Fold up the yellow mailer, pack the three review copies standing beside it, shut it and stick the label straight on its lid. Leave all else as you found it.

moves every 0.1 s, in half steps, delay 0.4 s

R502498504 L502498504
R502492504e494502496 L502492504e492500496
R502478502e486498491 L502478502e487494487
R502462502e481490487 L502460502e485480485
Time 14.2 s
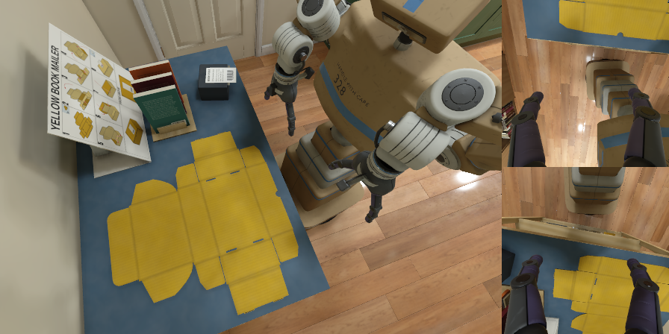C566 R523646361500600500545500411126t500426646i500574647e529570418 L562635296500600500455500589126t500575646i500426647e616565283

R502450502e485480487 L502448504e488464495
R502440504e495468488 L500440504e494452508
R502444504e502462492 L500444504e496452510
R502454504e504460494 L502452504e496456504
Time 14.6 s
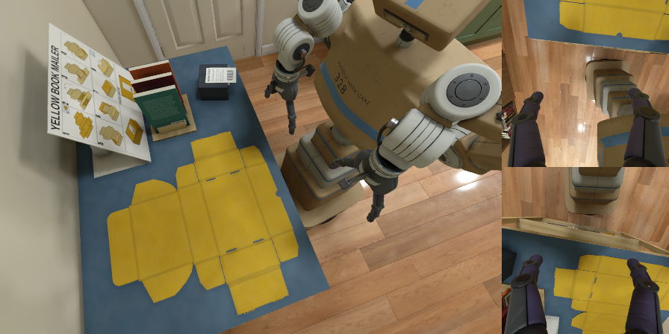C566 R524642361500600500545500411126t500426646i500574647e527569417 L562631296500600500455500589126t500575646i500426647e615563281

R500460502e500462496 L502458502e496460500
R500468502e494464498 L500466502e494462496
Re494480498 Le494478494
R502494504
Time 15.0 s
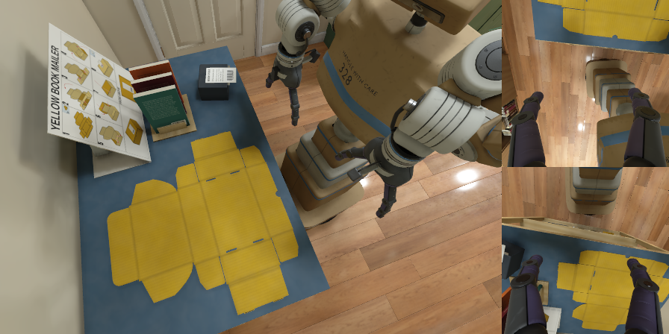C566 R524631361500600500545500411126t500426646i500574647e526562416 L562620296500600500455500589126t500575646i500426647e615553282

hold
hold
hold
hold
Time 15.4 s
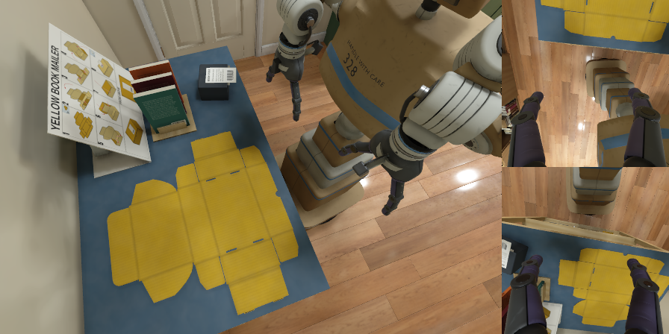C566 R523628361500600500545500411126t500426646i500574647e525557415 L562616296500600500455500589126t500575646i500426647e614548281

B500506497
B499518492
B499532486
B499545481
B499553477
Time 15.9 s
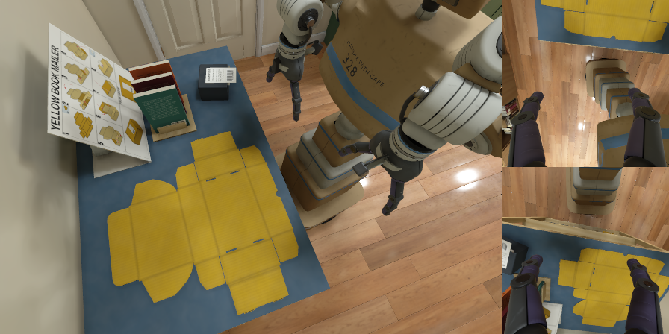C566 R524627361500600500545500411126t500426646i500574647e526557415 L562616296500600500455500589126t500575646i500426647e615548280

B499558474
B499560474
R500498504 B499556476
B498550478
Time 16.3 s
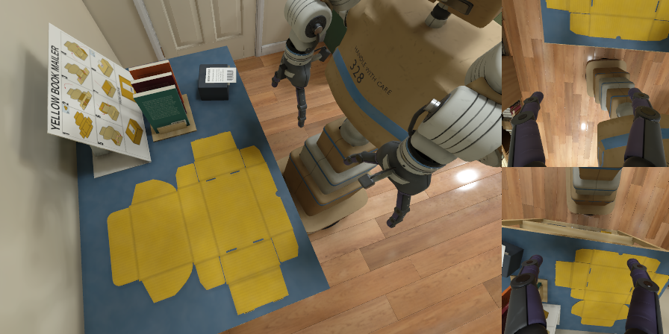C566 R529627352500600500541500409126t500426646i500574647e535557404 L565616285500600500459500591126t500575646i500426647e617548265

B499539483
B499528488
B499514495
hold
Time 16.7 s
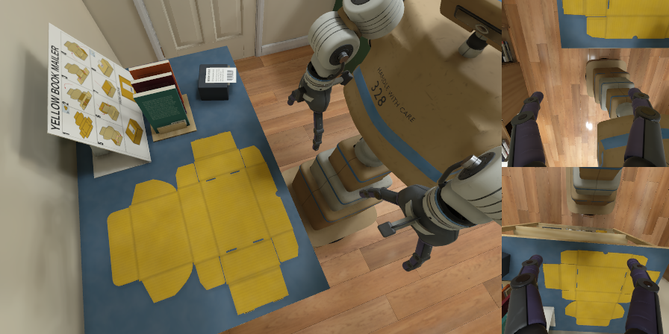C566 R537627338500600500535500406126t500426646i500574647e544557392 L568616268500600500465500594126t500575646i500426647e618548249

hold
hold
hold
R468508505504458508500t500504500i500496500e520482497 L461516486495500512500t500496500i500505500e492498508
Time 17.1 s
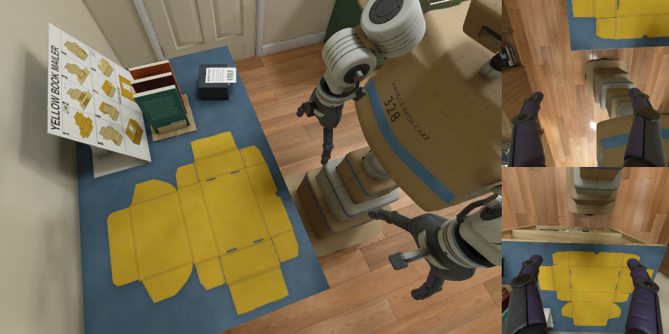C566 R541627330500600500531500405126t500426646i500574647e550557384 L569616259500600500469500595126t500575646i500426647e619548238

R429518517507416516500t500512500i500488500e524480499 L417532478493500522500t500488500i500512500e475504511
R409522524509396520500e512488503 L393538475491500528500t500488500i500512500e460516504
R407524524509394522500t500510500i500489500 L391540473491500530500t500490500i500511500e454526496
R409522522509394522500t500507500i500490500 L393540473491500532500t500493500i500511500
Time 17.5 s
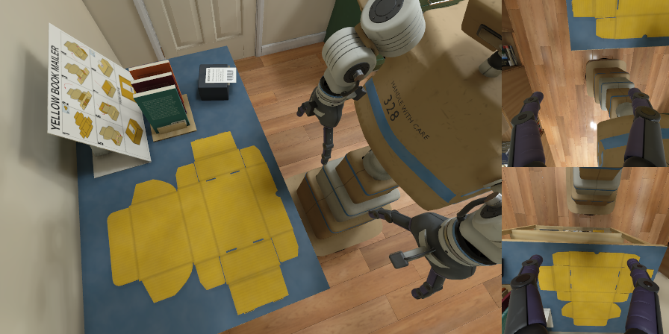C566 R540628330499600500534500406126t500426646i500574647e552555383 L568616259500600500468500595126t500574646i500426647e619548238

R411522522509394522500t500506500i500489500 L397542473491500532500t500495500i500511500
R409524524511392525500t500505500i500489500 L401552474489500530500t500495500i500511500
R409526524511394525500t500506500i500489500e466516537 L407564478491500528500t500494500i500511500e445556484
R409538522519400525500t500507500i500489500e453536522 L411576478491500528500t500493500i500511500e443566479
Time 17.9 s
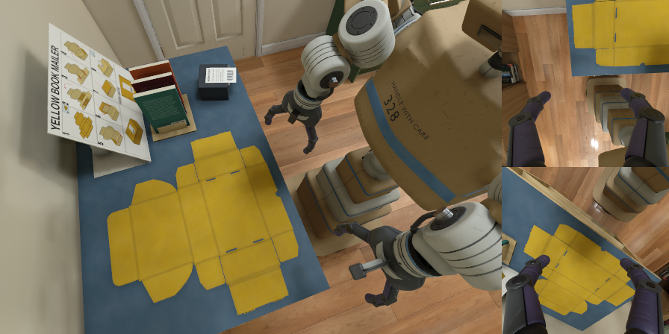C566 R523632333486599502582512445107t500438646i500561647e553554384 L549624254484599495468500595106t500562646i500439647e612550239

R409550520527414529500t500508500i500489500e448556506 L415580478493500526500t500492500i500511500e447566486
R407560520535418534500t500508500i500489500e446568498 L417582476493500526500t500492500i500512500
R407564522536420536500t500508500i500488500e450570500 L415582478491502526500t500492500i500512500e448584490
R409564522537420534500t500508500i500488500e452572510 L417578480491502526500t500492500i500512500e450592490
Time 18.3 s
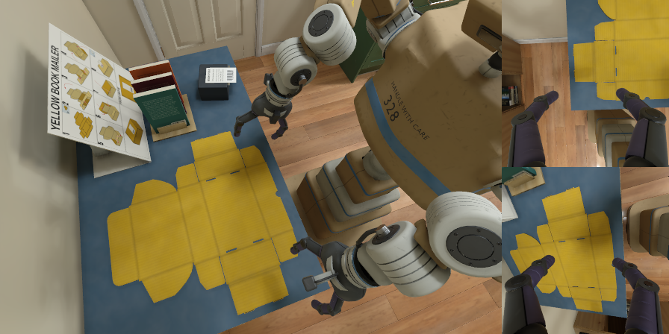C566 R502638338471596493592530526084t500446646i500547647e546557391 L526637248465593488468500595084t500554646i500453647e599562236

R409564522537420534500t500507500i500487500e451578522 L419580478491500526500t500492500i500512500e454594498
R409564524535420534500t500511500i500487500e452584534 L417580478493500526500t500489500i500513500e456596506
R409564524534422536500t500512500i500488500e458588542 L419582478493500524500t500488500i500511500e457598516
R407564524534422536500t500512499i500494499e462594546 L433582481495500516500t500488500i500506500e461596528
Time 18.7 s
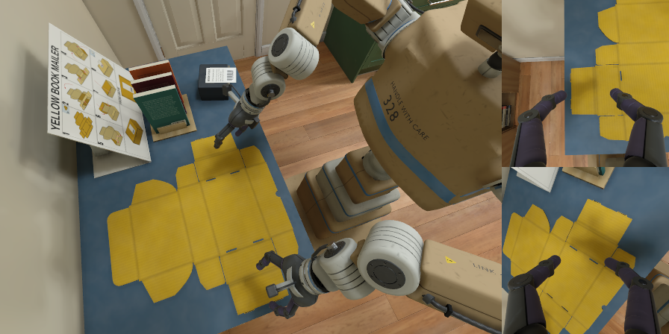C566 R484649341457590494560533573064t500455646i500536647e539567391 L509652243452586484469500595064t500545646i500465647e591573235

R411564522533428531500t500513499i500496499e472592539 L451574486496500510500t500487500i500504500e467584529
R429568511519454521500t500504499i500497499e481592511 L476546493t500496499i500503499e481556521
R450570498t500507498i500486495e493584482 L494516498t500492497i500514495
R476546495500496506500t500504500i500499500e499556478 Lt500495500i500501500
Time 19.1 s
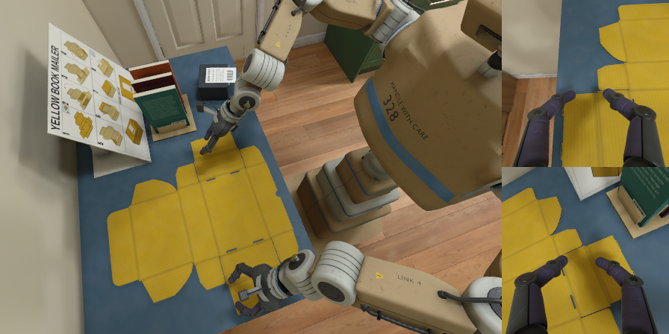C566 R465663345443581487503518598038t500467647i500521647e530583397 L492669238439577480468500595038t500533647i500479647e582592236

Rt500503501i500502501e501524488 Lt500492498i500509497
R502498502t500502501 L504498502t500487496i500515493
Rt500504499i500494498 Lt500500501i500495502
Rt500513495i500480491 Li500490503
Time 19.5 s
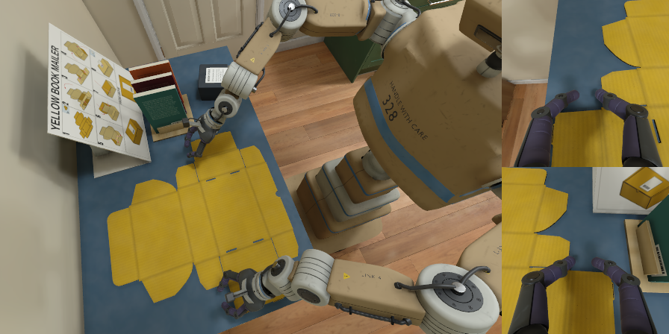C566 R448679347437575479469500595017t500478645i500512645e526602399 L484680236436574479468500595017t500521645i500488645e578602240

Rt500501500i500502500
R504496500i500508503 L504494502
R506494500t500494503 L506494502
hold
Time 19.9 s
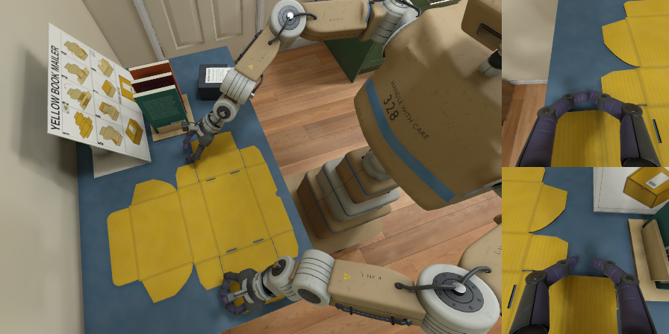C566 R448680346436574479468500595017t500481646i500515646e526602399 L485680236436574479468500595000t500512643i500496642e578602240

L504496500
hold
hold
R506514500 L506514498
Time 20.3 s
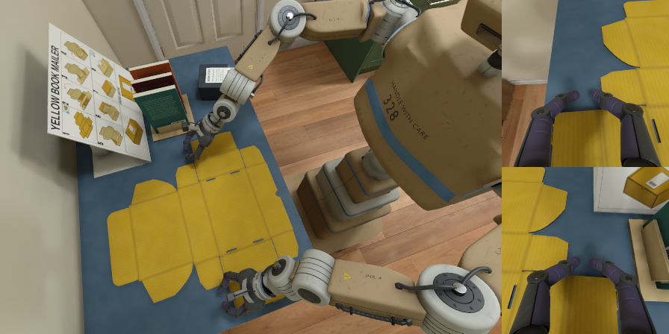C566 R448680346436574479468500595016t500483646i500516646e526602400 L485680236436574479468500595018t500518646i500483646e579602240

R506528496 L510528496
R506530496 L508530496
R506518498 L504518498
R504506502500500500500
hold
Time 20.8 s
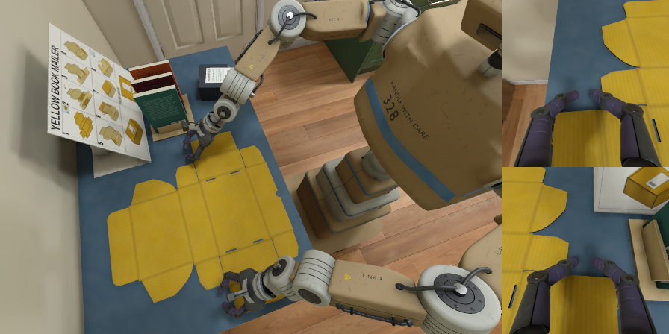C566 R448680346436574479468500595018t500482646i500517647e526603399 L485680236436574479468500595018t500518646i500483646e579603240

hold
R518504503502500496500 L518502511500500496500
R534504505502500492500 L531502517502500492500
R550502512505500486500 L547502522505500486500
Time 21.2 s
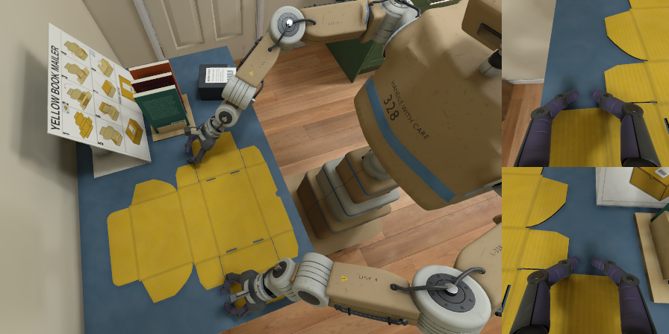C566 R448684345436574479468500595017t500483646i500517647e526606398 L485685235436574479468500595018t500517646i500483646e579606240

R557502517507500482500t500498501i500501500 L557500523505500482500
R559502521509500478500 L563500525507502478500t500502500
R559502521509500476500 L563500523507502476500
R561502521509500476500 L563500523507500474500
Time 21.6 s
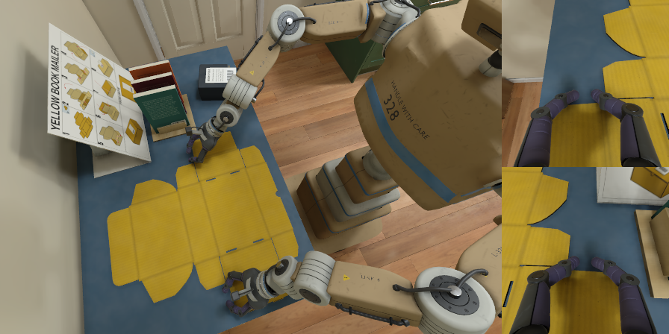C566 R451684346437575479469500595017t500483646i500517646e526605399 L488685237437575479468500595017t500517646i500483646e579604239

R561502521509500476500 L563502523507500476500t500502501i500499501
R561502523509500476500 L565502525507500476500
R563502523509500476500t500497501 L565502525507500476500
R563504523507500484500 L565502523505500482500t500502501
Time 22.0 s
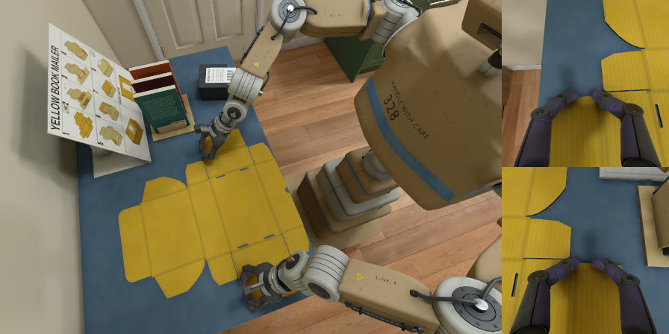C566 R462684349448583483469500595017t500483646i500517646e525600402 L499685241447583483469500595018t500517645i500483646e582599235

R563504521 L565502523
R559504521502498496500t500497501i500500501 L561504521502500496500
R553504518t500497501 L553504518t500502501
R533504513502500496500 L534504511
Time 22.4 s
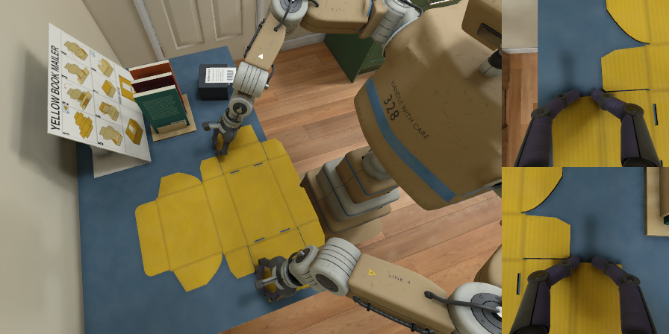C566 R475684353462592487469500595017t500483646i500517646e526595406 L513685247462591487469500595018t500517646i500483646e584595233

L516504505i500498501
hold
hold
R512504505i500502500 L512504503
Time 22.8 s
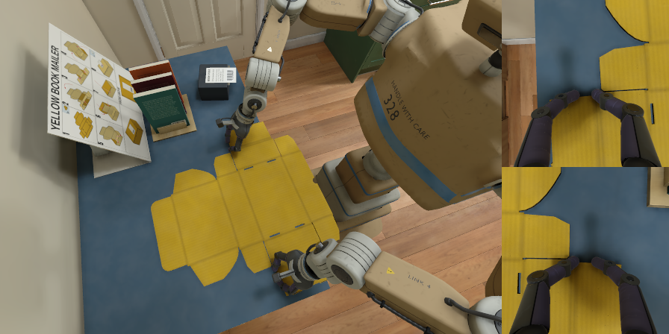C566 R485684356463592487468500595018t500482646i500517647e526594411 L523684250463592488468499595018t500518646i500483646e587594229

R518504507 L516504505
R518504507 L516504505
hold
Rt500498501 Li500498501
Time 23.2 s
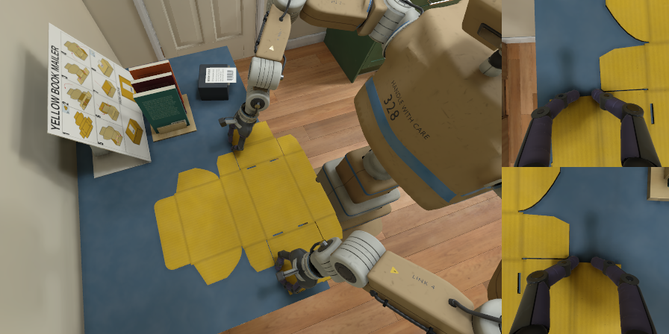C566 R486684357464593488469500595018t500482646i500516647e526594411 L524684250463592488468499595018t500518646i500483646e587594229

Ri500501501
R506500500500502498500t500491501i500508501 L508500504500498498500t500508501i500491501
R509480486494512490500t500476500i500523500 L517478519508488496500t500521500i500479500
R513460467487526479500t500460498i500539498 L528456539516476497500t500523500i500476500
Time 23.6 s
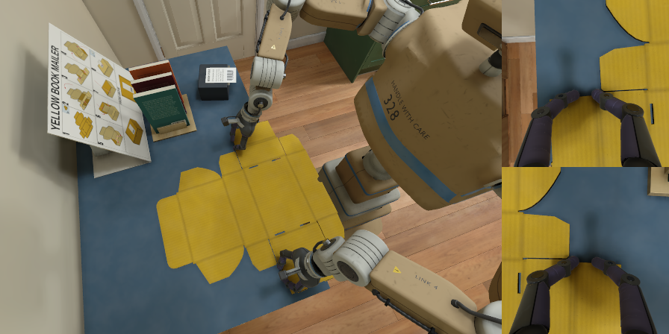C566 R488684358464593488469500595019t500482646i500517646e526594412 L526684251463592488468499595018t500518646i500483647e588594229

R523458443477540471500t500463498 L541450564526462499500i500487499
R529470433474552463500t500487499i500515499 L555460578532452497500t500502499i500498499
R533480429472556459500t500503501i500500501 L562468587534446498500t500495500i500504500
R533482427470556459500t500508501i500495501 L562470589536446496500
R533482427470556459500t500505501 L562468593536446496500
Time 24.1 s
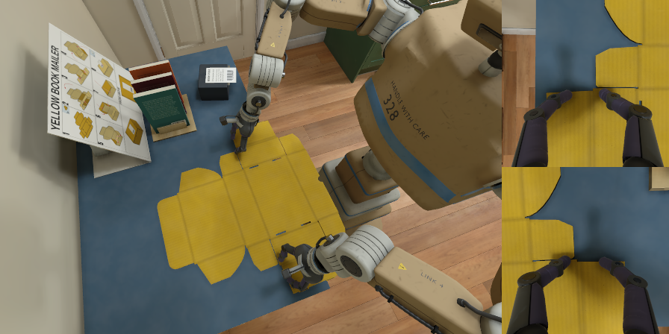C566 R489681354470594486478507597057t500461646i500535647e526592411 L528681255466593490461495592050t500534646i500468647e588591229

R533482427470556461500 L560470591534448496500e489486520
R533488425472558459500 L560480593530454497500e481486531
R535498425476556457500 L554494594524464499500
R534510419482554453500 L548512598514476499500
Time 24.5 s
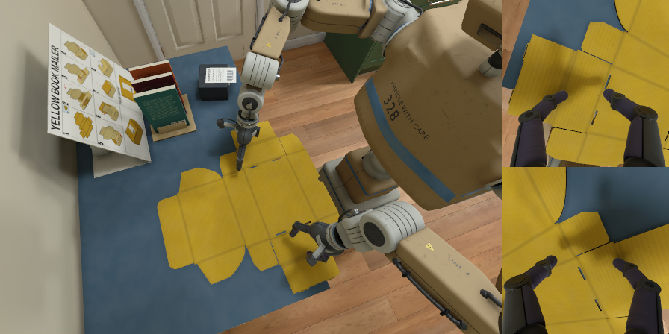C566 R496676339489596475521527594083t500450646i500550646e526595404 L540674272468595501431476568053t500535646i500466647e589589229

R534524413488554449500 L542526602506486500500
R536532409492554448500 L540532602502492500500e447490624
R536532415494550452500 L540538596502492502500e456498626
R524526447495532470500 L531554569502492504500e467528603
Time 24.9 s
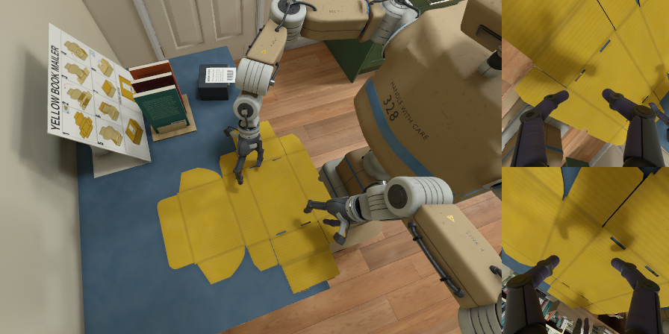C566 R503674321505590456569528567080t500452646i500548646e526604397 L553670293467594511412465533051t500534646i500467647e582586240

R513524477 L518568539504492506500
R506522490 L488548509504494506500
R504518494 L464512488502496504500
R506514498 L467470485500494502500
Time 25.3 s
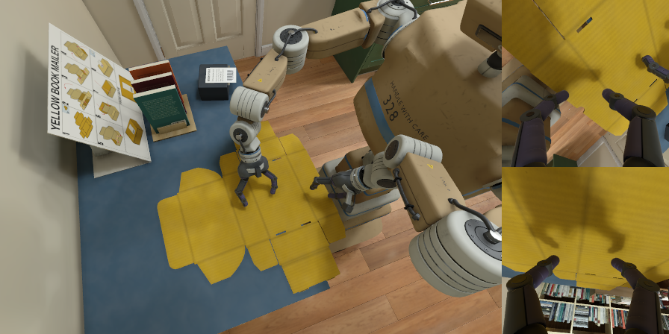C566 R509680304518583448592504538079t500452646i500548646e530611384 L560677311466593510411464527051t500534646i500467647e573585261

Rt500497500i500497500 L479444487500490502500
Rt500504500i500488500 L481434487500480504500e516436503
Rt500511500i500481500 L475436483500470506500i500506499e519426513
Ri500484501 L467442479500464506500i500508499e519438513
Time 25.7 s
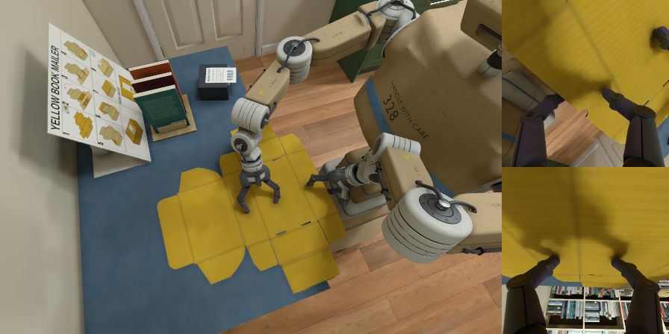C566 R510684300519582445594500533079t500453646i500548646e531615380 L557686315462592509411461522052t500534646i500465647e571592266

Rt500508500i500489501 L459450476500464504500i500510499e516460503
Rt500501500i500497501 L447462474500474504500i500511499e511478486
Rt500497500i500501501 L441472475500486502500i500513498
Rt500496500i500503501 L437488475i500514498
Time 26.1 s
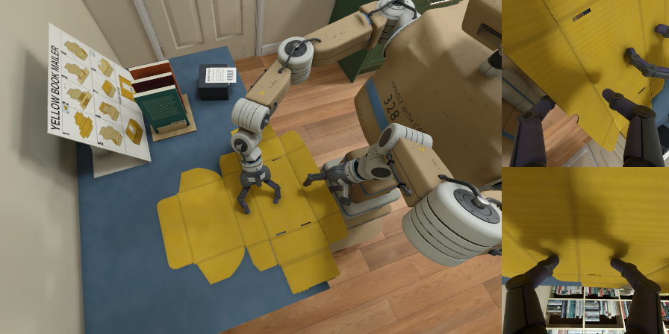C566 R511684300520581445594499533076t500453646i500546645e532614379 L553675313459591504410458510057t500534646i500461647e573582267

Ri500504502 L439500477i500515498
Rt500495501i500505502 L445510478i500516498
Rt500495501 L461514484i500516498
Ri500506501 L476510489500500504500i500516498
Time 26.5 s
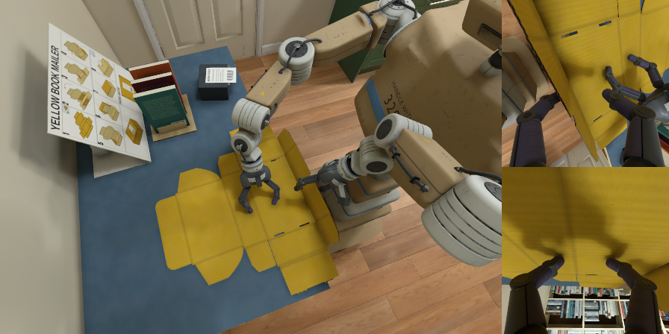C566 R511684300520581445594500534063t500460646i500539645e532614379 L543668308457590497410457493058t500534646i500460647e576577266

Rt500494500i500507501 L498498498i500512498
L541480514
L581462528i500505499
L581440520i500501500e527434519
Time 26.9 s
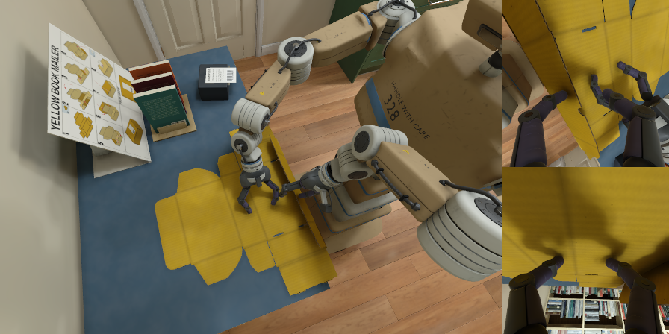C566 R511684300519581445594500534063t500459646i500539646e532614380 L532670304457590496410457493049t500534646i500468646e575581262

L562432503i500498501e542418508
L534450494i500496501e534442498
Li500492502
L504496500i500492501
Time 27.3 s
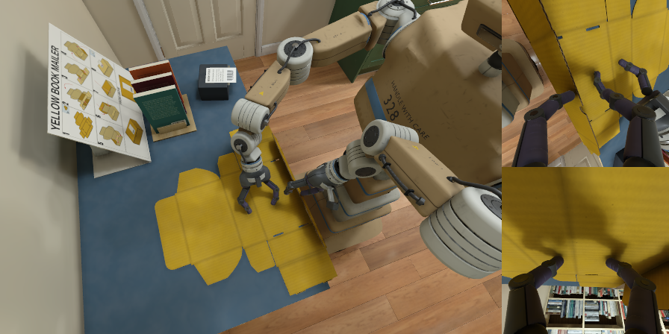C566 R511684300519581445594500534064t500458645i500539646e532614380 L540666306456590497411456493041t500534646i500476645e576577264

Ri500508501
hold
R506506504t500494501i500508501 L501494482508494502500t500508500i500490500
R508490506t500490501i500513501 L495488436530482505500t500520500i500479500
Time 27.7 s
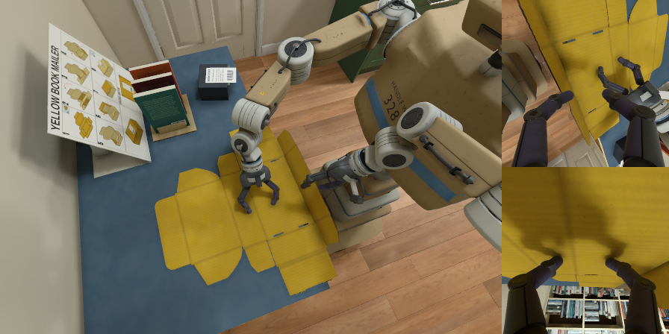C566 R511684300519581445594500534064t500457645i500539646e532614380 L547657306455589497411455493045t500534646i500473646e582566265

R516478509506500502500t500485501i500518501 L491486393550472510500t500519500i500479500
R528476507512500505500t500486500i500517500 L492484374559466515500
R538484510520500507500 L493486380557466515500
R539488514524498509500 L491486383558464513500i500498500e655604341
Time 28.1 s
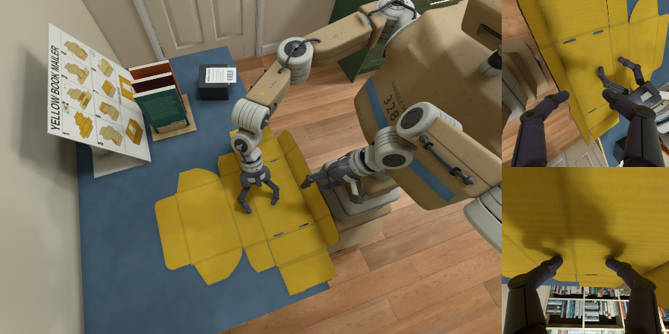C566 R511684300519582445594500533069t500455646i500541646e531614380 L547657304455589499411455489058t500538646i500464647e584567256

R539490514524498509500 L479492393560462505500t500501500e647594390
R539492516524500507500 L458504416564456491500
R537494516524500507500e515470467 L439516441567454479500
R535492516524500509500e520460465 L428522451569454471500
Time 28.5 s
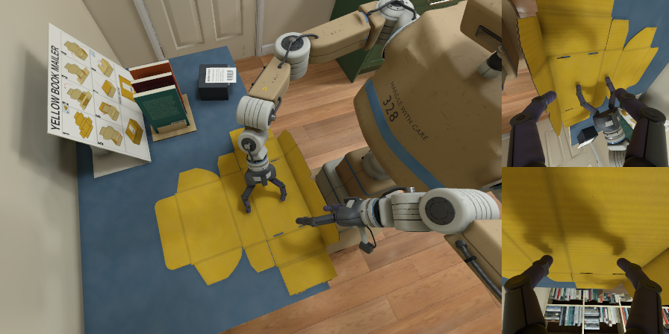C566 R516681302516587454594500533103t500440646i500560647e531611381 L544654280445581522422461451092t500554646i500446647e609584215

R531496513520500507500e518470465 L430522451569454471500
R520506507e511488476 L434520451569452471500
R510522504504500500500e507504484 L436522453569452471500
R504524504 L436524457569452469500
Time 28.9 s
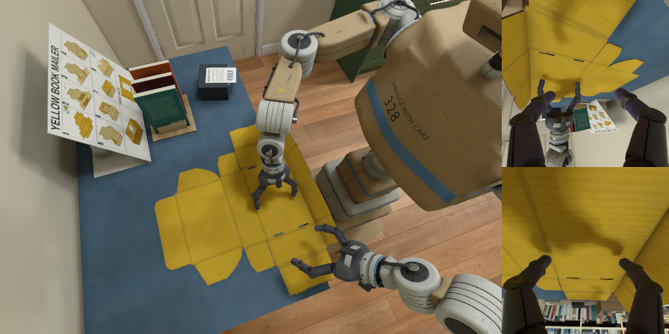C566 R523680304511594469594500533105t500439646i500561647e533605376 L534656264442571539442498419093t500555646i500446647e620597207

R504520504498498506500 L445522466565452469500
R506510506493498522500 L459524476562452465500
R510502506489500534500 L469524485562452459500
R510502508486500535500i500499501 L470524491562454457500
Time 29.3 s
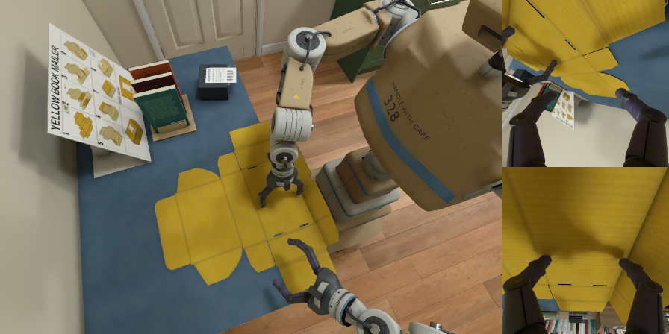C566 R526682305508597476594500533105t500439646i500561647e534604373 L520661254441561553476550417093t500555646i500446647e615605208

R506504506489500530500 L474528493552460464500
L484532501529476479500
R500512504498500510500i500499502 L494530508
L500516508
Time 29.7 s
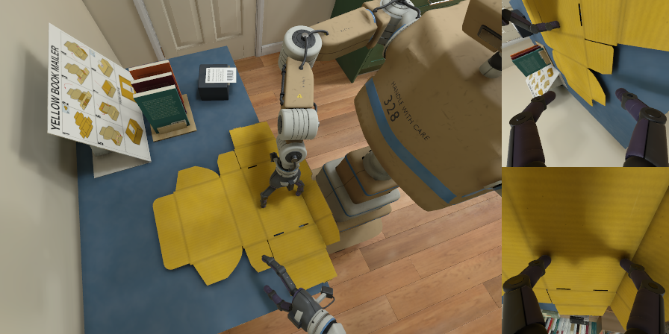C566 R527683305497596472594512533106t500439646i500561646e532604377 L512665249438553558514580441093t500555646i500446647e612612210

hold
hold
Ri500498502
hold
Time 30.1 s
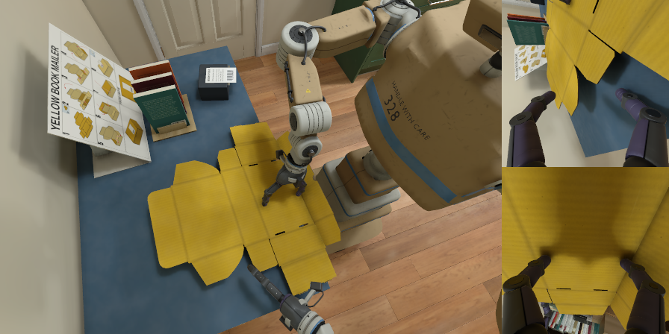C566 R528681306486594467591525532106t500438646i500561646e531604380 L508672249436550559537587467093t500555646i500446647e608619213

hold
Ri500498502 L500496504
hold
L500496504
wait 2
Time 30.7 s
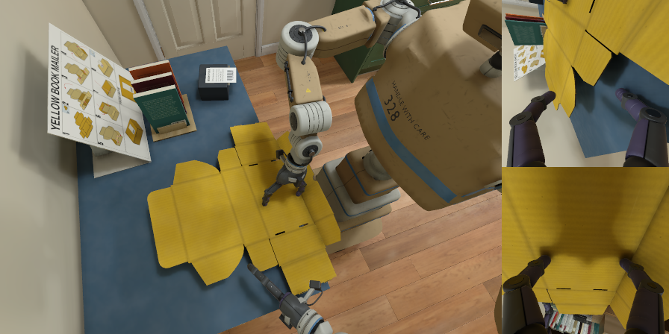C566 R528681306487594467592524532106t500438646i500561646e531604380 L508673249436550559537587466093t500555646i500446647e608619213

L491496530
L482496555
Rt500501501 L477498569
L477498569
L477496569
Rt500501500 L479496569e467502523
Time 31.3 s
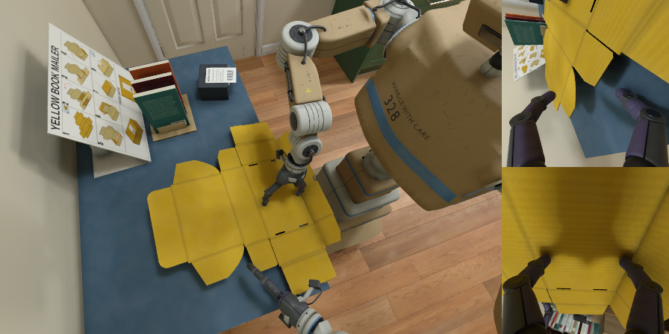C566 R528681306487594468591524532106t500438646i500561647e531604380 L507672251436550559537587466093t500555646i500446647e607619213

Ri500497502 L479496569
R498514502500500502500i500495502 L479496571
R494520500507500486500t500506501i500485503 L486500549498502502500t500498500
R490526500511500468500t500512501i500475503 L495502524496502504500
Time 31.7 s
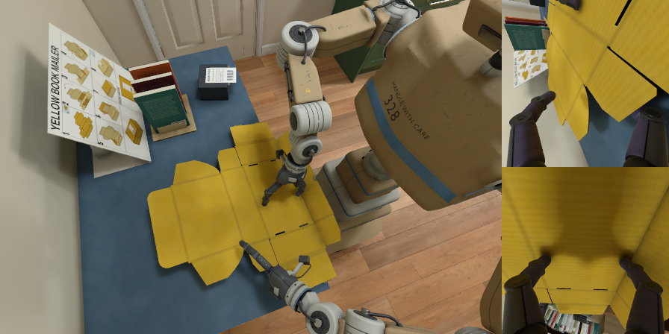C566 R527681306487594467592524532106t500439647i500561647e531604380 L502673265436550559537587466093t500555646i500446647e602621217

R490528500513500467500t500521501i500464502 L500502506496502506500
R492526500509500474500t500522501i500461502 L502500502496504506500
R496522502505500488500t500519501i500464502 L500498504494504506500
R504524506502500494500t500511501i500485500 L500498506492506508500
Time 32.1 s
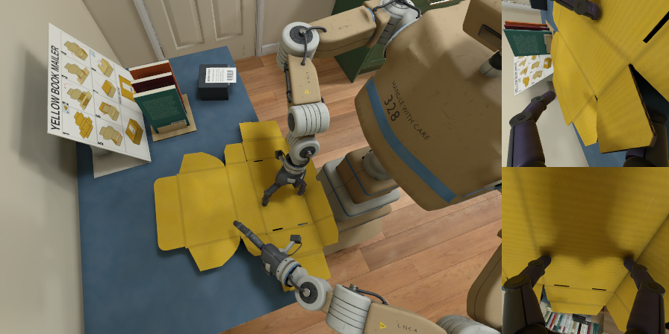C566 R527682306492595470593518533112t500439646i500567646e532604379 L498673276437550559536586465093t500555646i500446647e596621222

R508524506t500504501i500500501 L511496515477518519500t500497501
Rt500501501i500506501 L523492521463530530500
Rt500498501i500509501 L531490525452536538500t500496501
Rt500496500i500512500 L535490526452538538500
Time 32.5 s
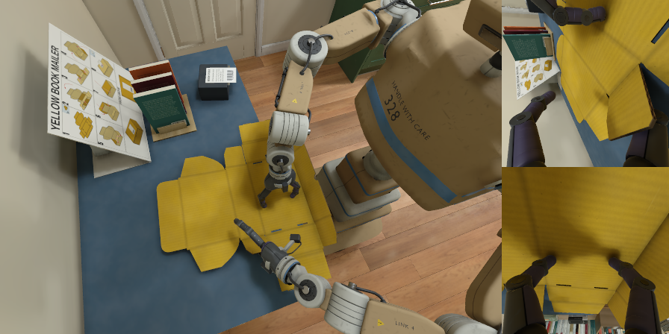C566 R525683305510597476594499533077t500447646i500541648e535604372 L498674277436550559532586460094t500556646i500446647e596621222

Rt500494500i500514500 L537494524452540540500t500493500
Ri500515500 L537500520452540540500t500492500e506476490
Rt500493500i500516500 L537504516452538538500t500491500
L537506514452538538500
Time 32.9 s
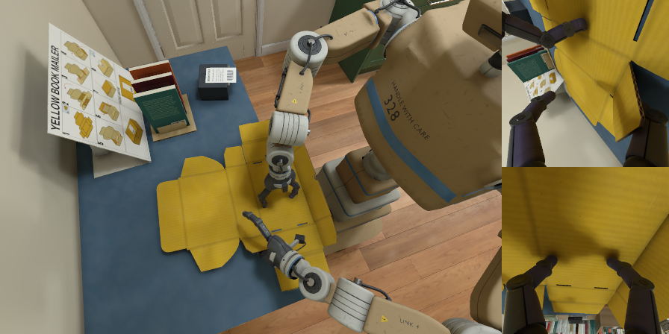C566 R525683305510597476594499533076t500448647i500541648e535604372 L503673281437552558503576435097t500559646i500446647e597618220

Rt500493500i500514500 L538512510452538538500
Rt500493500i500512500 L536516506452538538500
L534518503452540538500
Rt500492500i500512500 L528518499456536534500t500498501
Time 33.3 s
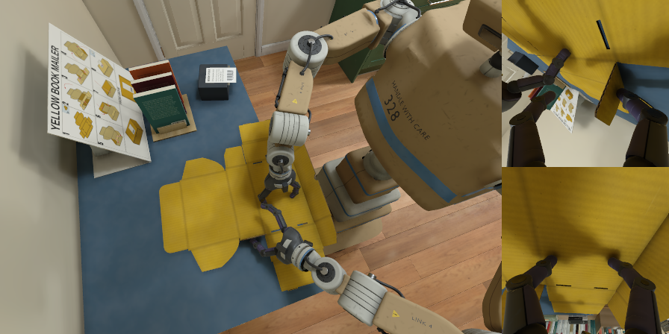C566 R526684305510597476594499533081t500448647i500545647e535605372 L511674284438554557464545418092t500554646i500446647e599614217

L518512499471522523500t500499501
hold
L502500502498502502500t500499500
Lt500500499
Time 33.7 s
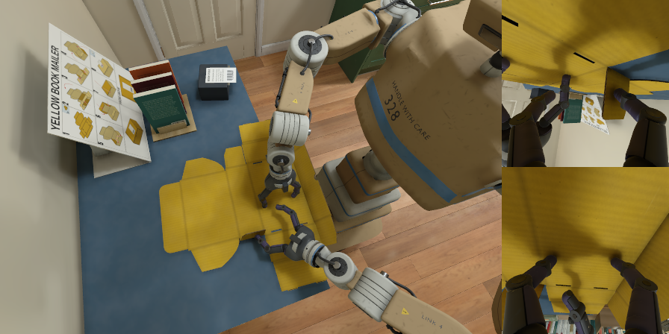C566 R526684305510597476594499533084t500447647i500548647e535605372 L518677284438556555435503424090t500552646i500446647e602613216

Ri500509499
Lt500501500
hold
hold
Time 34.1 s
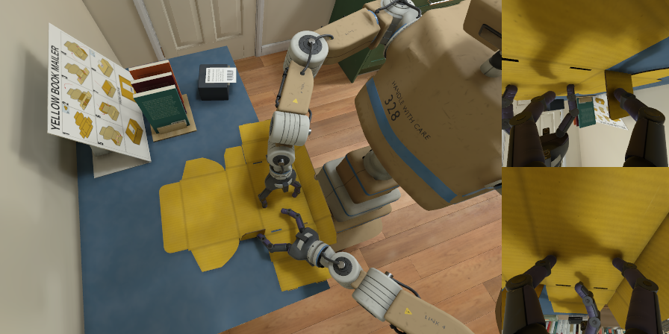C566 R526683305509597476594499533087t500447647i500550648e535605372 L519679284438556555430492429090t500553647i500446647e602613215

hold
hold
L500504506492514508500
L502508510483526515500
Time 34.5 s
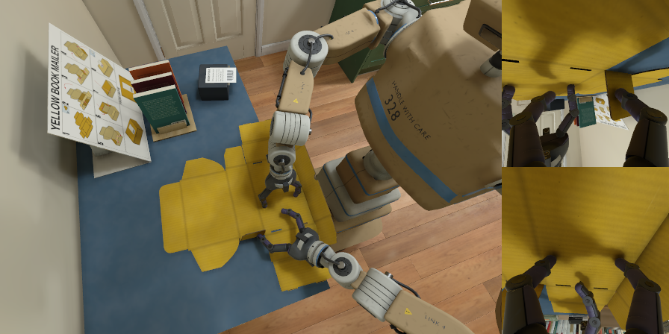C566 R526684305509597475594500533091t500447647i500554647e535605372 L519679284438556555430492429092t500554646i500446647e602613215

L501510512479532519500t500501500
L501510512479530517500
L502512510485520511500
L502514506e490502508
L502522502t500499500
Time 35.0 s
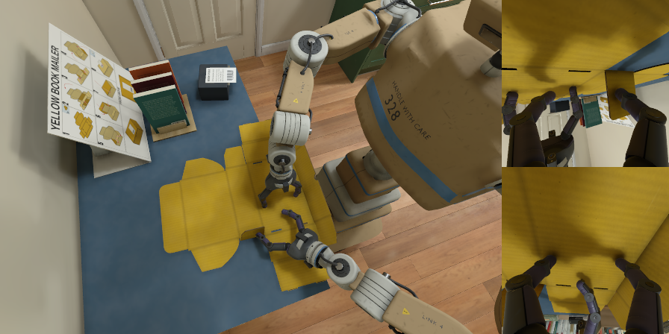C566 R526684305509597475594500533091t500447647i500555647e535605372 L519680285440556557425484436092t500554646i500446647e602613216

L500526500
L500526498t500498500
Li500497501
Lt500498500i500496501
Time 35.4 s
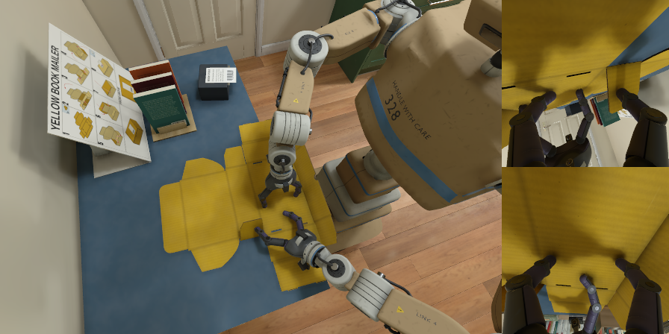C566 R526684305509597475594500533092t500446647i500555647e535605372 L520681287444556561418473450092t500556646i500448646e599613217

Lt500498500i500495501
L500520496494498502500t500498500
R502516504504498490500 L500504490498492496500t500498500i500494501
R504508502505498486500 L503486480507486488500
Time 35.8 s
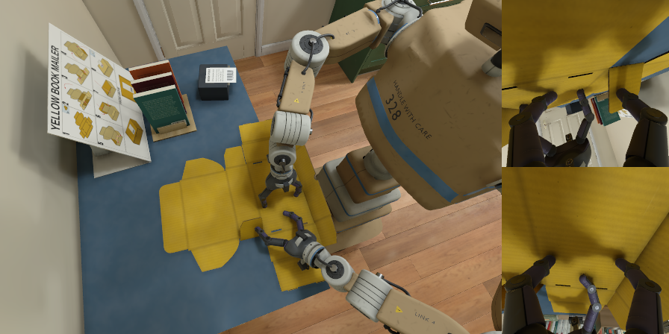C566 R526684305509597475594500533092t500446646i500555647e535605372 L520681287445556562418474449091t500555646i500448646e599613217

R504502500505500482500t500493500i500504500 L505476466521476477500i500494500
R506496500505500482500t500491499 L504474456534468465500i500499500
R508498502t500490499 L506480452540464460500i500502500
Rt500491499 L504484452540464458500t500501500i500503500
L500494460540464460500
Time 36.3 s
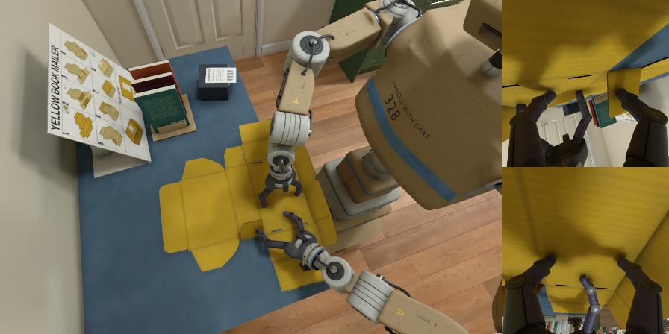C566 R526683305511597476594498533096t500446647i500558647e536604371 L520681285445557561419480445093t500554646i500444647e601612216

Rt500495499 L496506466540466462500
Rt500497499 L501516480525478475500
L506516494e498508502
L518510505502498498500e504502498
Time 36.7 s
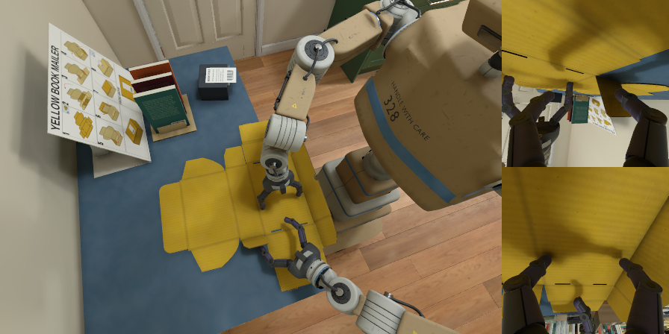C566 R526682304517596478594491533107t500438646i500561647e538604367 L520677273445556562438523425093t500554646i500445647e608613212

Rt500499500 L528504507
L536504508
L536504508t500501500
Rt500500501 L526504507
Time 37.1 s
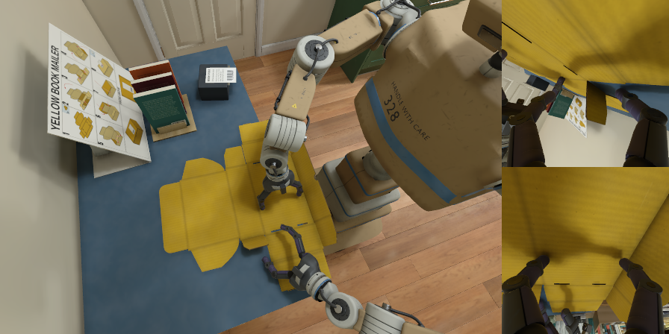C566 R526682304517596478594491533108t500436645i500561647e538604367 L520679270445554563453542423093t500554646i500445647e609615212

Rt500501501
Rt500502501 Lt500502501
L506504502
Rt500502500
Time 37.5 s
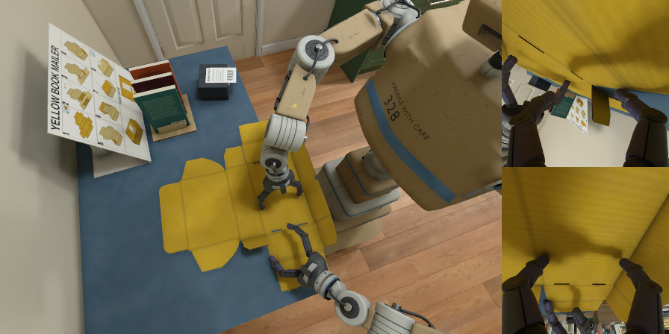C566 R526682304517596478594491533108t500436645i500561647e538604367 L526679271444554563453542423092t500554646i500445647e613615210

Rt500503500 L508506504t500502500
L512508505
Rt500503501 L522508507t500502499
Rt500503501 L528508507500500496500
L524506507
hold
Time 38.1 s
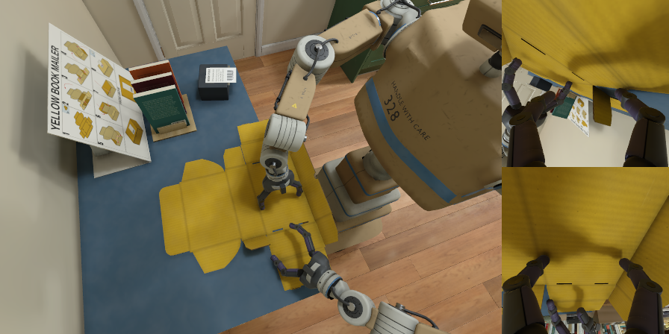C566 R526682304517596478594491533107t500437646i500561647e538604367 L527679271444554563452542423093t500555647i500445647e614615209

hold
hold
R506490510t500499500 L496498500
R509482514e492482510 L480490495502498494500
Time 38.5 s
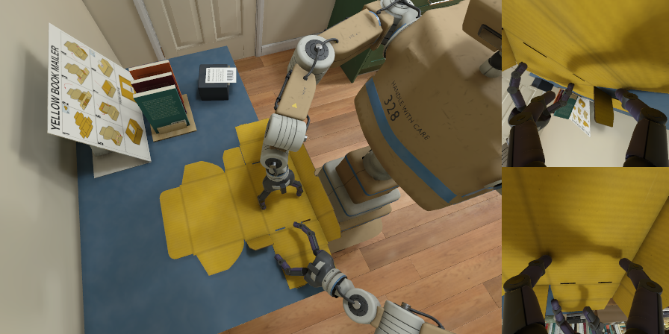C566 R526682304517596478594491533104t500440646i500561647e538604367 L530679272444554563452541423093t500555646i500445647e616615208

R511488519500502502500t500499500e483484525 L452482496515484489500
R513500523498504510500 L430478499527472483500t500501500
R513506523495504514500 L434484507527470485500t500499500
R513508523495504512500 L449494512521476489500
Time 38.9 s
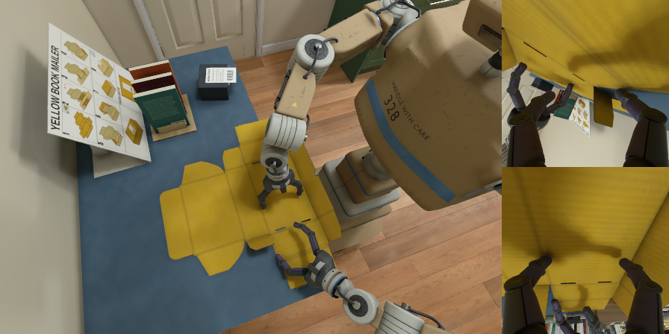C566 R527681305517596478594490533105t500440646i500561647e537602369 L528679271445555563453543423093t500555646i500445647e615614209

R511514515498504508500 L474498509510486494500
R506516506498502506500
R504514504495500516500 L502496502
R508510506493500528500i500499500 L502498504500500500500
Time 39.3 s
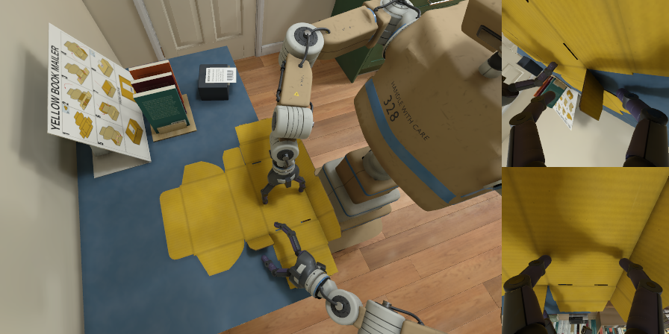C566 R529682309509597476595499530105t500439646i500561647e532603378 L515676271439550562473560425094t500555646i500445647e608617213

R510508506491500532500 L502498504
R506510506491500528500t500499500i500498501 L500498502
R504510504493500526500
R502510504493500524500
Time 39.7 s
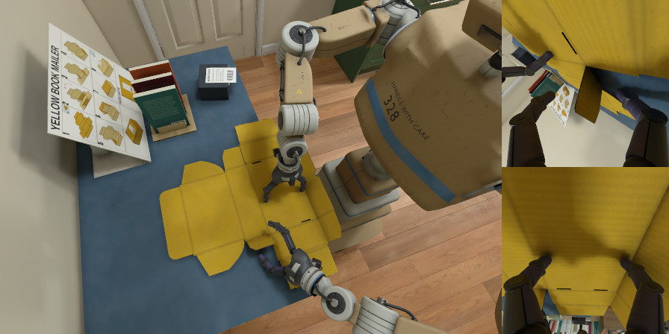C566 R529683309501596473595507529106t500439646i500562646e531604380 L514676272438550561475561425094t500555646i500445647e607618213

R502512504495500518500
Ri500497502
hold
hold
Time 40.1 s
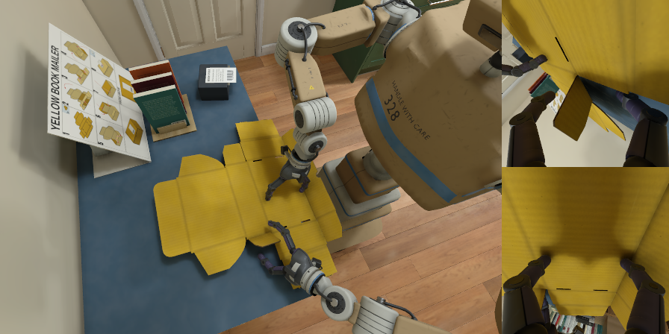C566 R531682310482593467592528528107t500439646i500562646e530603382 L514677272438550561475562425094t500555646i500445647e607618213

Rt500501500 L507500526491514516500
Ri500497502 L512502551485528529500
L509502560487526529500e483508511
L502498556493518520500
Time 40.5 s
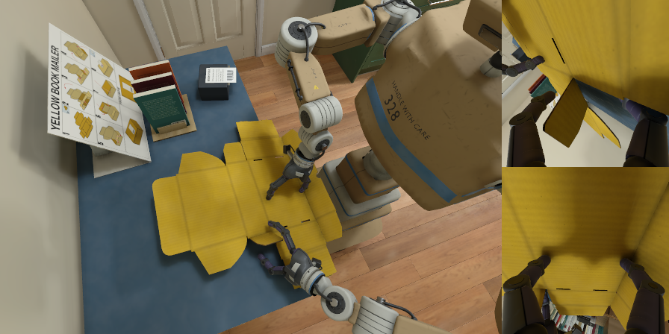C566 R531682310480592466591530528107t500438646i500561646e530603382 L514677272438550561475561425094t500555646i500445647e607618213

Ri500497502 L494494554496508510500
R496514502500500502500 L490494548
R494518502504500490500 L491496530498500502500
R490520502509500478500i500496502 L492500510498502502500
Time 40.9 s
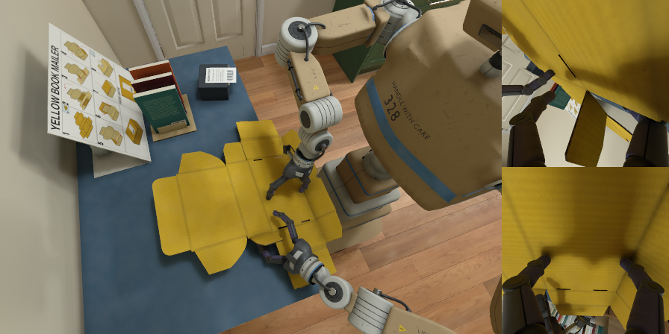C566 R531682310480592466591530528107t500438646i500562646e530603382 L515677282440544567453549426094t500555646i500445647e604620215

R490522502511500472500 L492502500
R492524502509500472500 L492500500498502502500
R494524502509500472500t500501501i500496502 L492496500
R496524502509500472500 L494494502496502506500t500496501
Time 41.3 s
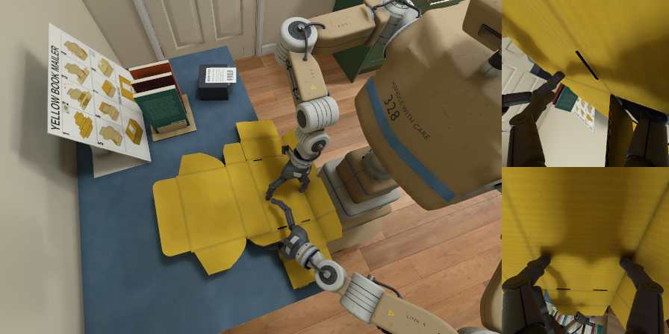C566 R530682310486594468593524529106t500438646i500561646e530603382 L514677289440544567451547426094t500555646i500445647e601620218

R500522504507500480500i500496502 L502492504485508511500t500494501
Ri500496501 L512492505473512519500
L516490507469516523500t500492501
R506520504t500502502 L520492507469518523500t500492501
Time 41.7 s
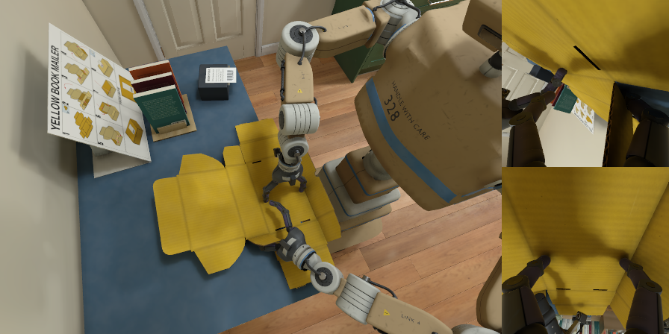C566 R529684309506597475596501529106t500438645i500561647e532604379 L512679288441544568450546427097t500559645i500445647e600621219

L520492505467518523500t500491501
Rt500503502i500496500 L520494505467518523500t500491501
L520498505467518523500t500491501
L522500507467518523500t500491501
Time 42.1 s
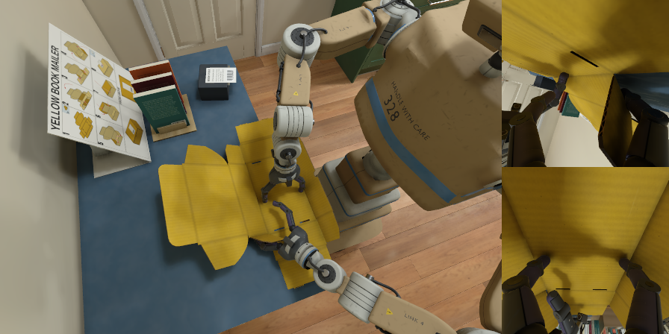C566 R529684309508597475596499528106t500438646i500561647e532604378 L515679288441548565438526426097t500558646i500445647e600618218

L522500507467518521500
Rt500503501 L522500505471516519500t500491501e496480500
L516498507479512513500e498486500
Lt500491500e496492502
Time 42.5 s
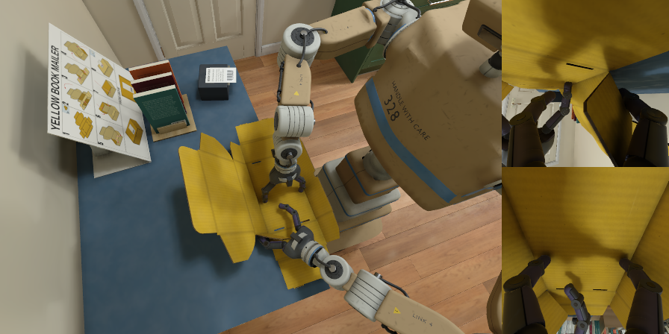C566 R529684309507597475596500528106t500438646i500561647e532604378 L518680287441553561428500431095t500556646i500445647e601615217

Lt500492500
Rt500503501
Ri500495501
L506496508498504502500t500494500
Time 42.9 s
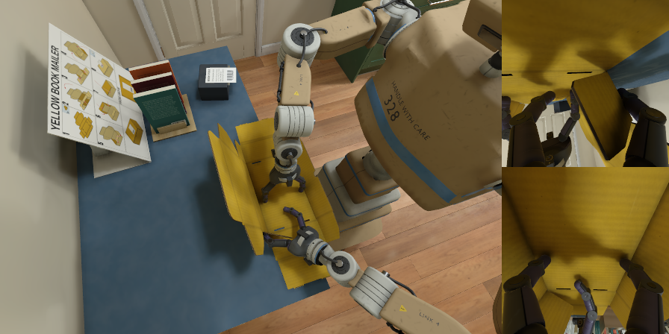C566 R529684309507597475596500528106t500438646i500561646e532604378 L521680287440556558424485437093t500555646i500445647e601613216

L508498506492506506500
L508500504488510509500
Ri500494501 L508502504483512511500t500495501
L508504504486510509500
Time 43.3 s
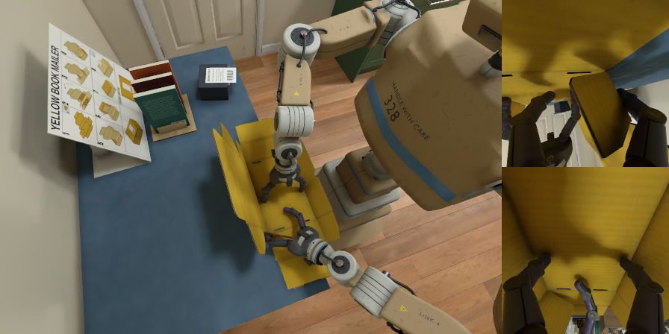C566 R529684309507597475596500528106t500438646i500562646e532604378 L521680287440556558424484437092t500553646i500445647e601613216

Rt500504501 L508508506490506506500t500496501
L506514506
L506522504
L506526504t500496500
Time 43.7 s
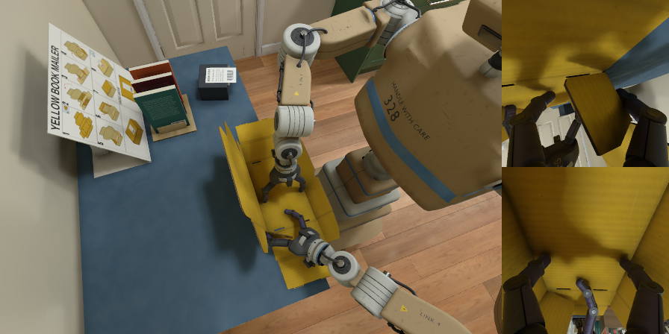C566 R529684309507597475596500528106t500438646i500561646e532604378 L521681286440556557422475443092t500553646i500445647e601612216

L506526504
Ri500495502
Rt500506502
Lt500494501
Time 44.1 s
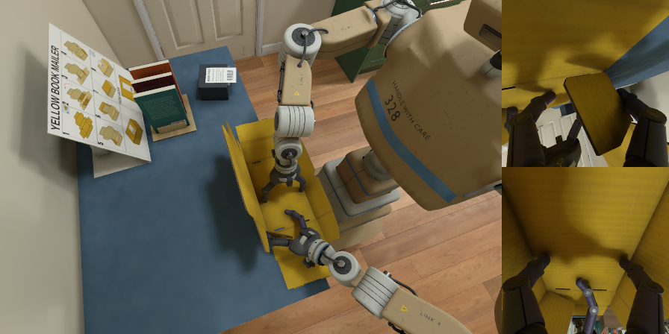C566 R529684309508597475596500528106t500437646i500561646e532604378 L522681287440555558422474443092t500554646i500446646e601613216

Li500498501
L506520504
L510512504
L516506505
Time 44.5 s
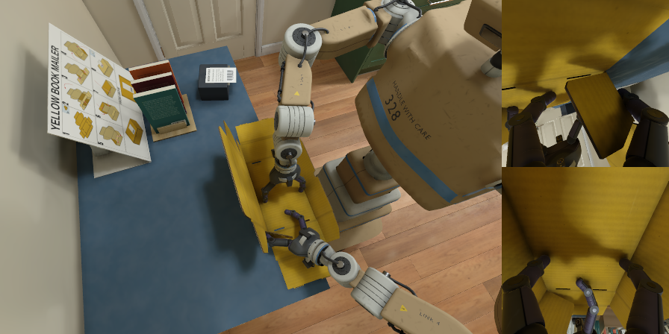C566 R529684309508597475596500528106t500438646i500561647e532604378 L522681287441555558421475443093t500556645i500447646e601613216

Rt500506501i500494501 L520506507t500493502i500497501
L522508507
L518512507i500494500
Rt500505502i500493501 L514518507t500493501
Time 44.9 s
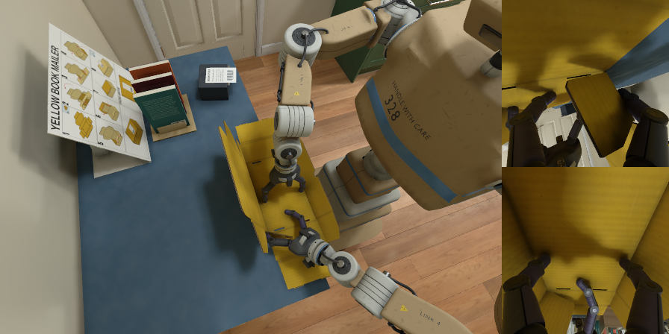C566 R529684309508597475596500528106t500438646i500562647e532604378 L522681287440556557422475443091t500556646i500448647e601613216

Ri500493501 L512524505t500492501i500491499
L512526505i500490499
Ri500493501 Li500488499
Rt500507502 L510526504t500492500
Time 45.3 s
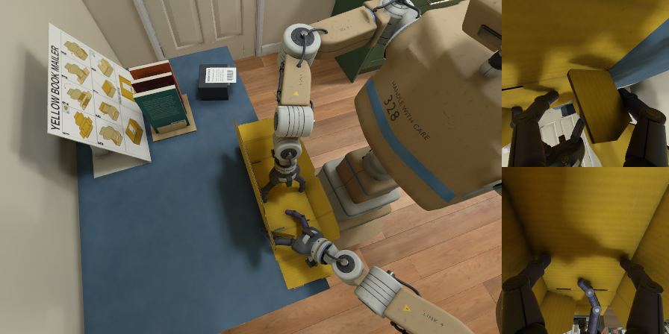C566 R529684309508597475596500528106t500438646i500562647e532604378 L523681287439556557422473443089t500556647i500451648e602613215

Lt500491500i500486498
L512526505i500485498
R501506512t500497502i500504502
R495476528500498496500t500495503i500510502 L516530507i500484498
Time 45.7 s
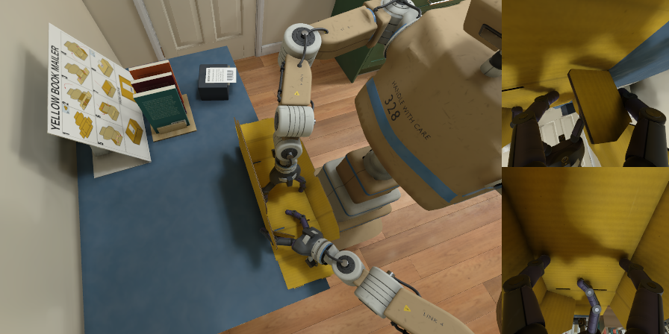C566 R529684309507597475596500528106t500438646i500561646e532604378 L523681287439555557422473443088t500555646i500451647e602613215

R488444546496500498500t500494502i500513501 L518532507i500483498
R490416550490500498500t500491499i500509499e477450571 Lt500494501i500482498
R494410548488500495500t500493498e485440571
R496410546486500493500e491444574 Li500480498
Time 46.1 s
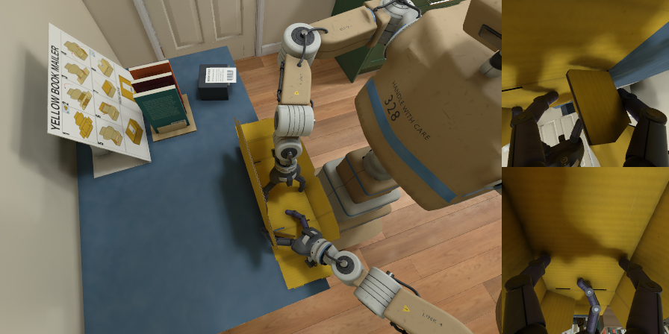C566 R528683311508597475596500529112t500435648i500565648e531604380 L523681287439555558422474443087t500554646i500450646e602614215

R500422554484502493500t500497498i500501499e490470588 Lt500494501i500479498
R501452578478506493500t500499499 Li500478497
R502484600474510491500 Li500477497
R503498614470510491500 Li500476497
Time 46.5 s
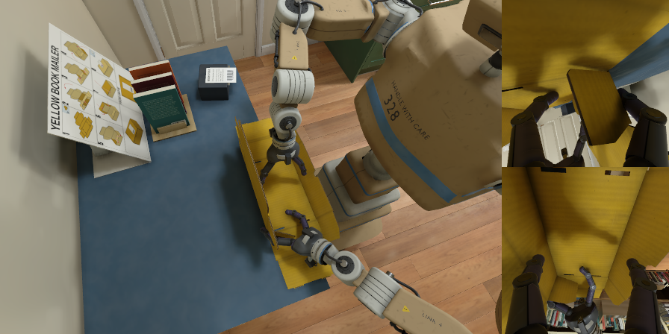C566 R526668319508595469596501528126t500427647i500573647e527596392 L523681287439555558422474443087t500554646i500451646e603613215

R503502610472510493500 Li500475496
R501508608472512493500 Li500474496
R500518602472514493500 Li500473495
R498534596472514493500 Li500472495
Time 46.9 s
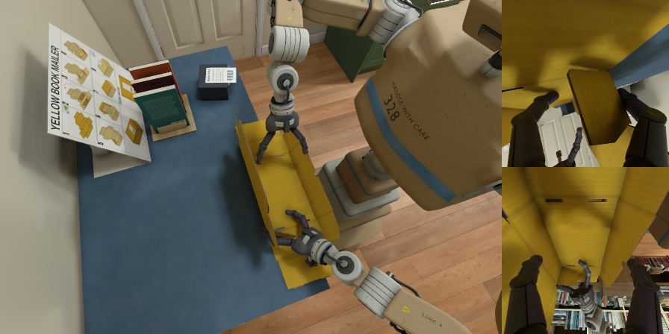C566 R526660338510586451598501522126t500426646i500574647e527598426 L523681287439555558422474443087t500554646i500451647e603614215

R494550588472514495500 Li500471495
R489556564478512497500 Li500470494
R488558538484510499500 Lt500495500i500470494
R487558511490506500500 L516532503
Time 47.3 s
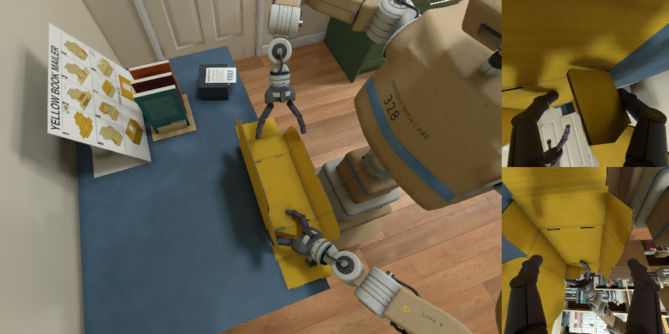C566 R526663359508574434599500512126t500426646i500574647e542608456 L523681287439555558422474443087t500554646i500450647e603614215

R482550495494504500500 Lt500496500i500470494
R467526481496504500500 Lt500497500i500470493
R457506474498506500500
R451498474 Lt500498500i500470493
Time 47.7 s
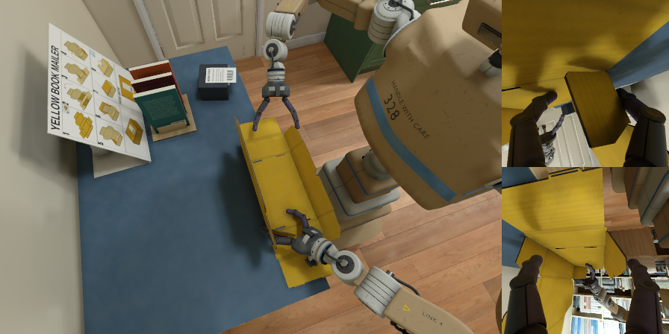C566 R524674368504566425600500505126t500426646i500574646e551612465 L523681287440555558422474443088t500553646i500448647e603613215

R449496476502504500500 Li500469493
R449496478i500498501
R455496480500504502500 Lt500498500
R476498489i500496502 Li500468492
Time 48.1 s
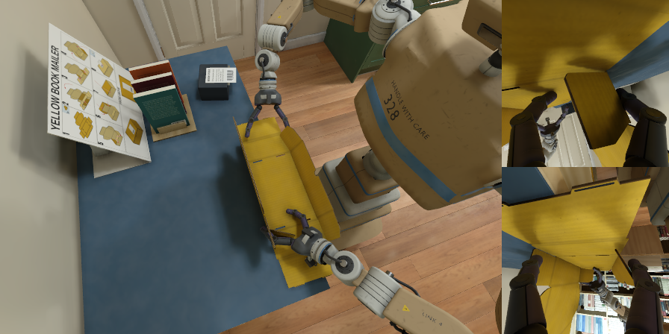C566 R515679363502564423600500503126t500426646i500575646e546617460 L523681287440555558422474443089t500553646i500448647e602613215

Ri500496502 Lt500499500
Ri500496502
Ri500496502 Lt500498501
Lt500498501
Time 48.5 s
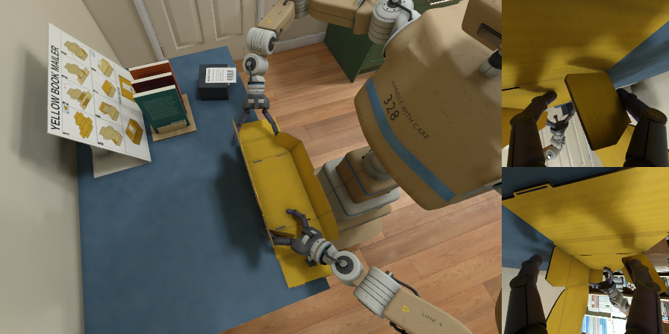C566 R506679360501564423600500501126t500426646i500576646e541618454 L523681287440555558422475443090t500554646i500448647e602613215

Li500467492
R502500498i500497501
Li500467491
Ri500497500
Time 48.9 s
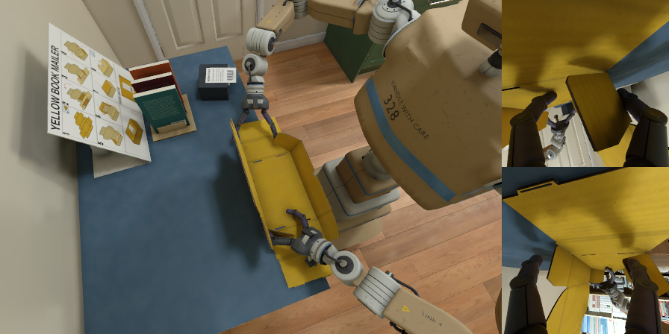C566 R506679359501564423600500501126t500426646i500574647e541618454 L523681287440555558422475443091t500555646i500448647e602613215

Ri500498500 Lt500496500i500467491
hold
Ri500499500 Li500467491
L518530505490504506500i500467491
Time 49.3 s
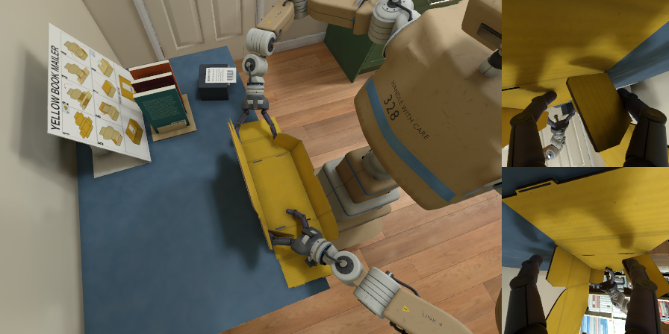C566 R506679359501564423600500501126t500426646i500573647e541618454 L523681287440555558422475443092t500556646i500447647e602613215

L518528505489504514500
Ri500500501 L518528503489504518500
L516526503487504517500
L516526503487502519500
Ri500499500 L514526503487502519500
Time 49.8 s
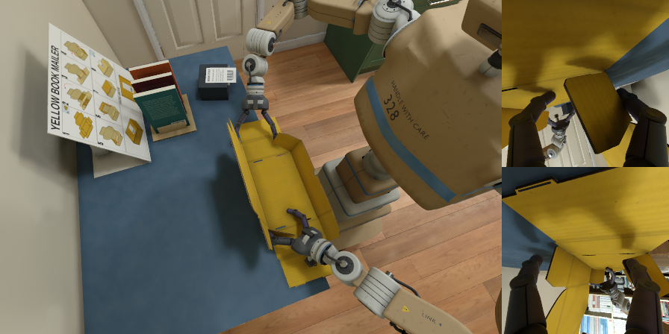C566 R506679359501564423600500501126t500426646i500573647e541618454 L523681287439553559422472444093t500554646i500445646e603614215

L514528503487502515500i500470492
hold
Lt500498500i500472493
Ri500501500
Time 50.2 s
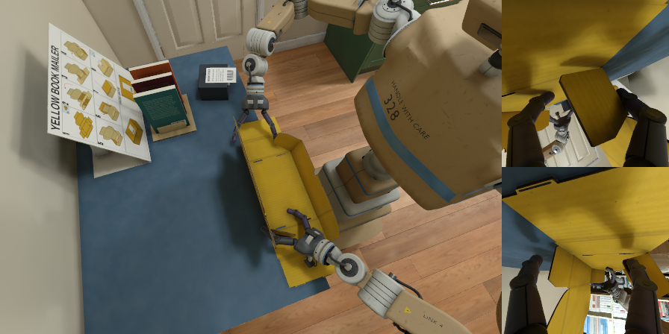C566 R506679359501564423600500501126t500426646i500574647e541618454 L524680287434546559425464445094t500554646i500444646e605617214

R502498500500498500500t500503500i500496500
R509498488500486500500t500512500i500488500 L512530503488502505500i500473494
R517498477500470500500t500512500 L512530503488502509500
R529498477500466500500t500509500i500492500 L512530503489502512500i500474494
R543496488500472500500t500505501i500489502 L512530503489502512500
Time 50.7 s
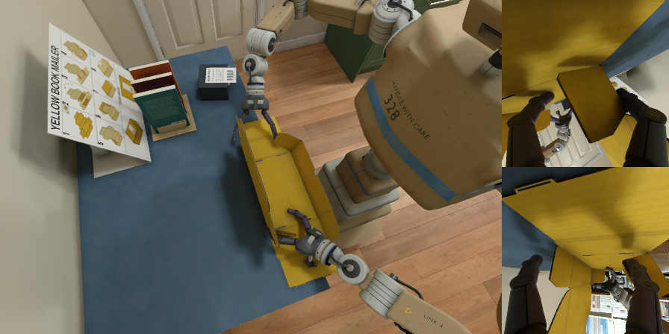C566 R506679359501564423600500501126t500426646i500574647e541618454 L524680287433544559426461445094t500554646i500444646e606618214

R546498490500480500500t500519503i500468502 L510530502488500509500
R541498482500488500500t500534501i500448496 L510530502t500499500i500475495
R533498469500492500500t500532500i500453494
R526498465t500520498i500468490 Li500475495
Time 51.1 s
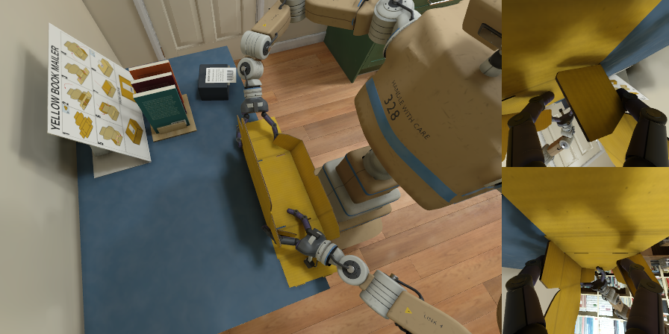C566 R511679356515564425598500520108t500438646i500562647e537617448 L524679287432541561427459446094t500554646i500444646e607619214

R520498459500498500500t500500498i500504500 Li500475495
R516498455t500487500i500525505e483504469 Li500480496
R516498449t500479500i500536507e482500465 Lt500496500i500500501
R518498447t500478500i500535503 Lt500492501i500510501
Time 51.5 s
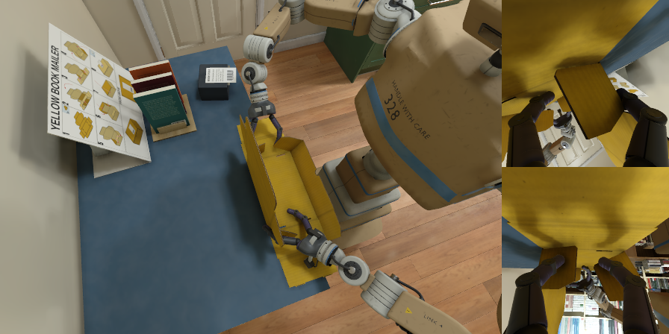C566 R518679352521564426596500528039t500465648i500520646e536618447 L524679288431540560427457446094t500555646i500444646e607620213

R521498443i500524500 Lt500491501i500512501
R519498443 Lt500493501i500507501
R514498461 Lt500495501i500501501
R509496482t500497500i500507499 Lt500497500i500494500
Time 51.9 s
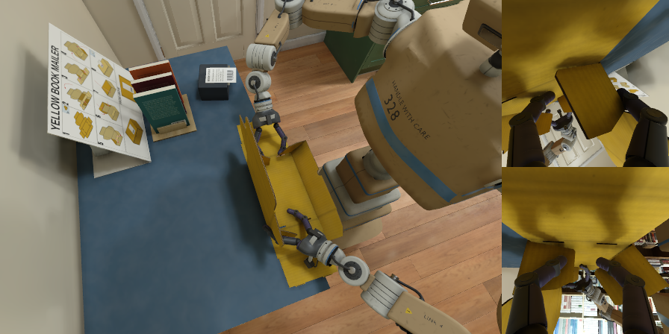C566 R522679341522565427596500529061t500456647i500534648e532619439 L525679288432540561427457447093t500556646i500447647e607620213

Ri500507499 Lt500498500i500491500
Rt500497499i500507499 Lt500498500i500490500
Ri500507499 Lt500498500
Ri500507499 Li500489500
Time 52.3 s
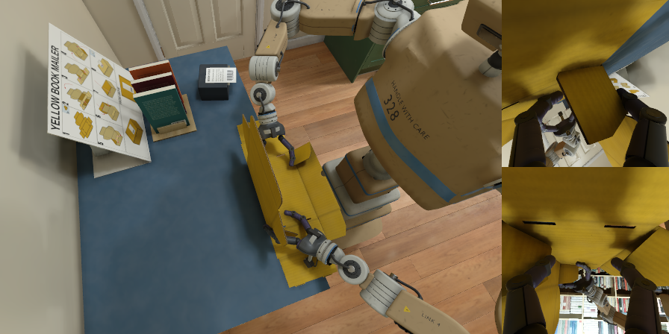C566 R525679332522565427596500529087t500445647i500549648e530620433 L524680288431540560428455447080t500554646i500458647e607621214

R500498508t500498500i500507499
R490492538498500498500t500497500i500508499 Lt500498500
R483486571494500498500t500496500i500509499
R482482593492500502500t500495500i500508500
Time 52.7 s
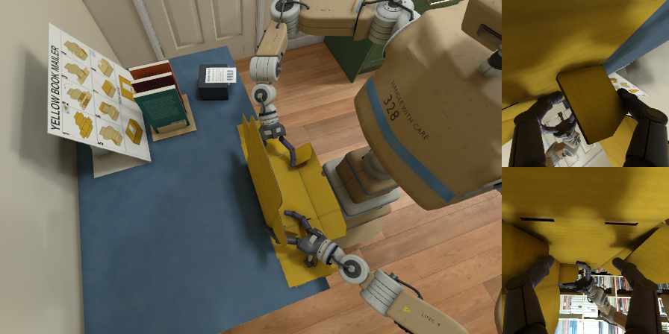C566 R525679332522564427596500528090t500443646i500550648e530620434 L524680288431540560428455447082t500556646i500457646e607621214

R488484600492500504500i500506500 Lt500498501
R496484602492500506500
R502484598492498508500i500501500
R505490564494498506500 Li500488500
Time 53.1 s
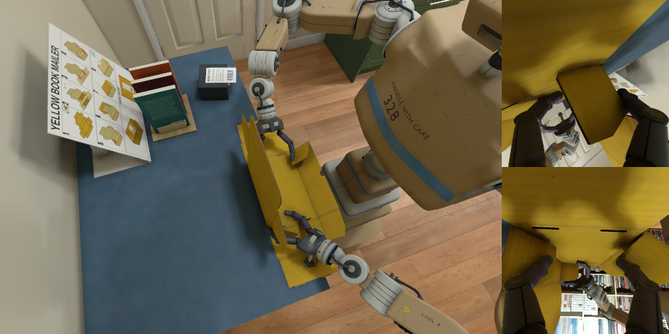C566 R522677341522562425596500528101t500440646i500558647e535619444 L524680288431540560428455447082t500556645i500458646e607621214

hold
hold
R500498498
hold
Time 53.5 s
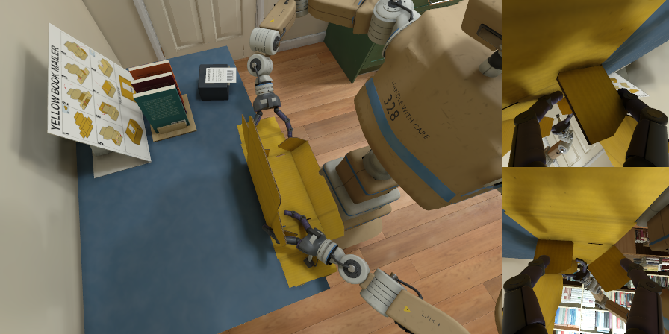C566 R521674362519559421596507528109t500437646i500563647e545616459 L524680288431541560428455447083t500557646i500458646e607621214

R508502502502508498500t500509500i500493500
R532512503506530496500t500512500i500490500 L506524498492500498500
R556520506508552494500t500511500i500490500 L506526498492498494500e486496507
R566522509510562492500t500506500i500490500 L506526498492498492500e486496507
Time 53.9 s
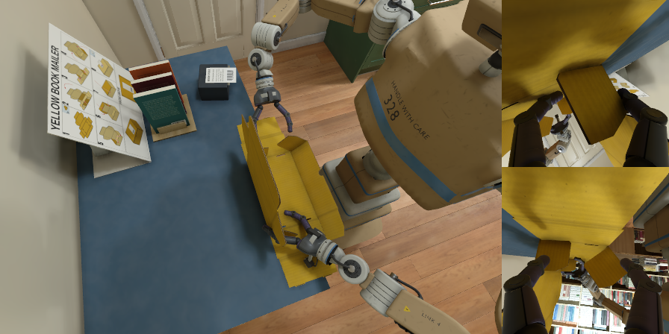C566 R522674363519559421596507528109t500437646i500563647e545616459 L524680288431541560428455447083t500557646i500457646e607621214

R560518497508556492500t500504500i500496500 L504528498492498492500
R550508458504532496500i500496500 L504530498492498490500
R535502433500512498500t500498500i500493500 L506530496492498492500
R516498453500502500500t500496500i500500499 L506530496492500494500
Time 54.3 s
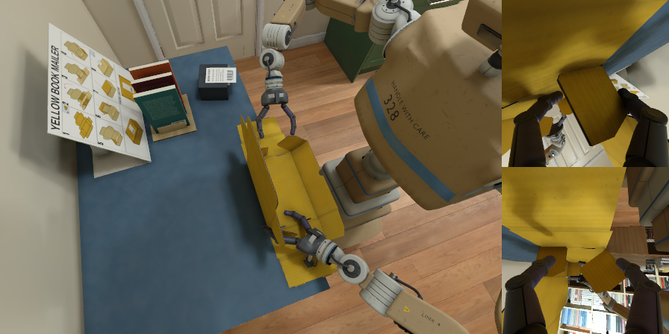C566 R529678364501562421600503504088t500448646i500553647e554616467 L524681288432543559427457447083t500557646i500458646e606619214

R507498484t500504500i500491500 L506530496492500498500
Rt500520498i500475496
Rt500503500i500501500
R498492498i500508500
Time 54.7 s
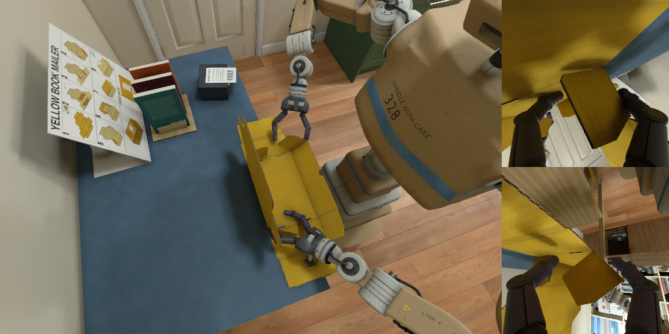C566 R537680355487564424599500483080t500450646i500547647e550621462 L524681288433546559425461446083t500558646i500458646e605618214

R488476489i500517501e484484489
R479462483i500508500
R467464481i500502500
R465474486
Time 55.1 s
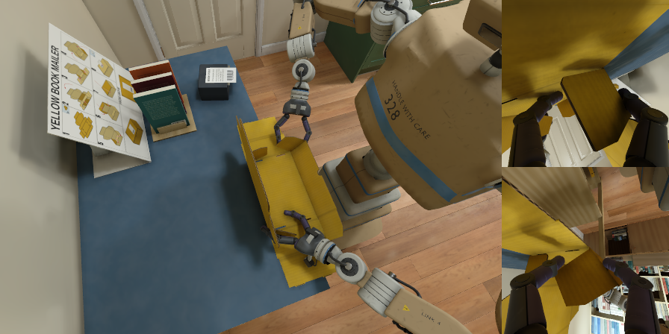C566 R537680355487564425599500483061t500459646i500536646e549621462 L524681288434546559425462446084t500558646i500458646e605618215

R478486493
R496496506
R511504529i500497500
R516508553
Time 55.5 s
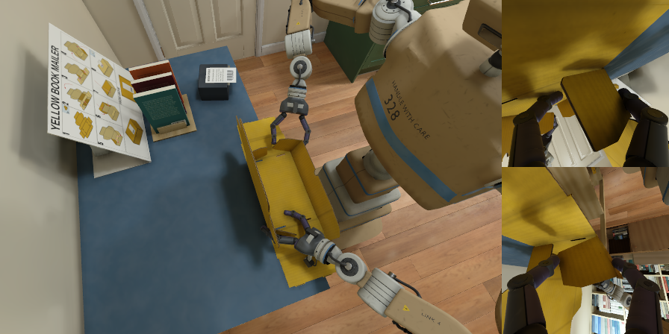C566 R532674352487564424599500483081t500452646i500549647e545618459 L524681288434546559425462446084t500558646i500458646e605618214

R507508568i500497500
R495504566
R494502540i500500499
Ri500501500
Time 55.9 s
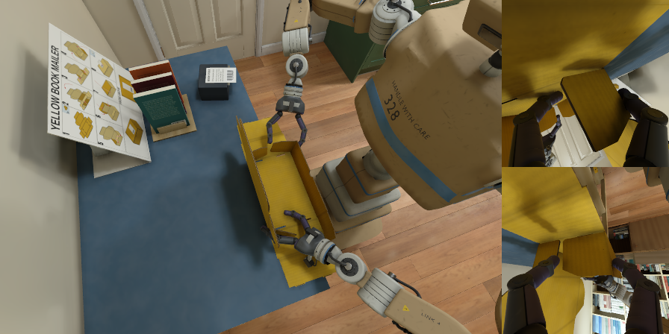C566 R531673355487564424599500483080t500452646i500549647e550617463 L524681288434546559425462446084t500558646i500458646e605618214

Ri500501500
hold
R500500510498494500500t500507499i500495500
R492506546494478506500t500504500
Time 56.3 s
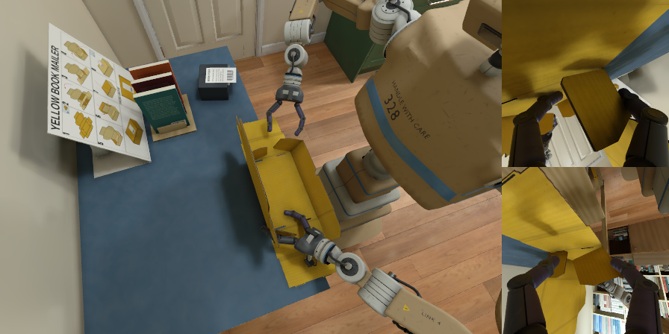C566 R531675365487564424599500483078t500452646i500547647e557614469 L524681288434546559425462446084t500558646i500458646e605618214

R486512581489462512500t500504500i500495500
R484514599485454513500t500504500i500495500
R484514597483454511500i500495500
R486522587485458511500t500500499i500499500
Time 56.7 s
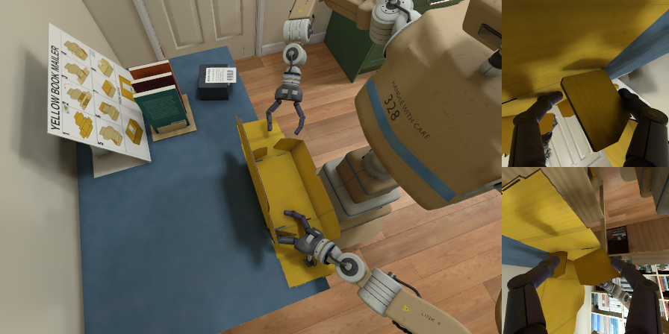C566 R530675369491563423599501490072t500456646i500545647e559613471 L524681288434546559425462446084t500558646i500458646e605618215

R491534572485466511500t500508499i500486498
R500560546488480509500t500502500i500496500
R509572516492492506500i500500501
R515548483496498502500i500505501
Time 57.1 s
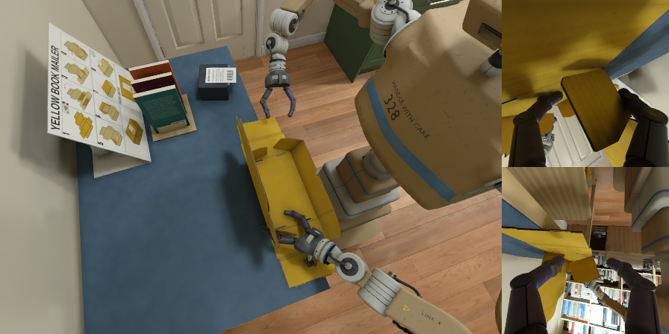C566 R528679389511555417597511520064t500459646i500540647e564612474 L524681288434546559425462446084t500558646i500458646e605618214

R516504463
R512450460
R509412466t500499500
R514400459
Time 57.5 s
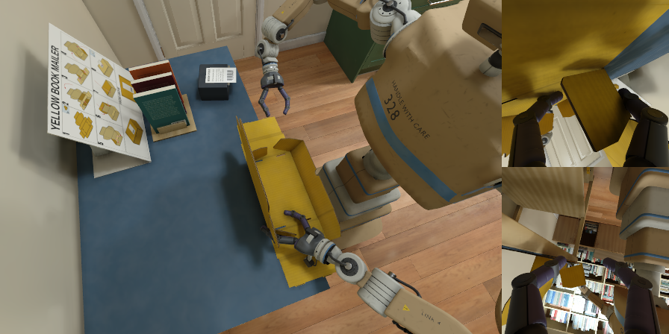C566 R528690395517549415594517528057t500462646i500536647e561616471 L524681288434546559425462446084t500558646i500458646e605618214

R516410445
R517428429498502502500
R521446423494506504500
R527472431486514509500
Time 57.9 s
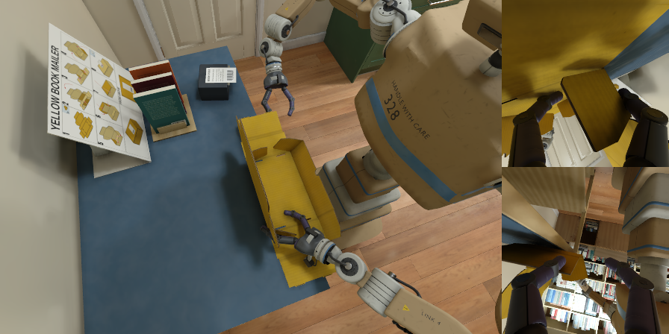C566 R531677386516550415595517528060t500461646i500538647e563613473 L524681288434546559425462446084t500558646i500458646e605618214

R533488441479522513500
R534496447477528517500t500500501
R532500447475528521500
R526506449471524529500e487540487
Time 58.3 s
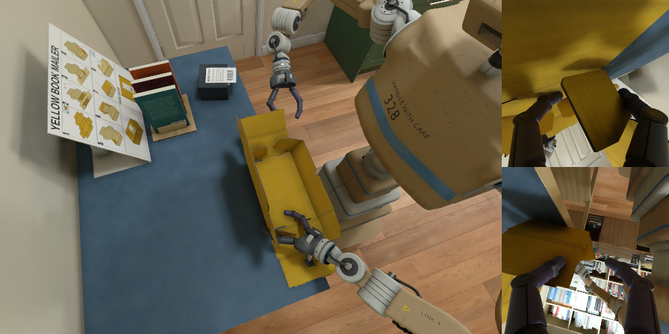C566 R535666371510546412595522522061t500461646i500538647e563612473 L524681288434546559425462446084t500558646i500458646e605618214

R516510451475522533500
R496508452493516524500
R480502455514508509500
R470496457534498503500t500501499
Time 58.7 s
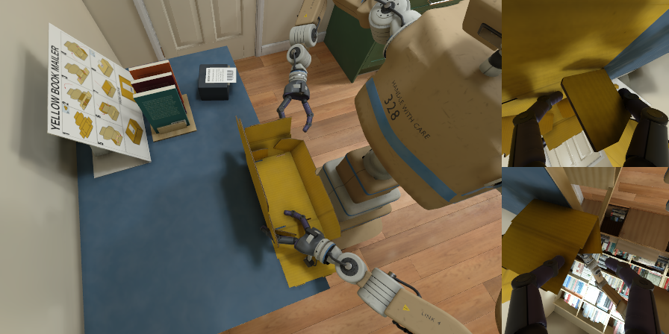C566 R540665361490533406594534502062t500460647i500538647e565614474 L524681288434546559425462446084t500558646i500458646e605618214

R470494465548492502500
R479496471556488500500t500501499
R491498474560486501500
R497500474560484501500i500498500
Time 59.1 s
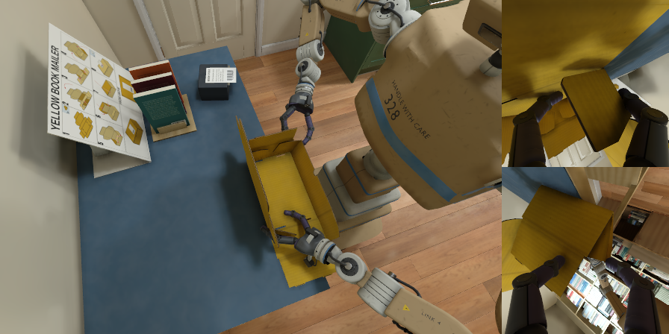C566 R538666351478530407588546494062t500461647i500539647e558623469 L524681288434546559425462446084t500558646i500458646e605618215

R497502474562486499500i500497500e402414362
R497508476562490497500t500502501e421408348 Le496508504
R497512478562492495500t500506500i500492499e443412341
R499516482562492491500t500509499i500486498
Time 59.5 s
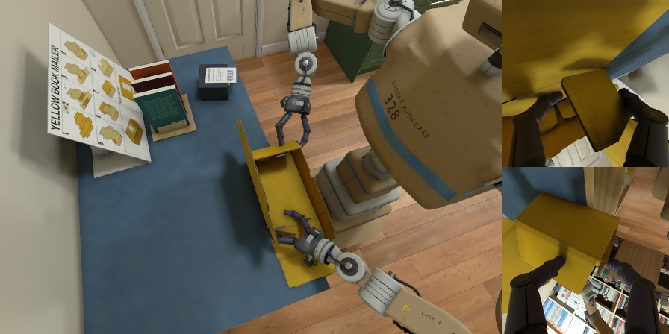C566 R535666346486562423587545519062t500461645i500540647e544616458 L524681288434546559425462446084t500558646i500458646e605618214

R501518486561490489500i500486498
R502522492558486491500t500507499i500490499e502450358
R502528500554478490500t500504500e514454372
R501532514544468494500t500502501i500497501e522458399
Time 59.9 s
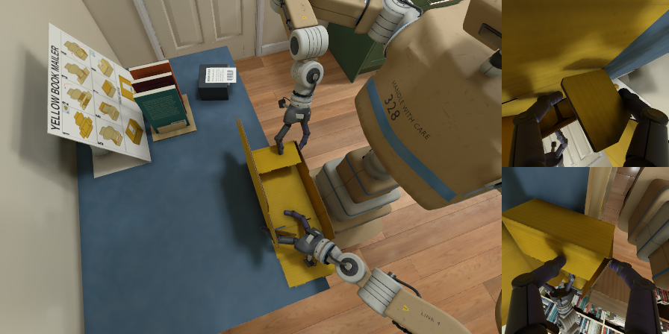C566 R534669342494590458586526544056t500464645i500537646e527596422 L524681288434546559425462446084t500558646i500458646e604617215

R501530524532456497500t500500501i500499501e521472427
R499526528520448503500i500501501
R497518526512452503500t500502500i500499500
R499510516506470502500t500502500i500499500
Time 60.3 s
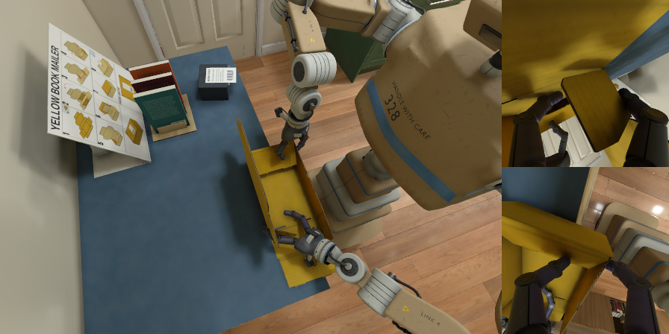C566 R535674342503600492579502562045t500469645i500531645e528586398 L524681288434546559425462446084t500558646i500458646e604618215

hold
R502500504i500499500
hold
R500500504500494502500t500501500
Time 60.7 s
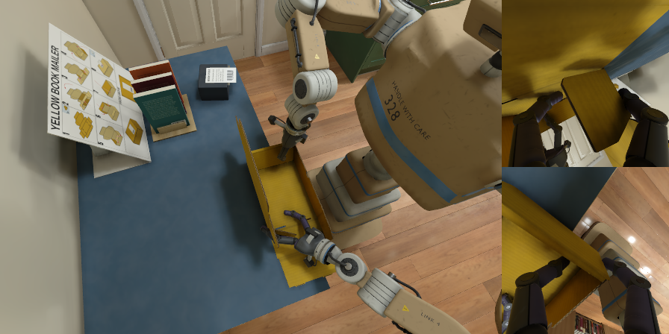C566 R534678346502600503557496582048t500468646i500532646e530584392 L524681288434546559425462446084t500558646i500458646e604618215

R496502508497474512500
R490504510497456522500t500499500i500502500
R478506505497450526500t500497500i500503500
R468506499497450524500
R462508496497450524500
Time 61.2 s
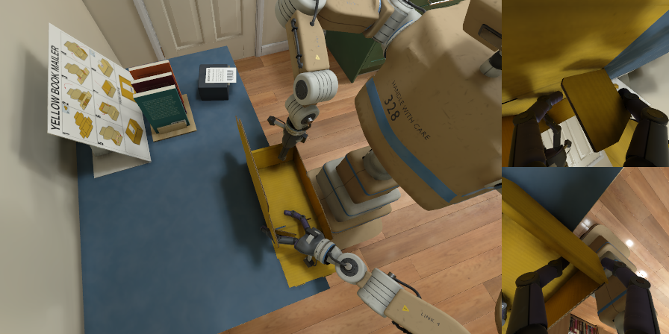C566 R534678346500600503552497585047t500468646i500532646e530584392 L524681288434546559425462446084t500558646i500458646e604618215

R466506497497456522500
R478502499497474514500
hold
hold
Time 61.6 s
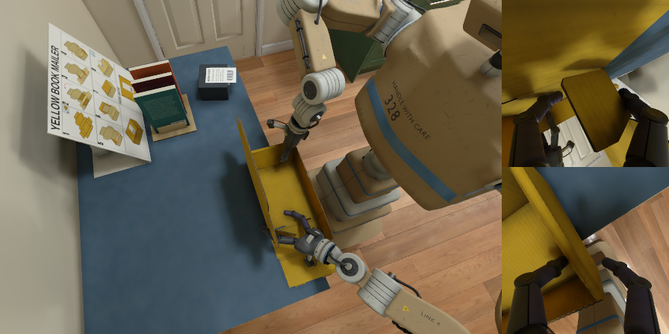C566 R529679346483598498518505598052t500465646i500534646e531582392 L524681288434546559425462446084t500558646i500458646e604618215

R488502495500494506500t500501500i500498500
R476504491501486514500t500500501i500495500
R473504487501484516500t500500501
R473504487501484516500t500501500i500495500
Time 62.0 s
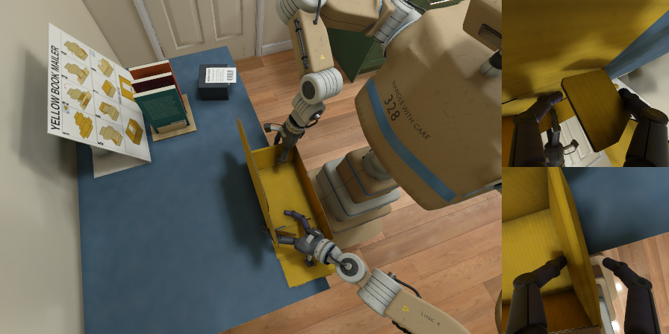C566 R525680346475597493502508600053t500464646i500534646e530583393 L524681288434546559425462446084t500558646i500458646e604618215

R473504487501484516500t500501499i500495500
R473506487503484516500i500495500
R473504487503486516500i500495500
R472504489501484516500i500496500
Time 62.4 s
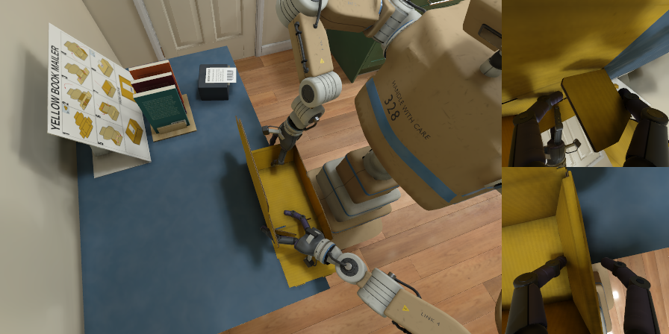C566 R521681344469595492493507600051t500463647i500531646e531583391 L524681288434546559425462446084t500558646i500458646e604618215

R473504487501484516500i500496500e503504488
R472504489501484516500t500500501i500496500e503504488
R478502493499490512500t500501500i500499500
R488502499498496508500t500514498i500481494
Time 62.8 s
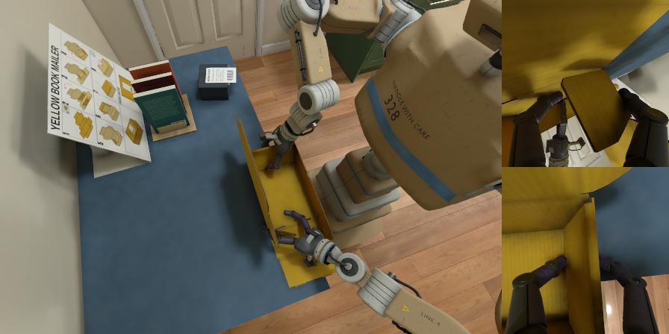C566 R514682340458590489480503598045t500463646i500525646e531585388 L524681288434546559425462446084t500558646i500458646e604618215

R494500502498500506500t500527492i500465483
R496500502t500534487i500455473
R498498500496500504500t500524490
R500494500496498504500t500522491i500456472
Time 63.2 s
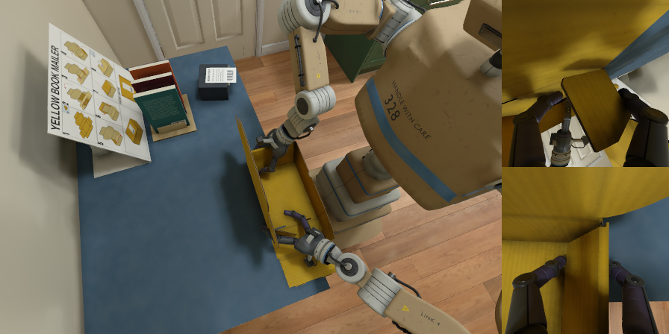C566 R509683338451586486471500596044t500463646i500524647e531586386 L524681288434546559425462446084t500558646i500458646e604617215

R502492500496498502500t500521492i500458474
R504492500494498500500t500518493i500461475
R506490496494496500500t500515494i500461474
R506490498494496502500t500515494
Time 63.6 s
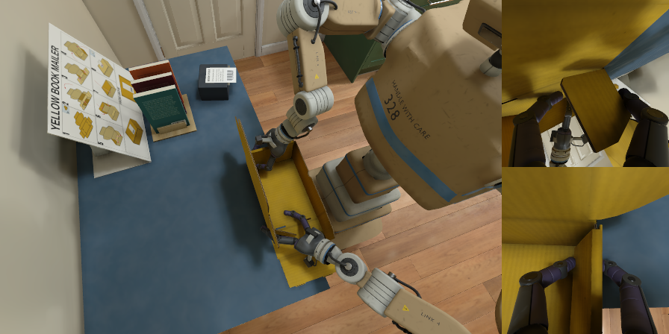C566 R507683340449584485472500596017t500481642i500514644e531586387 L524681288434546559425462446084t500558646i500458646e605617215

R504490498t500517493i500462473
R504492500494498502500t500518491
hold
R504492498
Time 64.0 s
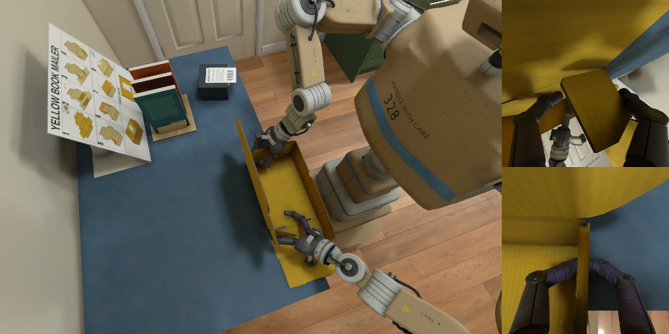C566 R506683341448584482470502595003t500487641i500507643e530586390 L524681288434546559425462445084t500558646i500458646e605617214

hold
hold
R500498498497502516500
R498502498495504532500e508532448
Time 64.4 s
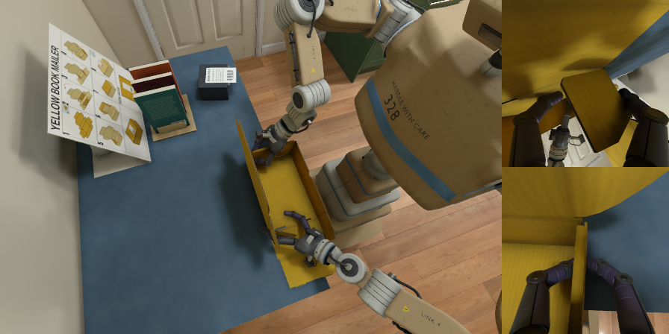C566 R506683341448583480469504595003t500486642i500506644e530586392 L524681288434546559425462445084t500558646i500458645e605617214

R498504498492504542500
R496506498492504540500
R496506498493504528500t500521489i500465474
hold
R492514498497504514500
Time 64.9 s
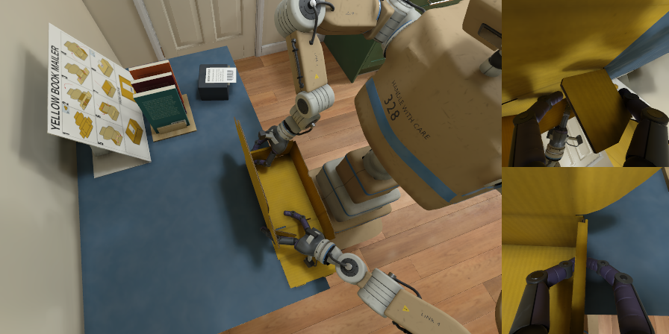C566 R506683341439576479470502595002t500486642i500505644e530589387 L524681288434546559425462445084t500558646i500458646e605618214

hold
Rt500516492i500471481
Rt500505498i500489495
R492514500497506518500t500499500i500501500
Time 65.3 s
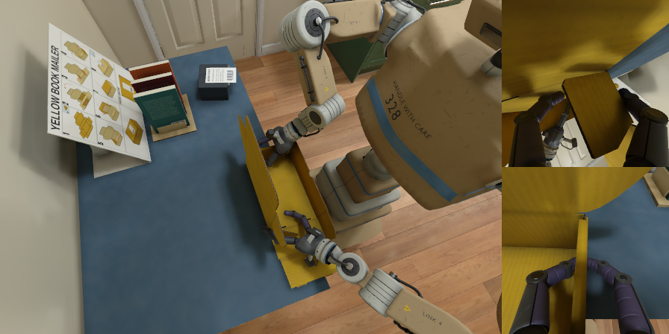C566 R506682341430568477470501595002t500486642i500506644e532592381 L524681288434546559425462446081t500558646i500460645e605617215

R492516500497506520500t500497500i500502500
R494518500t500495500i500504499
Rt500483502i500519500
Rt500485503i500522501
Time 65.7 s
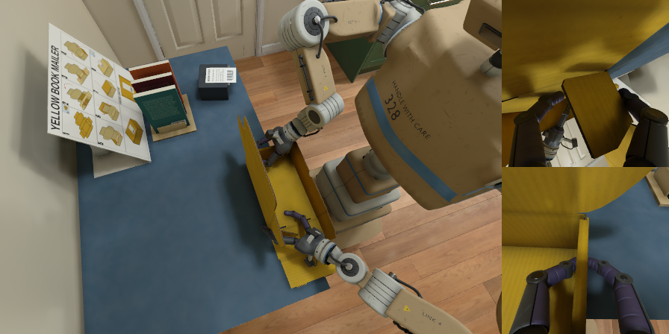C566 R506682341431568477469501595004t500486643i500507645e532592381 L524681288434546559425463446082t500558646i500460645e605617214

Rt500492502i500517501
Rt500500501i500506501
Rt500502501 L508526498490500500500t500497500
R496520506 L506520498492500490500t500502501i500481502
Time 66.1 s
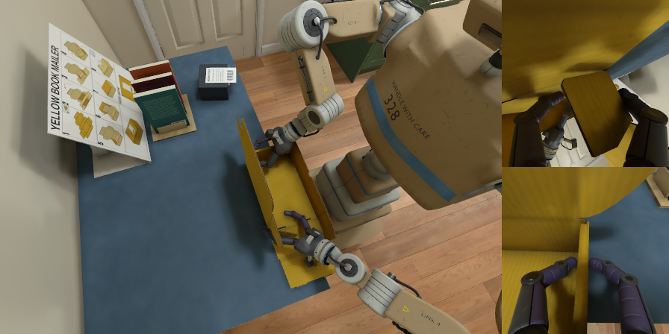C566 R506682340430566475470503595033t500472644i500522645e532592381 L524681288434546560425464445081t500557646i500460645e605617214

R494518508 L506512498497500478500t500509502i500475503
R492518508 L508504498499500470500t500516501i500472502
R494512510501506512500 L510496498503502468500t500513500i500465499
R512486511506508492500 L512496493501502476500t500509499i500467494
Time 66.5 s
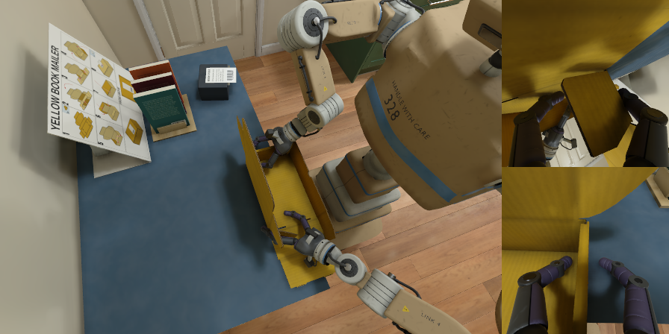C566 R505682340430566475469503595040t500472646i500528646e532592381 L524681288436548560423466445081t500558646i500460646e604617215

R532456509513506473500 L511494484501502486500t500504499i500478493
R544426506516502463500 L511490480502502490500i500496498
R548414508514500463500 L513492481502504490500t500500499i500504501
R546410510512500464500 L513490481502504490500t500499500i500506502
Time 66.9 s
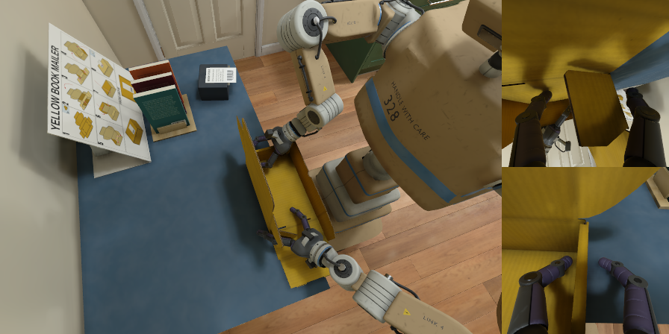C566 R506682341430568477470501595039t500472646i500528646e532592381 L525681287446557562418482445124t500573647i500432649e602612215

R540416508508506464500 L511492480502502492500i500504501
R533444485492532464500 L511492480504502492500
R528478459478560461500e500502494 L511492480504504490500
R524496445470576459500e493520482 L509492480504504490500
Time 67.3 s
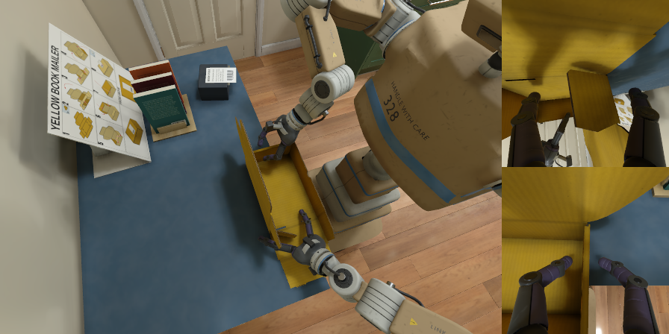C566 R515665343452587486471499596039t500472646i500528646e534574393 L527679282452560564416491447126t500575646i500424646e604609214

R523500443470578461500 L513492475502502492500
R518516451472580461500 L528490449498502494500
R512534458478582459500 L544488420496500496500
R501554468484582459500 L556488412496500498500e559478473
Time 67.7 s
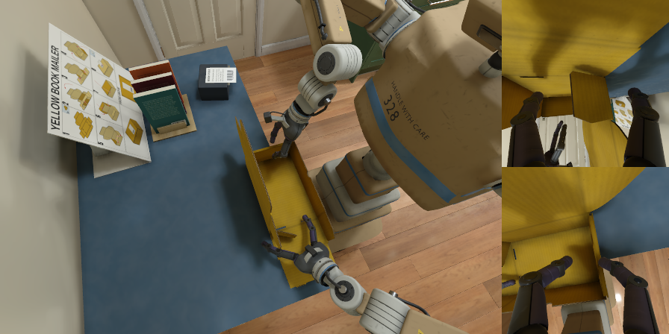C566 R521659337470595488500513599039t500472646i500528646e535571395 L529678278457561567415497448126t500574646i500426646e606608213

R495570474488582459500 L565492425496500498500e565488475
R493580478490582458500 L584496456e581504476
R493578482490578460500 L595502490e583510480
R496558490493550476500 L561508521
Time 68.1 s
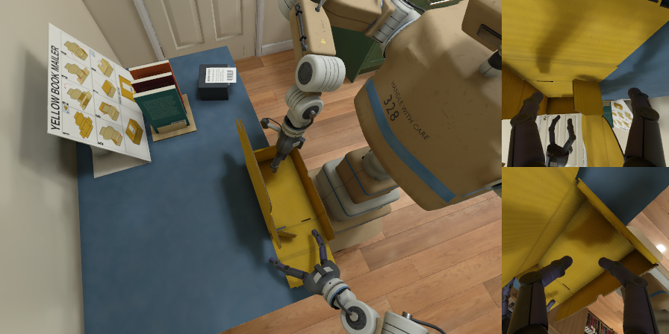C566 R524664326490598482559520578039t500472646i500528646e532579391 L535677265459563566415500448126t500574646i500426646e613605209

R498534498 L514510539
R500526502 L486514547
R500522504 L478512545
R504516504t500499500 L463504526500498500500
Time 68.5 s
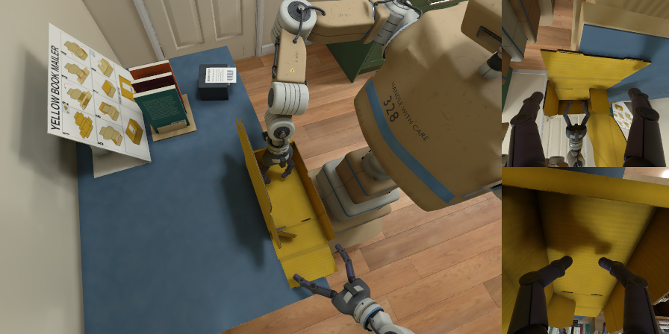C566 R523680321507597476595501532039t500472646i500528646e528596389 L552677257459564565415499447126t500574646i500426646e630604204

L444500506500496500500
Rt500502500i500497500 L430498495500496500500
Rt500506499i500492499 L434498493500496500500i500501501
Rt500510498i500486497 L460496496
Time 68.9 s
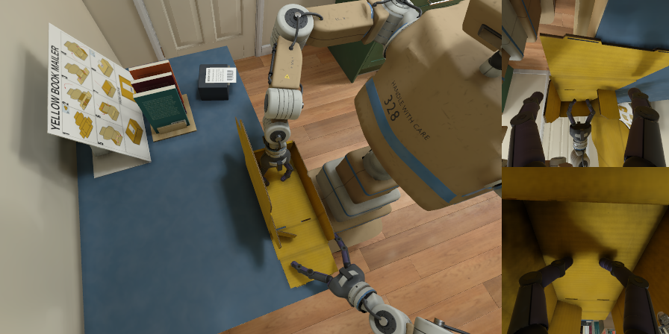C566 R522684321507597475596501529039t500472645i500528646e528600390 L548680266460564565415500448126t500574646i500426646e624606206

Rt500513497i500481496 L484496499i500504502
hold
Rt500495502i500510503 Li500505502
Rt500492503
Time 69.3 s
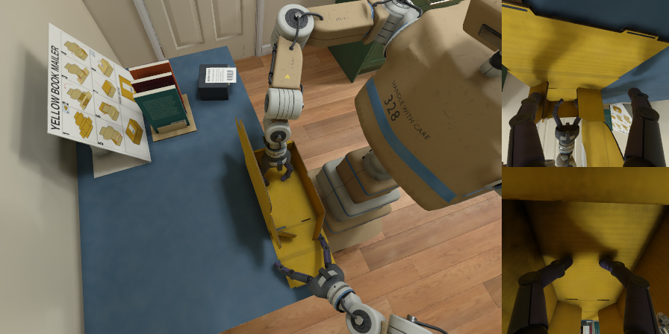C566 R522684321507597475596501529035t500474645i500526645e528600390 L535680265459564565416500446126t500574646i500423645e614607209

Rt500489504 Li500505502
Rt500490504i500512503 Lt500499500i500505502
Rt500490503i500511503 L495498514500510500500t500488499i500513500
Rt500489503i500511503 L491498532500524500500
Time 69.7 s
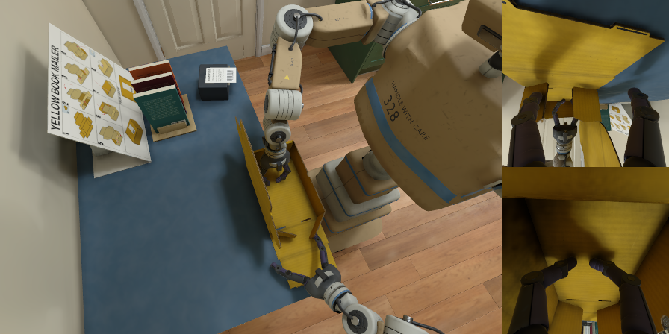C566 R522684321506597474596502529024t500477644i500518644e528600390 L535680265458564565416500446126t500574646i500425646e614607209

Rt500489503i500511503 L500498542500532500500t500490499
Rt500488503i500512503 L520498539500530500500t500499501i500504501
Rt500487504i500513504 L526498537500522500500t500487503i500522503
Rt500486504i500514504 L514498541500514500500t500486502i500523502e477490513
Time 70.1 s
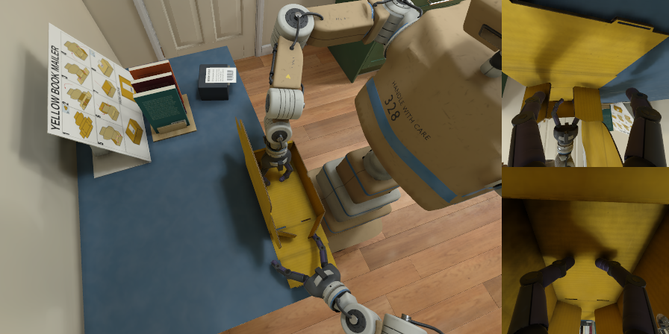C566 R522684321506597475596502529030t500476645i500523645e528600390 L534680268464564568412500453114t500565646i500435647e610607210

Rt500485504i500515504 L500496546498508500500t500492500i500513501e469494515
Rt500485503i500515503 L490496548t500501499i500500499
Rt500485503i500515503 L486498549500500500500t500510498i500482497
Rt500485502i500515503 L486498555t500511498i500480496
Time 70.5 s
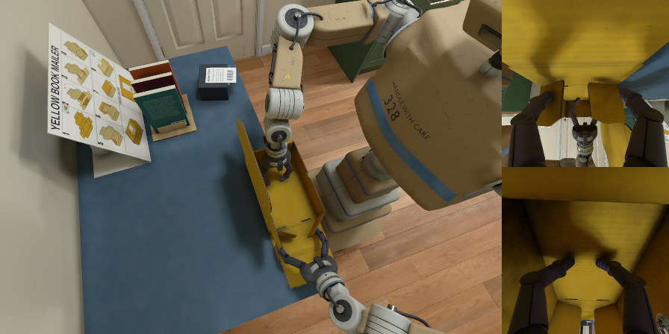C566 R523684321506597475596501529032t500475645i500524645e528600390 L538680276475564573405500468086t500553648i500450649e605605213

Ri500515503 L483496561t500510498i500480496
Rt500485502 L481496563t500507498i500485496
Ri500515503 L486498547t500505499i500491498
Rt500489502i500515503 L493498526t500503499i500495499
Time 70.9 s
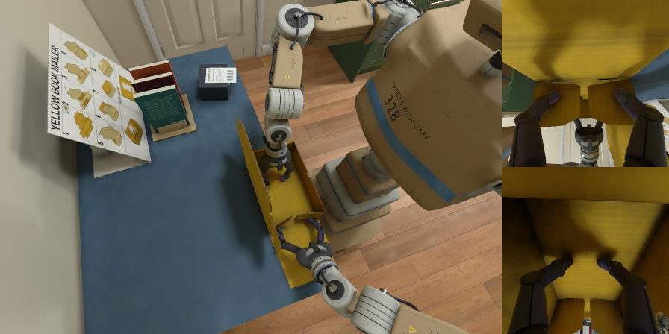C566 R522684321506597475596501529036t500473646i500526646e528600390 L536680284477564573405500470090t500555647i500449648e601606215

Ri500516503 Li500499500
Rt500490502 Li500501500
Lt500495501i500507502
Rt500491502 L507492482502500500500i500508502
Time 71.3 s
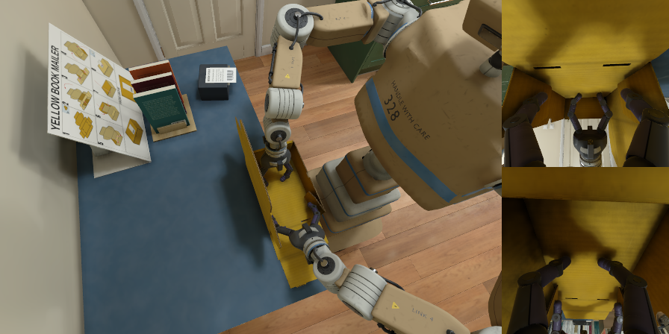C566 R522683321507596475596501529040t500469646i500527646e528600390 L533680294477564573405500470114t500563645i500433644e595607220

Ri500517503 L518486451506500502500t500498501i500505502
R504516504502500498500t500492501 L533482427506500504500t500503500i500500501
Rt500492501 L549482426504500508500e568486457
Rt500493501 L559484431502500510500t500503500e574486457
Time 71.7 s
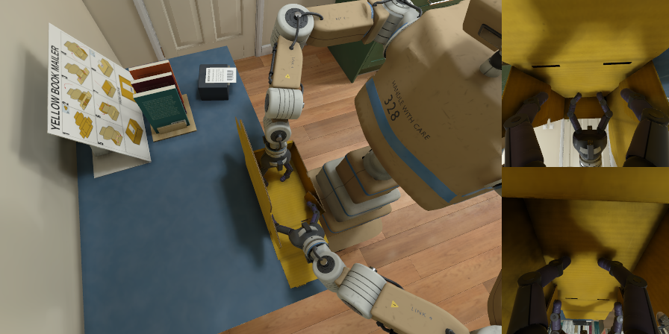C566 R522683321507596475596501529040t500469646i500527646e528600390 L533680294477564573405500470108t500561646i500436645e595607220

L563486431502502510500e580490463
Rt500494501 L550490448502502508500e559496473
L525494479
Rt500495501
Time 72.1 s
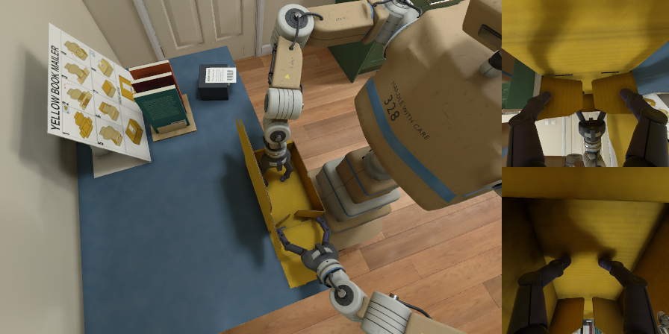C566 R522683321507597475596501529041t500470646i500527646e528600389 L540676280474561575405497469107t500562646i500438647e606606213

Ri500517502
Rt500496501 L500498502
Ri500517503 L502498500t500497500i500501500
L525502481502500502500t500486500i500511500
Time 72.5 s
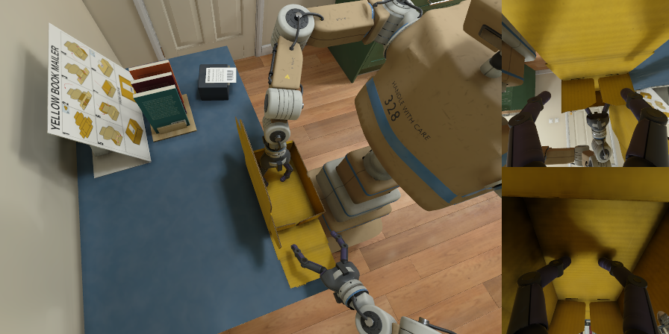C566 R522684321507597475596500529041t500470646i500527646e528600389 L548675271471558576405492470108t500563646i500438647e618604207

Rt500496502 L558508455504500506500t500487500
L581512437504500508500i500511500e591518482
Rt500497502 L587514434504500508500t500496500i500511500e593518486
Rt500497501 L585518434504502508500i500511500e584522494
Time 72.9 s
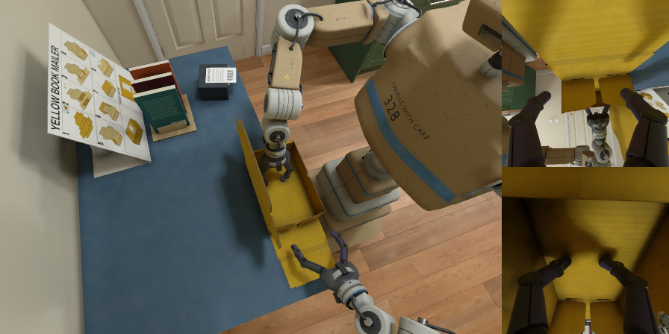C566 R522684321507597475596500529041t500471646i500528646e528600389 L549675271472558576405493470106t500561646i500438647e618604207

L581522439504502508500t500496500i500511500e568514497
Ri500515503 L564550455506502508500t500494500i500511500e534522501
L539580478506502510500t500492500i500505500e492534502
Ri500515503 L510572506504502510500t500492500i500505500e474536503
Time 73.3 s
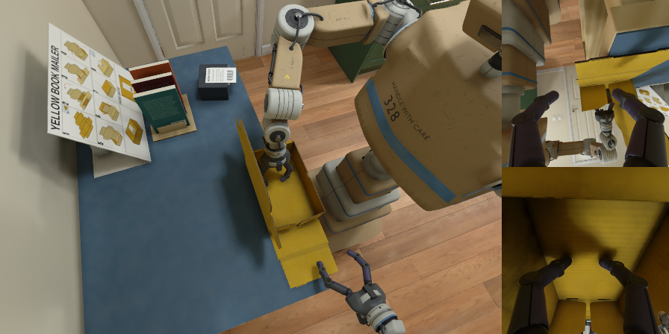C566 R522683321507597475596501529041t500471647i500529647e528600389 L567678256468554578406487469078t500549646i500455647e640608203

Rt500498501 L489532530498500510500t500490500i500504500
Rt500498500 L478476537496500508500t500495499i500511498
Rt500498500i500514502 L477424529496504508500t500499500i500502500
L471408521491512520500t500498500
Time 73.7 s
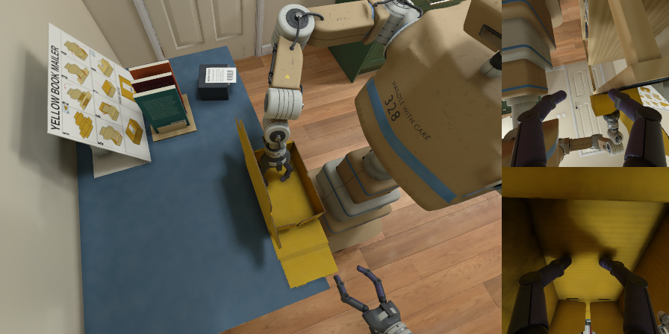C566 R522683321507597475596500529041t500471646i500529647e528600389 L575690249465549580406483470063t500542646i500463647e644612204

Rt500499501 L463420520482522535500
Ri500514503 L457442520478528545500
L457456522478530549500
Ri500513503 L457466522478532549500
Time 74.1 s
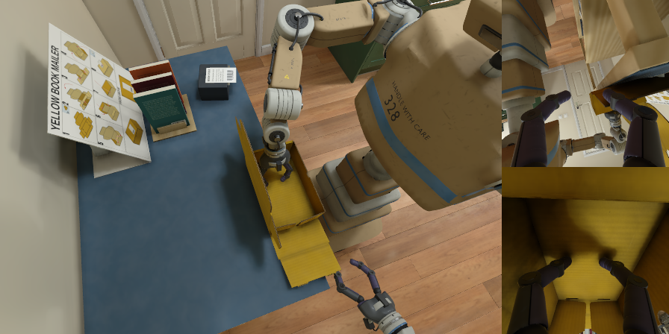C566 R522683321508597475596500529041t500471646i500529647e528600389 L571683255464549579407475472050t500535646i500469646e643612204

Rt500499500 L457472522478530549500
L455476526476530551500
Ri500512503 L453480530476530551500e452490504
Rt500500501 L452484534478530549500t500502501e448488508
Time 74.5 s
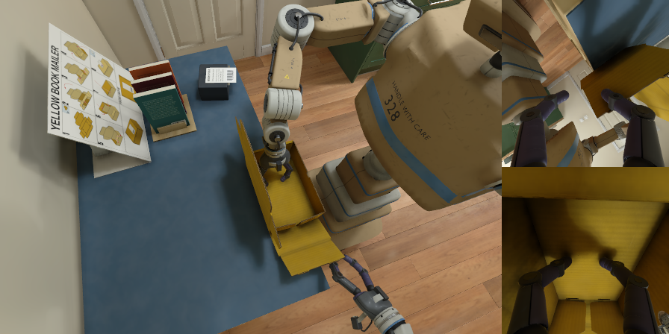C566 R522683321507597475596500529041t500471646i500529647e528600389 L562673259464549579417444496049t500532646i500467647e641609203

Ri500512503 L450486534478530549500
L452490534478530549500
L452492536476530551500t500503500
Ri500511503 L460498534476526549500
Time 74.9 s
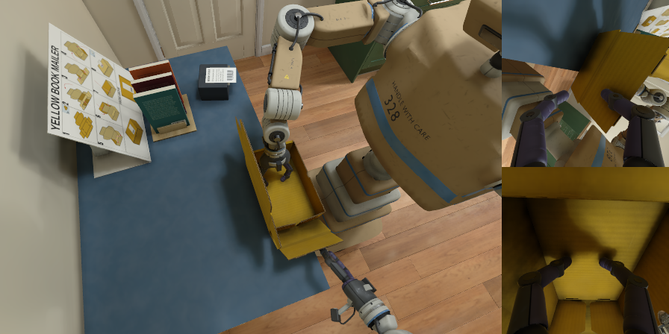C566 R522683321508597475596500529041t500471646i500529647e528600389 L551668265464549580449418527049t500532646i500467647e630607204

L468500535476522547500
Rt500501500 L468502547472514539500
Ri500510503 L461498562471502527500
L459498562463492514500
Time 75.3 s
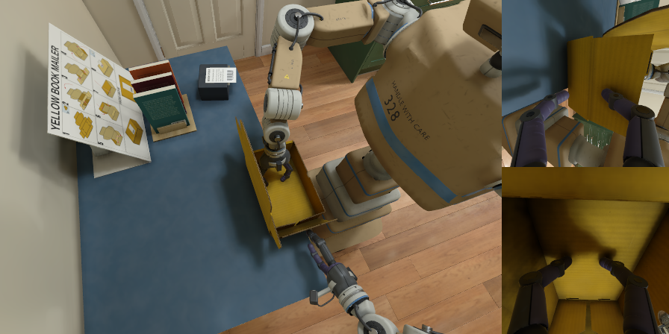C566 R522683321507596475596500529041t500471646i500529647e528600389 L541667272464549579488413548051t500534646i500467647e620606207

L468500547456484504500t500501500
L477506533448478498500e434442539
Ri500510502 L483508521444474496500t500499500e421430559
Rt500501499 L485510515444474494500e415434574
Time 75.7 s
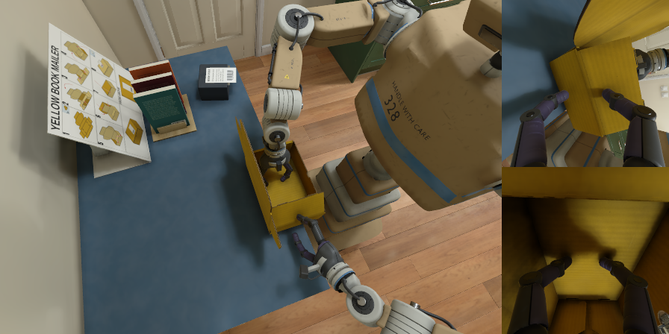C566 R522683321507597475596500529041t500471646i500529647e528600389 L534667281457554572508423563051t500534646i500467647e614605209

Ri500509502 L486512509446474494500e410438596
L484514509446472494500t500498500
L482518507446470494500
Rt500502500 L486512505460478498500t500498500
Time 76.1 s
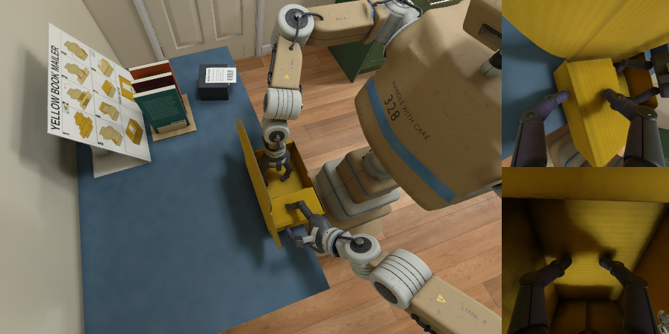C566 R522683321508596475596500529041t500471646i500529647e528600389 L529669286450575542497450586053t500536646i500466647e600595217

L494504502478488499500
Ri500508503 L500500496494494500500
L502500496i500501499
Rt500503501 Lt500498500
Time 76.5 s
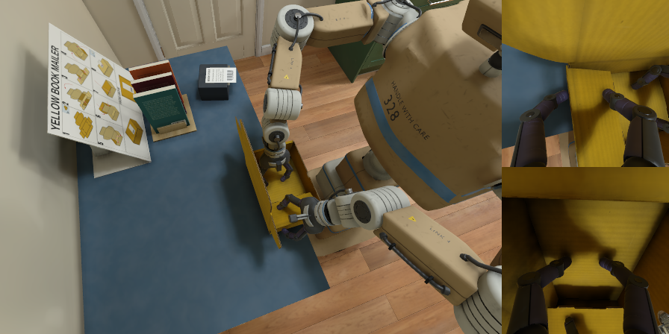C566 R522684321508596475596500529041t500471646i500529646e528600389 L525673287448586502479485597052t500534646i500466647e580583244

Lt500499500i500503500
L500506498496498500500i500505500
Rt500503500 L498516496492496498500t500499500
L496522496492494498500t500499500i500501500
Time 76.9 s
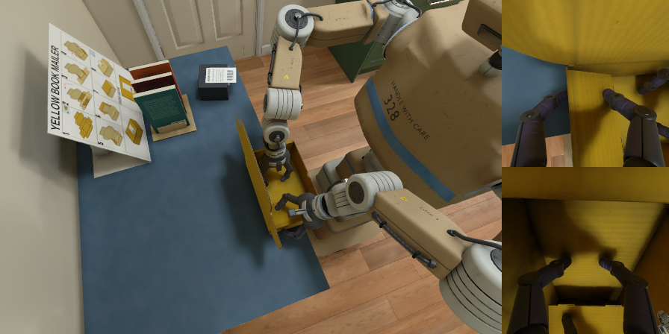C566 R522684321508596475596500529041t500471646i500529646e528600389 L525673287448585499477487596052t500535646i500467647e579582246

Ri500507503 L496524496492494500500t500494499i500507498
L496524496490494500500i500507498
Ri500507502 L496522496490494498500t500494499i500508498
Ri500507502 L496524496492494498500t500494499i500507499
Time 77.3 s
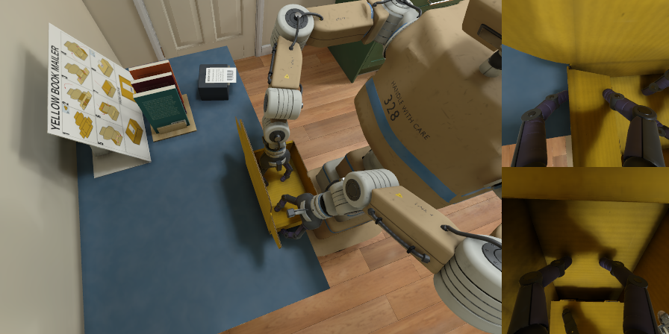C566 R522683321507596475596500529041t500471646i500529647e528600389 L525676286449586495475491596048t500535646i500470647e577584249

Rt500503499 L498524496492496500500t500494499i500507499
Ri500506502 L498518496494496500500t500494500i500508499
L500508498496498500500t500494499i500509498
L500504498498500502500t500493499i500511498
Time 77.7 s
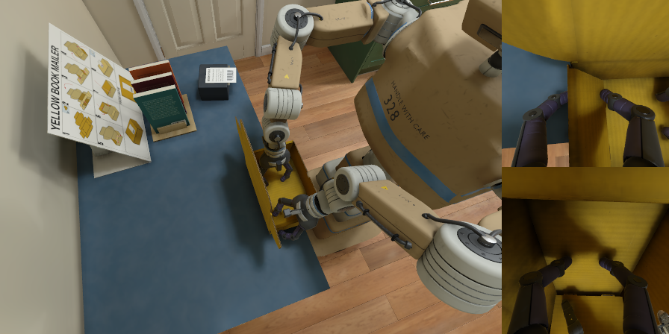C566 R522683321507596475596500529041t500471646i500529647e528600389 L524681285450586488471497596037t500529645i500475645e575587254

Lt500493499i500512498
L500500500500500504500t500492499i500513497
Ri500506502 L502498498502500504500t500492498i500514496
L502496494t500490497i500516495
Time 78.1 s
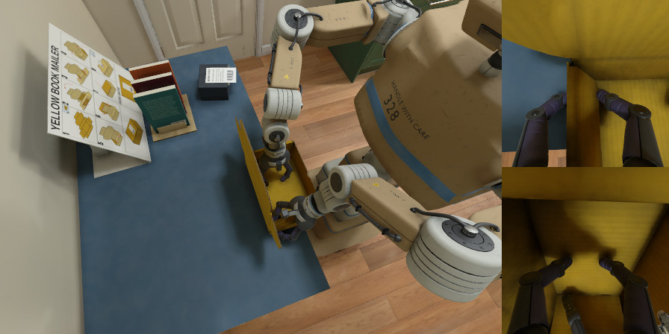C566 R522683321508596475596500529040t500472646i500529647e528600389 L523683284450585484470500595029t500524644i500479645e574589257

Ri500505502 L502496492502502502500t500488496i500517494
L502494494502502504500t500487496i500517494
L502494492502502504500t500485495i500517494
L502492492502502504500t500484494i500518493
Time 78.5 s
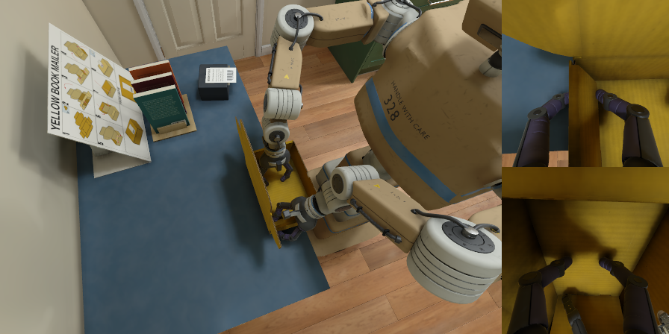C566 R522684321508596475596500529040t500472646i500529646e528600389 L524683283448584485470499595024t500523645i500482645e574589255

L502492490502502504500t500482494i500518493
L502492490t500481493i500518492
Lt500479493i500519492
Rt500502500 Lt500479492i500519491
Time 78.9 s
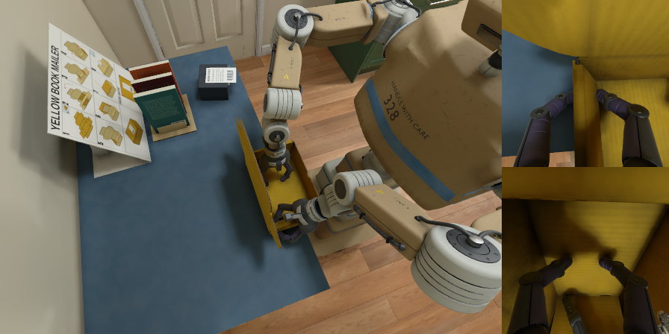C566 R522684321508596475596500529040t500472646i500529646e528600389 L524683282447584487472497596022t500523645i500485645e575589253

Ri500504503 Lt500479492i500520491
L500490500t500480492i500522490
Li500523488
L502490502502500502500t500484492i500525487
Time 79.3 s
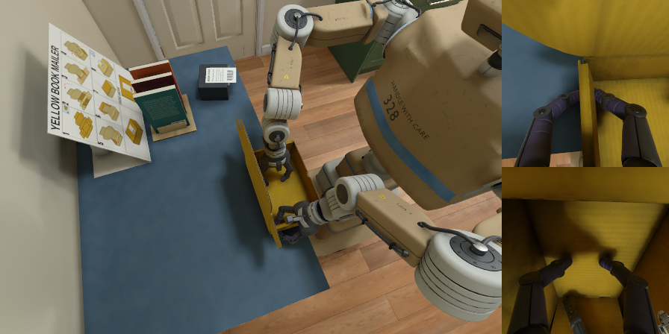C566 R522684321508596475596500529040t500472646i500529646e528600389 L524683281446583488473496596013t500518645i500489644e575589251

Rt500503500i500504502 L502490500504502502500t500482491i500527485
L502490498504502502500t500481490i500528484
L502488496504502502500t500480490i500529483
Rt500502501 Lt500478489i500529482
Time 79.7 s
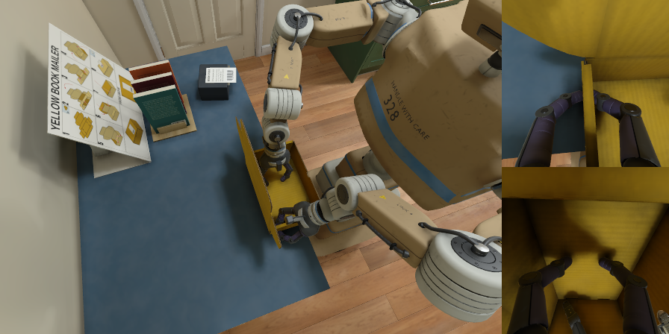C566 R522683321508596475596500529040t500472646i500528647e528600389 L524682281445583488472496596004t500512644i500492644e576589251

Lt500477487i500530481
hold
Rt500502500i500503502 Lt500475486i500531479
L502492498500500502500t500474485i500532478
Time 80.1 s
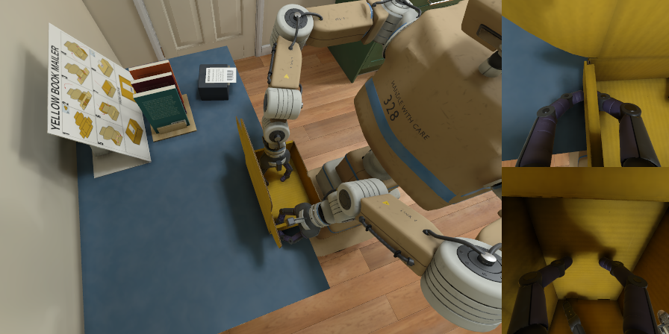C566 R522683321508596475596500529040t500472646i500528647e528600389 L524682281445583491474493596003t500513644i500493644e577588248

L500498498493498512500i500533477
L500506498485494525500t500473484i500534476
L498510498478492535500
Ri500503501 L496512498478490537500t500472483i500535475
L496512498485494525500
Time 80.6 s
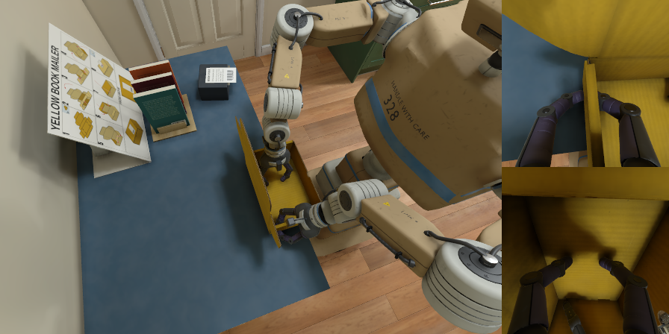C566 R522683321507596475596500528040t500472646i500529647e528600389 L524682281444582491474493596003t500512645i500493644e576589249

L494514498491496516500i500536473
Rt500501500
L494516496
Lt500476487i500533478
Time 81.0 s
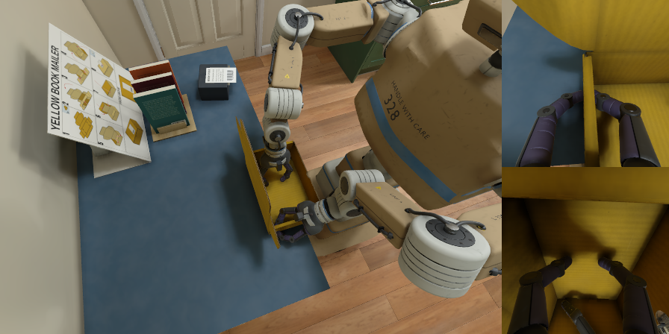C566 R522683321507596474596501528039t500472646i500528647e528600389 L523682281430569480471498596003t500512644i500493644e572593259

L494516496t500490496i500515493
Ri500502501 L494518496491494518500t500501500i500499500
Lt500503500i500498500
L496520496489494518500t500505500i500496500
Lt500516501i500484501
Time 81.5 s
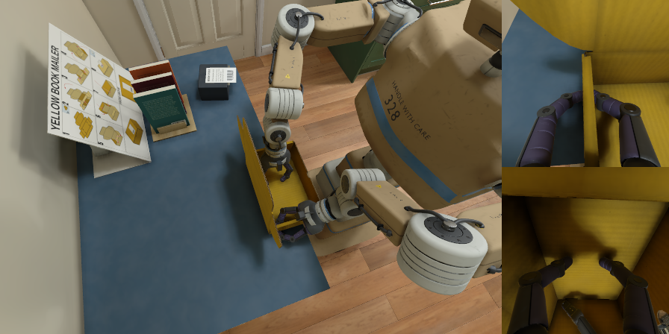C566 R522683321506596475596501528040t500472646i500529647e528600389 L524682281430568481472498596003t500512644i500493644e572593259

Lt500517501i500480501
Rt500501501 Lt500510501i500485501
Li500493501
R506514506t500498501i500505502
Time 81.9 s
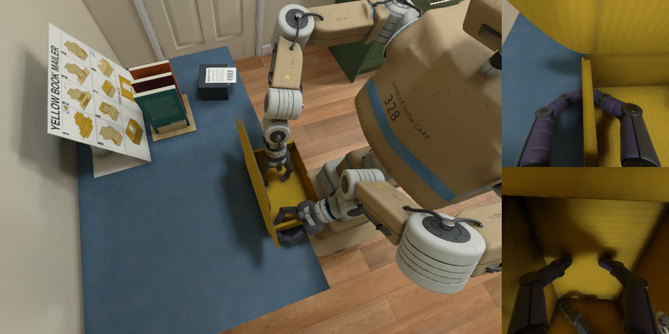C566 R522684321507596475596501528040t500472646i500528646e528600389 L523682281428566481472498596011t500516645i500489645e572594259

R506502506i500506502 L500520496
R504486506502498500500t500497500 L498514496
R496480508499498512500i500507502 L496508494
R485482511495500530500i500502500 L494502494491492512500
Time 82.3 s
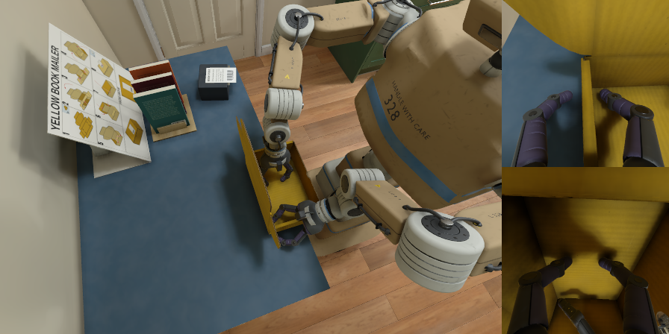C566 R522684321507596475596501528039t500472646i500528646e528600389 L523682281427566481473498596041t500529646i500472646e572594259

R481488513492500540500i500498499 L496504492496494498500e496504510
R479492513492500542500 L496506490503496482500e509482478
R477494511492500542500 L497504488507500470500e516476459
R477494511492502542500i500499499 L498500490509502468500
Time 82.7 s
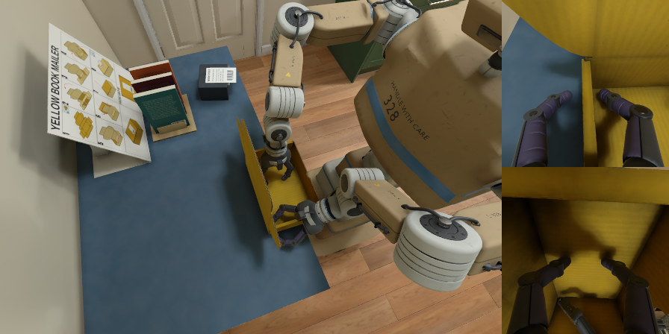C566 R522682321504597475596503529047t500469646i500533648e528599390 L522681280427566480472498596041t500529646i500472647e572594260

R468494501495500528500 L484498489507502478500
R454496488497498512500i500499500 L461496484504500490500
R443500481 L447498482502498498500
R441500481 L443498481
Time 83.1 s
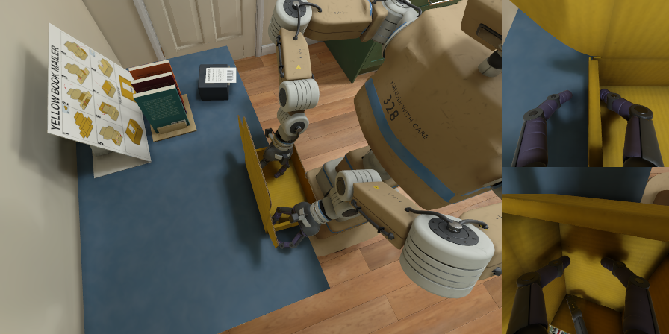C566 R515680324473591469589535527046t500469646i500531647e527597395 L521682278438576481470500595041t500529646i500472647e574590254

R443498481500498500500 L445496482500498502500
R445498480 L447496482
R443498477498498502500 L445496482500498500500
R447494482498496502500 L447496484e491526514
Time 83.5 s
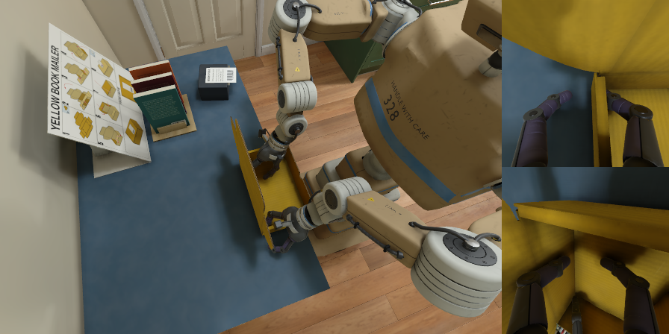C566 R506680322465588468586544527045t500469646i500531647e527598395 L514683276444581482470500595041t500529646i500472647e575590252

R480460495504486504500e506472490 L484474499500498502500e498508500
R525416513510476508500 L533446521
R549386522514464511500 L559424531502500498500
R549376526519454513500 L563418531502500490500
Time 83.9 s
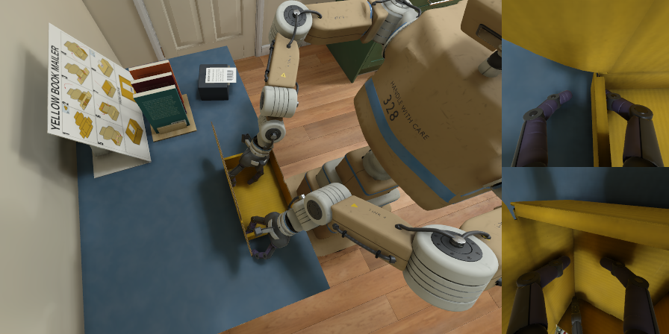C566 R492680317466588467585544529045t500469646i500530647e528600390 L500682271445581481468500595041t500529646i500472647e573594255

R526404541527450519500 L557418527505500486500
R505432558533450525500 L557418523505500484500
R493452572535450530500 L562436491502512492500
R491454576537450532500 L572458449500528502500
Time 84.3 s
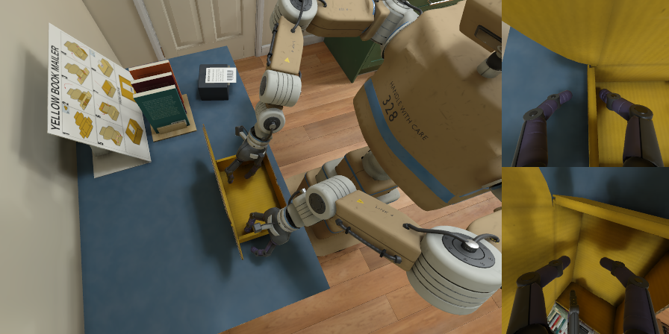C566 R496663319467588467575546548045t500469646i500530647e530584395 L506671275445582482468499595041t500529646i500472647e576585252

R491456576537450534500 L580474421500540510500
R493456572537452534500e522456543 L582478414500542510500
R491456574537452532500 L580476413500542510500
R489456576537452532500 L580476415500544510500
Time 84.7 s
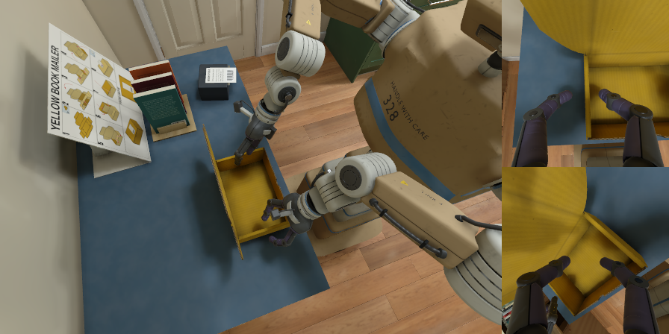C566 R497649332461588474542542580045t500469646i500530647e534572402 L518657276449585487474499597041t500529646i500472647e585575242

R464458554529460525500 L578478417499542512500
R431458529521470519500 L576478419499542512500
R410460508515478513500 L552484446500528508500
R404462500514480511500 L523492477
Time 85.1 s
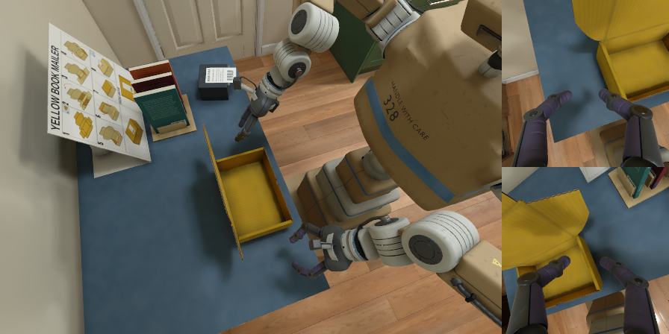C566 R494640347448583480502524597045t500469646i500530647e538563413 L534652258441581503504499600041t500529646i500472647e612580215

R398460502511482513500 L504496498500504500500
R402462502509482512500 L500498504
R434470501508488510500
R476484501504494506500
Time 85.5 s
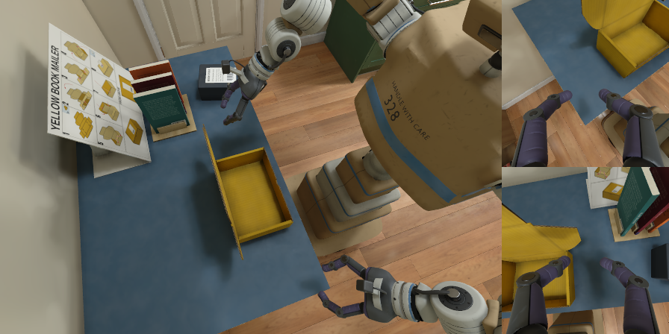C566 R480631352442579481479508597045t500469646i500530647e538564415 L546649245438576517527500596040t500529646i500472647e636591205

hold
hold
hold
hold
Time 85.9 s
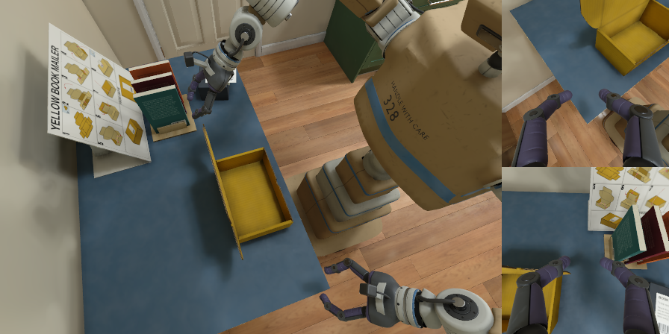C566 R463625353439577480469499595045t500469646i500530647e537565410 L546649245438576518528500596040t500529646i500472647e637591205

hold
R502500504
hold
hold
hold
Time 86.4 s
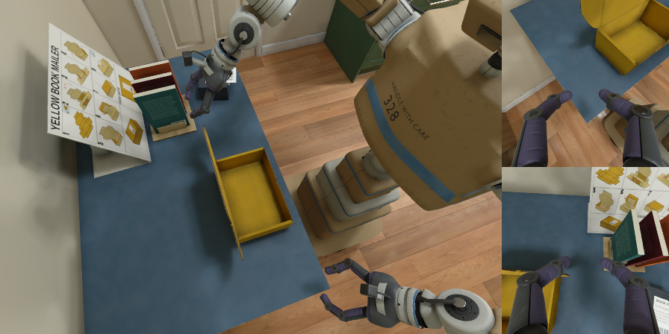C566 R463625352439577480468499595045t500469646i500530647e537565411 L546649245438576518528500596040t500529646i500472647e637591205

B501498500
B504487500
B508472500
B512461499
B513458499
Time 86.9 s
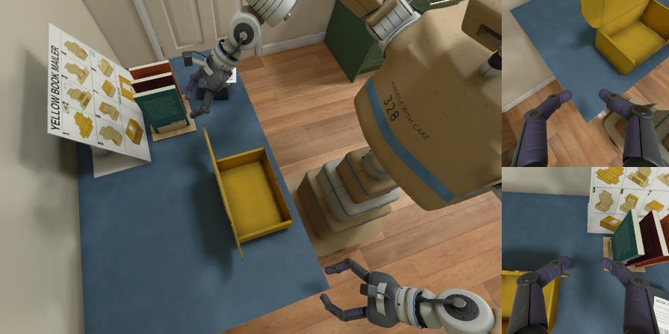C566 R463625353439577480468499595045t500469646i500530647e537565411 L546649245438576518528500596040t500529646i500472647e636591205

B511464499
B507476500
hold
L508498492502500500500
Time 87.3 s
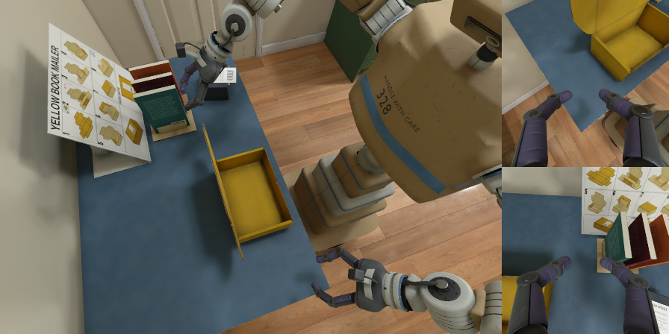C566 R457625361439577480469499595045t500469646i500530647e531565420 L540649253438576518528500596040t500529646i500472647e629590214

hold
hold
hold
hold
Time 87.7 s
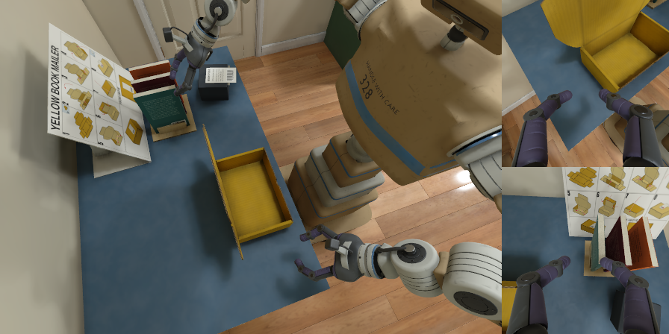C566 R450626371439577480468500595045t500469646i500530647e525565428 L533649263438576518528501596040t500529646i500472647e625591222

hold
hold
R471510511t500505500i500494500
R439524519
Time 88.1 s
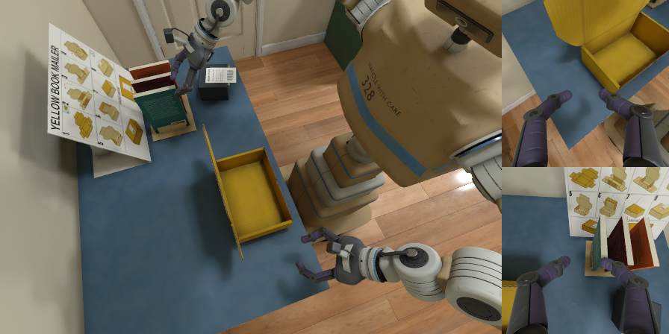C566 R451625370439577480468499595045t500469646i500530647e525565428 L533649262438577519528500596040t500529646i500472647e624591222

R423532525t500505500
R427532523498500500500t500505500i500494500
R443544512t500505500i500494500
R464554500t500505500i500494500
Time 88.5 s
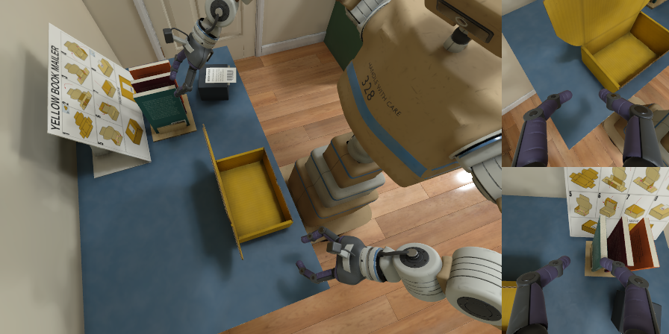C566 R447627371439577480469499595040t500471646i500528647e523568427 L534649262438576519528500596040t500529646i500472647e624591222

R484542497t500505500i500494500
R496522502t500505500i500494500
R502508504t500505500i500494500
Rt500505500i500494500
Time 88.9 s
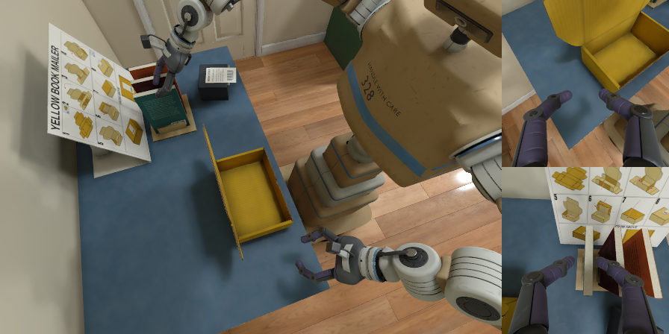C566 R433636374440577480469500595027t500477646i500521647e519577421 L534649262438576518528500596040t500529646i500472647e624591222

Rt500505500i500494500
Rt500505500i500499500
Rt500506497i500489495
Rt500518491i500472484
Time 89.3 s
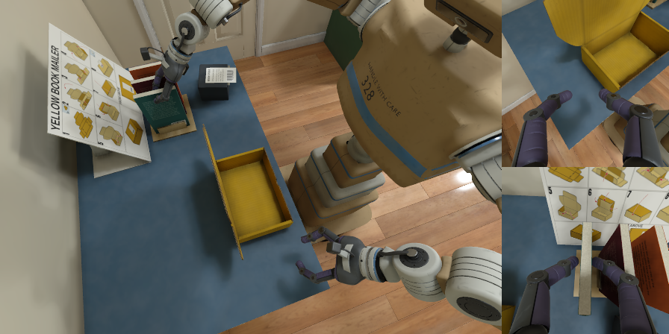C566 R431641374439577480469500595015t500483646i500515647e518579421 L534649262438576519528500596040t500529646i500472647e624591222

Rt500527483i500458471
Rt500530481i500456468
R504496502t500529482i500457469
hold
R504494502
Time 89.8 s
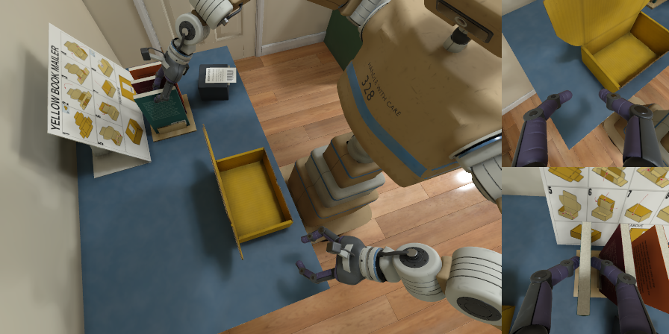C566 R431641374439577480469500595010t500486646i500513647e518579421 L534649262438576519528500596040t500529646i500472647e624591222

R504492504
hold
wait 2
R504464502
R506430504
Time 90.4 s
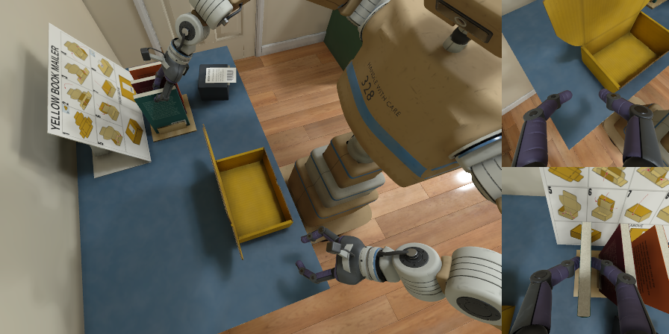C566 R431640374439577480469500595008t500488645i500512646e518579422 L534649262438576519528500596040t500529646i500472647e624591222

R508412504
R510416496498502500500e513480471
R524434463494502498500
R543458436488502495500
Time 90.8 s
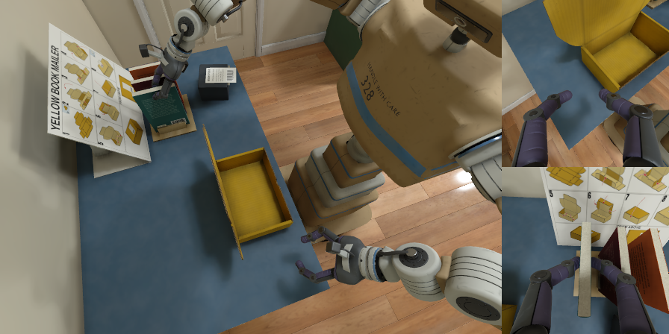C566 R431634374439577480469500595008t500488645i500512646e520576421 L534649262438576519528500596040t500529646i500472647e624591222

R574478449484502493500
R603490485480500493500
R618492505478500493500
R620494509478500493500
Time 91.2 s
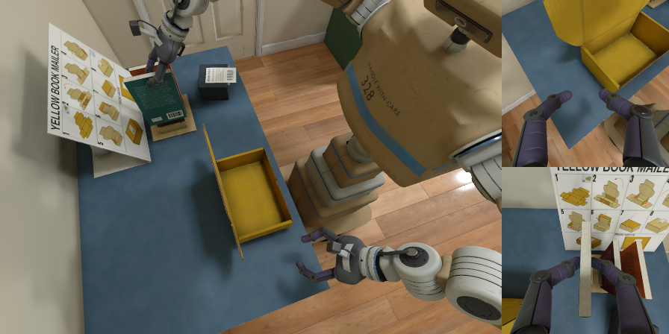C566 R436621366440576477469505595008t500488645i500512646e523571416 L534649262438576519528500596040t500529646i500472647e624591222

R620494505478500493500e503510578
R616496503480498491500e503514568
R618496503478498491500e509508558
R614500499478500491500e512504547
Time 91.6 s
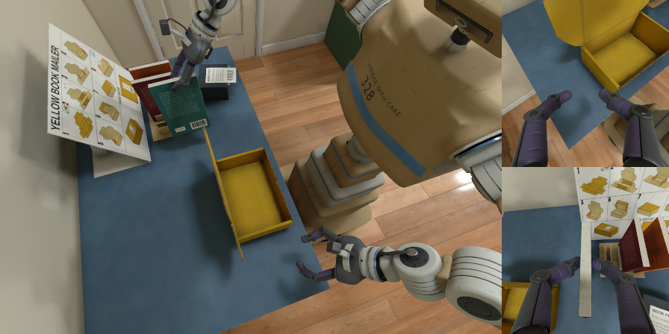C566 R455619364442575468470517594008t500488645i500512646e524567430 L534649263438576519528500596040t500529646i500472647e624591222

R593514470472500489500e497516522
R563532437465500484500e478534495
R542552416463498484500e465552478
R532562413463498486500e461564472
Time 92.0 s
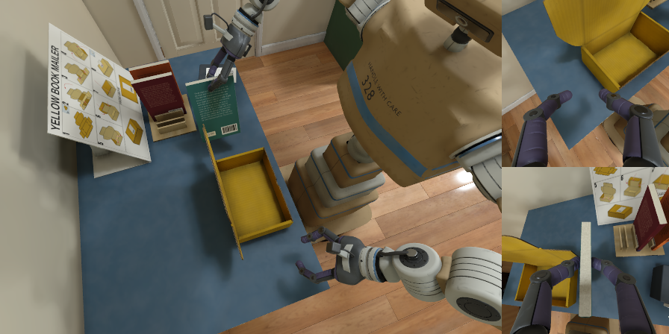C566 R482619363446571455471534589008t500488645i500512646e527568448 L534649262438576519528500596040t500529646i500472647e624591222

R530572419464498488500e461576468
R529578425466500491500
R525584431468500491500
R525588429468500491500
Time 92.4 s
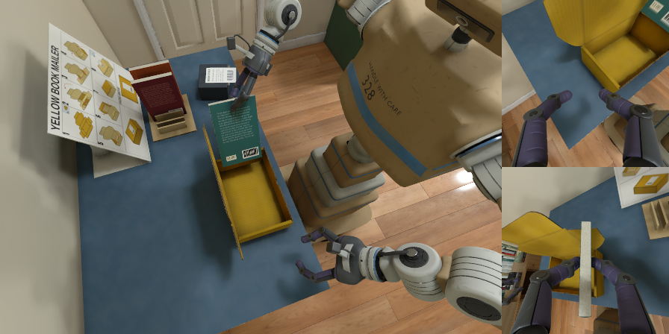C566 R492628347452563439475557578008t500488645i500512646e521577444 L534649262438577519528500596040t500529646i500472647e624591222

R523590433472498491500
R523588439474500493500e493616470
R516566459480500495500
R511540478
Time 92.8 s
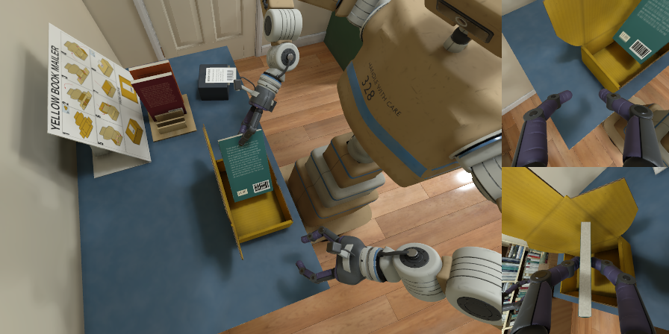C566 R497645331456551426480574564008t500488645i500512646e514596436 L534649262438576519528500596040t500529646i500472647e624591222

R506514494494500500500
R504504500
hold
hold
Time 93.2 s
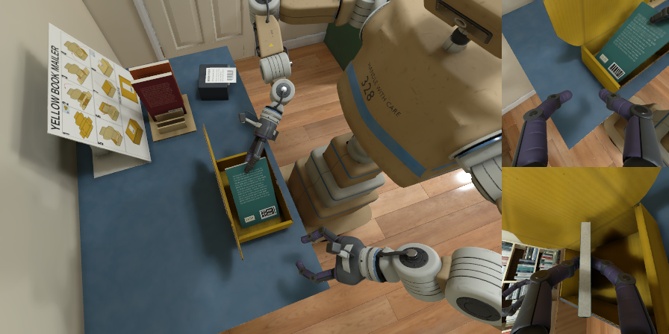C566 R499659321458544421483582555008t500488645i500512646e513611432 L534649262438576519528500596040t500529646i500472647e624591222

R498508506503524488500t500522489i500465479
R494518510505546474500t500508497i500487495
R491518512505552474500t500499500i500501500
R487516513505546478500t500496500i500502499
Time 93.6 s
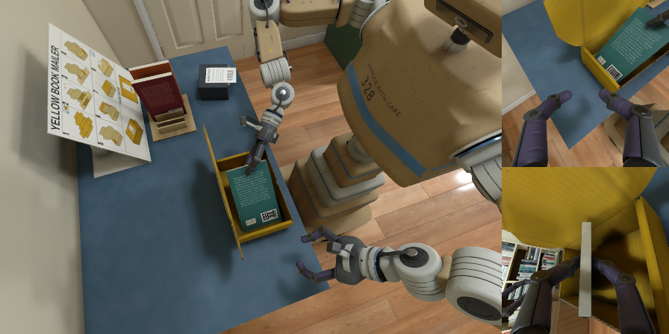C566 R500660321458543420483583554008t500488645i500512646e513615431 L534649262438576519528500596040t500529646i500472647e624591222

R487516513505542478500t500494500i500503499
R485516513505540480500t500484501i500513499
R485518511507538482500t500487501i500514499
R485520511507536482500t500491501i500513499
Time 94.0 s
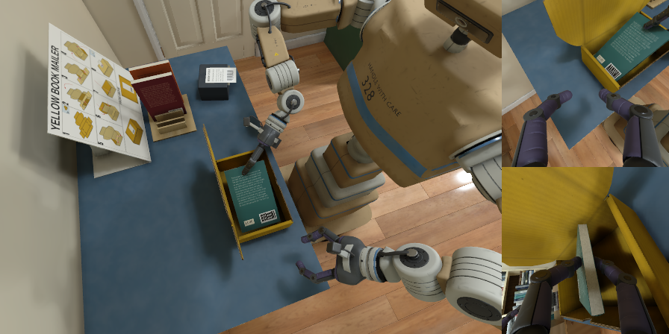C566 R498665323444553437514582556013t500487645i500516647e514616420 L534649262438576519528500596040t500529646i500472647e624591222

R485524513505536482500i500507498e517496443
R485522513505534484500e512484450
R485522513505530484500i500500499e514480457
R487524513505528486500i500498500e512480462
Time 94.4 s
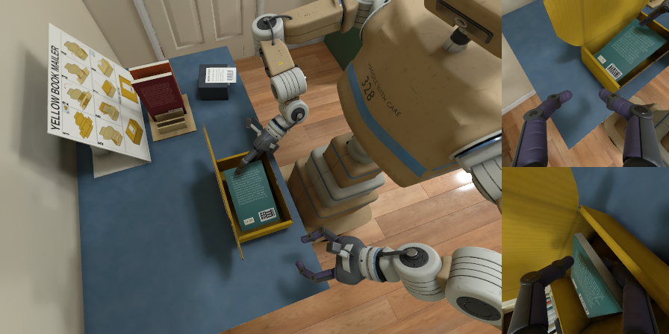C566 R494669325438563454540576551041t500472646i500530646e517619407 L534649262438576518528500596040t500529646i500472647e624591222

R489524514505526488500i500496501e512478464
R491520512503522488500i500495501e511482470
R494506510500514492500i500494501e507480482
R496488508i500495500e502480494
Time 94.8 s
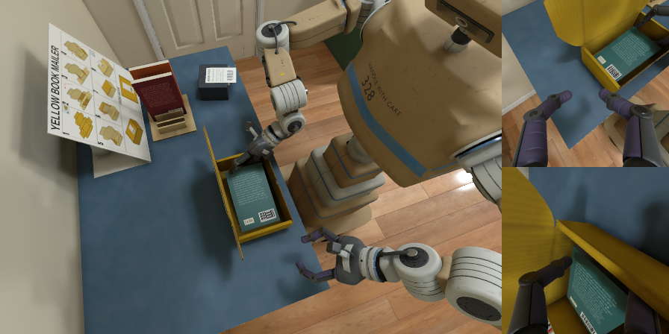C566 R491675328437572470558569543046t500472646i500534645e519616399 L534649262438576518528500596040t500529646i500472647e624591222

R504458506e502458494
R510430502e502428490
R516404497e513398483
R520392497504496500500e525378483
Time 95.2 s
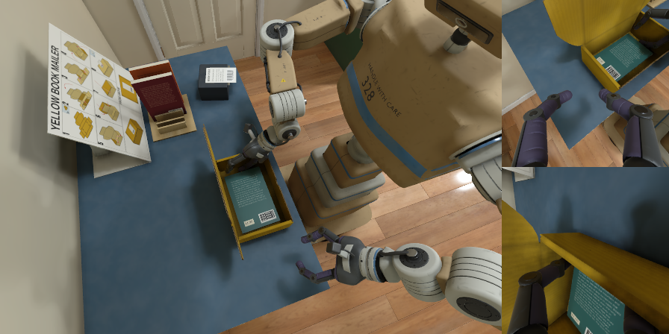C566 R489677329438575477566566537040t500472646i500529646e520612395 L534649262438576519528500596040t500529646i500472647e624591222

R517406515522476507500e530374499
R510428534541454514500e533378515
R506446548555438516500e533394525
R504456552559432517500e525422533
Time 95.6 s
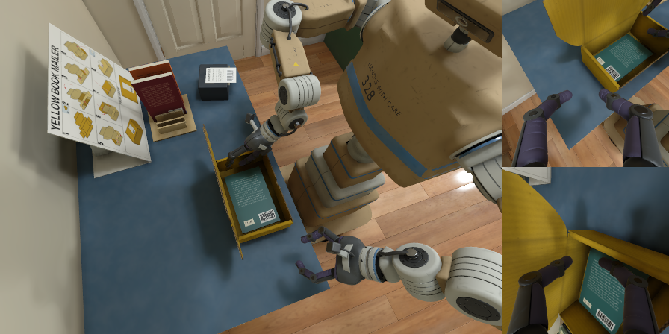C566 R492660328438575476565566538039t500472646i500528646e522592393 L534649262438576519528500596040t500529646i500472647e624591222

R504458552559430519500e516442539
R504458552559430519500
R506456552561428519500
R502458554559432519500
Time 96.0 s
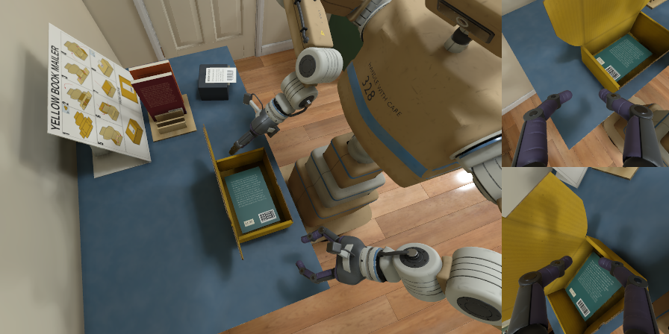C566 R493649335438576478540554574039t500472646i500528646e528574396 L534649262438576519528500596040t500529646i500472647e624591222

R475462559545448514500
R445466562526470507500
R421470565510486502500
R409472570
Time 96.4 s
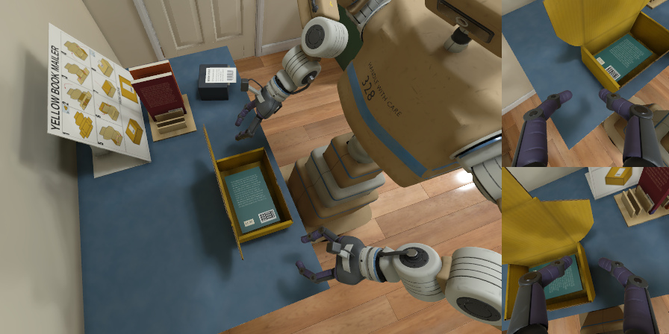C566 R494641346439576479489518598039t500472646i500528646e531563405 L534649262438576519528500596040t500529646i500472647e624591222

R405474570
R403472570
R405472568
R407472568500498502500
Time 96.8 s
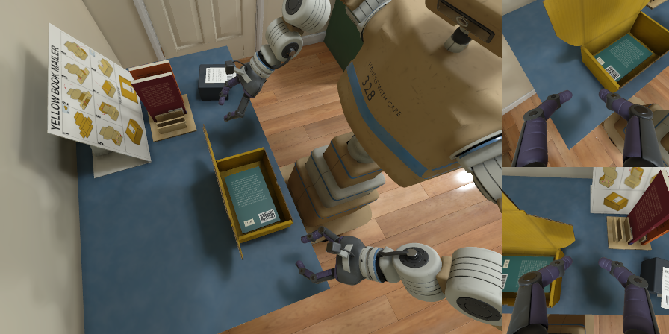C566 R479634360439577480469500595039t500472646i500528646e529560424 L534649262438576519528500596040t500529646i500472647e624591222

R403470570
R411472566
R444482542
R481492517
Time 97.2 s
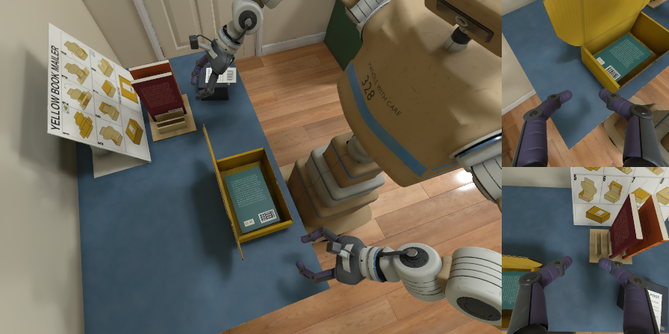C566 R461629372439577480469500595039t500472646i500528646e527563433 L534649262438576519528500596040t500529646i500472647e624591222

hold
hold
hold
hold
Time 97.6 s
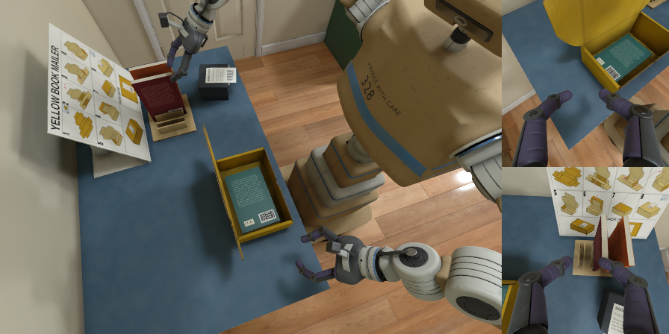C566 R446625383439577479468500595039t500472646i500528646e525566438 L534649262438576518528500596040t500529646i500472647e624591222

R502500500
R500500500
hold
R502498502
hold
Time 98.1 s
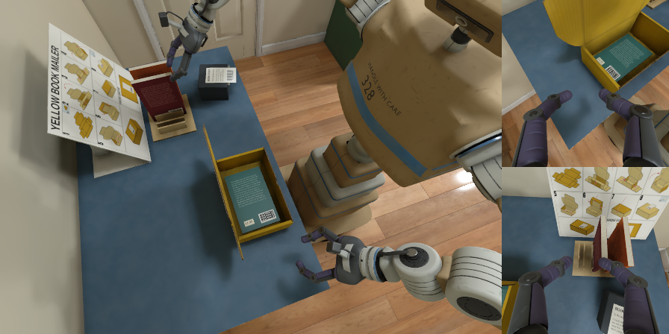C566 R446625383439576479468500595039t500472646i500528646e525566438 L534649262438576519528500596040t500529646i500472647e624591222

hold
R471510513t500505500i500496500
R439522521
R421532527t500505500i500496500
R423534525t500505500i500496500
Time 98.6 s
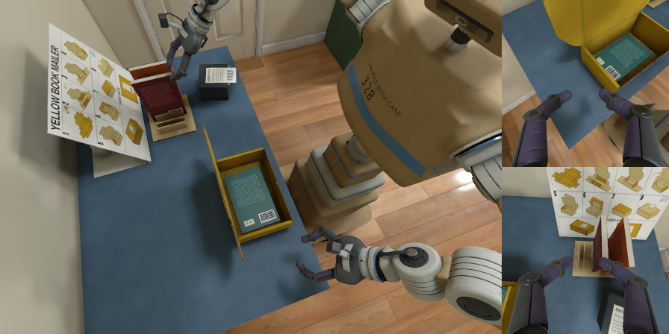C566 R446625383439576479468500595039t500472646i500528646e525567438 L534649262438576519528500596040t500529646i500472647e624591222

R443546514t500505500i500496500
R466554501t500505500i500496500e475554471
R484544497t500505500i500496500
R496524500t500505500i500496500
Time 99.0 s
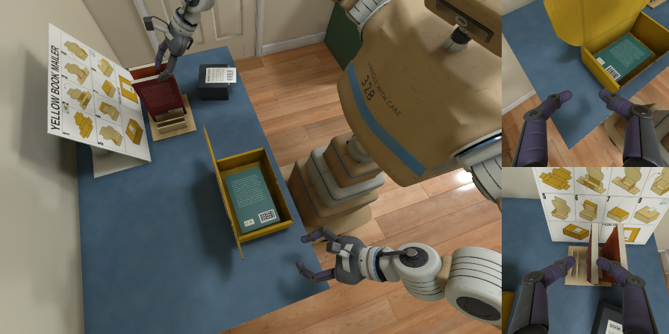C566 R433630386439577479468500595030t500477646i500524646e522571434 L534649262438576518528500596040t500529646i500472647e624591222

Rt500505500i500496500
R504500502t500505500i500496500
Rt500505500i500496500
Rt500505500i500496500
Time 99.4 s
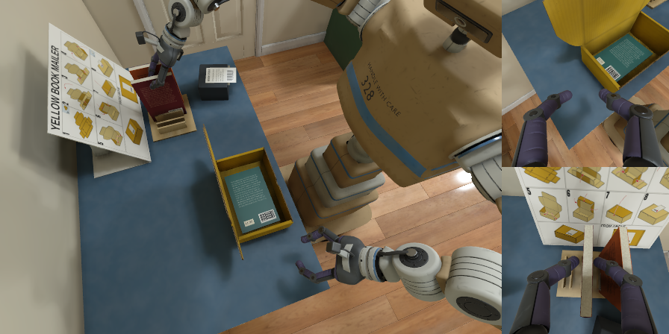C566 R426640387439577480468500595018t500484646i500519646e517581429 L534649262438576519528500596040t500529646i500472647e624591222

Rt500505498i500492497
Rt500516491i500474487
Rt500526483i500460474
Rt500529481i500457471
R504496504
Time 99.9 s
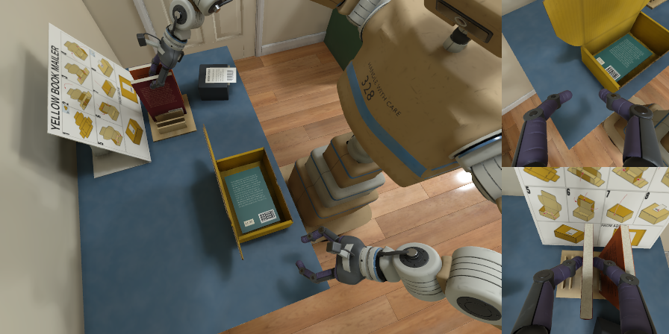C566 R426641387439576479468500595009t500490646i500515646e517581430 L534649262438576519528500596040t500529646i500472647e624591222

hold
hold
R504496502
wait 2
R504464502
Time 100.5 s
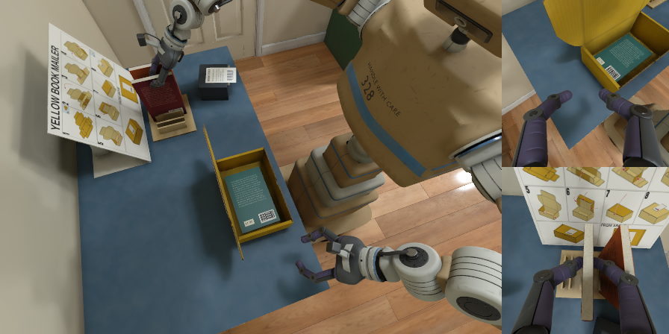C566 R426641387439576480468500595007t500491645i500515645e517581430 L534649262438576518528500596040t500529646i500472647e624591222

R506430502
R506412502
R510418496
R524434465494502498500
R545454432488504495500
R579478439486504493500
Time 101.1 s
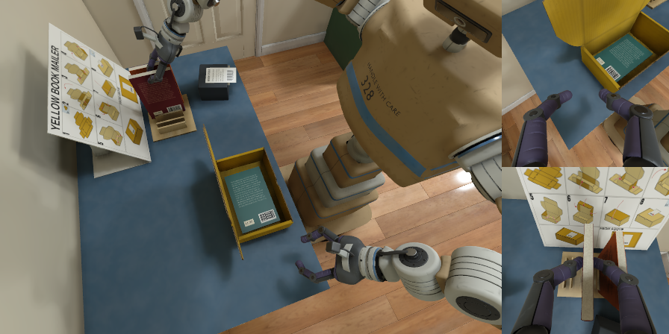C566 R426634387439576479468500595007t500491645i500515645e518578429 L534649262438577518528500596040t500529646i500472647e624591222

R608486467486502495500
R621490487484500495500
R621492487484498493500
R619496479482498491500
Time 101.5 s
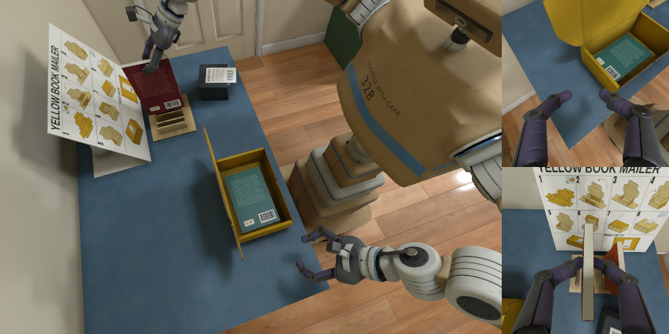C566 R431621380440576477469504595007t500491645i500515645e521572424 L534649262438576518528500596040t500529646i500472647e624591222

R619498473478500491500
R615498469478500491500
R614500467476500491500
R602510454472498489500e501504514
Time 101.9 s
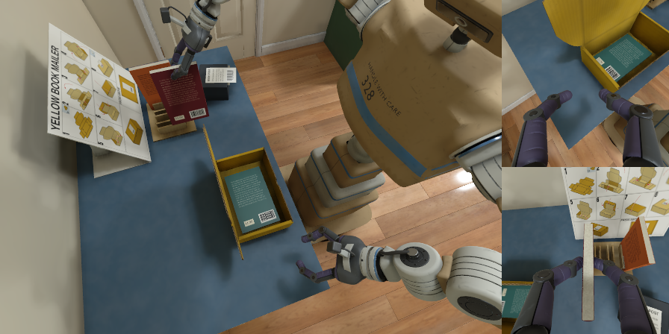C566 R457619372442575468470517594007t500491645i500515645e526567443 L534649262438576519528500596040t500529646i500472647e624591222

R585522440469498487500
R562536421463498486500
R542548410461500486500
R534562407459500486500
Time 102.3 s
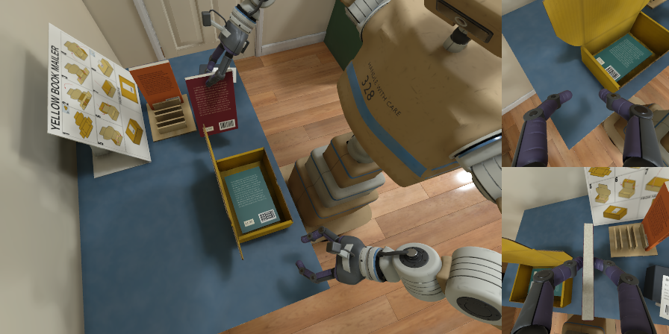C566 R477619366445572458471531591007t500491645i500515645e528567448 L534649262438576519528500596040t500529646i500472647e624591222

R530574413463498486500
R527580421464498488500e460594460
R527584423466500491500e466602460
R525588427468500491500
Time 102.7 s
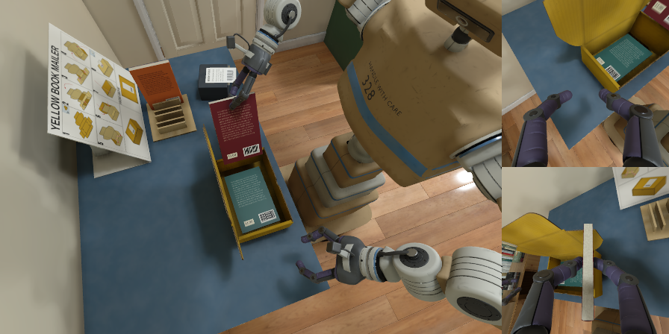C566 R491626350451564441475554580007t500491645i500515645e523572445 L534649262438576518528500596040t500529646i500472647e624591222

R523588437472500493500
R516570457480500495500
R509540478488500497500
R506516494
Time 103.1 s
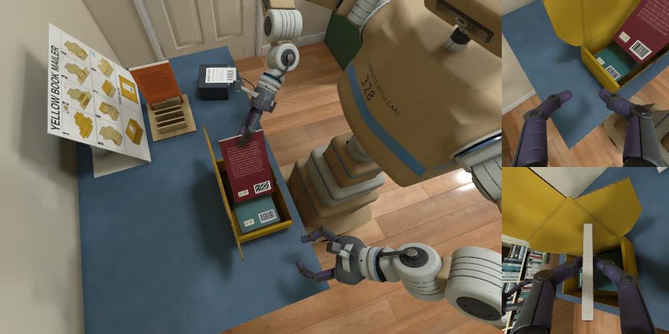C566 R497644329456551426480575563007t500491645i500515645e514595434 L534649262438576519528500596040t500529646i500472647e624591222

hold
R502500502t500527483i500457471
hold
R502500502500504498500t500521488i500466480
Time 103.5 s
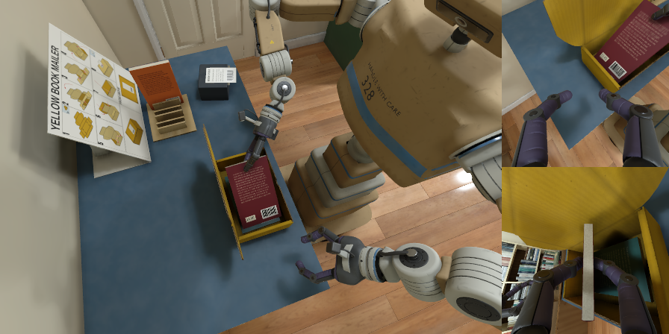C566 R499657321458543420483583554007t500491644i500515645e513609430 L534649262438576519528500596040t500529646i500472647e624591222

R498506508503524486500t500507497i500487495
R493514512505544476500t500499500i500501500
R491514512505550474500t500497500i500502500
R489512512505546478500t500494500i500503499
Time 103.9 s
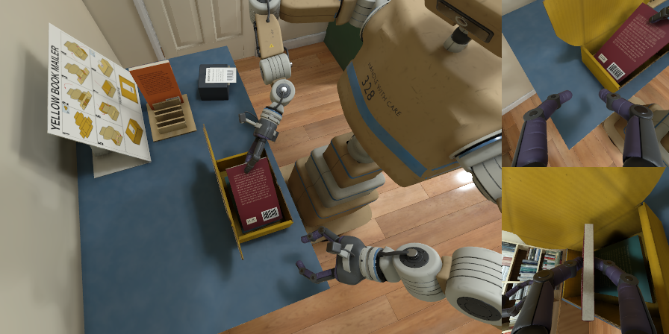C566 R499657321458543420483583553007t500491645i500515645e513610431 L534649262438576519528500596040t500529646i500472647e624591222

R485514513505542480500t500481501i500512500
R485516513505540482500t500483501i500514499
R485518511507538482500t500488501i500513500e515498429
R485520511507536482500i500508499e517486435
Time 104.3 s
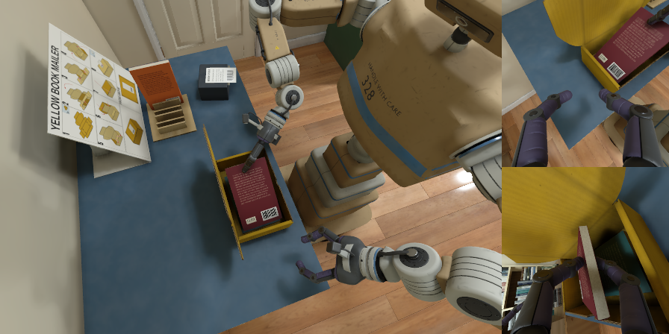C566 R498661323445552435512582556013t500489645i500519647e513609418 L534649262438576518528500596040t500529646i500472647e624591222

R483520511505534482500e516482447
R483522513505534482500i500501499e516478451
R485524513505532484500i500498500e518478453
R489522514505528486500i500496500e516482461
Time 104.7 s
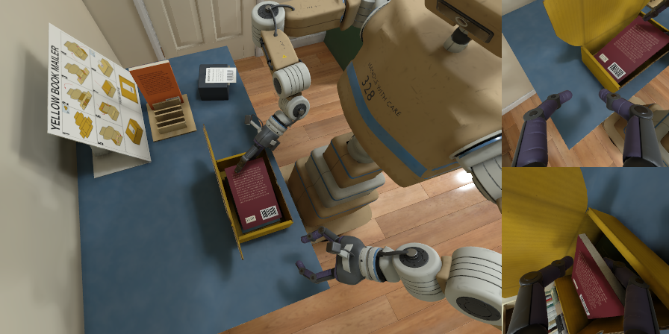C566 R495665325438562452537577552045t500472646i500534646e516609406 L534649262438576518528500596040t500529646i500472647e624591222

R491522514503524488500i500495500e513488471
R491520512503522488500i500494500e513490473
R494510508502514492500i500494500e511486478
R498492506i500496501e506480490
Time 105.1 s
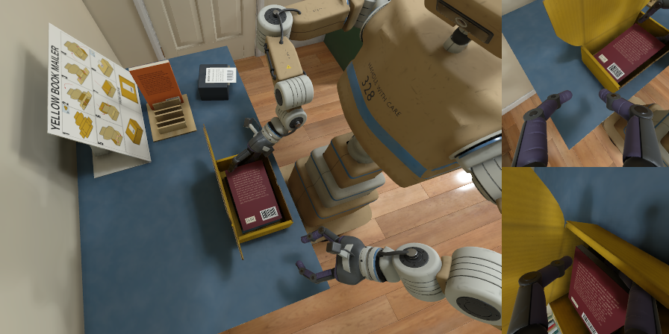C566 R491670327437570466555571544048t500472646i500537646e518606399 L534649262438576518528500596040t500529646i500472647e624591222

R504458504i500496501e506456494
R510430502e514426491
R518406497502498502500e527402487
R522402499508492502500e536394492
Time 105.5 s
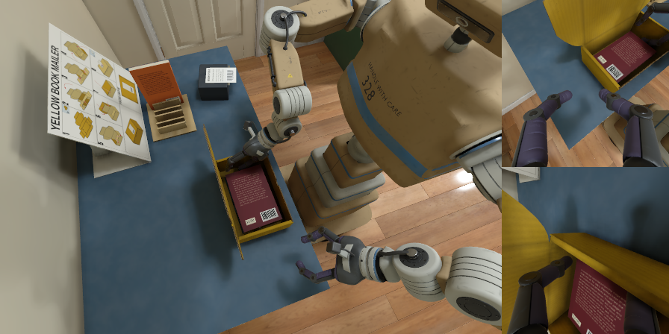C566 R489675329438575477566565537042t500472646i500531646e521602393 L534649262438576519528500596040t500529646i500472647e624591222

R517416517528470507500e540392504
R510442540547446514500e531410521
R504456552557432519500e518432535
R504460552557430519500e512448539
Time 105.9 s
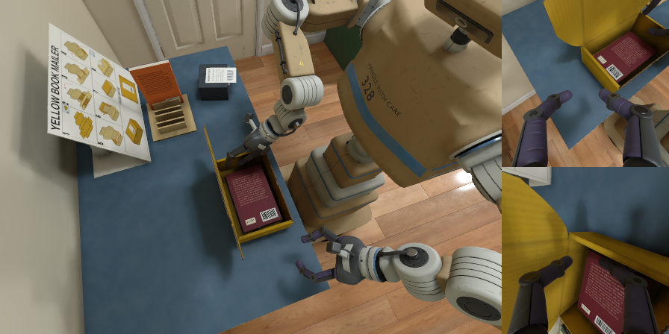C566 R491660329438575477565566538039t500472646i500528647e526583392 L534649262438576519528500596040t500529646i500472647e624591222

R504460550557432519500
R506458550559432519500
R506458550559432519500
R500460552555436516500e506472544
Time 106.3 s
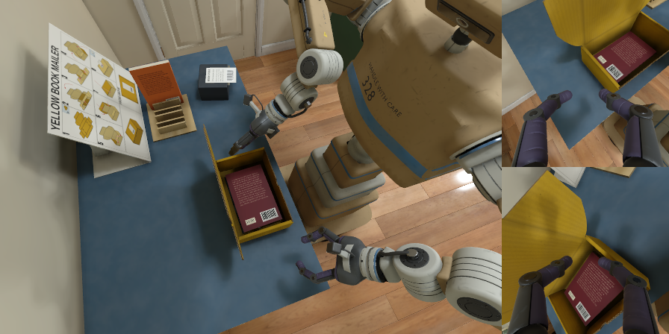C566 R493649336439576478536552578039t500472646i500527647e531567398 L534649262438576519528500596040t500529646i500472647e624591222

R473466561540454512500
R447472570522474507500
R427476575508490502500
R419476576504496500500
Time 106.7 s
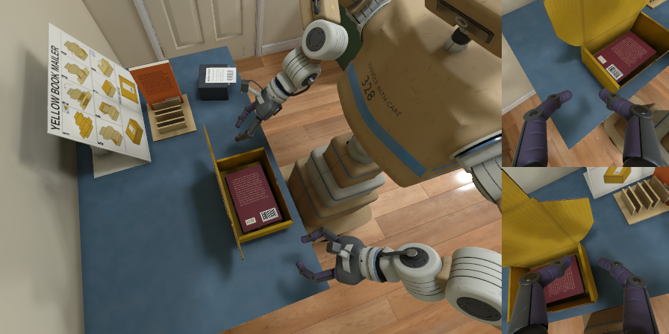C566 R494641346439576480487516598039t500472646i500527647e533559407 L534649262438576519528500596040t500529646i500472647e624591222

R416476578
R416476578
R414476580e495516568
R414478578498498502500
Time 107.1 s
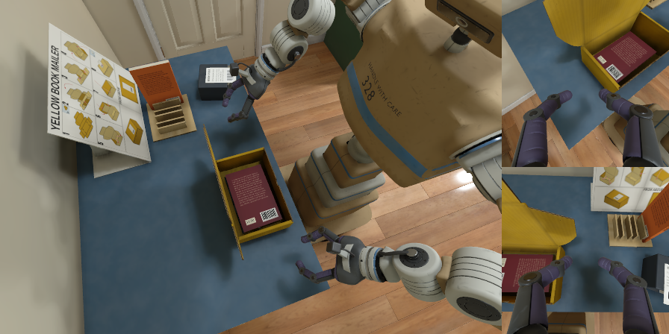C566 R484636358439576480470501595039t500472646i500527647e530559420 L534649262438576519528500596040t500529646i500472647e624591222

R416476578e490530554
R416476580e488532542
R414476580
R423478571500498502500
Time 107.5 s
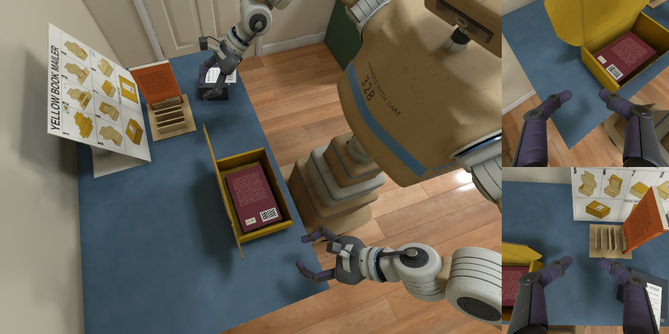C566 R464631376439577480469500595039t500472646i500527647e528563440 L534649262438576519528500596040t500529646i500472647e624591222

R452484546
R483492519
R500496502
hold
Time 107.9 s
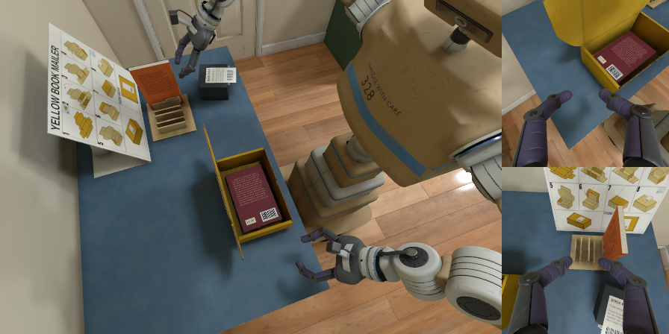C566 R448627390440577479468501595039t500472646i500527647e527567446 L534649262438576518528500596040t500529646i500472647e624591222

hold
hold
hold
R471510513t500505500i500494500
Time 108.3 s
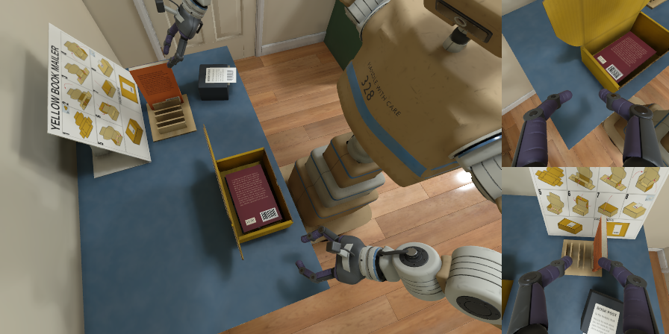C566 R442625396439576479467500594039t500472646i500527647e526568447 L534649262438576518528500596040t500529646i500472647e624591222

R441524521500502500500
R425532527t500505500i500494500
R429532523t500505500i500494500
R445544512t500505500i500494500
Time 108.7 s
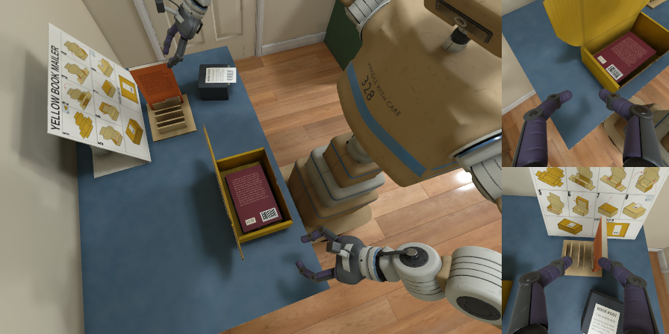C566 R440626397439576479467500594037t500473646i500527647e526569446 L534649262438576518528500596040t500529646i500472647e624591222

R466554501t500505500i500494500
R484544497t500505500i500494500
R496524498t500505500i500494500
Rt500505500i500494499
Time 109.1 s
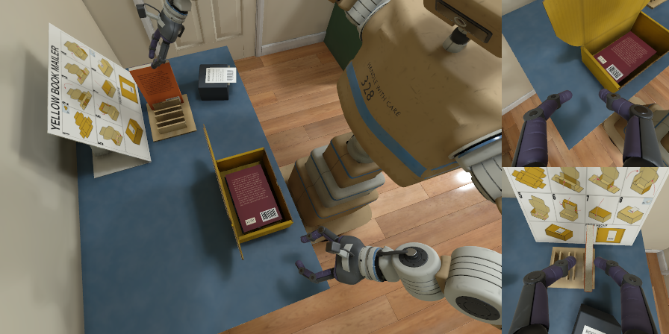C566 R425634401440577479468500595023t500480646i500519647e520577438 L534649262438577518528500596040t500529646i500472647e624591222

R504502502t500505500i500494499
Rt500505498i500491497
Rt500516492i500474487
Rt500527484i500461473
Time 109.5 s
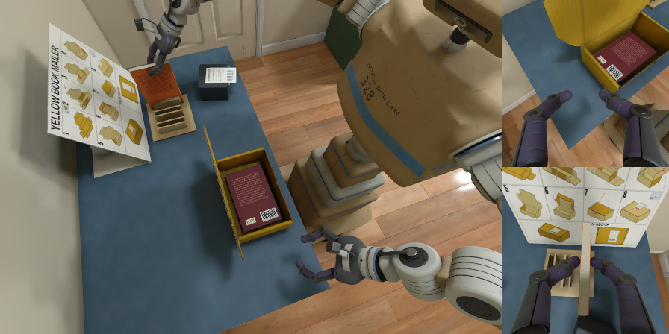C566 R423641400439576479468500595011t500485646i500513647e518581436 L534649262438576518528500596040t500529646i500472647e624591222

Rt500530481i500457468
R504492502t500530482
R506464502
R506432502
R506412500
R510416494498502500500
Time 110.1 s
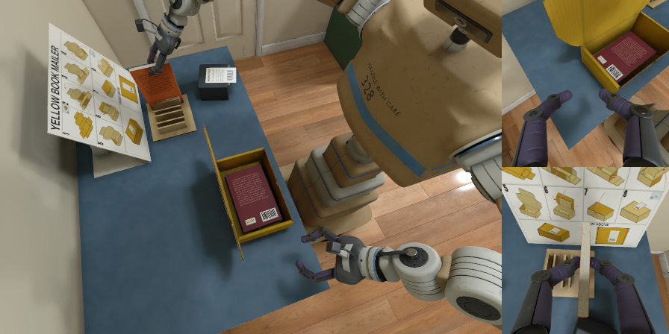C566 R423641400439576479468500595006t500488645i500511646e518581436 L534649262438576519528500596040t500529646i500472647e624591222

R522432461494502498500
R539454430490504496500
R565476423488504495500
R591488436488502495500
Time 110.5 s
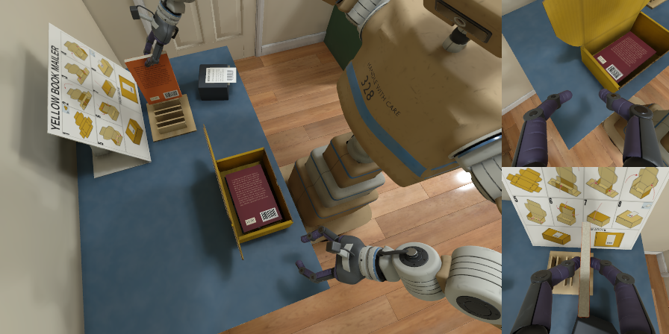C566 R423630400439576479468500595006t500488645i500511646e519577434 L534649262438576518528500596040t500529646i500472647e624591222

R602492448488500497500
R604492451488498495500
R604494449488498495500
R602496448488500493500
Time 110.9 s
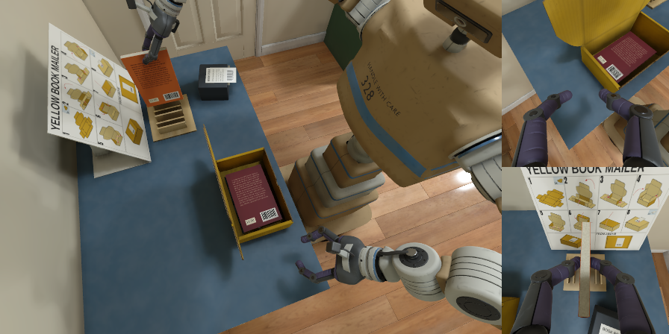C566 R433620387440576476470507595006t500488645i500511646e523569434 L534649262438577519528500596040t500529646i500472647e624591222

R604496457484500493500
R608498465480500491500
R613498471478500491500e515494533
R607500469476500491500e511494525
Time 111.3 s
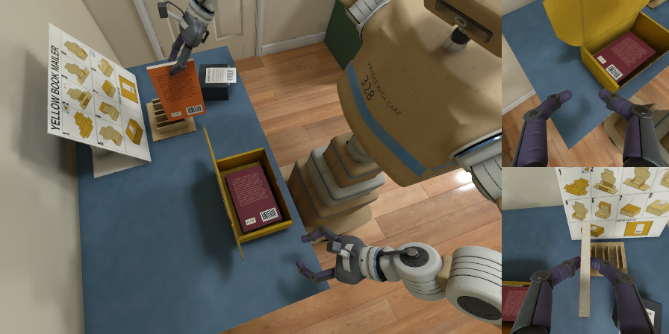C566 R454619375441575469470516594006t500488645i500511646e527566442 L534649262438576519528500596040t500529646i500472647e624591222

R594508456472498491500e501504512
R577522439468498489500
R557536422465498486500
R540542412461498486500
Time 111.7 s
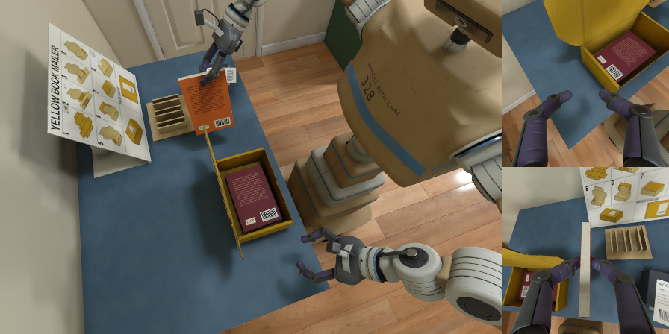C566 R476619367445573459472530591006t500488645i500511646e530564448 L534649262438576519528500596040t500529646i500472647e624591222

R532552409461500486500
R530560411463500486500
R528566415464498488500
R525570423466498491500e462594460
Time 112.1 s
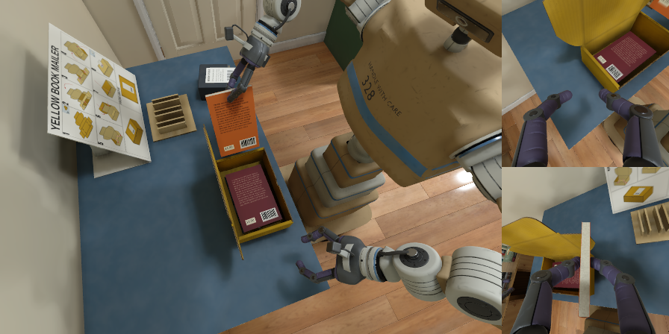C566 R490624353450565443474551582006t500488645i500511646e525570445 L534649262438576519528500596040t500529646i500472647e624591222

R523582429468500493500e468606461
R521584437472500493500
R514566459482500495500
R509540478488500497500
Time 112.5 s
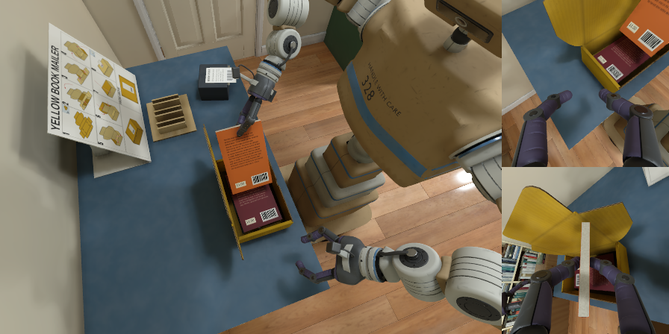C566 R496637333456554428480572566006t500488645i500511646e516586436 L534649262438576518528500596040t500529646i500472647e624591222

R506516494
hold
R502500502
hold
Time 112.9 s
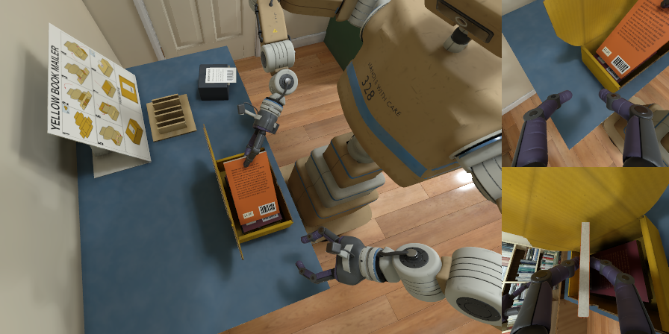C566 R499652321458544421483582555006t500488645i500511646e513602430 L534649262438576519528500596040t500529646i500472647e624591222

R500500502500504498500t500523488i500466479 L496492504
R498506508503524488500t500508497i500487495 L470462503494504502500
R493514514505544476500t500499500i500501500 L440430503488508503500
R491516514505550474500t500497500i500503500 L422412505484508503500
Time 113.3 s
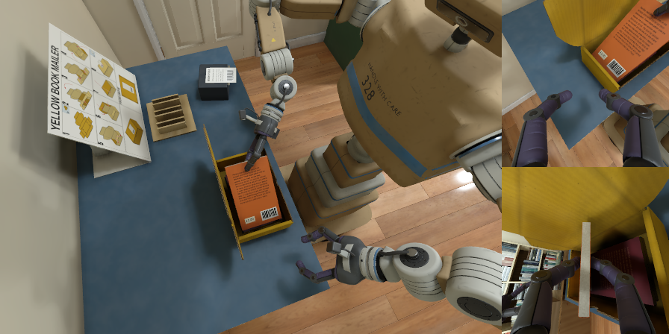C566 R500654321458543420484583553006t500488645i500511646e513604430 L534649262438576519528500596040t500529646i500472647e624591222

R487516513505546478500t500494500i500503499 L422414505484508503500
R487514513505542480500t500483501i500515499 L422412505486508505500
R487516513507540480500t500486501i500516499 L428418505486508505500
R487518511507538480500i500516498 L454444504
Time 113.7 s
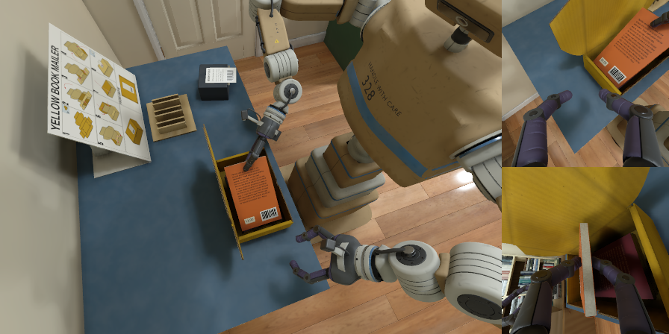C566 R499656322450548428499583556008t500488645i500513647e513603424 L527642262438576517531504595040t500529646i500472647e618586224

R487520511505536482500t500498500i500509498e519498443 L484476503
R487522511505534484500e516486447
R485522511505534484500e518482451 Le500496504
R485520513505530484500i500498500e516484461
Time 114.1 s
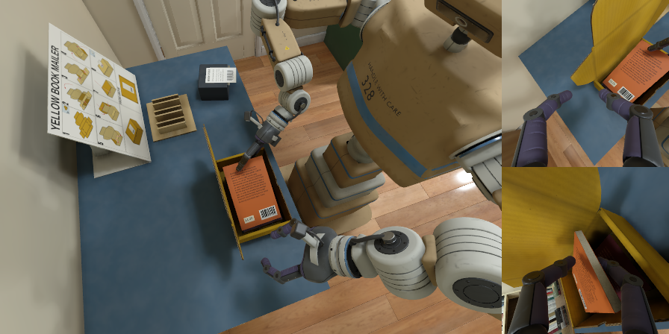C566 R495661325439560448531578554039t500473646i500528647e516603407 L509623262437577513537515592040t500529646i500472647e603573234

R487520513505528486500i500496501e518486463
R487522513505526486500i500494501e517486467
R490520510503522488500i500493501e515488471
R494508508500514494500i500493500e511488482
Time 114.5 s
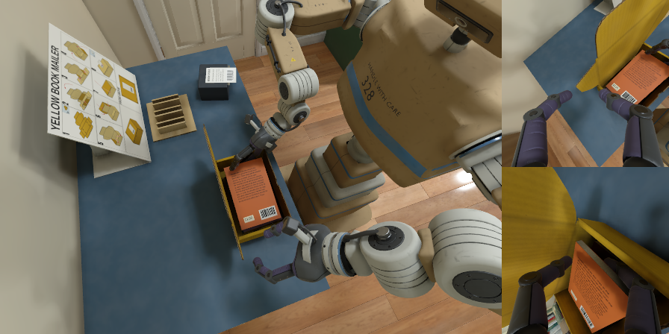C566 R492666327437568463550573547047t500472646i500536645e518601400 L509622262437576512537516592040t500529646i500472647e604573234

R500492506i500497500e506486494
R504458504e510456496
R510432502502498500500e518430495
R520420499508490500500e526418495
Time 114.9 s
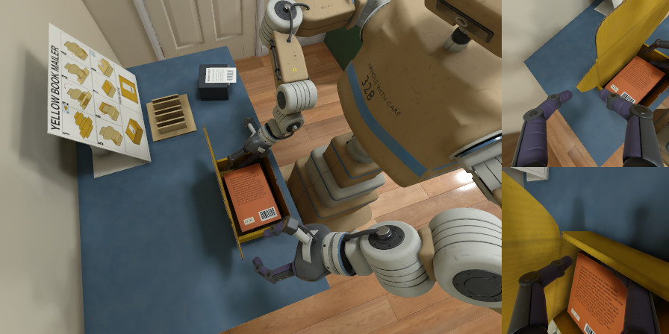C566 R489671329438575477566566537041t500472646i500530646e522597392 L509622262437576512537516592040t500529646i500472647e604572234

R526420499516480503500e530418499 L502496502
R522442509532460505500
R515458517546442508500
R511470523552432508500
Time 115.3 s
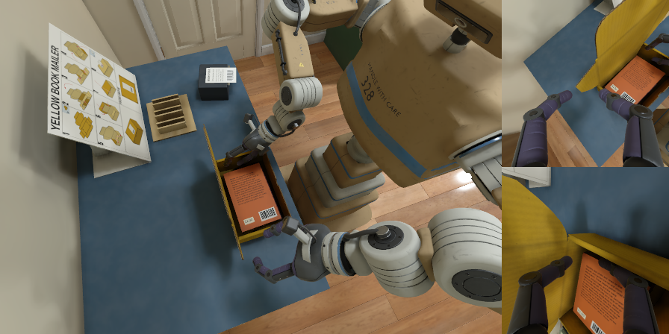C566 R490662329438575477566566537039t500472646i500528646e525584392 L508622262437576512537516592040t500529646i500472647e604572234

R511472525554430508500
R511470523552432508500
R513470523554430510500
R513470523554430510500
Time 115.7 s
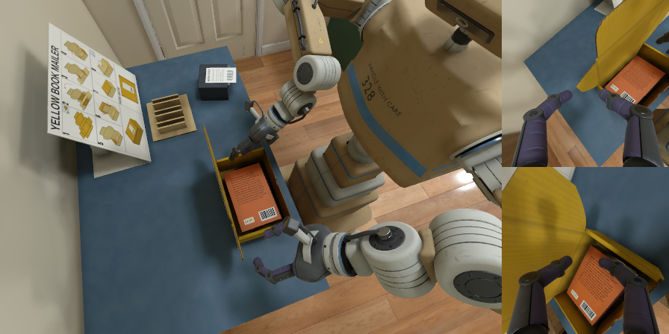C566 R494651331442578477545554571039t500472646i500528646e529573395 L508622262437576512537516592040t500529646i500472647e604572234

R509470524550432510500
R491458528537432514500
R469444533523432517500
R452432538513430519500
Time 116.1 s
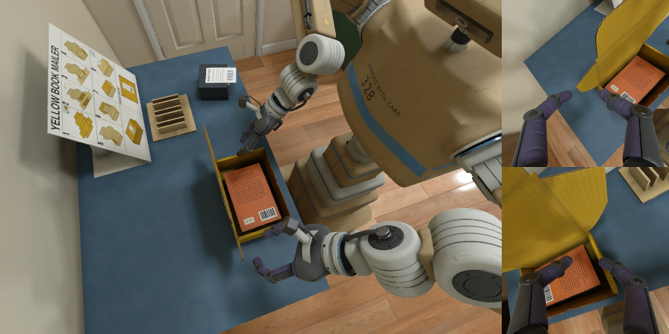C566 R497646335447583480499522597039t500472646i500528646e532566398 L508622262437576512537516592040t500529646i500472647e604572234

R446428542507430520500
R446426540505432520500
R448430538503436518500
R467454523501458512500
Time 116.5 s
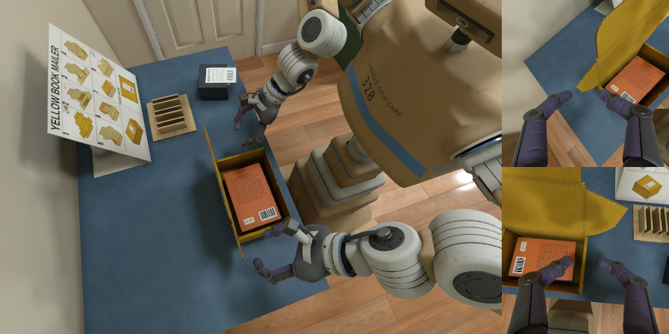C566 R494638339448582477457498590039t500472646i500528646e532561406 L509622262437576512537516592040t500529646i500472647e604572234

R488482509
hold
hold
hold
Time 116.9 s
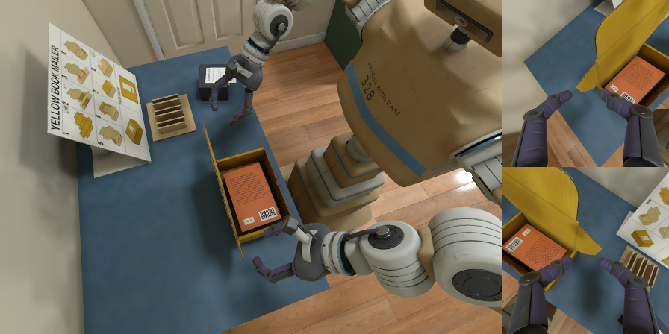C566 R482622347454577455419485557039t500472646i500528646e530559432 L508622262437576512537516592040t500529646i500472647e604572234

hold
L502496504
L502496504
hold
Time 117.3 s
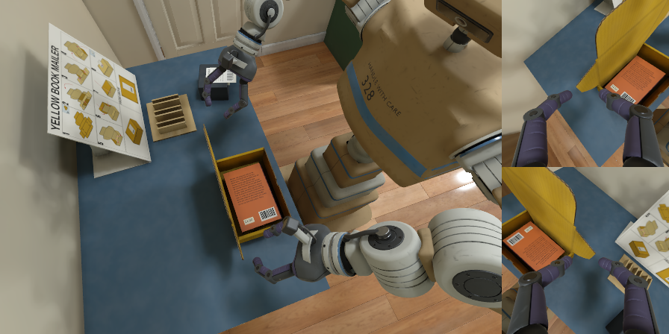C566 R481622347455576453417484554039t500472646i500528646e530559432 L508622262437576512537516592040t500529646i500472647e604572234

hold
R467516471506490502500 L458514506494508500500
R438534443510484506500 L419532512488514499500
R452548444508488504500 L429548519490512500500
R490546464 L469546525
R515542477498498502500 L499542530
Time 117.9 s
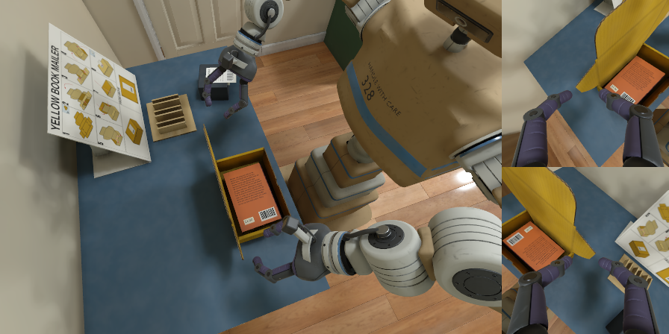C566 R480623346455576454416483552039t500472646i500528646e529560429 L506623263437576513539517591040t500529646i500472647e601572235

R519540481496502500500 L505538528504496500500
R511534488491520484500 L499532518518480491500
R502520496484540465500 L498520508533460481500
R500510500480552457500 L500510504541450478500
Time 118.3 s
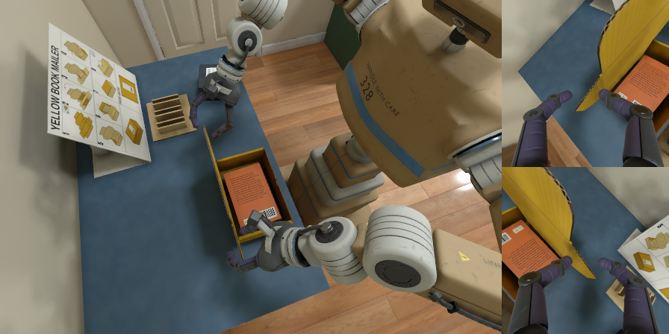C566 R473632337457578454414480547039t500472646i500528646e526565420 L496632266438578513543521588040t500529646i500472647e592574239

R504508502480556457500 L504508504541444478500
R508508504480556457500 L506508504541444478500
R510510504480556459500 L510510506541444478500
R512512505480560463500 L512510509539442482500
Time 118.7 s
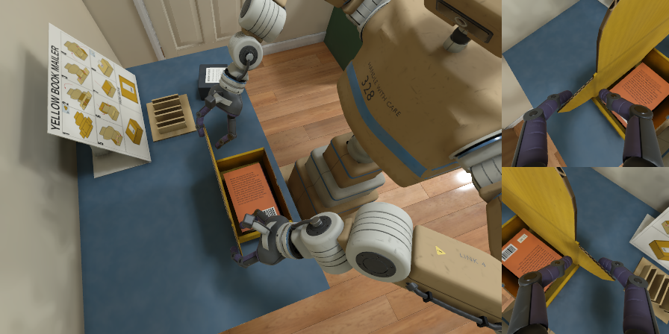C566 R475638334461580455422497563039t500472646i500528646e523570417 L496638269442580514527503596040t500529646i500472647e588578240

R516510503479560467500 L514510511537440486500
R518510503477562469500 L516508511535438488500t500499500i500501499
R518508501479564473500i500499500 L515508513534436490500i500502499
R520508499479566473500 L515508517532434491500
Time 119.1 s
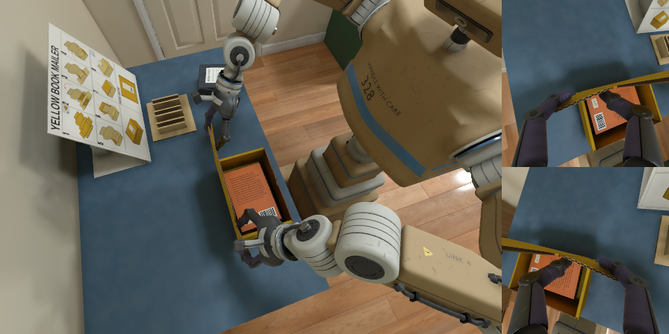C566 R477641335468585458462530588040t500472646i500529646e521575415 L497641270450585517480470593041t500529646i500471647e585581241

R522508497481566475500i500499501 L515508519530434491500
R524510495481568479500 L515506523528434493500t500500501
R524510491485560487500 L515508525522440497500i500499501e488502509
R525512489498520502500t500498501 L513512525500480502500i500498501e490498510
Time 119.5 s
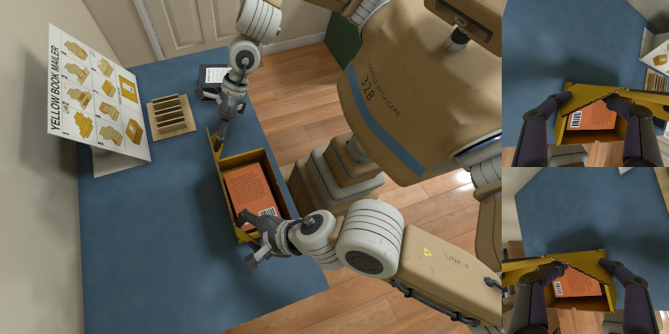C566 R480643334467585459511547588039t500472646i500528646e519579415 L500643272449585514440453565038t500528646i500473646e585584240

R523512489515472515500 L511512525478526503500
R520514491525448523500i500502501 L509512522468552505500t500501500i500498501
R518512491525446523500i500501500e509490486 L507512520468554505500
R514508495515464515500e506492490 L507508514478536503500
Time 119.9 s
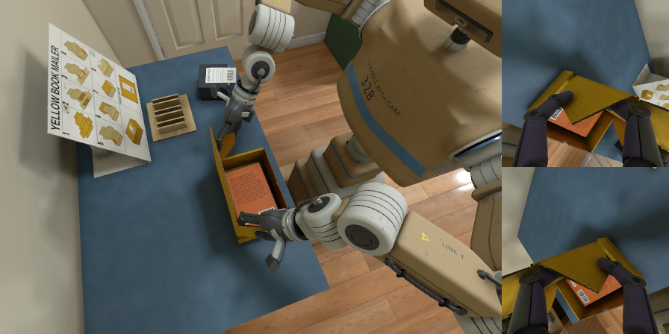C566 R484645333461584463546552572036t500473646i500526647e519580412 L503645276447584507421448532037t500528646i500474646e584585240

Rt500500499
hold
Li500502500
Rt500505500 L502498504500500500500t500494499
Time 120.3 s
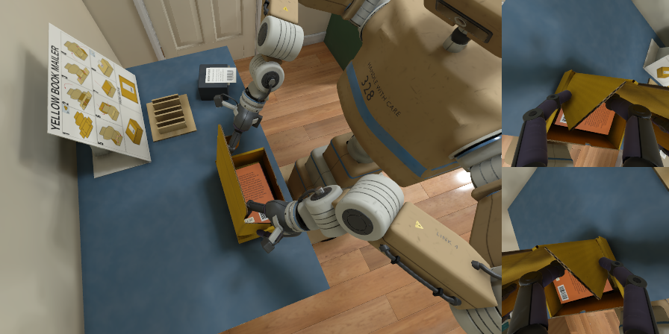C566 R487648331461585464510543590041t500471647i500529647e521578409 L504648279447584507440457568041t500528647i500471647e583584241

R504500502502496502500t500504500 L504500502498504502500i500501499
R506502504504492506500t500504500 L506502502494508502500t500494500
R506502504504490506500t500504500 L508502502492510502500t500495500
R506502504504490506500t500504500 L508502502492510502500t500496500
R506502506504488506500t500504500 L506502502494510504500t500495500i500500501
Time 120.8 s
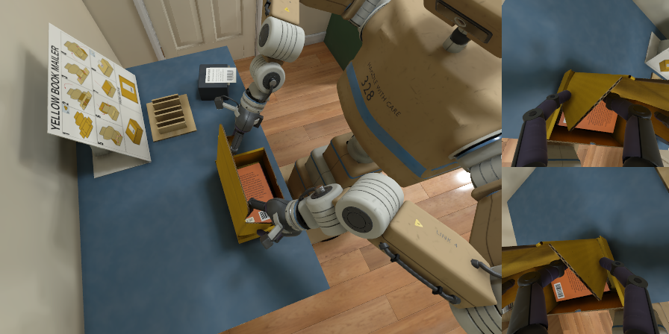C566 R488648331461585464509543590041t500472646i500529647e521578409 L504648280447584507441457569041t500528646i500470647e583584242

R508502506504488506500t500504500 L508502502494510504500t500495500i500500501
R506502506504490506500t500504500 L508502502492512502500t500495500
R508504504504490506500t500504500 L508502502492512502500t500495500i500501500
R506504504504488506500t500504500 L508502502492510502500t500495500
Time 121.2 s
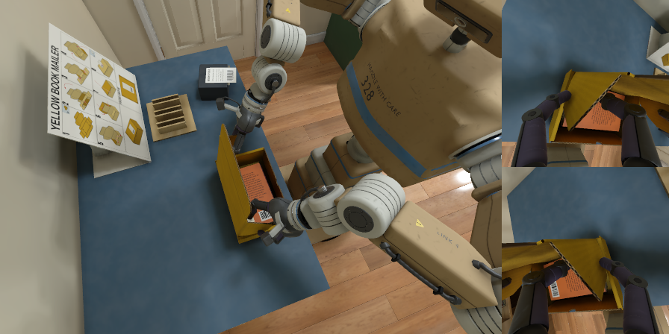C566 R488649331460584464500539592034t500478646i500529647e521578409 L505649279446584506447460575033t500520646i500471646e584585241

R506502506504488506500t500504500 L508504502494510502500t500495500
R506502506504490506500t500504500 L506502502494512504500t500495500
R508502504504490506500t500504500 L506502502494510504500t500495500
Rt500504500 L506500502496506502500t500495500
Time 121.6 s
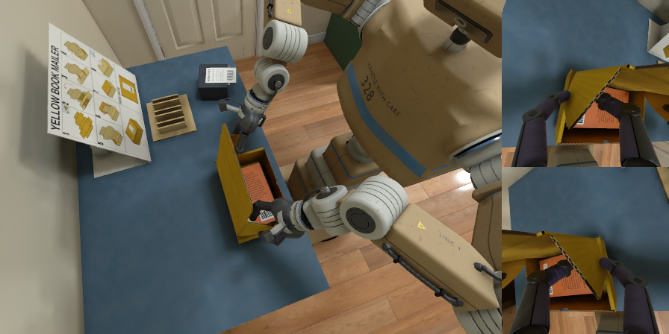C566 R489650332459583463491537593029t500483646i500529647e520578410 L506650279445583506454464581027t500513646i500470647e585585240

Rt500504500 L504498502498502500500t500497498i500508498
R502498502500500500500t500504500 Lt500489494i500523493
Rt500504500 Lt500480487i500538484
Rt500504500 Lt500476483i500543476
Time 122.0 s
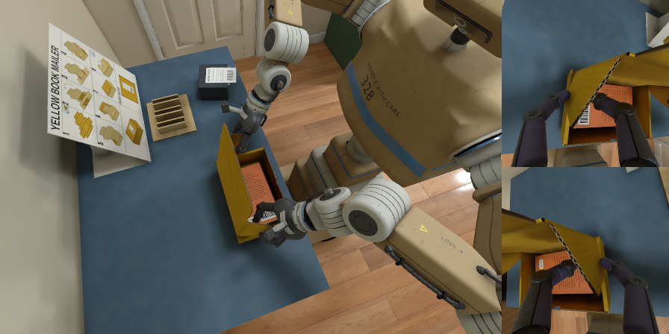C566 R490651333458583462482533593024t500488646i500529647e520578411 L507651279444582506461467586021t500507646i500470647e586586239

Rt500502499i500492498 Lt500481486i500535480
Rt500511494i500477493 Lt500478485i500537479
Rt500521487i500462483
R502496502t500524482i500457476 Li500536479
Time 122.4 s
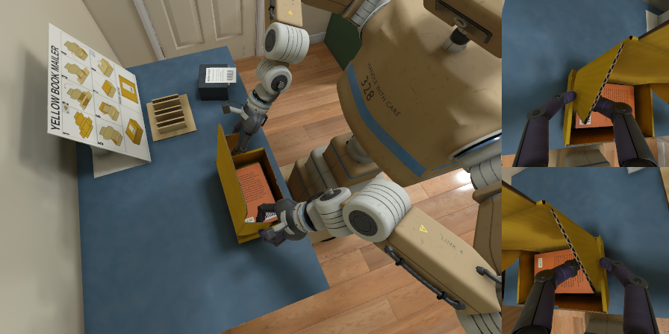C566 R490651333458583462481533593020t500492646i500529647e520578411 L507651279444583506461467586000t500499642i500482644e586586239

Rt500516488i500469483
R502496500498500504500t500516491i500472487 L502500504500500502500
R502504492495502516500t500518489i500469484 L498508510498502510500
R501514486491502530500t500521487i500465481 L491516516495502518500
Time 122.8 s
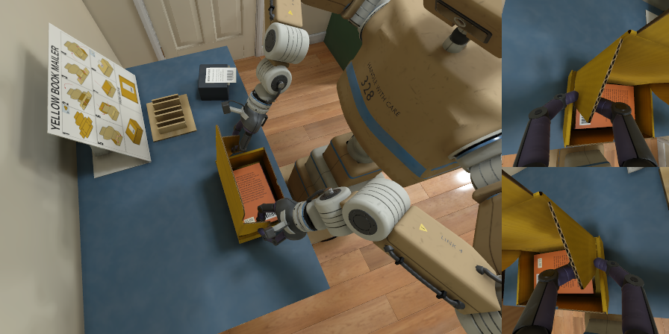C566 R490651333458583462481533593000t500501642i500517644e520578411 L507651279444583506461468586000t500498642i500483644e585585239

R497522488488500536500t500522485i500463478 L488522509493502524500
R492526494486500535500i500462478 L486526503493502528500
R490526498486500535500t500522484 L488526499493502528500
R490526498486500535500 L488526497493504526500
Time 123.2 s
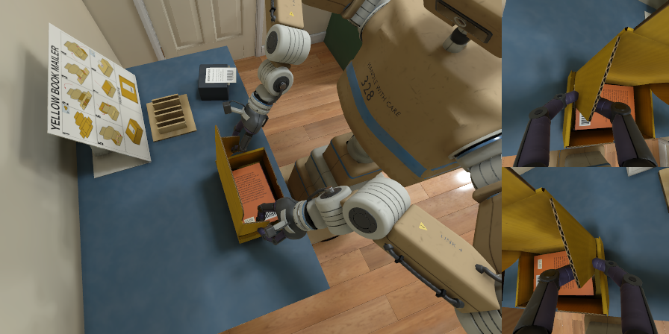C566 R490652332452579462480533592000t500502642i500517644e521579408 L507651280441580505463468587000t500498642i500483644e585587239

R490526500492496540500 L488528497489506526500e509544484
R488528499498492542500 L488528495483508527500e511548484
R486526497502492540500 L486526493483510523500e517550485
R484524497502492536500 L484524493483510521500e515546485
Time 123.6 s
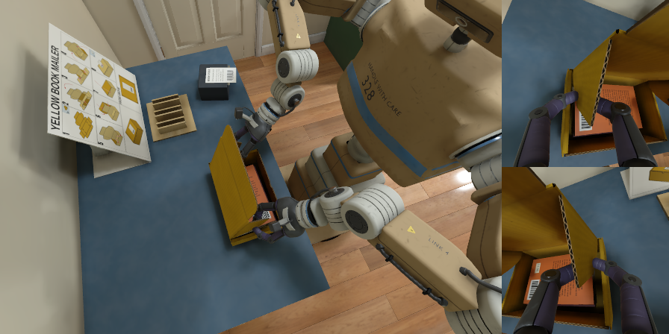C566 R488656330434560456471534590000t500502642i500517644e520585404 L504656280427569501471467590000t500498642i500483644e586594236

R480522497502494534500 L480520491485508521500e515546487
R482520499503496532500 L482520493485506519500
R492516502501496520500 L490516496491504512500
R500510502 L500512500
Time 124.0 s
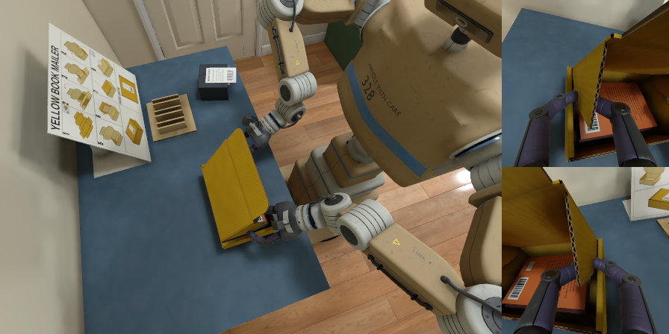C566 R485661329423542453460526588000t500502642i500516644e520591399 L501661279418557499479473594000t500498642i500484644e587601234

Rt500520486i500467482
Rt500518488i500471485 L502504504
R502502502t500519487i500469483
Rt500521485i500465480
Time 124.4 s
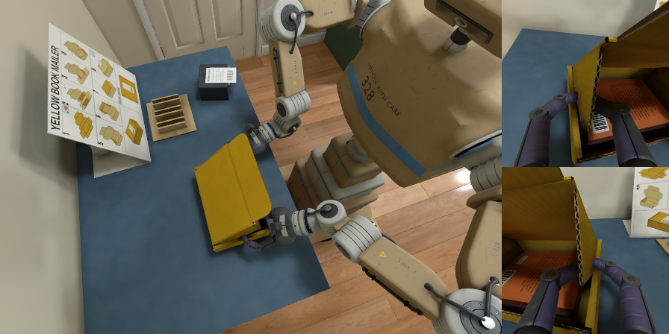C566 R481665328417526451453515587000t500502642i500516644e522597392 L497665277412547497486480597000t500497642i500484644e589608233

Rt500523483i500463478 Lt500484490i500527487
L502500504t500495497i500508497
L504496504500500500500t500501500i500499500
L504492504t500503500i500497500
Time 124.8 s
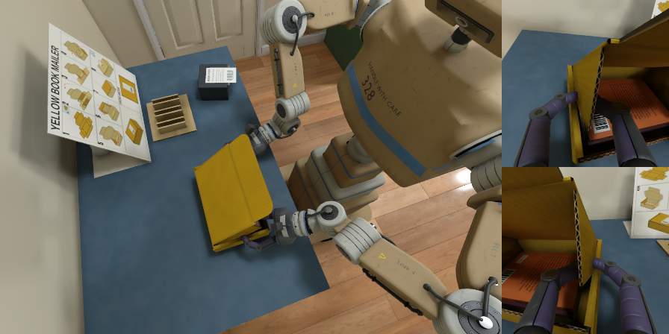C566 R481666328417526451453514587000t500502642i500516644e522597392 L497665277411546497486480597000t500497642i500484644e589609233

L514490509t500507500i500495500
L547492518t500531503i500480502
L579498516t500531504i500473501
L579494471t500527503i500480502
L561484431504498498500t500513501i500494500
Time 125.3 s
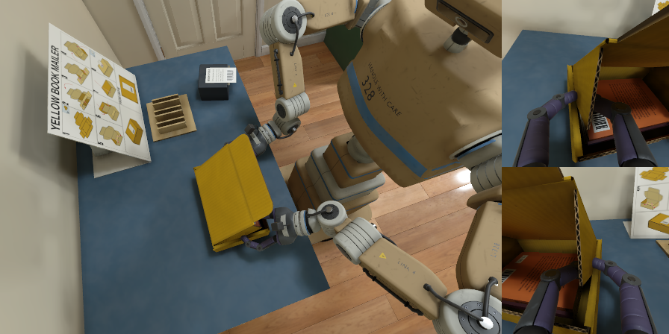C566 R481666328417526451453514587000t500502642i500516644e522597392 L498665278411546497486480597004t500500642i500480644e589608232

L541468426518494493500i500506500e588460466
L524458449535492482500i500508500
L509448466551486472500t500501500
L501444476560480465500
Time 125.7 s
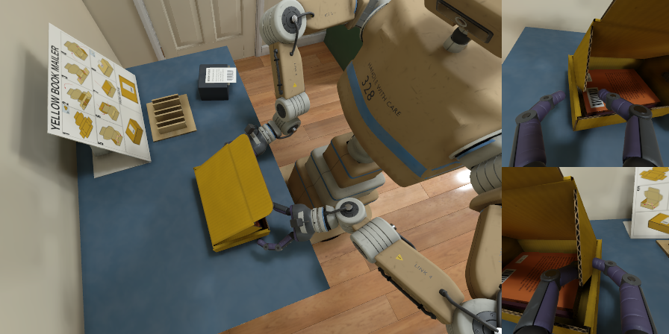C566 R481666328417526451453514587000t500502642i500516644e522597392 L510664278411546497486480597056t500530646i500458646e597609228

L499438482566478461500
L497436484566480459500
L497438486566482461500
L497436488566480463500
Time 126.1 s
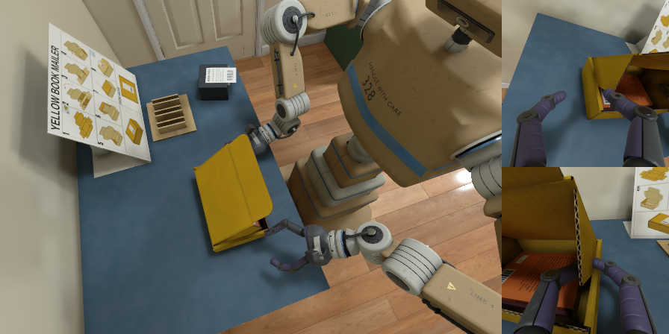C566 R481666328417526451453514587000t500502642i500516644e522597392 L516655265418557505476457587056t500536646i500464646e612597223

L494436494564480465500
L488436509558478466500
L472436545543472468500e445460528
L459436576527466469500e426446543
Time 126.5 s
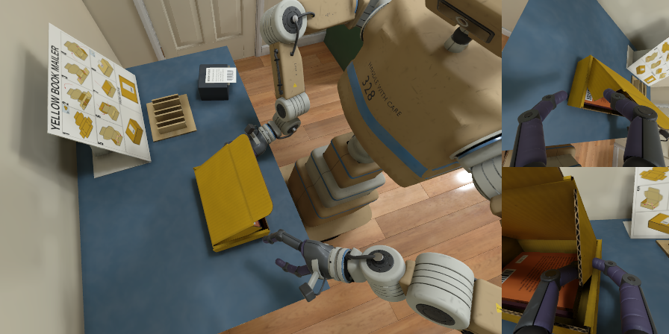C566 R481666328417526451453514587000t500502642i500516644e522597392 L516645262432570523453435559055t500536646i500464647e613591224

L452436592519464473500e417444556
L450436596519462473500
Ri500464479 L452436594519462473500
L454444592517466475500
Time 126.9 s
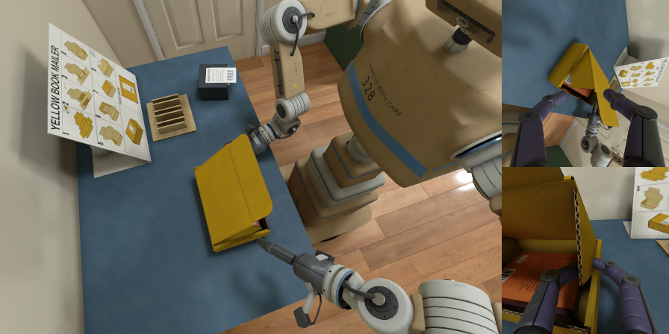C566 R481666328417526451453514587000t500502642i500516644e522597392 L512631267445572541427434518055t500536646i500464647e603583229

L458480598511474480500
L459514604505480488500
L463536606502484492500
L472542597500488494500
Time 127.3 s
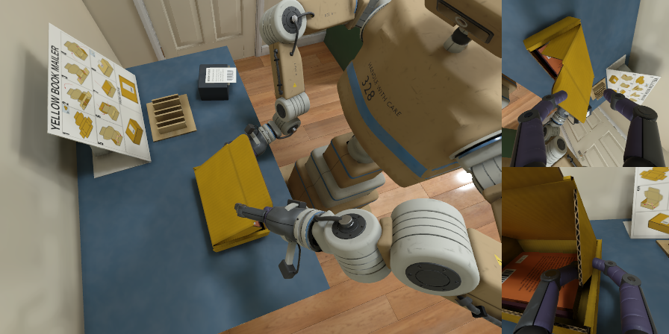C566 R481666328417526451453514587000t500502642i500516644e522597392 L502618286450578537414450488055t500536646i500464647e587572245

L499538566500492498500
L525532531
R504502502 L534536511
L530542509i500498500
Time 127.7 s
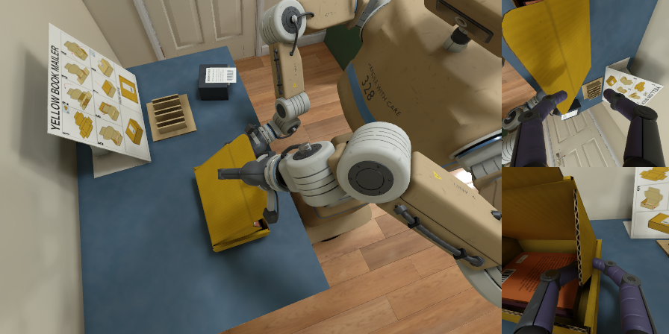C566 R481666328417526451453514587000t500502642i500516644e522597392 L493622307453581534412460474055t500536646i500464647e574572260

L520550507
L510554502i500494501e494524490
L498556500i500493502
L490554496i500492502
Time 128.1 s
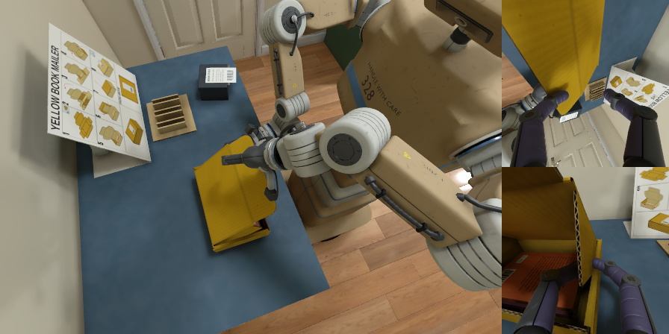C566 R481666328417526451453514587000t500502642i500516644e522597392 L496629313452581532413460472053t500536646i500467646e574575258

L480552493i500491502
L476544491i500490502
L484526495
L494510498
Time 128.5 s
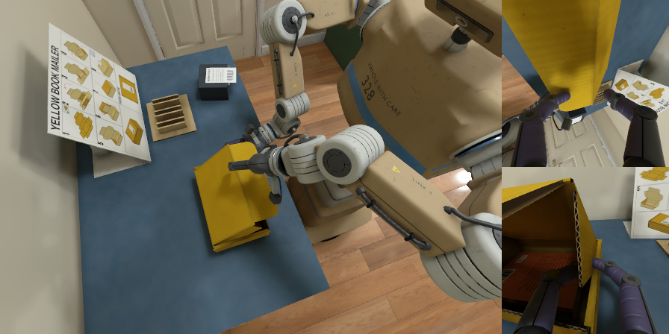C566 R481666328417526451453514587000t500502642i500516644e522597392 L498639314452581533413460472050t500536646i500469645e573579255

hold
Li500502500
R504500502t500517488i500474487 Lt500502500i500501500
R504498502t500505497i500492497 Li500502500
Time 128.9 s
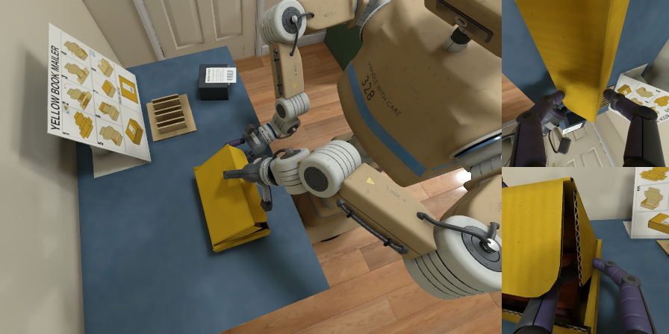C566 R481666328417526451453514587000t500502642i500516644e522597392 L494647313453582533413461472061t500536646i500459647e571585256

R504496502500500500500t500499500i500501500 Lt500502500i500503500
R504494502t500499500
R512492505500500498500 Li500504500
R543492514503500488500
R573492523507500478500 Li500505499
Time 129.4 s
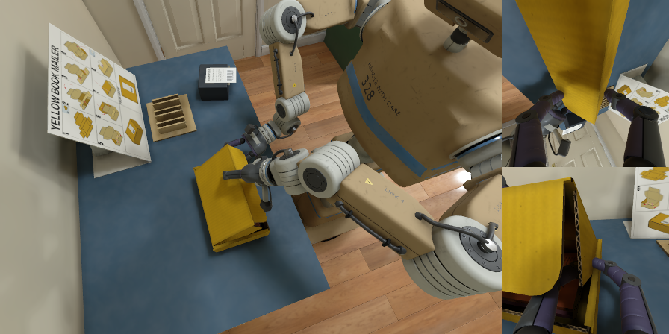C566 R481666328417526451453514587000t500501643i500517644e522597392 L494647313452582533413460472062t500538646i500459647e571585256

R559490525511490482500e478510549
R527492521510476492500t500499500i500497500e499414526 L500498500i500506499
R509496518512468499500t500489502i500499501e526356499
R501496522514468499500t500487503i500498502e523384515 Li500506500
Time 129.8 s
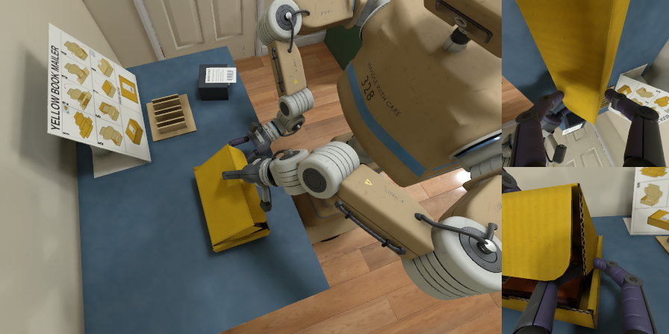C566 R489665331420534451454516587002t500500643i500519644e519603398 L494647313452582533413460472062t500538646i500459647e571585256

R499492522514468499500t500488503i500497502e493448566
R499492524516458497500e468500625
R497488530522440499500t500497501i500499501e471512655 Li500505500
R497488532522430501500t500498500e488506640
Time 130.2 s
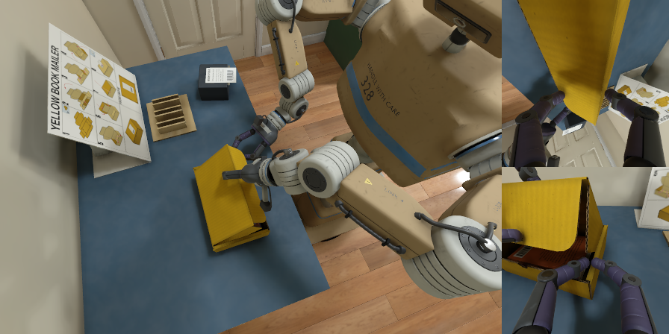C566 R492665334431541441439510579008t500492644i500517645e521584402 L494647312452582533413460472060t500538646i500461646e571585256

R499500520512452501500e494518588
R502516508t500499500e492534544 L500502498500500498500
Re493528516 L492512496505500488500
R502510502 L486524493507500482500
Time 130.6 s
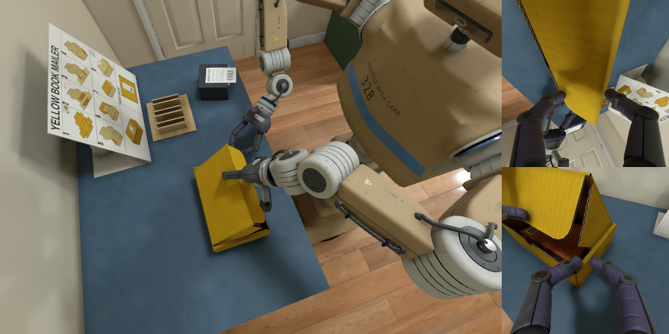C566 R492664340455551427415500553012t500486646i500514647e516584428 L494647313452582533413460472059t500538646i500462646e571585256

L488532495
Rt500498501 L494534498500500498500i500503500
R502510502504498500500 L500536500496500508500
Rt500498502 L504538500495500514500i500503500
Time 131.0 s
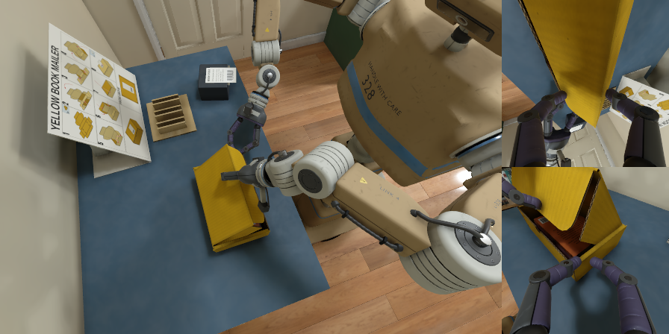C566 R492665340461552424411500545012t500486645i500515647e515588434 L493650312458584535410467471059t500539646i500463647e569586259

L508538500t500498500
L508532500498500504500
L506522500
Rt500497502 Lt500497500i500508499
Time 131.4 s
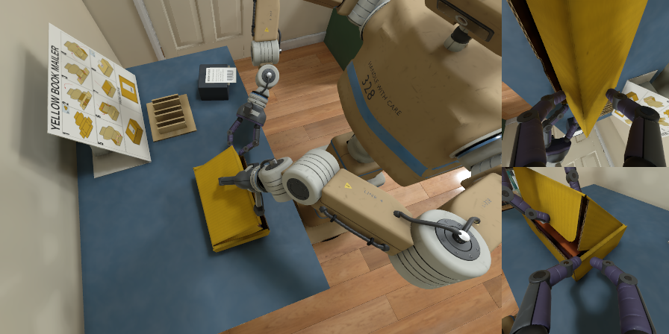C566 R492665340462552423410500545012t500486645i500515647e515588434 L492656312457584534410465472061t500539646i500462647e568589259

Lt500495499i500512498
Rt500496502 Lt500495500
R500508504t500496501 L504504500502498496500t500496500i500508499
R497494514e503500518 L516498503505498484500t500499500i500501500
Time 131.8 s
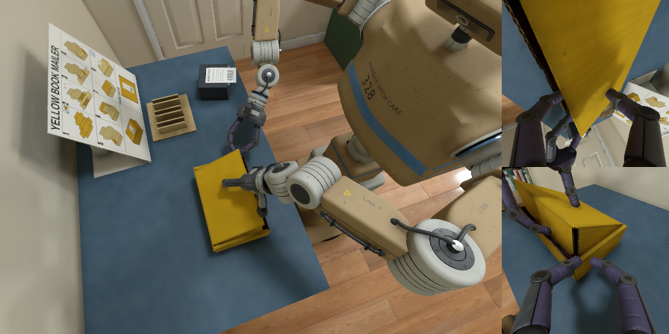C566 R492665340462552423410501544012t500486646i500515647e515588434 L494661312454582533412461472063t500539646i500460647e568593256

R493478524506502498500e506494534 L526494507507500474500t500502500i500497500
R481456529512512493500e515464529 L534490509509500468500
R471438529521522489500t500501499e520442507 L538492512509500470500t500497500i500499500
R465436528527526485500t500502499e520440491 L530514507507500480500
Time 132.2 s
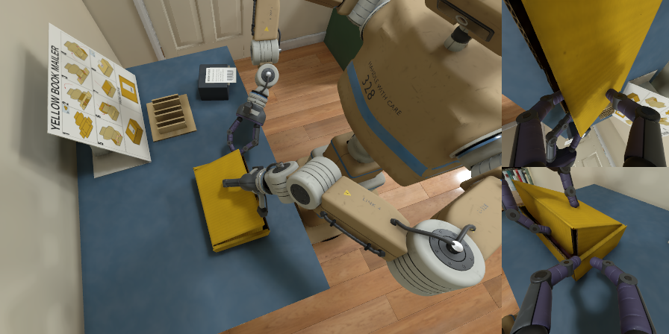C566 R491665341462552424410500544014t500483647i500515647e516588436 L494661313456583534411465471063t500540646i500461647e568593256

R465436526527526485500e517450483 L518534503t500494500
R477460517519518489500 L508546500
Rt500501500 L504538500t500495500
L506524500t500496500
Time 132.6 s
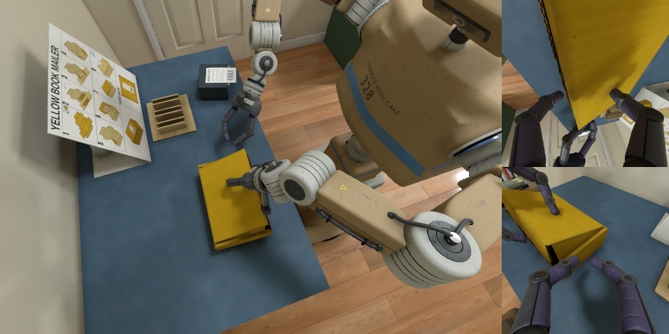C566 R486655348458564435416501554014t500483646i500515647e519579440 L500660315471588539406483469069t500545646i500459647e567591259

Lt500496500
Lt500496500
Lt500495500
hold
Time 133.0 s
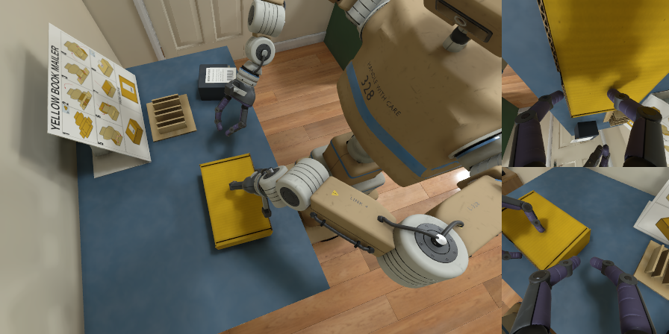C566 R483651350457570443421501561013t500485646i500515647e521575439 L500667315472588539406484470066t500542646i500459647e566595258

hold
R502496498 Lt500495500
R502496496
Lt500494500
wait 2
R504500536478518489500t500497500i500503500e497536558 L512468503t500492500i500505500
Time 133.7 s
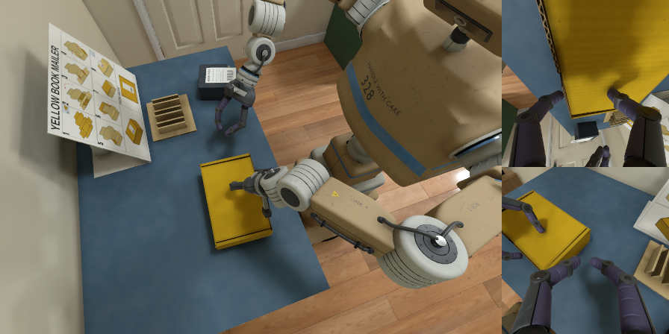C566 R482651350457571444421500561013t500485646i500515647e521575438 L500667315472588539406483469066t500542646i500459647e566595258

R505504570457538476500e503570614 L520432501t500494500
R506506592447546470500 L525414487t500495500i500505500
R506508590447546472500i500501500 L530424465498504500500t500495500i500505500
R506508586447548470500 L524446445490518506500i500505500
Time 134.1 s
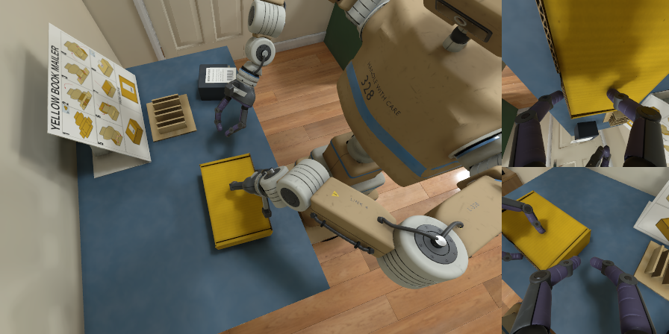C566 R483651351456569442423505564014t500484646i500515647e521577442 L501666314472588539406484470062t500538646i500459647e567594258

R506508582447546470500 L515466435477536513500t500495500i500505500
R506508584445546470500 L507484430469550517500t500495500i500505500
R506508586447546472500 L505492430463556520500t500495500i500505500
R506506584449546472500 L505496432461556522500t500495500i500505500
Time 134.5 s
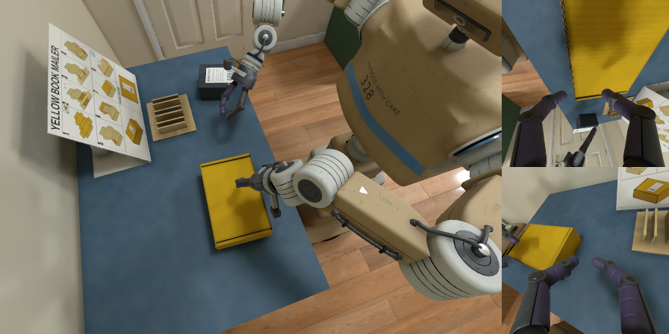C566 R483652370449555434453546575019t500482646i500517647e527593468 L506651308472588538405481474049t500531646i500465647e572585253

R506506582447546472500 L505498430461558522500t500495500i500505500
R506506582445546472500 L503498428461560522500t500496500i500505500e520476491
R506506582447546472500 L503498428461560522500t500496500i500505500e525476487
R506504580449546472500 L505496430461558524500t500496500i500505500
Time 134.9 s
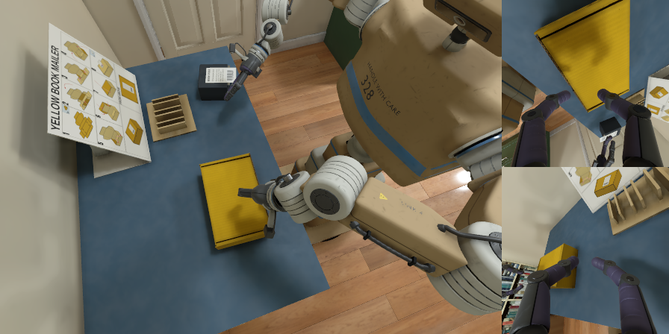C566 R484654388437542435491579561019t500482646i500517647e543605486 L506649294471592526407466517038t500525646i500471647e576579252

R505504576451544472500 L505498428461558524500t500496500i500505500
R504502546469528483500 L505498428461558522500t500496500i500505500
R503500516 L503498430461558522500t500496500i500505500
R502498500498502500500 L503498428461560524500t500496500i500505500
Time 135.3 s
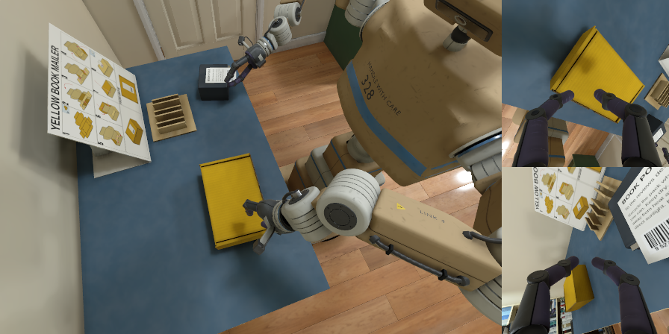C566 R484655406424534444524594524019t500482646i500517647e558610494 L506649279464592514431464563027t500520646i500476647e582574248

L505500428461560524500t500496500i500505500
L505498428461560524500t500496500i500505500e546522458
L505498432463556522500t500497500i500505500e544526460
L504498456477536513500t500499500i500503500
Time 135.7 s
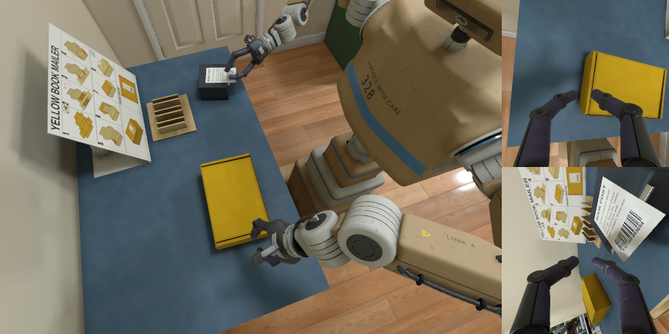C566 R485656413420532449534594506019t500482646i500517647e562610496 L506649264453588506470478593017t500515646i500482647e590573241

Lt500494498i500510496
L502498498t500500501i500501499
Lt500494498i500510496
Lt500502501i500497502
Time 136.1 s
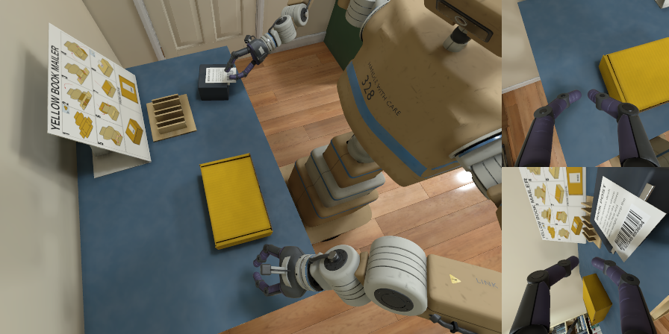C566 R485656412420532449533594506019t500482646i500517647e562610496 L506649252443582505506498600008t500511646i500487647e597577235

Lt500496498i500505498
L502498498t500503501i500497502
L502498496t500502501
hold
hold
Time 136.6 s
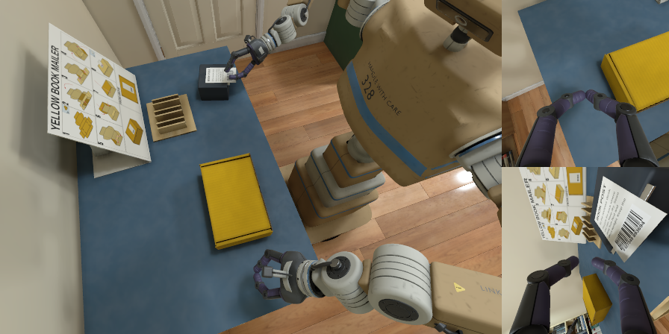C566 R485656412420532449533594506019t500482646i500517647e562610496 L506649251443582505509500600000t500509645i500492645e599577234

hold
B497502495
B488507480
L506496500 B477513462
L510494500500500502500 B469518451
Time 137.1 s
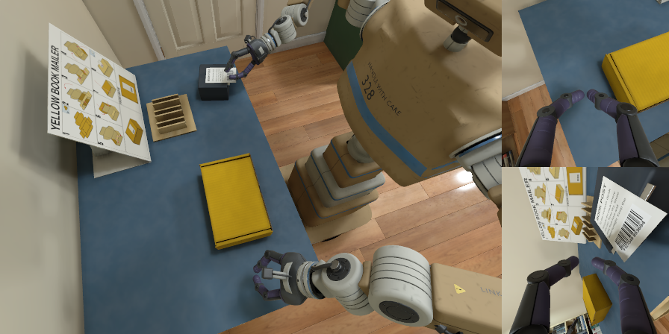C566 R485656412420532449533594506019t500482646i500517647e562610496 L506649250443582505508500600003t500510646i500491646e599577234

L508496498 B468520449
B473516458
B485509476
hold
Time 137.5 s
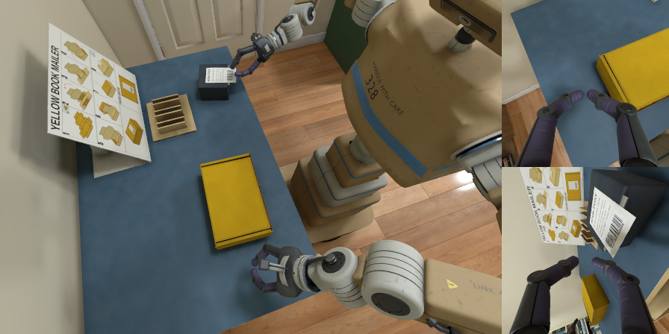C566 R492656418417532454534594504019t500482646i500517647e575610497 L505650255444582508514500599003t500510646i500491646e597577233

hold
hold
hold
hold
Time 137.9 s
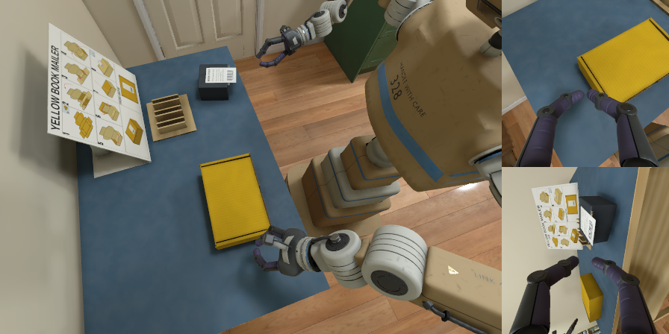C566 R513655428412532463534594501019t500482646i500517647e602610498 L507649265444582515525500597003t500510646i500491646e594578233

hold
hold
hold
hold
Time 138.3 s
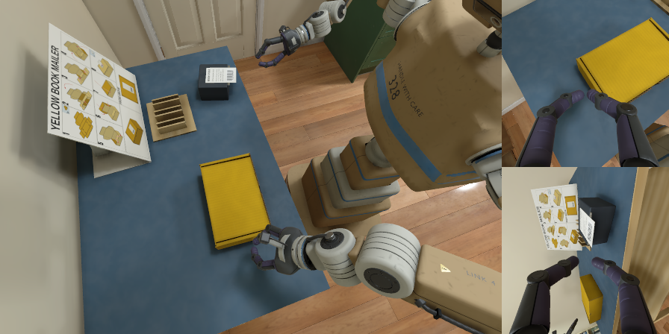C566 R512656429412532464534594500019t500482646i500517647e603610498 L506649266444582515525500597003t500510646i500491646e594577233

hold
R470522493499500514500
R437550487501500530500e378542461
R415564480500500536500e368572442
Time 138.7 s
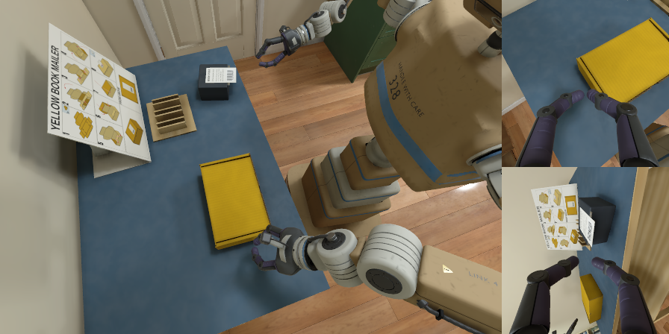C566 R512656429413532464534594500019t500482646i500517647e603610498 L506649266445582515525500597003t500510646i500491646e594578233

R409560476499500532500
R419538476499502524500
R443516483499502512500
R470502493
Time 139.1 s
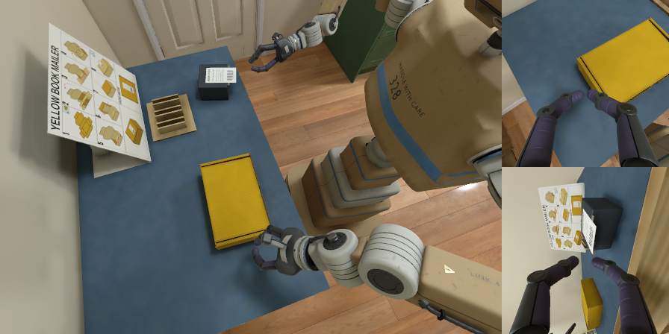C566 R501664427409518463519598501019t500482646i500517647e585617491 L506650265445582515525500597003t500510646i500491646e594578233

hold
hold
hold
Rt500505500i500495500
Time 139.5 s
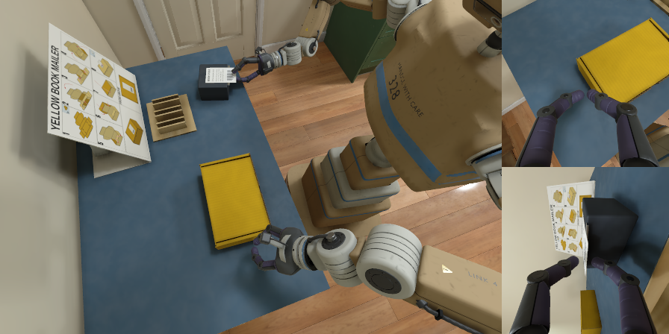C566 R488669424408508463509600500019t500482646i500517647e574626483 L506649265444582515525500597003t500510646i500491646e594577233

hold
Rt500505500i500495500
Rt500506500i500494500
Rt500505500i500494500
Rt500505500i500494500
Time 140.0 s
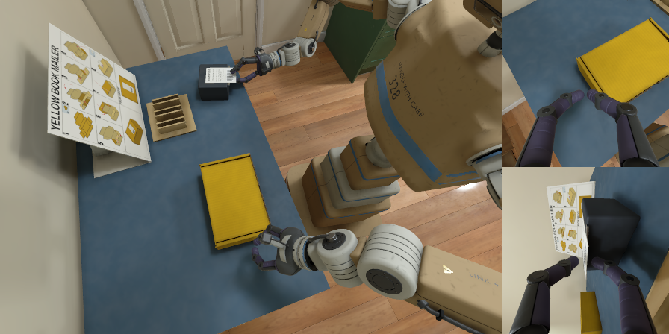C566 R488669424407508463509600500015t500484646i500516647e573626483 L506649265444582515525500597003t500510646i500491646e594577233

Rt500505500i500494500
Rt500508497i500488495
Rt500519489i500473483
Rt500528481i500460469
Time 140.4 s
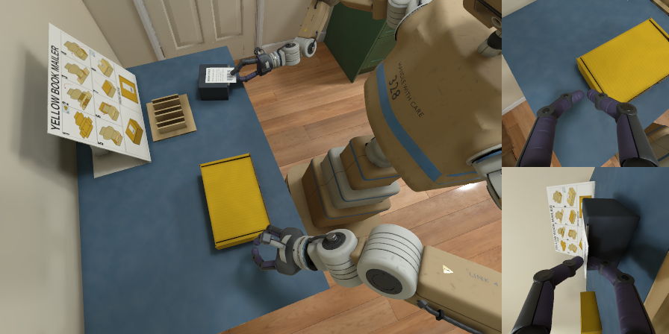C566 R488669423407508463509600500003t500490646i500510647e573626483 L506649265444582515525500597003t500510646i500491646e594577233

Rt500529479i500459466
Rt500529480i500459467
R510494500t500528481
R522490501
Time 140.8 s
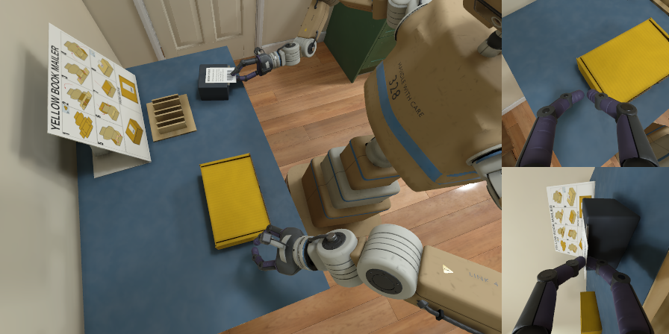C566 R487669423407508463509600500000t500494645i500505646e573626483 L506649265445582515525500597003t500510646i500491646e594577233

R542478502
R560462503
R570452501
R572448501
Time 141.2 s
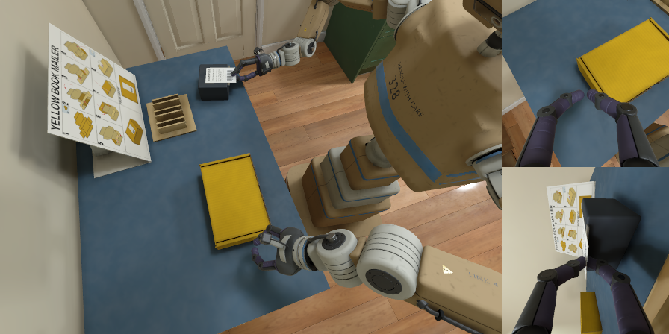C566 R487669423407508463509600500000t500495645i500505646e574626483 L506649265445582515525500597003t500510646i500491646e594577233

R570444501
R568438501
R554450500
R528472499
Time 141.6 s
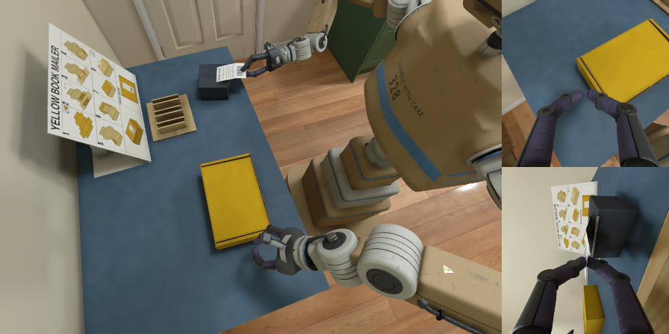C566 R500661424407509464510600501000t500495645i500505646e583621490 L506649265444582515525500597003t500510646i500491646e594577233

hold
R500496498
hold
hold
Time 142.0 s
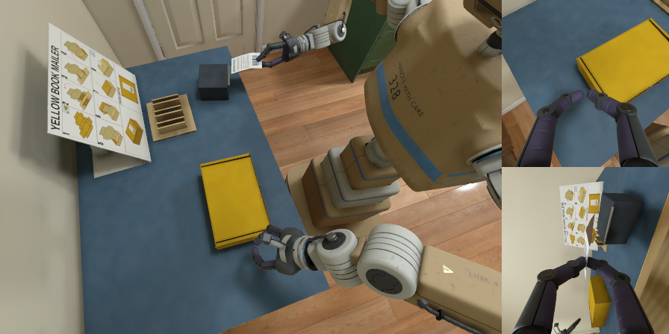C566 R512652424407509464510600501000t500495645i500505646e590618494 L506649265444582515525500597003t500510646i500491646e594577233

hold
R504498498
R504498498
hold
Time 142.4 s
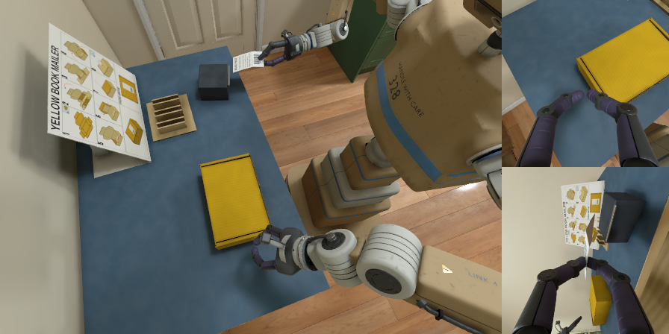C566 R512651424407509463509600500000t500495645i500505646e591617494 L506649265445582515525500597003t500510646i500491646e594577233

hold
R490494456500496500500 L485498513520478491500
R478492411500492498500 L471498525541456480500
R471490391500492496500 L461500530551446474500
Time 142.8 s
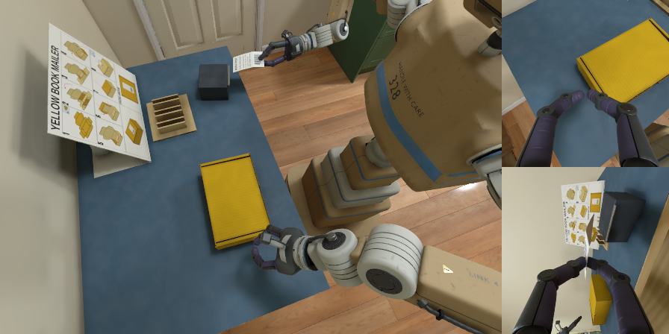C566 R513651424407509463509600500000t500495645i500505646e591617494 L506649265444582515525500597003t500510646i500491646e594577233

R471490387502492494500 L461500530553444474500
R475490387502492494500 L465498532551444476500
R475488389500492496500e419518426 L467498531549444476500
R475488389500492496500e421504422 L465498532551442476500
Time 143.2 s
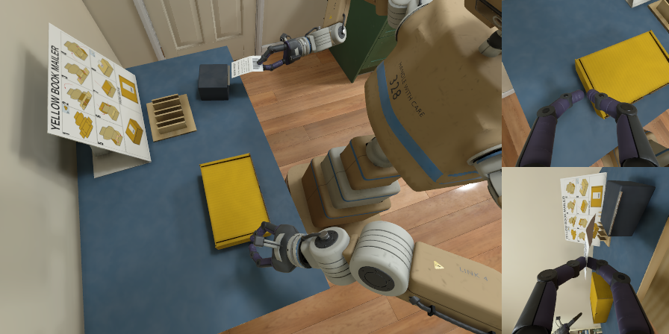C566 R509651413409509460510600501000t500495645i500505646e579623487 L502650269449584519505480598003t500510646i500491646e588579237

R473490393502492496500 L465500530551444476500
R473490389502490494500 L465500532551444476500
R475490391500490494500 L465500530551446476500
R475490393500492494500 L465498532551444476500
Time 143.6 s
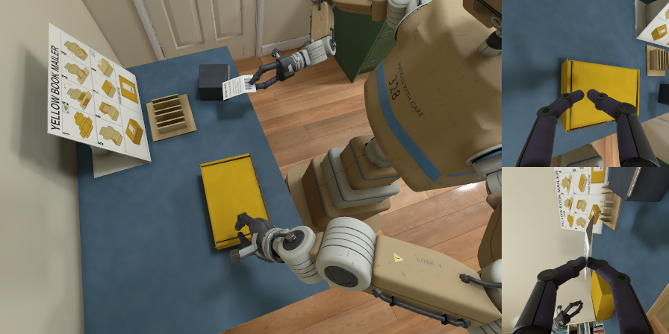C566 R503649389412513455513599502000t500495645i500505646e563628472 L494650276455584531462450578003t500510646i500491646e580585243

R477492393502492494500i500458466 L469500529547448478500
R475492393502490494500 L483500519531468487500
R479494395500490494500e472488419 L496498508510488496500
R497498396502494492500
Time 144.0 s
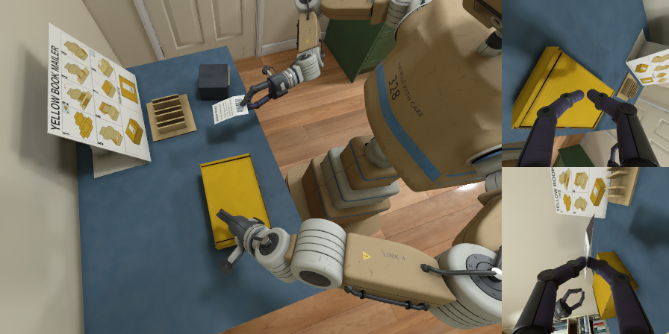C566 R496648366415516450516599503000t500495645i500505646e551626456 L486650283455578543428440534003t500510646i500491646e574592249

R517504393502496490500
R531510393503498488500
R539514396503498488500
R541520396504500490500
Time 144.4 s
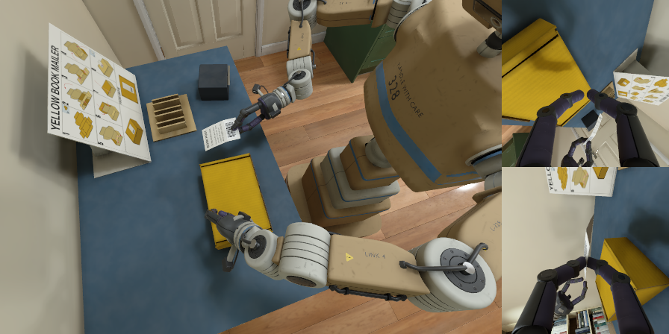C566 R491647346418518446519598505000t500495645i500505646e546623443 L482651286452574547418443508003t500510646i500491646e573595250

R536522407504500492500
R525516441502500494500
R511504482
hold
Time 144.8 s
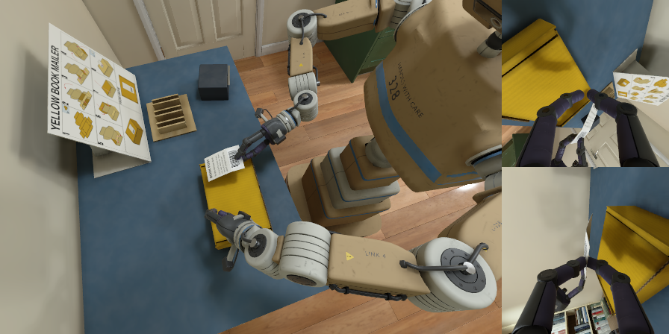C566 R496649320421526445527596507000t500495645i500505646e545627418 L482651286452574547419443508003t500510646i500491646e572595250

hold
hold
hold
R502498504 L506496502
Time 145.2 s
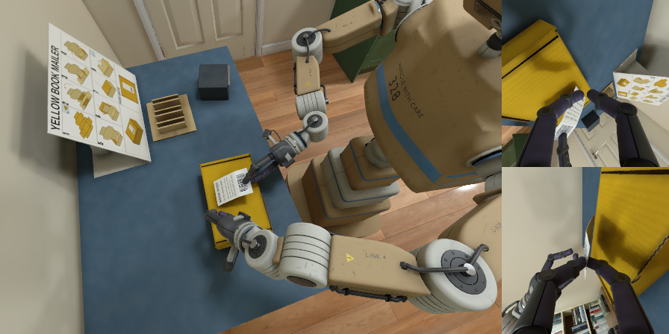C566 R500652309422529445530595508000t500495645i500505646e547629410 L482651286452574547419442508003t500510646i500491646e572595250

R500498506
L506496504
hold
hold
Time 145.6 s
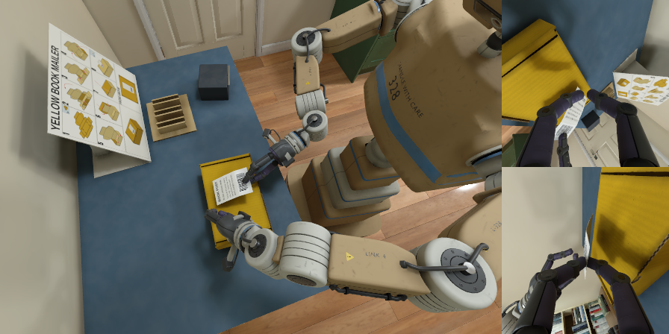C566 R500652310422529445530595508000t500495645i500505646e547629410 L482651286452574547419442508003t500510646i500491646e573595250

hold
R502508504498498500500
R502520506498496498500 L502500508
R502528506503498486500 L495512534
R504530504507498474500 L487524563
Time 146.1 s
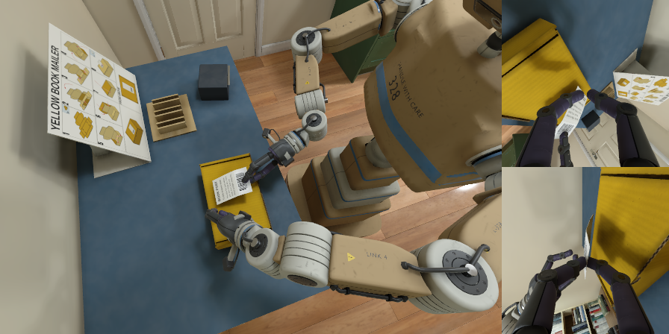C566 R500652310422529445530595508000t500495645i500505646e547629410 L482651286452574547419442508003t500510646i500491646e573595250

R502524502509500466500 L484532579
R500514502510500462500 L485534577
R500508502510500458500 L491538558
R502508502510500462500 L497538532
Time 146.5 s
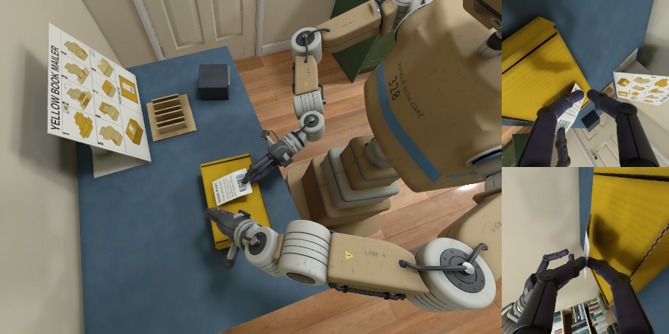C566 R500657310424535444536593510000t500495645i500505646e548633411 L481653290452574547419443508003t500510646i500491646e570596253

R504506502507500474500 L501536514
L504532506
R502496502502500498500 L504520504
L506512502i500495502
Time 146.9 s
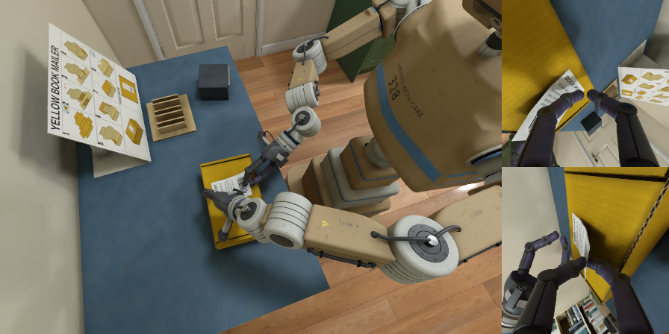C566 R499661311437557447559579515000t500495645i500505646e552637404 L478661303452575547418443508003t500510646i500491646e567602261

L512506505
Rt500527482i500458465 L520502507i500490504
L542502512i500489505
L555502514i500487505
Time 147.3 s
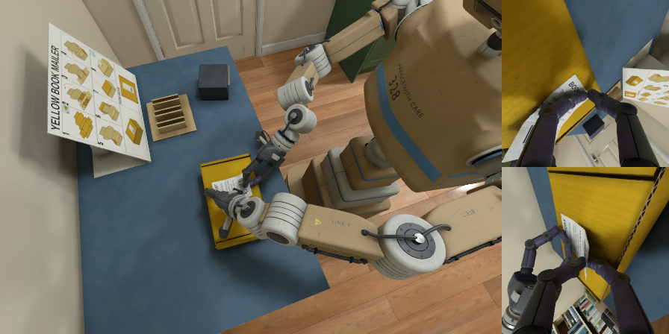C566 R500662310441563449565574517000t500495645i500505646e552636402 L477665304452574547419442508000t500511646i500496644e566604261

L546508510i500487505
L524512507i500486505
L510512504i500484505
Li500482505
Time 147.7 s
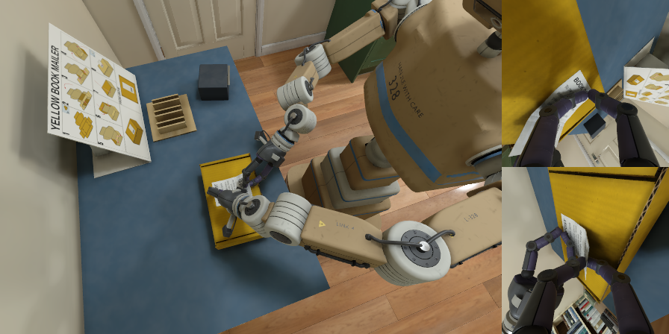C566 R499662311442563449565574517000t500495645i500505646e552636401 L482665306452574547419442508000t500511646i500496645e570604254

R504494504 Li500480505
Li500479506
Li500478506
Rt500521488i500466476 Li500476507
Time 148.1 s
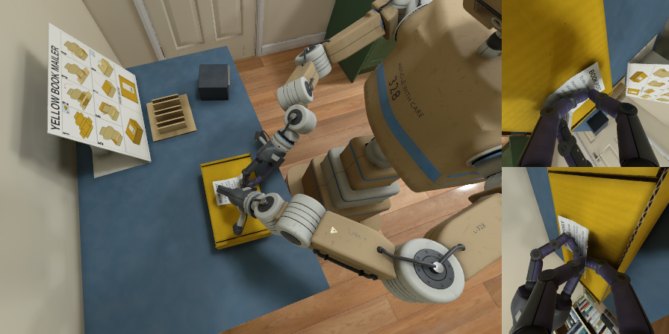C566 R499663310442563449565574517000t500495645i500505646e552636401 L486666306451574547419442508000t500511647i500497644e571605252

R502492502498500504500t500508497i500487494 Li500475507
R502490502498500506500t500499500i500501500 Li500474507
R502488502498500506500t500497499i500503500 L508512502i500473507
R500488502498500508500t500495499i500505499 Li500472507
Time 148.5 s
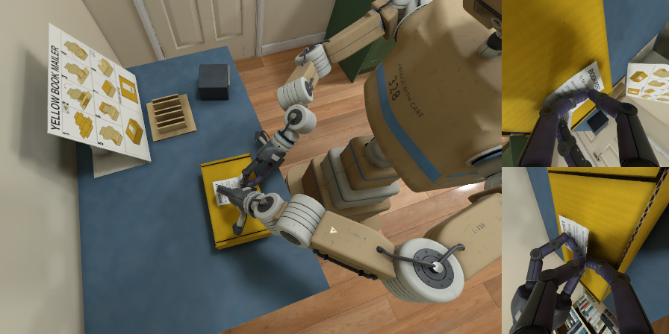C566 R499663311442563449565574517000t500495645i500505646e552636402 L486666306452574547419442508000t500511647i500497644e571605252

R500490502498500508500t500482500i500516499 Li500471507
R500490502498500506500t500480501i500522498 Li500469507
R502490502498500506500i500521498 L508512502500500498500i500468507
R500492502498500508500i500516498 Li500467507
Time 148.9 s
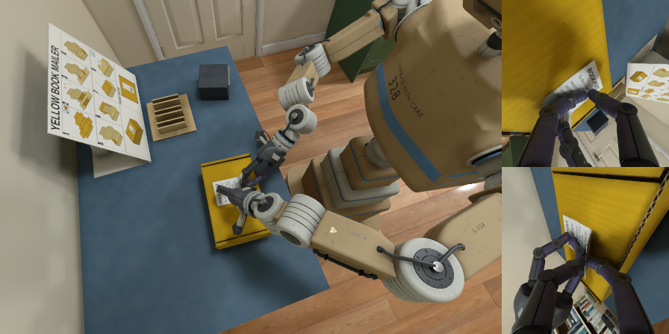C566 R499662311440561448563576516000t500494645i500509647e552636402 L485665307451574547419442508000t500511646i500496644e571605252

R502492502500498508500i500510498 Li500467507
R502494502500500506500 Li500467507
R502494504498500506500i500505499 Li500466507
R502494504498500506500i500503500
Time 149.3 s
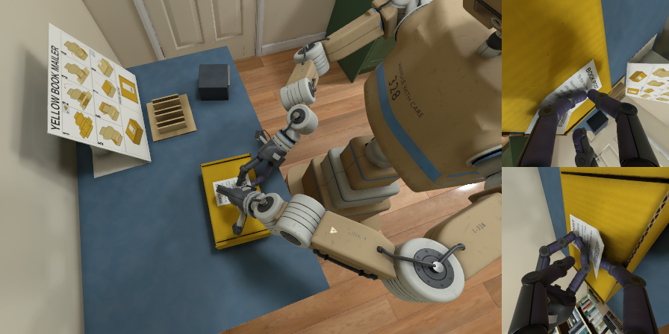C566 R498660310436556447558580515039t500473646i500529646e551635405 L485665307451574547419442507000t500511646i500494645e571605252

R500494504498500506500i500500501 L506514500i500465507
R502494504500500506500i500498501 L502514500i500464507
R512494509500500504500i500496501 L498514500i500464507
R522494511i500495501 L496516498
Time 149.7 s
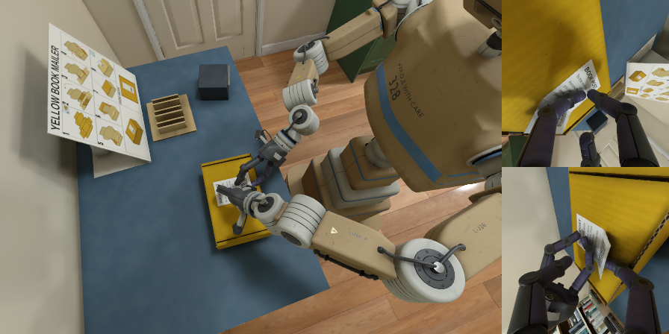C566 R498658310434552446554583514046t500472646i500535645e551635406 L485665307451573547419441507001t500511646i500493645e571605252

R529494513i500493500 Li500465507
R535492516i500492499
R530492511i500491498 Li500468507
Ri500491497 Li500470506
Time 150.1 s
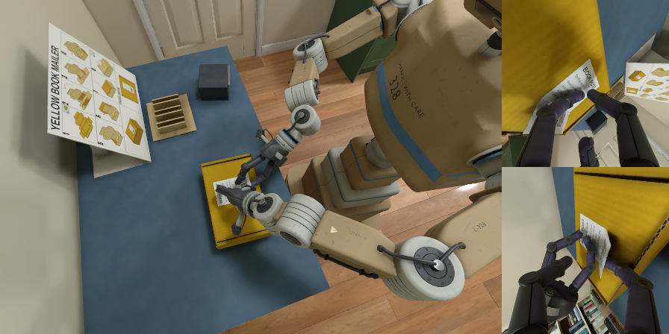C566 R498658310432550446551585514047t500472646i500536647e550635407 L485664307451573548419442507004t500511646i500491646e570604253

Ri500491496 Li500471506
Li500472506
R510494500i500492496 Li500473506
R512494503i500493496 L494524496
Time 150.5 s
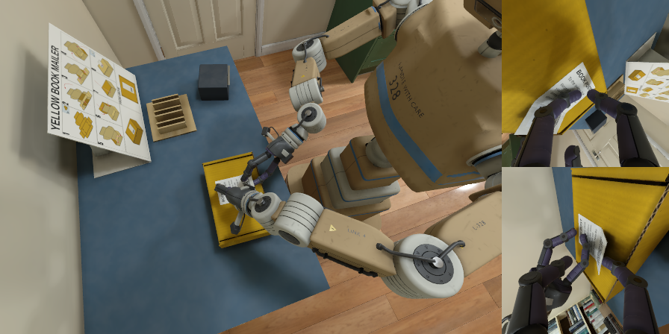C566 R503658313431549447551585513043t500472646i500532649e550637409 L484663307452573548419442507008t500511646i500486648e570604253

R514494503 L486524493i500473505
R514494503i500493496 L482524493i500474505
R508498504i500502500 L484526493i500475505
Ri500505502 L486526491i500477505
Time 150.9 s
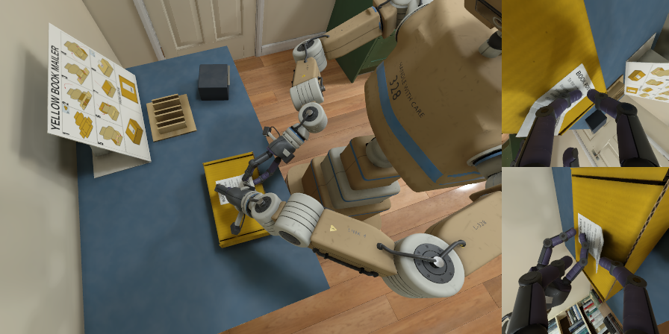C566 R503658313431550447551585513039t500472646i500528648e551637409 L485664307452574548419442507007t500511646i500487648e570604254

R500500500500500500500 Li500478505
Li500479505
hold
Li500480505
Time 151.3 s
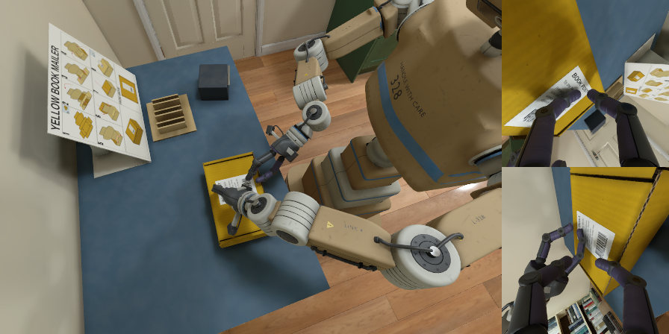C566 R505657313432550446551585514035t500472646i500524645e551638409 L482663306452574548418443507008t500511646i500486648e568604257

Li500480505
R498500500 Li500481504
Li500481504
Li500481504
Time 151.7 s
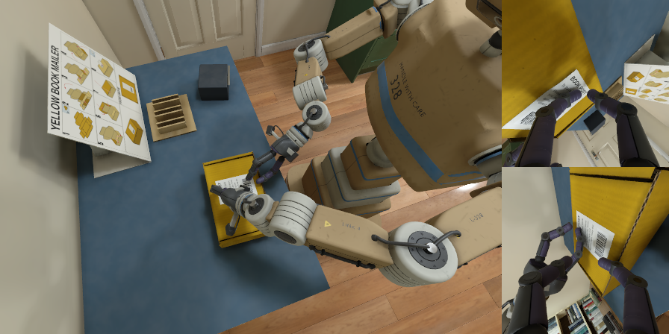C566 R505657313432550446551585514038t500472646i500527646e551638409 L482663306452574548418443507007t500511646i500487648e568604258

L498522496i500481505
hold
hold
R498476542 L502510498
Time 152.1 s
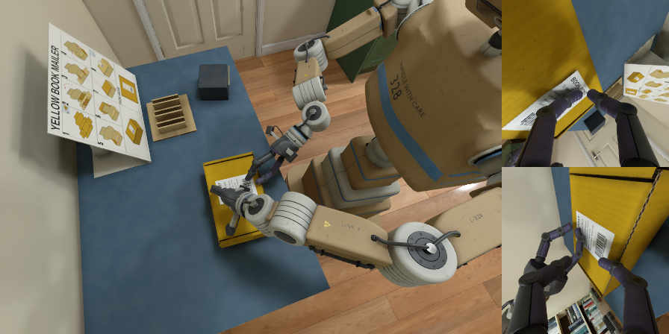C566 R505657313432550446551585514038t500472646i500527646e551638409 L481664306452574548418443507005t500511646i500489647e568604258

R494456584e508534546 L502500498
R485448609500500496500e514540539 L494498496
R477454611502500490500e509522516 L490502492
R469460613505500486500e483474525 L494514492i500485504
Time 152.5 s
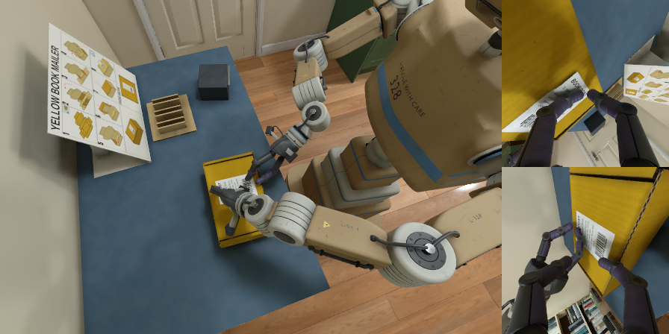C566 R505657313432550446551585514039t500472646i500527646e551639411 L481664306452574548419442507004t500511646i500490646e568604257

R463466608507502484500e453418566 L500524492i500489503
R459468610509502482500e450390598 L502532496i500490503
R459470608509502480500e466394599 L500534496i500489503
R475478571505502484500e483430563 L500532496
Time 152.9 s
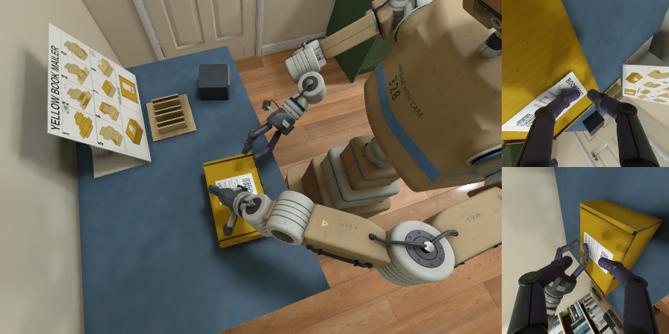C566 R502648332434551446553583514039t500472646i500527646e553644417 L480663306452574548418443507011t500511646i500483649e568603258

R491490528
Li500479507
Li500477507
L500518496i500476508
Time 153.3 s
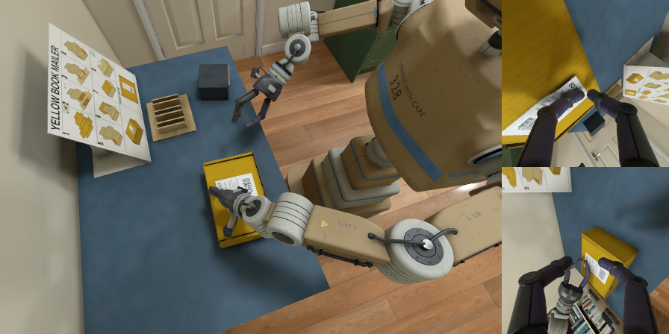C566 R494642356440561449563576517039t500472646i500528646e544624436 L480665305452574548419442507000t500511646i500494645e568604259

L506512498i500475508
L518504501i500474508
R502496500 L548504510i500473508
L573508517i500473507
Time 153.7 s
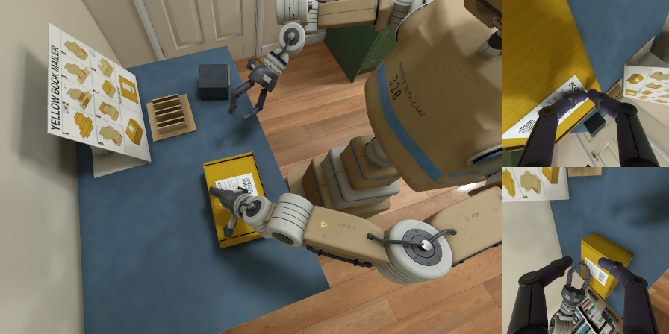C566 R494641358441563449565574517039t500472646i500528646e544623437 L480665305452574548419442507000t500511646i500495644e567605258

L563514513i500473506
L538520508i500473506
L522514505i500473506
L528506505i500471507
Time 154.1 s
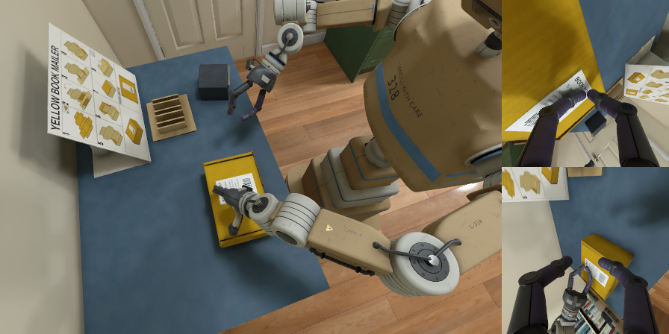C566 R493642358441563449565574517039t500472646i500528646e544623437 L487665307451574547419442507001t500511646i500493646e571605250

L546504510i500470507
L560508513i500471506
L550518510i500472505
L530526505
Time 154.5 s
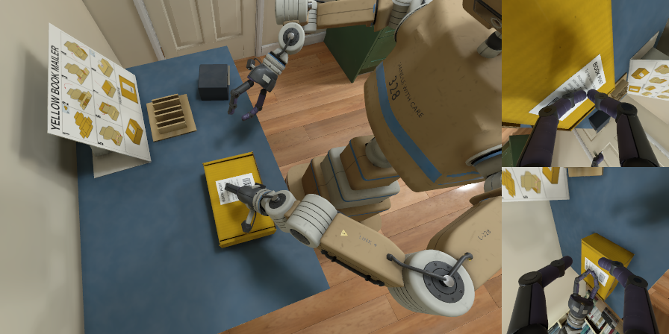C566 R493641358441563449565574517039t500472646i500528646e544623437 L491665308451573547419441507001t500511646i500493646e573605248

L516526505
L512522503i500470506
L510520502i500468507
Li500466507
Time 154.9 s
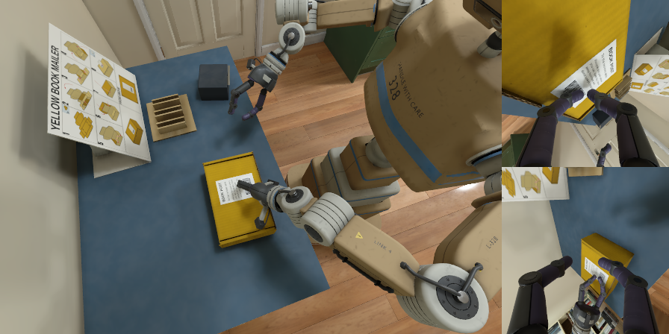C566 R494641358441563449565574517039t500472646i500528646e544623437 L500665310450573547419441507002t500511646i500493646e577606243

L510518502
Li500464508
L510510502t500506500i500457506
L510472502t500518500i500442501e496476504
L512430495i500439499e504450498
L524424463492506502500i500451496e521450479
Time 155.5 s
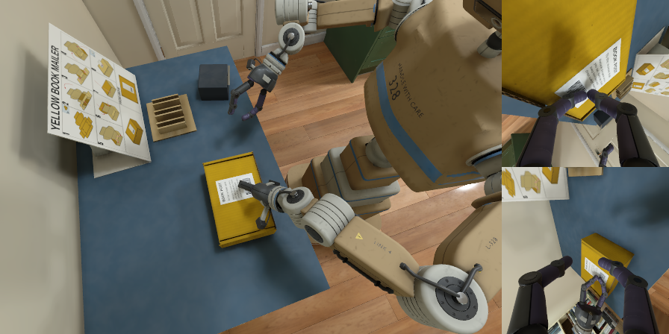C566 R493641358441563449565574517039t500472646i500528646e544623437 L500666310451573547419441507000t500511646i500495644e577607242

L537438428484510507500i500487497
L546450406480514509500i500523501
L546456400478514509500i500533502
L546458400478516509500i500528501
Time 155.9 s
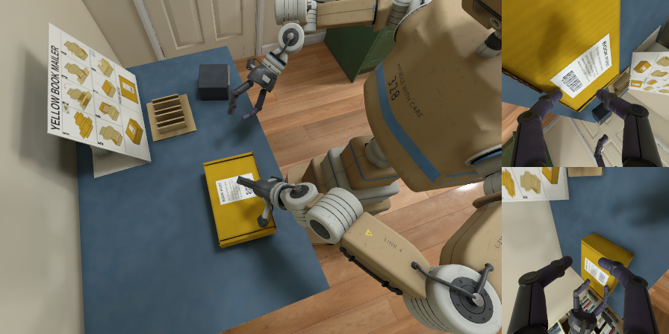C566 R493641358441563449565574517039t500472646i500528646e544623437 L501657309452574547419442508064t500527646i500447648e577601242

L546458402478516509500i500516500
L549458398478516509500
L548458400478516509500
L548458402478516509500
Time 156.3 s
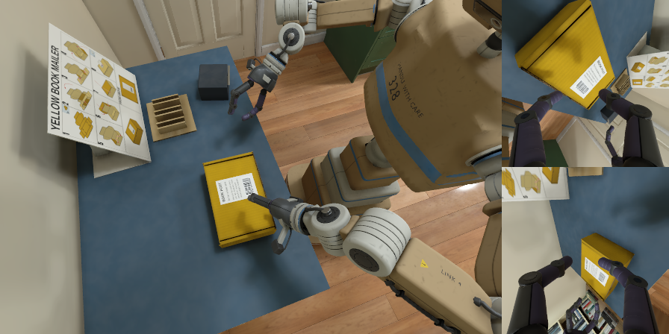C566 R494641358441563449565574517039t500472646i500528646e544623437 L511647287450577539425439526047t500529646i500465647e591593230

L544460408480514509500
L529474443486508505500
L513488479
hold
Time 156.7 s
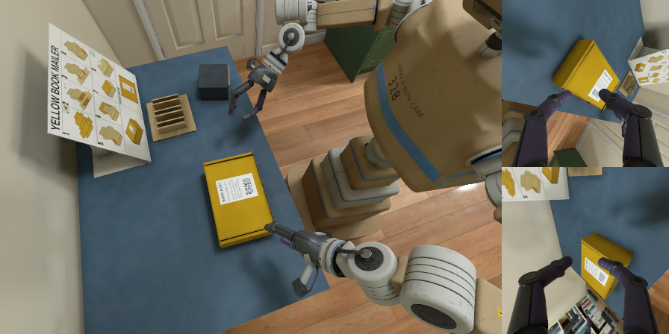C566 R493641357441563449565574517039t500472646i500528646e544623437 L520638266449579533434439544040t500529646i500472647e606591222

hold
hold
hold
hold
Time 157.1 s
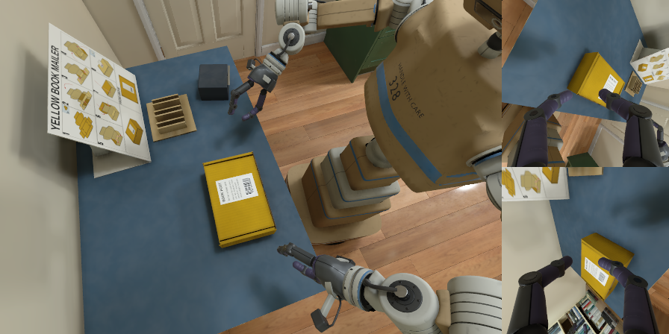C566 R493641357441563449565574517039t500472646i500528646e544623437 L523636258448580530437440549040t500529646i500472647e610591220

hold
hold
hold
hold
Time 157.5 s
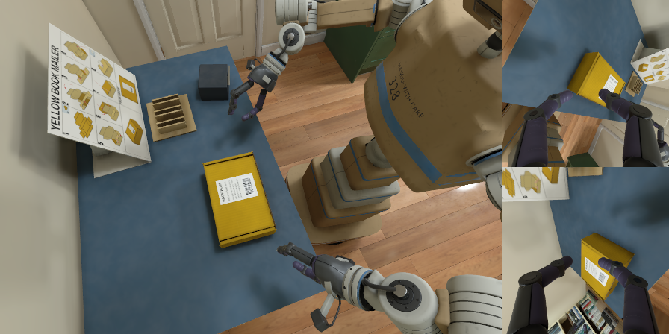C566 R493641357441563449565574517039t500472646i500528646e544623437 L524636258448580530437440549040t500529646i500472647e610590220

hold
hold
hold
hold
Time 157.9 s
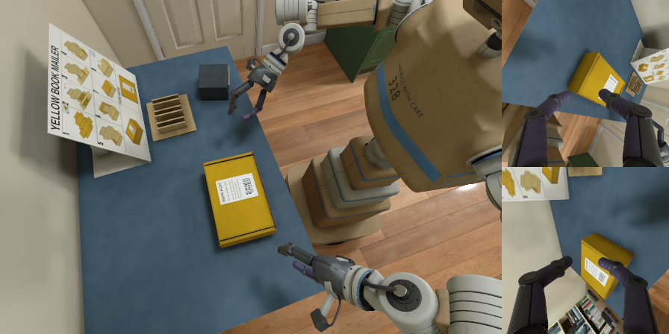C566 R493641357441563449565574517039t500472646i500528646e544623437 L523636258448580530437440549040t500529646i500472647e610590220

hold
hold
hold
hold
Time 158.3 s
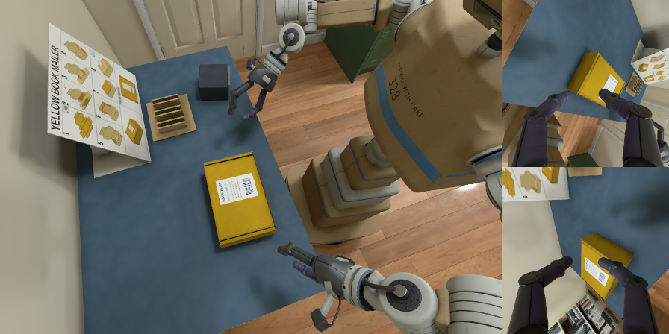C566 R493641357441563449565574517039t500472646i500528646e544623437 L523636258448580530437440549040t500529646i500472647e610590220

done
